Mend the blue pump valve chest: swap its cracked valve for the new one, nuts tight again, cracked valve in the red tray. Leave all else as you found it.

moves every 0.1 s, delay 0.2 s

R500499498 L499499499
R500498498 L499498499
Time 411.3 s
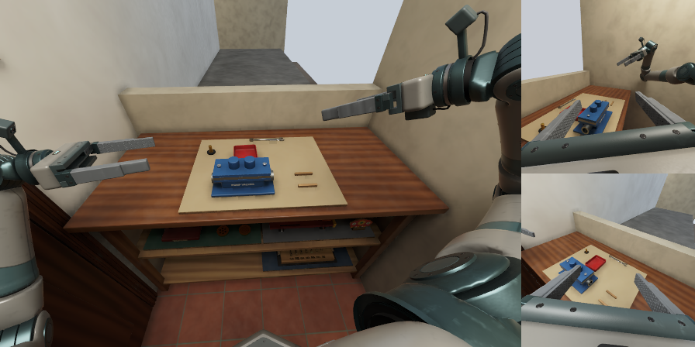C542 R551550358447550569581504559128e643579309 L437566336593507537538482409128e381626256

R500495499e500496500 L499495499e500496501
R499491499e500491500 L500491498e501492500
R499485499e500486500 L500486498e501487500
R499481498e500481500 L500481498e501482500
R500476498e500477500 L500476498e500477500
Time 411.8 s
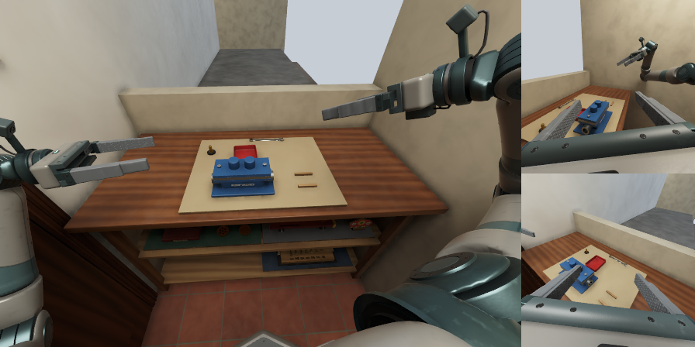C542 R551550358447550569581505559128e643578309 L437566336593507537538482409128e381625256

R500471498e501471500 L499471499e500473501
R500466498e502466499 L499467499e499469502
R499464498e502462499 L499464499e499467503
R499464498e502464499 L500465498e499467502
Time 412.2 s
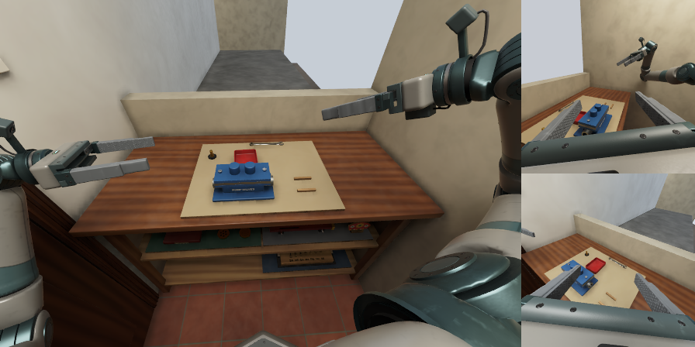C542 R551549358447550569581505559128e643576309 L437565336593507537538482409128e381624257

R499467499e501468500 L500467498e500469501
R500469499e500471500 L500470498e500471500
R500470499e500471500 L499470499e500471500
R500470498e500471500 L499470499e500471501
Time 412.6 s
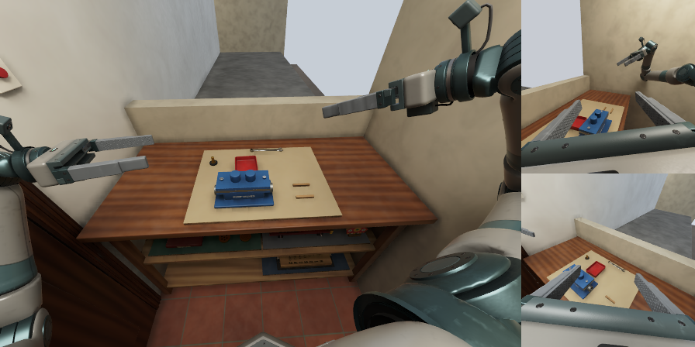C542 R551548358447550569581504559128e644575309 L437564336593507537538482409128e381624257

R499471498e500471500 L499471499e501472501
R499471498e500473500 L499472498e501473500
R499471498e500471500 L500471498e501472500
R500471498e500472500 L500471498e501472500
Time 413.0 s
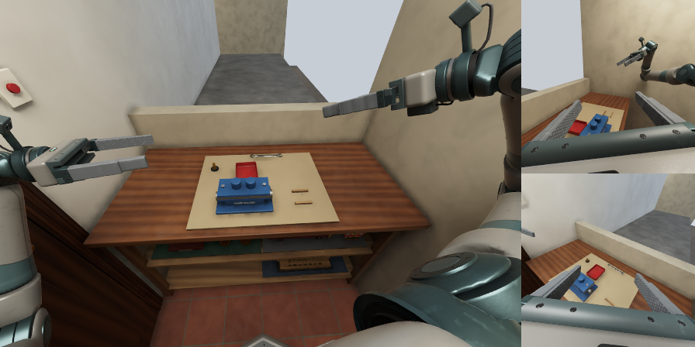C542 R551548358447550569581505559128e644575309 L437564336593507537538482409128e381623257

R500471498e500472500 L500471498e500472500
R500471498e500473500 L499472499e500472500
R499470499e500470500 L499470499e500471501
R499470499e500471500 L499470499e500471501
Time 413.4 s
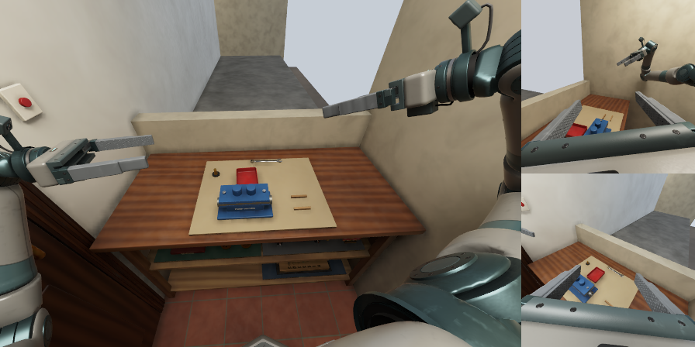C542 R551548358447550569581505559128e644575309 L437564336593507537538482409128e381624257

R499471498e500471500 L500471498e501472500
R500470498e500471500 L500470498e501471500
R500469498e500469500 L500469498e501470500
R500468498e500468500 L499468498e500469501
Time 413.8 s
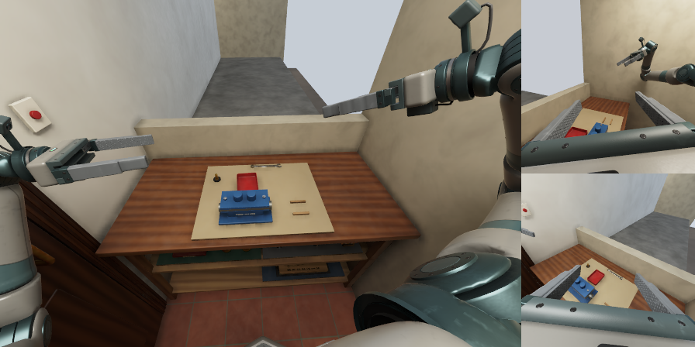C542 R551548358447550569581505559128e644575309 L437564336593507537538482409128e381624257

R499469498e500470500 L499470498e500471500
R499470498e500470500 L499470498e500471501
R499471498e500473500 L499472498e501472500
R500470498e500471500 L499470499e501471500
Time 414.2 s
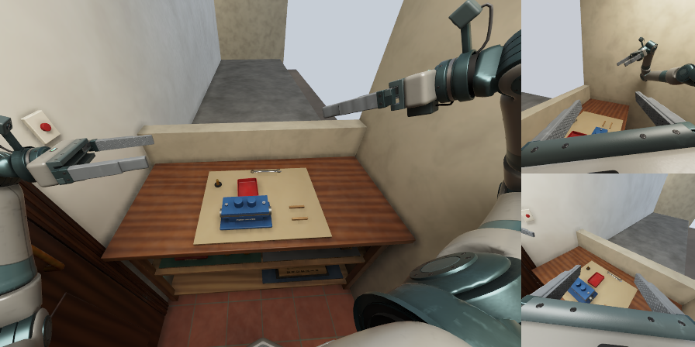C542 R551548358447550569581505559128e644575309 L437564336593507537538482409128e381624257

R500469498e500470500 L500469499e501470500
R500468498e500469500 L500469498e500469501
R499469498e500470500 L500470498e500470501
R499470498e500470500 L499470498e500471501
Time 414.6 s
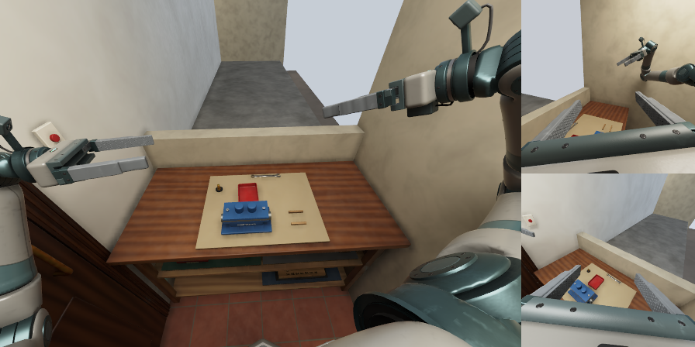C542 R551548358447550569581505559128e644575309 L437564336593507537538482409128e381624257

R499470498e500471500 L499471498e500472501
R499472498e500472500 L499472498e501473500
R500473498e500474500 L499473498e501473500
R500475498e499477500 L499475498e502474499
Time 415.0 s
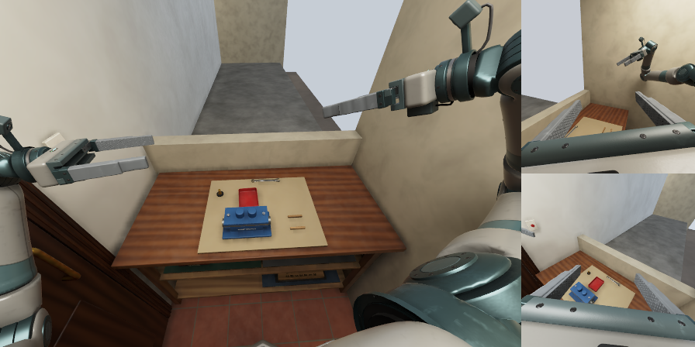C542 R551548358447550569581505559128e644575309 L437564336593507537538482409128e381624257

R500478498e498481500 L499478498e502476498
R499482498e498484500 L500482498e502481498
R499487498e499487500 L500487499
hold
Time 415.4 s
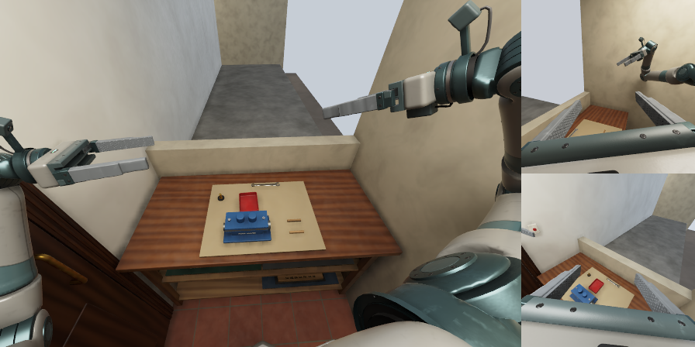C542 R551550358447550569581505559128e643578309 L437566336593507537538482409128e381625256

hold
hold
L499498498
hold
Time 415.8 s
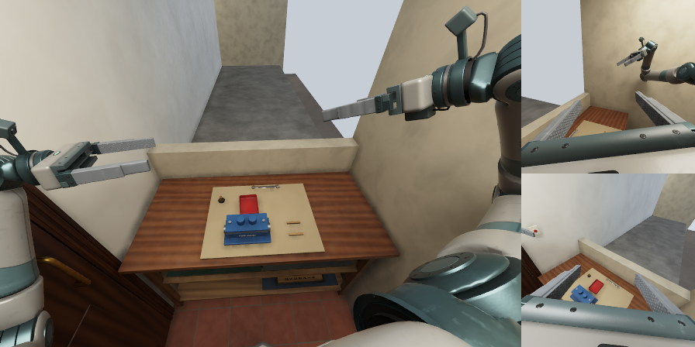C542 R551550358447550569581505559128e643579309 L437566336593507537538482409128e381626256

hold
B501500500
B509498501
B522495502
B534492503
B541490504
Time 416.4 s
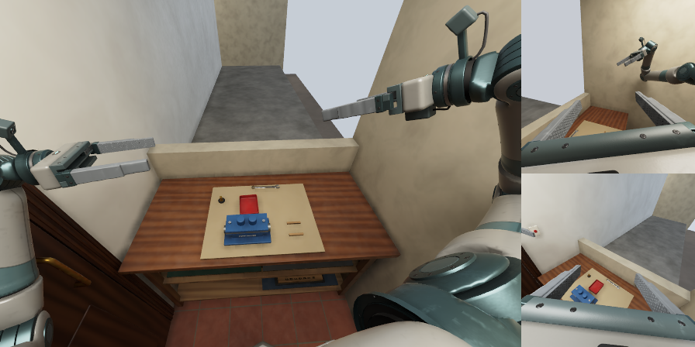C541 R550550358447549569581504559128e642579313 L437566336593507537538482409128e380626259

B542490504
B536492504
B523495502
B509498501
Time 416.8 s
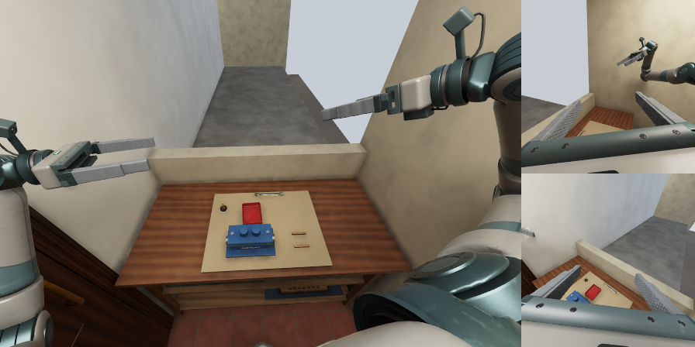C542 R550551358447550568581505559128e643578309 L437567336593507537538481409128e381626256

hold
hold
hold
hold
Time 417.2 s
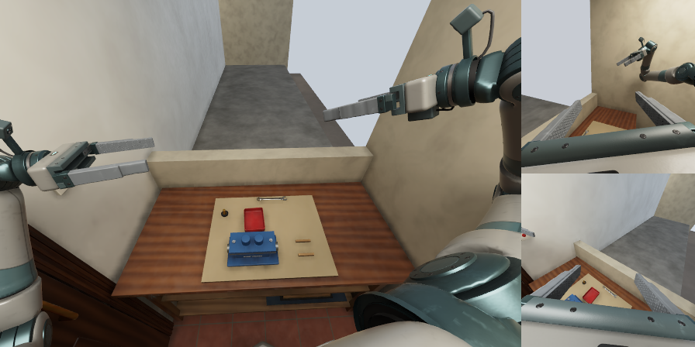C542 R551550357447550569581504559128e643579309 L438566335593507537538482409128e381626255

hold
hold
hold
hold
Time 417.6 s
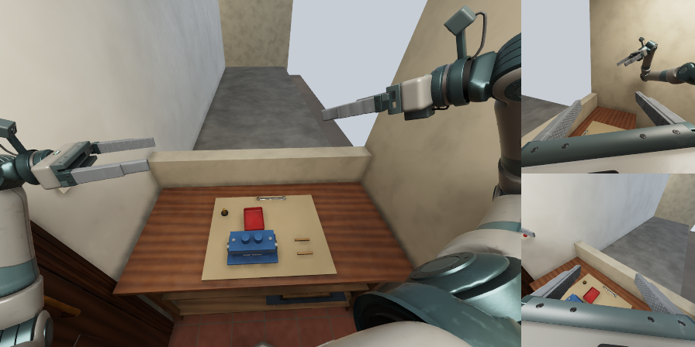C542 R550550358447550568581505559128e643579309 L437566336593507537538482409128e381626256

hold
hold
hold
hold
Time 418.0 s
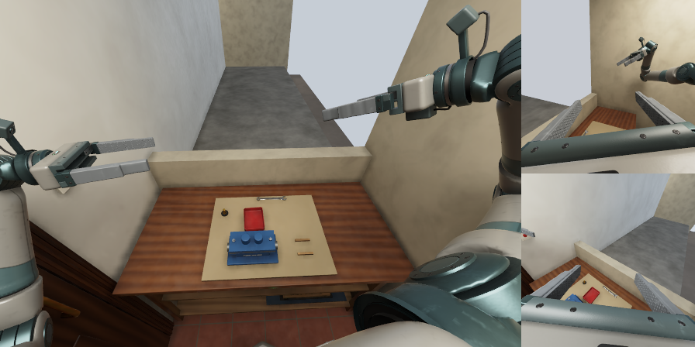C542 R551550358447550569581504559128e643579309 L437566336593507537538482409128e381626256

hold
R499499497
R497499496500499501500
R494500496499498502500
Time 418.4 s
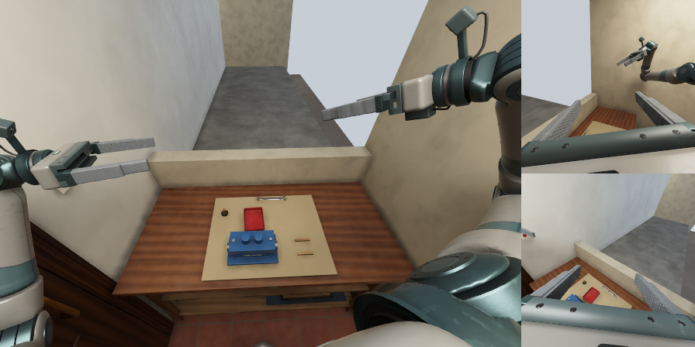C542 R551550358447550569581505559128e643579309 L437566336593507537538482409128e381626256

R489501495497497504500
R483503494495496505500
R478504491494494507500
R473504489492493509500
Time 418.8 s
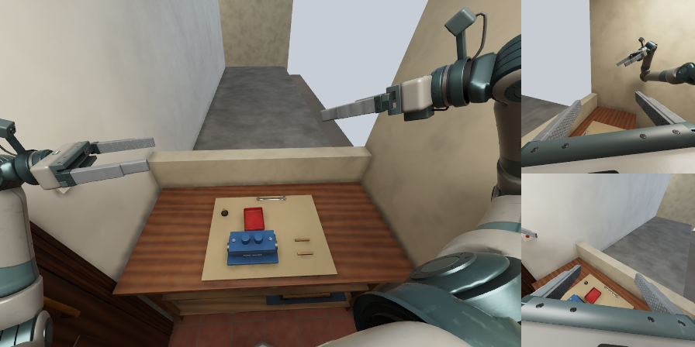C542 R549551357444550567579508560128e643579309 L437566336593507537538482409128e381626256

R469504486491491512500
R465504484488490514500
R461504481486489516500e495508503
R459502478484489518500e496507502
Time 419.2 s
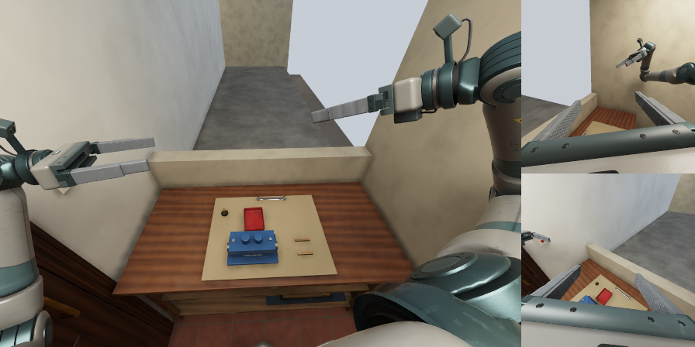C542 R540552354435549558573521565128e642581310 L437566336593507537538482409128e381626256

R457500475481488519500e496508503
R456497472479488521500e495512504
R455494471476488523500e493512505
R456490470473488525500e492514505
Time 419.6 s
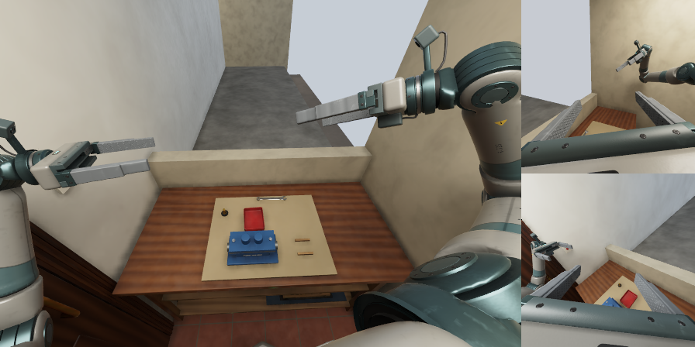C542 R528553348420544540559545567128e641583311 L437566336593507537538482409128e381626256

R458486471470488526500e492515505
R461481473467488527500e491515505
R464476477464489528500e490516506
R468473482461490529500e490517505
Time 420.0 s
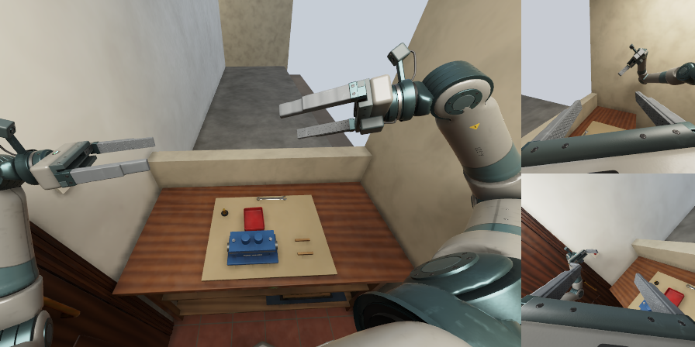C542 R514551339406530518534576555128e639587313 L437566336593507537538482409128e381626256

R472470488458491529500e489518506
R477469497455492529500e488518506
R481469507452493529500e487519506
R485473519449495529500e487520505
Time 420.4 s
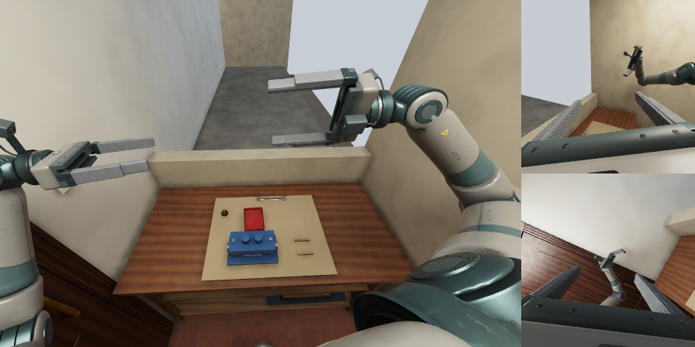C542 R504543334400503500503598518128e636592314 L437566336593507537538482409128e381626256

R488479531447496528500e488520505
R491488542445498528500e486519505
R493498553444499526500
R495512563442501525500
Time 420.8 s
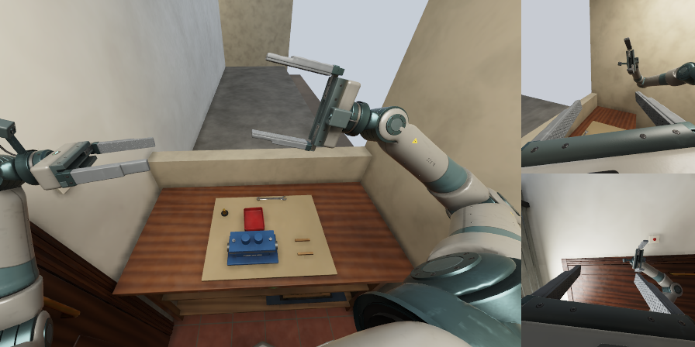C542 R499535340404472501473589464128e632598315 L437566336593507537538482409128e381626256

R496528569441503523500
R496546572440505521500
R497564572440508519500e485515505
R497582570439510517500e486515505
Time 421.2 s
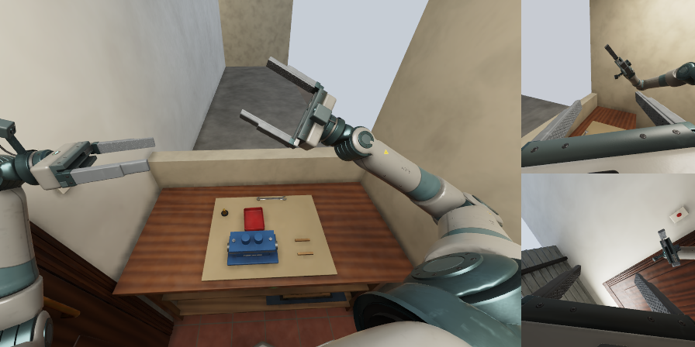C542 R497540363416455530453533418128e627604317 L437566336593507537538482409128e381626256

R496599564438511515500e485514507
R495614556436512513500e483512510
R492623544435512511500e480508514
R489622531437511509500e479503518
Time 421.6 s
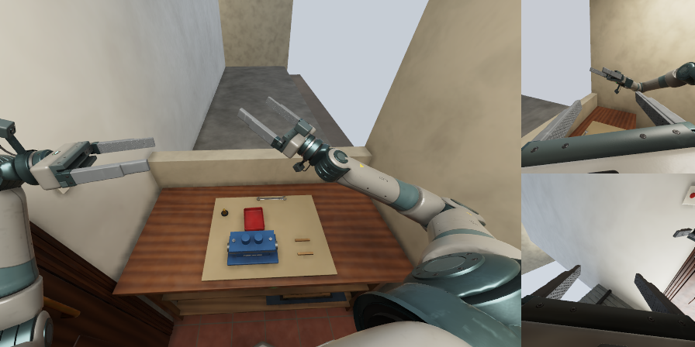C542 R496563382426468560445475420128e623609318 L438566336593507537538482409128e381626256

R487615517440510506500e478498522
R486606505444509504500e478495524
R488598494448509502500e479492525
R491592484451509499500e479491524
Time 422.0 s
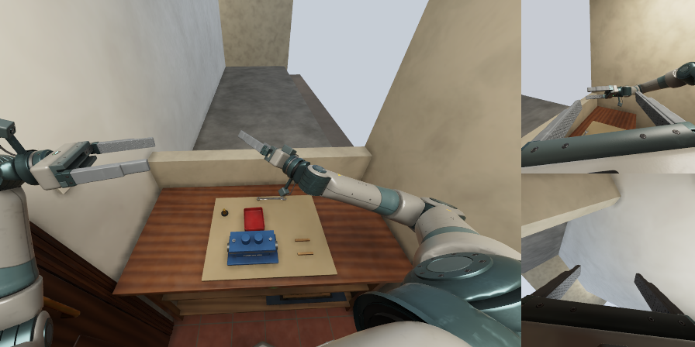C542 R493601393436509576444427461128e616611323 L438566336593507537538482409128e381626256

R495587476454510497500e479490524
R500581470456511494500e480489523
R505575465459511492500e480488522
R509568462462512491500e481488521
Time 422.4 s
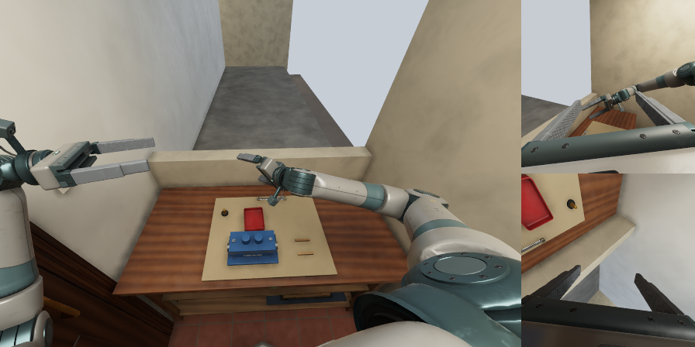C542 R490630389443548567442419509128e610608330 L438566336593507537538482409128e381626256

R513560459465512489500e482488519
R517553457467512488500e482488518
R520545457470511487500e483487517
R522538458473510486500e484488516
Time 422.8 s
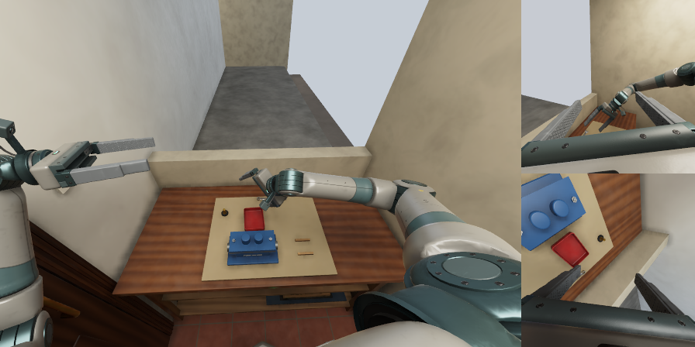C542 R493652378457576548439436547128e605604335 L438566336593507537538482409128e381626256

R523531460476510486500e485488515
R524525462478509486500e487489513
R524519465480509486500e487490512
R523515468483508487500e488490511
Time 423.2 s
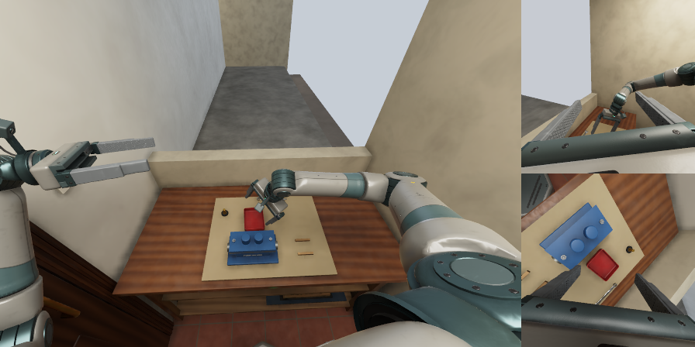C542 R500666364476594525439465571128e601601340 L438566336593507537538482409128e381626256

R521511472485507488500e489491510
R519507475487506489500e490492509
R517505479489505490500e491494507
R515503482491504492500e492494506
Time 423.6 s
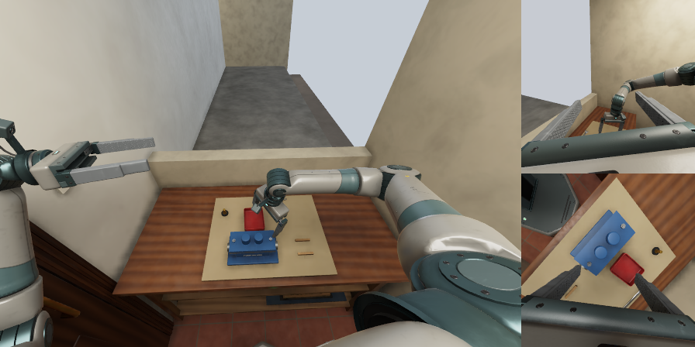C542 R506670356489599511442484580128e598597343 L438566336593507537538482409128e381626256

R512502486494504493500
R509500489496503495500
R505500493497502497500
hold
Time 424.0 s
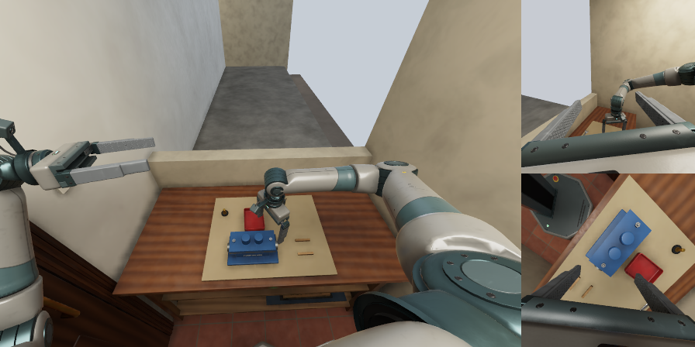C542 R511671350499600502445498584128e597596344 L438566336593507537538482409128e381626256

R501499497
hold
hold
hold
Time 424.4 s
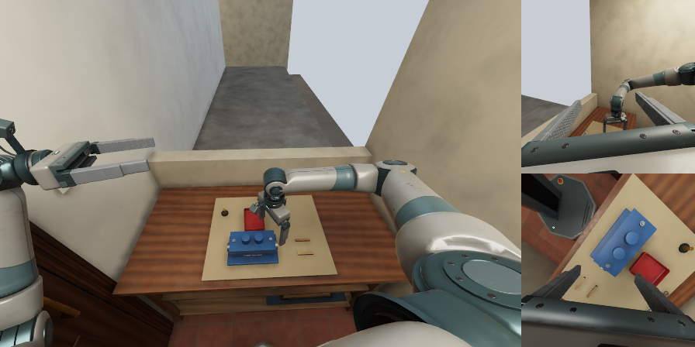C542 R512671349500600500446500584128e597596344 L438566336593507537538482409128e381626256

hold
hold
hold
R500498498
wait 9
R500505499500500500460
R500512499500499500460
R500517499500499500460
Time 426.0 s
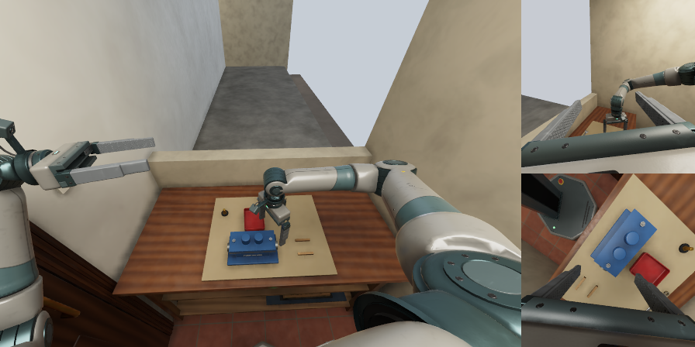C542 R512671349500600500446500584128e597596344 L438566336593507537538482409128e381626256

R500519499500500500460
R500519499501500500460
R500520499501500500465
R500524498e495509498
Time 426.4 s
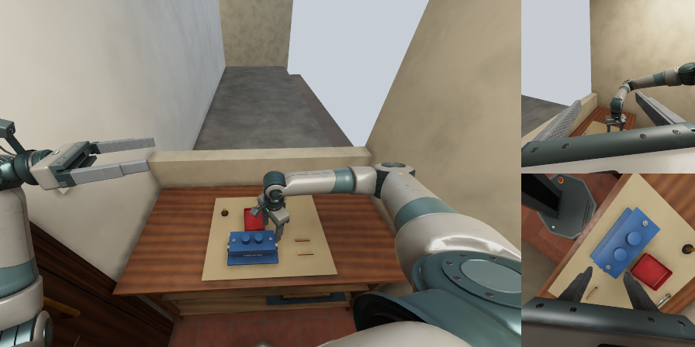C542 R512676349500600499445500584048e596599343 L438566336593507537538482409128e381626256

R500527499
R500526499
R500523499
hold
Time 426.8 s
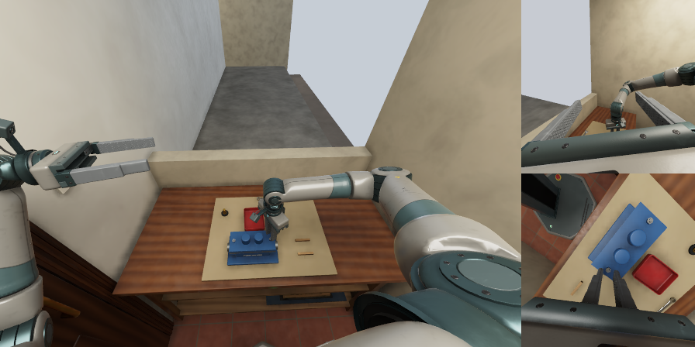C542 R512684349500600500445500584024e595602342 L438566336593507537538482409128e381626256

R500507499
R500502499500500500500
hold
hold
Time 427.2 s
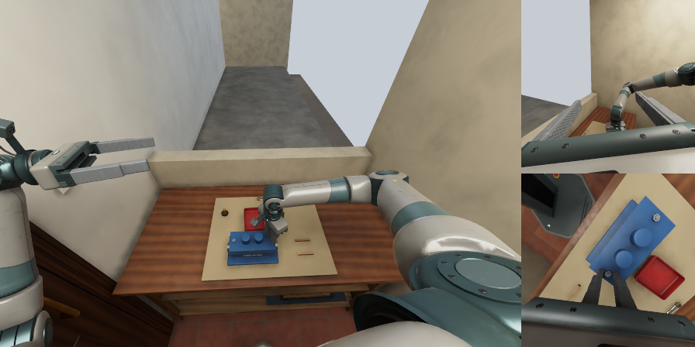C542 R512689349500600500445500584024e595604341 L438566336593507537538482409128e381626256

R501499499500500500476
hold
hold
hold
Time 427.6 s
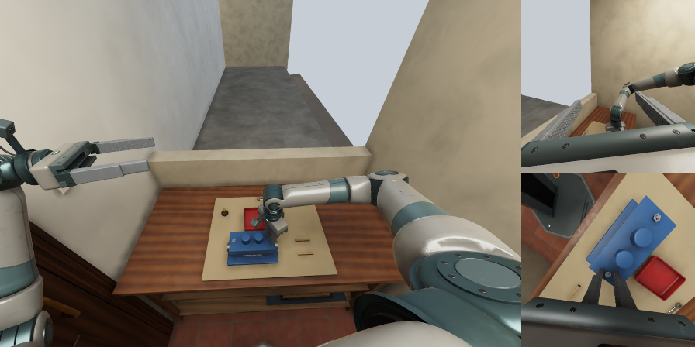C542 R512689349500600500445500584012e595604341 L438566336593507537538482409128e381626256

R500499499500497500500
R500499499500481500500
R500499499500465500500
R500499499500466500500
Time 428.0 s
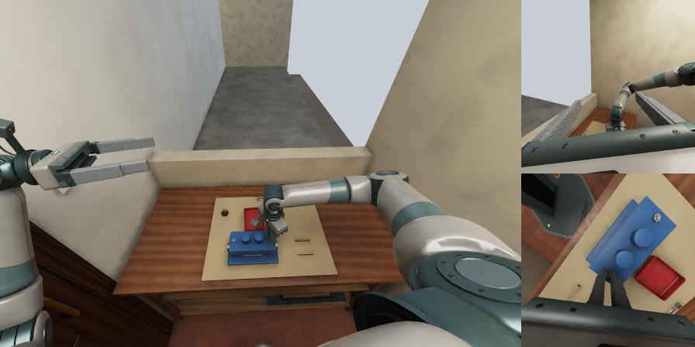C542 R512689349500600500441500581012e595603342 L438566336593507537538482409128e382626256

hold
R500499499500490500500
hold
hold
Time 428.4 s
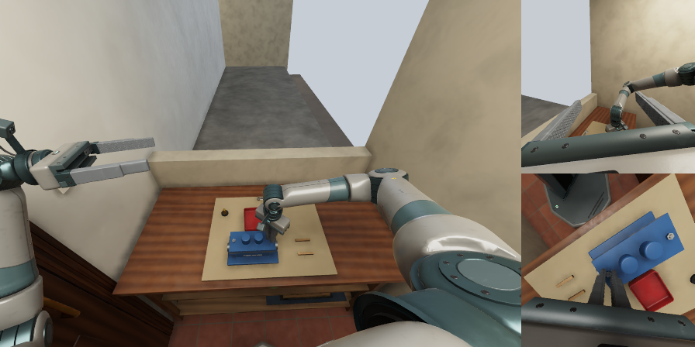C542 R512689349500600500421500561012e595602342 L438566336593507537538482409128e382626256

hold
R501499499500477500500e496492505
R501499499500455500500
R501499499500436500500
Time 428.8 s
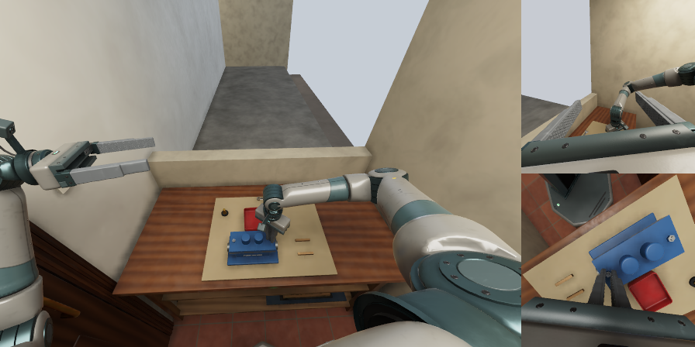C542 R512689349500600500417500556012e594601343 L438566336593507537538482409128e381626256

R501499499500429500500
R501499498500426500500e493482511
R501499498500426500500
R501499498500425500500
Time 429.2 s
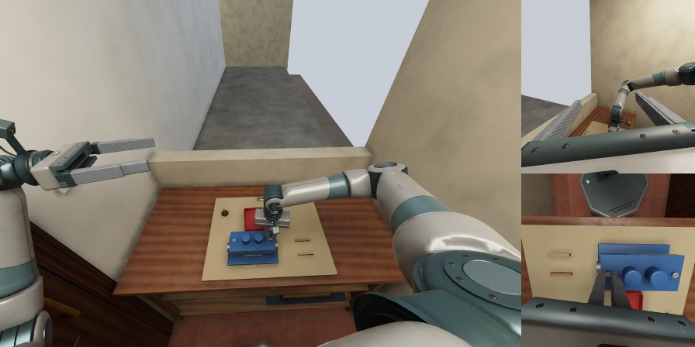C542 R512689349500600500402500478012e593597345 L438566336593507537538482409128e382626256

R501499498500425500500
R501499499500425500500e491484509
R501499499500425500500
R502499499500425499500
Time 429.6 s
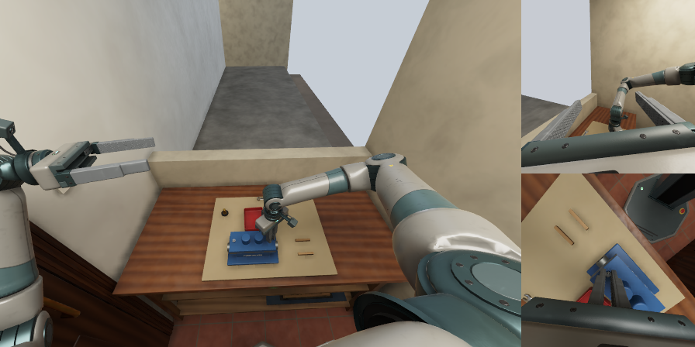C542 R512689349500600500440500420012e592592348 L438566335593507537538482409128e382626256

R502499499500425499500e490484509
R502499499501425500500
R502499499501425500500
R502499499500425500500e489481509
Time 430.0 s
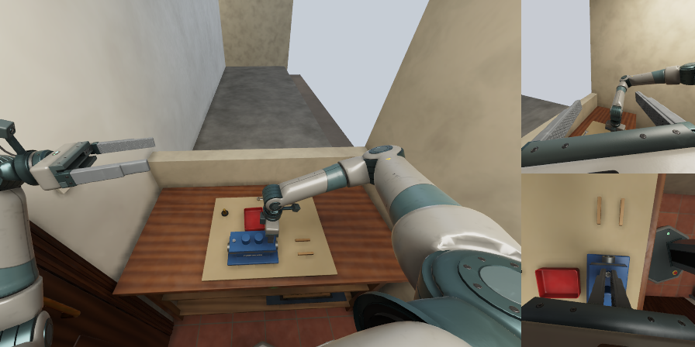C542 R512689349500600500516500401012e590586351 L438566336593507537538482409128e382626256

R502499500500424499500
R502499500500424499500
R502499500500425499500
R501499500500425500500e486482508
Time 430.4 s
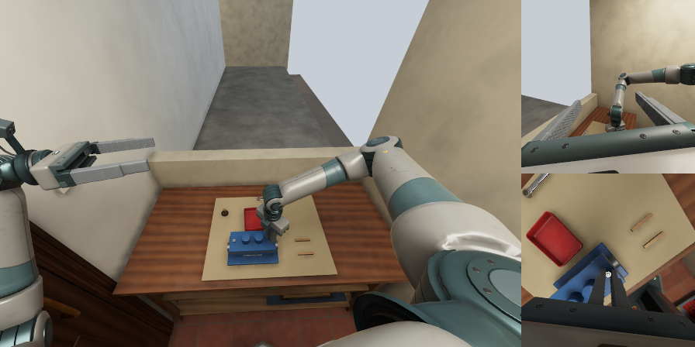C542 R512689349500600500583500445012e587581353 L438566336593507537538482409128e382626256

R501499500500425500500
R501499500501425500500
R501499500501425500500
R501500500501425500500
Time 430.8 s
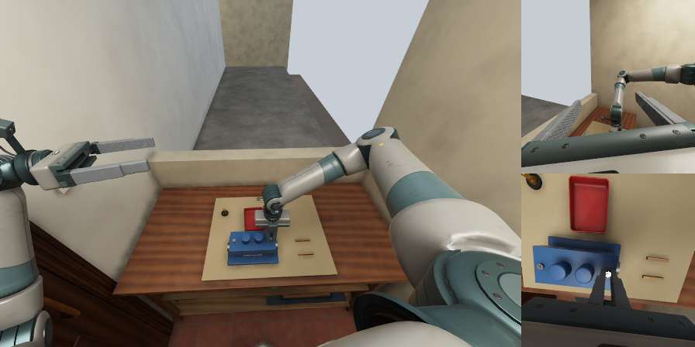C542 R512689349500600500598500522012e583575355 L438566336593507537538482409128e382626256

R501500500500428500500e483481507
R501500500500447500500
R501500500500469500500
hold
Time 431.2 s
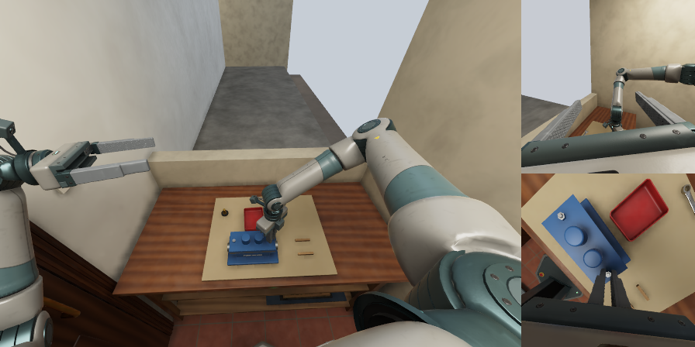C542 R512689349500600500556500583012e579570357 L438566336593507537538482409128e382626256

hold
hold
hold
R500500500500500499510
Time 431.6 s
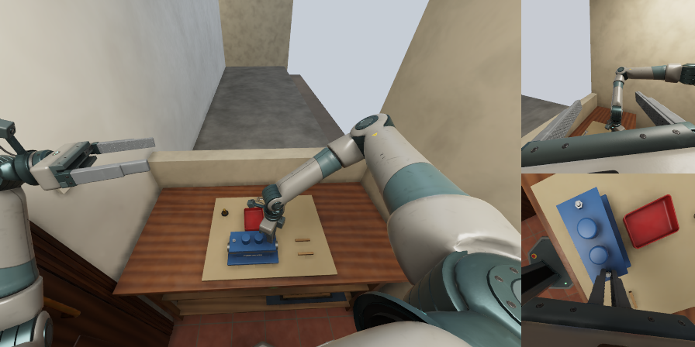C542 R512689349500600500545500589012e579569357 L438566336593507537538482409128e382626256

hold
hold
hold
R500498498501504500500e502505499
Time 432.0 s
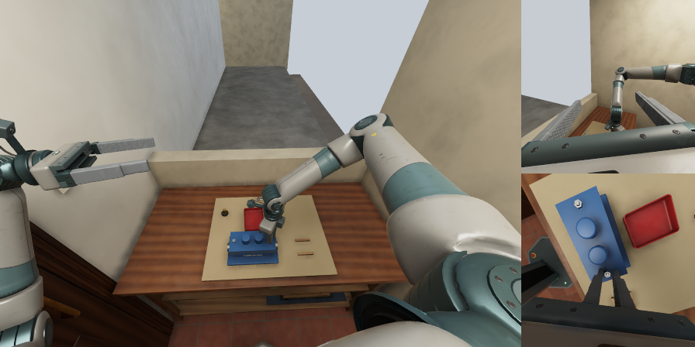C542 R512689349501600500545500589022e578569357 L438566335593507537538482409128e382626255

R500498498501523500500e514519494
R501499498501544500500
R501500499500562500500
R501500500501570500500
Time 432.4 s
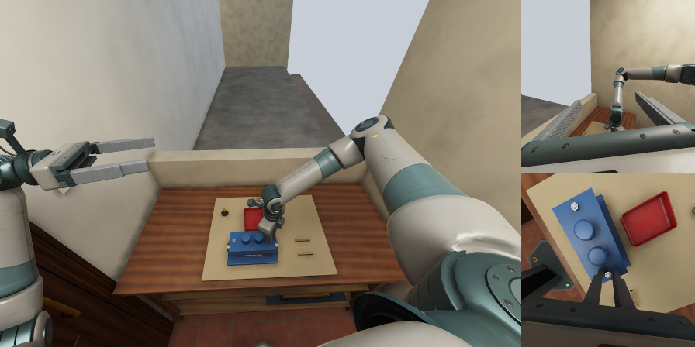C542 R512689349501600500561500579022e581573356 L438566335593507537538482409128e382626255

R500499499501573500500
R500499499501574500500e509517494
R500499499501574500500
R500499499501574500500
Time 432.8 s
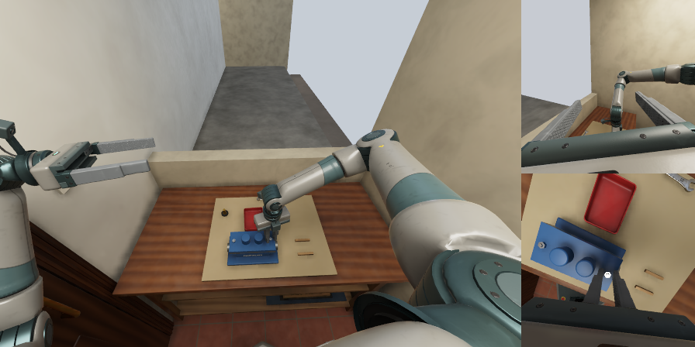C542 R512689349501600500599499515022e585580354 L438566335593507537538482409128e382626255

R500499499501575500500
R500499499501575501500e507516493
R501499499500575500500
R500499499500574500500
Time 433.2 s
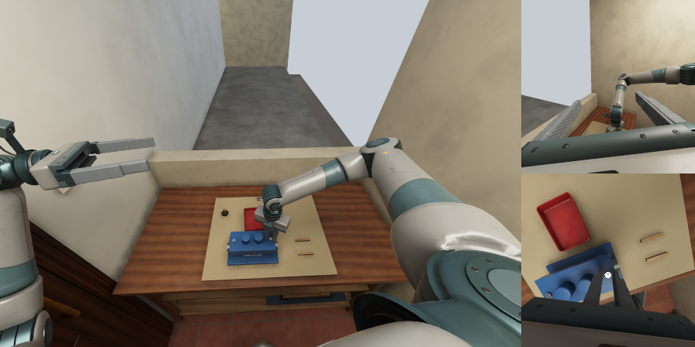C542 R512689349501600500579500439022e588585351 L438566335593507537538482409128e382626256

R500499499500574500500
R500500499501574500500
R500500499501575500500e505516493
R500499499501575500500
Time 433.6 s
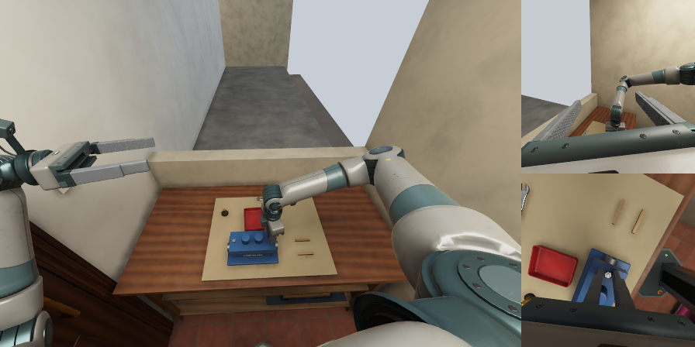C542 R512689349500600500501500400022e591590349 L438566336593507537538482409128e382626255

R500499499500575500500
R500499499500574500500
R500499499500574500500e503516492
R500499499501574500500
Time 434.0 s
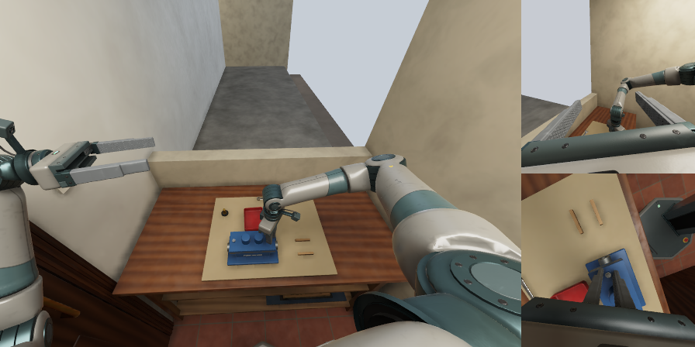C542 R512689349500600500436500423022e592595346 L438566336593507537538482409128e381626256

R500499499501575500500
R501499499500575500500e502515492
R500499499500575500500
R500499499500574500500
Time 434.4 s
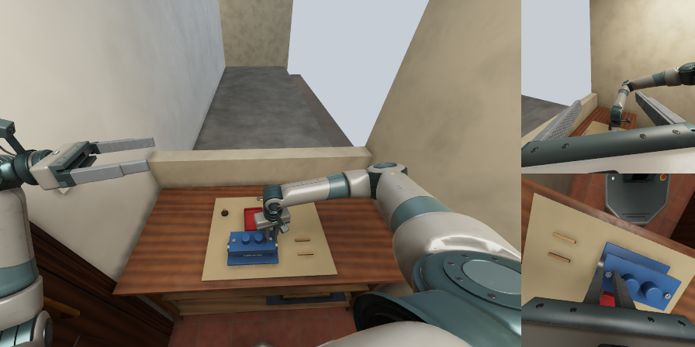C542 R512689349500600500400500493022e594600344 L438566336593507537538482409128e381626256

R500500498501574500500
R500499499501571500500e501516491
R500499499501552500500
R500498499500531500500
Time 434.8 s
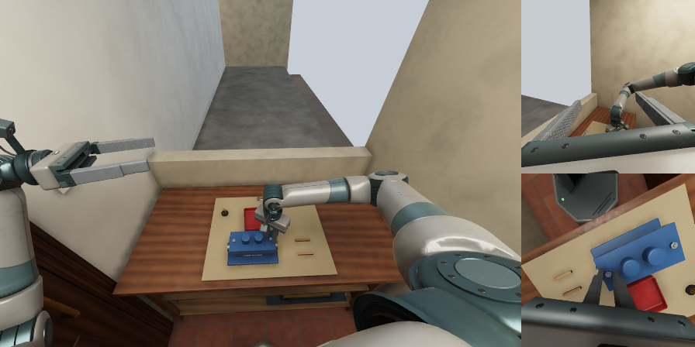C542 R512689349500600500426500567022e595605340 L438566336593507537538482409128e381626256

R500498499500513500500
hold
hold
R500499499500500500478
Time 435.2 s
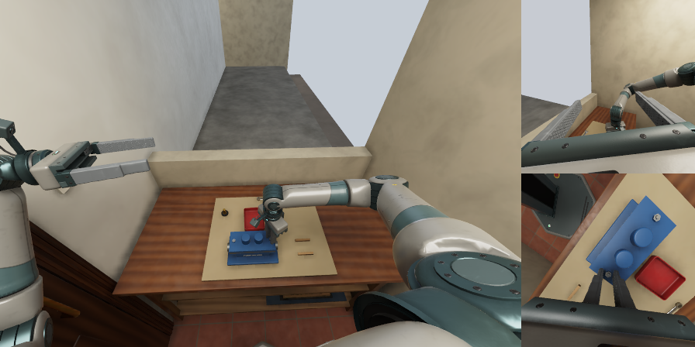C542 R512689349500600500446500584022e595606340 L438566336593507537538482409128e381626256

hold
hold
hold
R500499499500496500500
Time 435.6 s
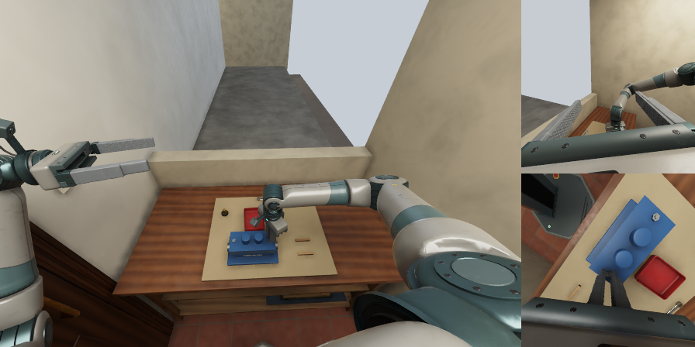C542 R512688349500600500446500584012e595606340 L438566336593507537538482409128e381626256

R500499499500478500500
R500499499500456500500
R500499499500439500500e497486509
R500499499500430500500
R500499498500427500500
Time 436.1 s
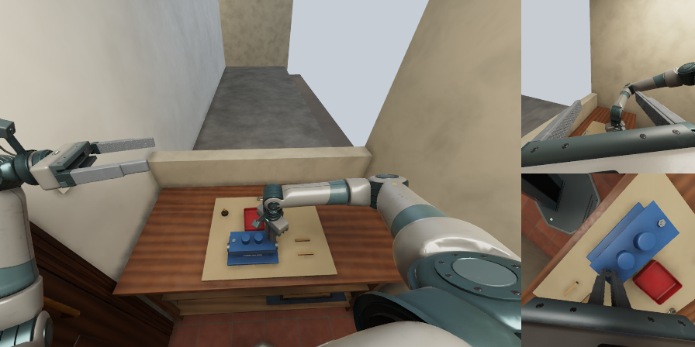C542 R512688349500600500426500567012e595604341 L438566336593507537538482409128e381626256

R501499498500426500500e495482511
R501499498500426500500
R501499498500425500500
R501499498500425500500
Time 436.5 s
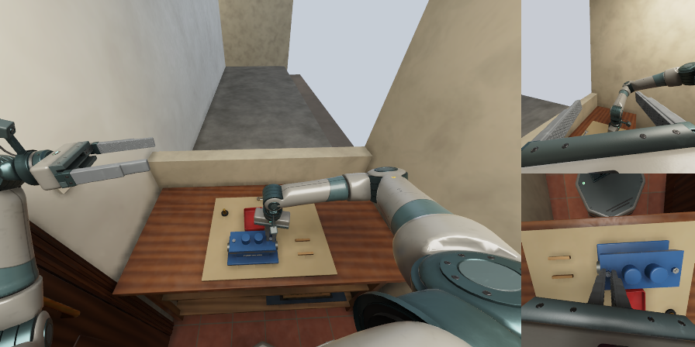C542 R512688349500600500400500495012e594599344 L438566336593507537538482409128e382626256

R501499498500425500500e493483510
R501499499500426499500
R501500499500426499500
R501500499500426499500
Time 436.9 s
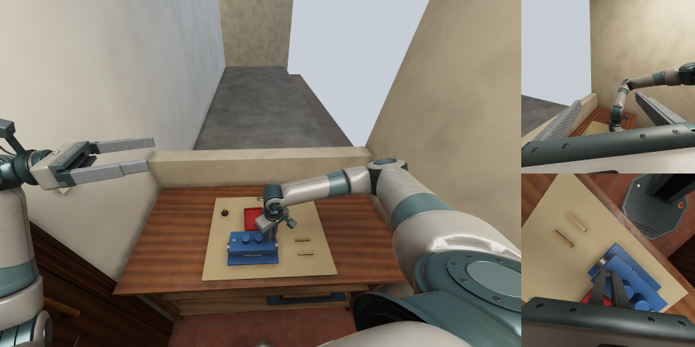C542 R512688349500600500435500424012e593594347 L438566335593507537538482409128e382626256

R501500499500425499500e491484509
R501500499500425499500
R501500499500425499500
R501500499500426500500
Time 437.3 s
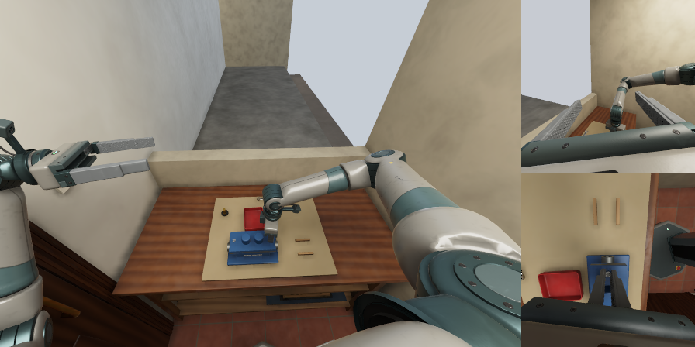C542 R512688349500600500509500400012e591589350 L438566336593507537538482409128e382626256

R501500499500426500500e490484508
R501500499500426500500
R501500499500425500500
R501500500500425500500
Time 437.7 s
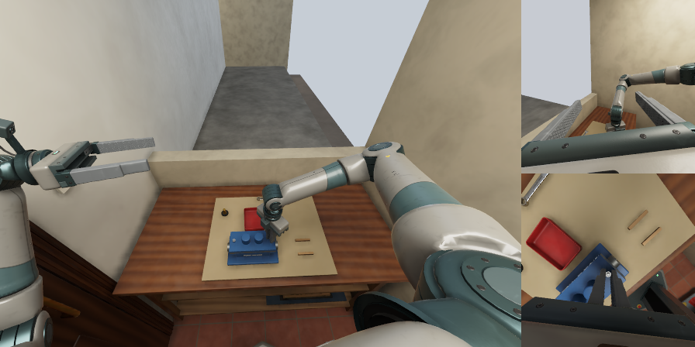C542 R512688349500600500578500437012e588584352 L438566336593507537538482409128e382626256

R501500500500425499500e488483508
R501500500500426499500
R501500500500426500500
R501500500500426500500e484481508
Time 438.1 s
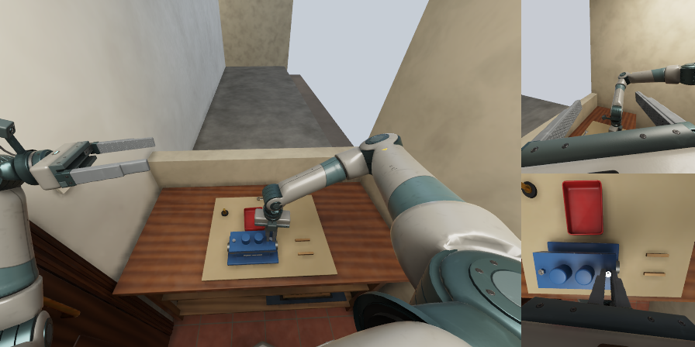C542 R512688349500600500599500513012e585578354 L438566336593507537538482409128e382626256

R501500500500429500500
R501500500500448500500
R501500500500469500500
hold
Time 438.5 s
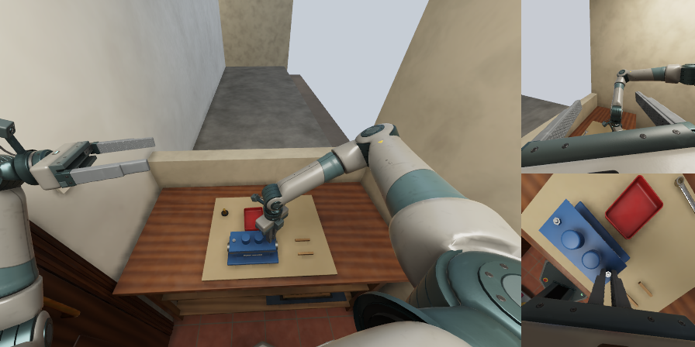C542 R512688349500600500561500579012e582573356 L438566336593507537538482409128e382626256

hold
hold
hold
R500500499501501500510
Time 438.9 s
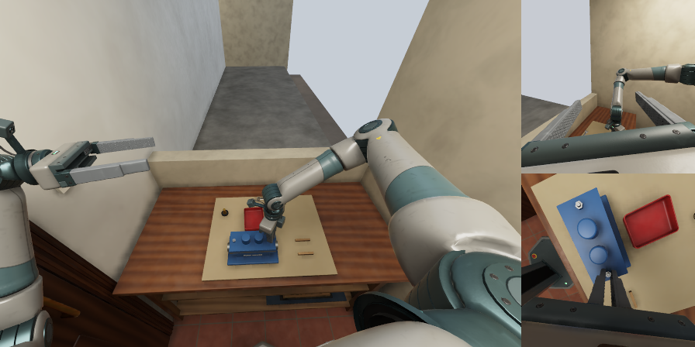C542 R512688349500600500545500589012e581572356 L438566336593507537538482409128e382626256

hold
R500500499500504500500
R500499499500522500500
R500499499500544500500
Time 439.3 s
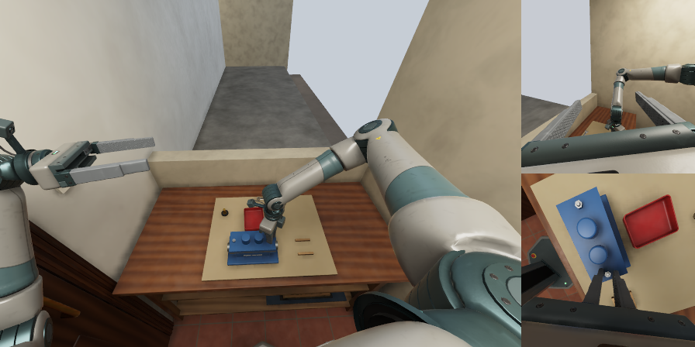C542 R512688349500600500546500589022e581572356 L438566336593507537538482409128e381626256

R500499499500562500500
R500499499500570500500
R500499499500573500500
R500499499501574500500e507517494
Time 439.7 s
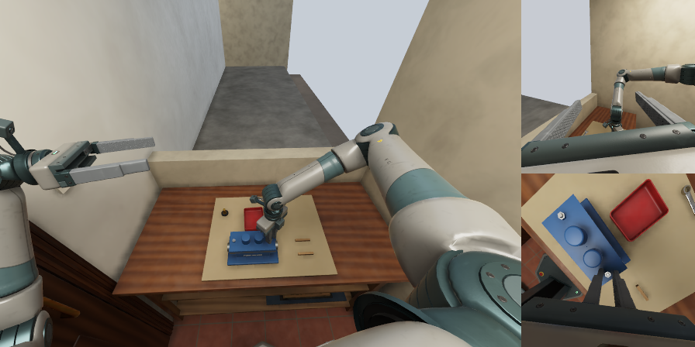C542 R512688349500600500580500560022e584576355 L438566335593507537538482409128e382626256

R500499499501574500500
R500499499501574499500
R500499499500575500500
R500499499500575500500e506515494
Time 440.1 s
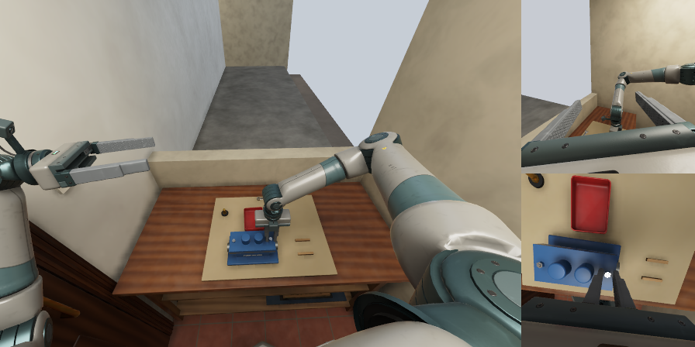C542 R512688349500600500599500485022e587582353 L438566335593507537538482409128e381626256

R501500499500575500500
R500499499500574500500
R500499499501574500500
R500499499501574500500
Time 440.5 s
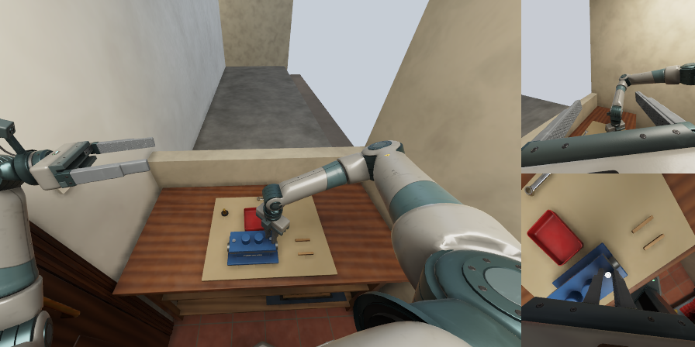C542 R512688349500600500557500418022e590587350 L438566335593507537538482409128e381626256

R500499499501575500500e504516493
R500499499500575500500
R500499499500575500500
R501500499500575500500
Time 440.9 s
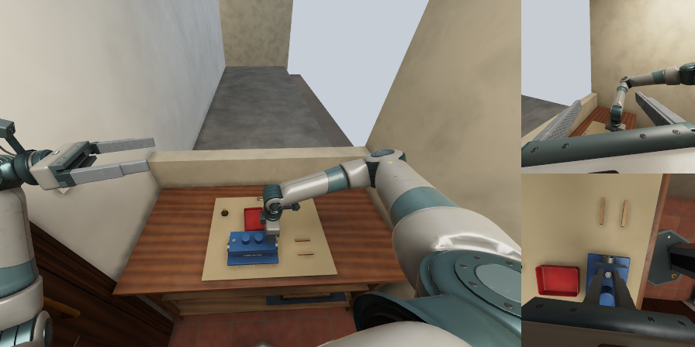C542 R512688349500600500481500402022e592592348 L438566336593507537538482409128e381626256

R500499499500574500500e503515493
R500499499500574500500
R500499499500574500500
R500499498500575500500
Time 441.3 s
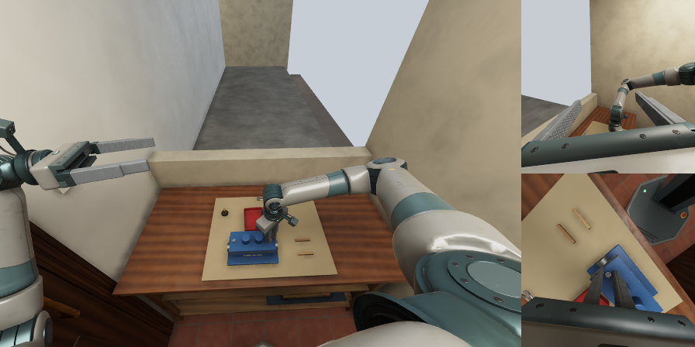C542 R512688349500600500416500446022e593597345 L438566336593507537538482409128e381626256

R500499499501575500500e502516491
R500499499501575500500
R500500499501574500500
R500500499500571500500
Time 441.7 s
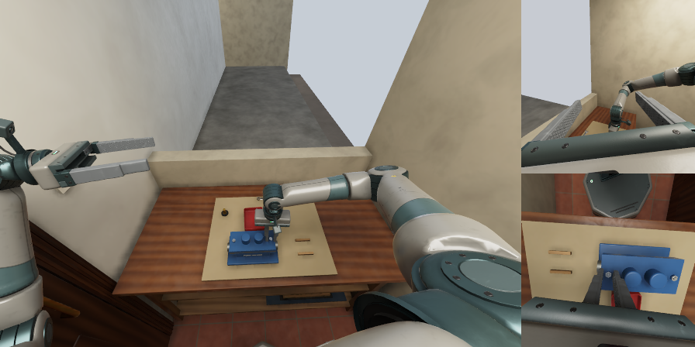C542 R512688349500600500403500524022e594602342 L438566336593507537538482409128e381626256

R500499499500552500500e500511494
hold
R500498499500513500500
hold
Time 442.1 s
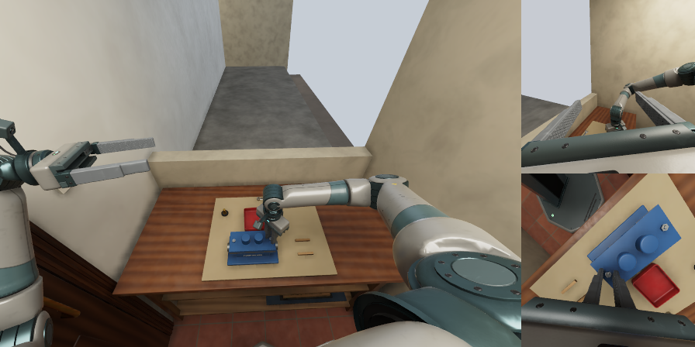C542 R512689349500600500440500580022e595606340 L438566336593507537538482409128e381626256

hold
R500499499500500500478
hold
hold
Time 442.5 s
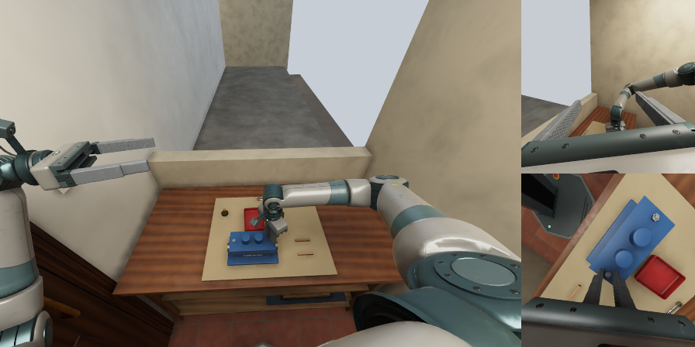C542 R512688349500600500446500584022e595606340 L438566336593507537538482409128e382626256

hold
R500499499501496500500
R500499499501478500500
R500499499500456500500
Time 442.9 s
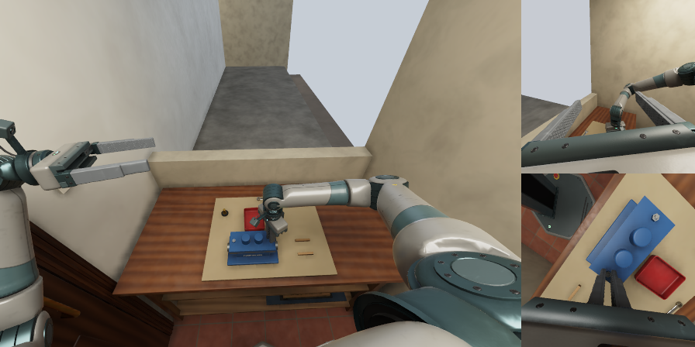C542 R512688349500600500445500584012e595606340 L438566336593507537538482409128e382626256

R500499499500439500500
R500499499500430500500e496483511
R501499499500427500500
R501499499500426500500
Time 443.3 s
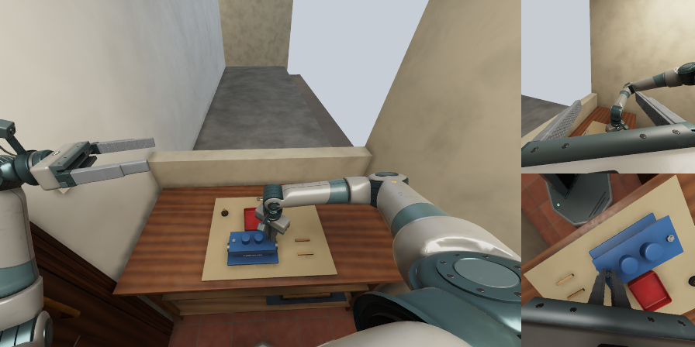C542 R512688349500600500406500534012e594603342 L438566336593507537538482409128e381626256

R501499499500426500500
R501499499500426500500e494483510
R501499499500425500500
R501499499500425499500
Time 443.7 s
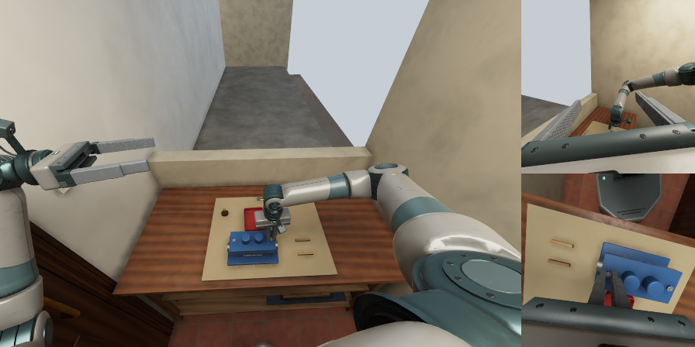C542 R512688349500600500410500457012e594598345 L438566336593507537538482409128e382626256

R501499499500425499500
R501499499500426499500e491483510
R501499499500426500500
R501499499500426500500
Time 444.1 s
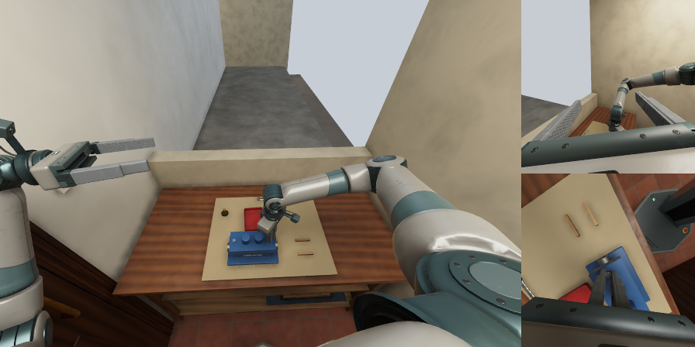C542 R512688349500600500460500408012e592593347 L438566336593507537538482409128e382626256

R501499499500425500500
R501500499500425500500e490483509
R501500499500425500500
R501500499500426500500
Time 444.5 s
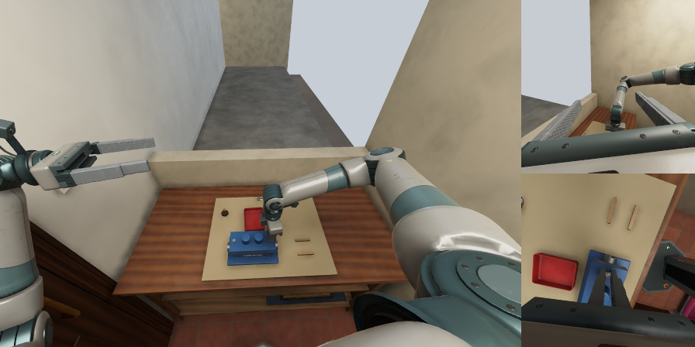C542 R512688349500600500538500408012e590588350 L438566336593507537538482409128e382626256

R501500499500426500500
R501500499500426500500e489484508
R501500499500425500500
R501500500500425500500
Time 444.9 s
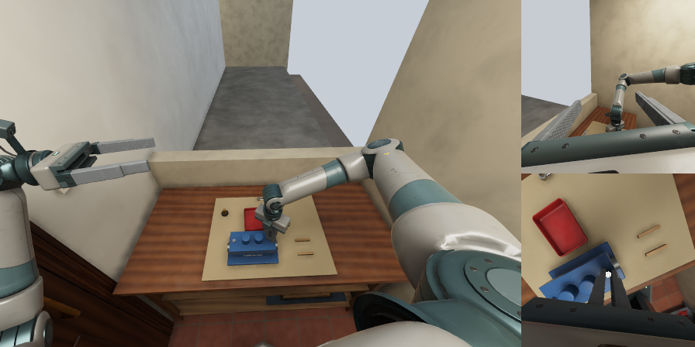C542 R512688349500600500593500463012e588583352 L438566336593507537538482409128e382626256

R501500500500425500500
R501500500500426500500e487481508
R501500500501426500500
R501500500501429500500
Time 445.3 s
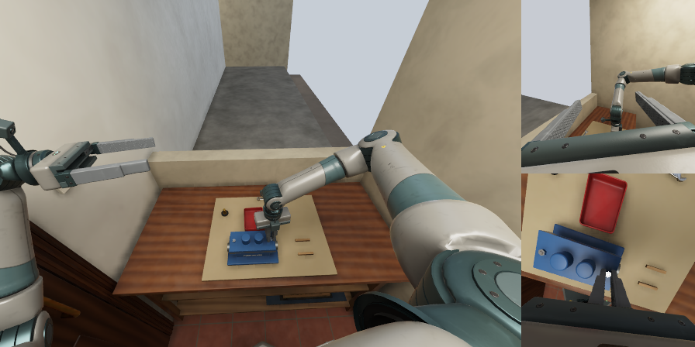C542 R512688349500600499591500542012e585577355 L438566336593507537538482409128e382626256

R501500500500448500500
R501500499500469500500
hold
hold
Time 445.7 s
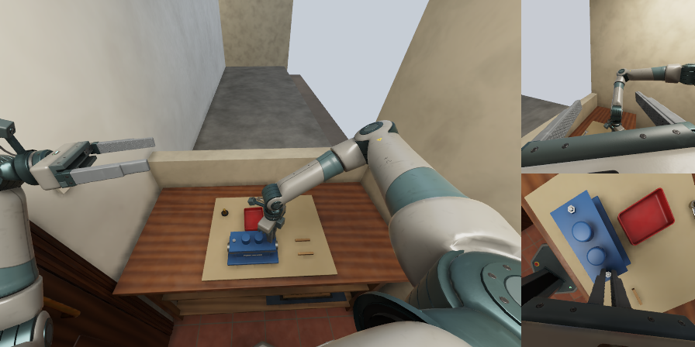C542 R512688349500600500548500588012e582572356 L438566336593507537538482409128e382626256

hold
hold
R500500499500501500510
hold
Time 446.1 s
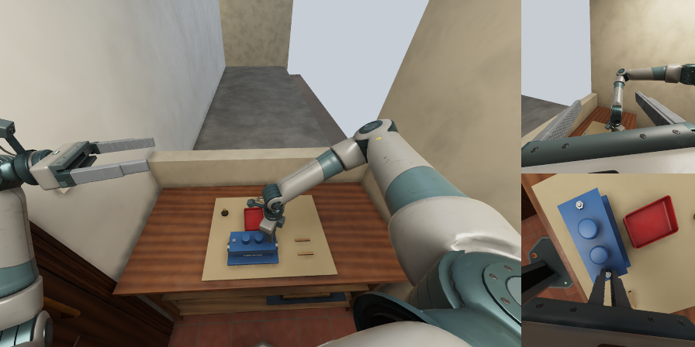C542 R512688349500600500545500589012e582572356 L438566336593507537538482409128e382626256

hold
hold
R500499499501504500500
R500499499501522500500
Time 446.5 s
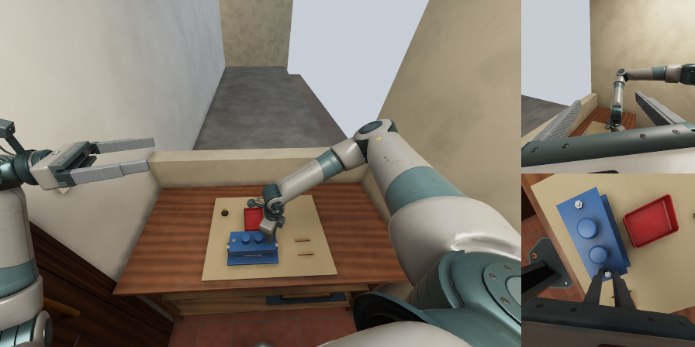C542 R512688349500600500546500589022e581572356 L438566335593507537538482409128e381626255

R500499499501544500500
R500499499500561500500
R500499499500570500500e508516495
R501499499500573500500
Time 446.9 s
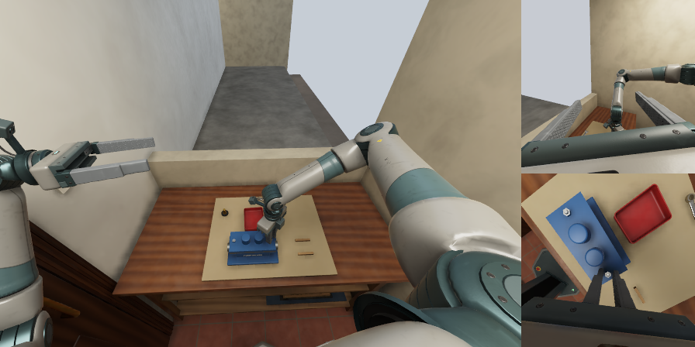C542 R512688349500600500580500560022e583575355 L438566335593507537538482409128e382626256

R501499499500574500500
R500499499500574500500
R500499499501574500500
R500499499501575500500e505516494
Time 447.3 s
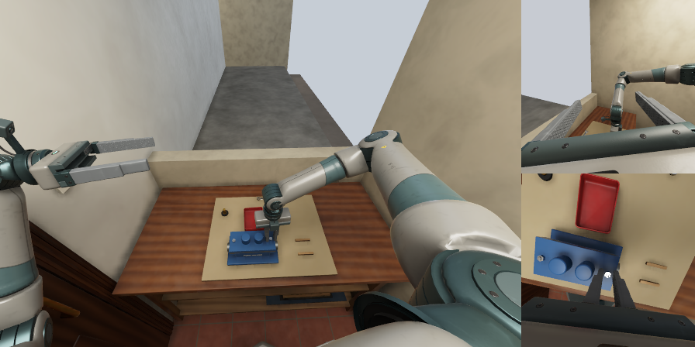C542 R512688349500600500600500495022e587580353 L438566335593507537538482409128e381626256

R500499499501575500500
R500500499500575500500
R500500499500574500500
R500499499500574500500e504516493
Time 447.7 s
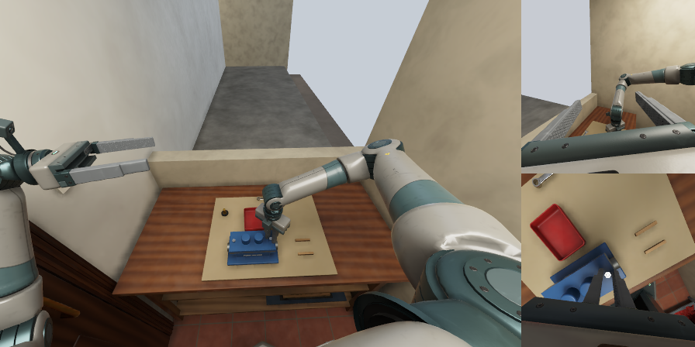C542 R512688349500600500565500424022e589585351 L438566335593507537538482409128e381626256

R500499499500574500500
R500499499500575500500
R500499499500575500500
R501499499500575500500e503515493
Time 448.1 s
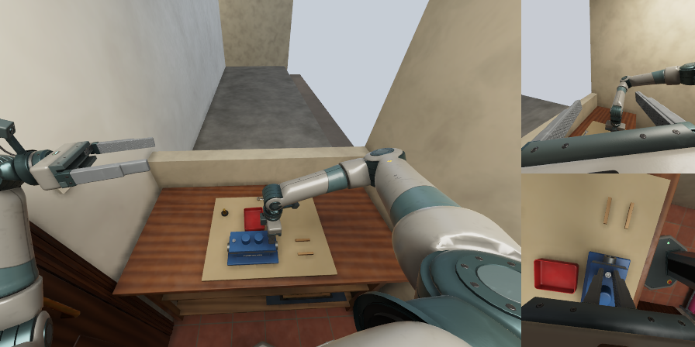C542 R512688349500600500491500400022e591591348 L438566335593507537538482409128e382626255

R501499499500574500500
R500499499501574500500
R500499499501574500500
R500500498500575500500e501517492
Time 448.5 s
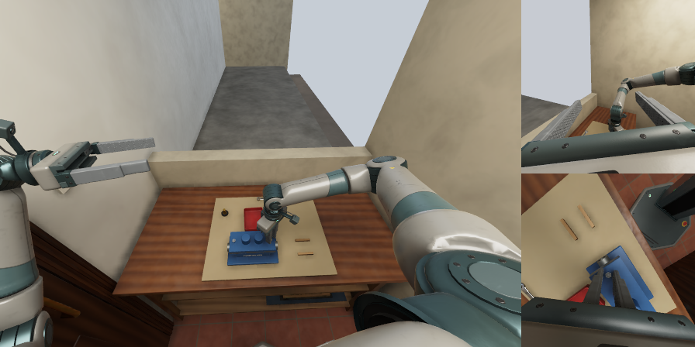C542 R512688349500600500422500438022e593596346 L438566336593507537538482409128e382626255

R500500498500575500500
R500499499500575500500
R500499499500574500500
R500499499500574500500e501516491
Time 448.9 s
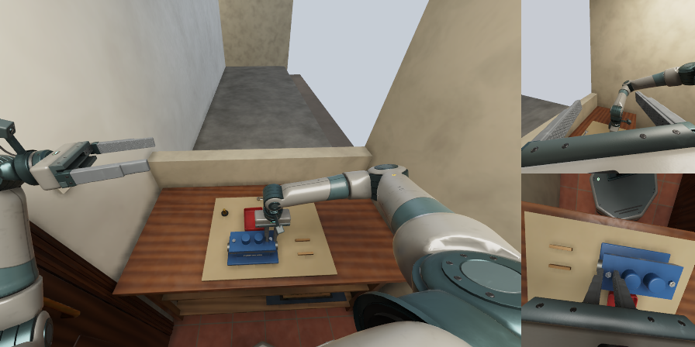C542 R512688349500600500403500523022e594601343 L438566336593507537538482409128e382626256

R500499499500571500500
R500499499501552500500
R501499499501531500500
hold
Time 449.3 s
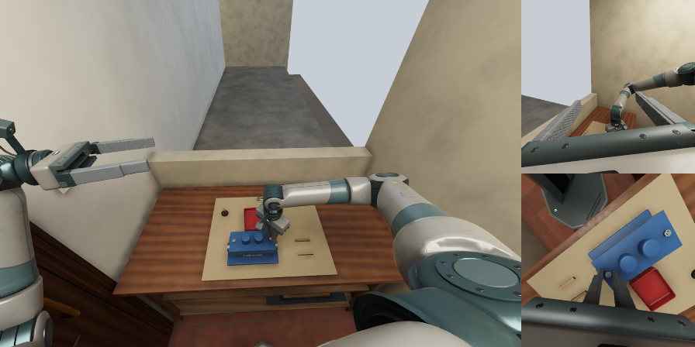C542 R512688349500600500437500577022e595606340 L438566336593507537538482409128e382626256

R500498499
R500498499500501500500
R500499499500500500478
hold
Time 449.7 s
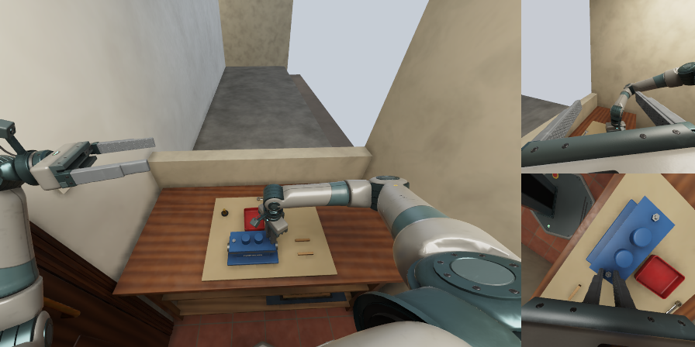C542 R512688349500600500446500584022e595607339 L438566336593507537538482409128e382626256

hold
hold
R500499499500496500500
R500499499500477500500
R500499499500456500500e495488509
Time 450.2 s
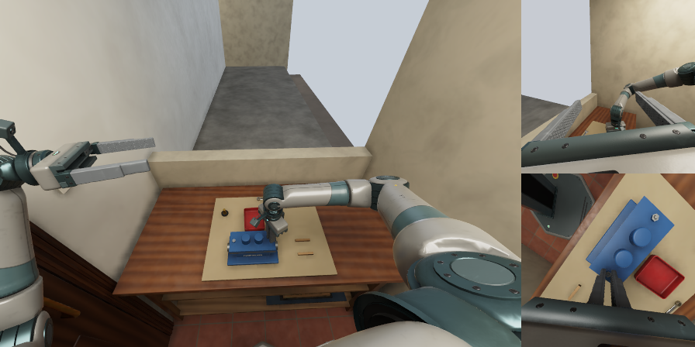C542 R512688349500600500446500584012e595607340 L438566336593507537538482409128e382626256

R500499499500439500500
R500499499500430499500
R500499499500427499500
R501499498500426499500
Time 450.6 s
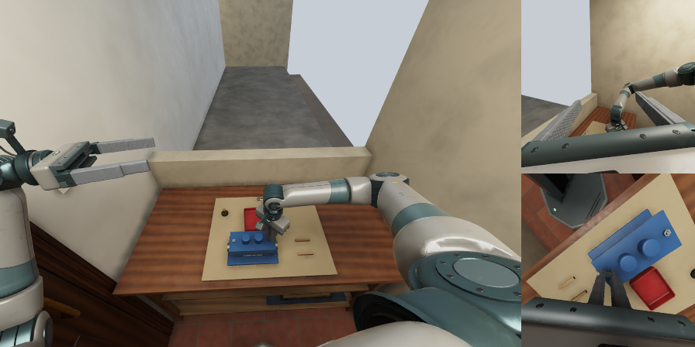C542 R512688349500600500415500552012e595603342 L438566336593507537538482409128e381626256

R501499498500426500500e495483510
R501499498500426500500
R501499498500425499500
R501499498500425499500
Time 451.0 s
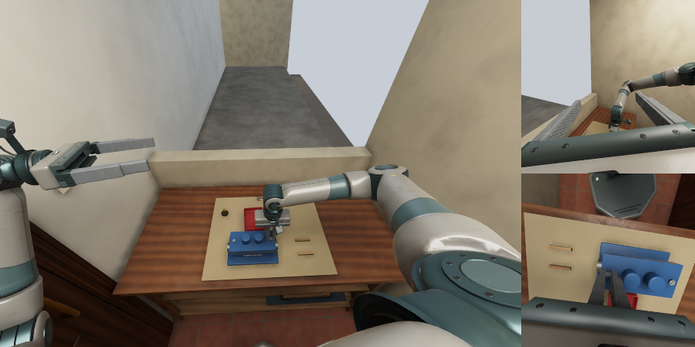C542 R512688349500600501403500475012e594597345 L438566336593507537538482409128e382626256

R501499499500425499500e491483510
R501500499499426499500
R501500499500426499500
R501500499500426499500
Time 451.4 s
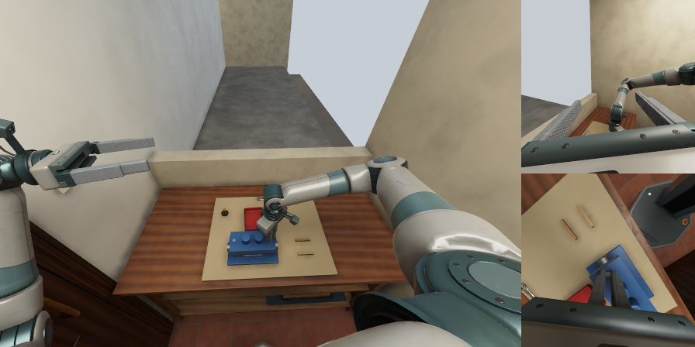C542 R512688349500600500451500413012e592592347 L438566335593507537538482409128e382626255

R501500499500426500500e491483509
R501500499500425500500
R501500499500425500500
R501500499500425500500
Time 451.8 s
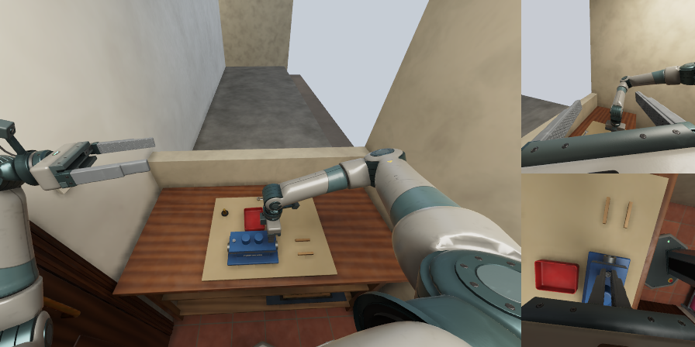C542 R512688349500600500528500404012e590587350 L438566336593507537538482409128e382626256

R501500499500426500500
R501500499500426500500e489484508
R501500500500426500500
R501500500500425500500
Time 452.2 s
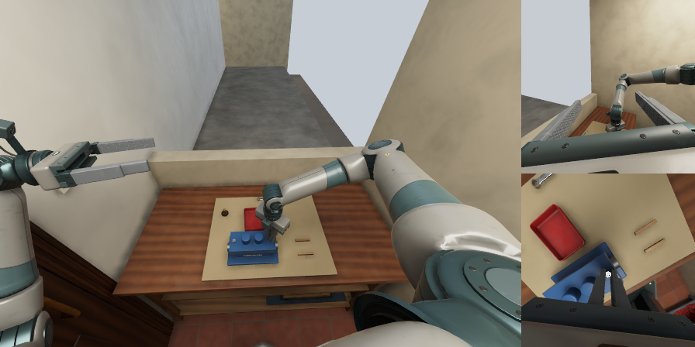C542 R512688349500600500589500454012e588583352 L438566336593507537538482409128e382626256

R501500500500425500500e487482508
R501500500500425500500
R501500500501426500500
R501500500501429500500
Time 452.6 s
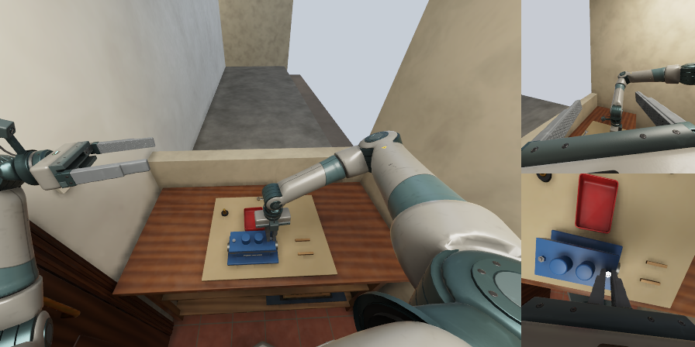C542 R512688349500600500591500542012e585577355 L438566336593507537538482409128e382626256

R501500500500448500500
R501500500500469500500
hold
hold
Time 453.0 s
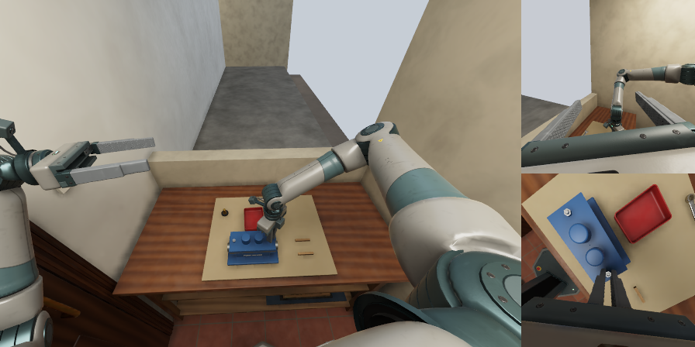C542 R512688349500600500552500586012e582573356 L438566336593507537538482409128e382626256

hold
hold
R500500499500501500510
hold
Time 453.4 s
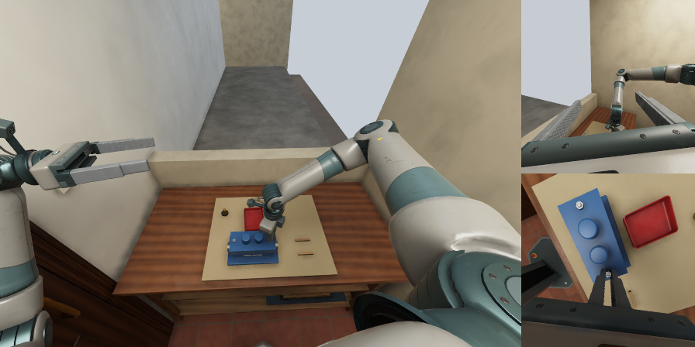C542 R512688349500600500545500589012e582572356 L438566336593507537538482409128e382626256

hold
hold
R500499499501504500500
R500499499501522500500
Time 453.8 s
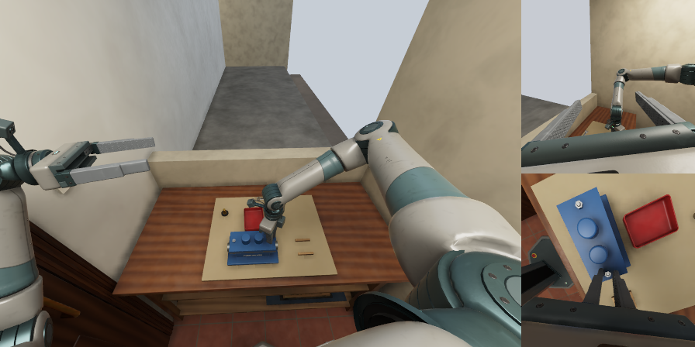C542 R512688349500600500546500589022e582573356 L438566335593507537538482409128e381626255

R500499499501544500500e502508498
R500499499500561500500
R500499499500570500500
R500499499500573500500
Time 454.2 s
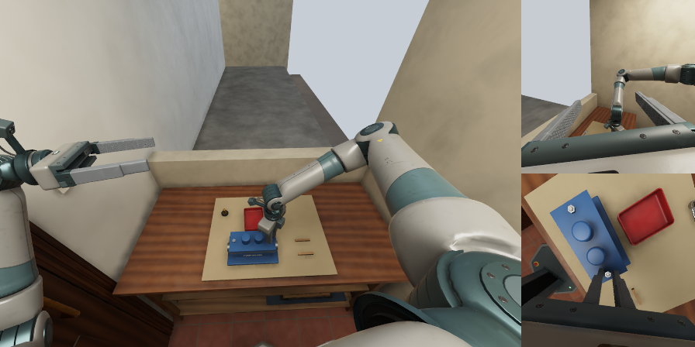C542 R512688349500600500574500567022e583575355 L438566335593507537538482409128e382626256

R500499499500574500500
R500499499501574500500
R500500499501574500500e507517494
R501499499501575500500
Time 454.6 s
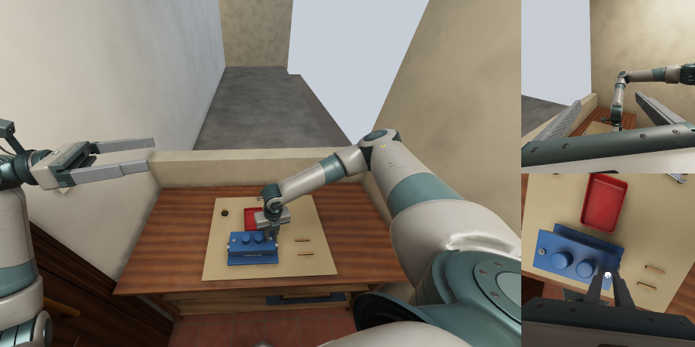C542 R512688349500600500600500505022e587580353 L438566335593507537538482409128e381626256

R500499499500575500500
R501499499500575500500
R500499499500574500500e506516493
R500499499500574500500
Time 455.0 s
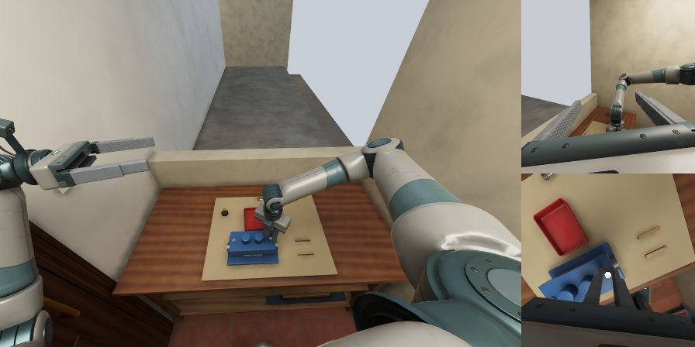C542 R512688349500600500573500431022e589585351 L438566335593507537538482409128e381626256

R500499499500574500500
R500500499501575500500e503514494
R500500499501575500500
R500499499500575500500
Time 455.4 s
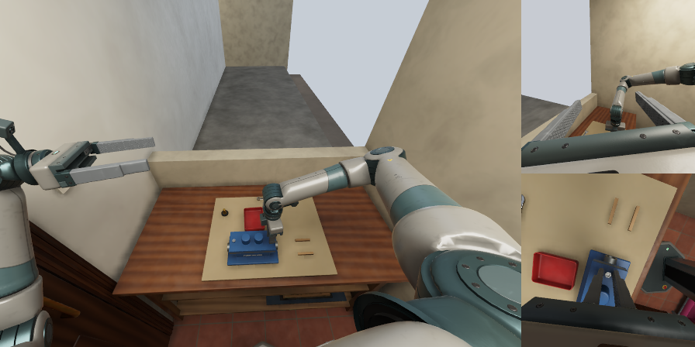C542 R512688349500600500501500400022e592591348 L438566335593507537538482409128e381626256

R500499499500574500500
R501499499500574500500
R501499499500574500500e502517492
R500499499500575500500
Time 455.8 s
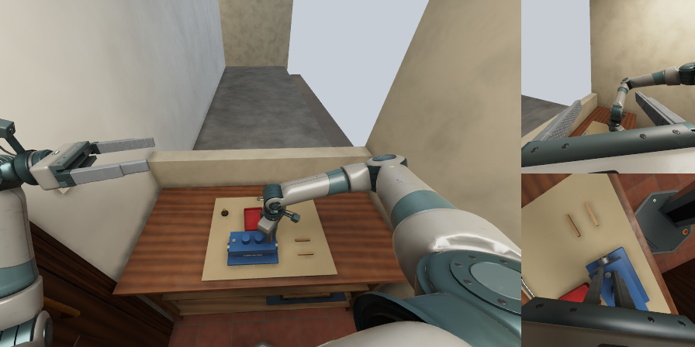C542 R512688349500600500428500430022e593596346 L438566336593507537538482409128e382626256

R500499499500575500500
R500499499500575500500e501516492
R500500498500574500500
R500499499501574500500
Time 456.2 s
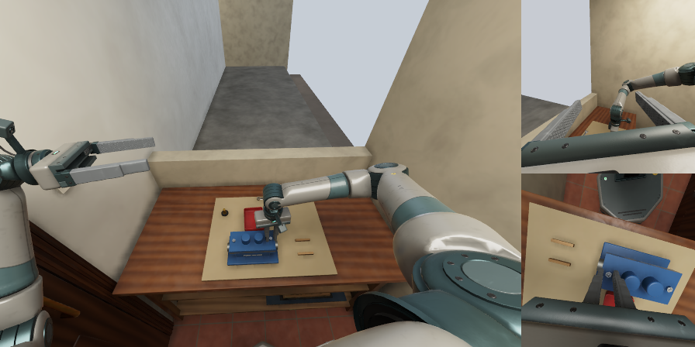C542 R512688349500600500400500504022e594601343 L438566336593507537538482409128e381626256

R500499499501571500500
R500499499501552500500
R500499499500531500500
R500499499
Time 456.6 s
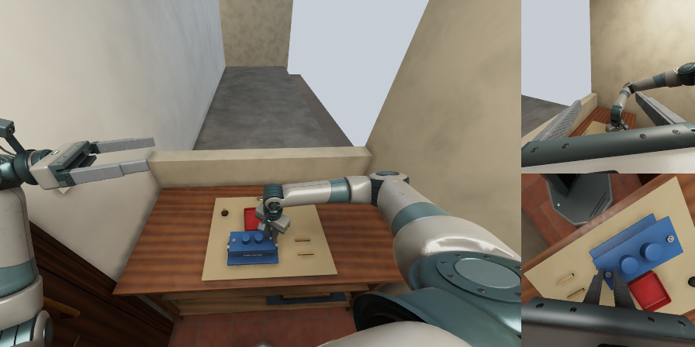C542 R512688349500600500432500573022e595606340 L438566336593507537538482409128e381626256

hold
hold
R500498499500500500478
hold
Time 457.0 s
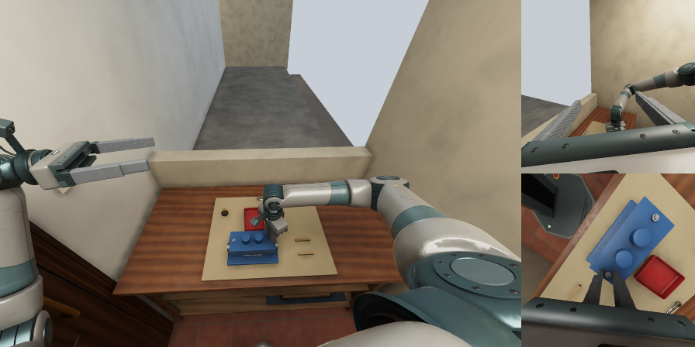C542 R512688349500600500446500584022e595607339 L438566336593507537538482409128e381626256

hold
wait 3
R500497499500496500500e498495503
R500497499500477500500e497491506
R500497499500455500500
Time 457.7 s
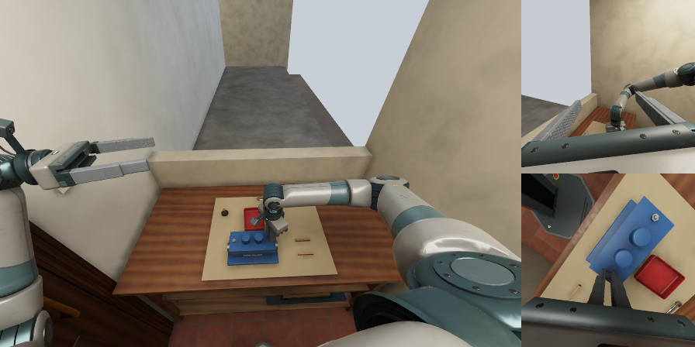C542 R512688349500600500446500584012e595607339 L438566335593507537538482409128e381626256

R500497499500437500500
R500497499500429500500e496482511
R500497499500426500500
R501497499500425500500
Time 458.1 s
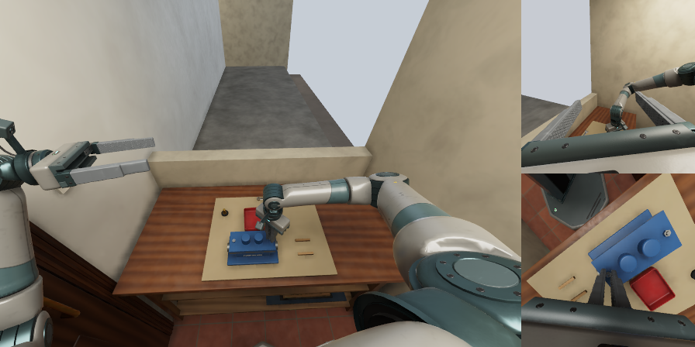C542 R512688349500600500414500551012e595603342 L438566335593507537538482409128e381626255

R501497498500424500500
R501497498500424500500e494482511
R501497498500424500500
R501497499500424500500
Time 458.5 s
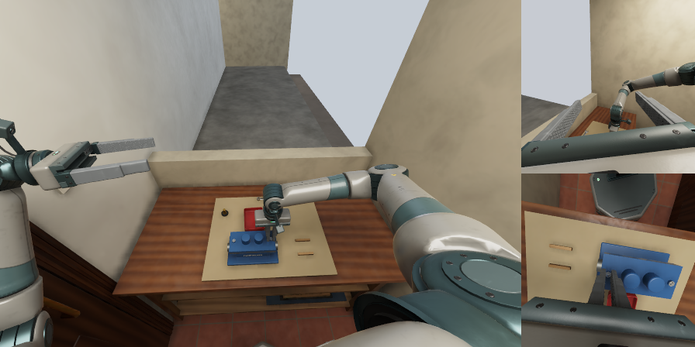C542 R512688349500600500404500473012e594598345 L438566335593507537538482409128e382626255

R501497499500424500500e492482510
R501497499500424500500
R501497499501424500500
R501497499501425500500
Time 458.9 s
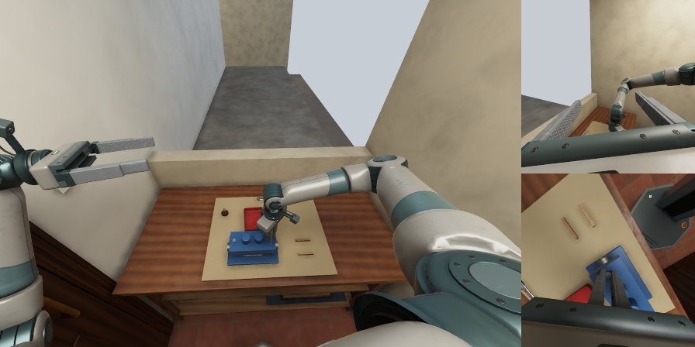C542 R512688349500600500454499411012e592592348 L438566335593507537538482409128e382626255

R501497499501425500500e491482509
R501497499500424499500
R501497499500424499500
R501497499500424500500
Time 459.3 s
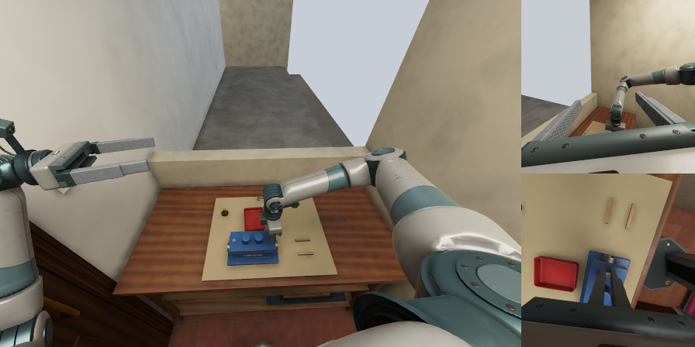C542 R512688349500600500533500406012e590587350 L438566335593507537538482409128e382626255

R501497499500424500500e490483508
R501497499500424500500
R501497500500424500500
R501497500500428500500e489481508
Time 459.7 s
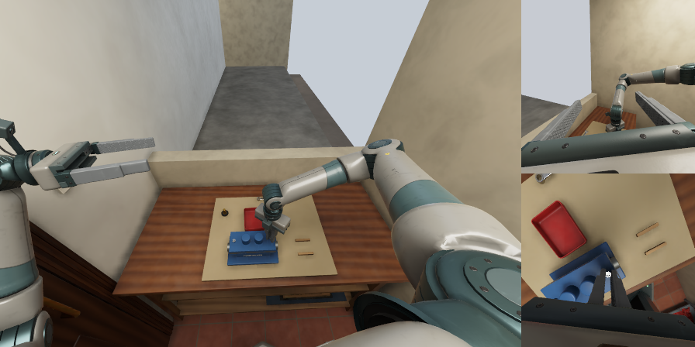C542 R512688349500600500592500460012e588582352 L438566335593507537538482409128e382626255

R501496500501447500500
R501495499501469500500
R501496499
hold
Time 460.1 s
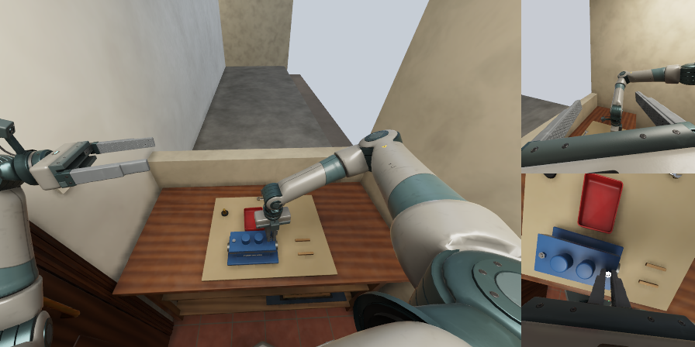C542 R512687349500600500596500530012e585577354 L438566335593507537538482409128e382626256

hold
hold
hold
R501490502500507500500
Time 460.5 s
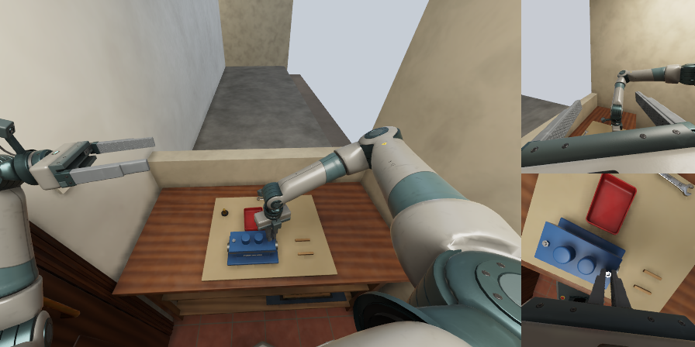C542 R512686349500600500593500536012e585576354 L438566335593507537538482409128e381626256

R503483506500517500500
R505484514500533500500
R508492520500546500500
R510500525500556500500
R510503526500560500500
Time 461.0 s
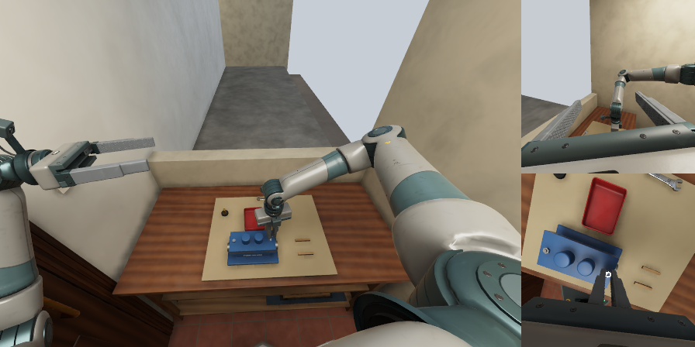C542 R513682352500600500599500516012e588575354 L438566335593507537538482409128e382626256

R511505527501562500500e506508496
R511506527501562500500
R511509527501562500500
R510514527501562500500
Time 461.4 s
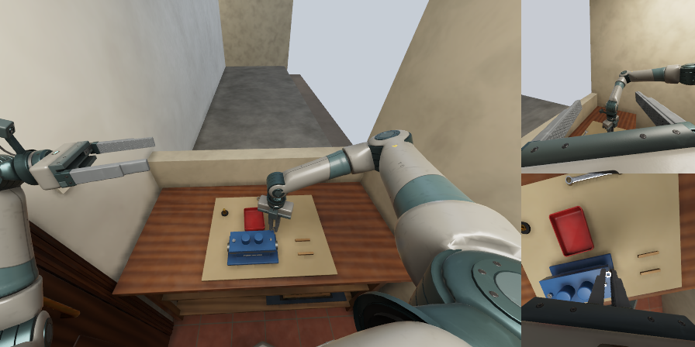C542 R516684360500600500589500454012e592578352 L438566335593507537538482409128e381626255

R510523526501560500500
R509531524501555500500
R508539519501545500500e490524497
R506543514500534500500
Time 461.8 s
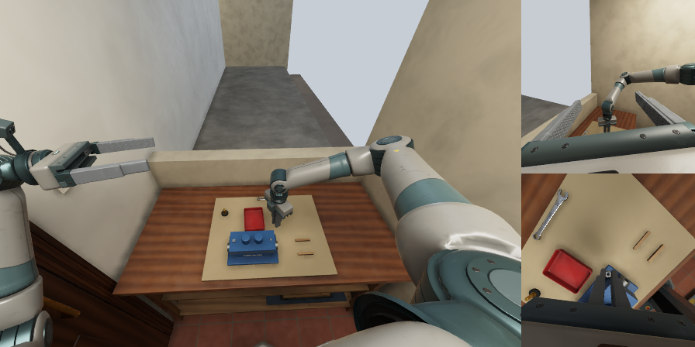C542 R519689369500600500541500409012e592584350 L438566335593507537538482409128e381626256

R504542509500522500500
R503539505500513500500
R501531501501506500500
R501523500
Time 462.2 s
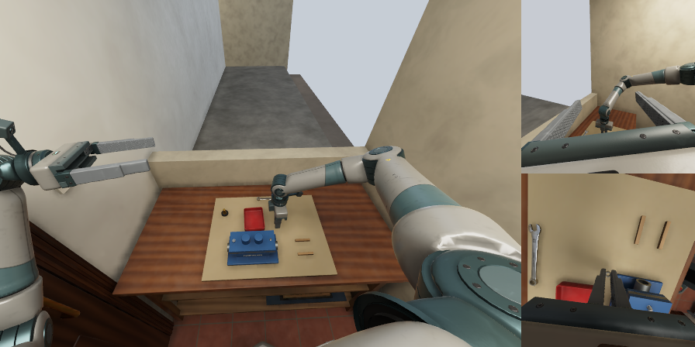C542 R521702374500600499506499400012e589591349 L438566335593507537538482409128e381626255

R500513499
R500506498500500500512
hold
hold
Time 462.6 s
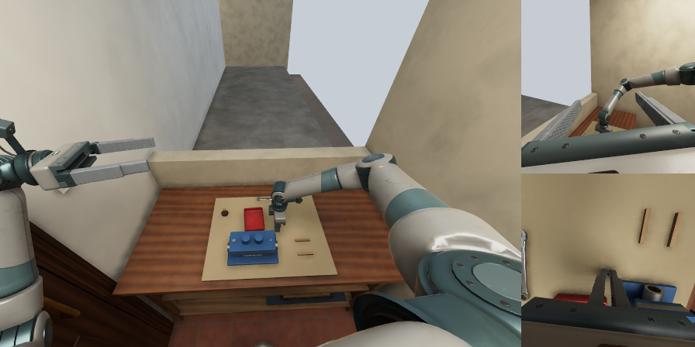C542 R521710374500600500502500400013e587595348 L438566335593507537538482409128e381626255

hold
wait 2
R499483499501501500500
R498466498501503500500
R493447496500511500500e510473506
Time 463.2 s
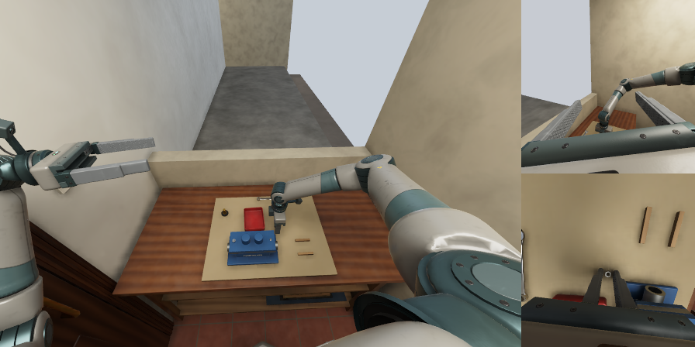C542 R521710374500600500502500400024e587595348 L438566335593507537538482409128e382626255

R487438491500521500500
R477438486500536500500
R468445480500548500500
R462457477500558500500
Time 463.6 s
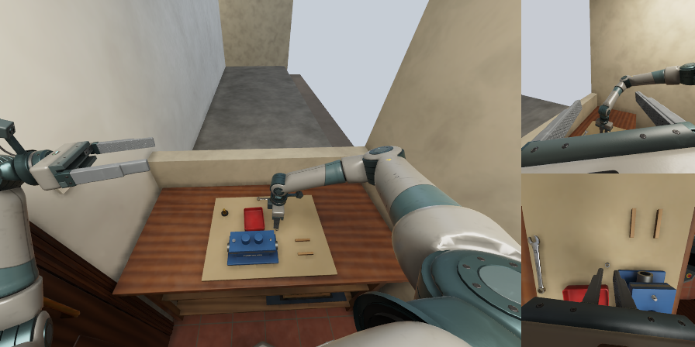C542 R517692372500600501483501401024e591586350 L438566335593507537538482409128e381626256

R459468476500562500500e475502508
R458478475499565500500e469506508
R458485475499565500500
R458489475500566500500
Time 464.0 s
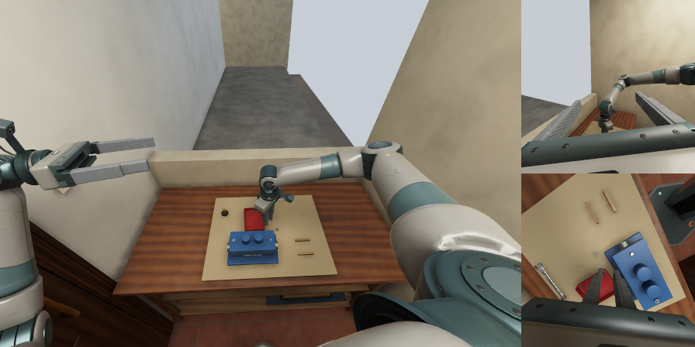C542 R506681365500600501428501431024e585586352 L438566336593507537538482409128e381626256

R458492475500566500500
R458493475500566500500
R458493475500565500500e463520500
R458493475500565500500e462520499
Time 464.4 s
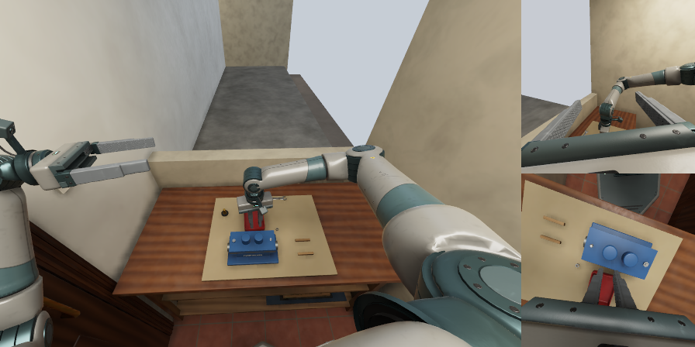C542 R492678358501600500400501495024e575591353 L438566335593507537538482409128e382626255

R458494475501565500500e461520498
R461502477501561500500e462524495
R465511480501555501500e466526492
R476523485500539501500
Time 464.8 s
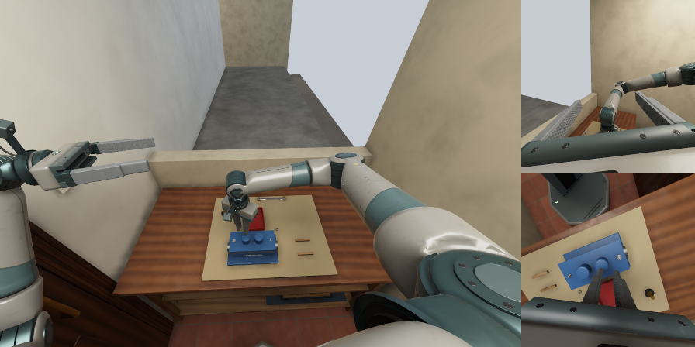C542 R479677350501600500420501560024e563597353 L438566335593507537538482409128e382626256

R487531491500523501500
R495531495
R499525498
R500515499
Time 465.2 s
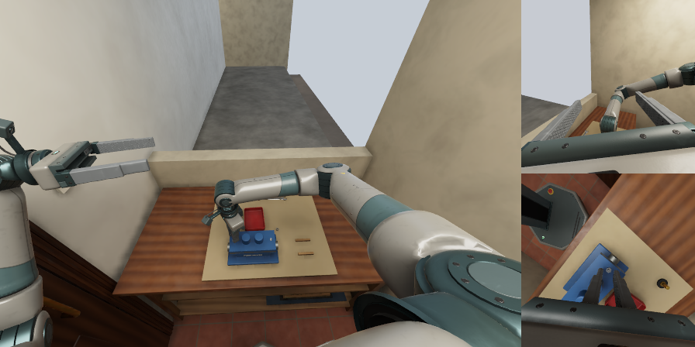C542 R473685347500600500445500583024e557605349 L438566335593507537538482409128e382626256

R501507499501500500476
hold
hold
R501500498
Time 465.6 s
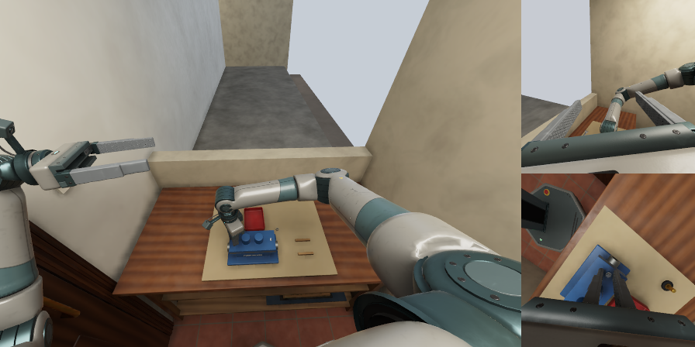C542 R473689347500600501445500584012e557607348 L438566335593507537538482409128e382626255

R501500498500497500500
R501500498499480500500
R501500498499465500500e496489506
R501500498499466500500
hold
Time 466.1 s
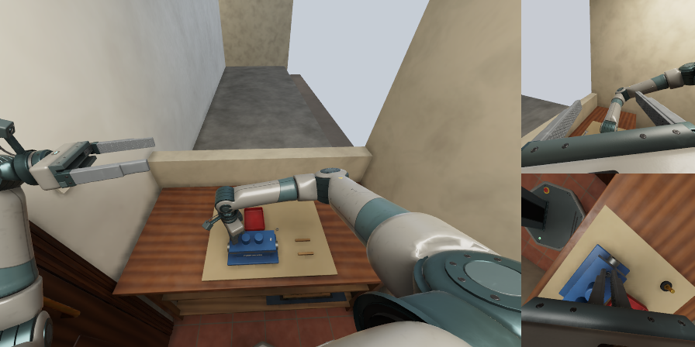C542 R473689347500600501438500578012e557606349 L438566335593507537538482409128e382626256

R501500498500490500500
hold
hold
hold
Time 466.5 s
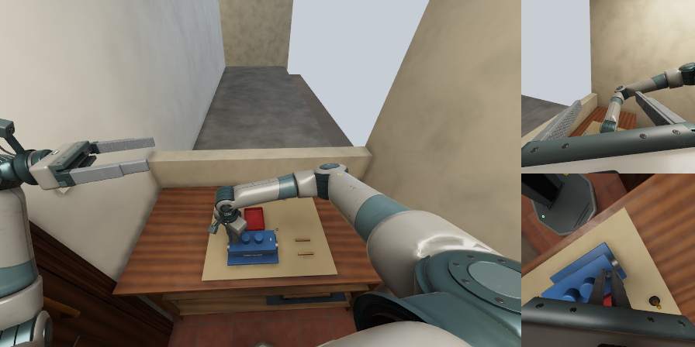C542 R473689347500600500420500560012e556604350 L438566335593507537538482409128e382626256

R501500498500478500500
R501500498499457500500
R501500498499439500500e493484507
R501500498499432499500
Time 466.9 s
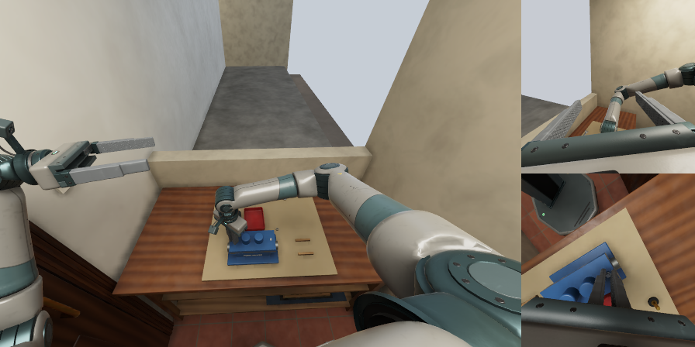C542 R473689347500600501415500552012e556603351 L438566335593507537538482409128e382626256

R501500498500429499500
R501500498500429500500e491481508
R501500498500428500500
R501500498500428500500
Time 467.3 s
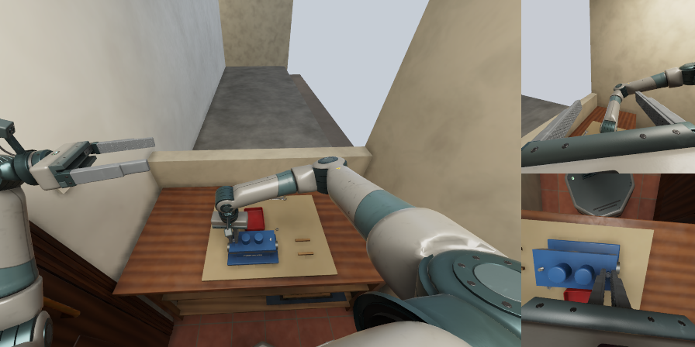C542 R473689347500600500401500483012e554597353 L438566335593507537538482409128e382626255

R501500498500428500500
R501500498500429499500e490484505
R501500498500429499500
R501500498500429499500e488482505
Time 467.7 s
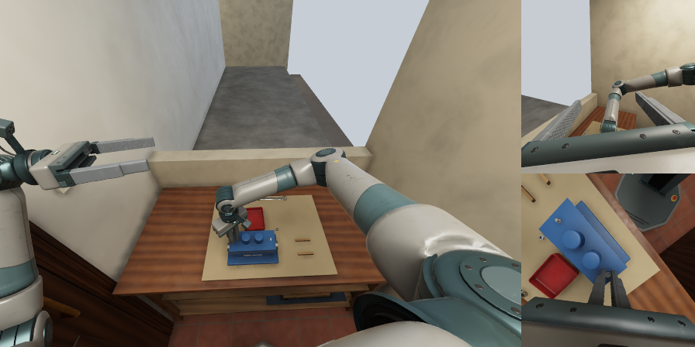C542 R473689347500600500450500414012e553592355 L438566335593507537538482409128e382626256

R501500498499428500500
R501500498499428500500
R501500498499428500500e489484504
R501501498500428500500
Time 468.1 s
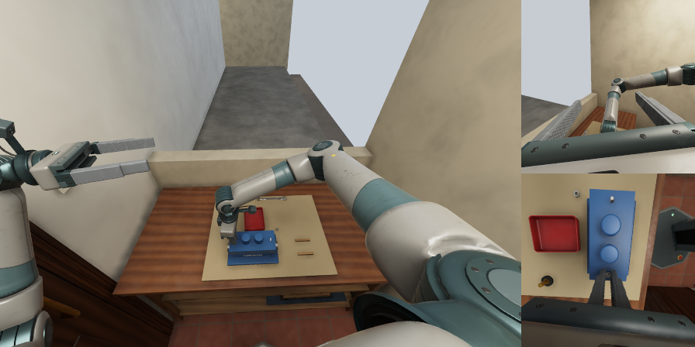C542 R473689347500600500515500401012e550586357 L438566335593507537538482409128e382626255

R501501498500428500500
R501501498500429500500
R501501498500429499500e488487502
R501501498500429499500
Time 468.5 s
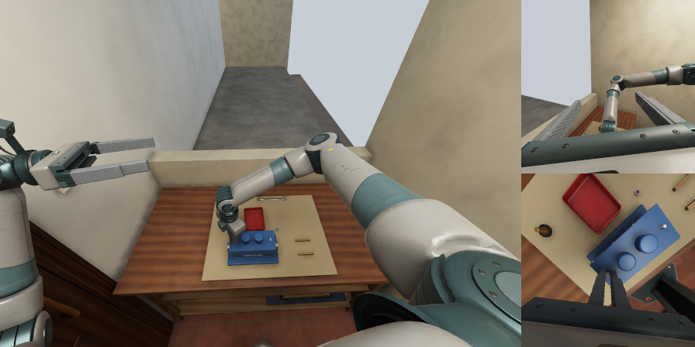C542 R473689347500600500580500440012e548581358 L438566335593507537538482409128e382626256

R501501498500428499500
R501501498499428500500e488488501
R501501498499428500500
R501501498499428500500
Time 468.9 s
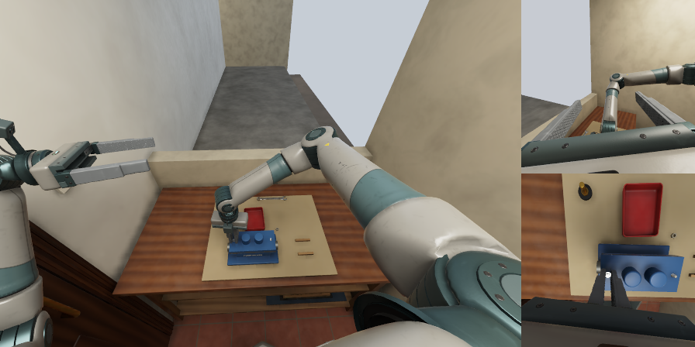C542 R473689347500600501599500512012e545577358 L438566335593507537538482409128e382626256

R501501498500429500500
R501501498500432500500e490489501
R501501498500450500500
hold
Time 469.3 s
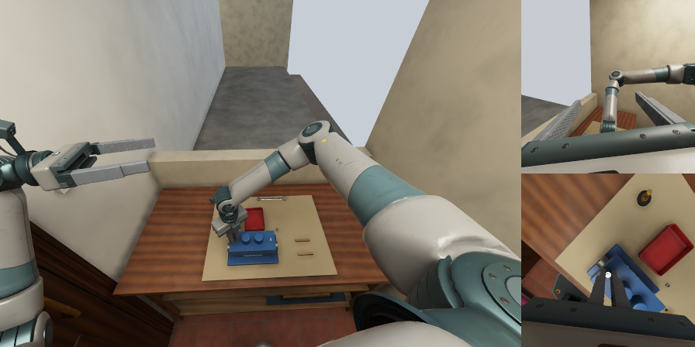C542 R473689347500600500562500578012e542573359 L438567335593507537538482409128e382626255

hold
hold
hold
hold
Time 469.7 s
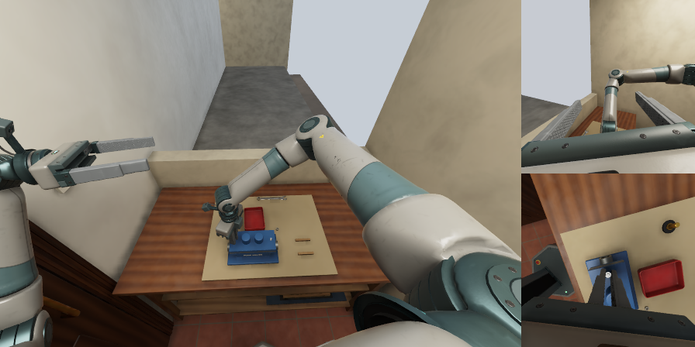C542 R473688347500600500533500594012e541571359 L438566335593507537538482409128e382626256

R501501498500500500510
hold
hold
hold
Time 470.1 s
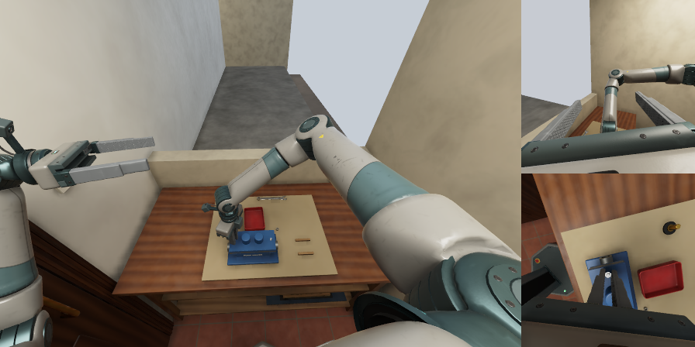C542 R473689347500600500532500595022e541571359 L438566335593507537538482409128e382626256

R501499499500504500500
R501499499500522500500
R501499499500544500500
R501499499500561500500
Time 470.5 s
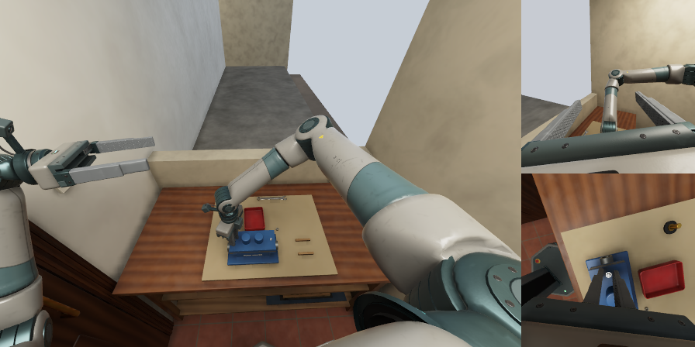C542 R473689347500600500542500591022e541571359 L438566335593507537538482409128e382626256

R500499500500570500500e505514498
R501499500500573500500
R501499500501574500500
R501499499501575500500e507514498
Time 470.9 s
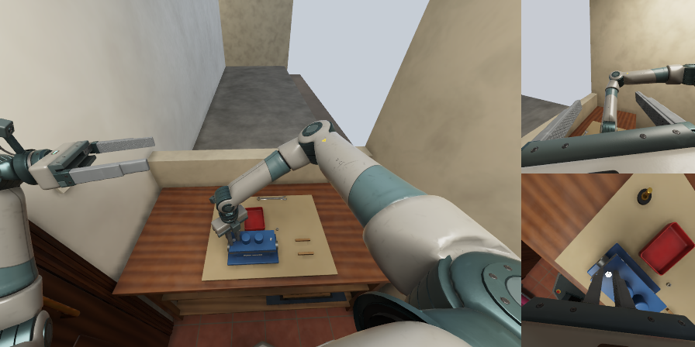C542 R473689347500600500588500548022e544576358 L438566335593507537538482409128e382626255

R501500499501575500500
R500499499500575500500
R500499499500574500500e507515497
R501499499500574500500
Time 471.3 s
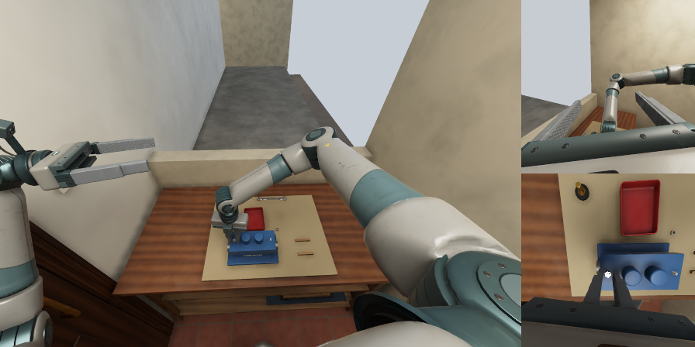C542 R473689347500600500595500470022e547580358 L438566335593507537538482409128e382626255

R501499500501574500500
R501500499501575500500e506517496
R501499499501575500500
R500499499500575500500
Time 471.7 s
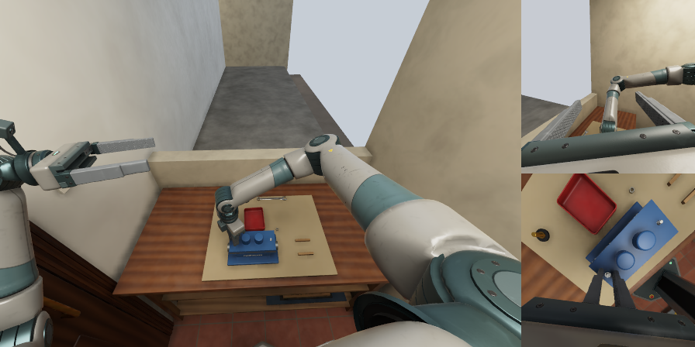C542 R473689347500600500544500410022e549585357 L438566335593507537538482409128e382626255

R500499499500574500500e506517495
R501500499500574500500
R501500499500574500500
R501500499501575500500e506518494
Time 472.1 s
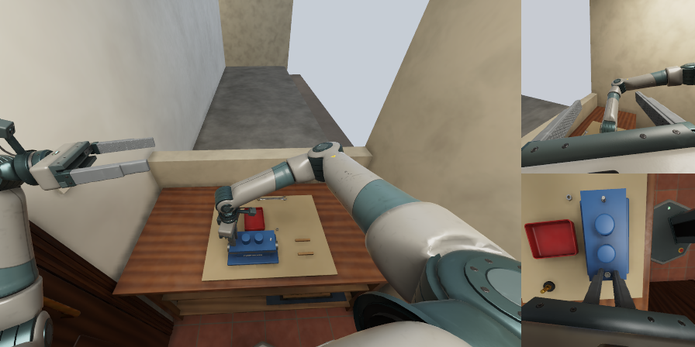C542 R473689347500600500466500406022e552590355 L438566335593507537538482409128e382626255

R501499499501575500500
R501499499501575500500
R500499499500574500500e505518493
R501499499500574500500
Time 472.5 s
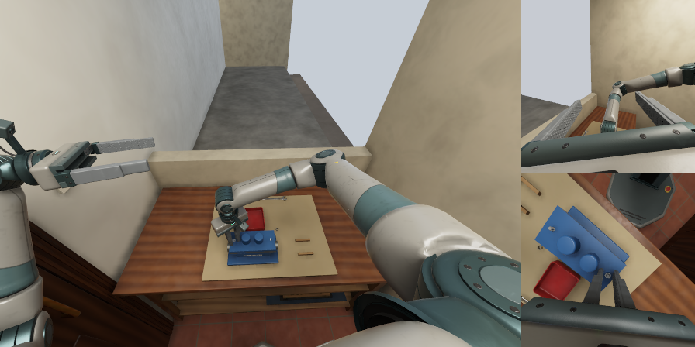C542 R473689347500600500409501460022e554596353 L438566335593507537538482409128e382626256

R501499499500574500500
R501499500501575500500e504520491
R501500499501571500500
R500499500501552500500
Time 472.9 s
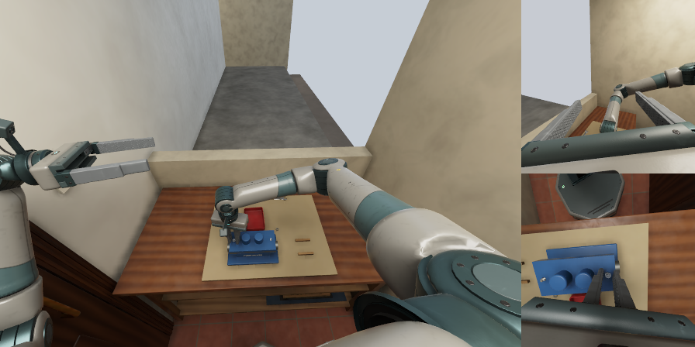C542 R473689347501600500407501538022e556602351 L438566335593507537538482409128e382626256

R500498499500530500500
R500497499500513500500
hold
hold
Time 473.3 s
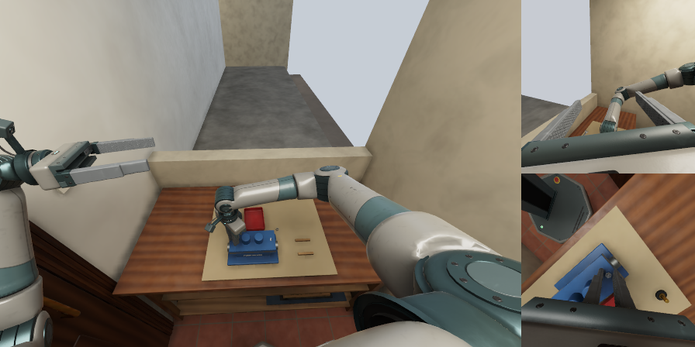C542 R473689347501600500433501574022e556606349 L438566335593507537538482409128e382626256

R500499500500500501478
hold
R501499499500500500500
hold
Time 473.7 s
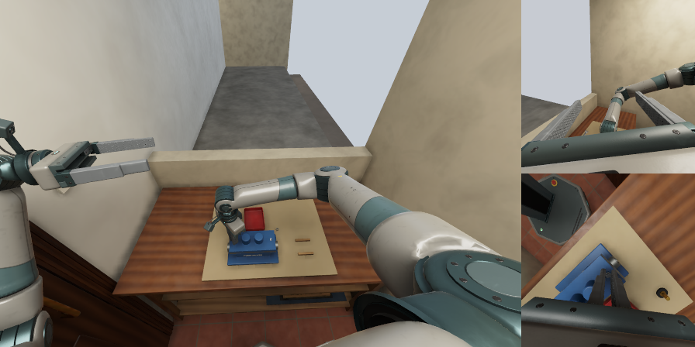C542 R473688347500600500434500575012e557606349 L438566335593507537538482409128e382626255

R501499499501496500500
R501499499500478500500e497491504
R501499499500456500500
R501499499500439500500
R501499499500430500500e493480509
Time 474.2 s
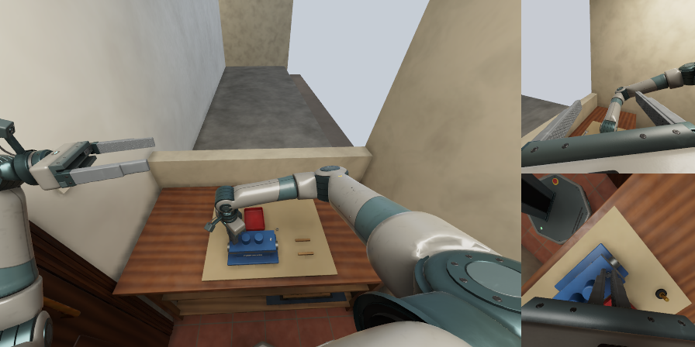C542 R473689347500600500426500567012e556604350 L438566335593507537538482409128e382626255

R501499499500427500500
R501499499500426500500
R501499499500426500500e492481508
R501500499500425500500
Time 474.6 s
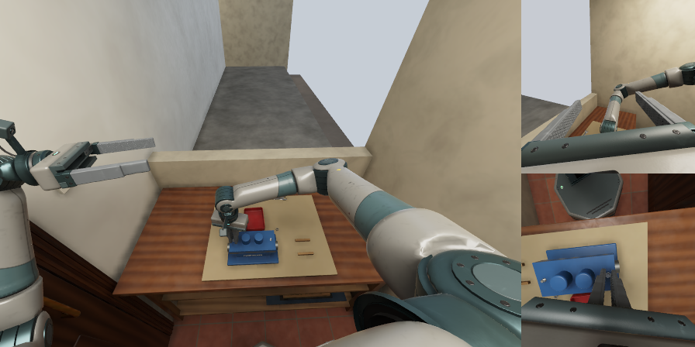C542 R473689347500600500400500500012e555598353 L438566335593507537538482409128e382626255

R500500499500425500500
R500500499500425500500e490480507
R500500499500426500500
R500500499500426500500
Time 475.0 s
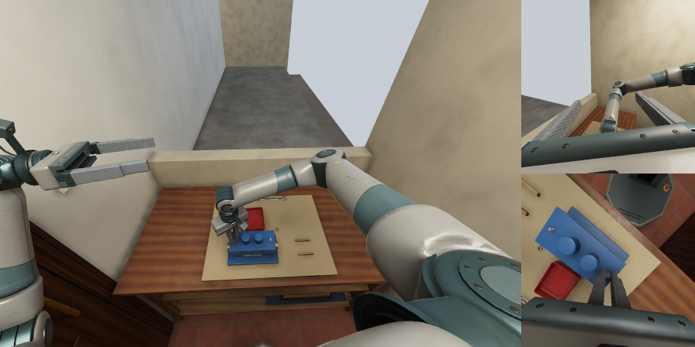C542 R473688347500600500431500428012e553592355 L438566335593507537538482409128e382626256

R500500499500426500500
R500500499500425500500e489484504
R500500499500425500500
R500500498500425500500
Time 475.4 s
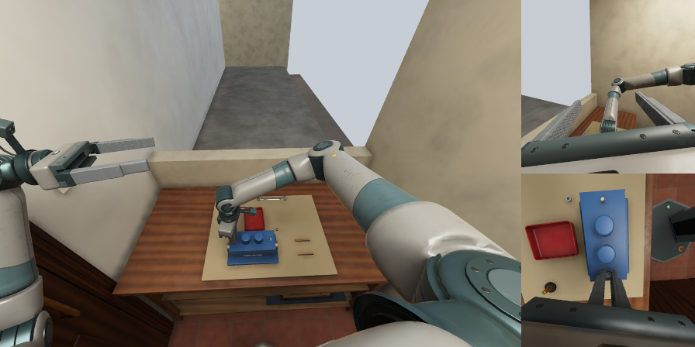C542 R473688347500600500514500401012e550586357 L438566335593507537538482409128e382626256

R500500498500426500500
R500500498500426500500e489485503
R500500498500425500500
R500500498500425500500
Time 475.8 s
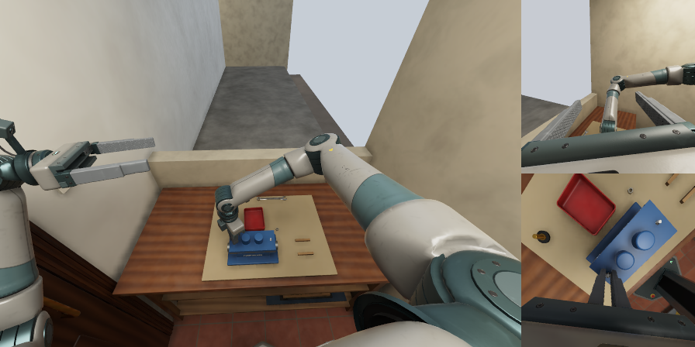C542 R473688347500600500575500433012e548582358 L438566335593507537538482409128e382626255

R500500498500425500500
R500500498499426500500e488488501
R501500498499426500500
R501500498499425500500
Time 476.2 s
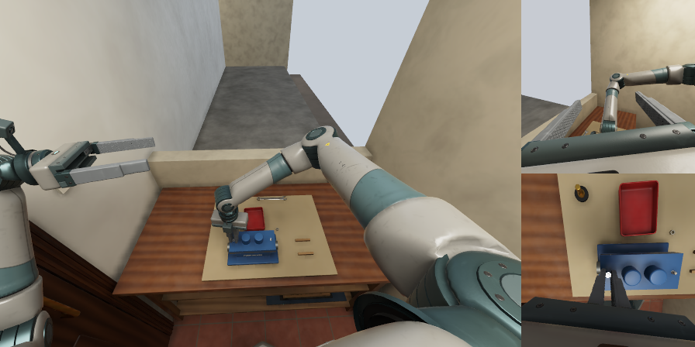C542 R473688347500600501598500518012e545577358 L438566335593507537538482409128e382626256

R501500498500425500500e489488501
R501500498500429500500
R501500498500448500500
hold
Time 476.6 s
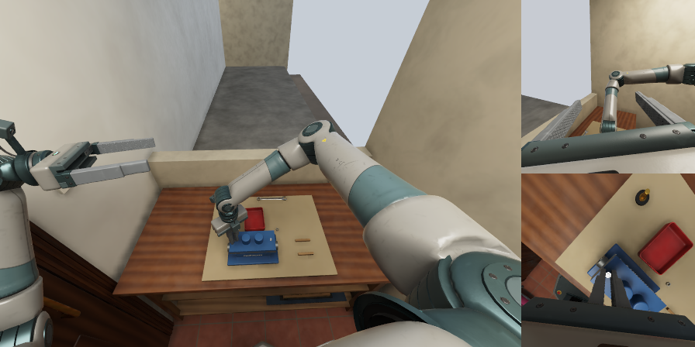C542 R473688347500600500563500577012e542573359 L438566335593507537538482409128e382626255

R501500498500487500500
hold
hold
hold
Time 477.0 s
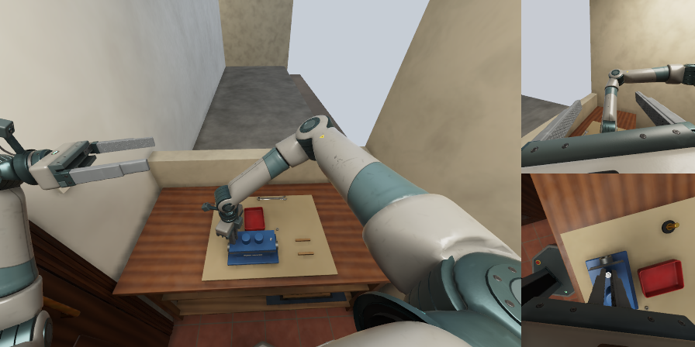C542 R473688347500600500533500595012e541571359 L438566335593507537538482409128e382626256

R502500498500500500510
hold
hold
hold
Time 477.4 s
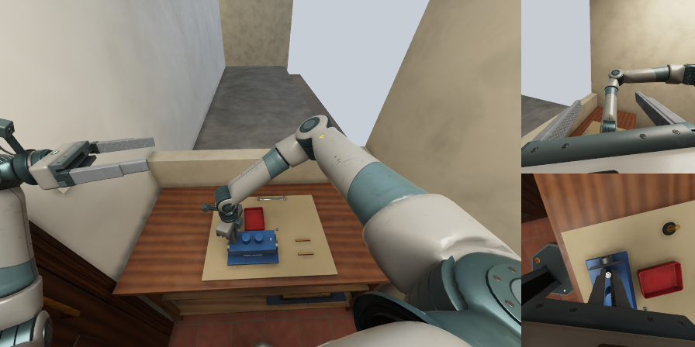C542 R473688347500600500531500595022e541571359 L438566335593507537538482409128e382626256

R500499499500504500500
R500499499500523500500
R500499499500545500500e502508499
R501499500500562500500
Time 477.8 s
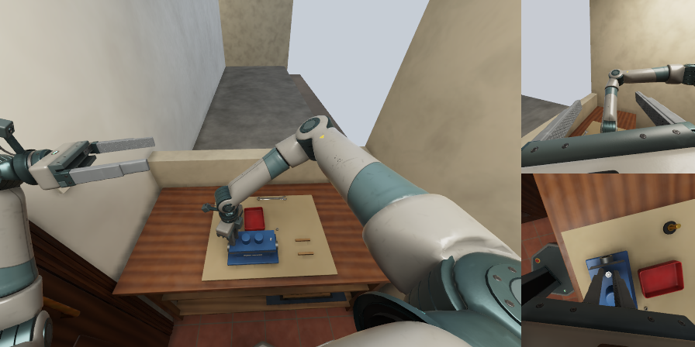C542 R473688347500600500537500593022e542572359 L438566335593507537538482409128e382626256

R501499500500570500500
R501500500500573500500
R501500499500574500500e506514498
R501499499501574500500
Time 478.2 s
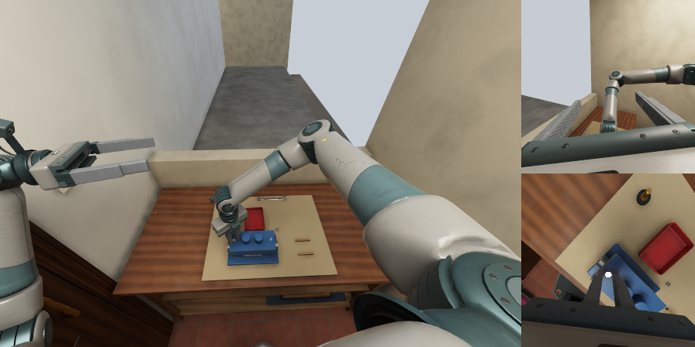C542 R473689347500600500592500539022e544575359 L438566335593507537538482409128e382626255

R501499499501574500500
R500499499501574500500
R500499499500575500500e507516497
R501499499500575500500
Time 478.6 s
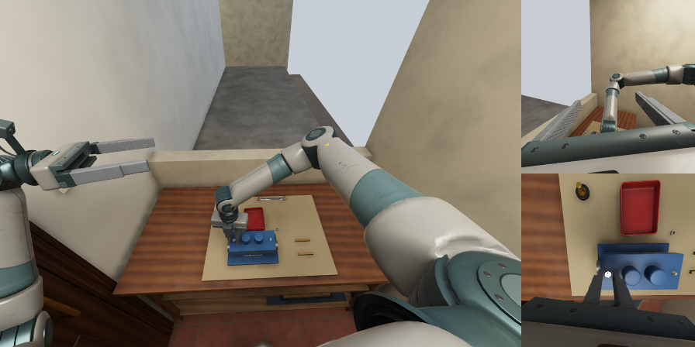C542 R473689347500600500592500461022e547580358 L438566335593507537538482409128e382626255

R501499500500575500500
R501500499500574500500e506517496
R501500499501574500500
R501499499501574500500
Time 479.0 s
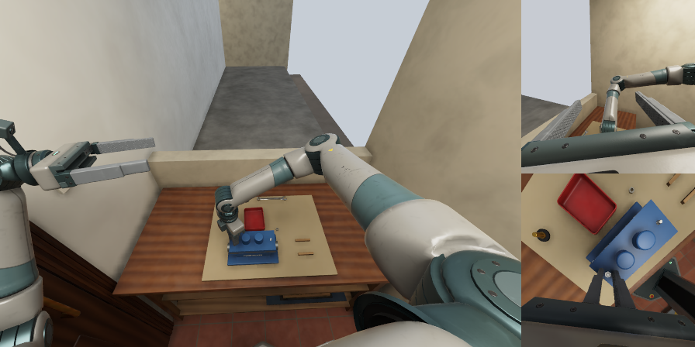C542 R473689347500600500544500410022e549585357 L438566335593507537538482409128e382626255

R501499499501575500500e505515496
R501499499500575500500
R501499499500575500500
R500499499500575500500
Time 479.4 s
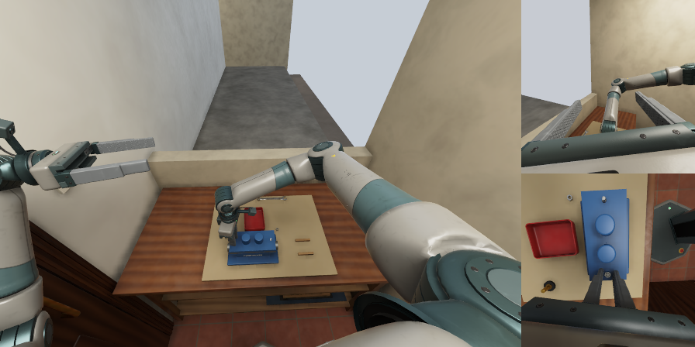C542 R473688347500600500466500406022e551590356 L438566335593507537538482409128e382626256

R501500499500574500500e505519493
R501500499500574500500
R500499500501574500500
R501499499501575500500e504520492
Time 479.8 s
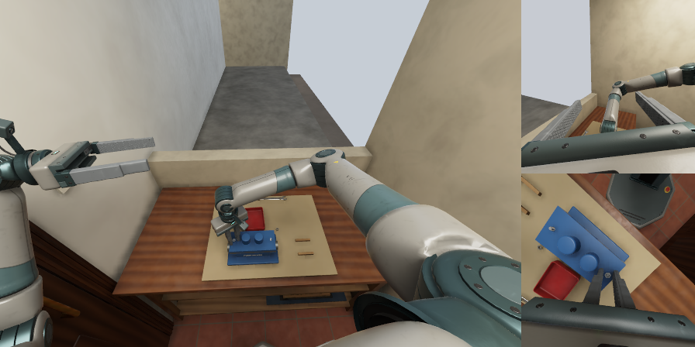C542 R473689347500600500409500459022e554595354 L438566335593507537538482409128e382626255

R500499499501575500500
R501499499501575500500e504519492
R501499499500571500500
R501499500500552500500
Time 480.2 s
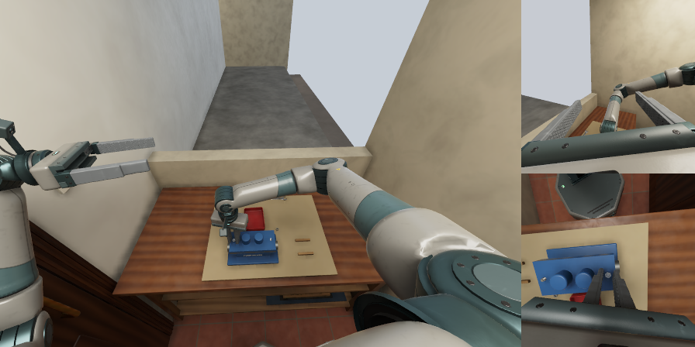C542 R473688347501600500412500547022e555602351 L438566335593507537538482409128e382626256

R501499499500530500500
hold
hold
R500499499
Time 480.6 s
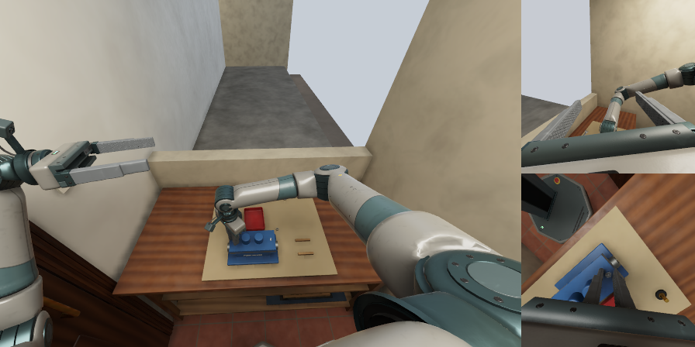C542 R473688347501600500433501574022e556605349 L438566335593507537538482409128e382626256

R500499499501500501478
hold
R501499499500500500500
hold
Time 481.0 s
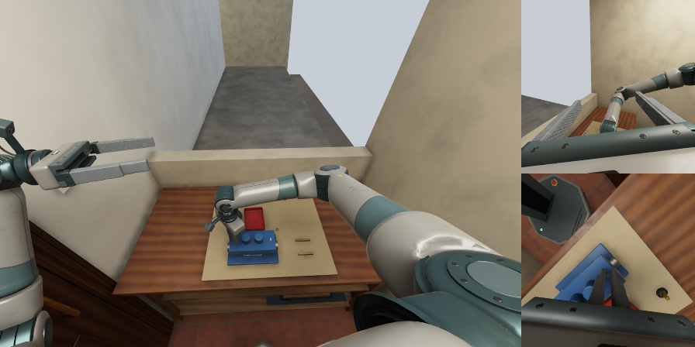C542 R473688347500600500434500575012e557605349 L438566335593507537538482409128e382626255

R501499499500496500500
R501499499500478500500
R501499499500456500500e495485507
R501499499500439500500
R501499499500430500500
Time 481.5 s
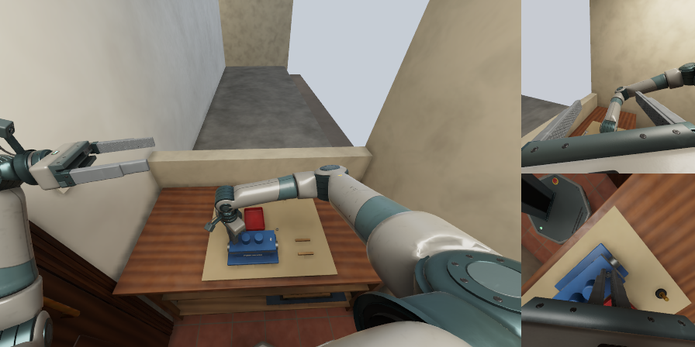C542 R473688347500600500426500567012e556604350 L438566335593507537538482409128e382626256

R501499499500427500500
R501499499500426500500e492480508
R501499499500426500500
R501499499500426500500
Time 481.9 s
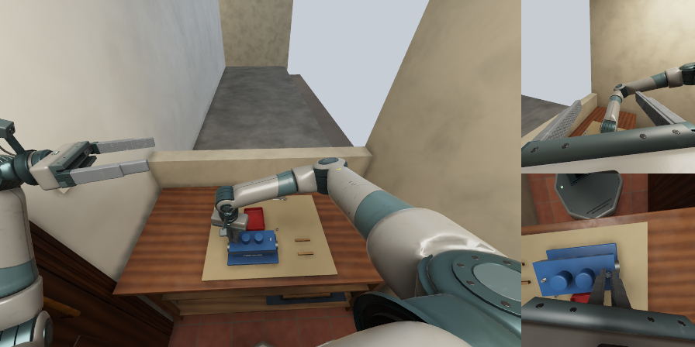C542 R473688347500600500400500500012e555598353 L438566335593507537538482409128e382626256

R501499499500425499500e490481507
R500499499500425499500
R500499499500425500500
R500499499500426500500e490483505
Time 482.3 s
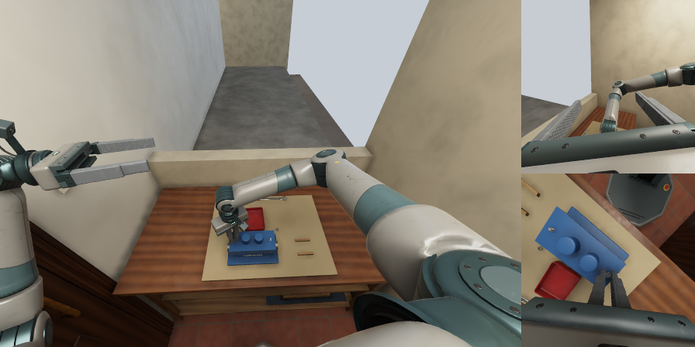C542 R473688347500600500438500421012e553592355 L438566335593507537538482409128e382626255

R500499499500426500500
R500499499500426500500
R500499499500425500500e489483504
R500499498500425500500
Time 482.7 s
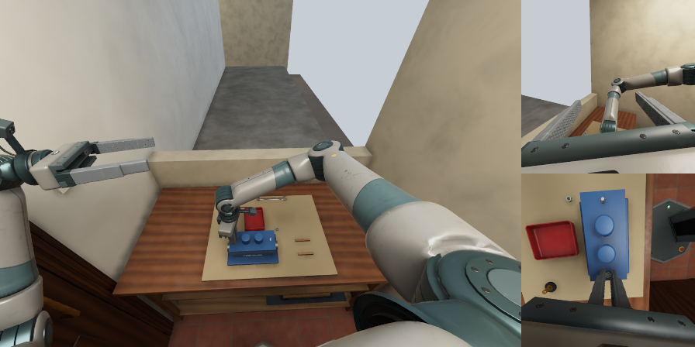C542 R473688347500600500504500400012e550587357 L438566335593507537538482409128e382626255

R500499498500425500500
R500499498500426500500
R500499498500426500500e489484503
R500499498499425500500
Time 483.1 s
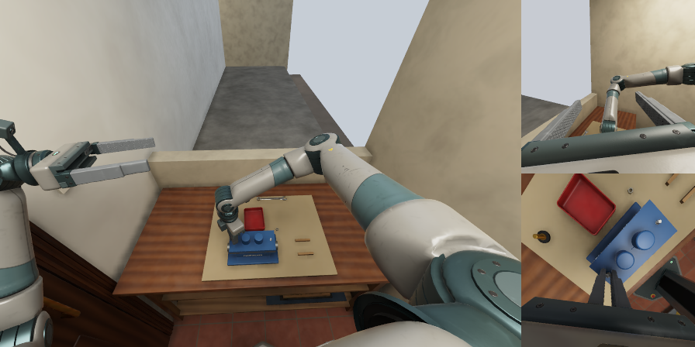C542 R473688347500600500581500441012e548582358 L438566335593507537538482409128e382626255

R501499498499425500500
R501500498500425500500
R501500498500425500500e488488501
R501500498500426500500
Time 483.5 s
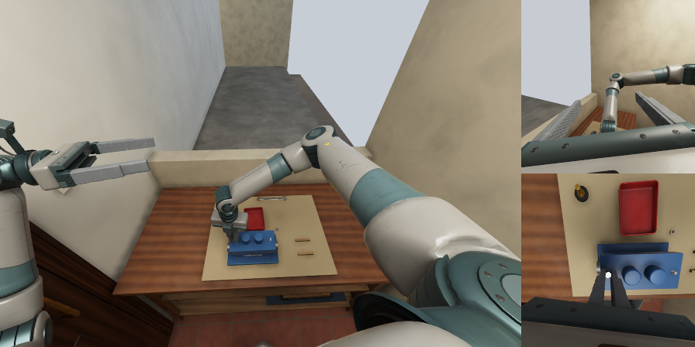C542 R473688347500600500600500508012e545576358 L438566335593507537538482409128e382626255

R501500498499426500500
R501500498499429500500
R501500498500448500500
R501500498500469500500
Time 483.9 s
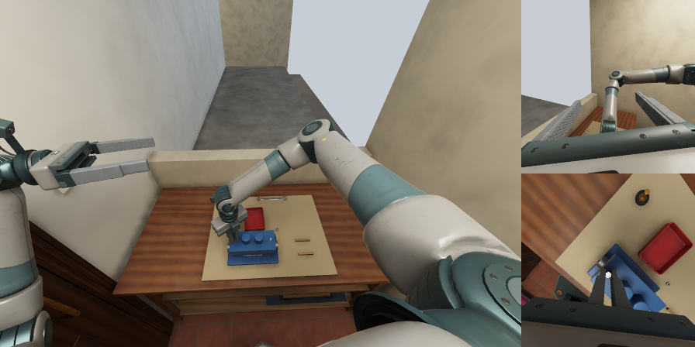C542 R473688347500600500564500577012e542572359 L438566335593507537538482409128e382626255

hold
hold
hold
hold
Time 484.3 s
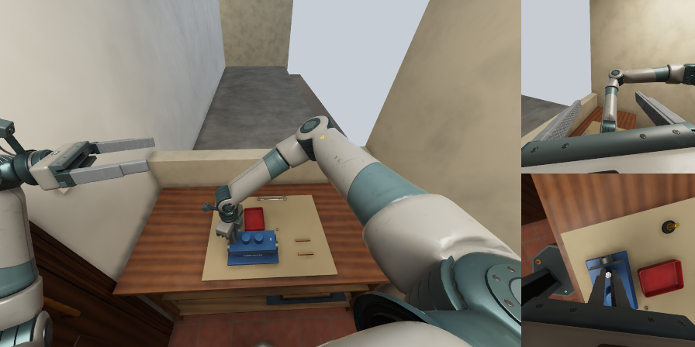C542 R473688347500600500532500595012e542571359 L438566335593507537538482409128e382626255

R501500498500501500510
hold
hold
hold
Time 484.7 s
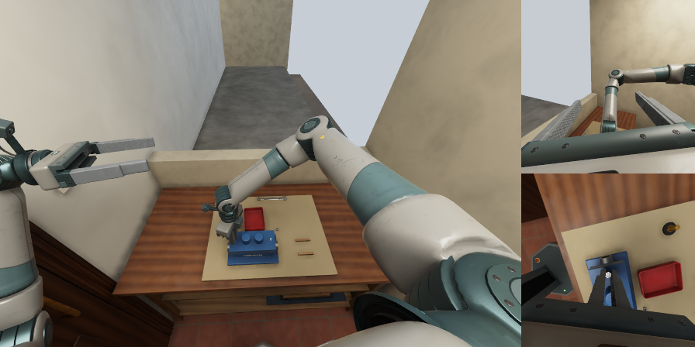C542 R473688347500600500532500595022e542572359 L438566335593507537538482409128e382626255

R501499500500504500500
R501499500500522500500e500501500
R501499500500544500500
R500499499500561500500
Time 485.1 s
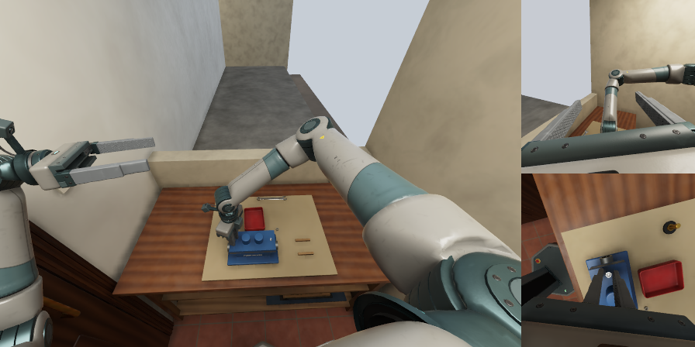C542 R473688347500600500537500593022e542572359 L438566335593507537538482409128e382626256

R500499499500570500500
R501499499500573500500e506514498
R501499499501574500500
R501499499501574500500
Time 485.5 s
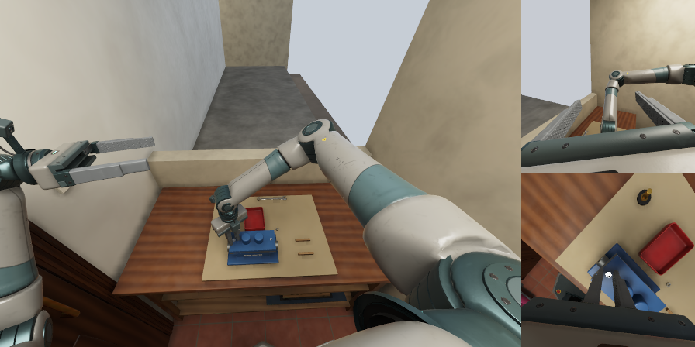C542 R473688347500600500588500548022e544575359 L438566335593507537538482409128e382626256

R501499499501575500500e508514498
R501499499500575500500
R501499500500575500500
R501500499500574500500e507515497
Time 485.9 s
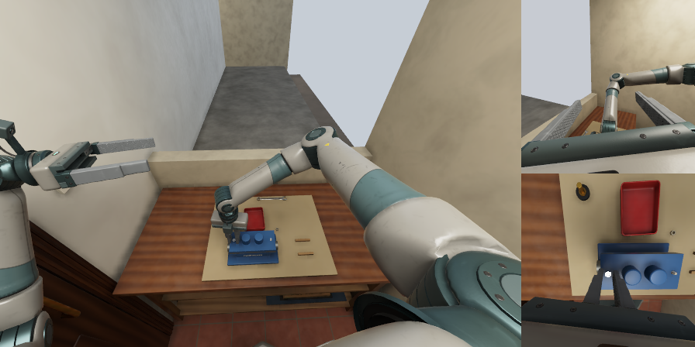C542 R473688347500600500595500470022e546579358 L438566335593507537538482409128e382626255

R501500499500574500500
R501499499501574500500
R501499499501575500500
R500499499501575500500e505516496
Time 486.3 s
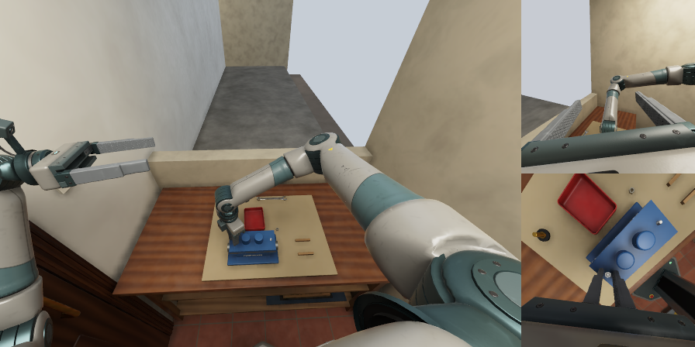C542 R473688347500600500544500410022e549584357 L438566335593507537538482409128e382626255

R501499499500575500500
R500499500500574500500
R501499499500574500500
R501499500500574500500e505517494
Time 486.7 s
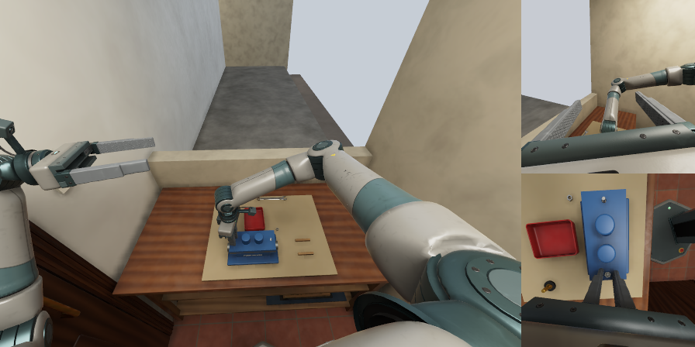C542 R473688347500600500466500406022e552589356 L438566335593507537538482409128e382626256

R501500499500575500500
R501499499501575500500
R500500499501575500500e504519493
R501499499501574500500
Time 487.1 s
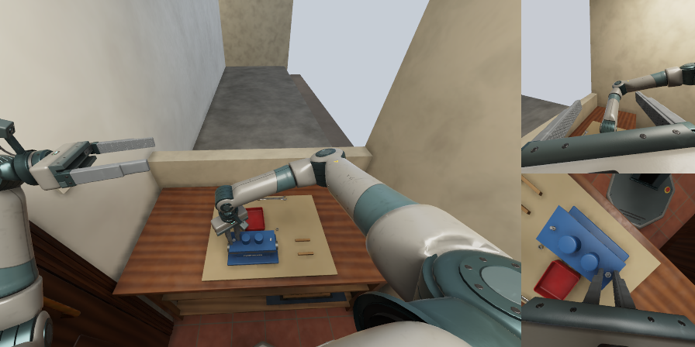C542 R473688347500600500409500459022e554595354 L438566335593507537538482409128e382626255

R500499499500574500500
R501499499500574500500e504520491
R501499499500571500500
R501499499501553500500
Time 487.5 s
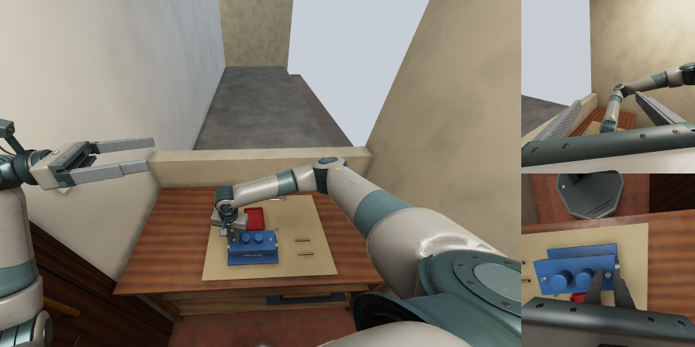C542 R473688347501600500407501537022e555601351 L438566335593507537538482409128e382626256

R501499499
hold
hold
hold
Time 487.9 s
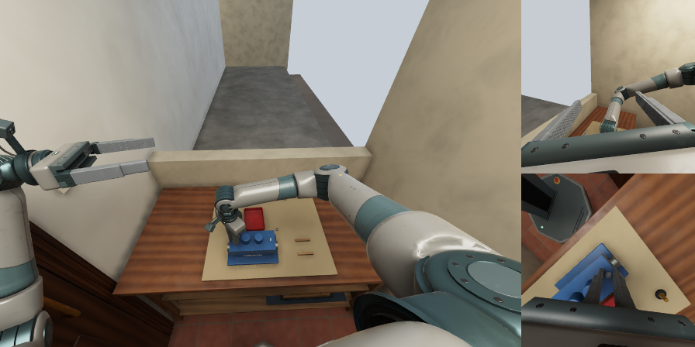C542 R473688347501600500433500574022e556605350 L438566335593507537538482409128e382626256

R500499499500500500478
hold
R501499499
hold
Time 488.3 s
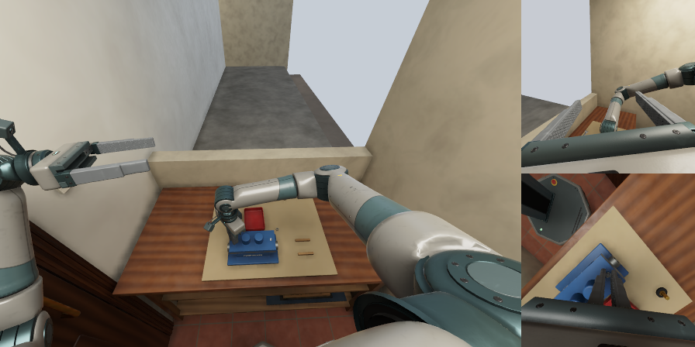C542 R473688347501600500434500575012e556605349 L438566335593507537538482409128e382626255

R501499499500496500500
R501499499500478500500e498492504
R501499499500456500500
R501499499500439500500
R501499499500430500500e494480509
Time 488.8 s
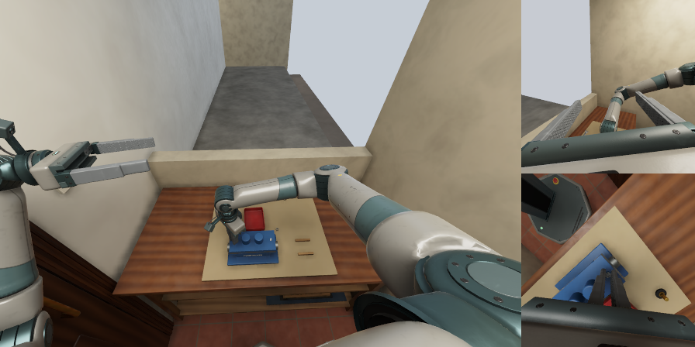C542 R473688347500600500426500567012e556603350 L438566335593507537538482409128e382626255

R501499499499427500500
R501499499499426500500
R501499499500426500500e491480508
R501499499500426500500
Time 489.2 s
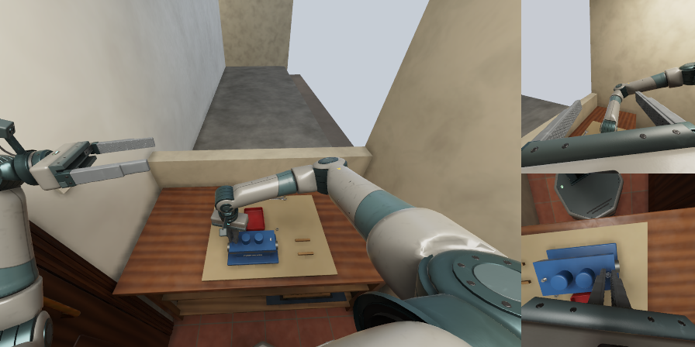C542 R473688347500600500400500500012e555597353 L438566335593507537538482409128e382626256

R501499499500426500500
R500499499500425500500
R500499499500425500500e489481506
R500499499500425500500
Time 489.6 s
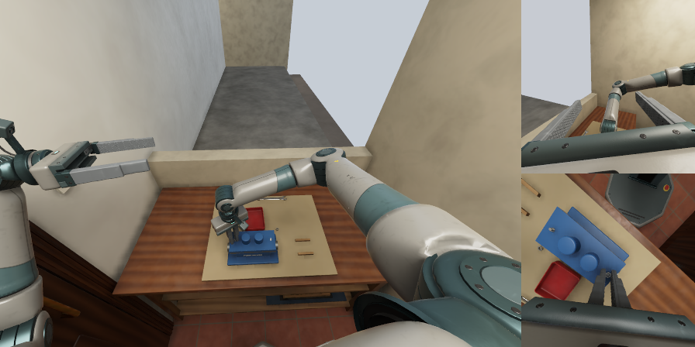C542 R473688347500600500438500422012e553591355 L438566335593507537538482409128e382626256

R500499499500426500500
R500499499500426500500
R500499499500426500500e490483504
R500499498500425500500
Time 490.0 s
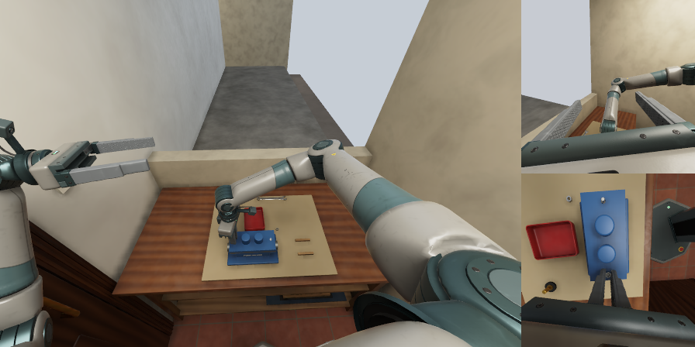C542 R473688347500600500504500400012e550586357 L438566335593507537538482409128e382626256

R500499498500425500500
R500500498500425500500
R500500498500426500500e490486502
R500500498500426500500
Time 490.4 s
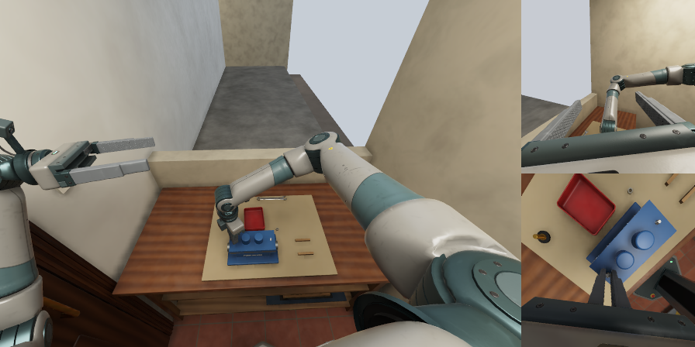C542 R473688347500600500575500434012e547581358 L438566335593507537538482409128e382626256

R501500498499426500500
R501500498499425500500
R501500498499425500500e489488501
R501500498500425500500
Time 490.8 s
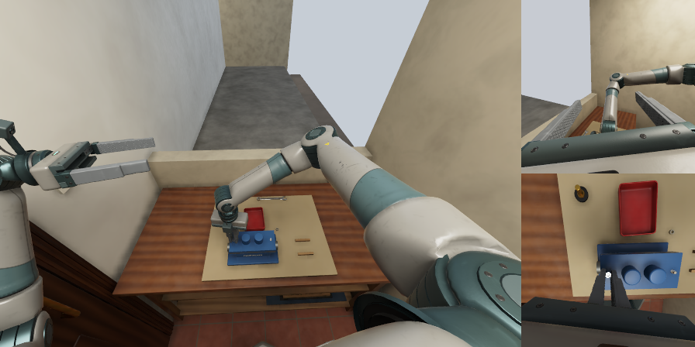C542 R473688347500600500600500507012e545577358 L438566335593507537538482409128e382626255

R501500498500425500500
R501500498500429500500
R501500498499448500500
R501500498499470500500
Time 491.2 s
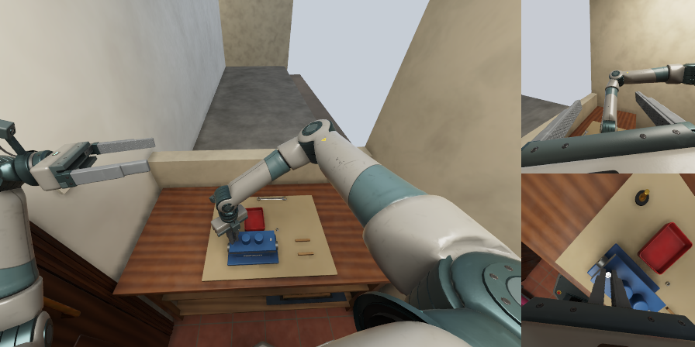C542 R473688347500600501563499577012e542573359 L438566335593507537538482409128e382626255

hold
hold
hold
hold
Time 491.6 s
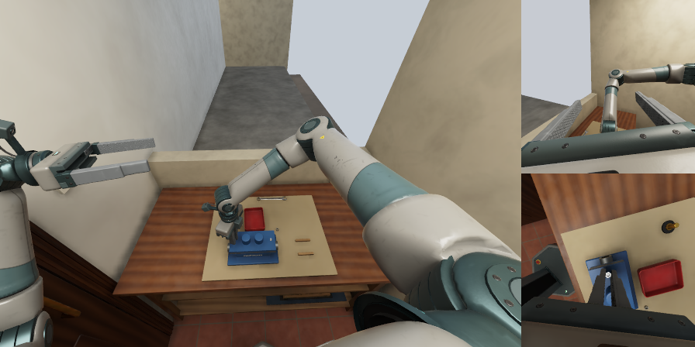C542 R473688347500600500533500595012e542572359 L438566335593507537538482409128e382626255

R501500498500500500510
hold
hold
hold
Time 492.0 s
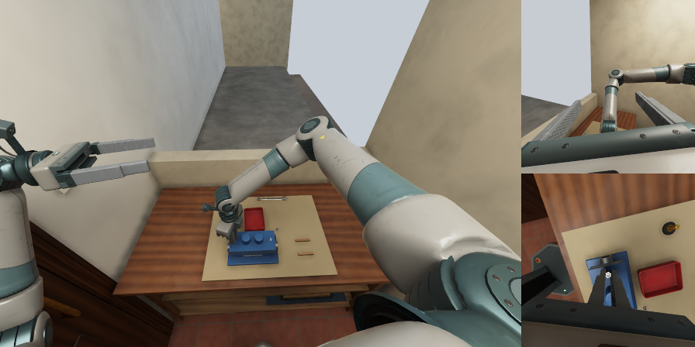C542 R473688347500600500532500595022e542572359 L438566335593507537538482409128e382626255

R501499500500504500500e497499500
R501499500500523500500e500501500
R501499500500544500500
R501499499500562500500
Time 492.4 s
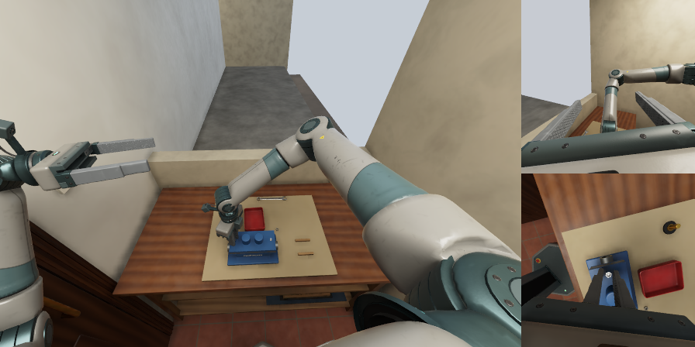C542 R473688347500600500537500593022e541571359 L438566335593507537538482409128e382626255

R501499499500570500500
R501499499501573500500e505515498
R501499499501574500500
R501499499501574500500
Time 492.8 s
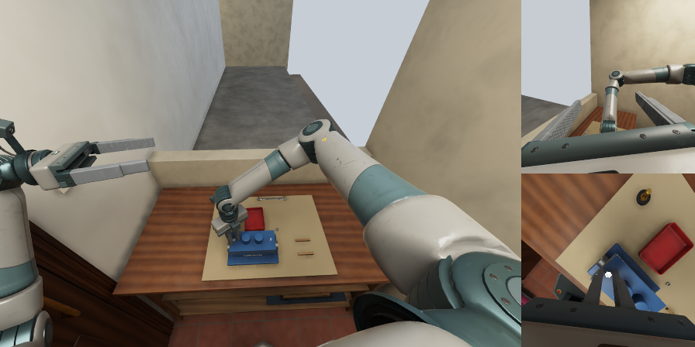C542 R473688347500600500588500548022e544575359 L438566335593507537538482409128e382626255

R501499499500574500500e506514498
R500499499500574500500
R500499500500575500500
R501500499500575500500e506515497
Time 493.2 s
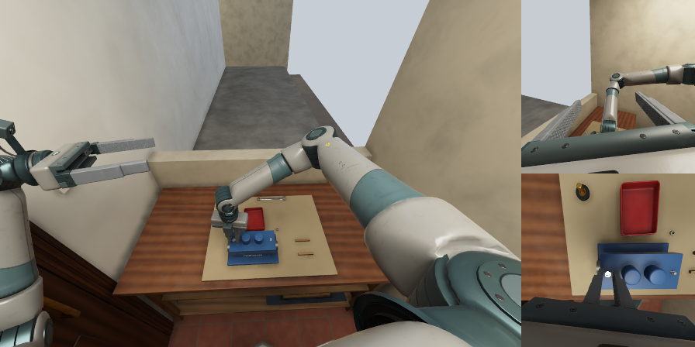C542 R473688347500600500595500470022e546579358 L438566335593507537538482409128e382626255

R501500499500575500500
R501499499501574500500
R501499499501574500500
R501499499501574500500e506516496
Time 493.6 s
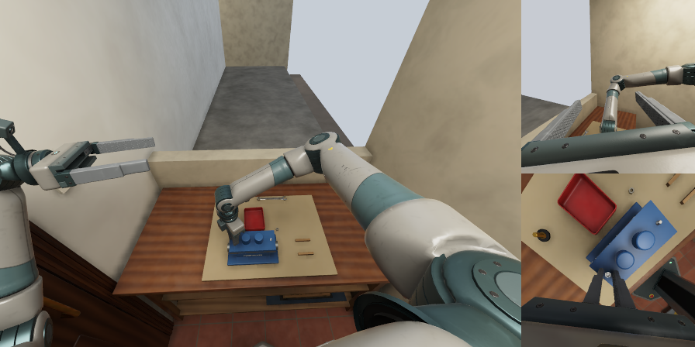C542 R473688347500600500544500410022e549584357 L438566335593507537538482409128e382626255

R501500499500575500500
R500499500500575500500
R501499499500575500500
R501499499500575500500e505518494
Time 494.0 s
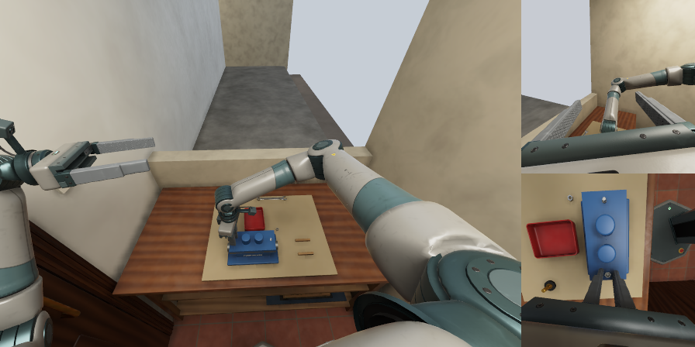C542 R473688347500600500466500406022e551589356 L438566335593507537538482409128e382626256

R501500499500574500500
R500499499501574500500
R500499499501574500500e504518493
R501499499501575500500
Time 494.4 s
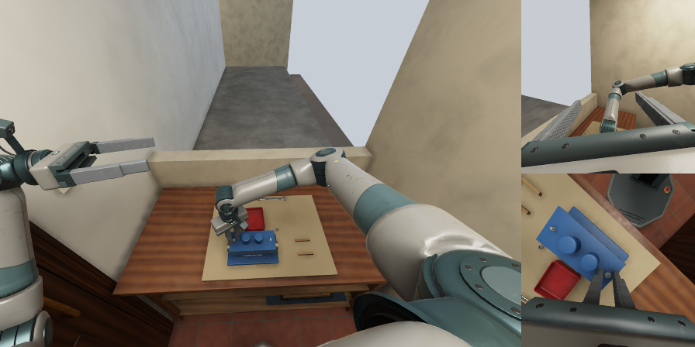C542 R473688347500600500409500459022e554595354 L438566335593507537538482409128e382626255

R501499499500575500500
R501500499500575500500e504519492
R501499500500571500500
R500499500501552500500
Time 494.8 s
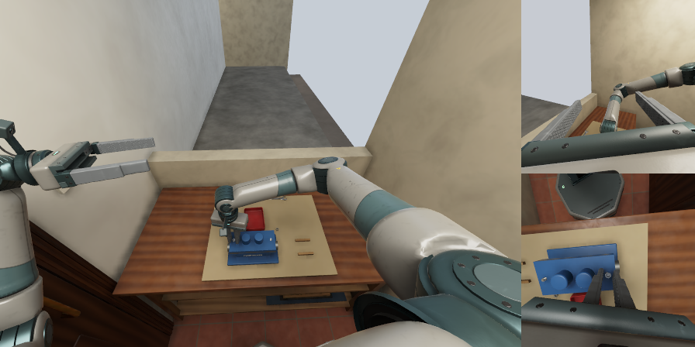C542 R473688347501600500408501538022e556601351 L438566335593507537538482409128e382626255

R501499499501530500500
hold
hold
hold
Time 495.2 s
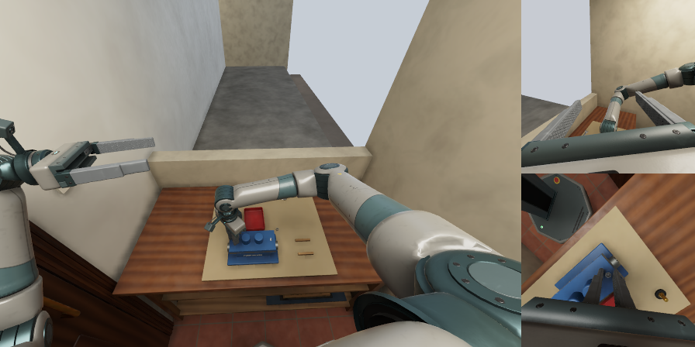C542 R473688347501600500433500574022e556604350 L438566335593507537538482409128e382626256

R501499499500500500478
hold
R501499499
hold
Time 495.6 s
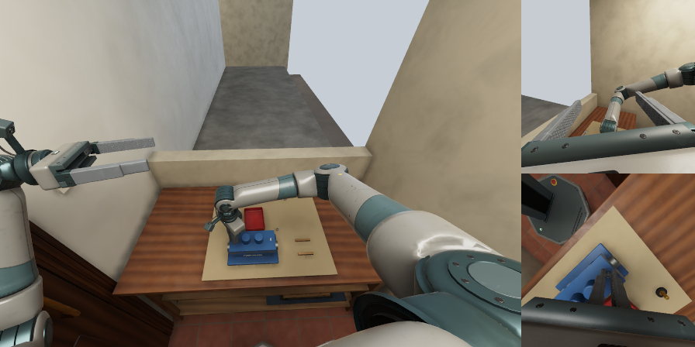C542 R473688347500600500434500575012e556604350 L438566335593507537538482409128e382626255

hold
R501498499
R501497499500497500500
R501497499500478500500
R501497499500457500500e496487506
R501497499500439500500
R501497499499431500500
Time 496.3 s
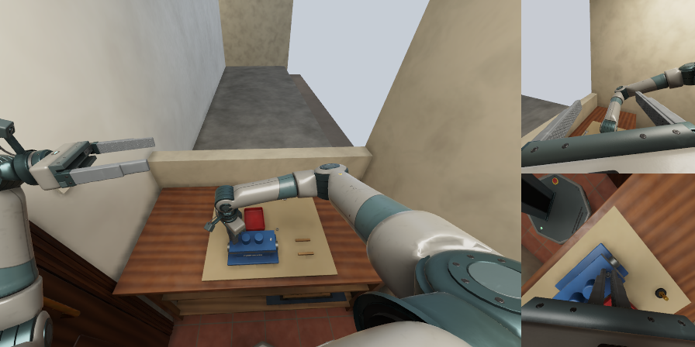C542 R473688347500600500426500567012e556603350 L438566335593507537538482409128e382626255

R501497499499428500500e492479509
R501497499500428500500
R501497499500427500500
R501497499500427500500e491480507
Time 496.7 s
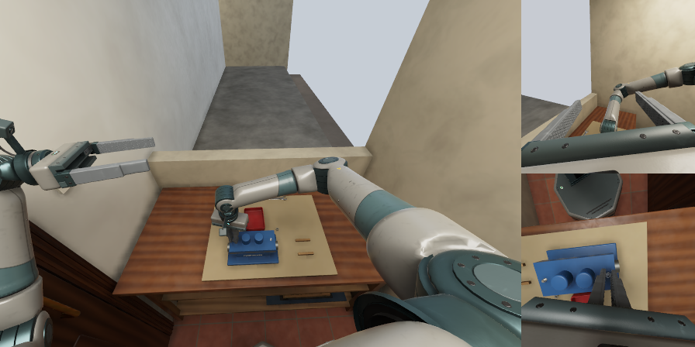C542 R473688347500600500400500501012e555597353 L438566335593507537538482409128e382626255

R501497499500427500500
R500497499500427500500
R500497499500427500500e490481506
R500497499500426500500
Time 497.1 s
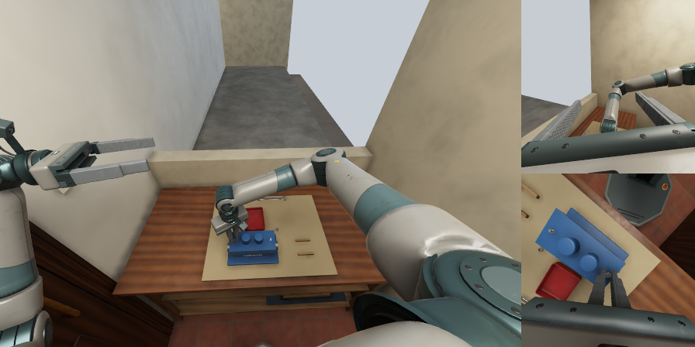C542 R473688347500600500429500430012e553591355 L438566335593507537538482409128e382626255

R500497499500426500500
R500497499500426500500
R500497499500427500500e490483504
R500497498500427500500
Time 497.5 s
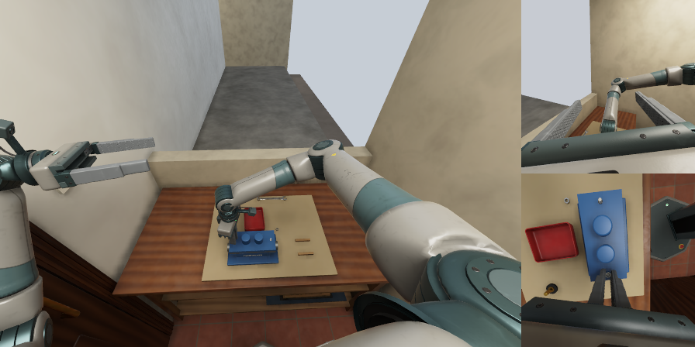C542 R473688347500600500500500400012e550586356 L438566335593507537538482409128e382626255

R500497498500427500500
R500497498500427500500e490484503
R500498498500426500500
R500498498500426500500
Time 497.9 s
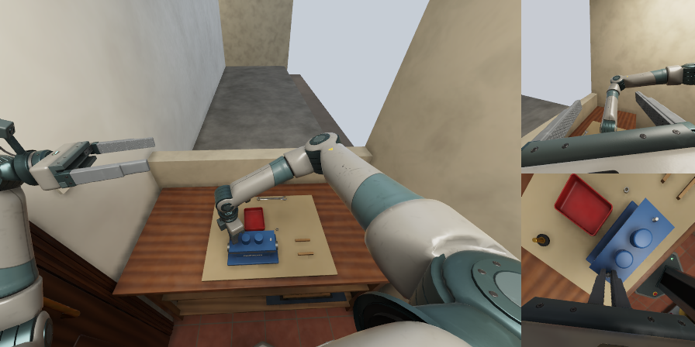C542 R473688347500600500571500430012e548581358 L438566335593507537538482409128e382626255

R501498498499427500500e489486502
R501497498499430500500
R501496498499449500500
R501495499500470500500
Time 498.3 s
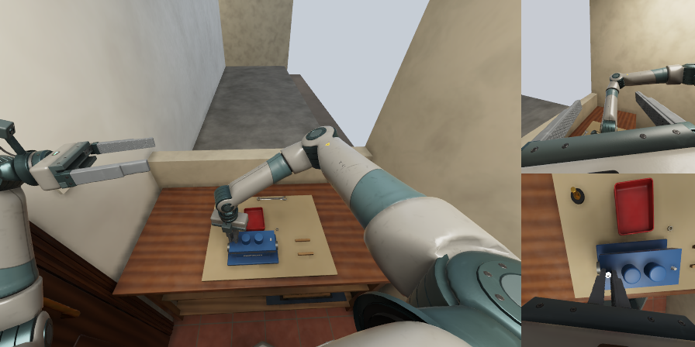C542 R473688347500600500600500501012e545576358 L438566335593507537538482409128e382626255

R501496498
hold
hold
R501499500
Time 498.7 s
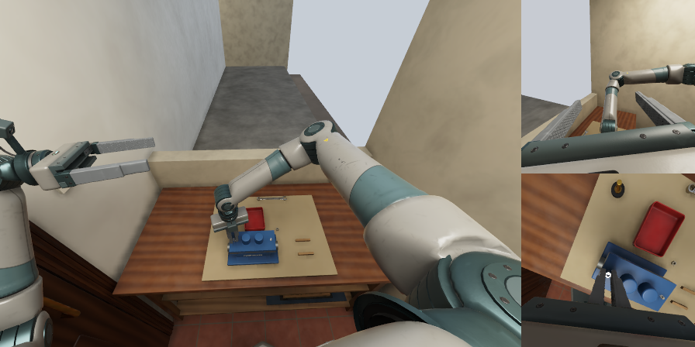C542 R473687347500600500593500536012e544574359 L438566335593507537538482409128e382626255

hold
hold
hold
hold
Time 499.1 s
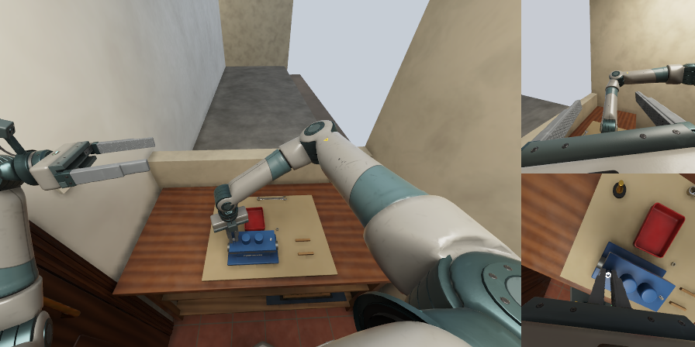C542 R473686347500600500593500536012e544574359 L438566335593507537538482409128e382626255

hold
hold
R502499499
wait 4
R495493499500503500500
R488489499500507500500
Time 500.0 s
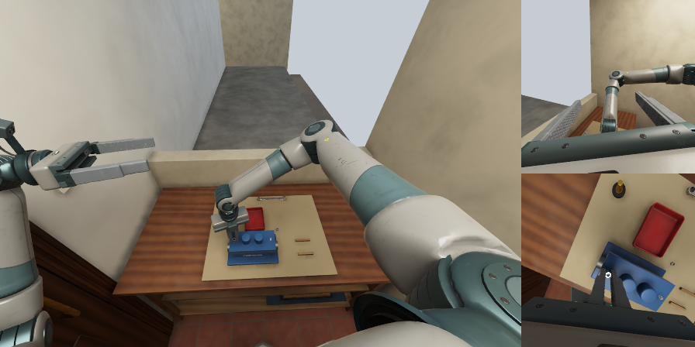C542 R473686347500600500593500536012e545574359 L438566335593507537538482409128e382626255

R474498499500514500500
R464514499500520500500
R462531498500521500500
R466540498501519500500e462535485
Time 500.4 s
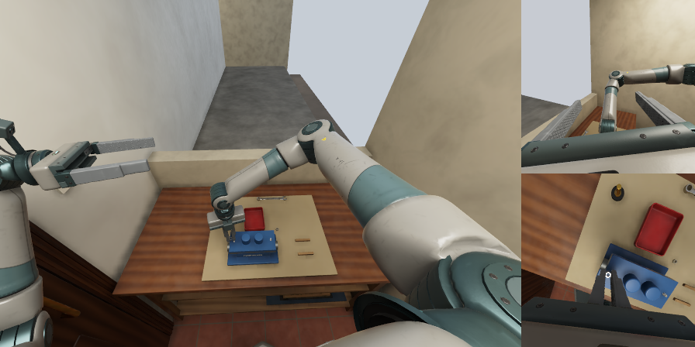C542 R467686347501600500597500525012e539576358 L438566335593507537538482409128e382626256

R476544498501513501500e469535485
R485543499501509501500e477532486
R493539499
R497533499
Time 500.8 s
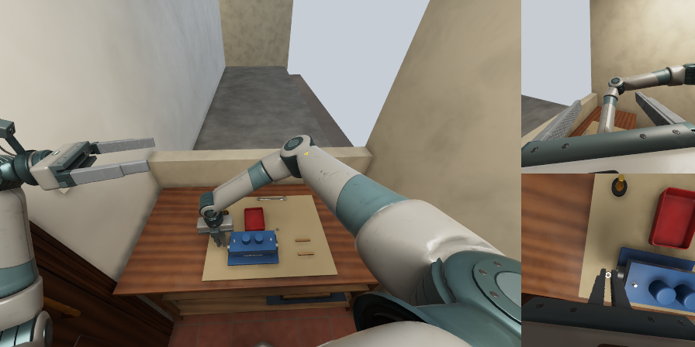C542 R458699346501600500600499508012e530586354 L438566335593507537538482409128e382626255

R500526499
R500519500
R501512499
R501505500500500500512
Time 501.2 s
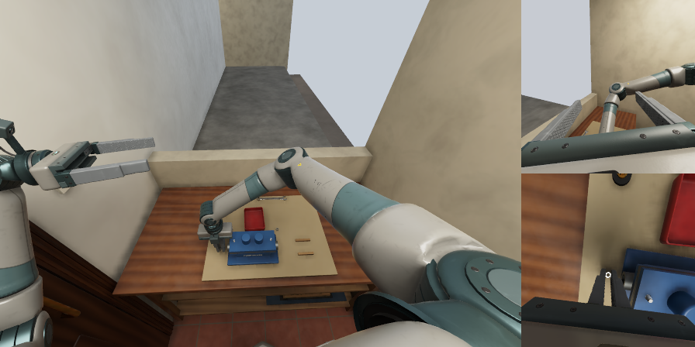C542 R457709346500600500600500506012e527593351 L438566335593507537538482409128e382626255

hold
hold
R501499499
hold
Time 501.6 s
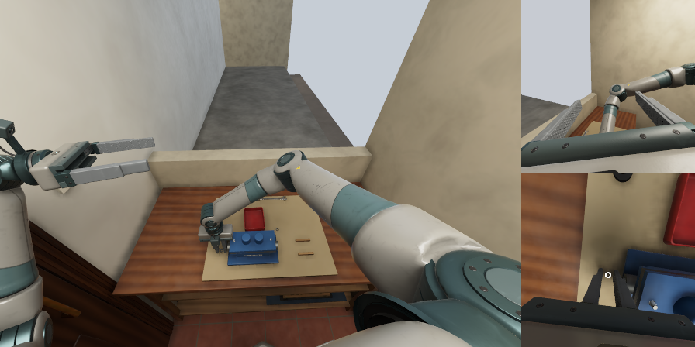C542 R457710347501600500600499506024e527594350 L438566335593507537538482409128e382626255

hold
R501484499
R501467499
R503448500502500500500e510463514
R505437500503500500500e511457515
R509431500505500500500e515449516
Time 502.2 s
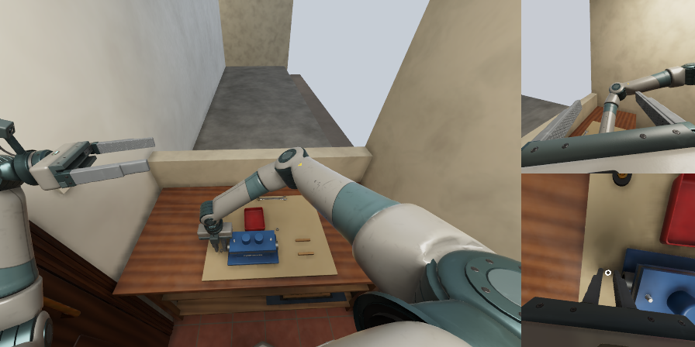C542 R457703346500600500600500506024e528589352 L438566335593507537538482409128e382626255

R512428500507500500500
R518428500510500500500
R523430501513500500500
R530433502518500501500
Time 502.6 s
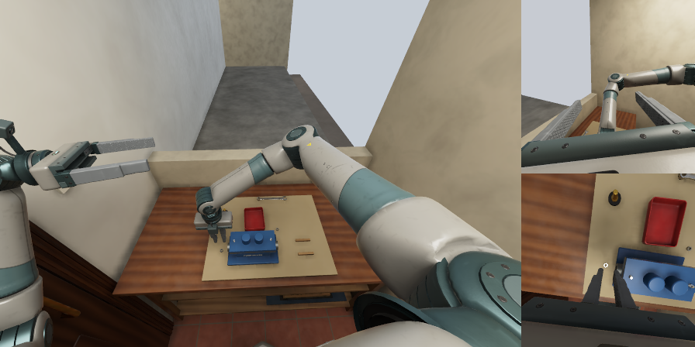C542 R460681347500600508600500506024e533573357 L438566335593507537538482409128e382626255

R536436502522500501540
R543443503526500501540
R547451503530500501540
R550467504532500501540
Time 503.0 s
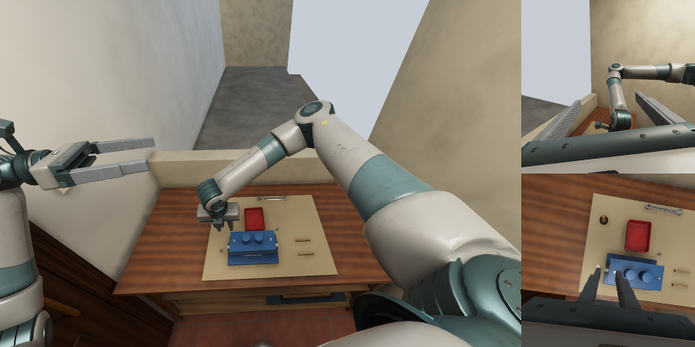C542 R472659348498594533600500506075e540558360 L438566335593507537538482409128e382626256

R550482504532500501537
R543503503528500501500
R534521502522500501500e485536497
R524535501516500501500
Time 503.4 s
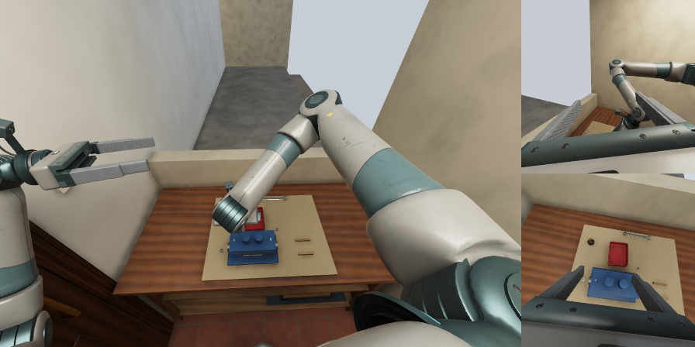C542 R485653349497581559600500506112e541557360 L438566336593507537538482409128e382626256

R517543501511501501500
R511547500507500500500
R508548499505500500500e500549493
R505549499e511555491
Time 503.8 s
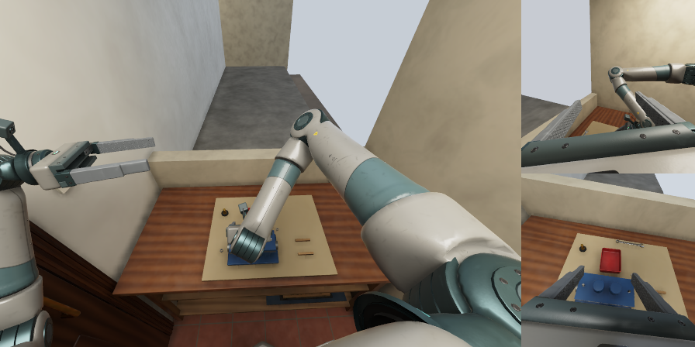C542 R492666350496571570600500505112e537571358 L438566336593507537538482409128e382626256

R504548498e520558489
R503542499e520548490
R502534499e518540490
R501521499e512525493
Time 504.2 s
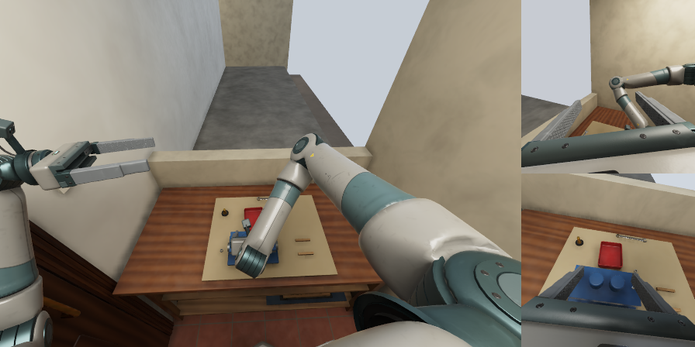C542 R493681350497570572600499505112e541588355 L438566335593507537538482409128e382626256

R500511499500500500460
R500503499500500500460
R501501499500500500460
R502500499500500500460
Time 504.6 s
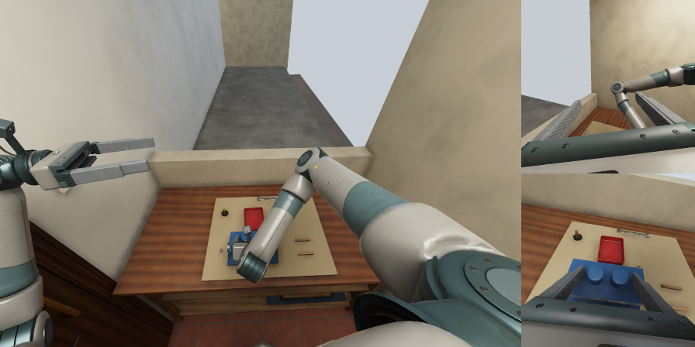C542 R492686350496569572600500505091e543594354 L438566335593507537538482409128e382626256

R502500499500500500490
R502500499500500500490
R502500499500500500490
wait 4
R501486499
R504473499
R515462501
R531459502
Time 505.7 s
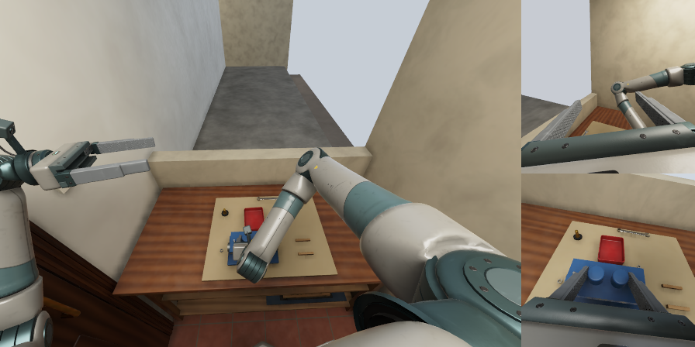C542 R493684350496570571600500506092e545593354 L438566335593507537538482409128e382626255

R551470503e550483506
R562484502e572499498
R568496503e592512488
R570499503e604518477
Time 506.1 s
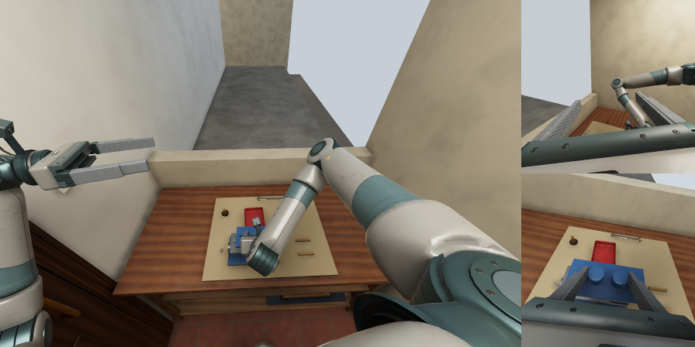C542 R505675351496570571600500506092e558587356 L438566335593507537538482409128e382626255

R570500503e608517467
R570501503e606513458
R569507503e596505456
R566514503e579498459
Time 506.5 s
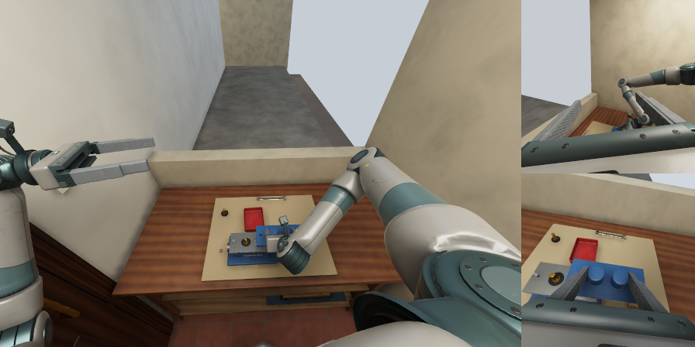C542 R526677352496570571600500506092e591593347 L438566335593507537538482409128e381626255

R557522502e560500463
R545530501e541505470
R532536500e521511480
R521539500
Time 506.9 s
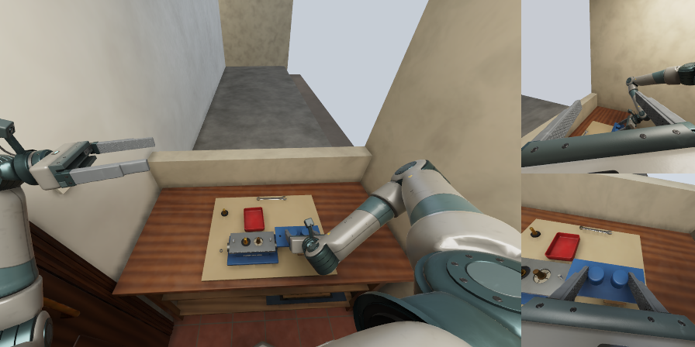C542 R544684354496570572600500506092e613593336 L437566336593507537538482409128e381626256

R512537498
R506533498
R503526497
R501518497
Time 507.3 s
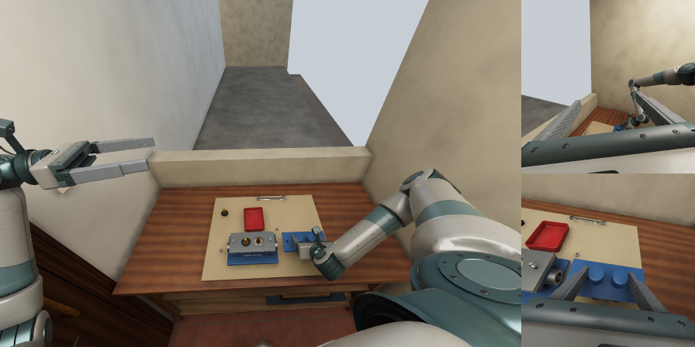C542 R550697354496570572600500505092e614598332 L437566336593507537538482409128e381626255

R501510497
R499505498500500500520
hold
hold
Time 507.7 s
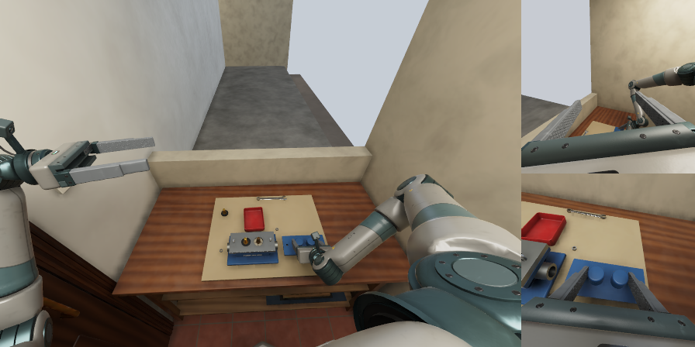C542 R550702355496570572600500505111e613601332 L438566336593507537538482409128e381626256

R500501499
hold
hold
hold
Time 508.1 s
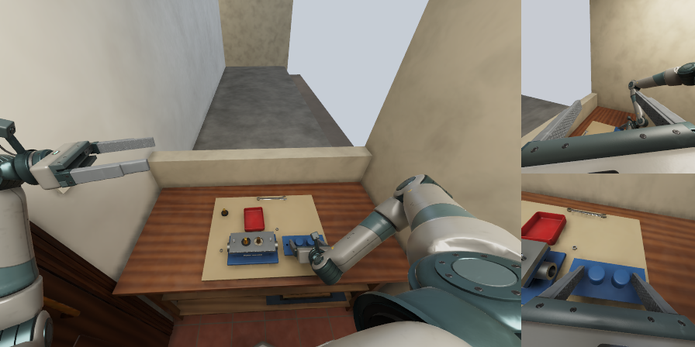C542 R550703355496570571600500505112e612601332 L438566336593507537538482409128e381626256

hold
hold
R499499498
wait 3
R500484499
R498468499
R491452499e507477506
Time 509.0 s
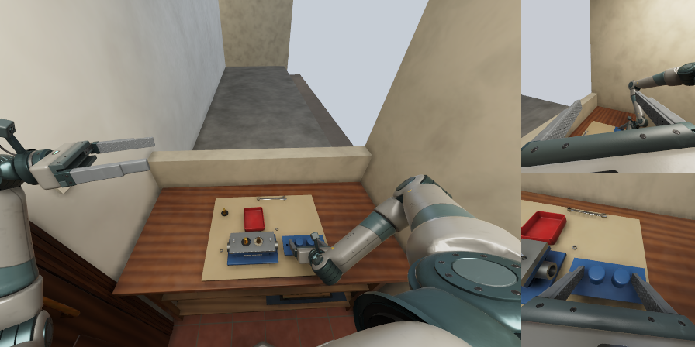C542 R550703354496570571600500505112e612601332 L437566336593507537538482409128e381626256

R479446498499500500500
R462453497
R447464496497500500460
R435475495497500500460
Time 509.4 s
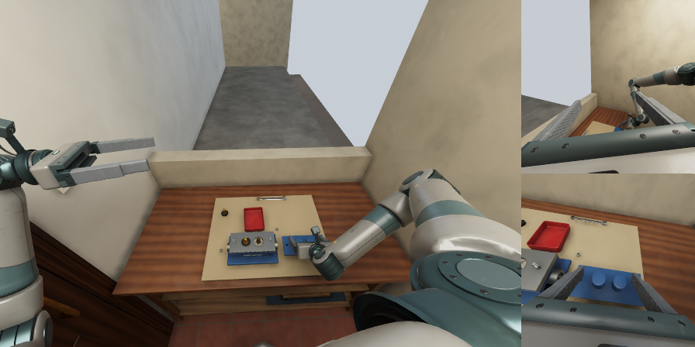C542 R546689354496570571600500505112e613595335 L437566336593507537538482409128e381626256

R430482494496500500460e437515529
R429485493496500499460
R429486494496500499461
R429488494496500500500
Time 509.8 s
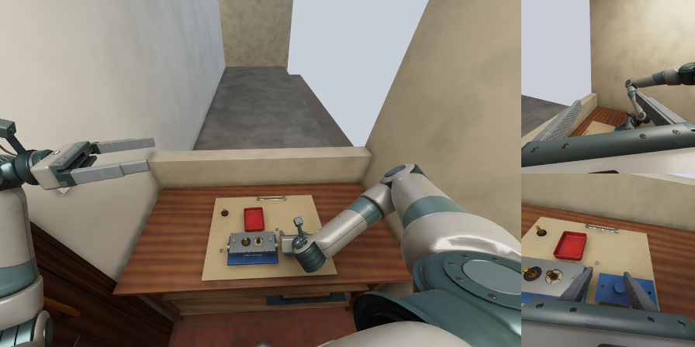C542 R527681353496573568600500505055e596599343 L437566336593507537538482409128e381626256

R433493494497500500500
R447507495497500500500
R465522496
R482530497
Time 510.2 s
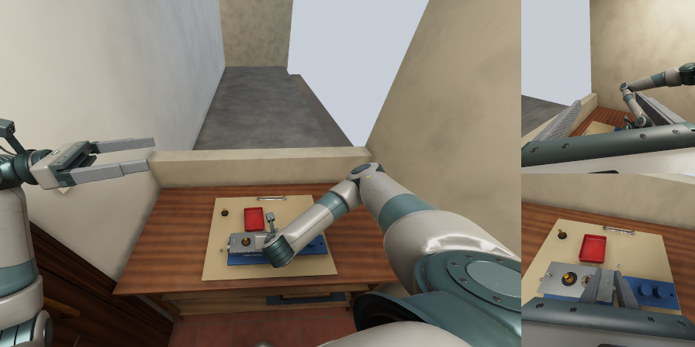C542 R506678351497576565600500505031e576604348 L438566336593507537538482409128e382626256

R493529498
R498520499
R500511499
R500504499
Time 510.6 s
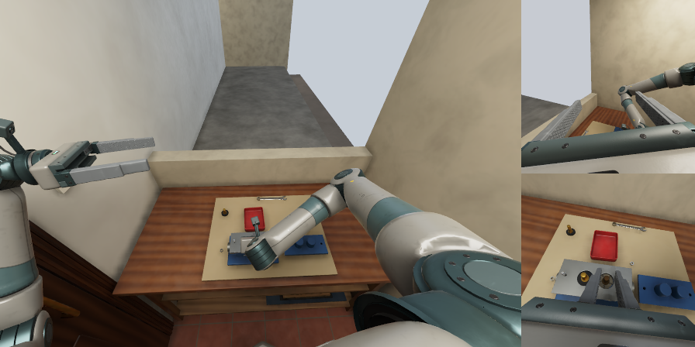C542 R499687351497577564600499505031e571609346 L438566336593507537538482409128e382626256

hold
hold
R501499499500500500468
hold
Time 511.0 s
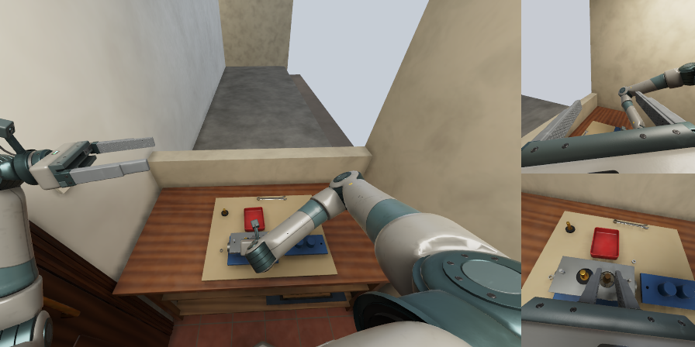C542 R499689351497577564600500505031e571609346 L438566336593507537538482409128e382626256

hold
hold
hold
hold
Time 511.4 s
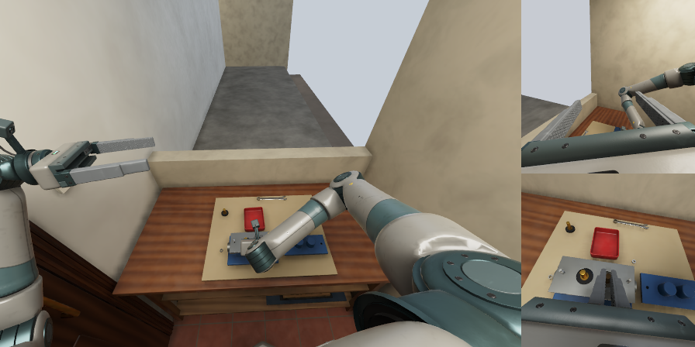C542 R499689351497577564600500505011e571609346 L438566336593507537538482409128e382626256

R500486500e499491505
R500472501500499500500e501483509
R498457509500497500500e506472513
R496451519500494500500e513462516
R494459535499490500500
R491472548499486500500
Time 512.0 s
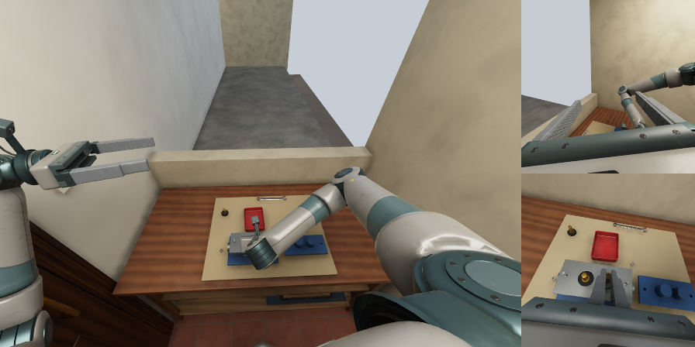C542 R499681352496577564600500507011e573603349 L438566336593507537538482409128e382626256

R490488558499484500500
R489500562500482500500
R489513560501482501500
R490524556501483501500
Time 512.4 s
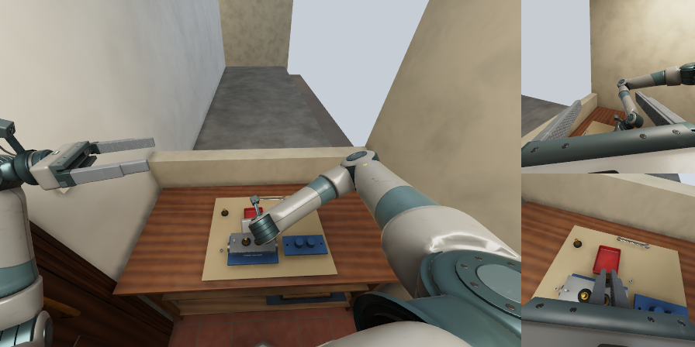C542 R496673367487578562598499521011e580590352 L438566336593507537538482409128e382626256

R492537546501486501500
R494547535501489501500
R496550521e489521496
R498545511501496501500
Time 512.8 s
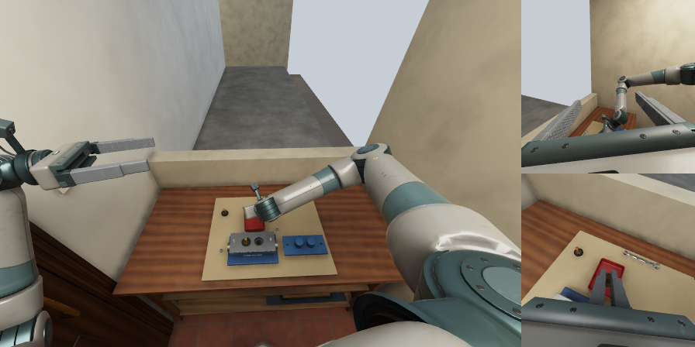C542 R492680384477577559593500537011e583590352 L438566335593507537538482409128e381626256

R499532504
hold
hold
hold
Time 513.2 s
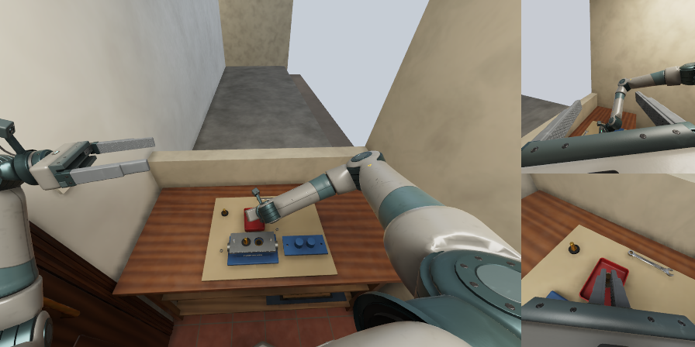C542 R492694389473576559591500542011e581595350 L438566335593507537538482409128e382626255

hold
hold
R501511498
R501522498
R501527498
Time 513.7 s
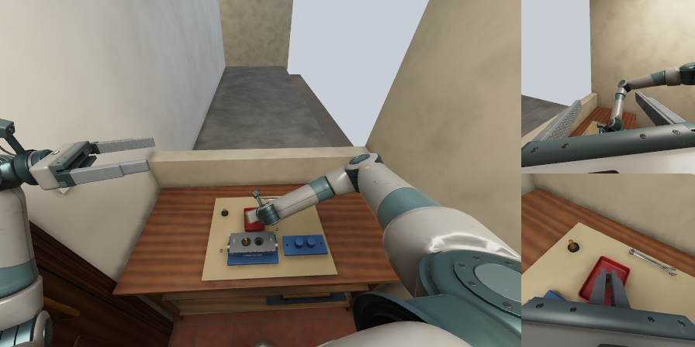C542 R492695389473576559591500542011e580596350 L438566335593507537538482409128e382626256

R501524499
R500515499
hold
hold
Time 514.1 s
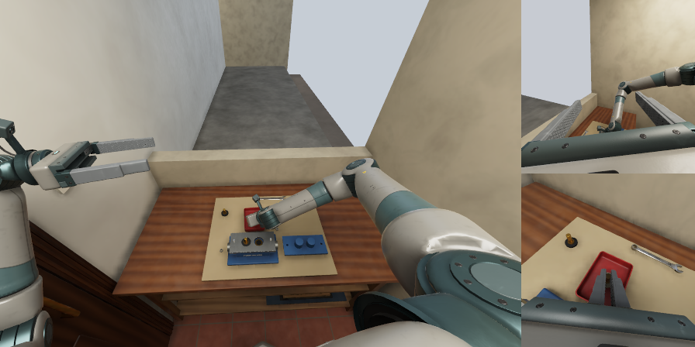C542 R492703389473577559591500542011e578601348 L438566335593507537538482409128e382626255

hold
hold
hold
R501500499500500500521
hold
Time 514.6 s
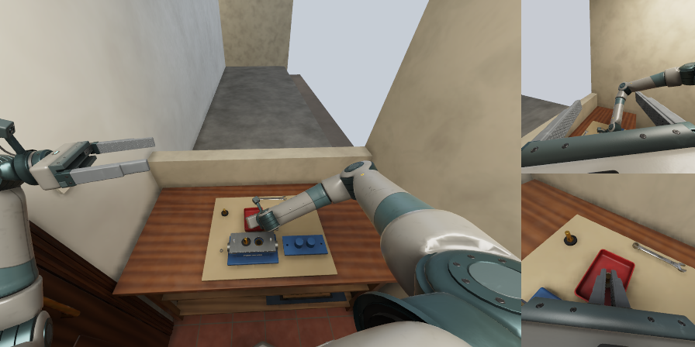C542 R492704389473576559591500542011e578601348 L438566336593507537538482409128e382626256

hold
hold
R500490499
R499475499
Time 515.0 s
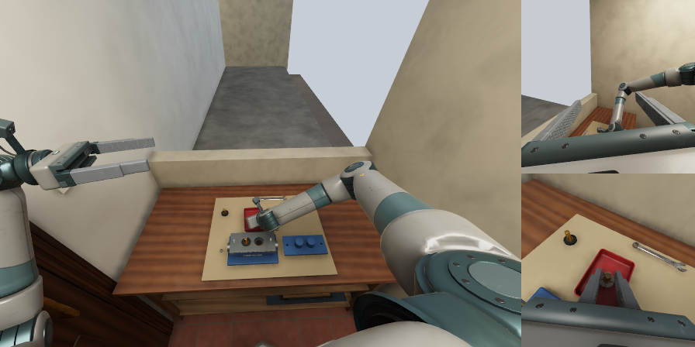C542 R492704389473576559591500542032e578601348 L438566335593507537538482409128e382626256

R486466503502498501500
R465468509505495503500
R444478515508492505500
R430485519510491506500
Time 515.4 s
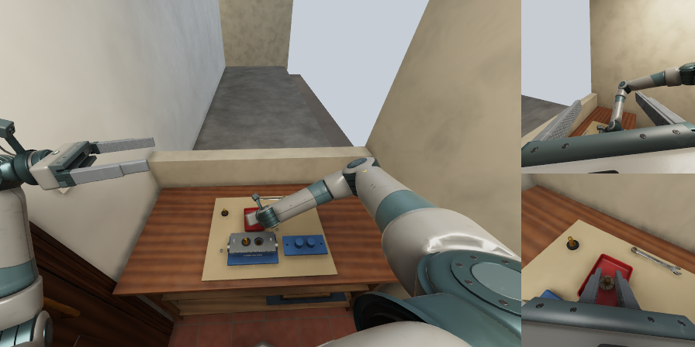C542 R486696390470574560590500544032e578598350 L438566335593507537538482409128e381626256

R424490520511490506512
R423492520512490506500e445516499
R432498517511491506500e449518496
R448507513509493505500
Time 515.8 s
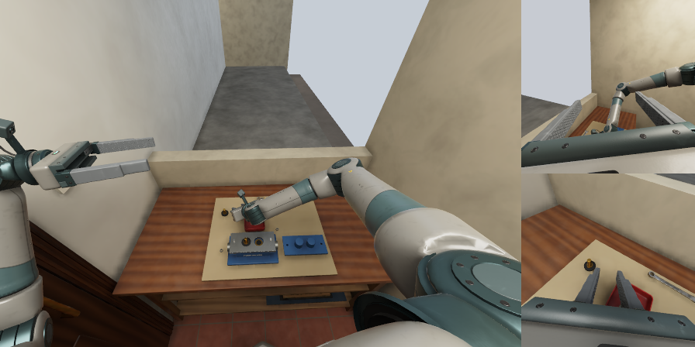C542 R466693396461566563585501552044e564602351 L438566336593507537538482409128e382626255

R467512507
R483510503504498502500
R493505501502499501500
hold
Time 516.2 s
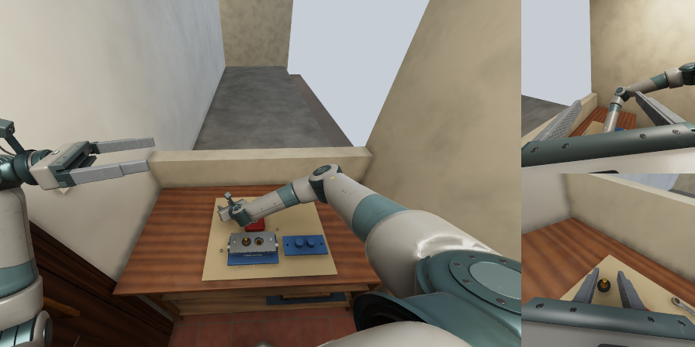C542 R452695399454560566582500557044e554607349 L438566335593507537538482409128e382626255

hold
hold
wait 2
R501499499
hold
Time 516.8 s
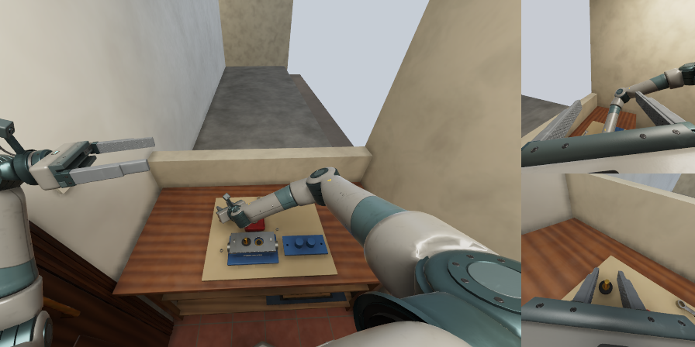C542 R452696400454559566582500558044e553608348 L438566335593507537538482409128e382626256

R502499500
hold
R501499500
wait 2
R501509498
R502518498
R502524498
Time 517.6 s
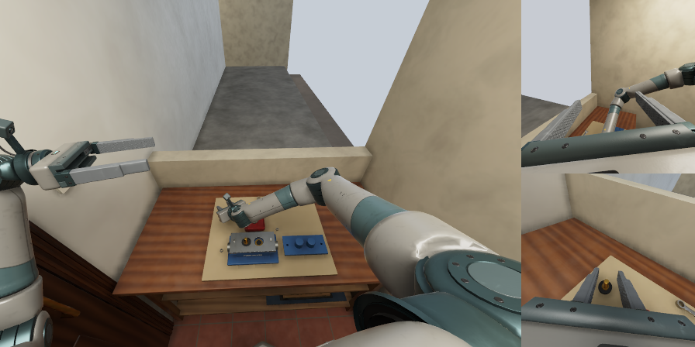C542 R452696400454559566582500558044e553608348 L438566335593507537538482409128e382626256

R501521499
R501514499
hold
hold
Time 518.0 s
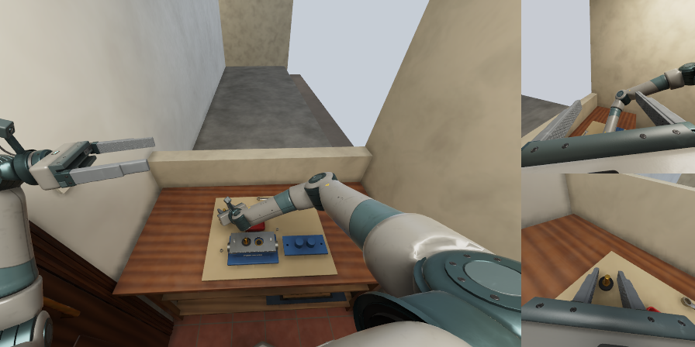C542 R452703400454559566582500558044e551613345 L438566335593507537538482409128e382626256

hold
hold
R501499499500500500460
R501499499500500500460
R501499499500500500460
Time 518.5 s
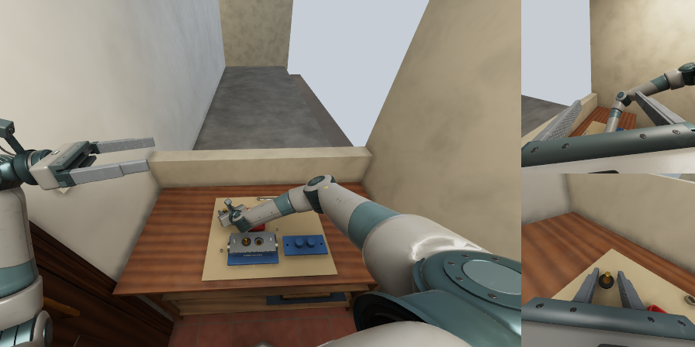C542 R452704400454559566582500558044e551613345 L438566335593507537538482409128e382626256

R501499499500500500488
hold
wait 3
R502484497
R505470494500501500500
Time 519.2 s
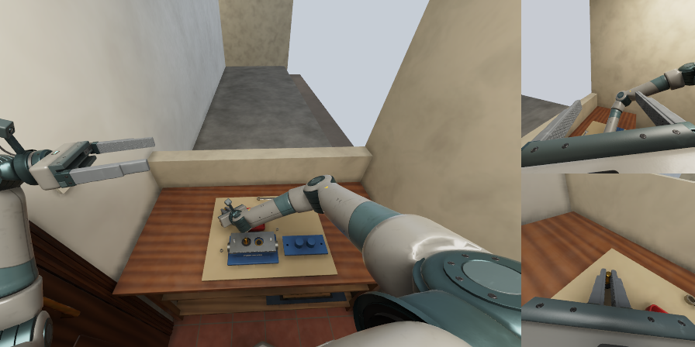C542 R452704400454559566582500558012e551613345 L438566335593507537538482409128e382626256

R517461482500504500500
R531461468499507500500
R542467455499510500500
R547471450499511500500e535495500
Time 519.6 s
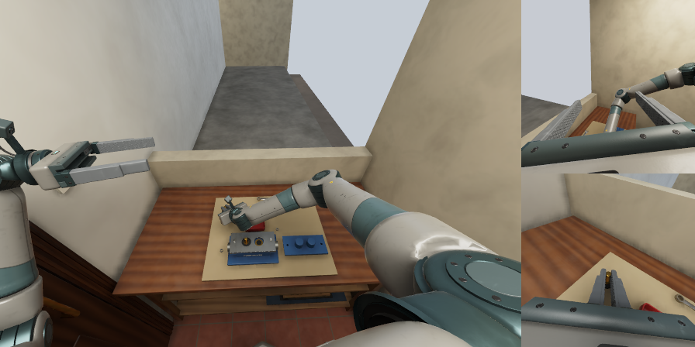C542 R456695395456560567584500555012e558608348 L438566335593507537538482409128e382626255

R550474447500512500500
R550476446500512499500
R551477446500513499500
R551477446500513500500
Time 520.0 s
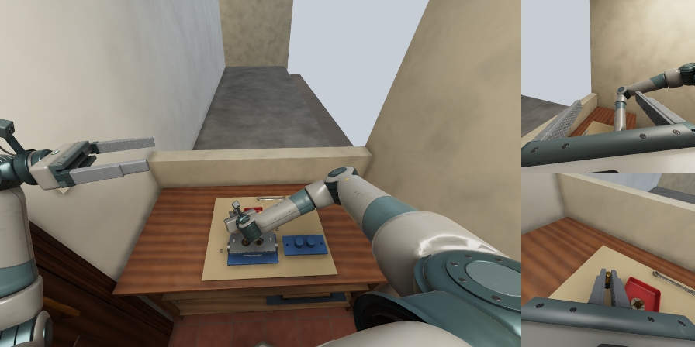C542 R473686378465560572590500543012e569607348 L438566335593507537538482409128e382626256

R551476446501513500500
R551477446501512500500e520513487
R549484448502512500500e516516486
R545493453502511500500e512519485
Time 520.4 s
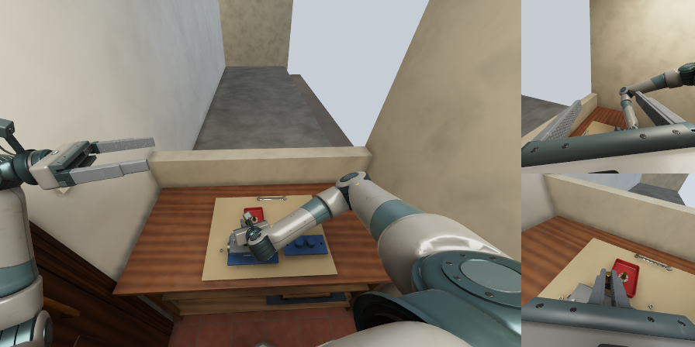C542 R487679363474560575595500533012e577610344 L438566336593507537538482409128e382626256

R532506465e507519485
R520517479501505500500e502517488
R509521490
R503519496
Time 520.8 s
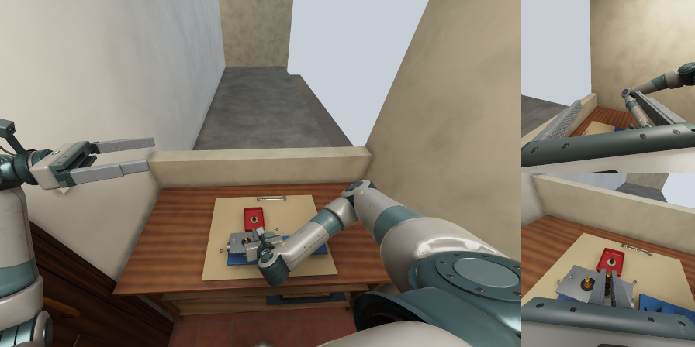C542 R498680351481559578597500524012e580616340 L438566336593507537538482409128e381626256

R501513498
hold
hold
hold
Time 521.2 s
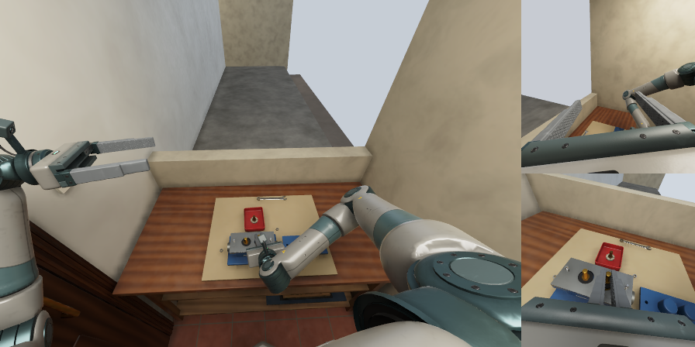C542 R499685350482559579597500523012e580618338 L438566336593507537538482409128e382626256

hold
R500500498
hold
R499503498
R500506498
R500509499
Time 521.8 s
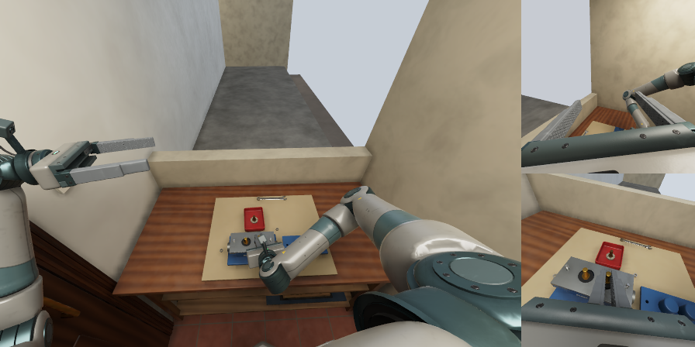C542 R499686350482559579597500523012e580619338 L438566336593507537538482409128e382626256

R500510499
R500507499
hold
hold
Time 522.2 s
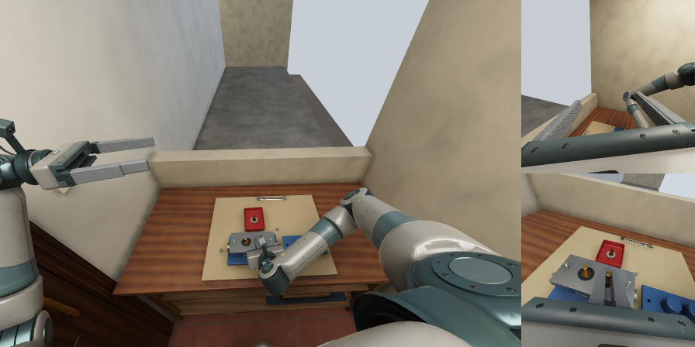C542 R499688350482559579597500523012e580620337 L438566336593507537538482409128e382626256

hold
R501500499500500500520
hold
hold
hold
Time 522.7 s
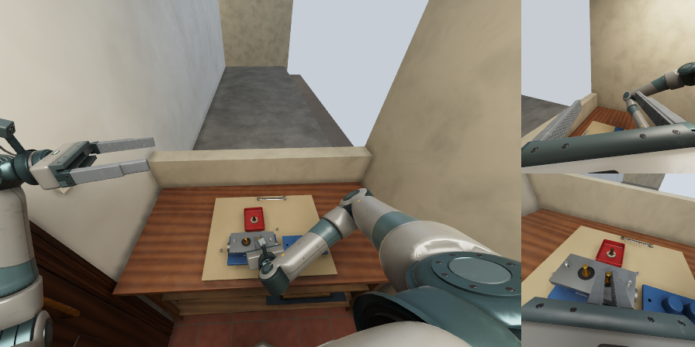C542 R499689350482559579597500523032e580620337 L438566336593507537538482409128e382626256

R500492499
R500479499
R508468500500501500500
R522464501498502500500
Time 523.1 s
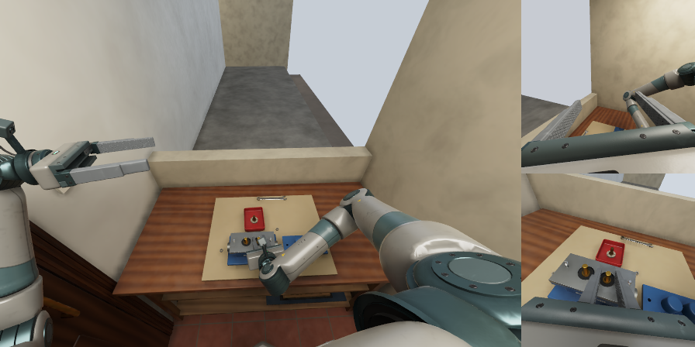C542 R499687350482559579597500523032e580619337 L438566336593507537538482409128e382626256

R539473502497504500500
R554487503496505500500e547474498
R564500504495506500540
R569507505495507499540
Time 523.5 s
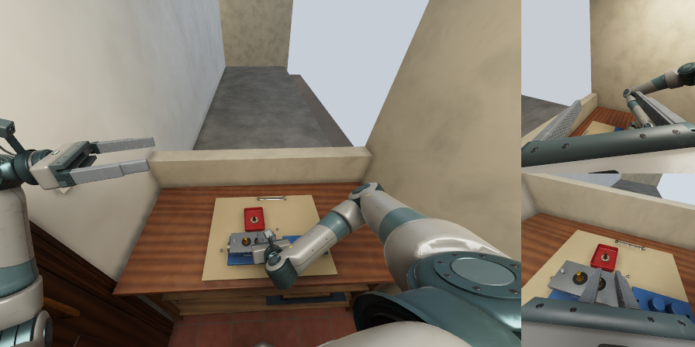C542 R508678351484561577598500520032e590613338 L438566336593507537538482409128e382626256

R570510504495507499540
R570511504495507499540
R569513504495507499533
R568516504495507499500e546471480
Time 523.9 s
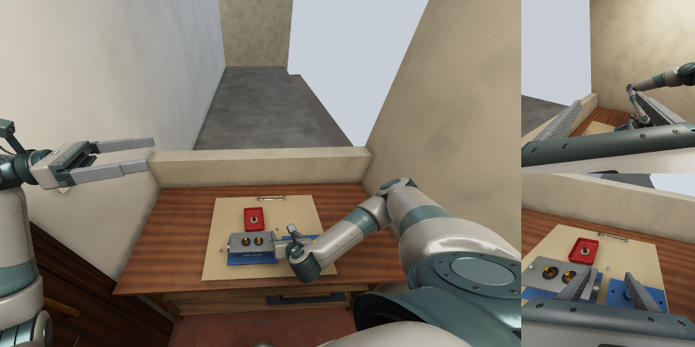C542 R529681353490566575599500513109e608605334 L438566336593507537538482409128e381626256

R558521503496506499500
R540527502
R522526500
R510518499499501499500
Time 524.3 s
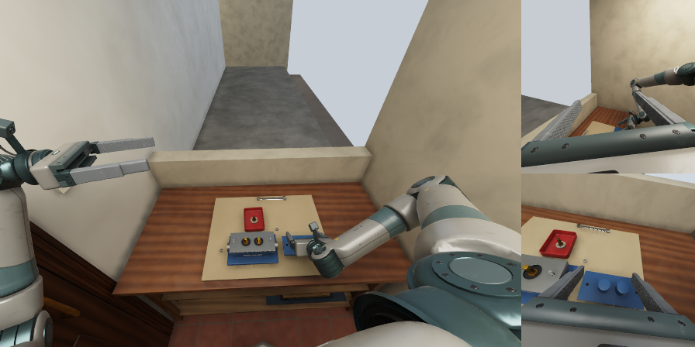C542 R548687354495569572600500506112e620598328 L437566336593507537538482409128e381626256

R503508499
hold
hold
hold
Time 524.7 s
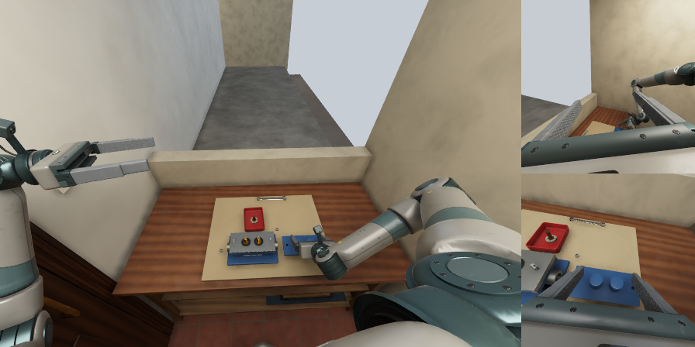C542 R551692354496570572600500505112e621599327 L437566336593507537538482409128e381626256

hold
hold
hold
R499499499
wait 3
R499511499
R499523499
R500530499
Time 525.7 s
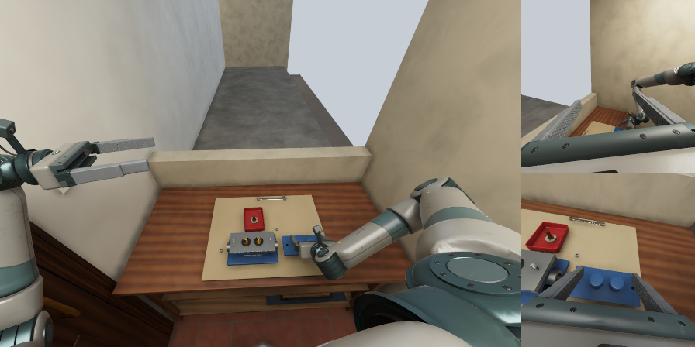C542 R550692355497570572600499505112e620599327 L437566336593507537538482409128e381626256

R500528499
R500519498
hold
hold
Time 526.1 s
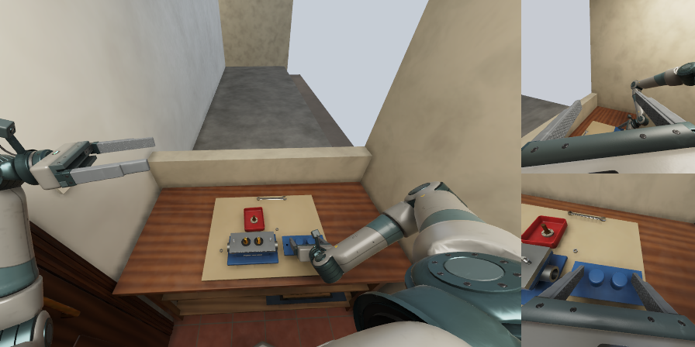C542 R550702355497570572600500505112e617604327 L437566336593507537538482409128e381626256

hold
hold
R500499499500500500460
R500499499500500500460
R500499499500500500460
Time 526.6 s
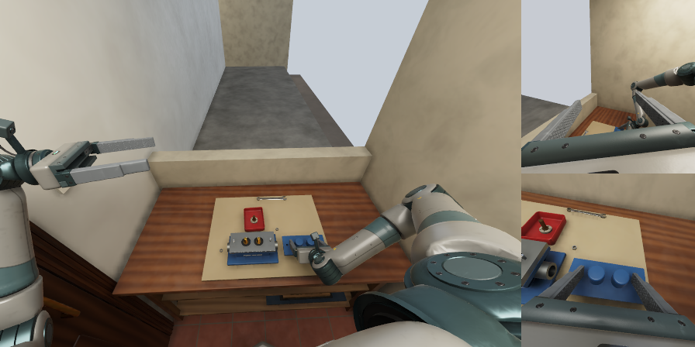C542 R550703355497570572600499505112e617604327 L437566336593507537538482409128e381626256

R499499499500500501460
R499499499500500501490
R499499499500500501490
R499499499500500501490
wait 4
R499484499
R497469499e506484504
R491449499501500500500
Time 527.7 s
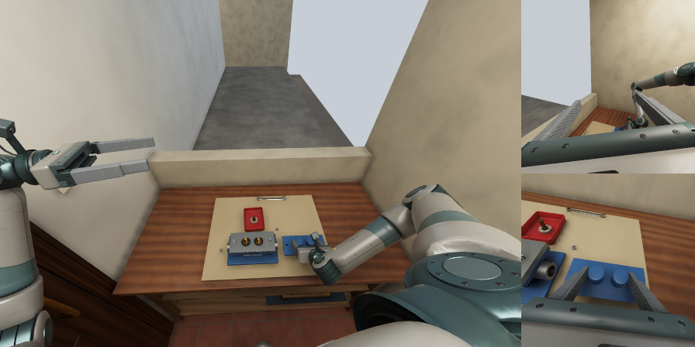C542 R550702354496570571600500505092e617604327 L437566336593507537538482409128e381626256

R482438498
R467437495
R453445495
R441458494
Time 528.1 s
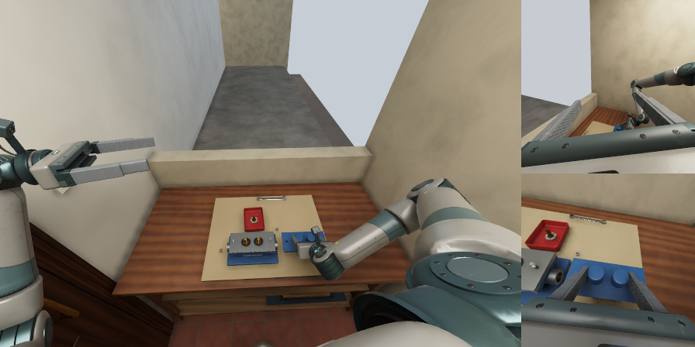C542 R547689354497571571600500505092e618598329 L437566336593507537538482409128e381626255

R434471495e442522528
R429481494e433526527
R428486493e428526524
R427488493e426525520
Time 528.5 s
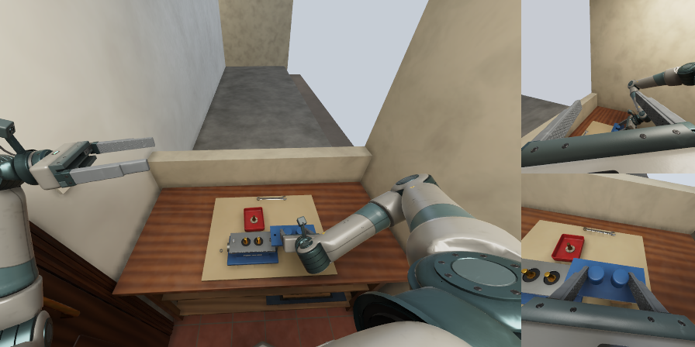C542 R530678353497570571600499505092e603604337 L437566336593507537538482409128e381626256

R428489492e426523516
R429490492501499501500e428520512
R433493493e433517507
R450501494e450514502
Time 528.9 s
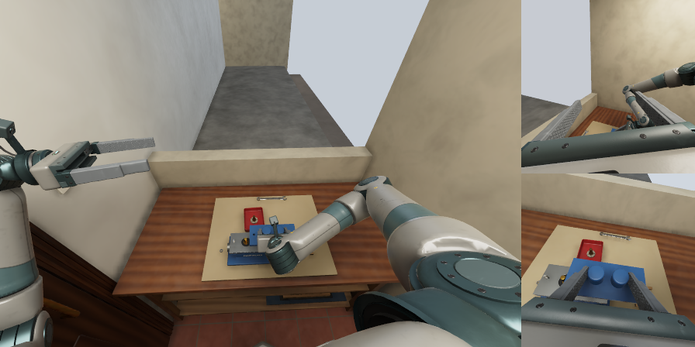C542 R508675351497570571600499505092e580612342 L438566335593507537538482409128e381626255

R469509495501499501500e470511498
R487514496e487509496
R496513498e495506497
R501508498
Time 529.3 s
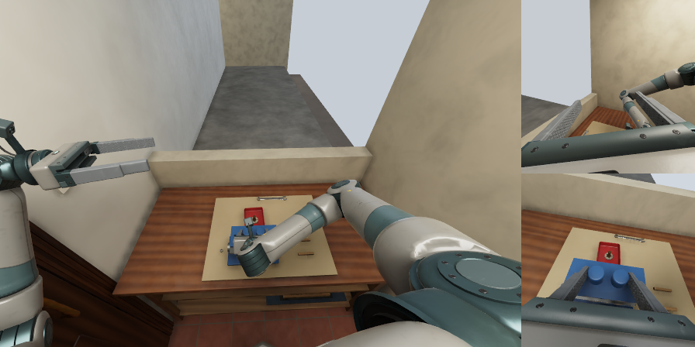C542 R493677350496570571600500505092e568616342 L438566335593507537538482409128e382626255

R501503498
hold
hold
hold
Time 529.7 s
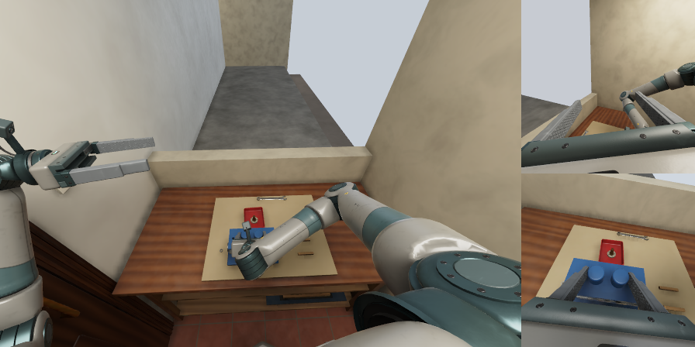C542 R492680350496570571600500506092e568617341 L438566335593507537538482409128e381626255

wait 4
R501496498
hold
hold
R501496499
R501497499
R501500499
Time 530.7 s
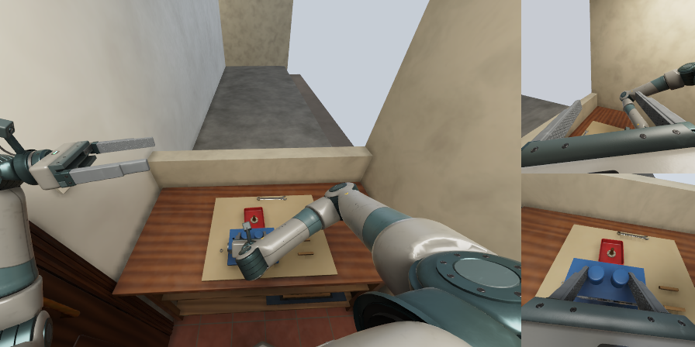C542 R492681350496570571600500506092e568617341 L438566335593507537538482409128e382626255

R501504499
R501507498
R501508498
R500508498
R500507498
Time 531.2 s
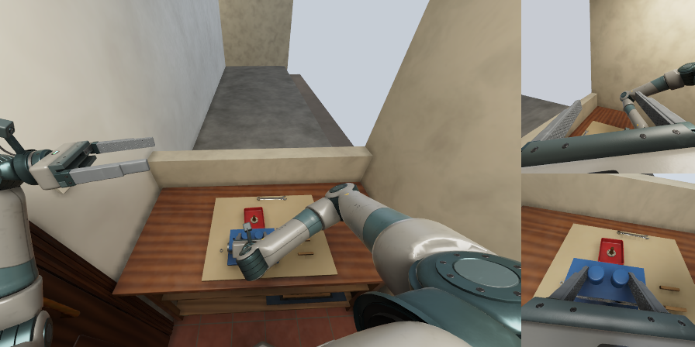C542 R493683350496570572600500506092e568618340 L438566335593507537538482409128e382626255

R500504498
hold
hold
R501498498501500500500
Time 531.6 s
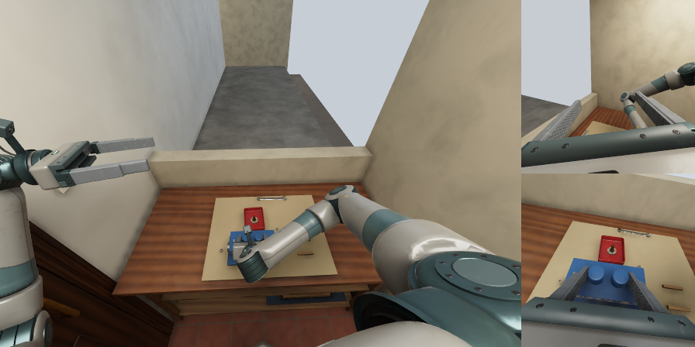C542 R492686350496570571600500506092e568619340 L438566335593507537538482409128e382626255

hold
hold
R500500499500501500520
hold
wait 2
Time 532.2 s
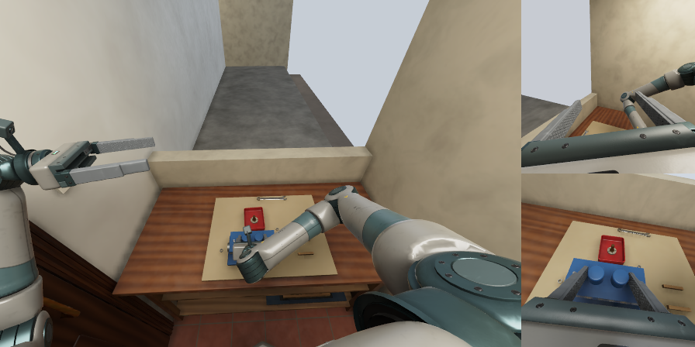C542 R492686350496570572600500505112e568620340 L438566336593507537538482409128e382626256

R501498499
R501486499
R499472499499500500500
R490465498493500500500
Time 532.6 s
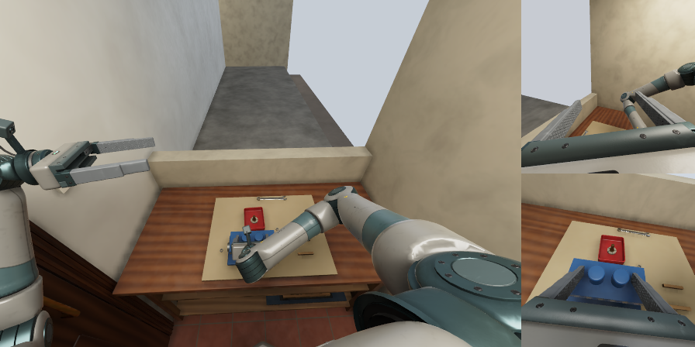C542 R492686350496570572600500505112e568619340 L438566336593507537538482409128e382626256

R479467497486500499500
R467475496479500499500
R458485495473500498460
R454491494470500498460
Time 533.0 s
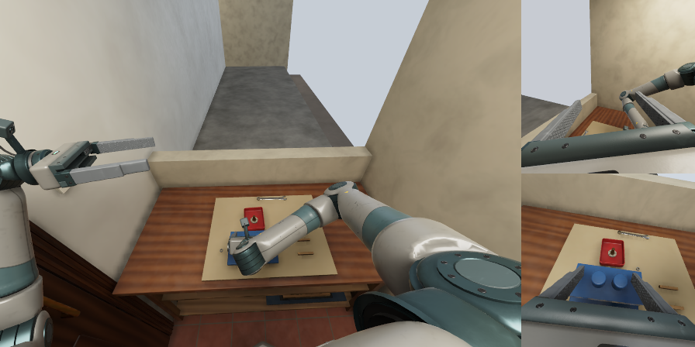C542 R489677350497576565600500505112e565614344 L438566336593507537538482409128e381626256

R452495493469500499460
R451503492468500500460
R452512493469500500460
R456528493471500500486
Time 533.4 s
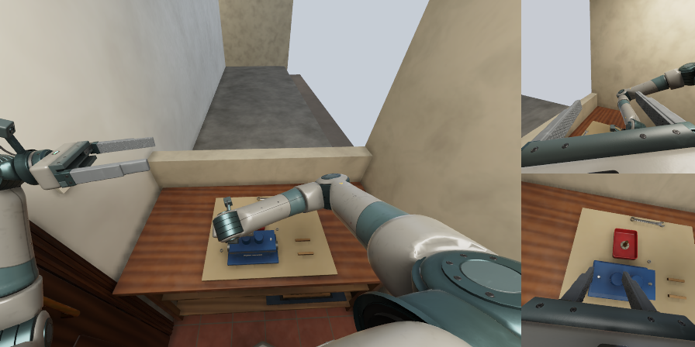C542 R473675348500594535600499505038e555610347 L438566336593507537538482409128e382626256

R462542494475500500500
R472555495481500500500
R482562496487500501500
R490560498493500501500
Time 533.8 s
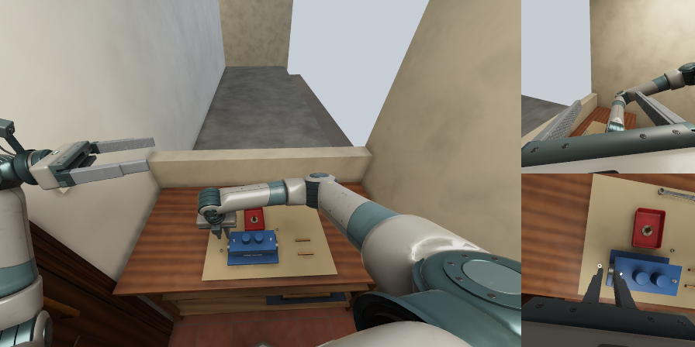C542 R461683347501600509600499505024e544613345 L438566335593507537538482409128e382626256

R496552498
R500535499
hold
R501507500
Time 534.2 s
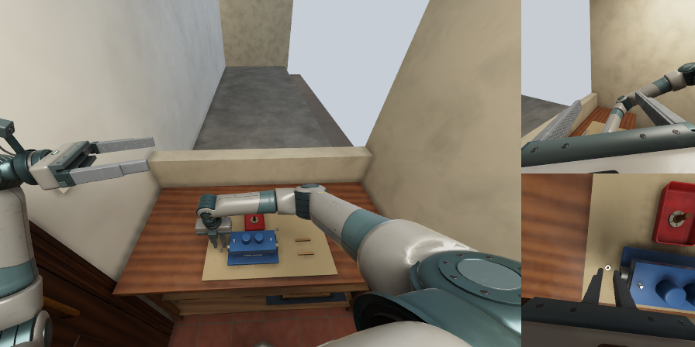C542 R457701346500600500600500505024e540620340 L438566335593507537538482409128e382626256

hold
hold
hold
R501500499500511500500
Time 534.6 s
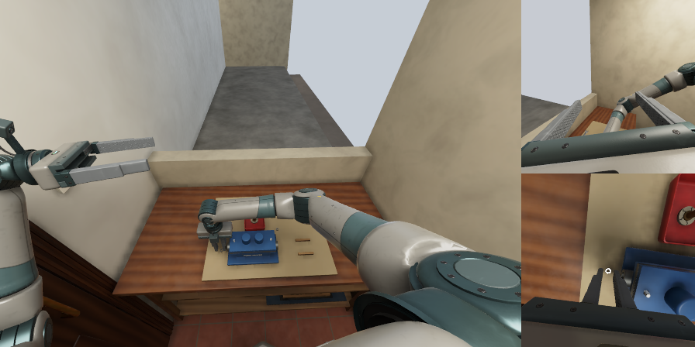C542 R457705346500600500600500505024e540620339 L438566335593507537538482409128e382626256

R501501499500524500500
R502501499500538500500
R502502499500547500500
R501502500500552500500
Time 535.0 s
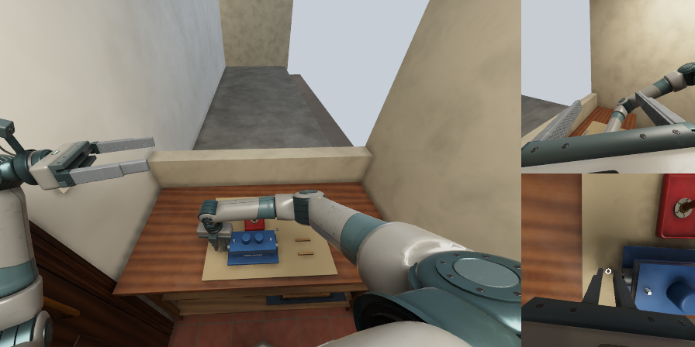C542 R457705346500600500598500479024e541622338 L438566335593507537538482409128e382626256

R501503499500554500500
R500504500501551500500
R501505499500545500500
R501509500500532500500
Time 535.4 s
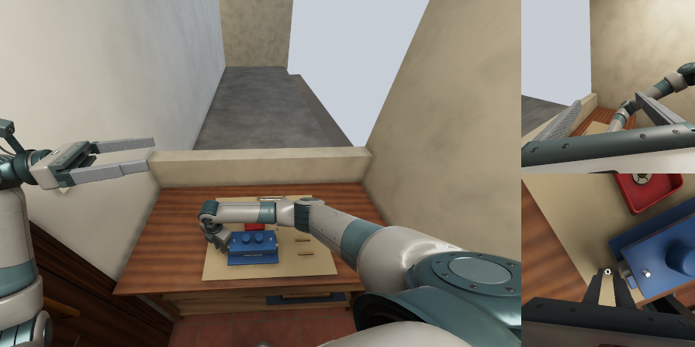C542 R457706346500600500576500435024e541628334 L438566335593507537538482409128e382626256

R502511500
R501509499
R501505499501503500476
R500501499501501500500
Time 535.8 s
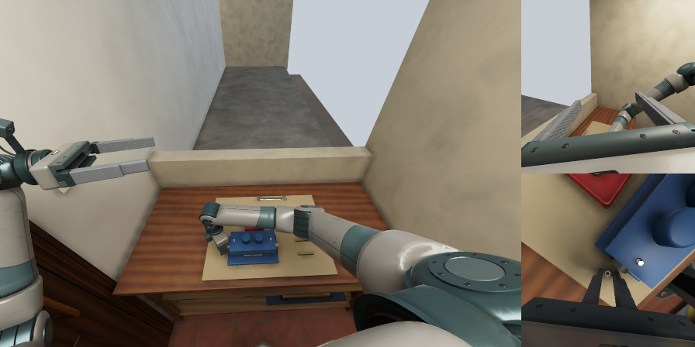C542 R457709346500600500555500417024e540631330 L438566335593507537538482409128e382626256

hold
hold
hold
hold
R501486500500499500500
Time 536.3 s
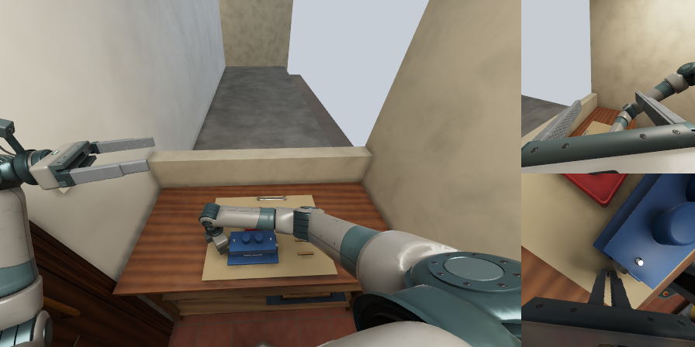C542 R457710346500600500554500416012e540631330 L438566336593507537538482409128e382626256

R502470500500496500500
R505452500500485500500
R508443499500471500500e510470526
R512446499499457500500
R515454499499448500500
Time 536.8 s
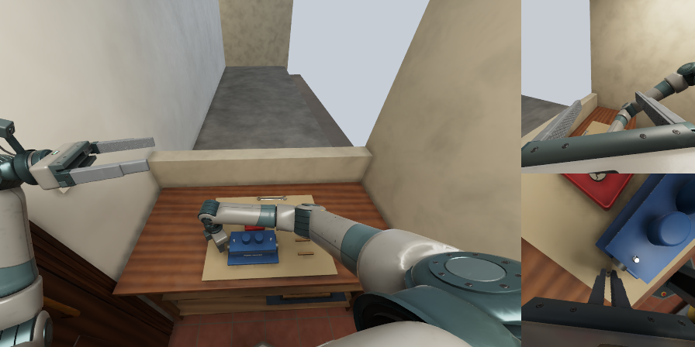C542 R458701346500600501561500421012e543627335 L438566335593507537538482409128e382626256

R516466500499443499500
R517474500499440499500
R516481500499439500500
R517485500499439500500
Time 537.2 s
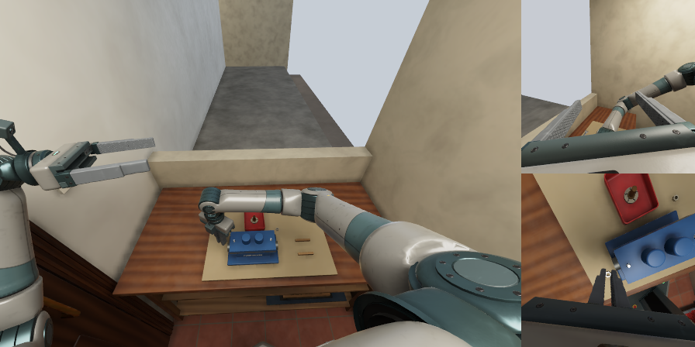C542 R462686346500600501596500472012e547617343 L438566335593507537538482409128e382626255

R517489499500439500500
R517490499500439500500
R516491499500439500500
R516491500499439500500
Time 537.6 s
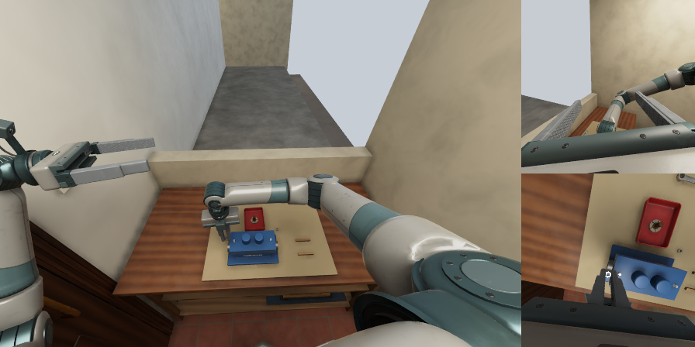C542 R467682346500600501593500537012e552609348 L438566335593507537538482409128e382626255

R516493499499440500500
R515496500500443500500
R512505499500456500500
R508511499500471500500
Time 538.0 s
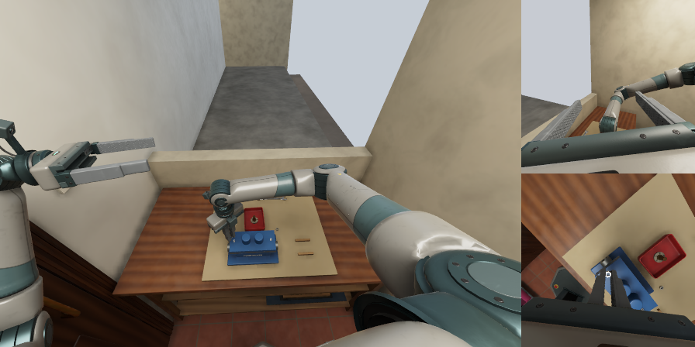C542 R471680347500600500558500582012e556602351 L438566335593507537538482409128e382626255

R505515499499485500500
R502515499
R501510499
hold
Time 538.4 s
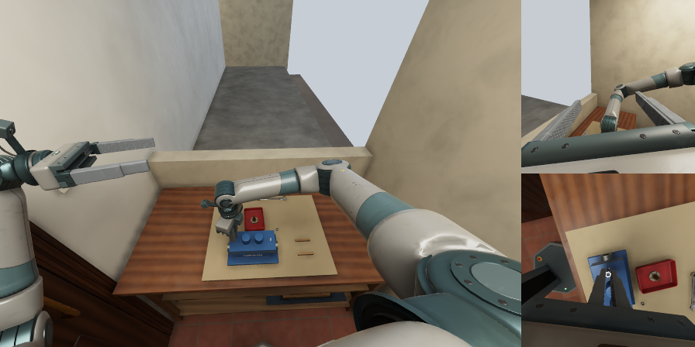C542 R474684347500600500529500596012e557602351 L438566335593507537538482409128e382626255

R501501499501500500500
hold
hold
hold
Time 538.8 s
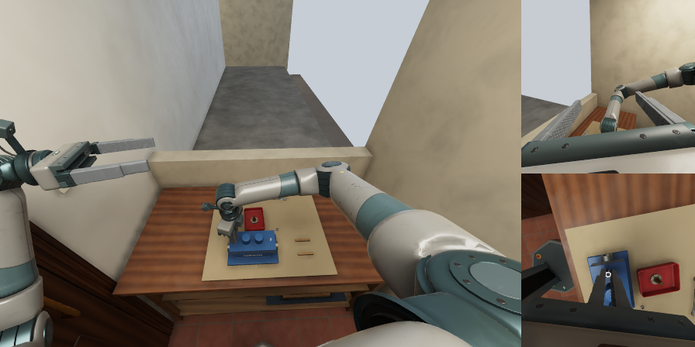C542 R474686347500600500527500596012e557603351 L438566335593507537538482409128e382626255

R499500500
R498501501
R497504501
R498506500
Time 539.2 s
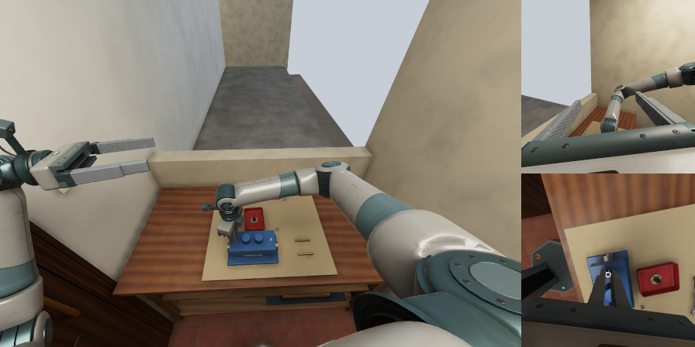C542 R474686347500600500527500596012e557603351 L438566335593507537538482409128e382626255

R500506499
hold
hold
hold
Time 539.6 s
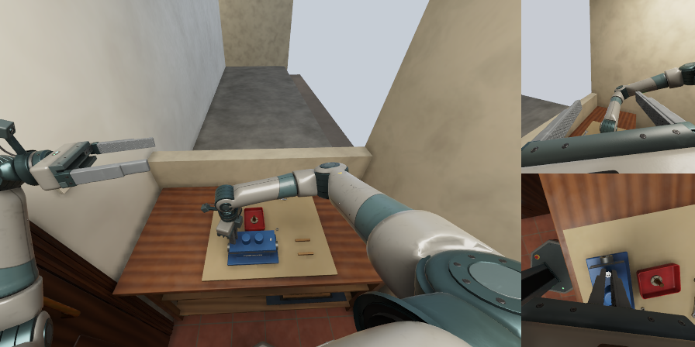C542 R473688347500600500527500596012e556603351 L438566335593507537538482409128e382626256

hold
R500501499500522500500
R500501499500545500500
R500501499500564500500
R500501499500572500500
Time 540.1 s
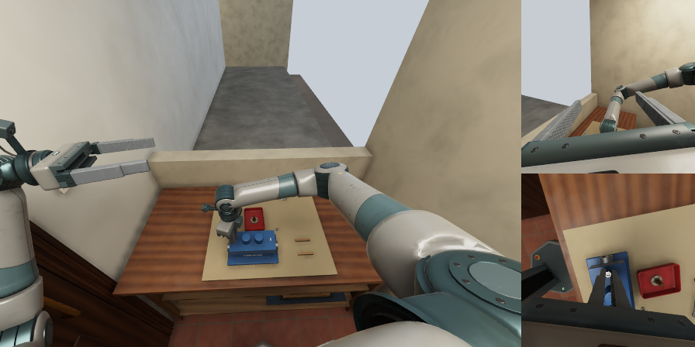C542 R473688347500600500537500593012e556605350 L438566336593507537538482409128e382626256

R500501499500575500500
R500501499501576500500
R500501499501577500500
R500501499501577500500
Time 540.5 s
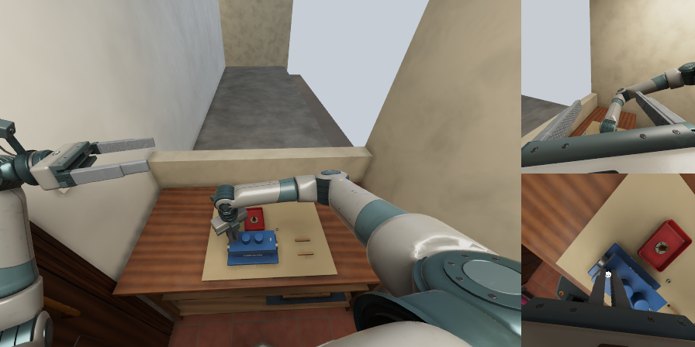C542 R473688347500600500590500543012e557611346 L438566336593507537538482409128e382626256

R500501499500577500500
R500501499500576500500
R500501499500576500500
R500501499501576500500
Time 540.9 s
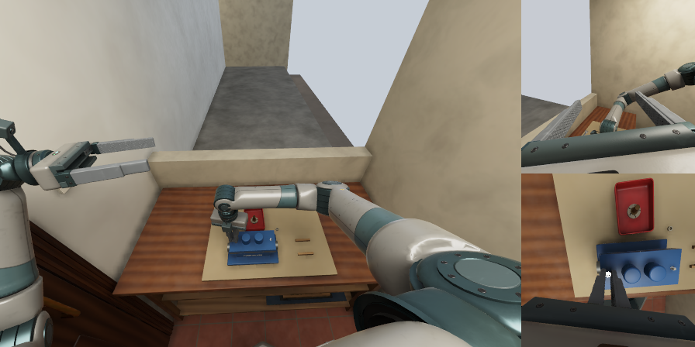C542 R473688347501600500593499463012e557619341 L438566336593507537538482409128e382626256

R500501499501577500500
R500501499501577500500
R500501499501577501500
R500501499500576501500
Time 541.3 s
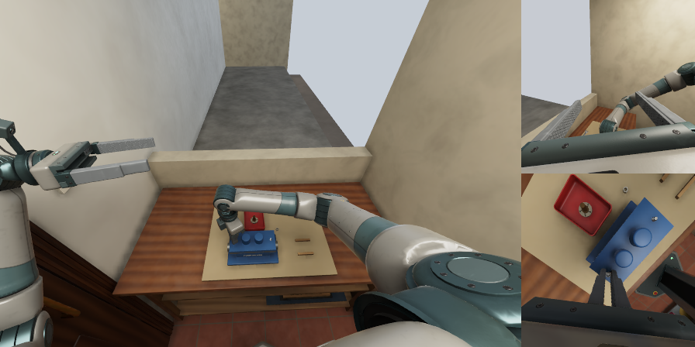C542 R473688347501600500537500407012e556627335 L438566336593507537538482409128e382626256

R500501499500576501500
R500501499500577501500
R500500499500577500500
R500500499500577500500
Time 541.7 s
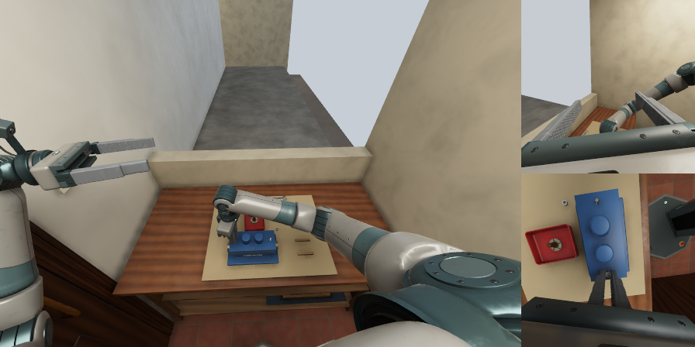C542 R473688347500600500457500410012e554635327 L438566336593507537538482409128e382626256

R500500499500576500500
R500500499501576500500
R500500499501577500500
R500500499501577500500e476521466
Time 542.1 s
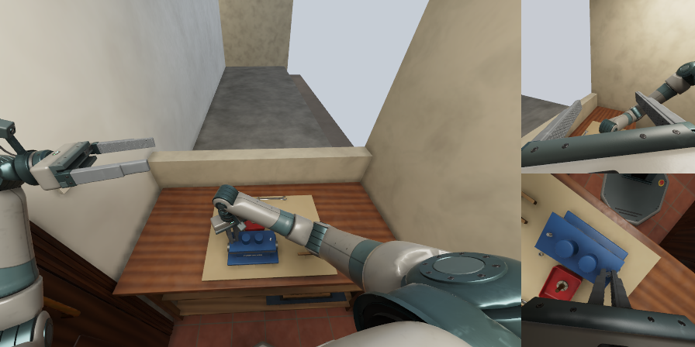C542 R473688347500600500405500469012e549644317 L438566336593507537538482409128e382626256

R500500499500577501500e482514476
R500500499500573501500e489508487
R500500499500554501500
hold
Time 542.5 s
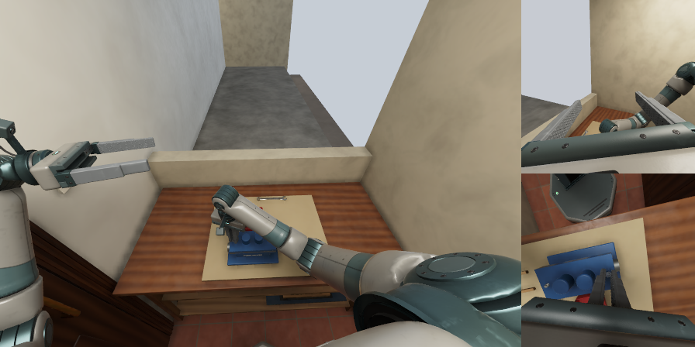C542 R473688347501600500413500549012e543649309 L438566336593507537538482409128e382626256

hold
R500500499500505500500
hold
hold
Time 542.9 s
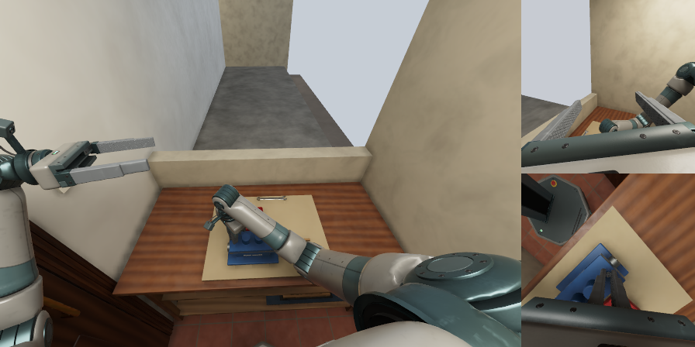C542 R473687347500600500436500577012e542650307 L438566336593507537538482409128e382626256

hold
R500500499500500500510
hold
hold
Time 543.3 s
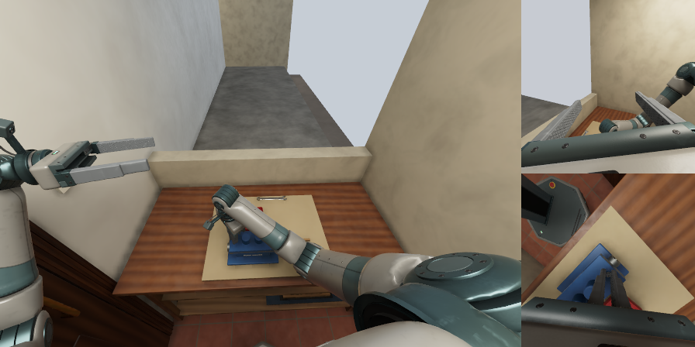C542 R473687347501600500437500578012e542650307 L438566336593507537538482409128e382626256

hold
R501499500500496501500e506495508
R501499500500477501500e522481532
R501498500500456501500e536462558
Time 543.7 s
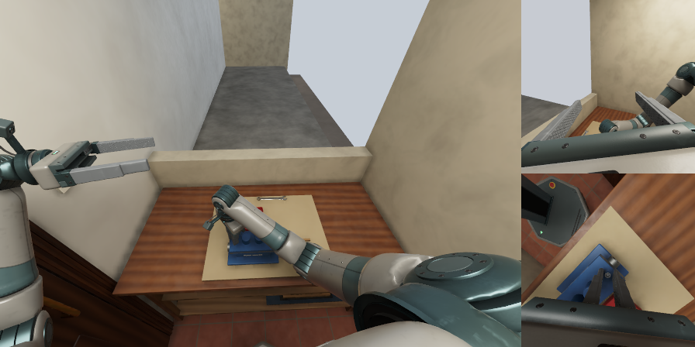C542 R473688347501600500437500578022e542649308 L438566336593507537538482409128e382626256

R502499500500439500500e540449569
R504500499499430500500
R504500499499427500500e522458546
R503500498498426500500
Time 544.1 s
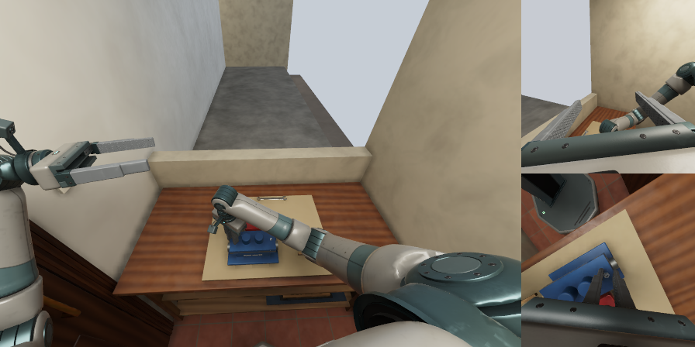C542 R472688347500600501409500542022e553638325 L438566336593507537538482409128e382626256

R502499498499426500500
R501499499499426500500
R501499499499426500500
R501499499499426500500
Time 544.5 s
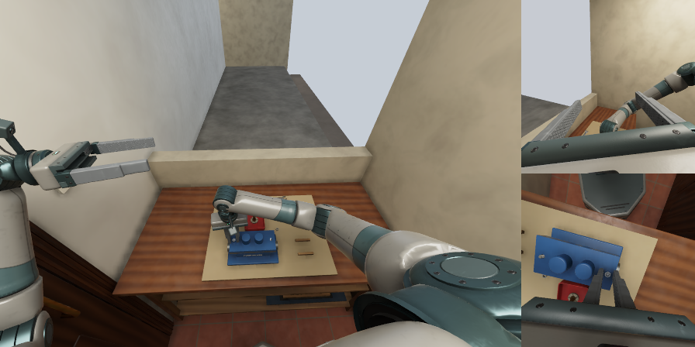C542 R473688347500600500407500464022e557628335 L438566335593507537538482409128e382626256

R502499499500426500500
R501499500500426500500
R501499499500425500500
R501499499499425500500e498473518
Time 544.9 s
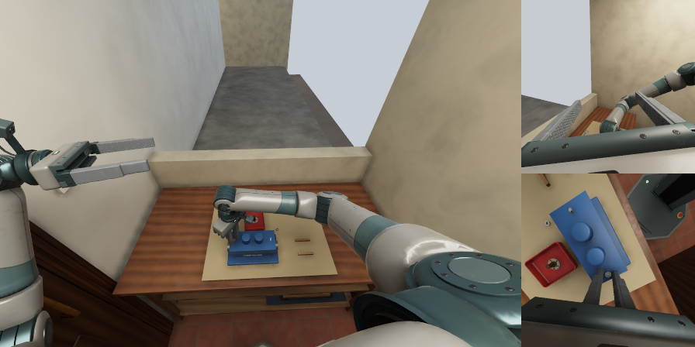C542 R473688347500600500470501405022e558620341 L438566335593507537538482409128e382626256

R501499499499425500500
R501499500500426500500
R501499499500426500500
R501499499500426500500
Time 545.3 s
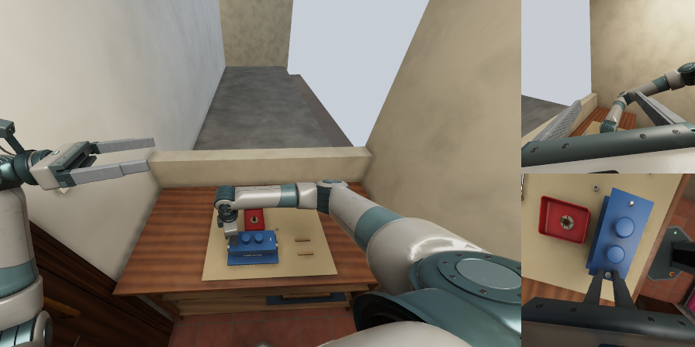C542 R473688347500600500540500408022e557612346 L438566335593507537538482409128e382626256

R500498499499426500500
R501499499499426500500
R501499500499425500500
R501499500500425501500
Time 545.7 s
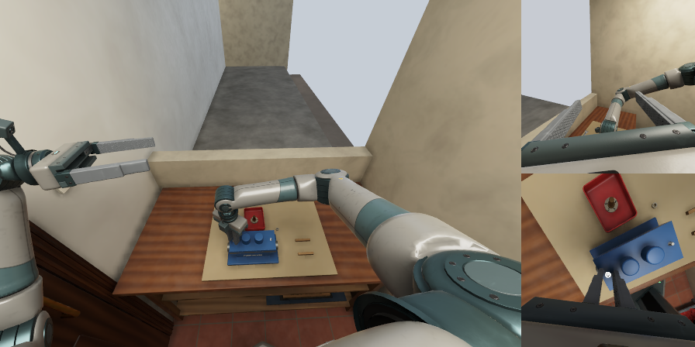C542 R473688347500600500594500465022e556605349 L438566335593507537538482409128e382626256

R501499499500425500500
R500498499500426500500e493478509
R500499499500426500500
R501499499499429500500
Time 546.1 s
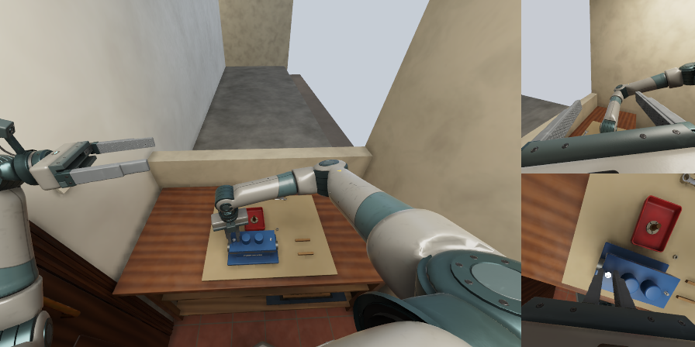C542 R473688347500600500590499543022e555599352 L438566335593507537538482409128e382626255

R501499499499448500500
R501499499500470500500
R501499499500487500500
hold
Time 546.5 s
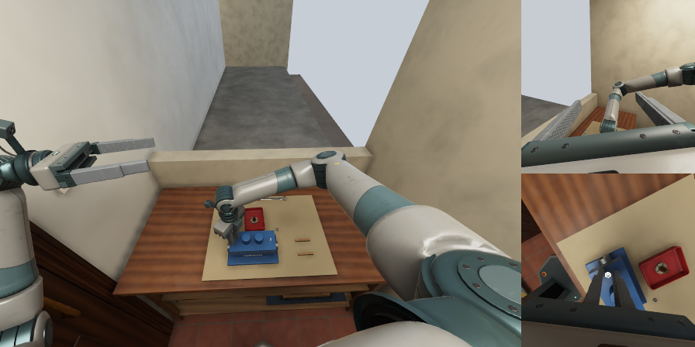C542 R473688347500600500542500591022e554594354 L438566335593507537538482409128e382626255

hold
R500499499500500500478
hold
hold
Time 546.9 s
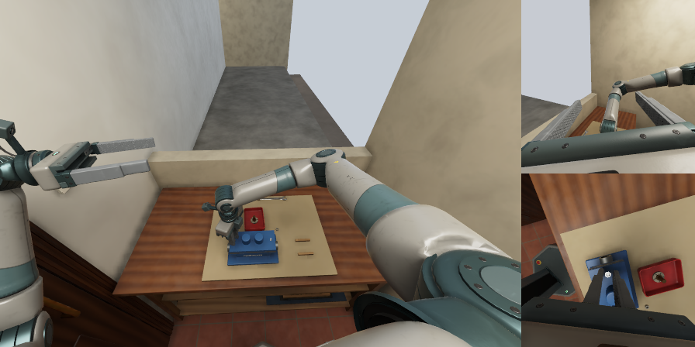C542 R473688347500600500535500594017e553594354 L438566335593507537538482409128e382626255

hold
R501499499500504501500
R501499499500522501500
R501499499500544500500
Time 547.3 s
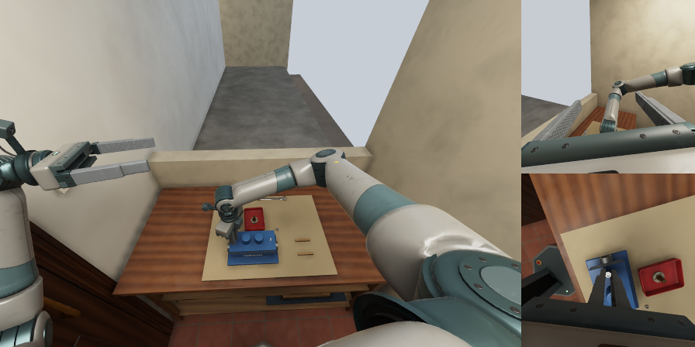C542 R473688347501600500536500593012e553594354 L438566335593507537538482409128e382626255

R501499499500561500500
R501499499500570500500
R501499499500573500500
R501499499501574500500
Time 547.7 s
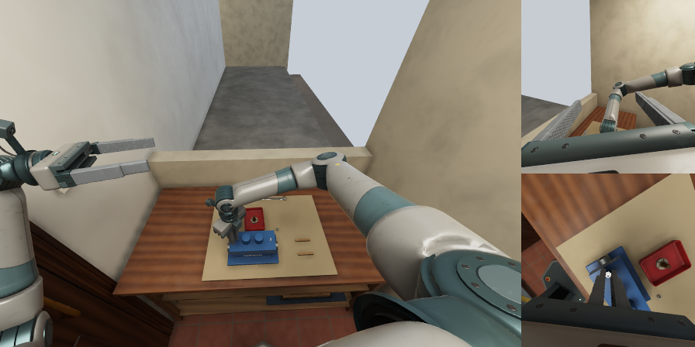C542 R473688347500600500579500561012e555598352 L438566335593507537538482409128e382626255

R501499499501574500500e502518492
R501499499500574500500
R501499499500575500500
R501499499500575500500
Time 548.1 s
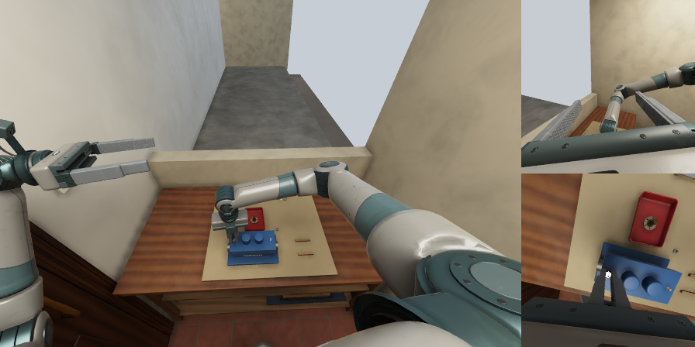C542 R473688347500600500599500486012e557604350 L438566335593507537538482409128e382626255

R501499499500575500500
R501499499500574500500
R501499499500574500500
R501499499500574500500
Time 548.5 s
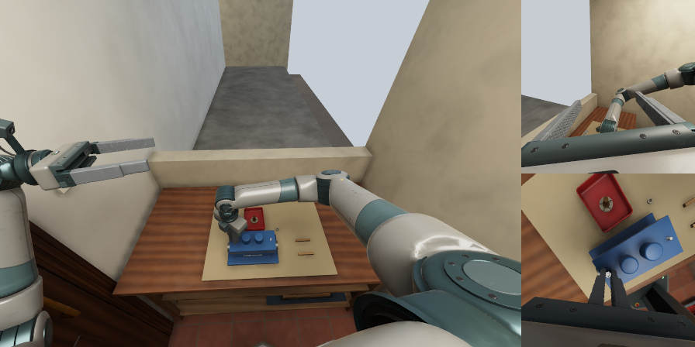C542 R473688347500600500558500419012e558611346 L438566335593507537538482409128e382626255

R501499499500575500500
R501499499500575500500e497522486
R501499499500575500500
R501499499500574500500
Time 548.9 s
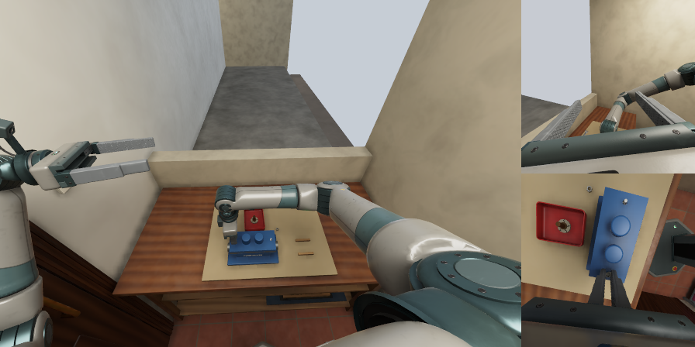C542 R473688347500600500492500400012e558619341 L438566335593507537538482409128e382626255

R501499499500574500500
R501499499500574500500
R501499499500575500500
R501499499500575500500
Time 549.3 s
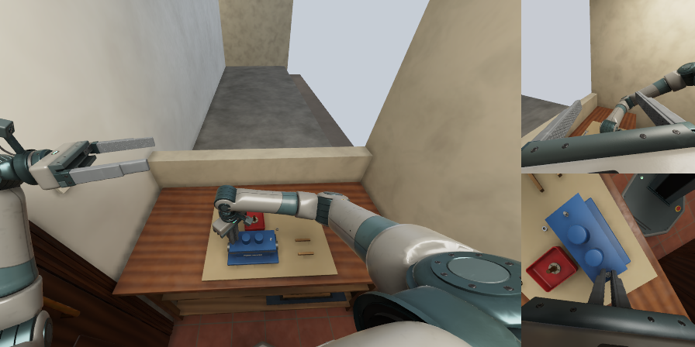C542 R473688347500600500423500437012e557626336 L438566335593507537538482409128e382626256

R501498499500575500500e489524476
R501498499500574500500
R500498499500574500500
R501498499500571500500
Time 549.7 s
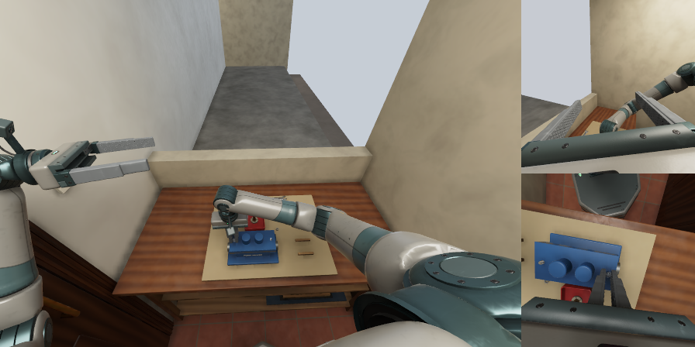C542 R473688347500600500401500512012e555635328 L438566335593507537538482409128e382626256

R501498499500552500500
R501498499500531500500
hold
hold
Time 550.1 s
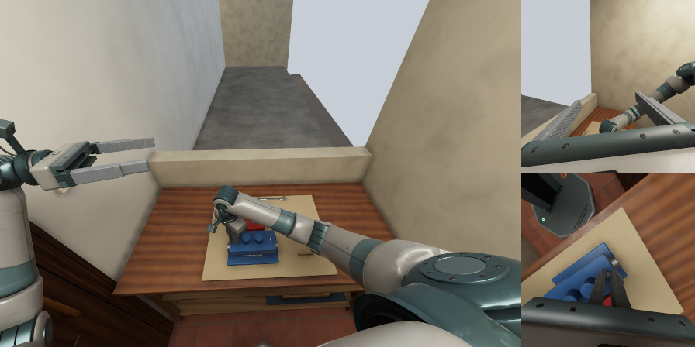C542 R473688347500600500434500575012e551641320 L438566335593507537538482409128e382626256

hold
hold
R501498499500500500510
hold
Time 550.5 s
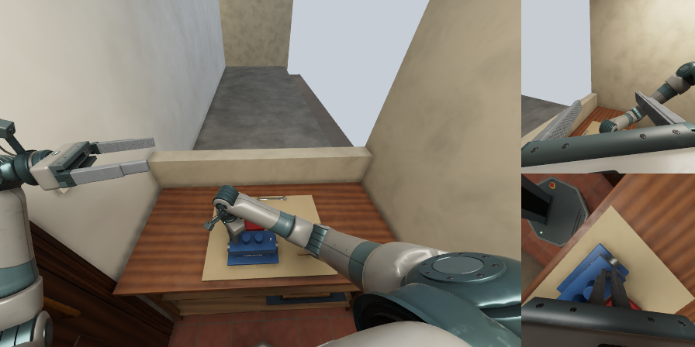C542 R473688347500600500437500578012e551642320 L438566335593507537538482409128e382626256

hold
hold
R500500499500496500500e502494508
R500499499500477500500e510481523
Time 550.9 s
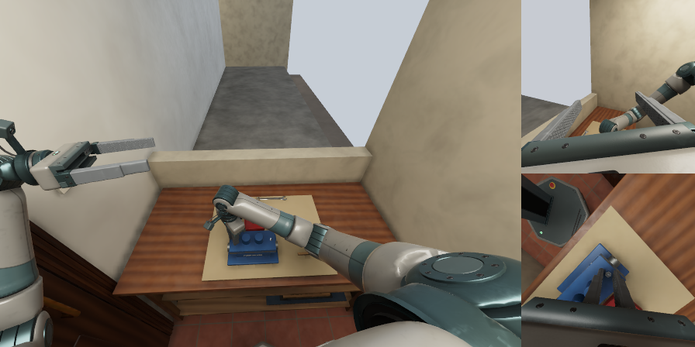C542 R473688347500600500437500578022e551642320 L438566336593507537538482409128e382626256

R501499500500456500500
R502499500500438500500
R501500499500430500500e512470530
R501499499499427501500
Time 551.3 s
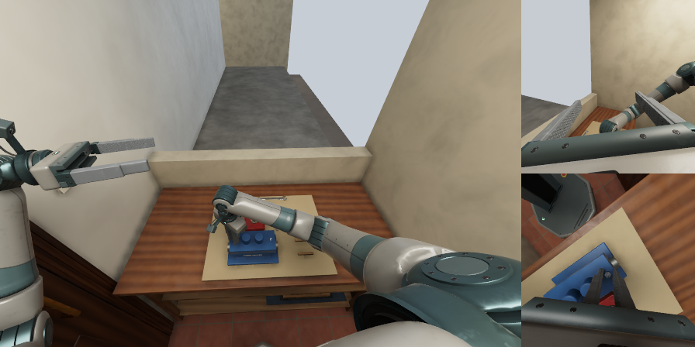C542 R473688347501600500414500550022e554636327 L438566336593507537538482409128e382626256

R501499499499427500500
R501499499499426500500
R501499499499426500500
R501499499499426500500
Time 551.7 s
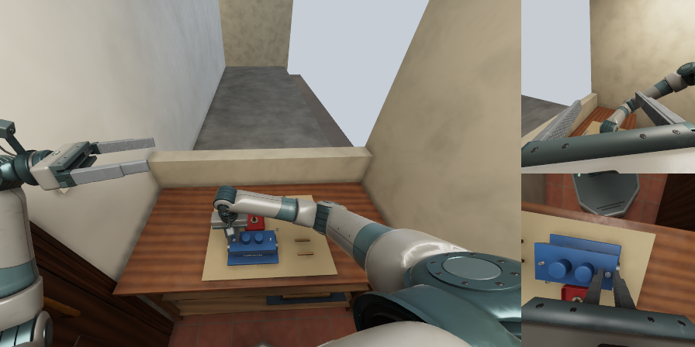C542 R473688347500600500403501474022e557627335 L438566335593507537538482409128e382626256

R501499500499426500500
R501499499500426500500
R501499500500425500500e500473519
R501498499500425500500
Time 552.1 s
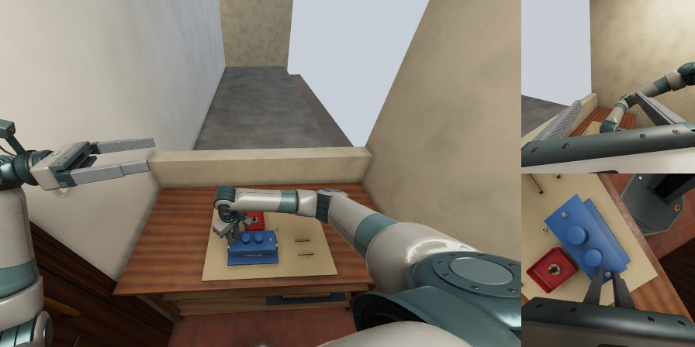C542 R473688347500600500452500412022e558619341 L438566335593507537538482409128e382626255

R501498499499426500500
R501498499499426500500
R501499499499426500500
R501499499500425500500
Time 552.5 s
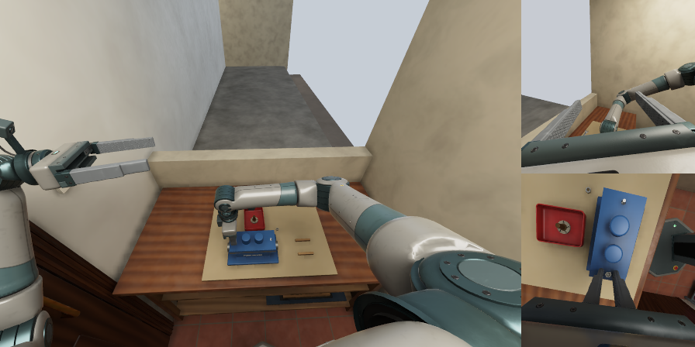C542 R473688347501600500539500408022e557611346 L438566335593507537538482409128e382626256

R501499499500425500500
R501499499500425500500
R501499499499426500500
R500499500499426500500e494478510
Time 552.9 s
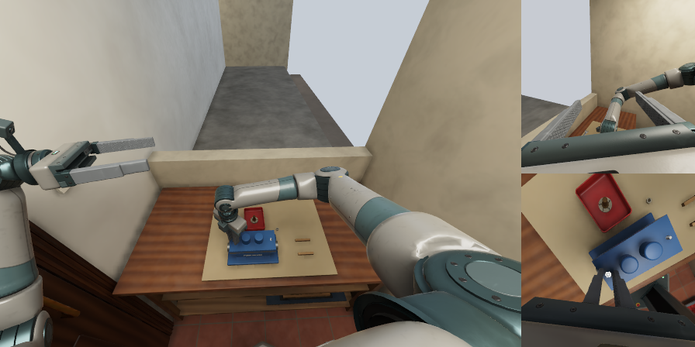C542 R473688347501600501594500465022e556605350 L438566335593507537538482409128e382626256

R500499499499426500500
R501499499500426500500
R501499499500426501500
R501499499500425501500
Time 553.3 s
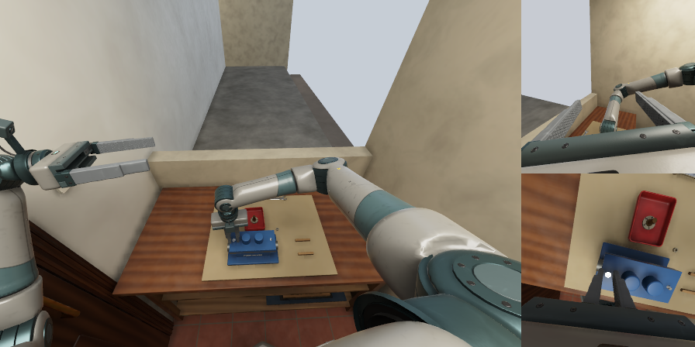C542 R473688347501600500594499534022e555598353 L438566335593507537538482409128e382626256

R501499499499429500500
R500499499500448500500
R500500499500470500500
R500500499500487500500
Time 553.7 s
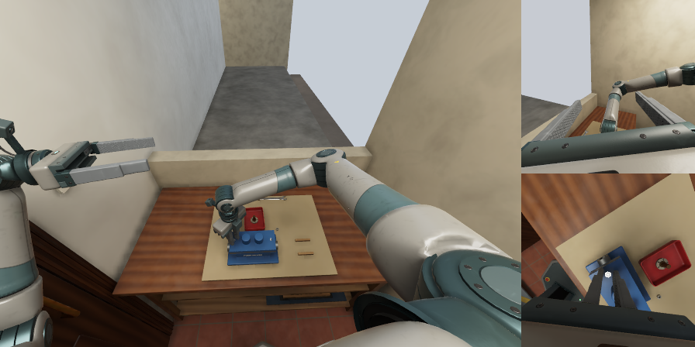C542 R473688347500600500546500589022e553593355 L438566335593507537538482409128e382626256

hold
R501499499
R501499499500500500478
hold
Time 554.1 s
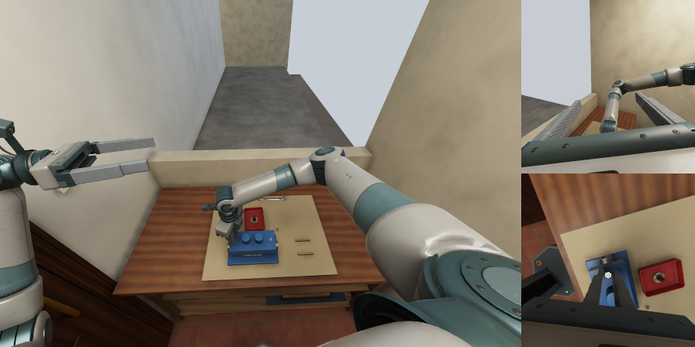C542 R473688347500600500535500594022e553592355 L438566335593507537538482409128e382626256

hold
hold
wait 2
R501499499500503500500
R501499499500522500500
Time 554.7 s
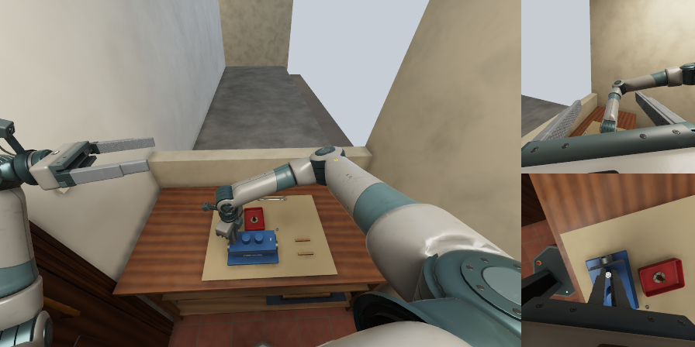C542 R473688347500600500536500593012e553592355 L438566335593507537538482409128e382626256

R501499499500544500500e502509497
R501499499500562500500
R501499499500570500500
R501499499500573500500
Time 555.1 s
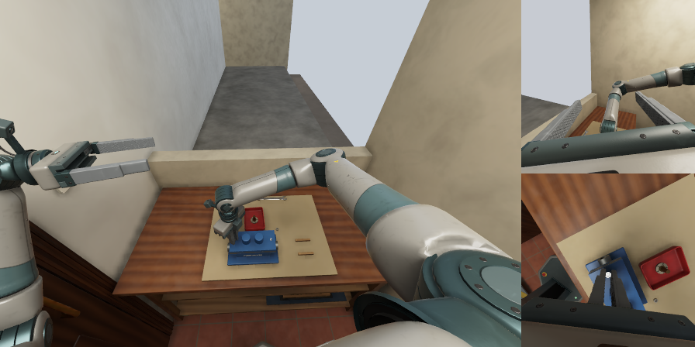C542 R473688347500600500566500575012e554594354 L438566335593507537538482409128e382626255

R501499499500574500500
R501499499500574500500
R501499499501574500500
R501499499501574500500
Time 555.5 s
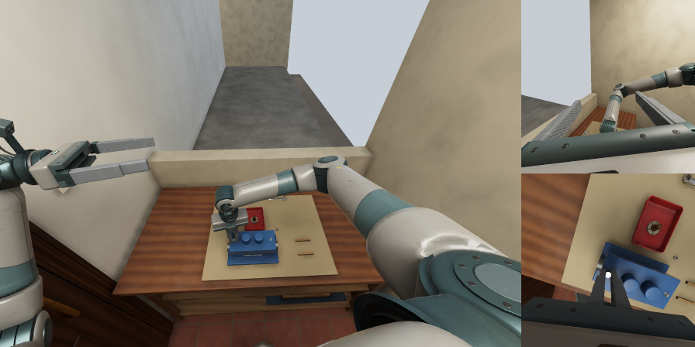C542 R473688347500600500600500506012e556601351 L438566335593507537538482409128e382626255

R501499499500575500500e502519490
R501499499500575500500
R501499499500575500500
R500499499500574500500
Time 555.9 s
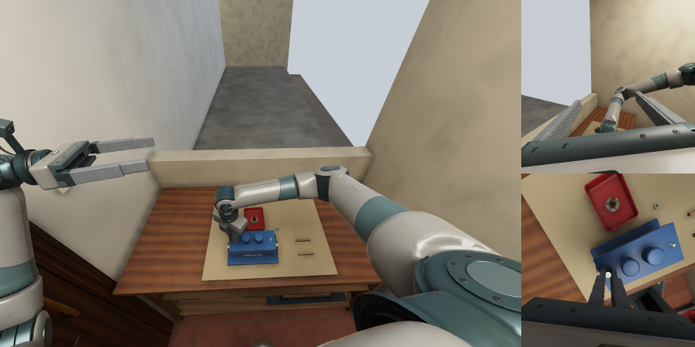C542 R473688347500600500566500425012e557607348 L438566335593507537538482409128e382626255

R500499499500574500500
R500499499500574500500
R500498499500575500500
R501498499500575500500e498522486
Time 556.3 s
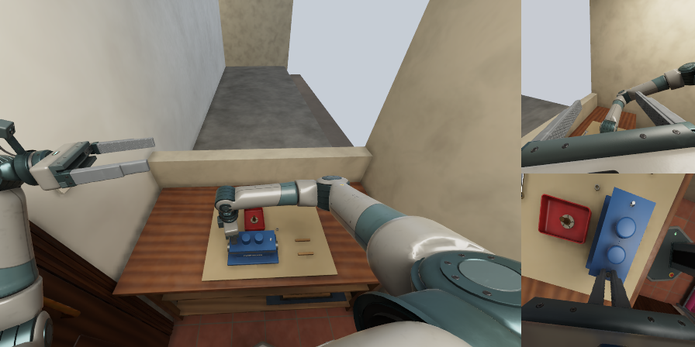C542 R473688347500600500502500400012e558614344 L438566335593507537538482409128e382626255

R501498499500575500500
R501498499500574500500
R501498499500574500500
R500498499500574500500
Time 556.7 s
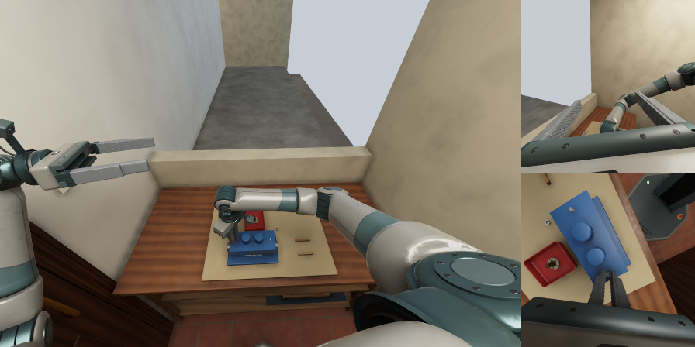C542 R473688347500600500429500429012e558622339 L438566335593507537538482409128e382626255

R500498499500575500500
R500498499500575500500e492524479
R500498499501575500500
R501498499501574500500
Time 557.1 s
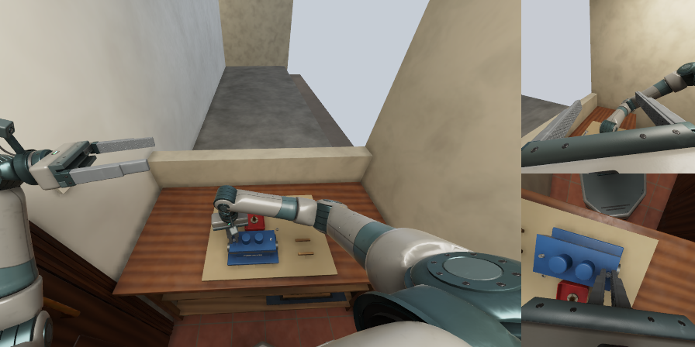C542 R473688347500600500400500502012e556630332 L438566335593507537538482409128e382626255

R501498499501571500500
R501498499500552500500
hold
R501498499500513500500
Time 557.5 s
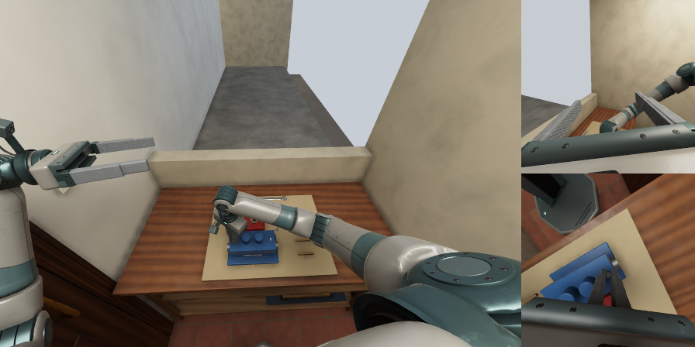C542 R473688347500600500432500573012e554638325 L438566335593507537538482409128e382626256

hold
hold
hold
R501498499500500500510
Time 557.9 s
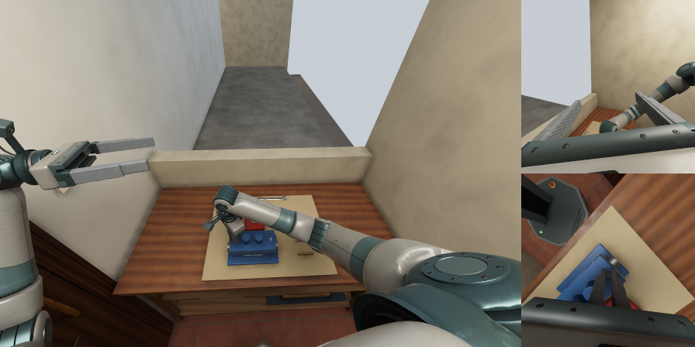C542 R473688347500600500437500578012e553639323 L438566335593507537538482409128e382626256

hold
hold
hold
R500500500500496500500
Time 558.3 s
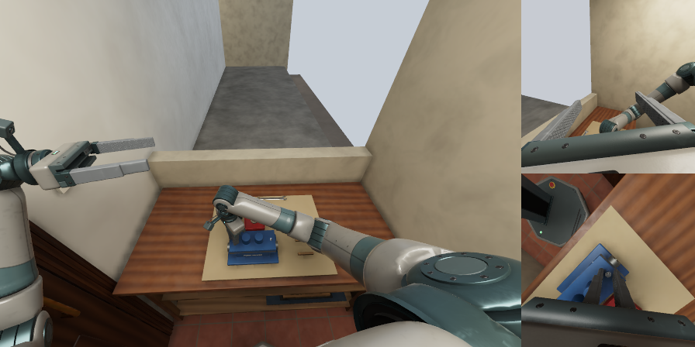C542 R473688347500600500437500578022e553639324 L438566336593507537538482409128e382626256

R500499500500477500500e504489512
R501499499500456500500
R501499499500439500500
R501499499500430500500
R501499499499427500500
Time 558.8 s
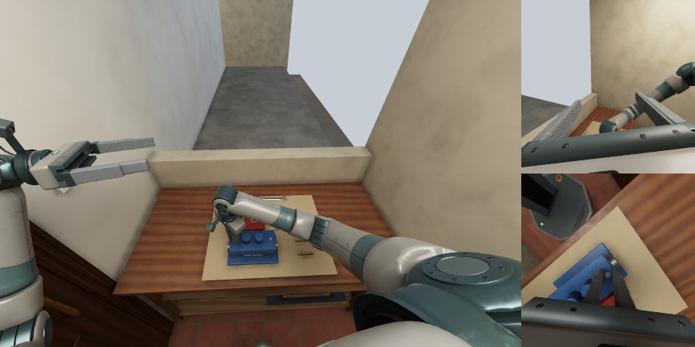C542 R473688347501600500419500558022e555635328 L438566336593507537538482409128e382626256

R501499499499426500500e507471525
R501499499499426500500
R501499500499426500500
R501499499499426500500
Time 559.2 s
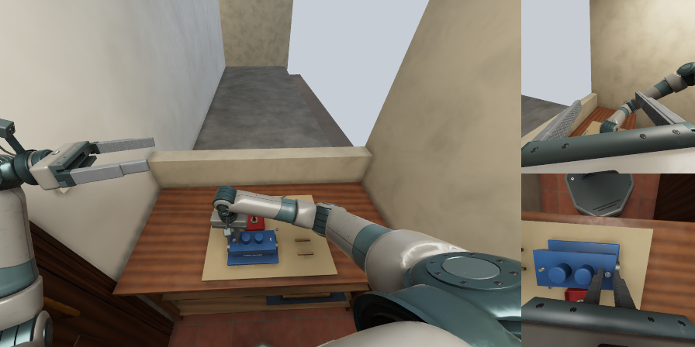C542 R473688347501600501401501484022e557626336 L438566336593507537538482409128e382626256

R502499500499426500500
R501499499499426500500
R501499499500426501500
R501499499500425501500e499474517
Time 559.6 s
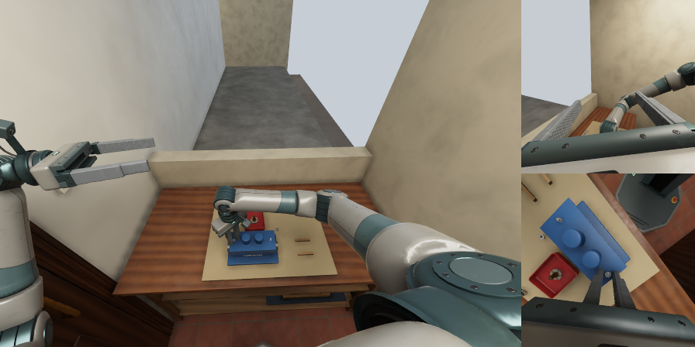C542 R473688347501600500443500418022e558619341 L438566335593507537538482409128e382626255

R501499499500425500500
R501498499500425500500
R501499499500426500500
R501499499499426500500
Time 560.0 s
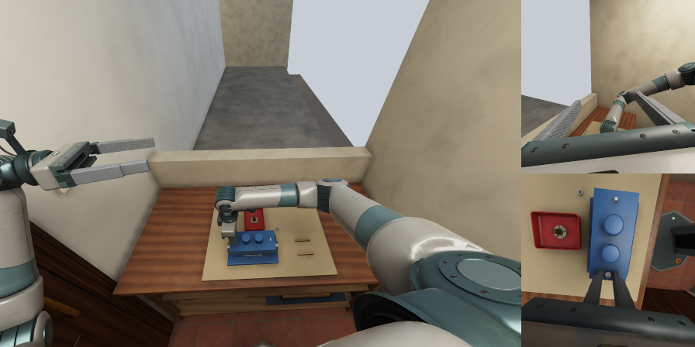C542 R473688347500600500520500402022e557611346 L438566335593507537538482409128e382626255

R501499499499426500500
R501498500500426500500
R500499499500426500500
R501499499500425500500
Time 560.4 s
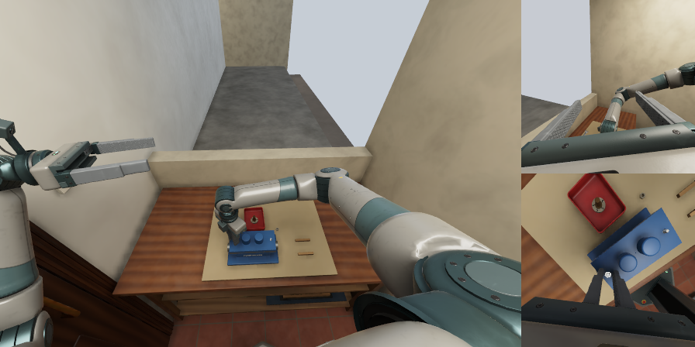C542 R473688347500600500585500447022e556604350 L438566335593507537538482409128e382626255

R500499499500425500500
R501499499500425500500e492478509
R501499499499426500500
R501499499499426500500
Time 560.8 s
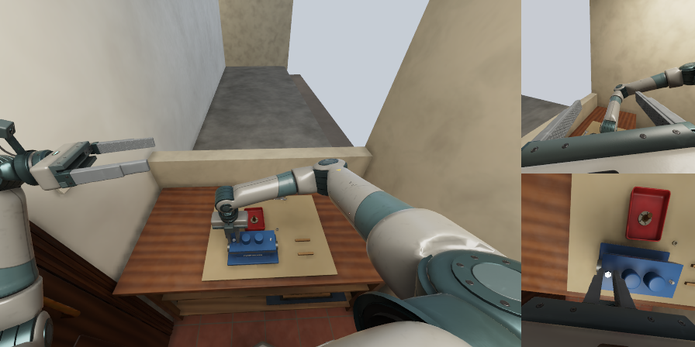C542 R473688347500600500597500524022e555598353 L438566335593507537538482409128e382626255

R501499499499429500500
R500499500500448500500
R500499500500469500500
hold
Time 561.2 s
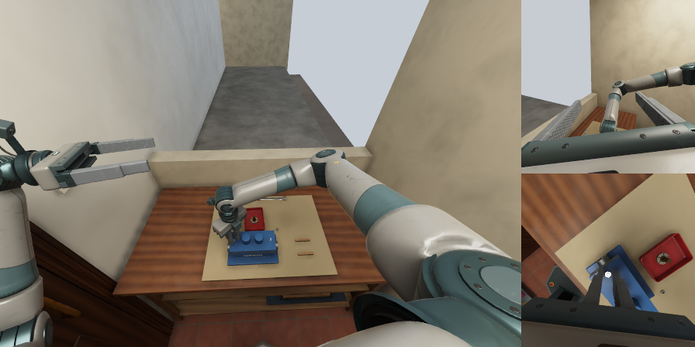C542 R473689347500600500552500586022e553593355 L438566335593507537538482409128e382626255

R501500499
hold
R501500499500500500478
hold
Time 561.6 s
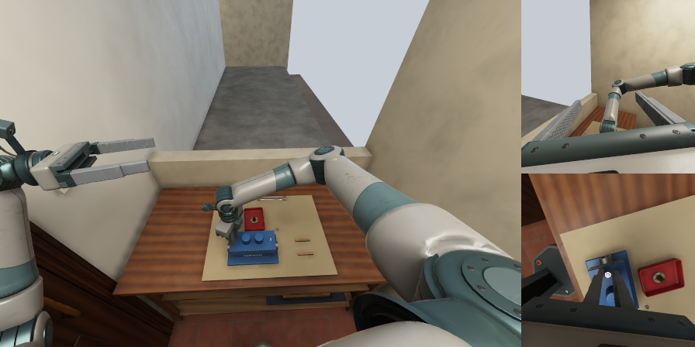C542 R473689347501600500535500594022e552592355 L438566335593507537538482409128e382626255

hold
R501499499
R501499499500504500500
R501499499500523500500
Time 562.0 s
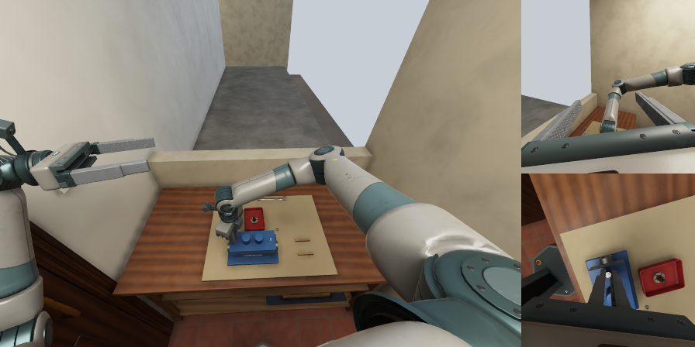C542 R473689347501600500535500594012e552592355 L438566335593507537538482409128e382626255

R501499499500544500500
R501499499500561500500
R501499499501570500500
R501499499501573500500
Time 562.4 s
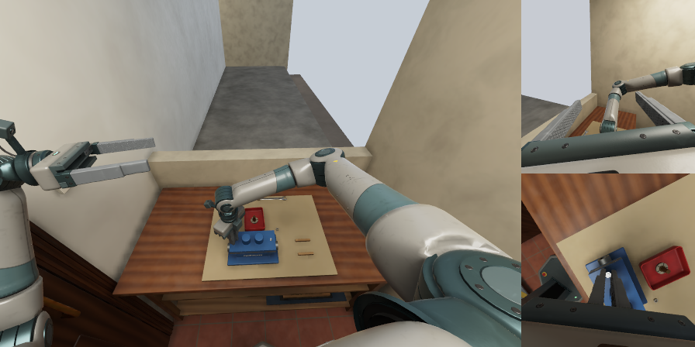C542 R473689347501600500566500575012e554595354 L438566335593507537538482409128e382626255

R501499499501574500500e504518493
R501499499501574500500
R501499499500574500500
R501499499500575500500
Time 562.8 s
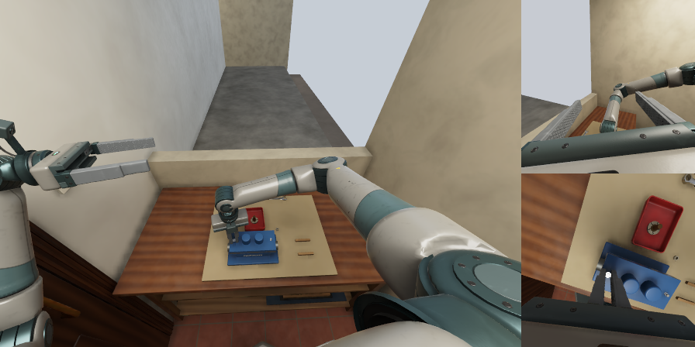C542 R473689347500600500600500506012e555600352 L438566335593507537538482409128e382626255

R501499499500575500500
R501499499500575500500
R501499499501574500500
R500498499501574500500e501520489
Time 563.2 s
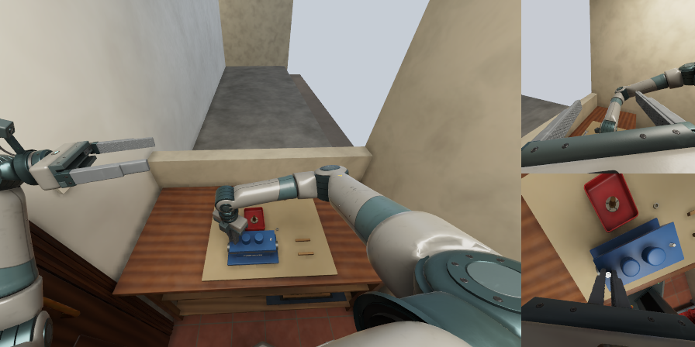C542 R473689347500600500573500432012e557607348 L438566335593507537538482409128e382626255

R500498499501574500500
R500498499500575500500
R500498499500575500500
R500498499500575500500
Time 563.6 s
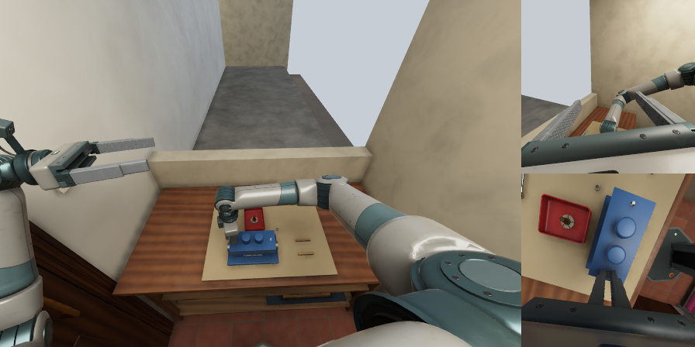C542 R473689347500600500492500400012e558614345 L438566335593507537538482409128e382626255

R500498499500574500500
R500498499500574500500e498522484
R501498499501574500500
R501498499501575500500
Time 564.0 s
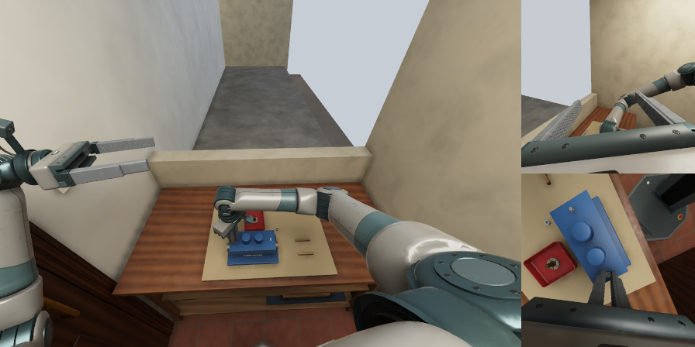C542 R473689347501600500429500429012e558622339 L438566335593507537538482409128e382626255

R500498499501575500500
R500498499501575500500
R500498499500574500500e492524477
R500498499500574501500
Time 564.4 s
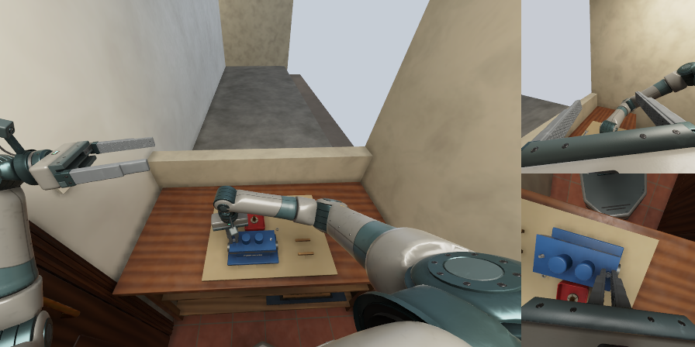C542 R473689347501600500400501502012e556630333 L438566335593507537538482409128e382626255

R501498499501571501500
R501498499501552500500
R501498499500531500500
R501498499500513500500
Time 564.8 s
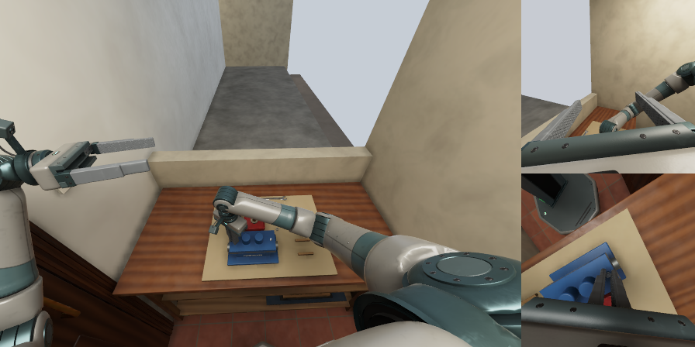C542 R473689347500600500428500570012e554637325 L438566335593507537538482409128e382626255

hold
hold
hold
R501498499500500500510
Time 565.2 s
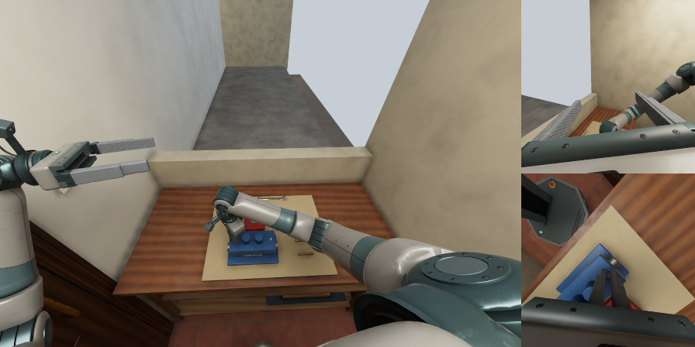C542 R473689347500600500437500578012e553638324 L438566335593507537538482409128e382626255

hold
hold
hold
R501500500500496500500
R500499500500477500500
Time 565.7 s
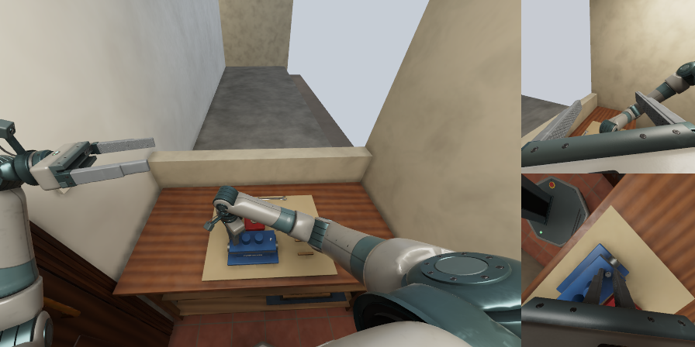C542 R473689347500600500437500578022e553638324 L438566335593507537538482409128e382626256

R500499500500456500500e507482520
R501499499500439500500
R501499499500430500500
R502499499499427500500
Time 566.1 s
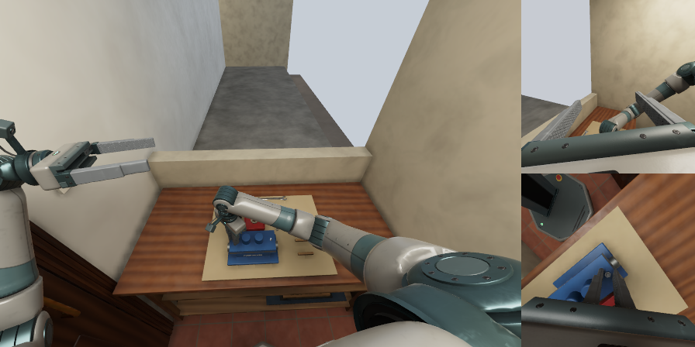C542 R473689347501600500418500558022e555634328 L438566336593507537538482409128e382626256

R501499499499426500500
R501499499499426500500
R501499499499426500500e503472522
R501499499500426500500
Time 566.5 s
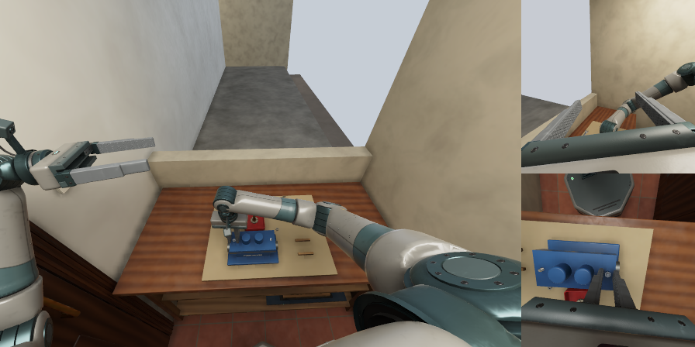C542 R473688347501600500401501484022e557626336 L438566335593507537538482409128e382626256

R501499499500426500500
R501499499499426500500
R501499499499426500500
R501499500499426500500
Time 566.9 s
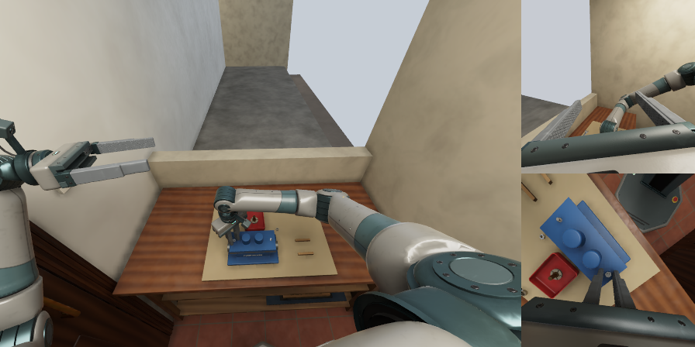C542 R473689347500600501443501418022e558618342 L438566335593507537538482409128e382626255

R501499499500425500500
R501498499500425500500
R501499499500425500500e496475514
R501499499499426500500
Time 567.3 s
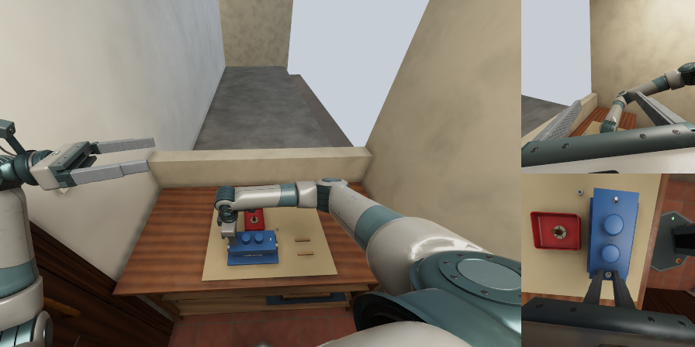C542 R473689347500600500520500402022e557611346 L438566335593507537538482409128e382626255

R501499499499426500500
R501499499499426500500
R500498500500426500500
R500498499500425500500
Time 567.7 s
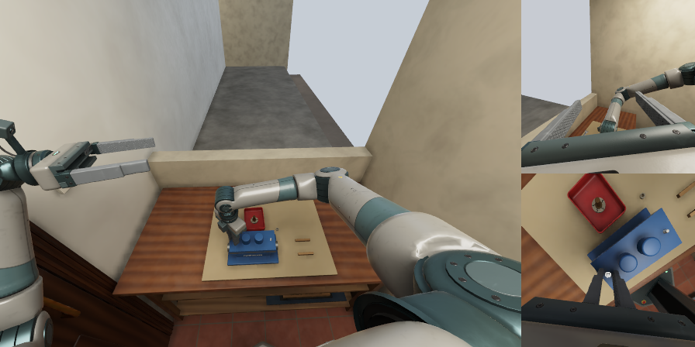C542 R473689347501600500590500455022e556604350 L438566335593507537538482409128e382626255

R500498499500425501500
R501499499499425500500
R501499499499426500500
R501499500500426500500e491479508
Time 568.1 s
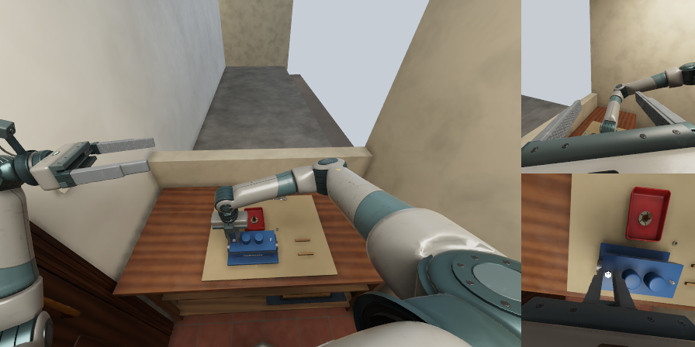C542 R473689347500600500597500524022e555598353 L438566335593507537538482409128e382626255

R501499499500429500500
R501499499500448500500
R501500499500469500500
hold
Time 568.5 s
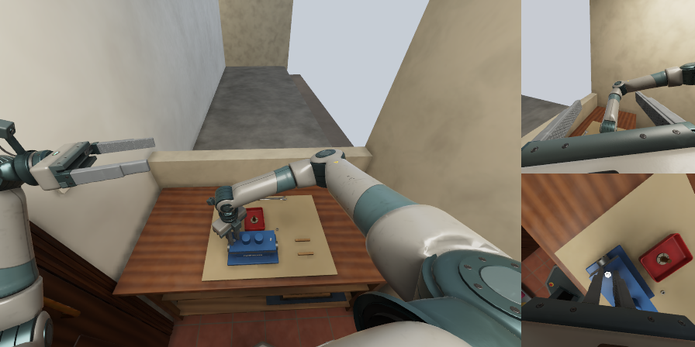C542 R473689347500600500551499586022e552592355 L438566335593507537538482409128e382626255

hold
hold
R500499499500500500478
hold
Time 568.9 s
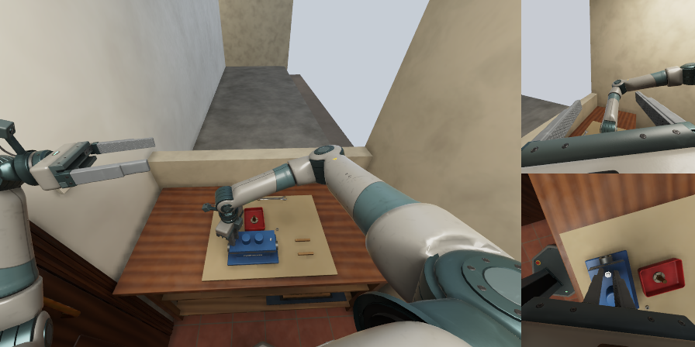C542 R473689347500600500535499594022e552591355 L438566335593507537538482409128e382626255

hold
hold
R500499499500504500500
R500499499500523501500
R500499499500545501500
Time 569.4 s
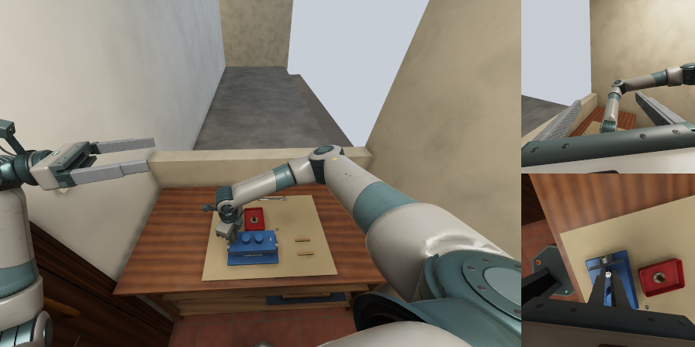C542 R473689347501600500535499594012e552592355 L438566335593507537538482409128e382626255

R500499500500563501500
R500499500500571500500
R500499500500574500500
R500499500501576500500
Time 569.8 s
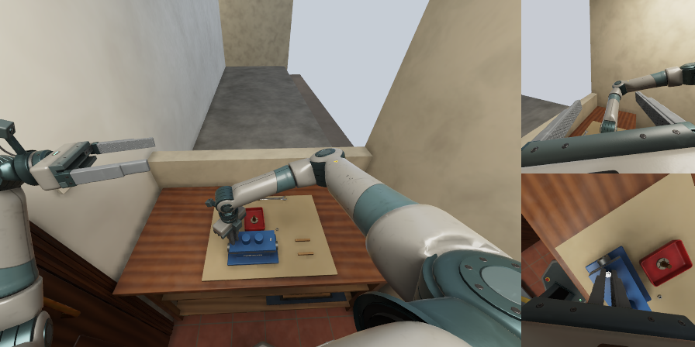C542 R473689347500600500573500568012e554596353 L438566335593507537538482409128e382626255

R500499500501576500500e504519492
R501499500501576500500
R501498500501576500500
R501498500501576500500
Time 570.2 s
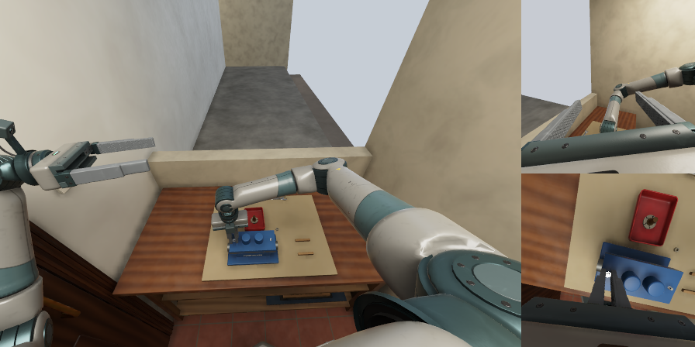C542 R473689347500600500599500483012e556602351 L438566335593507537538482409128e382626256

R501498500501576500500
R501498500500576500500e502520489
R501498500500576500500
R501498499500576500500
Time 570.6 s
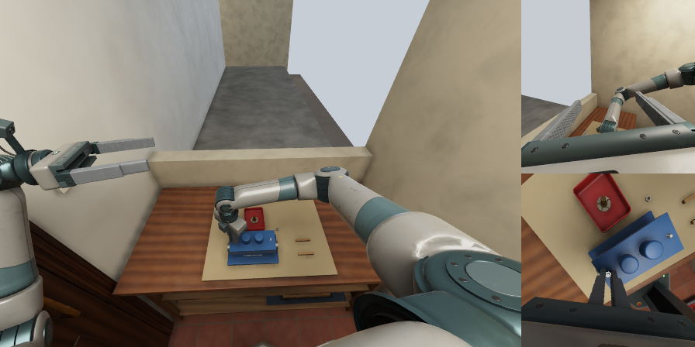C542 R473689347500600500563500423012e557609347 L438566335593507537538482409128e382626255

R501498499500576500500
R501498499501576500500
R501498499501576500500
R501498499500576500500e497523485
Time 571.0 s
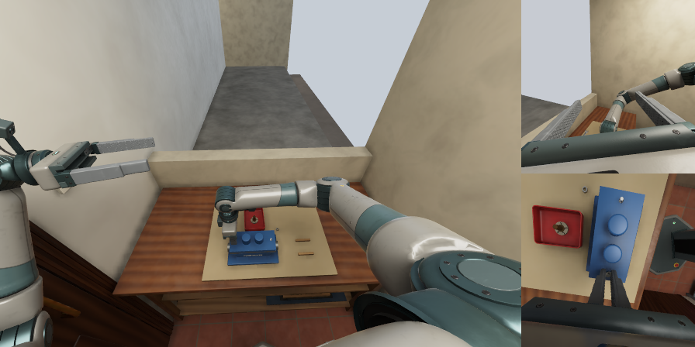C542 R473689347500600500476500403012e558616343 L438566335593507537538482409128e382626255

R501498499500576500500
R501498499500576500500
R501498499500576500500
R501498499500573500500
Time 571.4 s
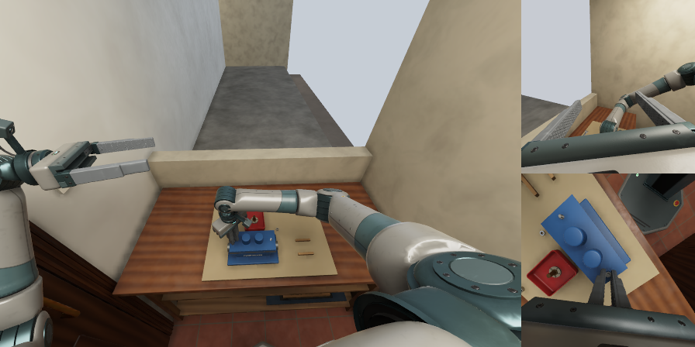C542 R473689347500600500418500443012e558624338 L438566335593507537538482409128e382626255

R501498499500554500500
hold
hold
hold
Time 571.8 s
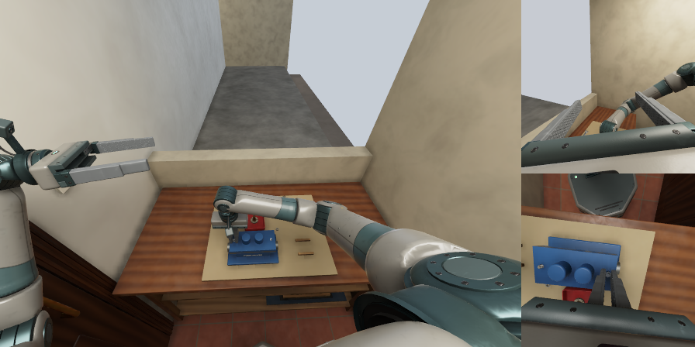C542 R473689347500600500400500510012e556630332 L438566335593507537538482409128e382626256

hold
hold
R501498499500501500511
hold
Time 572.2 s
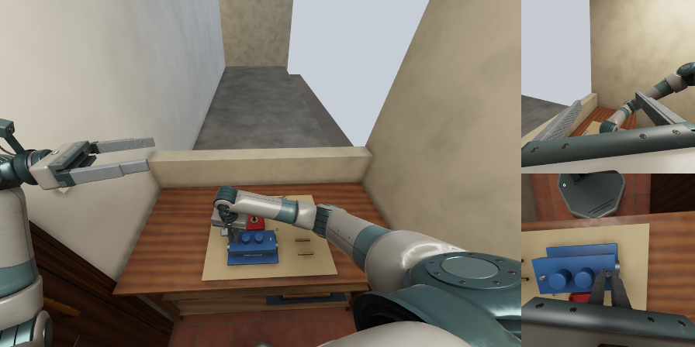C542 R473689347500600500401500516013e556631332 L438566335593507537538482409128e382626256

hold
hold
R501497499
R501484499500499500500e499492507
R504468501500494500500
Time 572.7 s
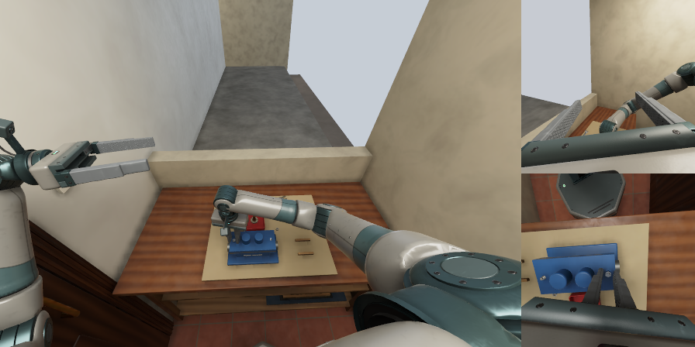C542 R473688347500600500401500517024e556631332 L438566335593507537538482409128e382626256

R513458506500479500500e512470524
R523457512500462500500e524456533
R532469517500448500500e534453532
R538483519500440500500e538458525
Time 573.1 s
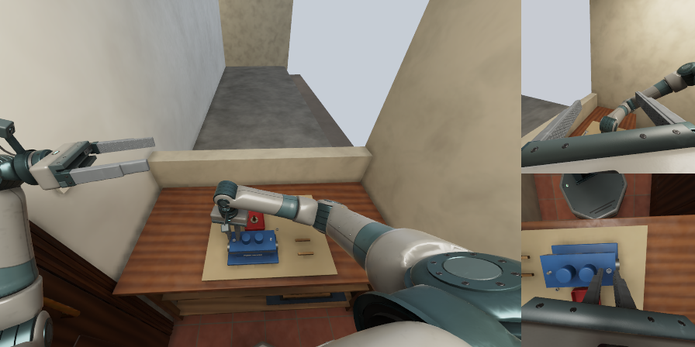C542 R475680348500600500400500505024e560623338 L438566335593507537538482409128e382626256

R540497520499436500500e539466516
R541504521499434500500
R540508521499434500500
R540509521500434500500
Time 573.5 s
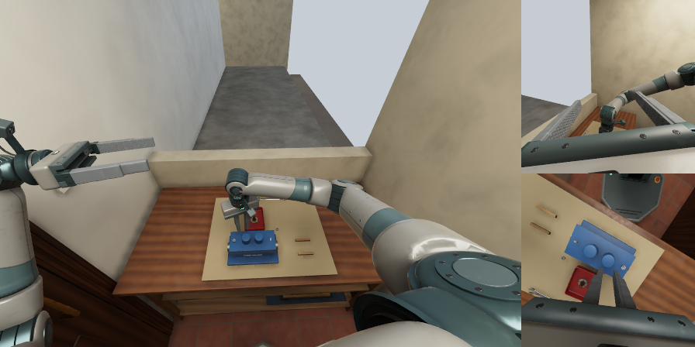C542 R486675354500600500416500445024e572611344 L438566335593507537538482409128e382626256

R540509521500434500500
R540510521500433500500
R540511521500433500500
R540513522500433500500
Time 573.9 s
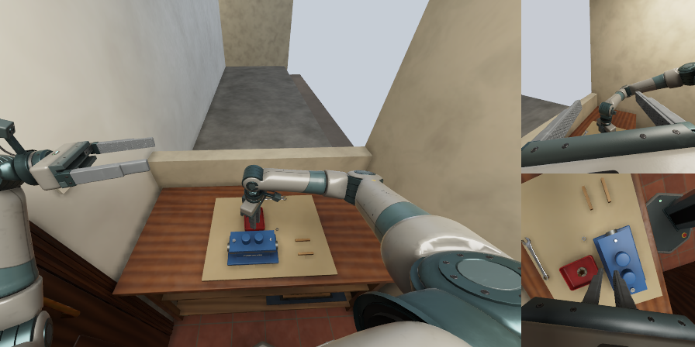C542 R498678361500600500473500404024e583604346 L438566335593507537538482409128e382626256

R540519522500433500500
R540526521500434500500
R537539519500439500500
R532550517501446500500
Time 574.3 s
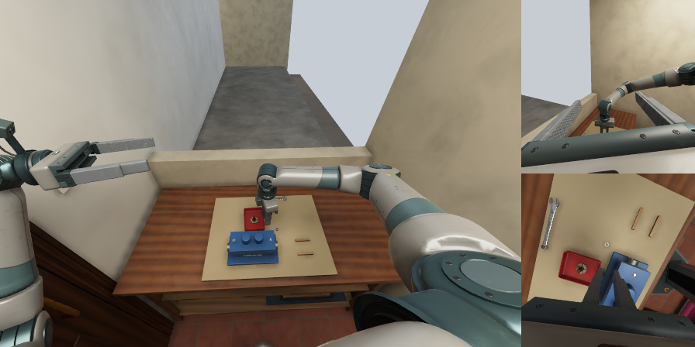C542 R510683368500600500544499410024e592599345 L438566335593507537538482409128e381626255

R523555511501461500500
R515551507501475500500
R507535502
R503519500
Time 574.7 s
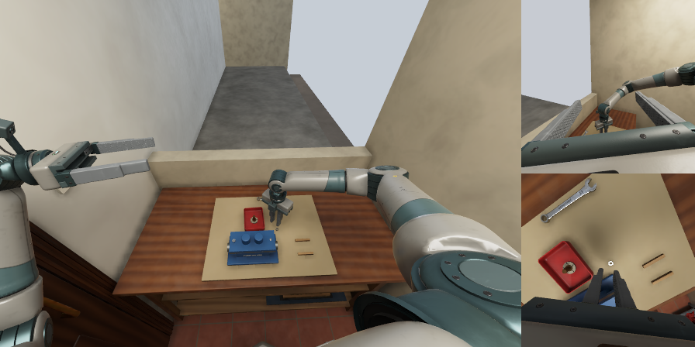C542 R520698374501600500584499446024e593602342 L438566335593507537538482409128e381626255

hold
hold
hold
hold
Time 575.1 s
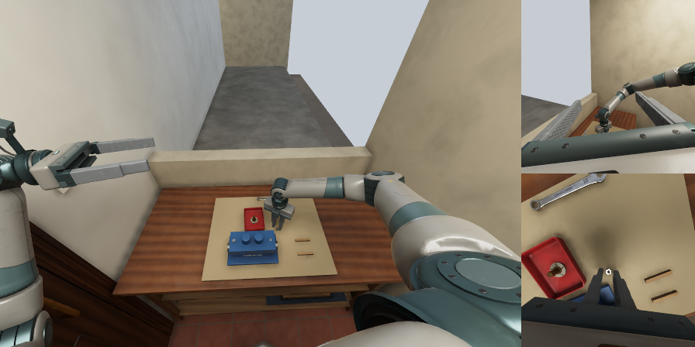C542 R521705374500600500588500452024e593605342 L438566335593507537538482409128e381626255

R499504499
R499509498
R500513498
R500513498
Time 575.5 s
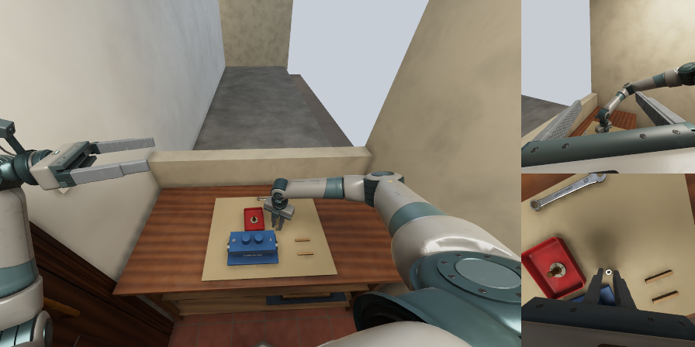C542 R521706374500600500588500452024e592605342 L438566335593507537538482409128e381626255

R500510498
hold
R500501499
hold
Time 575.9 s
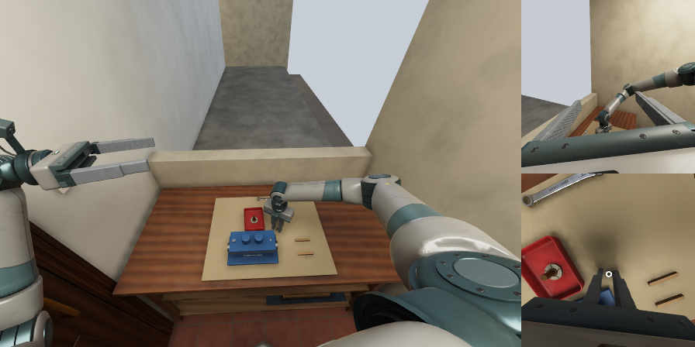C542 R521710374501600500588500452024e591607341 L438566335593507537538482409128e381626255

R500499499500500500476
hold
hold
hold
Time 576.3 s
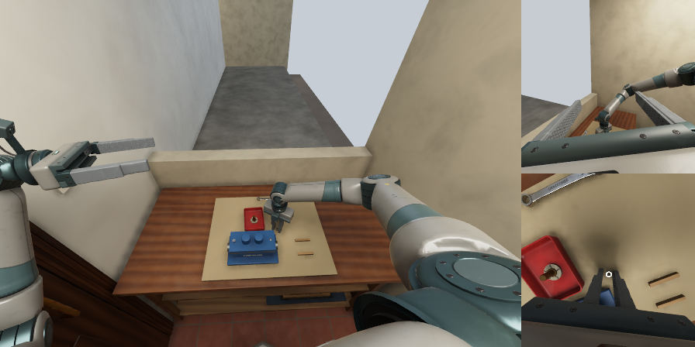C542 R521710374500600500588500452012e591607341 L438566335593507537538482409128e381626256

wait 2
R500484498500499500500
R499469497500495500500
R497452491500483500500
R494446483500469500500
R491449475500455500500
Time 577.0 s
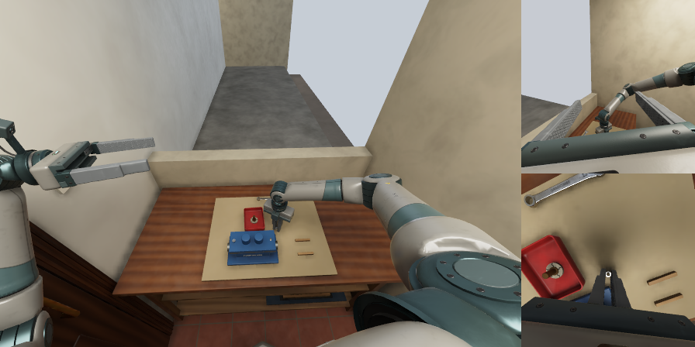C542 R521705374500600500589500454012e593604342 L438566335593507537538482409128e382626255

R490456470499447500500
R489466467499442500500
R489473466499440500500
R488478466499439500500
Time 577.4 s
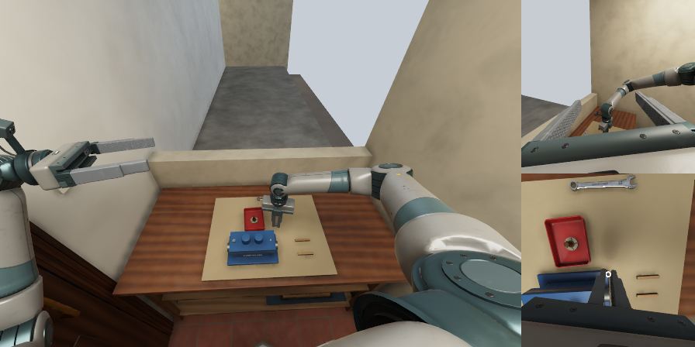C542 R518690367500600501600500499012e596596344 L438566335593507537538482409128e381626256

R488481466499438500500e492485509
R488483467500439500500
R489487469500443500500
R492497476500457500500
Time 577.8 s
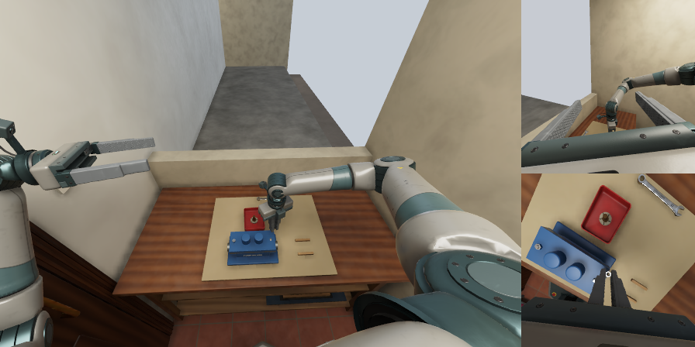C542 R514683356500600500579500561012e595592346 L438566336593507537538482409128e381626255

R495508484499472499500
R498514491
R499515496500494500500
R499510498
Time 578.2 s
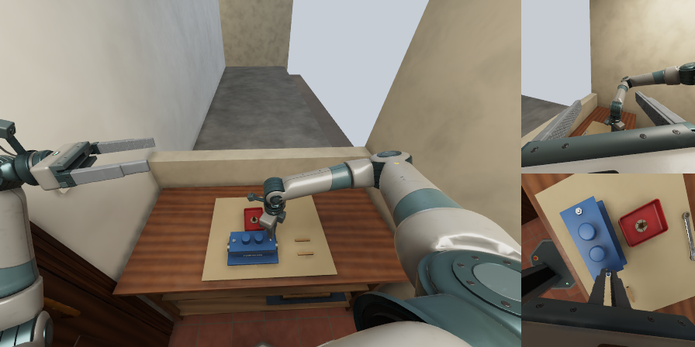C542 R512683349500600500544500590012e593591348 L438566336593507537538482409128e382626256

hold
hold
hold
hold
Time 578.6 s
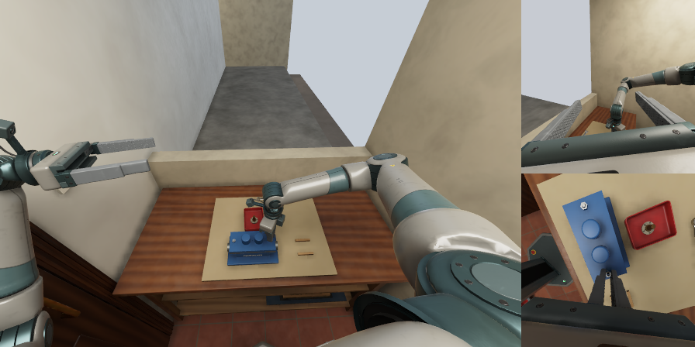C542 R512686349500600500541500591012e593593347 L438566335593507537538482409128e382626255

R501500499
R501501499
R501504499
R501506499
hold
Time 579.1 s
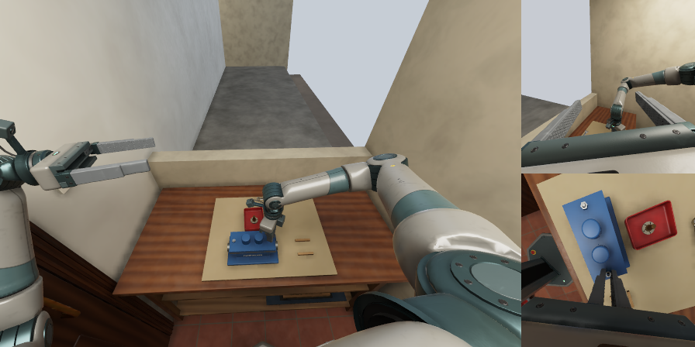C542 R512686349500600500541500591012e593593347 L438566336593507537538482409128e382626255

R500503499
hold
hold
R500501499500522500500
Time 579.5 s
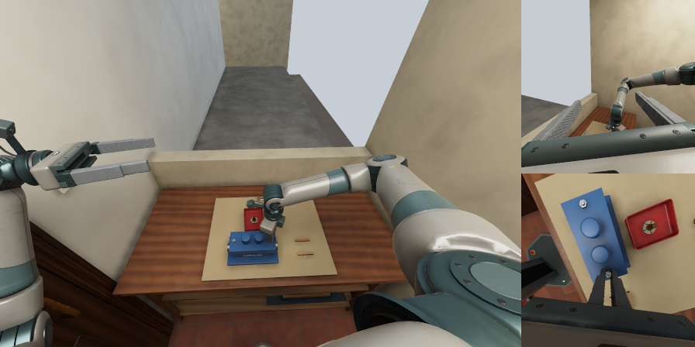C542 R512688349500600500541500591012e593594347 L438566336593507537538482409128e382626256

R500501499500545500500
R500501499500564500500
R500501499500572500500
R500501499500575500500
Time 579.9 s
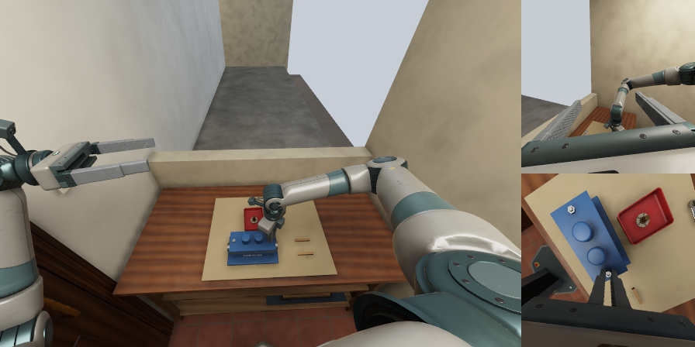C542 R512688349500600500577500564012e593596346 L438566336593507537538482409128e382626256

R500501499500576500500
R500501500500577500500
R501501500500577500500
R501501500500577500500e501517491
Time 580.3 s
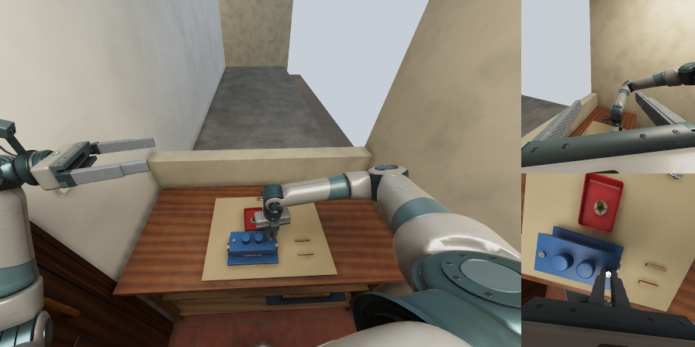C542 R512688349500600500600500499012e594601343 L438566336593507537538482409128e382626256

R501501500500577500500
R501501500500577499500
R501501499500577499500
R502501499500577499500
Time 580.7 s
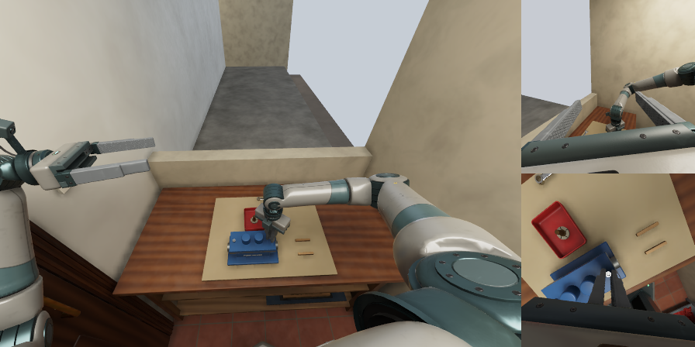C542 R512688349500600500567500426012e595606340 L438566336593507537538482409128e382626256

R502501499500576500500
R502501499500576500500
R502501499500576499500
R502501498500577499500
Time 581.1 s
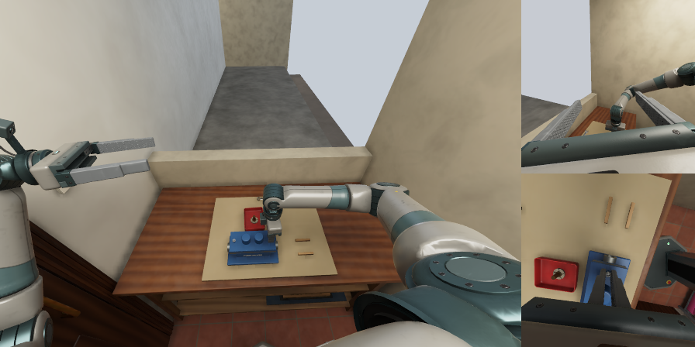C542 R512688349499600500492500400012e596613336 L438566336593507537538482409128e382626256

R502500498500577499500e496520487
R502500498500577500500
R502500498500577500500
R501500498500577500500
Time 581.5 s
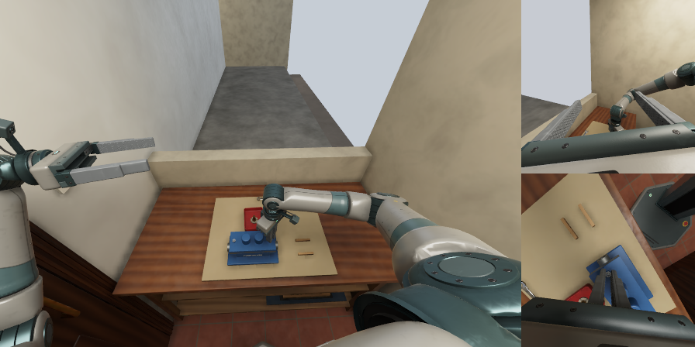C542 R512688349500600501422500438012e595619331 L438566336593507537538482409128e382626255

R501500498500577500500
R501500498499576500500
R501500498499576500500
R501500497500576500500e488527479
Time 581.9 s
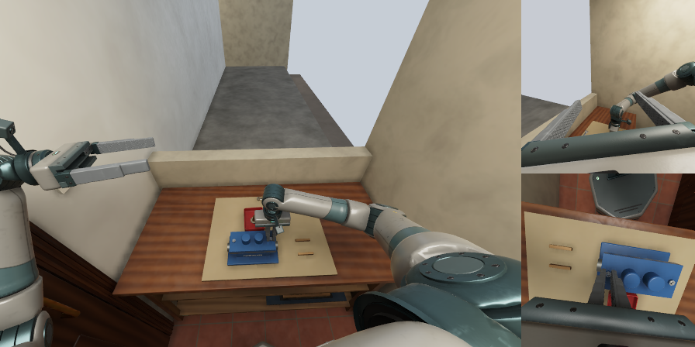C542 R512688349500600501401500515012e593627325 L438566335593507537538482409128e382626255

R501500498500573500500
R500500498500554500500
R500500498500532500500
hold
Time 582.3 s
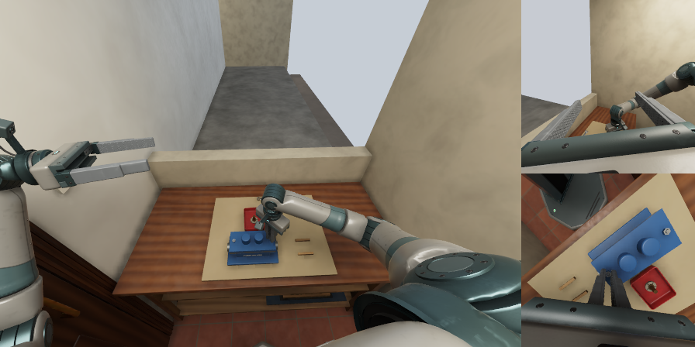C542 R512688349500600500438500579012e590634319 L438566336593507537538482409128e382626256

R500500498
hold
hold
R500500498500500500510
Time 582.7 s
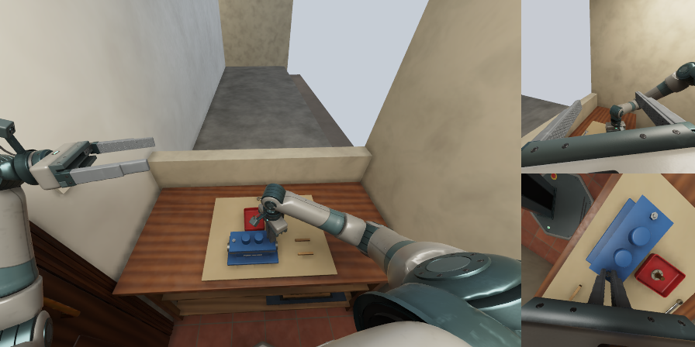C542 R512688349500600500448500586012e589636318 L438566336593507537538482409128e381626256

hold
hold
hold
R500499499500497500500
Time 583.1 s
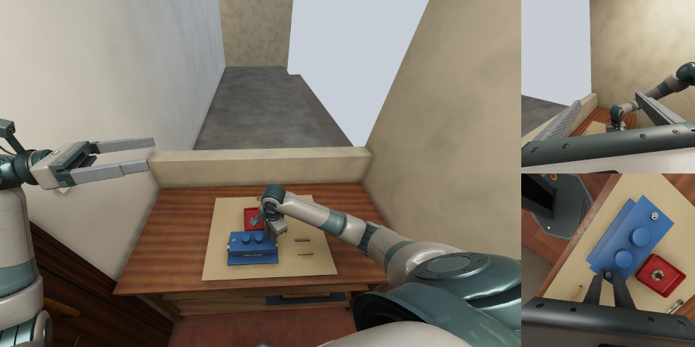C542 R512688349501600500448500586022e589636318 L438566336593507537538482409128e382626256

R500499499500478500500
R500499499500456500500
R501499499500439500500
R501499500500430500500
R501499499499427500500
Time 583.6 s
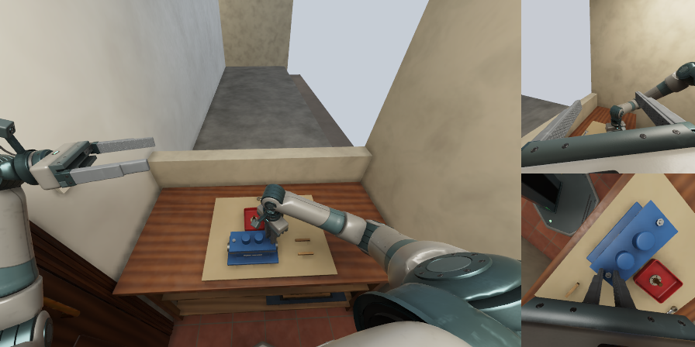C542 R512688349501600500428500569022e591632321 L438566336593507537538482409128e382626256

R500499499499426500500e507472523
R500499499499426500500
R500499499499426500500
R501499499499426500500
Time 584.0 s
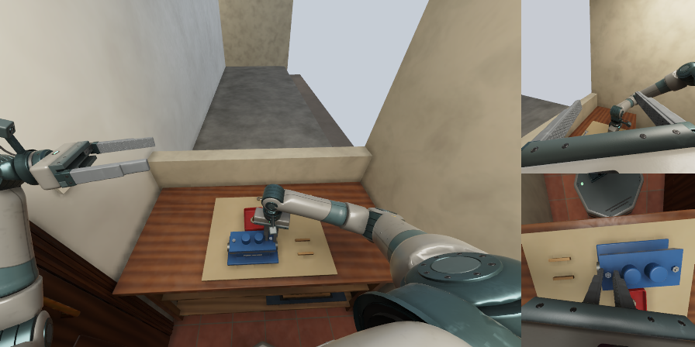C542 R512688349501600501400501498022e594624328 L438566336593507537538482409128e381626256

R501498499500426500500
R501499499500426500500
R501499499500426500500
R500499499499425500500
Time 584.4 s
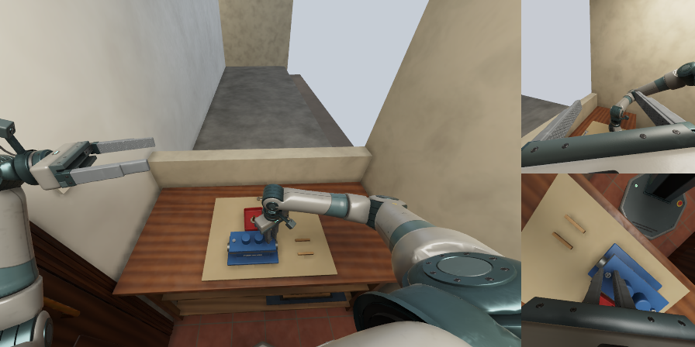C542 R512688349501600500432501427022e595617333 L438566336593507537538482409128e382626256

R500499499499425500500
R500499499499425500500
R500499499500426500500
R500499499500426501500
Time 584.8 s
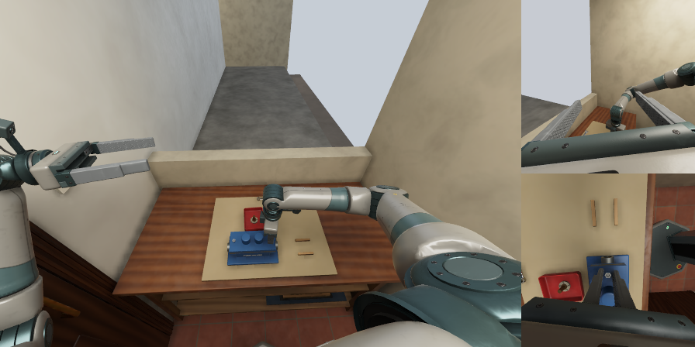C542 R512688349500600500506500400022e595611337 L438566336593507537538482409128e381626256

R500498499500426500500e497480513
R500498499500426500500
R500498499500425500500
R500499499500425500500
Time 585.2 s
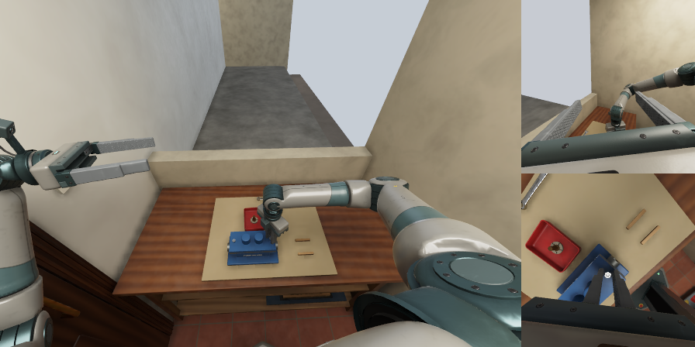C542 R512688349500600500576500435022e595605341 L438566336593507537538482409128e381626256

R501499499499425500500
R501499499499426500500
R500499499500426500500
R500499499500426500500
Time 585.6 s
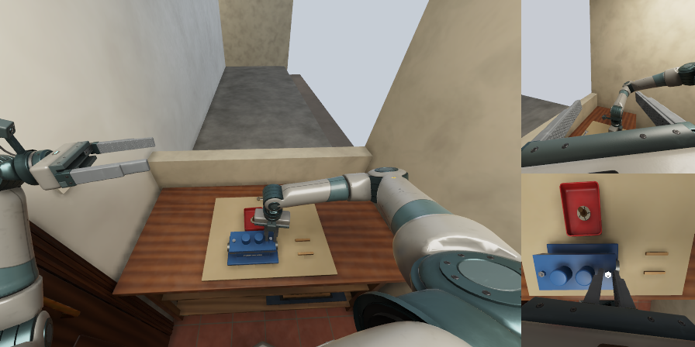C542 R512688349500600500599500510022e594599344 L438566336593507537538482409128e382626256

R500499499500429500500
R500499499500448500500
R500499499500469500500
hold
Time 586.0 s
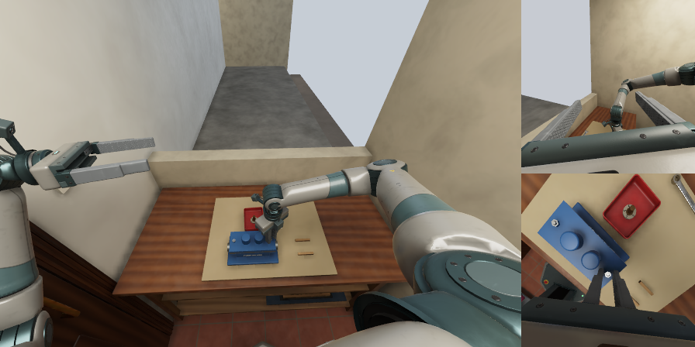C542 R512688349500600500564499577022e593595346 L438566336593507537538482409128e382626256

hold
R500498499
R500498499500500500478
hold
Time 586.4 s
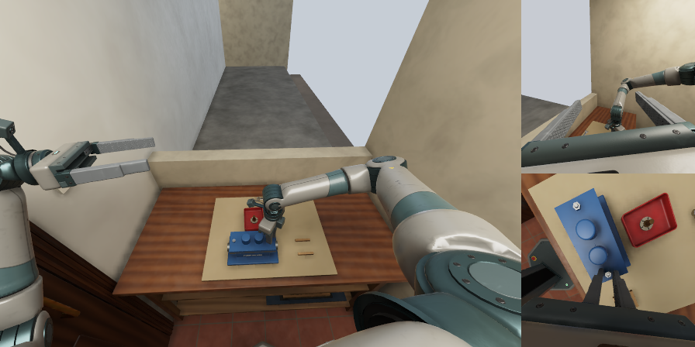C542 R512688349500600500548499588022e593594347 L438566336593507537538482409128e381626256

hold
R500499499
R500499499500504500500
R500499499500523500500
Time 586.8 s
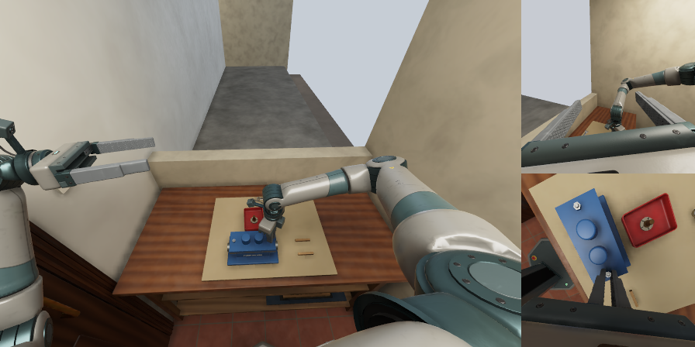C542 R512688349500600500548500588012e593594347 L438566336593507537538482409128e381626256

R500499499500544500500e500507497
R500499499500562500500
R500499499500570500500
R500499499500573500500
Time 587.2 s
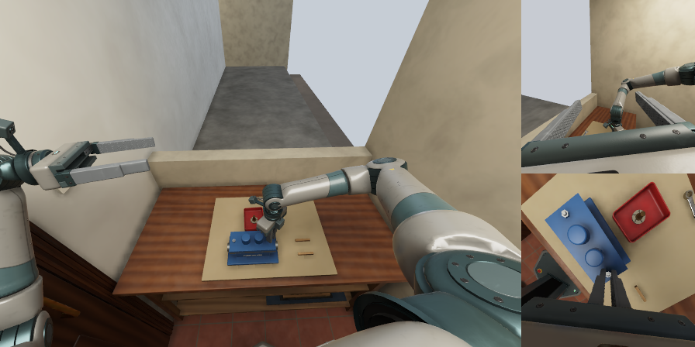C542 R512688349500600500582500557012e593596346 L438566336593507537538482409128e382626256

R500499499500574500500
R500499499501574500500
R500499499501574500500
R500499499501574500500
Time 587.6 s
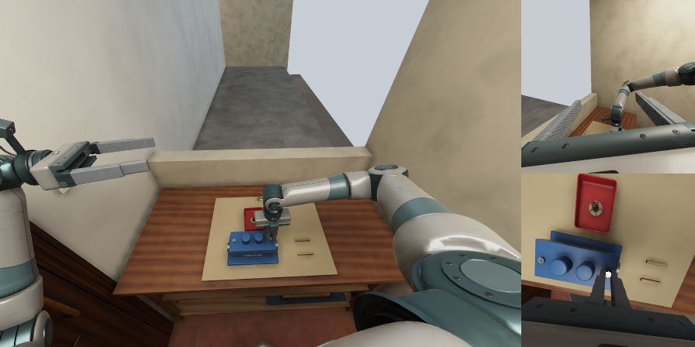C542 R512688349500600500598500481012e594601343 L438566336593507537538482409128e382626256

R501499499500575500500
R501499499500575500500
R501499499500575500500
R501499499500574500500e498516491
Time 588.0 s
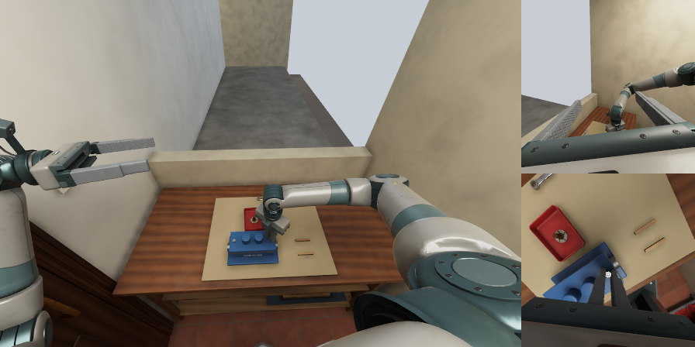C542 R512688349500600500563500422012e595607339 L438566335593507537538482409128e382626255

R501499499500574500500
R501499499500574499500
R501499499500575499500
R501498499500575500500
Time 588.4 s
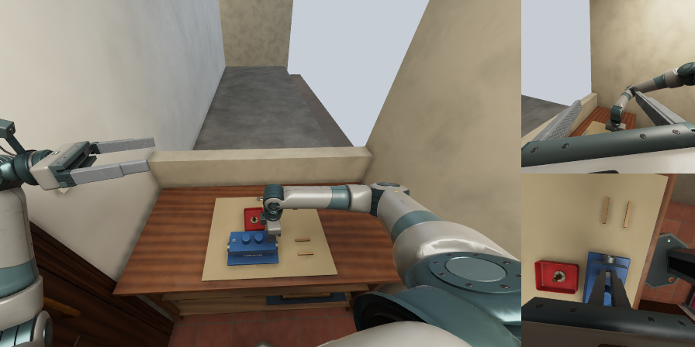C542 R512688349500600500488500401012e596612336 L438566335593507537538482409128e382626255

R501498499500575500500
R501498498500574500500
R501498498500574500500
R501498498500574500500
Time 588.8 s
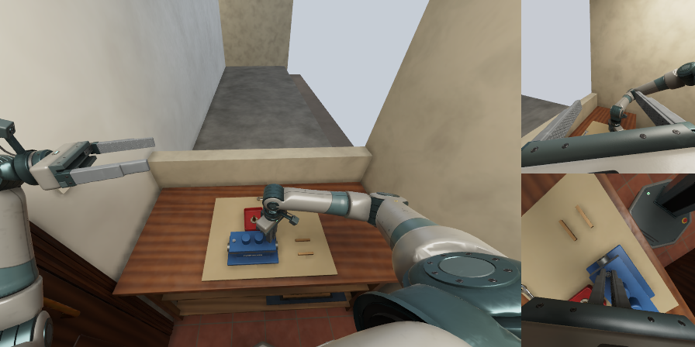C542 R512688349500600500420500440012e595619331 L438566335593507537538482409128e382626255

R501498498500575500500e493522484
R500498498500575500500
R500498498500575500500
R500498498500574500500
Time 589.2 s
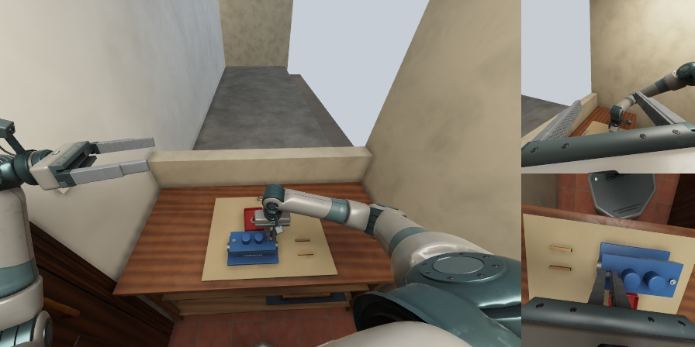C542 R512688349500600500404500527012e594626325 L438566335593507537538482409128e382626255

R500498498500571500500
R500498498500552500500
hold
R500498498500513500500
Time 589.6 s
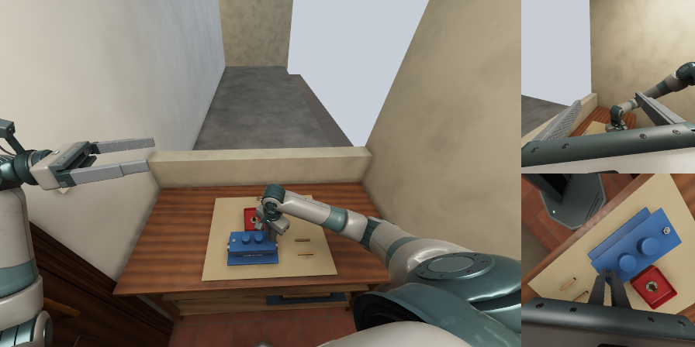C542 R512688349500600500443500582012e590635319 L438566335593507537538482409128e382626255

hold
hold
hold
R500498498500499500510
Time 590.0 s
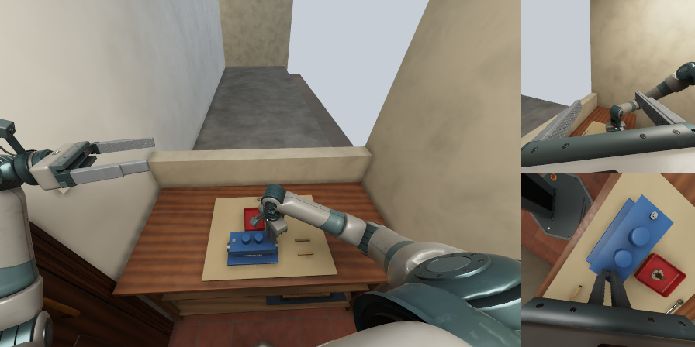C542 R512688349500600500449500586012e590636318 L438566336593507537538482409128e382626255

hold
hold
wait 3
R500498499500496500500
R500499500500478500500
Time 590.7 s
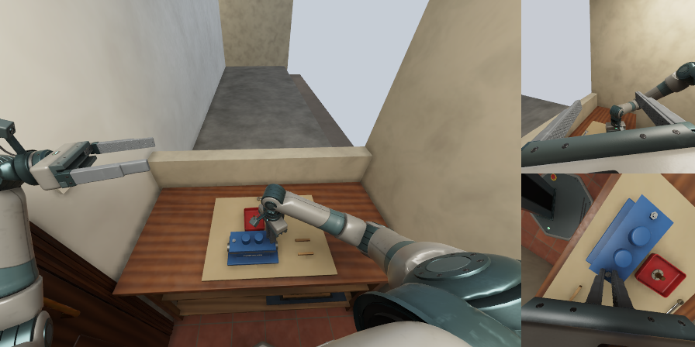C542 R512688349500600500449500586022e590636318 L438566336593507537538482409128e382626256

R500499500500456500500e507481518
R500500499500439500500
R500499499500430500500
R501499499499427500500
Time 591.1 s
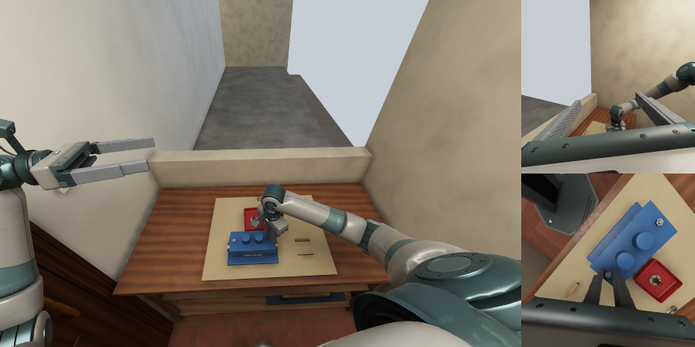C542 R512688349500600501422500562022e591632322 L438566336593507537538482409128e382626256

R500499499499426500500
R501499499499426500500
R500499498499426500500
R501499499500426500500
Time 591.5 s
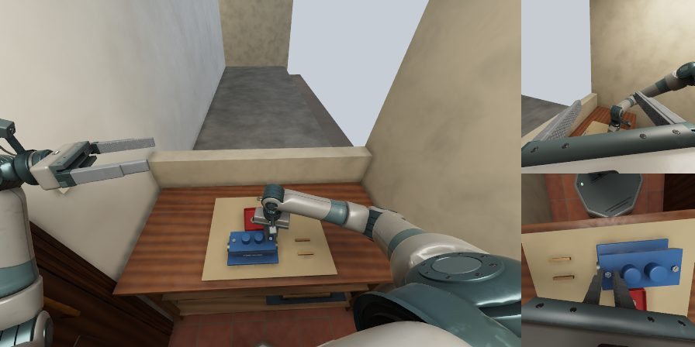C542 R512688349500600500400500498022e594624328 L438566336593507537538482409128e381626256

R500499499500426501500
R500499499500425501500e502476517
R501499499500425500500
R500498499500425500500
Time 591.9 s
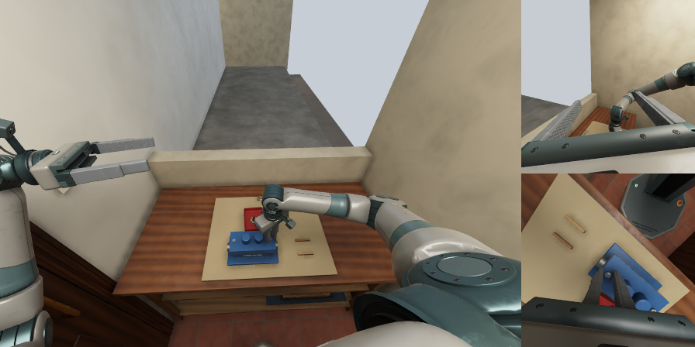C542 R512688349500600500432500427022e595617333 L438566336593507537538482409128e382626256

R501498499500426500500
R500499499499426500500
R500499499500426500500
R500499499500426500500
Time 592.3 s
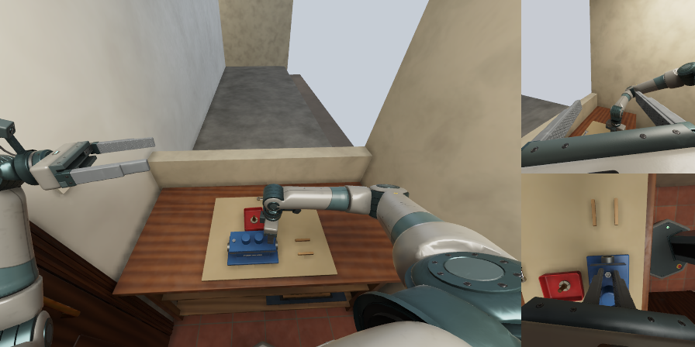C542 R512688349500600500506500400022e596610337 L438566336593507537538482409128e382626256

R500499499500426500500
R500499499500425500500
R500499499500425500500
R501499499500425500500
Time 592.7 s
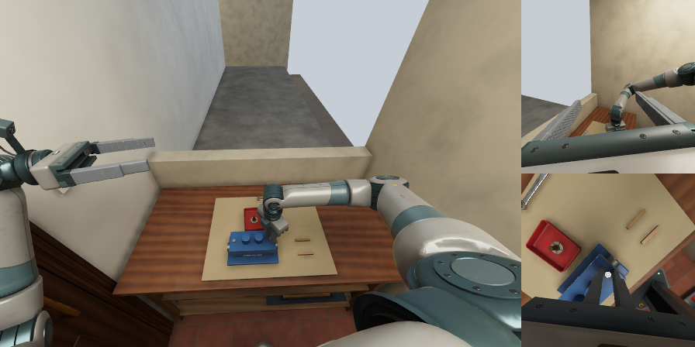C542 R512688349500600500582500443022e595605341 L438566336593507537538482409128e381626256

R501499499500426500500e496481511
R501499499500426500500
R500498499500426500500
R500499499500425500500
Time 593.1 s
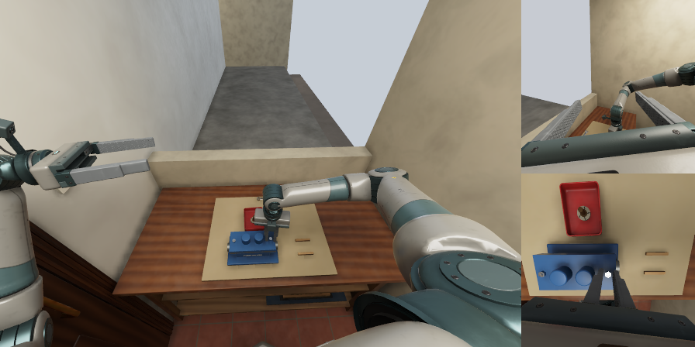C542 R512688349500600500600500510022e594599344 L438566336593507537538482409128e381626256

R500499499500429500500
R500499499500448500500
R500499499500470500500
hold
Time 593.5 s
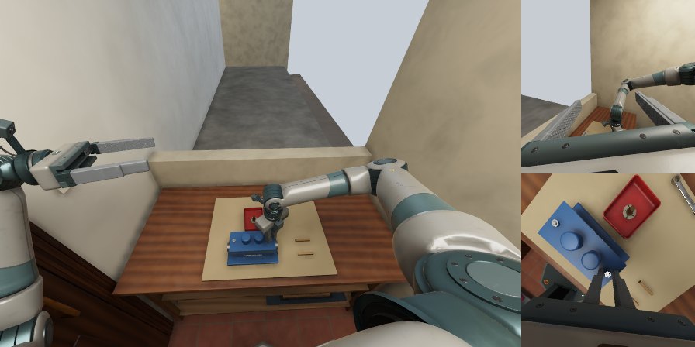C542 R512688349500600501563500577022e593594347 L438566336593507537538482409128e382626256

hold
hold
R500500499500500500478
hold
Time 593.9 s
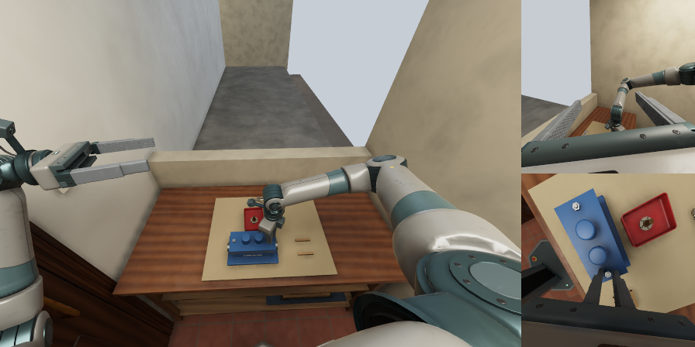C542 R512688349500600500549500587022e593594347 L438566336593507537538482409128e382626256

hold
hold
R500499499500503500500
R500499499500522500500
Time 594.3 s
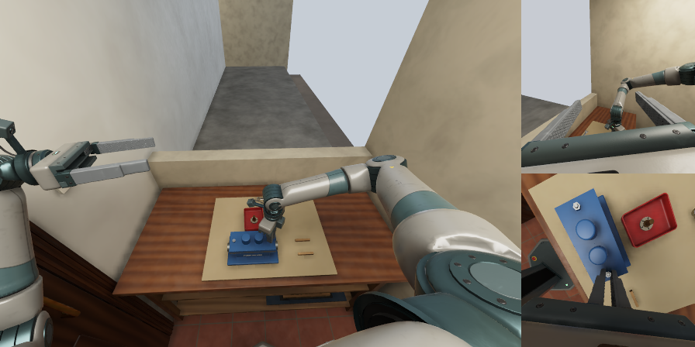C542 R512688349500600500549500587012e592594347 L438566336593507537538482409128e381626256

R500499499500544500500
R500499499500562500500
R500499499500570500500
R500499499500573500500
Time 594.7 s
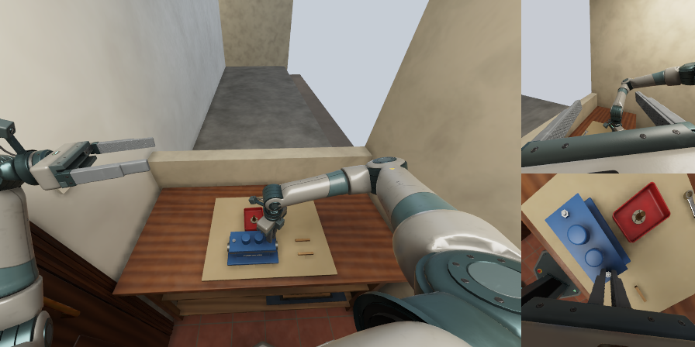C542 R512688349500600500576500565012e593596346 L438566336593507537538482409128e382626256

R500499499500574500500
R500499499500574500500e502515492
R500499499501574500500
R500499499501574500500
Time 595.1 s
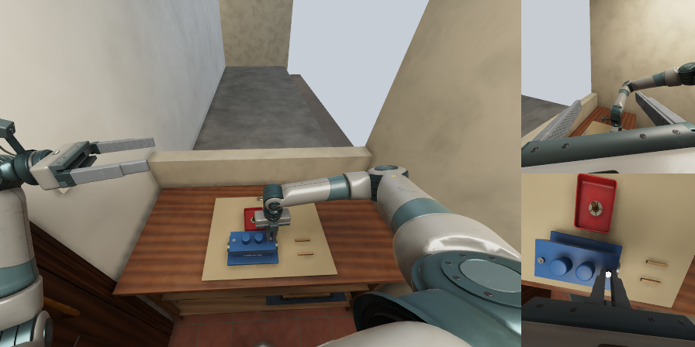C542 R512688349500600500600500491012e595601343 L438566336593507537538482409128e382626256

R501499499500575500500
R501499499500575500500
R501499499500575500500
R501499499500574500500
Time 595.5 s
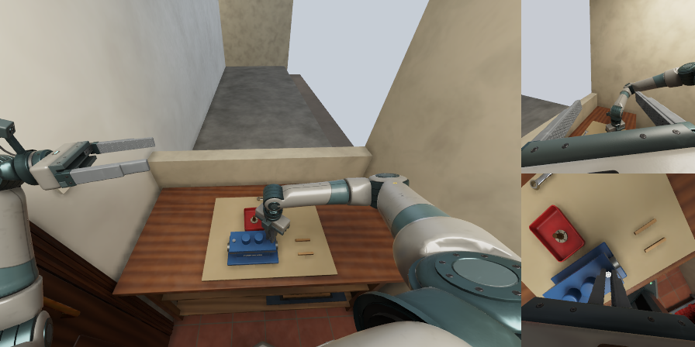C542 R512688349500600500554500416012e595607339 L438566335593507537538482409128e382626255

R501499499500574500500
R501499499500574499500e497517490
R501499499500575499500
R501499499500575499500
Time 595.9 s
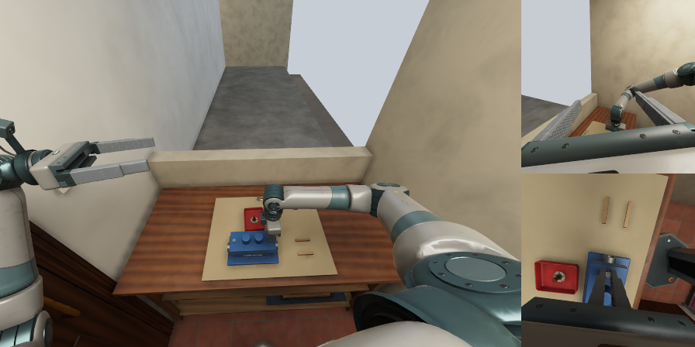C542 R512688349500600500488500401012e596613335 L438566335593507537538482409128e382626256

R501499499500575500500
R501499499500574500500
R501499498500574500500
R501499498500574500500
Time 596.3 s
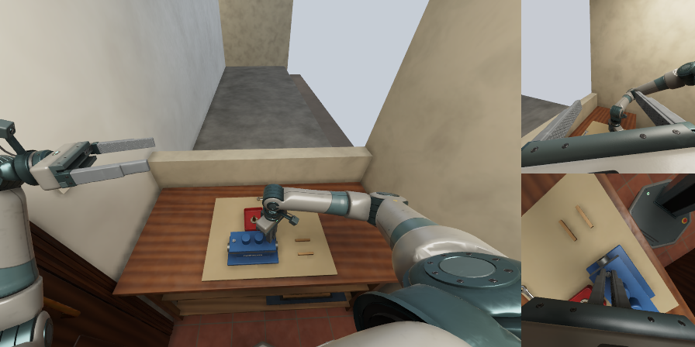C542 R512688349500600500420500441012e595619331 L438566335593507537538482409128e382626255

R501499498500575500500
R500499498500575500500e491523483
R500499498500575500500
R500499498500574500500
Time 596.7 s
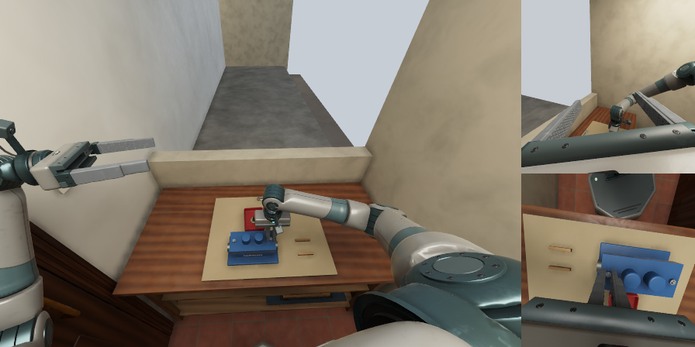C542 R512688349500600500401500517012e594627325 L438566335593507537538482409128e382626255

R500499498500571500500
R500499498500552500500
hold
R500499498500513500500
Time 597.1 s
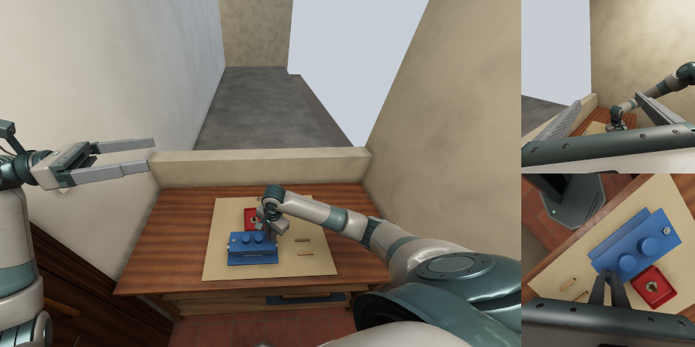C542 R512689349500600500440500580012e591634319 L438566335593507537538482409128e382626255

hold
hold
hold
R500498498500500500510
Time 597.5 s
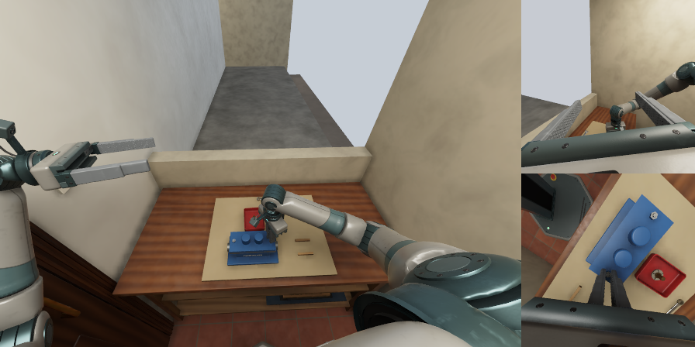C542 R512689349500600500449500586012e590636318 L438566336593507537538482409128e382626255

hold
R500499499
hold
R500499500500496500500
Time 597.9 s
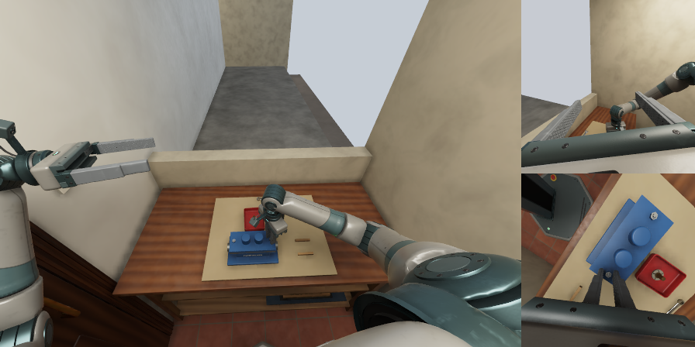C542 R512688349500600500449500586022e590636318 L438566336593507537538482409128e382626256

R500499499500477500500
R500499499500456500500
R501499499500438500500e509475523
R500499500500430500500
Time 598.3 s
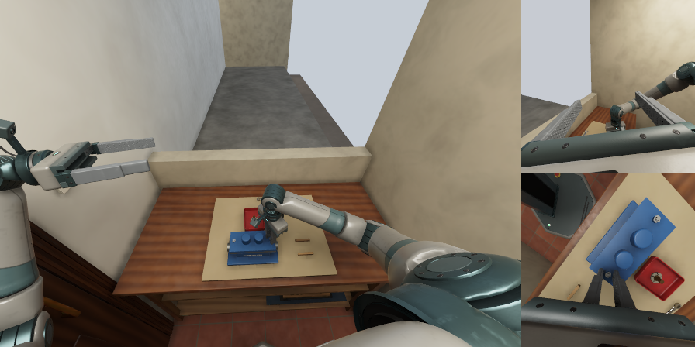C542 R512689349500600500434500575022e591634320 L438566336593507537538482409128e382626256

R501499499500427500500
R500499499499426500500
R501498499499426500500
R500498499499426500500
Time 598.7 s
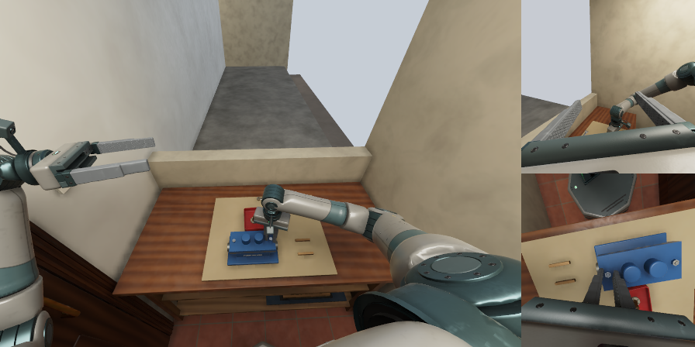C542 R512688349500600501400500508022e594625327 L438566336593507537538482409128e382626256

R501499499500426500500
R500499499500426500500
R501499499500426500500
R500499499499426500500
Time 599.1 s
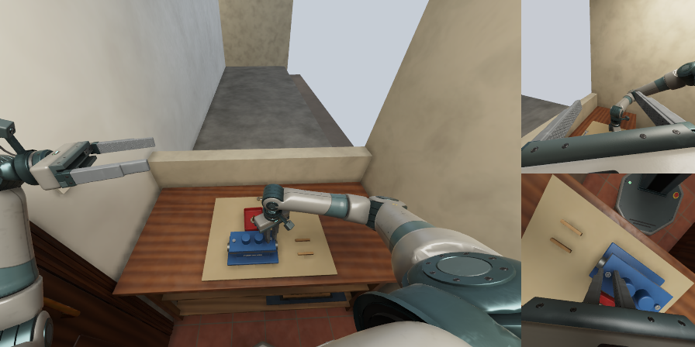C542 R512688349500600500432501427022e595618332 L438566336593507537538482409128e382626256

R500499499499425500500e499478516
R500499499500425500500
R500499499500425500500
R501499499500426500500
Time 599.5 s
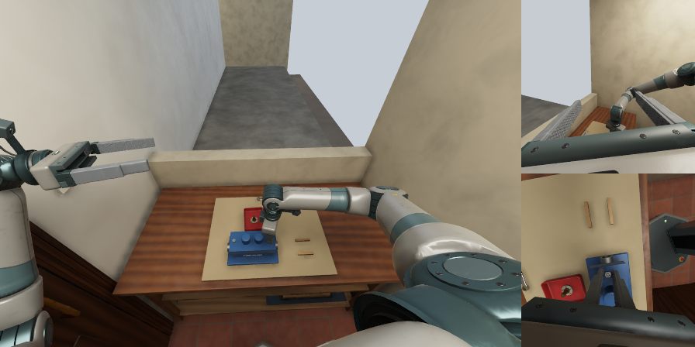C542 R512688349500600500496500400022e595612337 L438566336593507537538482409128e382626256

R500498499500426500500
R500498499500426500500
R500499499499425500500
R500499499499425500500
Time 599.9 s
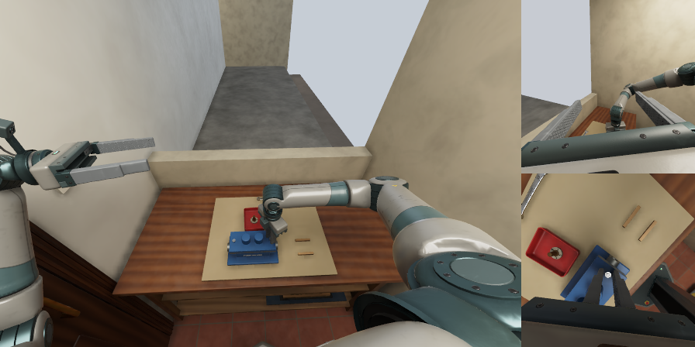C542 R512688349500600500569500428022e595606340 L438566336593507537538482409128e381626256

R500499499500426500500
R500499499500426500500
R501499499500426500500e495481511
R500499499500425500500
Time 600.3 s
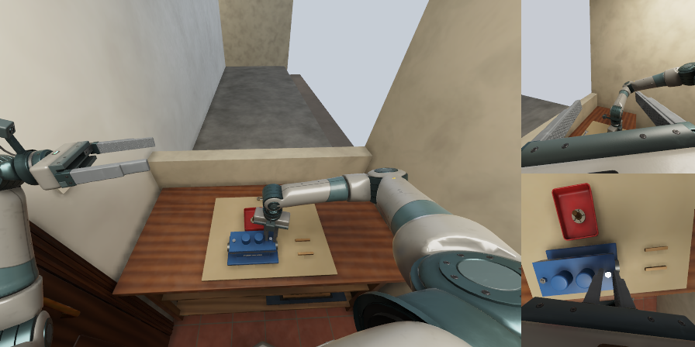C542 R512688349500600500600500500022e594601343 L438566336593507537538482409128e382626256

R501499499499425500500
R500499499499429500500
R500499499499448500500
hold
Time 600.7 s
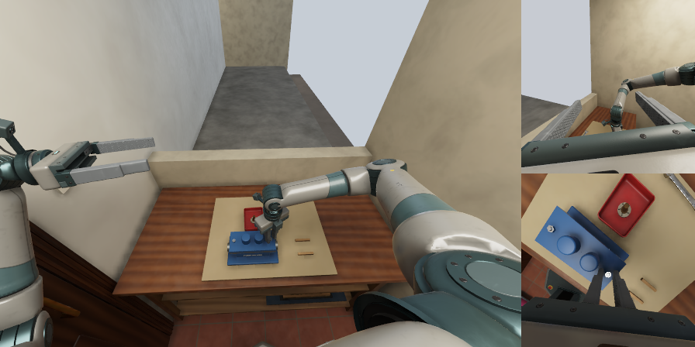C542 R512688349501600500570500572022e593595346 L438566336593507537538482409128e382626256

R500499499
R501500499500496500500
hold
R500500499500500500478
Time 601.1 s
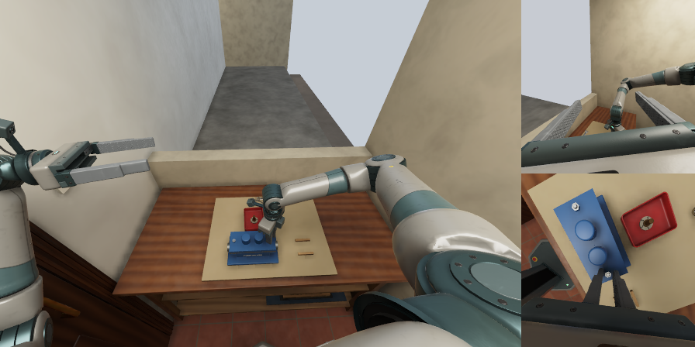C542 R512688349500600500549500587022e592593347 L438566336593507537538482409128e382626256

hold
R500499499
hold
R500499499500503500500
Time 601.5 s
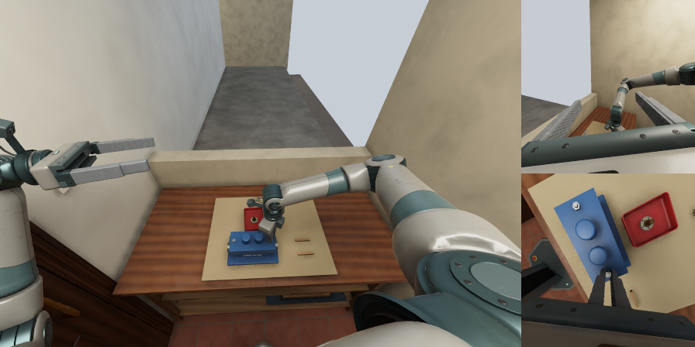C542 R512688349500600500549500587012e592594347 L438566336593507537538482409128e381626256

R500499499501522500500
R500499499501544500500
R500499499501561500500
R500499499501570500500
R500499499501573500500
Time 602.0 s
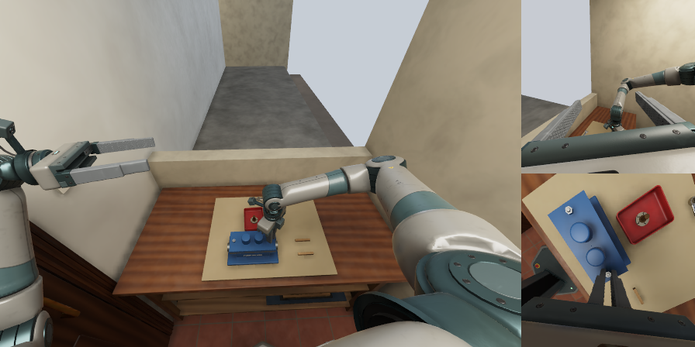C542 R512688349501600500576500565012e593596346 L438566336593507537538482409128e382626256

R500499499501574500500
R500499499500574500500
R500499499500574500500e502515492
R500499499500575500500
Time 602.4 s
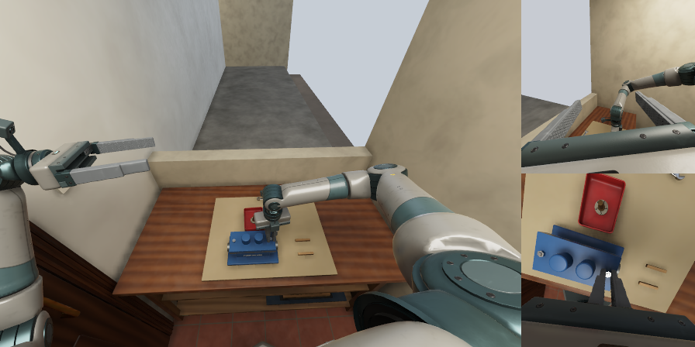C542 R512689349500600500600500501012e594601343 L438566335593507537538482409128e382626256

R501499499501575500500
R501499499501575500500
R501499499501574500500
R501499499500574500500
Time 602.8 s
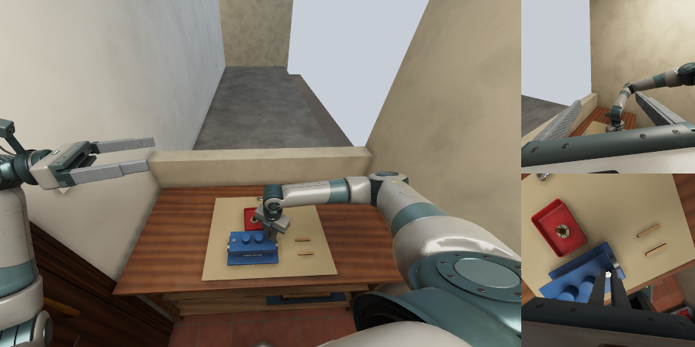C542 R512688349500600500570500429012e595606340 L438566335593507537538482409128e382626256

R501499499500574500500
R501498499500575500500
R501498499500575500500
R501498499500575500500e496518489
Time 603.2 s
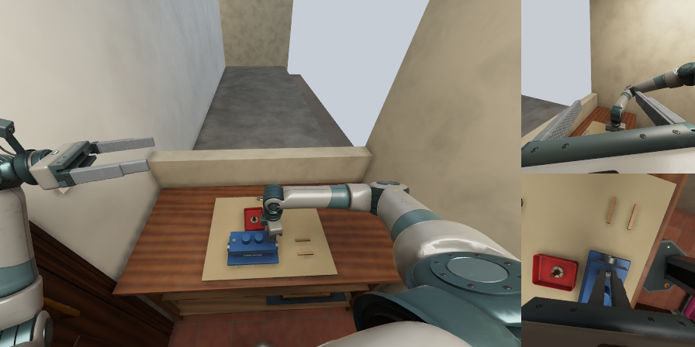C542 R512688349500600500498500400012e596612336 L438566335593507537538482409128e382626256

R501498499500574500500
R501498499500574500500
R501498498500574500500
R501498498500575500500
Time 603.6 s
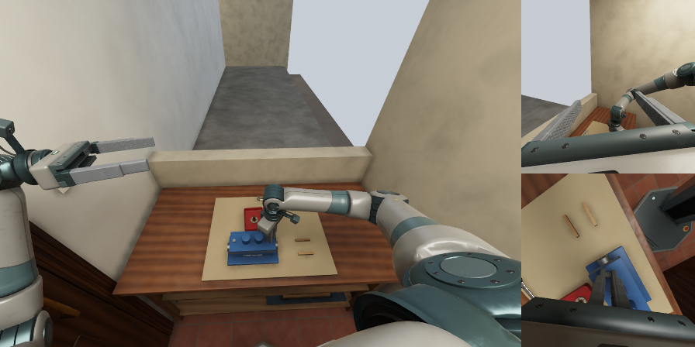C542 R512688349500600500426500433012e595618331 L438566335593507537538482409128e382626255

R501498498500575500500
R500498498500575500500
R500498498500574500500e490524482
R500498498500574500500
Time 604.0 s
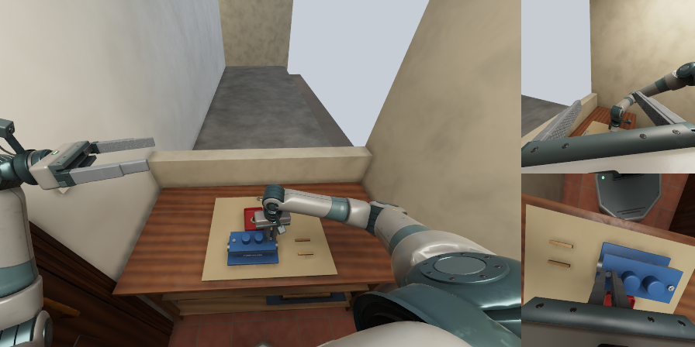C542 R512688349500600500400500507012e594626326 L438566335593507537538482409128e382626255

R500498498500571500500
R500498498500552500500
R500498498500531500500
hold
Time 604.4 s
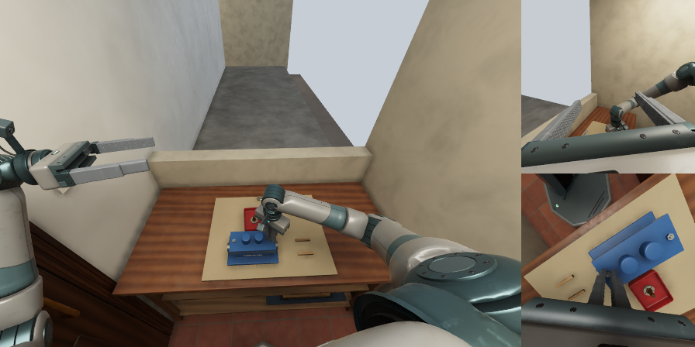C542 R512689349500600500434500575012e591634319 L438566335593507537538482409128e382626255

hold
hold
hold
R500498499500500500510
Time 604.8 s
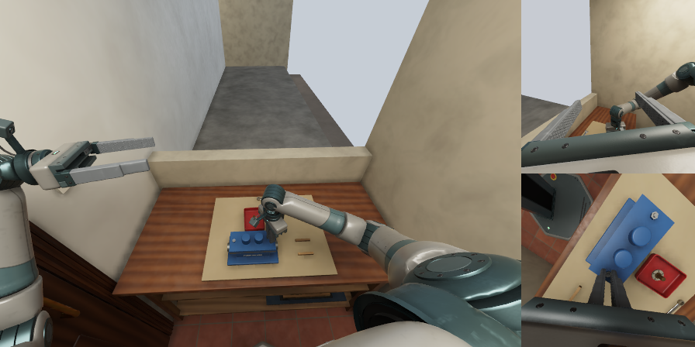C542 R512689349500600500449500586012e590635318 L438566335593507537538482409128e381626256

hold
hold
hold
R500499499500496500500
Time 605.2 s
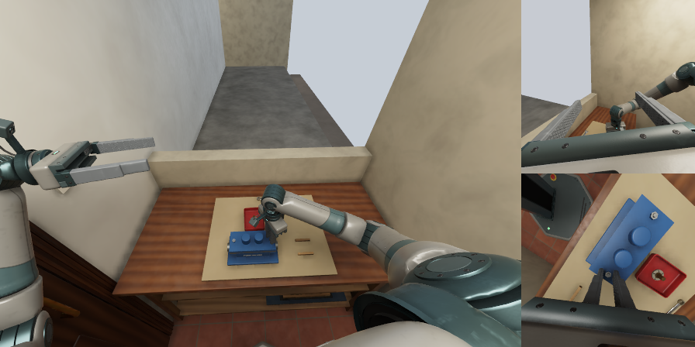C542 R512688349500600500449500586022e590635319 L438566336593507537538482409128e381626256

R500499499500477500500
R500499499500456500500
R501499499500438500500
R500499499500430500500e509472523
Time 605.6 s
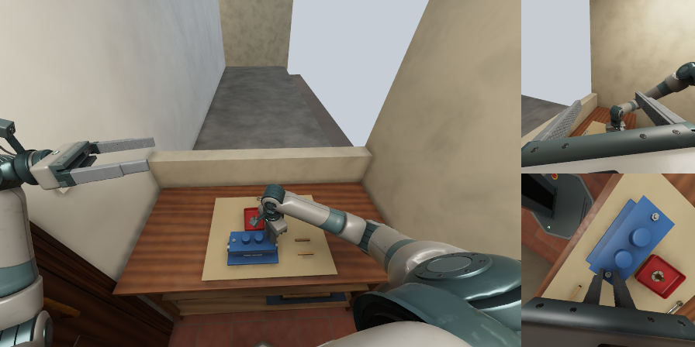C542 R512688349500600500440500580022e591633320 L438566336593507537538482409128e382626256

R501499499499427500500
R500499499499426500500
R501499499499426500500
R500499499499426500500
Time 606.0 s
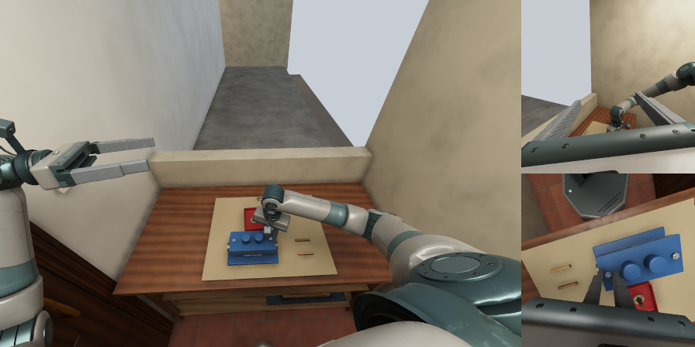C542 R512689349501600501402501518022e594625327 L438566336593507537538482409128e382626256

R501499499500426500500
R500499499500426500500
R501499499500426500500
R500498499499425500500
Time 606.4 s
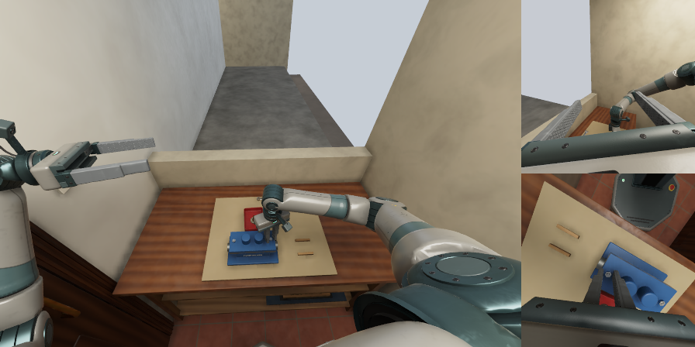C542 R512689349501600500419501442022e595618332 L438566336593507537538482409128e382626256

R500499498499425500500
R500499499499425500500
R500499499500426500500
R501499499500426500500e498479514
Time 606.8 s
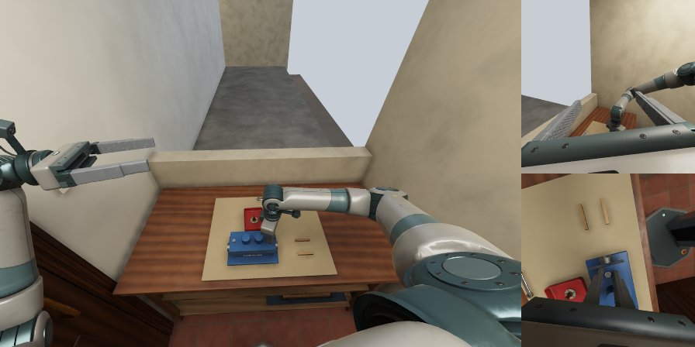C542 R512689349500600500486500401022e595612336 L438566336593507537538482409128e382626256

R500499499500426500500
R500499499500426500500
R500498499499425500500
R500499499499425500500
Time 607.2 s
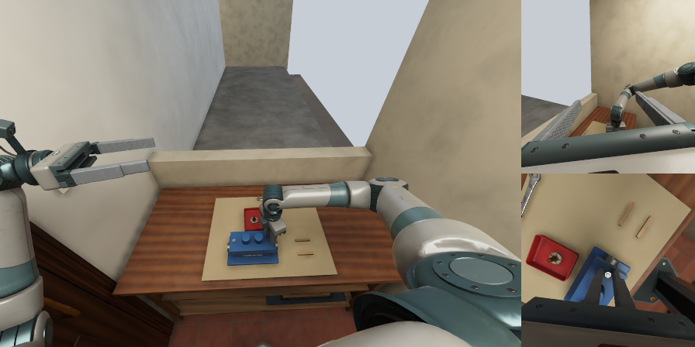C542 R512689349501600500561500421022e595606340 L438566336593507537538482409128e381626256

R501499499500425500500
R501499499500426500500
R501499499500426500500
R500499499499426500500
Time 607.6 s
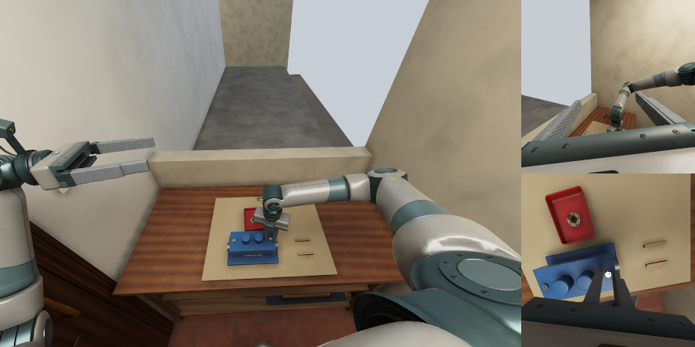C542 R512689349501600500599500490022e594600343 L438566336593507537538482409128e382626256

R500499499499426500500
R500499499500429500500
R500499499500448500500
R500499499500469500500
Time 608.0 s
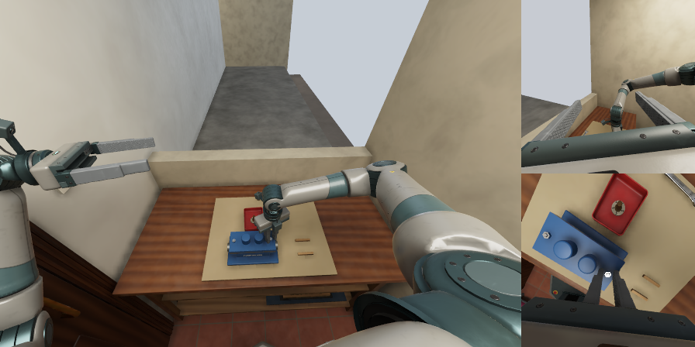C542 R512689349501600500577500564022e593596346 L438566336593507537538482409128e382626256

hold
hold
hold
R500499499500500500478
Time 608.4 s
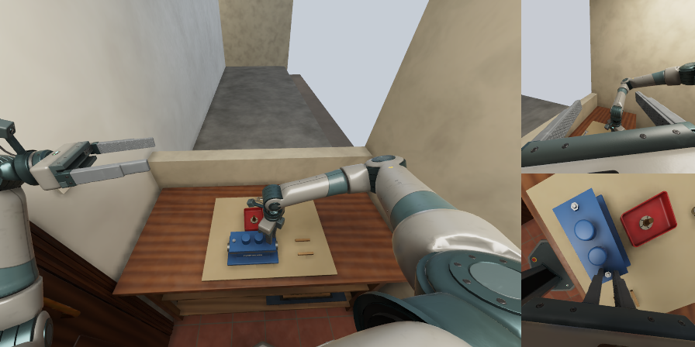C542 R512689349501600500549500587022e592594347 L438566336593507537538482409128e382626256

hold
hold
hold
R500499499500504500500
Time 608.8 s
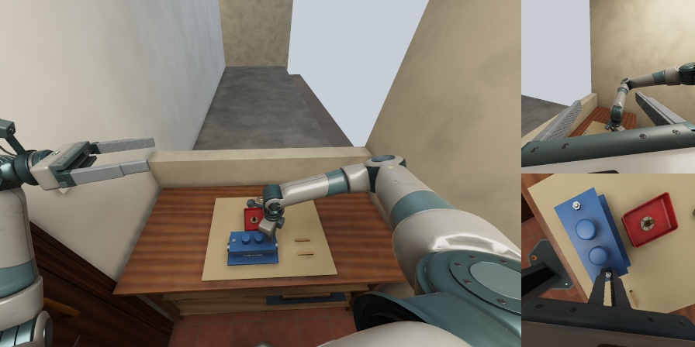C542 R512689349501600500548500587012e592594347 L438566336593507537538482409128e382626256

R500499499500523500500
R500499499500545500500e502507497
R500499499500563500500
R500499499501571500500
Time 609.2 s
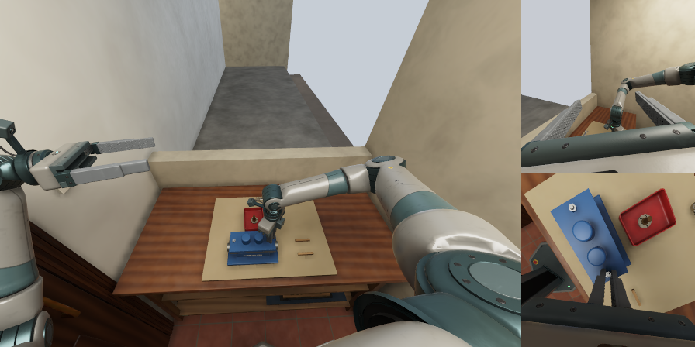C542 R512689349501600500570500571012e592595346 L438566336593507537538482409128e382626256

R500499499501574500500
R500499499501575500500
R500499499501576500500
R500499499501576500500
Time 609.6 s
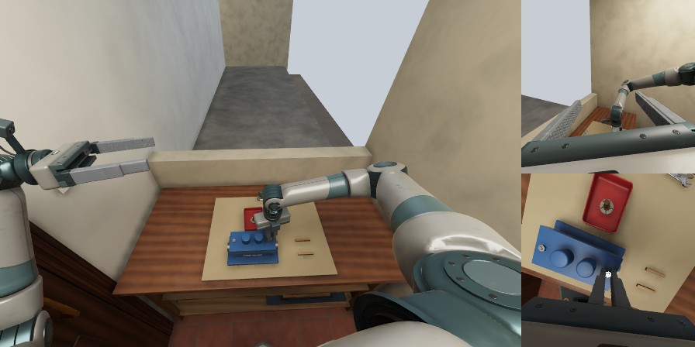C542 R512689349500600500600500510012e594599344 L438566336593507537538482409128e381626256

R500499499501576500500
R500499499500576500500
R501499499500576500500
R501499499500576500500e500516490
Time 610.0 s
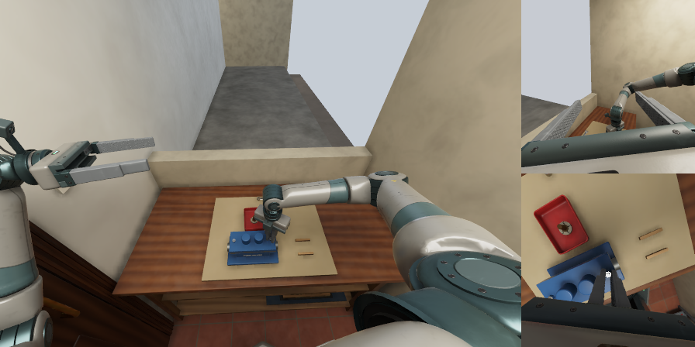C542 R512689349500600500575500434012e595605340 L438566335593507537538482409128e381626256

R501499499500576500500
R501499499500576500500
R501499499500576500500
R501499499500576500500
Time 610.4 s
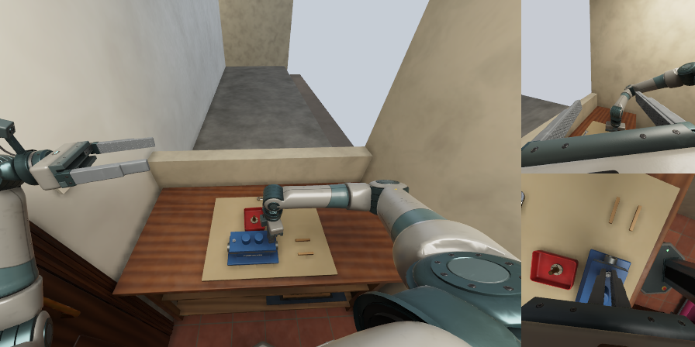C542 R512689349500600500503500400012e596611337 L438566335593507537538482409128e382626255

R501498499500576499500
R501498499500576499500
R501498499500576500500
R501498498500576500500e495522485
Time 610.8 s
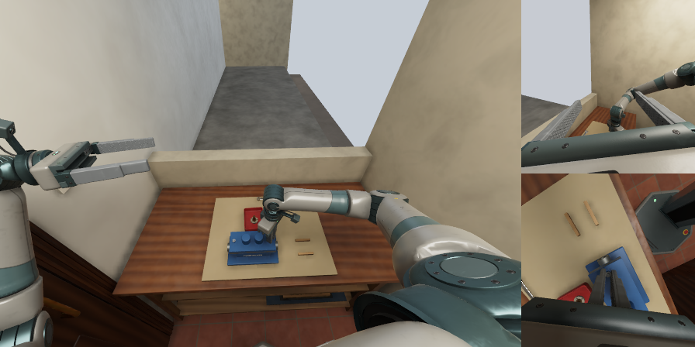C542 R512689349500600500429500430012e595618332 L438566335593507537538482409128e382626255

R501498498500576500500
R501498498500573500500
R500498498500554500500
hold
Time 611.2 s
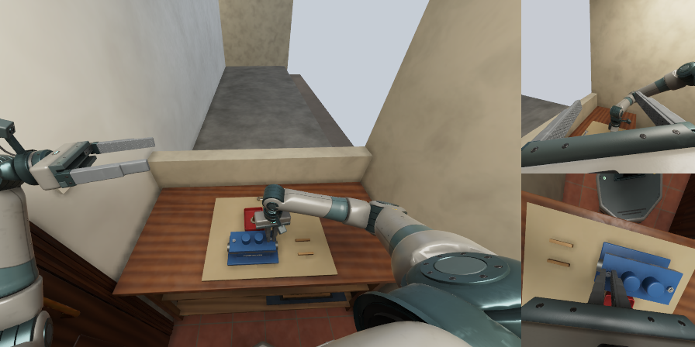C542 R512689349500600500400500504012e594625327 L438566335593507537538482409128e382626255

hold
hold
hold
hold
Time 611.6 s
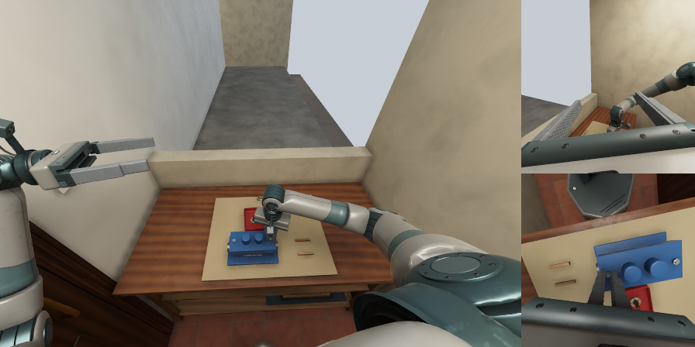C542 R512689349500600500405500530012e594627325 L438566335593507537538482409128e382626256

R501498499500501500512
hold
hold
hold
R499497499
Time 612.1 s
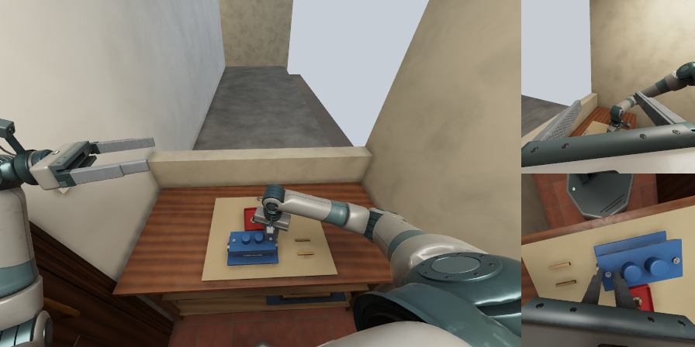C542 R512689349500600500405500531024e594627325 L438566336593507537538482409128e381626256

R499486500
R500471502500498500500
R501457512500490500500
R501452525500480500500
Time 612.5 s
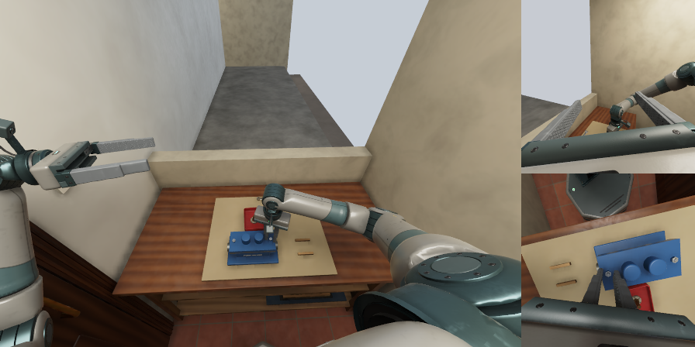C542 R512685349500600500405500531024e593626326 L438566336593507537538482409128e382626256

R502461542500468500500
R503475555500459500511
R504489564500453500500
R504497568500449500500
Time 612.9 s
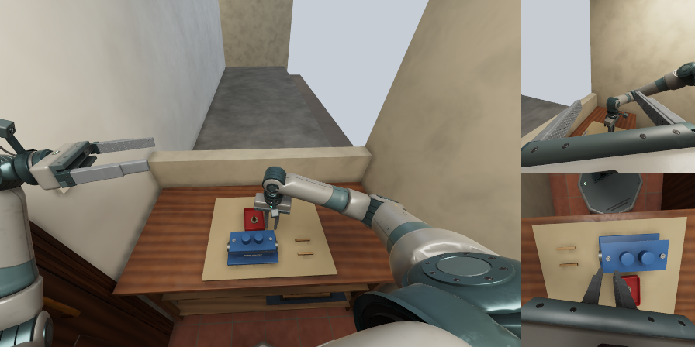C542 R512673363500600500400500497035e592618334 L438566336593507537538482409128e382626256

R504500569501448500500
R503502569501447500500
R503502569501448500500
R503503570501448500500
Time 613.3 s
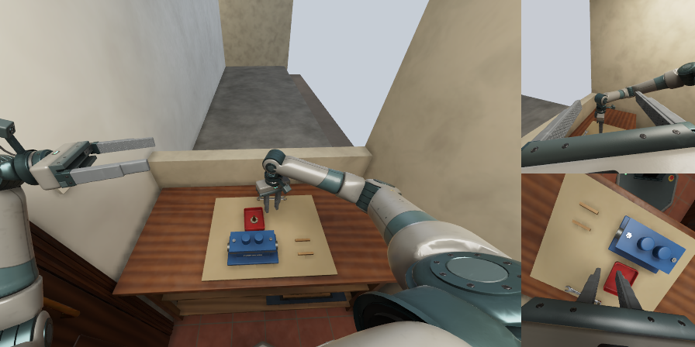C542 R513673384500600499417500444035e588609341 L438566335593507537538482409128e381626255

R504503570501447500500
R504504570501447501500
R504505567501449501500
R504507564502452500500
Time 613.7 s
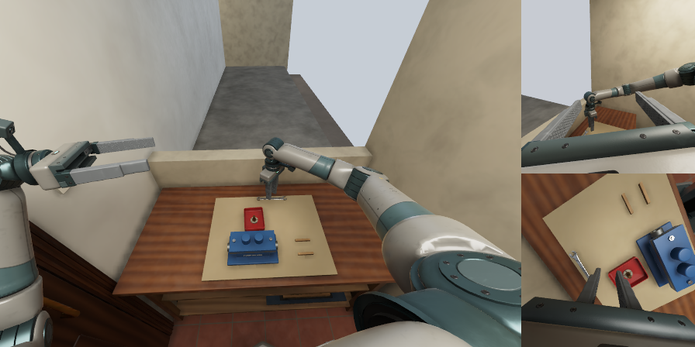C542 R514674404500600499453499412035e578603348 L438566335593507537538482409128e381626255

R503514550502461500500
R502521535502472500500
R501521519502484500500
hold
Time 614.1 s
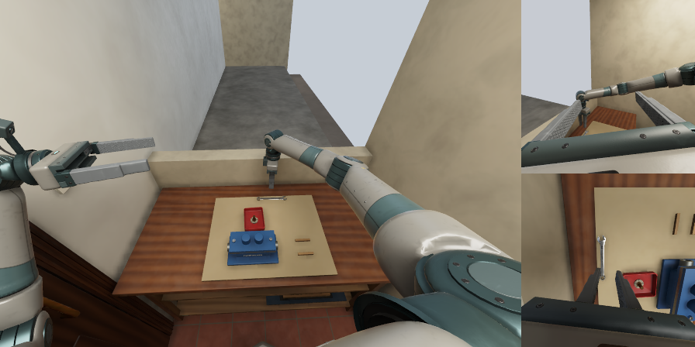C542 R515678421500600499497499400035e564598352 L438566335593507537538482409128e382626255

hold
hold
hold
hold
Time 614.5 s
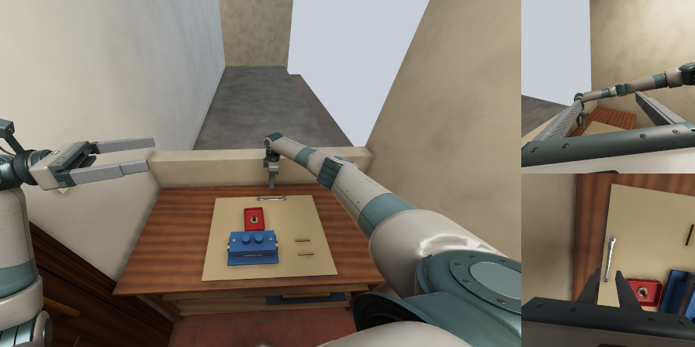C542 R515682424500600500503500400035e560599352 L438566335593507537538482409128e382626255

hold
hold
R500499498
hold
R500499497
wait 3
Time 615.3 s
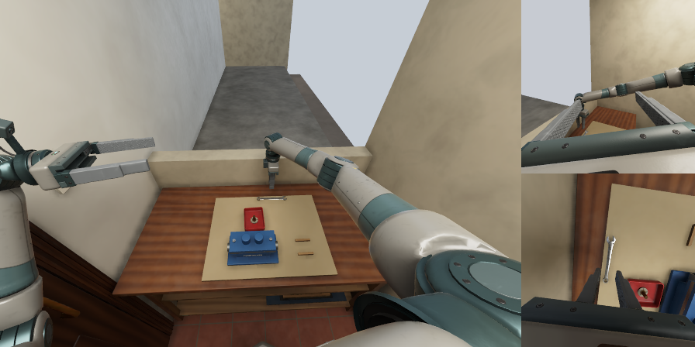C542 R515682424500600500503500400035e560599352 L438566335593507537538482409128e382626255

hold
R500502499e492499502 L500503498e501503501
R500509499e492507502 L500510498e501510501
R500518499e492516502 L500519498e501519501
R500527498e491525501 L500528499e501527500
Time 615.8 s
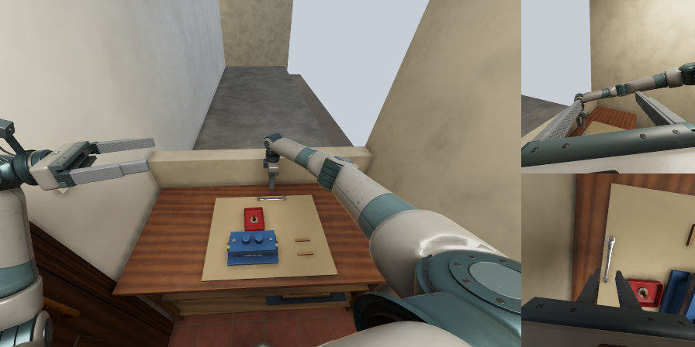C542 R515683424500600500503500400035e560598352 L438566335593507537538482409128e382626255

R500531498e491529500 L500531499e501530499
R500530498e491529500 L500531499e501529500
R501528498e492528500 L500528498e501528500
R501525498e493526501 L500526498e501526501
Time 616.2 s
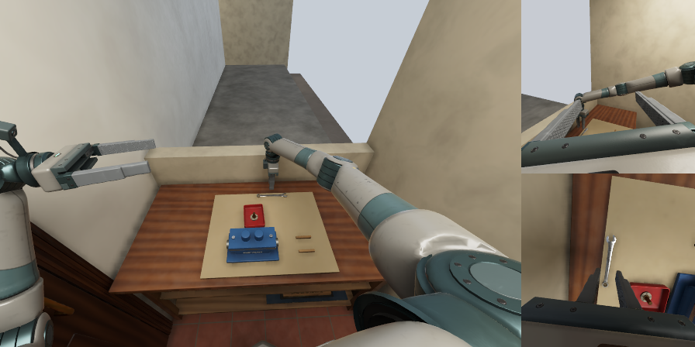C542 R515684423500600500503500400035e560599352 L438568335593507537538482409128e382627254

R501524498e493525501 L501525498e500525502
R500519499e495523502 L501520499e499523504
Re496517502 Le499516505
R500504499 L500505499
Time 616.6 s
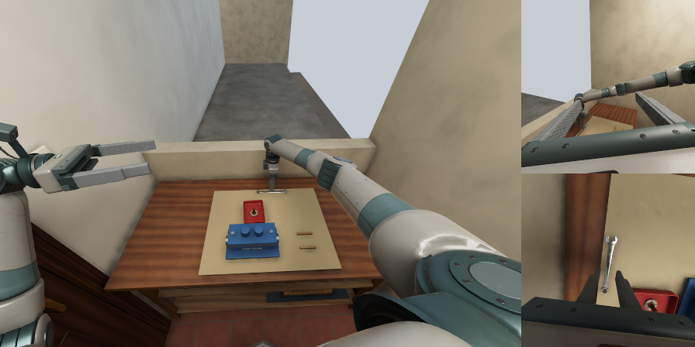C542 R515684424500600500503500400035e560599352 L438568335593507537538482409128e382627255

hold
R500502498 L499501499
hold
hold
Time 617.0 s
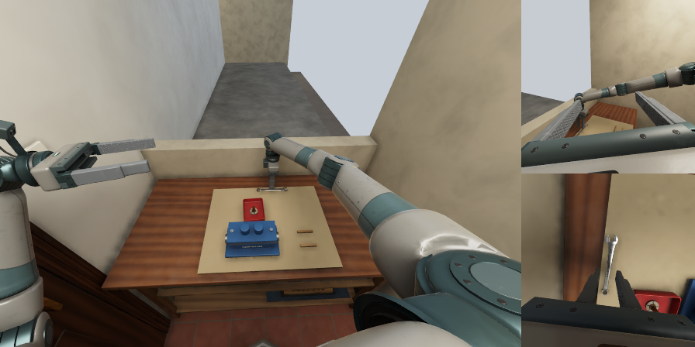C542 R515682424500600500503500400035e560598352 L438567335593507537538482409128e382626255

hold
L501499498
L504497497
L512492494
L520488491
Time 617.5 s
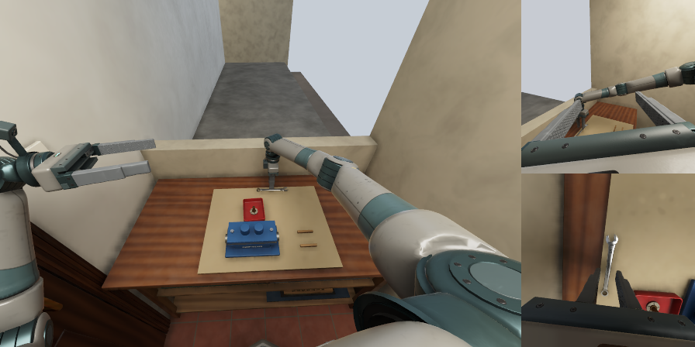C542 R515683424500600500503500400035e560599352 L438567335593507537538482409128e382626255

L526485488
L525486489
L517490492
hold
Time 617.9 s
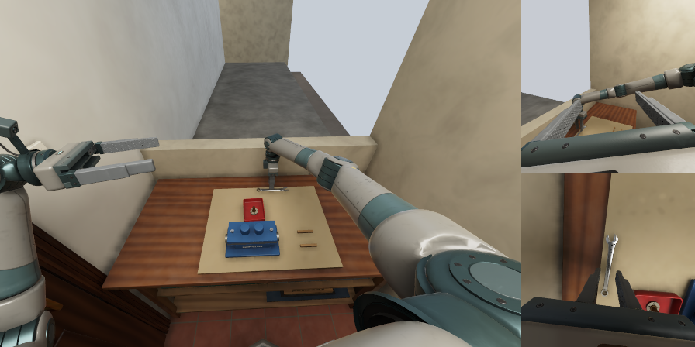C542 R515683424500600500503500400035e560599352 L444564333593507537538482409128e383626256

hold
hold
hold
hold
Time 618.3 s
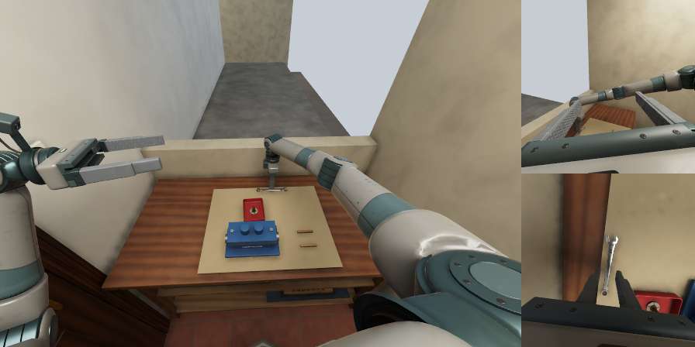C542 R515683424500600500503500400035e560599352 L447562332593507537538482409128e383626257

L500498497
hold
L500498497
hold
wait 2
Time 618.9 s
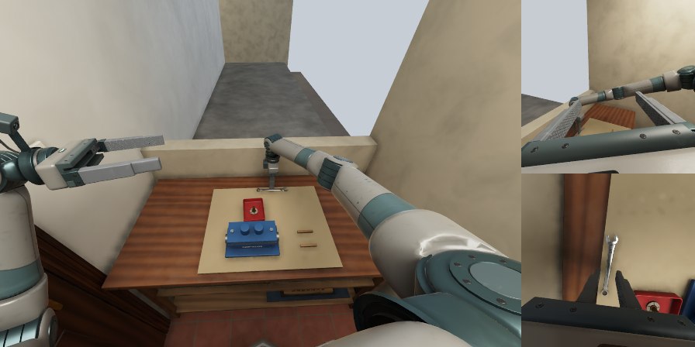C542 R515683424500600500503500400035e560599352 L447562332593507537538482409128e383626257

R503508498500499500500
R506518499500498500500
R506523499
R504522499
R502514499
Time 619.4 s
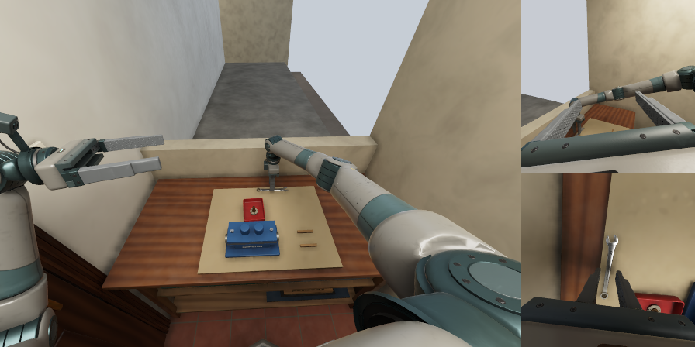C542 R516688424500600500505500400035e558600352 L447562332593507537538482409128e383626257

R501507498
hold
hold
R500499498500500500464
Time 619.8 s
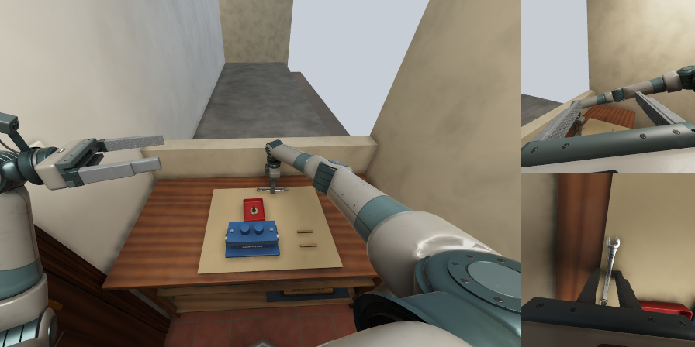C542 R517691424500600500505500400035e557602351 L447562332593507537538482409128e383626257

hold
hold
hold
hold
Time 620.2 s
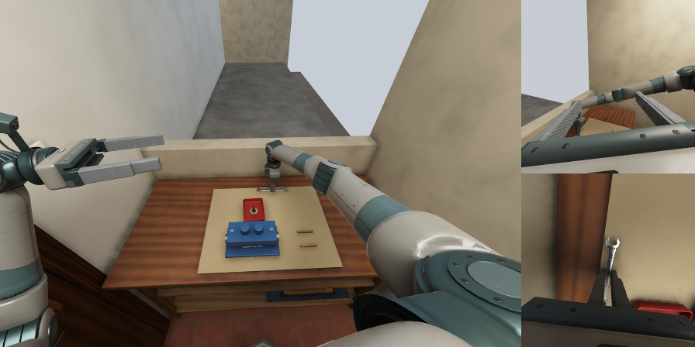C542 R517692424500600500505500400013e556602351 L447562332593507537538482409128e383626257

hold
R499484496
R495471492500499500500
R485465479
R473468463500498500500
R464475451500497500500
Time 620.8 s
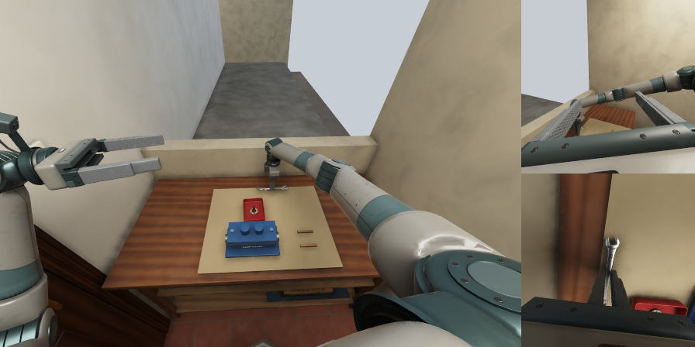C542 R515686422500600500505500400013e561600351 L447562332593507537538482409128e383626257

R458480445e511505497
R456483443499497500500
R455485441499497500500
R455486441499496500500
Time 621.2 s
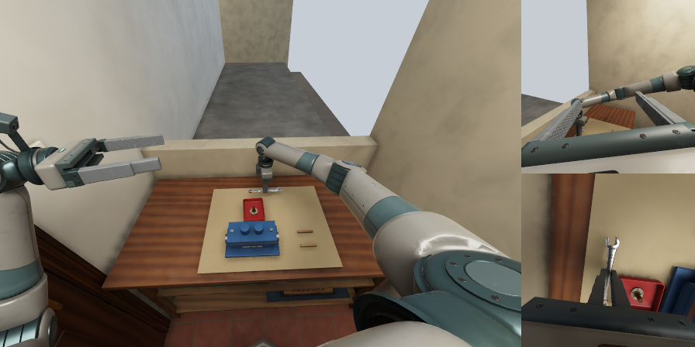C542 R503678407500600501508501400013e567602350 L447562332593507537538482409128e383626257

R455486441
R455486441499497500500
R455486441499497500500
R455486442499497500500
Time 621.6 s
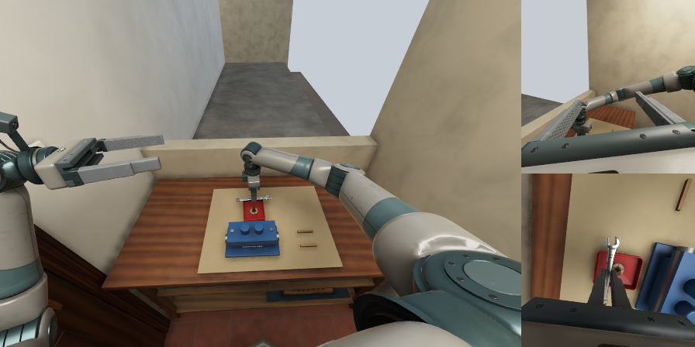C542 R489674389500600501512501401013e565604349 L447562332593507537538482409128e383626257

R455486442499497500500
R455486442499497500500e467505499
R455486442500496500500
R455486442500496500500
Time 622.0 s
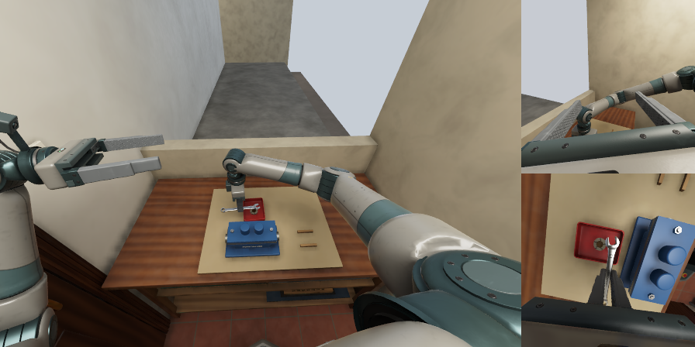C542 R475670371500600500515500401013e557607348 L447562332593507537538482409128e383626257

R455486442
R455486442499497500500
R457487445499497500500
R464495454
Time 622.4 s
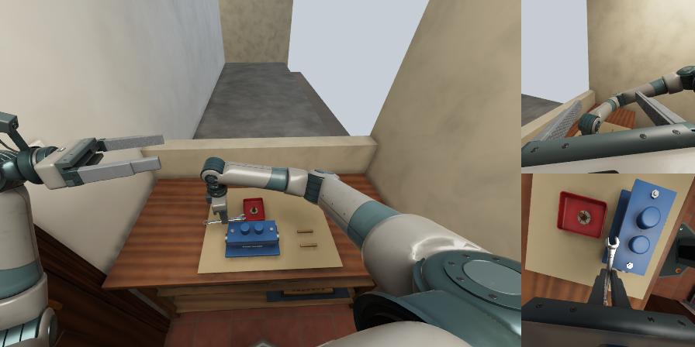C542 R461666353500600500518500402013e545609347 L447562332593507537538482409128e383626257

R474504465500498500500
R485512478
R493515489
R499511496
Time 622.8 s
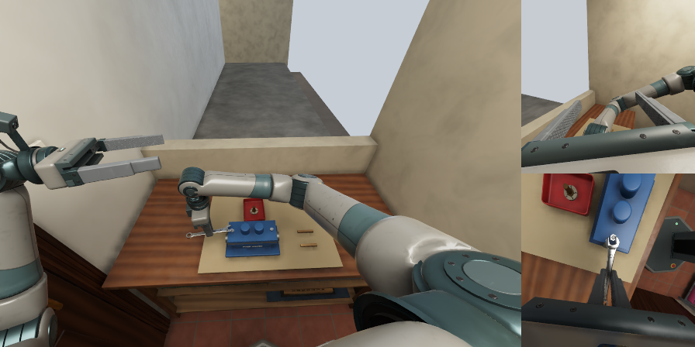C542 R451666341501600500521500402013e535611344 L447562332593507537538482409128e383626257

hold
R501502499
hold
hold
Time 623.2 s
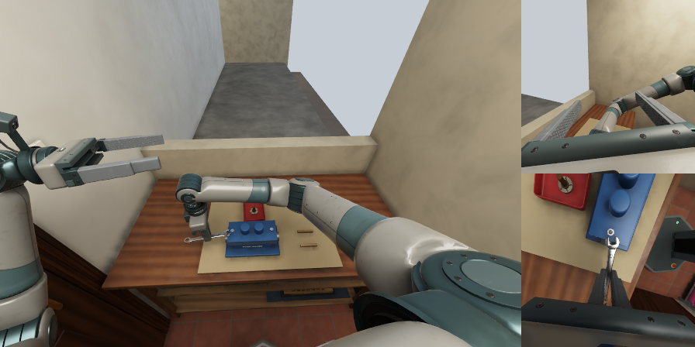C542 R451670340501600500521500402013e535613343 L447562332593507537538482409128e383626257

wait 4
R501499500
hold
hold
R504498502
R506498504
R508498505
R509499504
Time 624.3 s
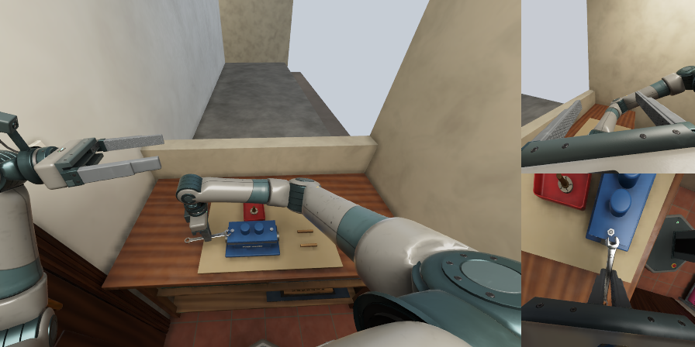C542 R451670340501600500521500402013e535613344 L447562332593507537538482409128e383626257

R510499505
R511499506
R507499503
R504499502
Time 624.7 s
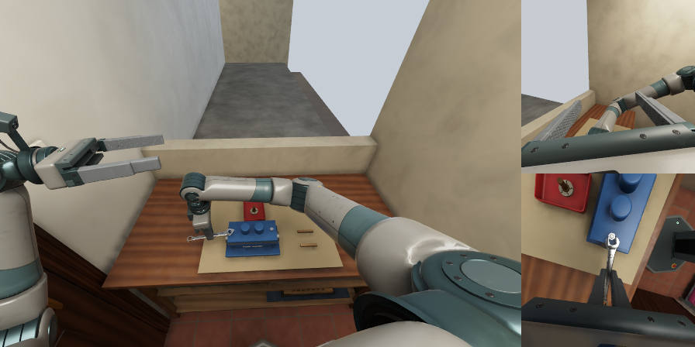C542 R454670342501600500520500402013e538612344 L447562332593507537538482409128e383626257

hold
hold
R500499505500507500500
R499499510500514500500
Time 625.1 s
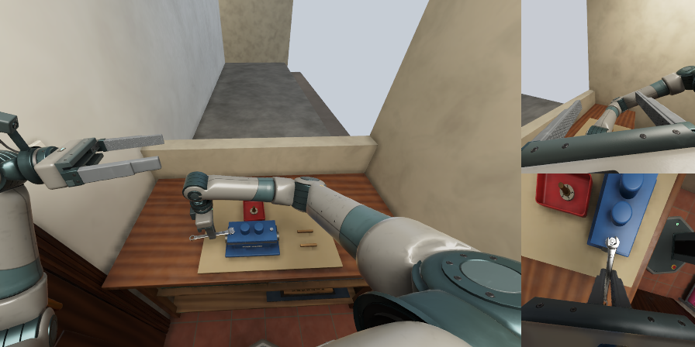C542 R455670343501600500520500402013e539612344 L447562332593507537538482409128e383626257

R499498514501520500500
R500498516501523501500
R500499517501524500500
R501499517501525500500
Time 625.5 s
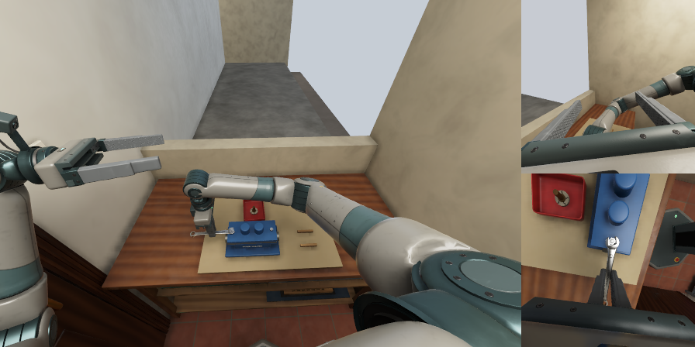C542 R454670346500600499503499400013e538613344 L447562332593507537538482409128e383626257

R502499517501525500500
R503499518501525500500
R505499518501526500500
R506499518501526500500
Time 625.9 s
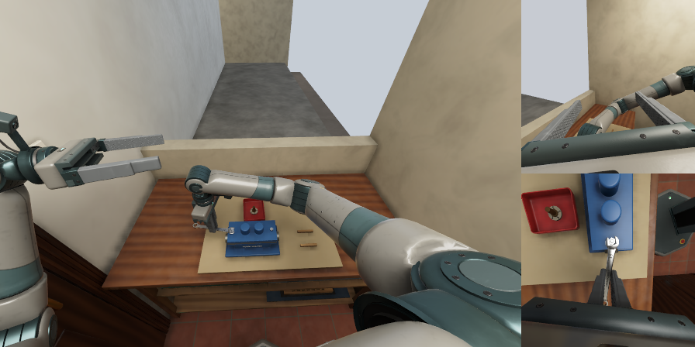C542 R454670351500600499478499403013e538614343 L447562332593507537538482409128e383626258

R507499518501526500500
R508499517502526500500
R509499517502526500500
R510499516502526500500
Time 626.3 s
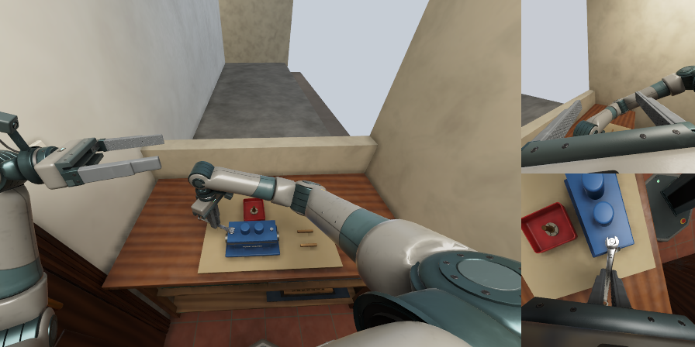C542 R456670356500600499453499412013e539616343 L447562332593507537538482409128e383626258

R512499516501527500500
R513499516501527500500e507501501
R514499515501528500500e510496504
R515499515502528500500e512492507
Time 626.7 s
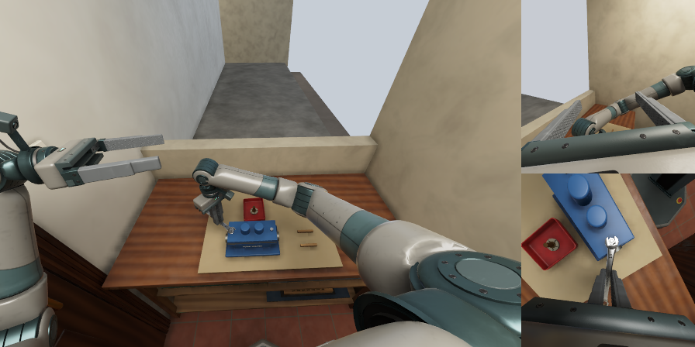C542 R459670359500600499432499426013e541617342 L447562332593507537538482409128e383626258

R516499514502528499500e512494505
R517499513502528499500
R518498512501528499500
R518498511501527499500
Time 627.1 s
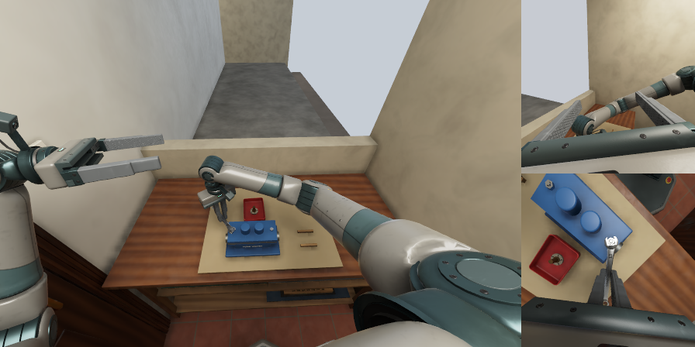C542 R462670363500600499416499446013e544615344 L447562332593507537538482409128e383626258

R515499509501521499500
hold
R509499505
hold
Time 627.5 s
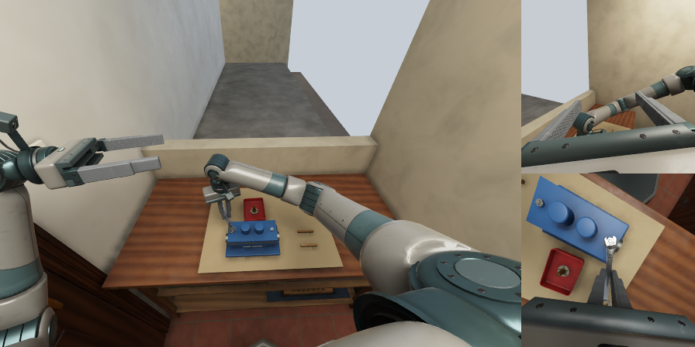C542 R465670364499600499407499464013e547617343 L447562332593507537538482409128e383626258

hold
hold
R502499502502496499500
R497499501502490499500
R491498505501489499500
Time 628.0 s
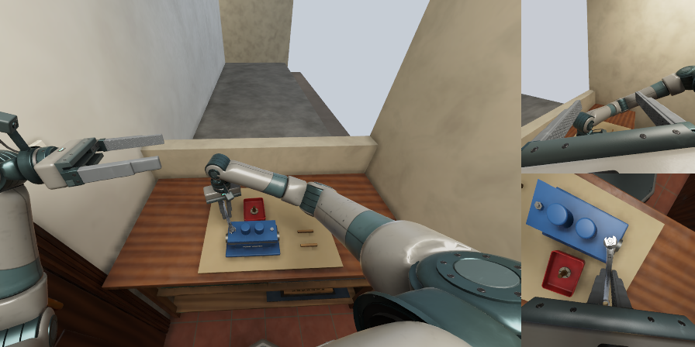C542 R466670365499600499406499465013e547617343 L447562332593507537538482409128e383626258

R488495510
R492483510e489482510
R503470507501497500500e503473516
R526467503501496500500e528467521
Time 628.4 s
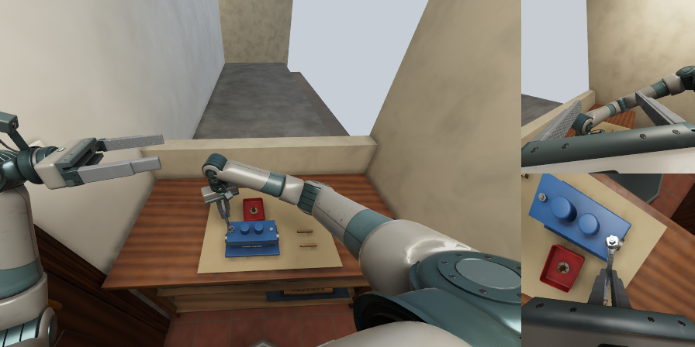C542 R462669366500600499410500457013e543614344 L447562332593507537538482409128e383626257

R548471500500494500500e549469519
R565479499499493500500e564477512
R573486499499493500500e570484504
R572496499499493500500
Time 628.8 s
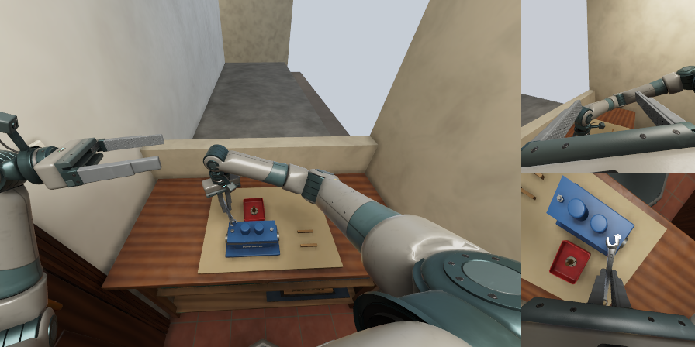C542 R470660368500600501412500453013e556605350 L447562332593507537538482409128e383626257

R566506499499493499500
R549519499
R532528499500497499500
R516530499
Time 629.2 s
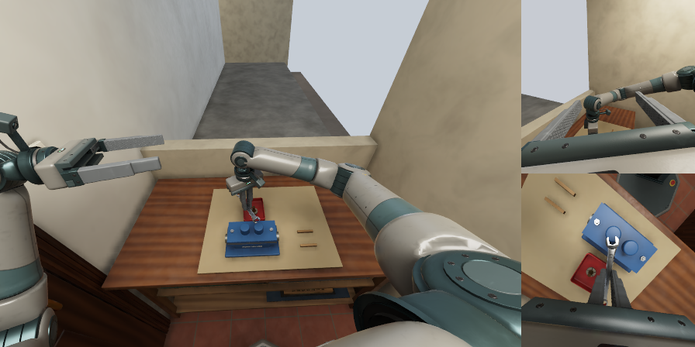C542 R491659368500600500416500446013e575603348 L447562332593507537538482409128e383626257

R506525498
R502515499
hold
hold
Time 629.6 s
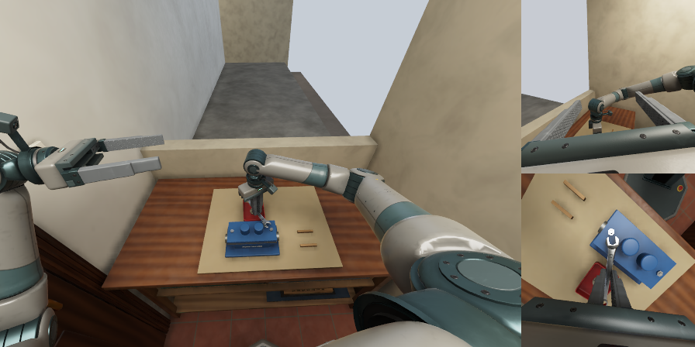C542 R497668368500600500417500445013e579607346 L447562332593507537538482409128e383626257

hold
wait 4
R499499499
hold
hold
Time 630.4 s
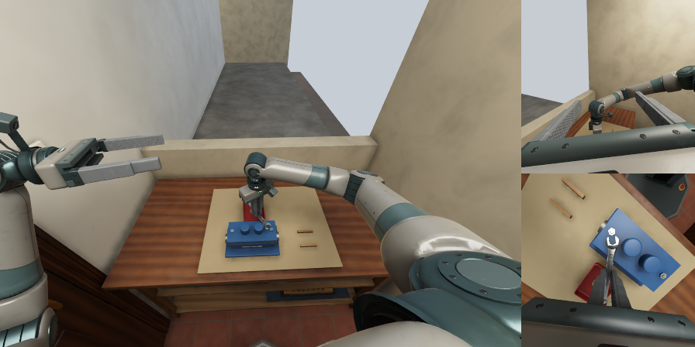C542 R497670368500600500417500445013e579607345 L447562332593507537538482409128e383626257

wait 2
R503499497
R505499495500501500500
R507499493
R507499492
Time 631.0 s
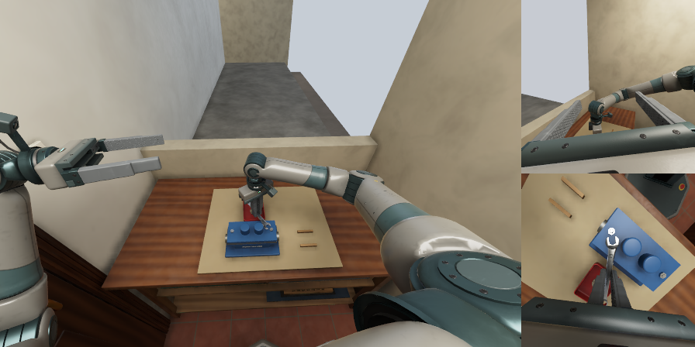C542 R498670367500600500417501445013e580607345 L447562332593507537538482409128e383626257

R508498492
R508499491
R506498494
hold
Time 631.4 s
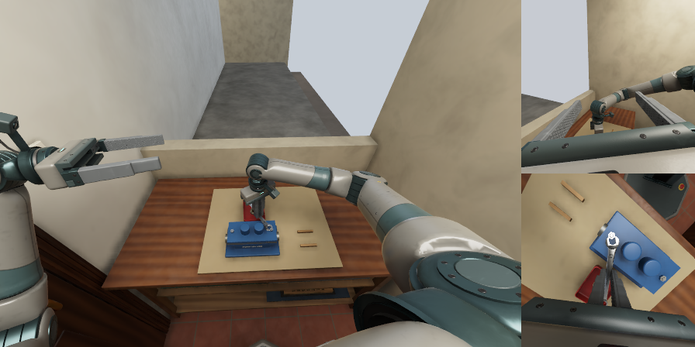C542 R500670366500600500416501446013e582607344 L447562332593507537538482409128e383626257

hold
hold
hold
hold
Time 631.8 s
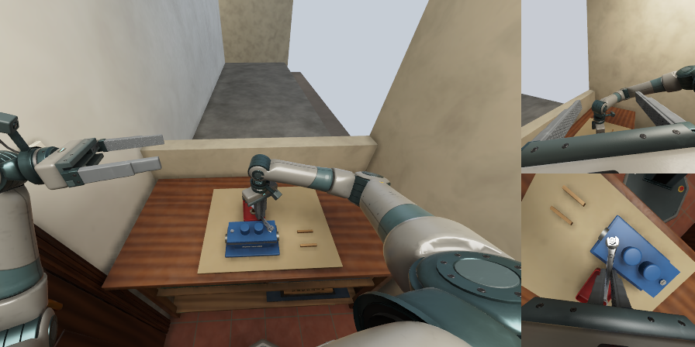C542 R501670365500600500416500446013e583607344 L447562332593507537538482409128e383626257

R505499501500508500500
R509499503500515500500
R513499505500521500500
R514499505500523500500
R516499505500525500500
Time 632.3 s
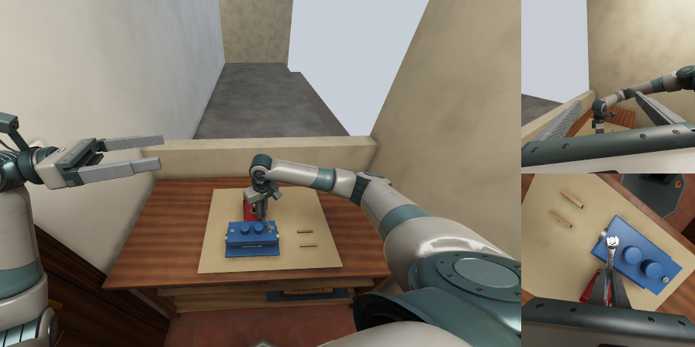C542 R503670366500600500409500458013e584608343 L447562332593507537538482409128e383626257

R516499504500525500500
R517499503500526500500
R517499502500526500500
R518499500501526499500
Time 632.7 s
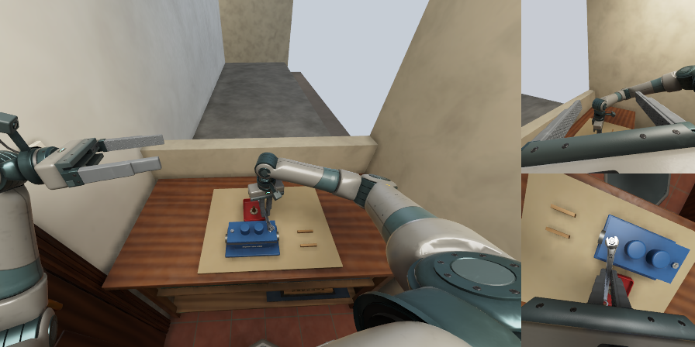C542 R507670368500600500402500480013e588608342 L447562332593507537538482409128e383626257

R518499499501526499500
R518499498500526499500e512500495
R518499497500526499500
R518499495500526499500
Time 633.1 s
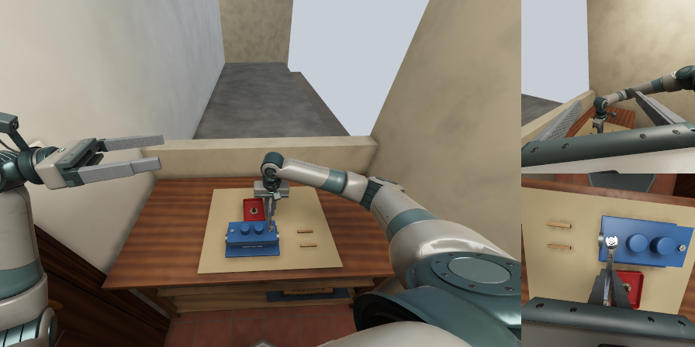C542 R512670368500600500400500506013e592609339 L447562332593507537538482409128e383626257

R518499494500526499500
R518499493500527499500
R518499492500526499500
R517499490500527499500
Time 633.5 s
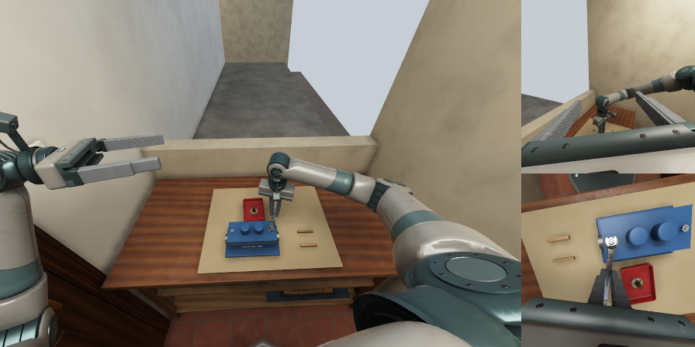C542 R517670367499600500405499532013e597609337 L447562332593507537538482409128e383626257

R517499489499527499500
R516499488499527499500
R516499487499527499500
R515499485499527499500
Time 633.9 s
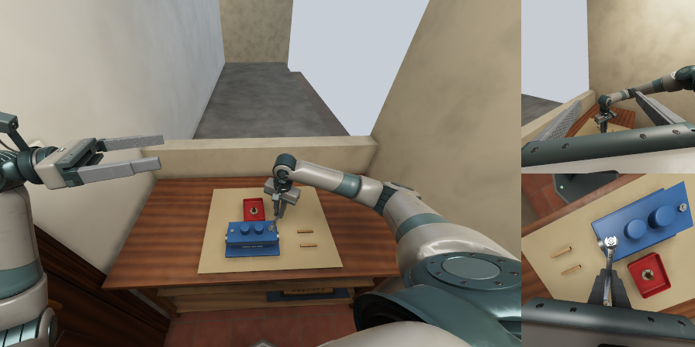C542 R521670365499600501417499555013e601610334 L447562332593507537538482409128e383626257

R514499485499526499500
R511499487499520499500
hold
hold
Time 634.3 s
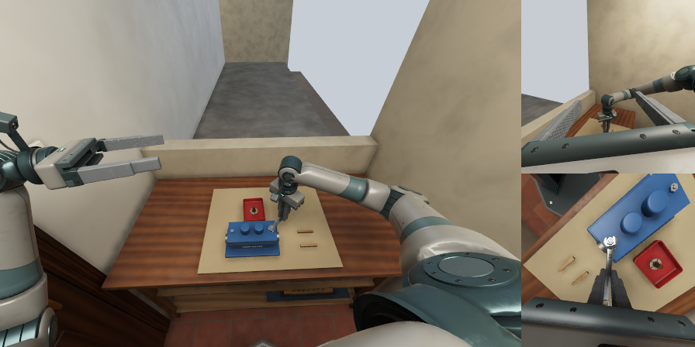C542 R525669363499600501433498574013e605611331 L447562332593507537538482409128e383626257

hold
hold
hold
R499499498498495499500
R497499502498488499500
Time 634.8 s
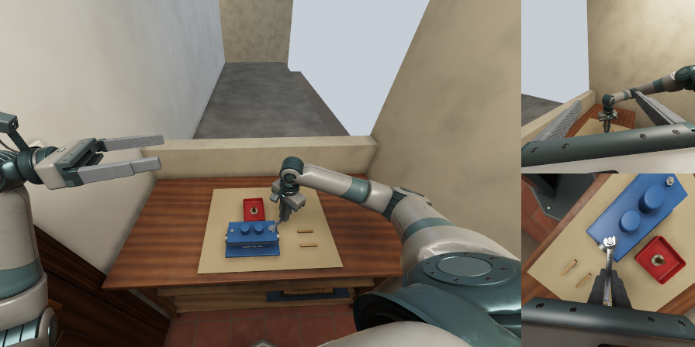C542 R526669362499600502436498577013e605611330 L447562331593507537538482409128e383626257

R499499509499488499500
R502497516500490500500
R503490520500487500500
R501485523500480500500e495483514
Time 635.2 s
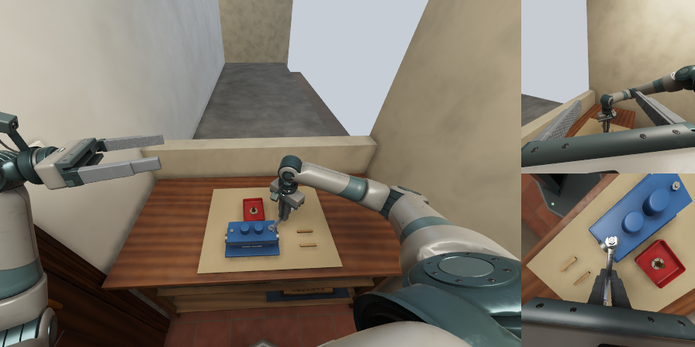C542 R525669366500600500427500569013e604611333 L447562332593507537538482409128e383626257

R497490531500466500500e490479519
R494499540500453500500e483481521
R492508547500443500500e477485521
R491512550501439500500
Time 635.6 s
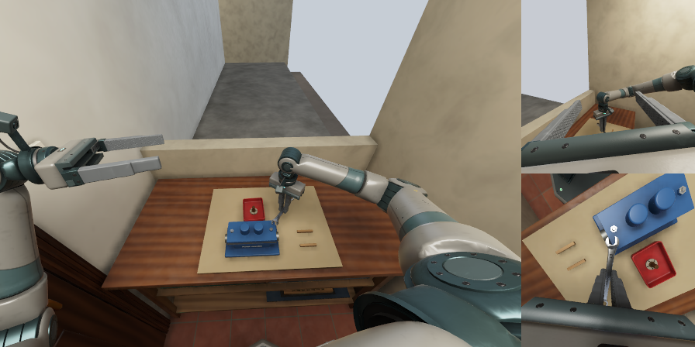C542 R525667374500600500410500544013e601605337 L447562332593507537538482409128e382626257

R491513552501437500500
R492514552501436500500
R492514551501436500500
R492514551501437501500
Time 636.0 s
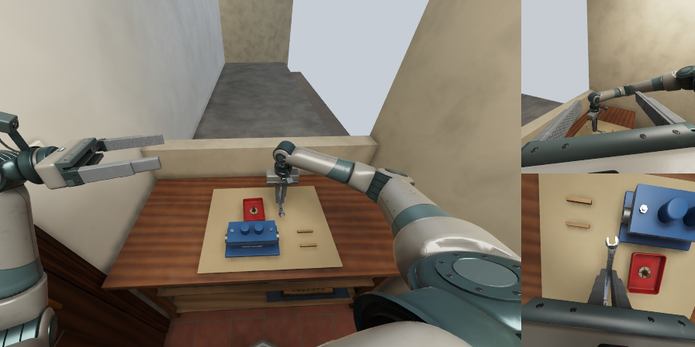C542 R522671390500600499402500480013e593602343 L447562332593507537538482409128e383626257

R492513550501439501500
R492513549501440501500
R492514547502441500500
R492515546502443500500
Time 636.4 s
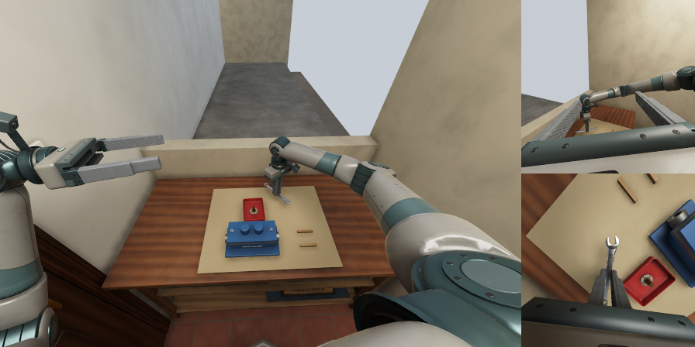C542 R520676406500600498436499423013e581599348 L447562332593507537538482409128e383626257

R493517544502445500500
R494522535502456500500
R496528524501469500500
R498529512501482500500
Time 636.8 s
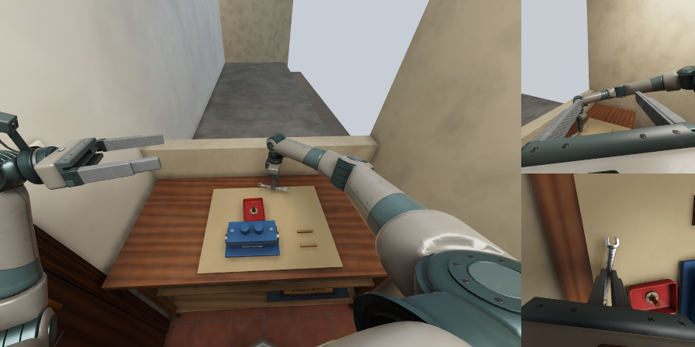C542 R517682420500600499489499401013e566598352 L447562332593507537538482409128e383626257

R499525505
R500516500
R500508499501499500523
R500502498
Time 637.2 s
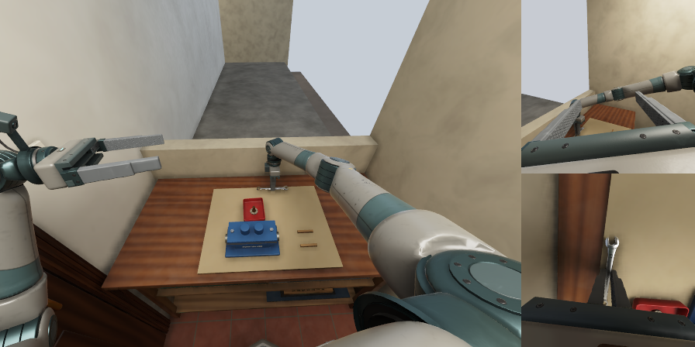C542 R517691424500600500505500400013e557600352 L447562332593507537538482409128e383626257

hold
hold
hold
hold
hold
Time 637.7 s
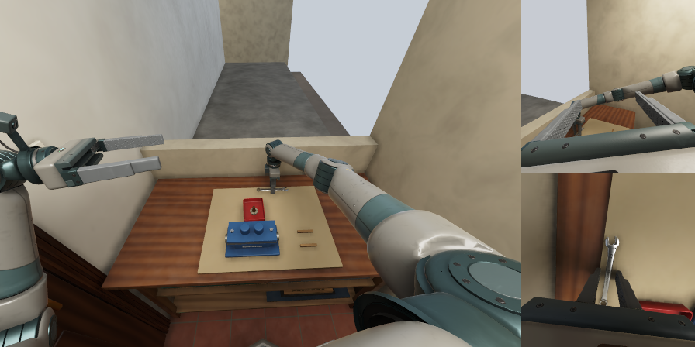C542 R517691424500600500505500400036e557601352 L447562332593507537538482409128e383626257

hold
hold
R500498497
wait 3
R500483498
R500465498e512484506
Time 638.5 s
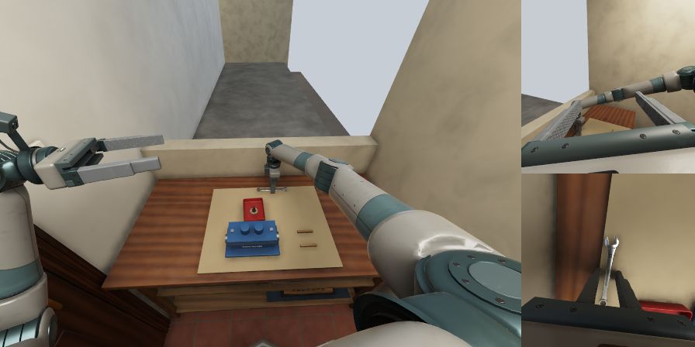C542 R517691424500600500505500400036e557601351 L447562332593507537538482409128e383626257

R500445499502500500500e525476507
R501434499504500501500e533472507
R501431497509500502500
R501431495515500503500
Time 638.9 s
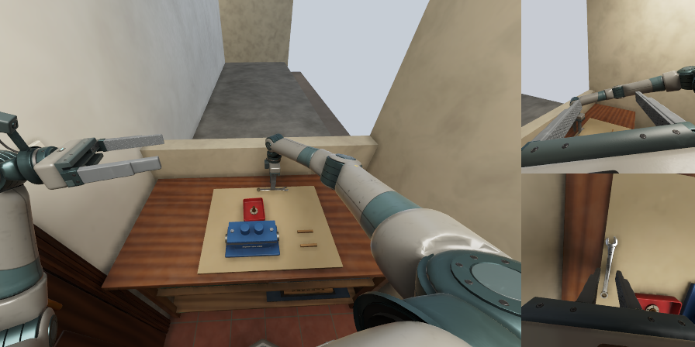C542 R517678424500600502505502400036e565595353 L447562332593507537538482409128e383626257

R502438489521500504500
R504446483525500505500
R505455476527499506500
R506460471530499507500
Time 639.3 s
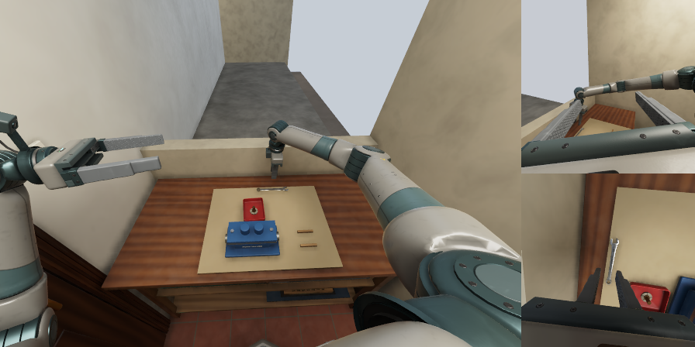C542 R517658422497598522504522403036e585589351 L447562332593507537538482409128e383626257

R506463467531499508540
R505464465532499508540
R504465465531499508540
R504468467529499507540
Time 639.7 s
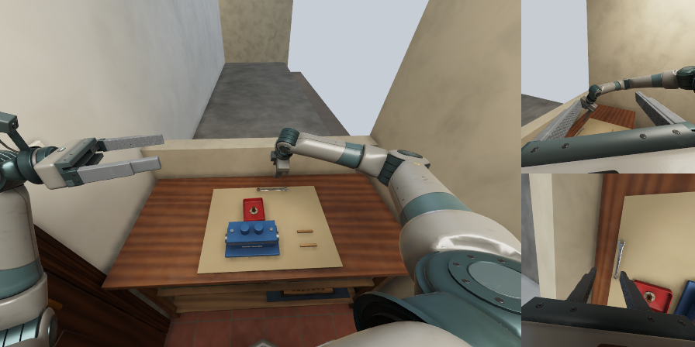C542 R520647413490584553502553415076e604589343 L447561332593507537538482409128e382626257

R503473473524499506532
hold
hold
hold
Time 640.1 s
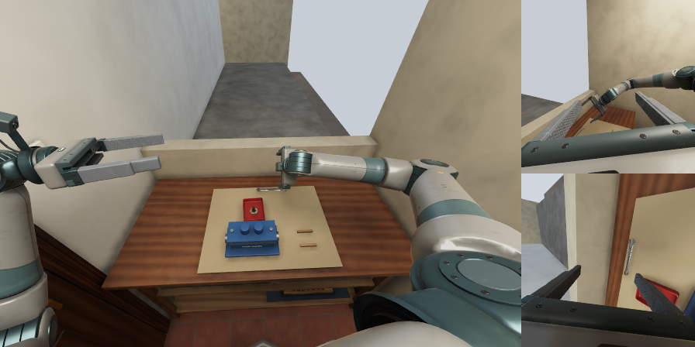C542 R521638405484566573498574433128e614590336 L447561332593507537538482409128e382626258

R499498498501500500500
hold
hold
hold
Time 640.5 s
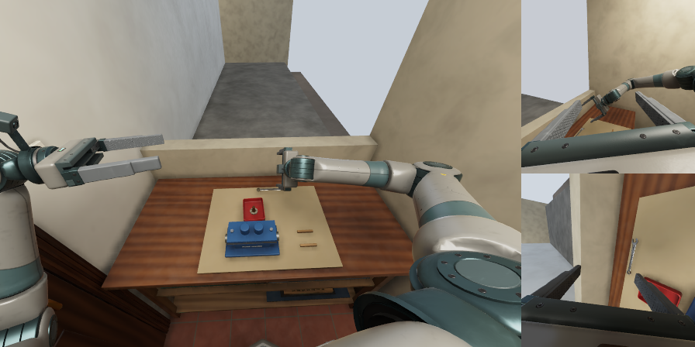C542 R521638404484564575498576435128e615591335 L447562332593507537538482409128e383626257

hold
hold
hold
hold
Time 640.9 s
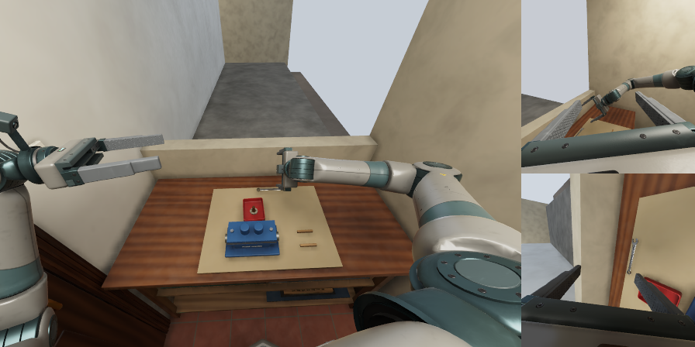C542 R521637404484564575498576435128e615591335 L447562332593507537538482409128e382626257

hold
hold
hold
hold
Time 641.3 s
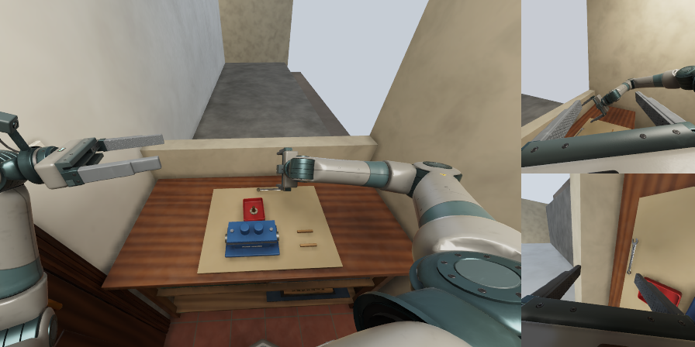C542 R521637404484564575498576435128e615591335 L447562332593507537538482409128e382626257

done
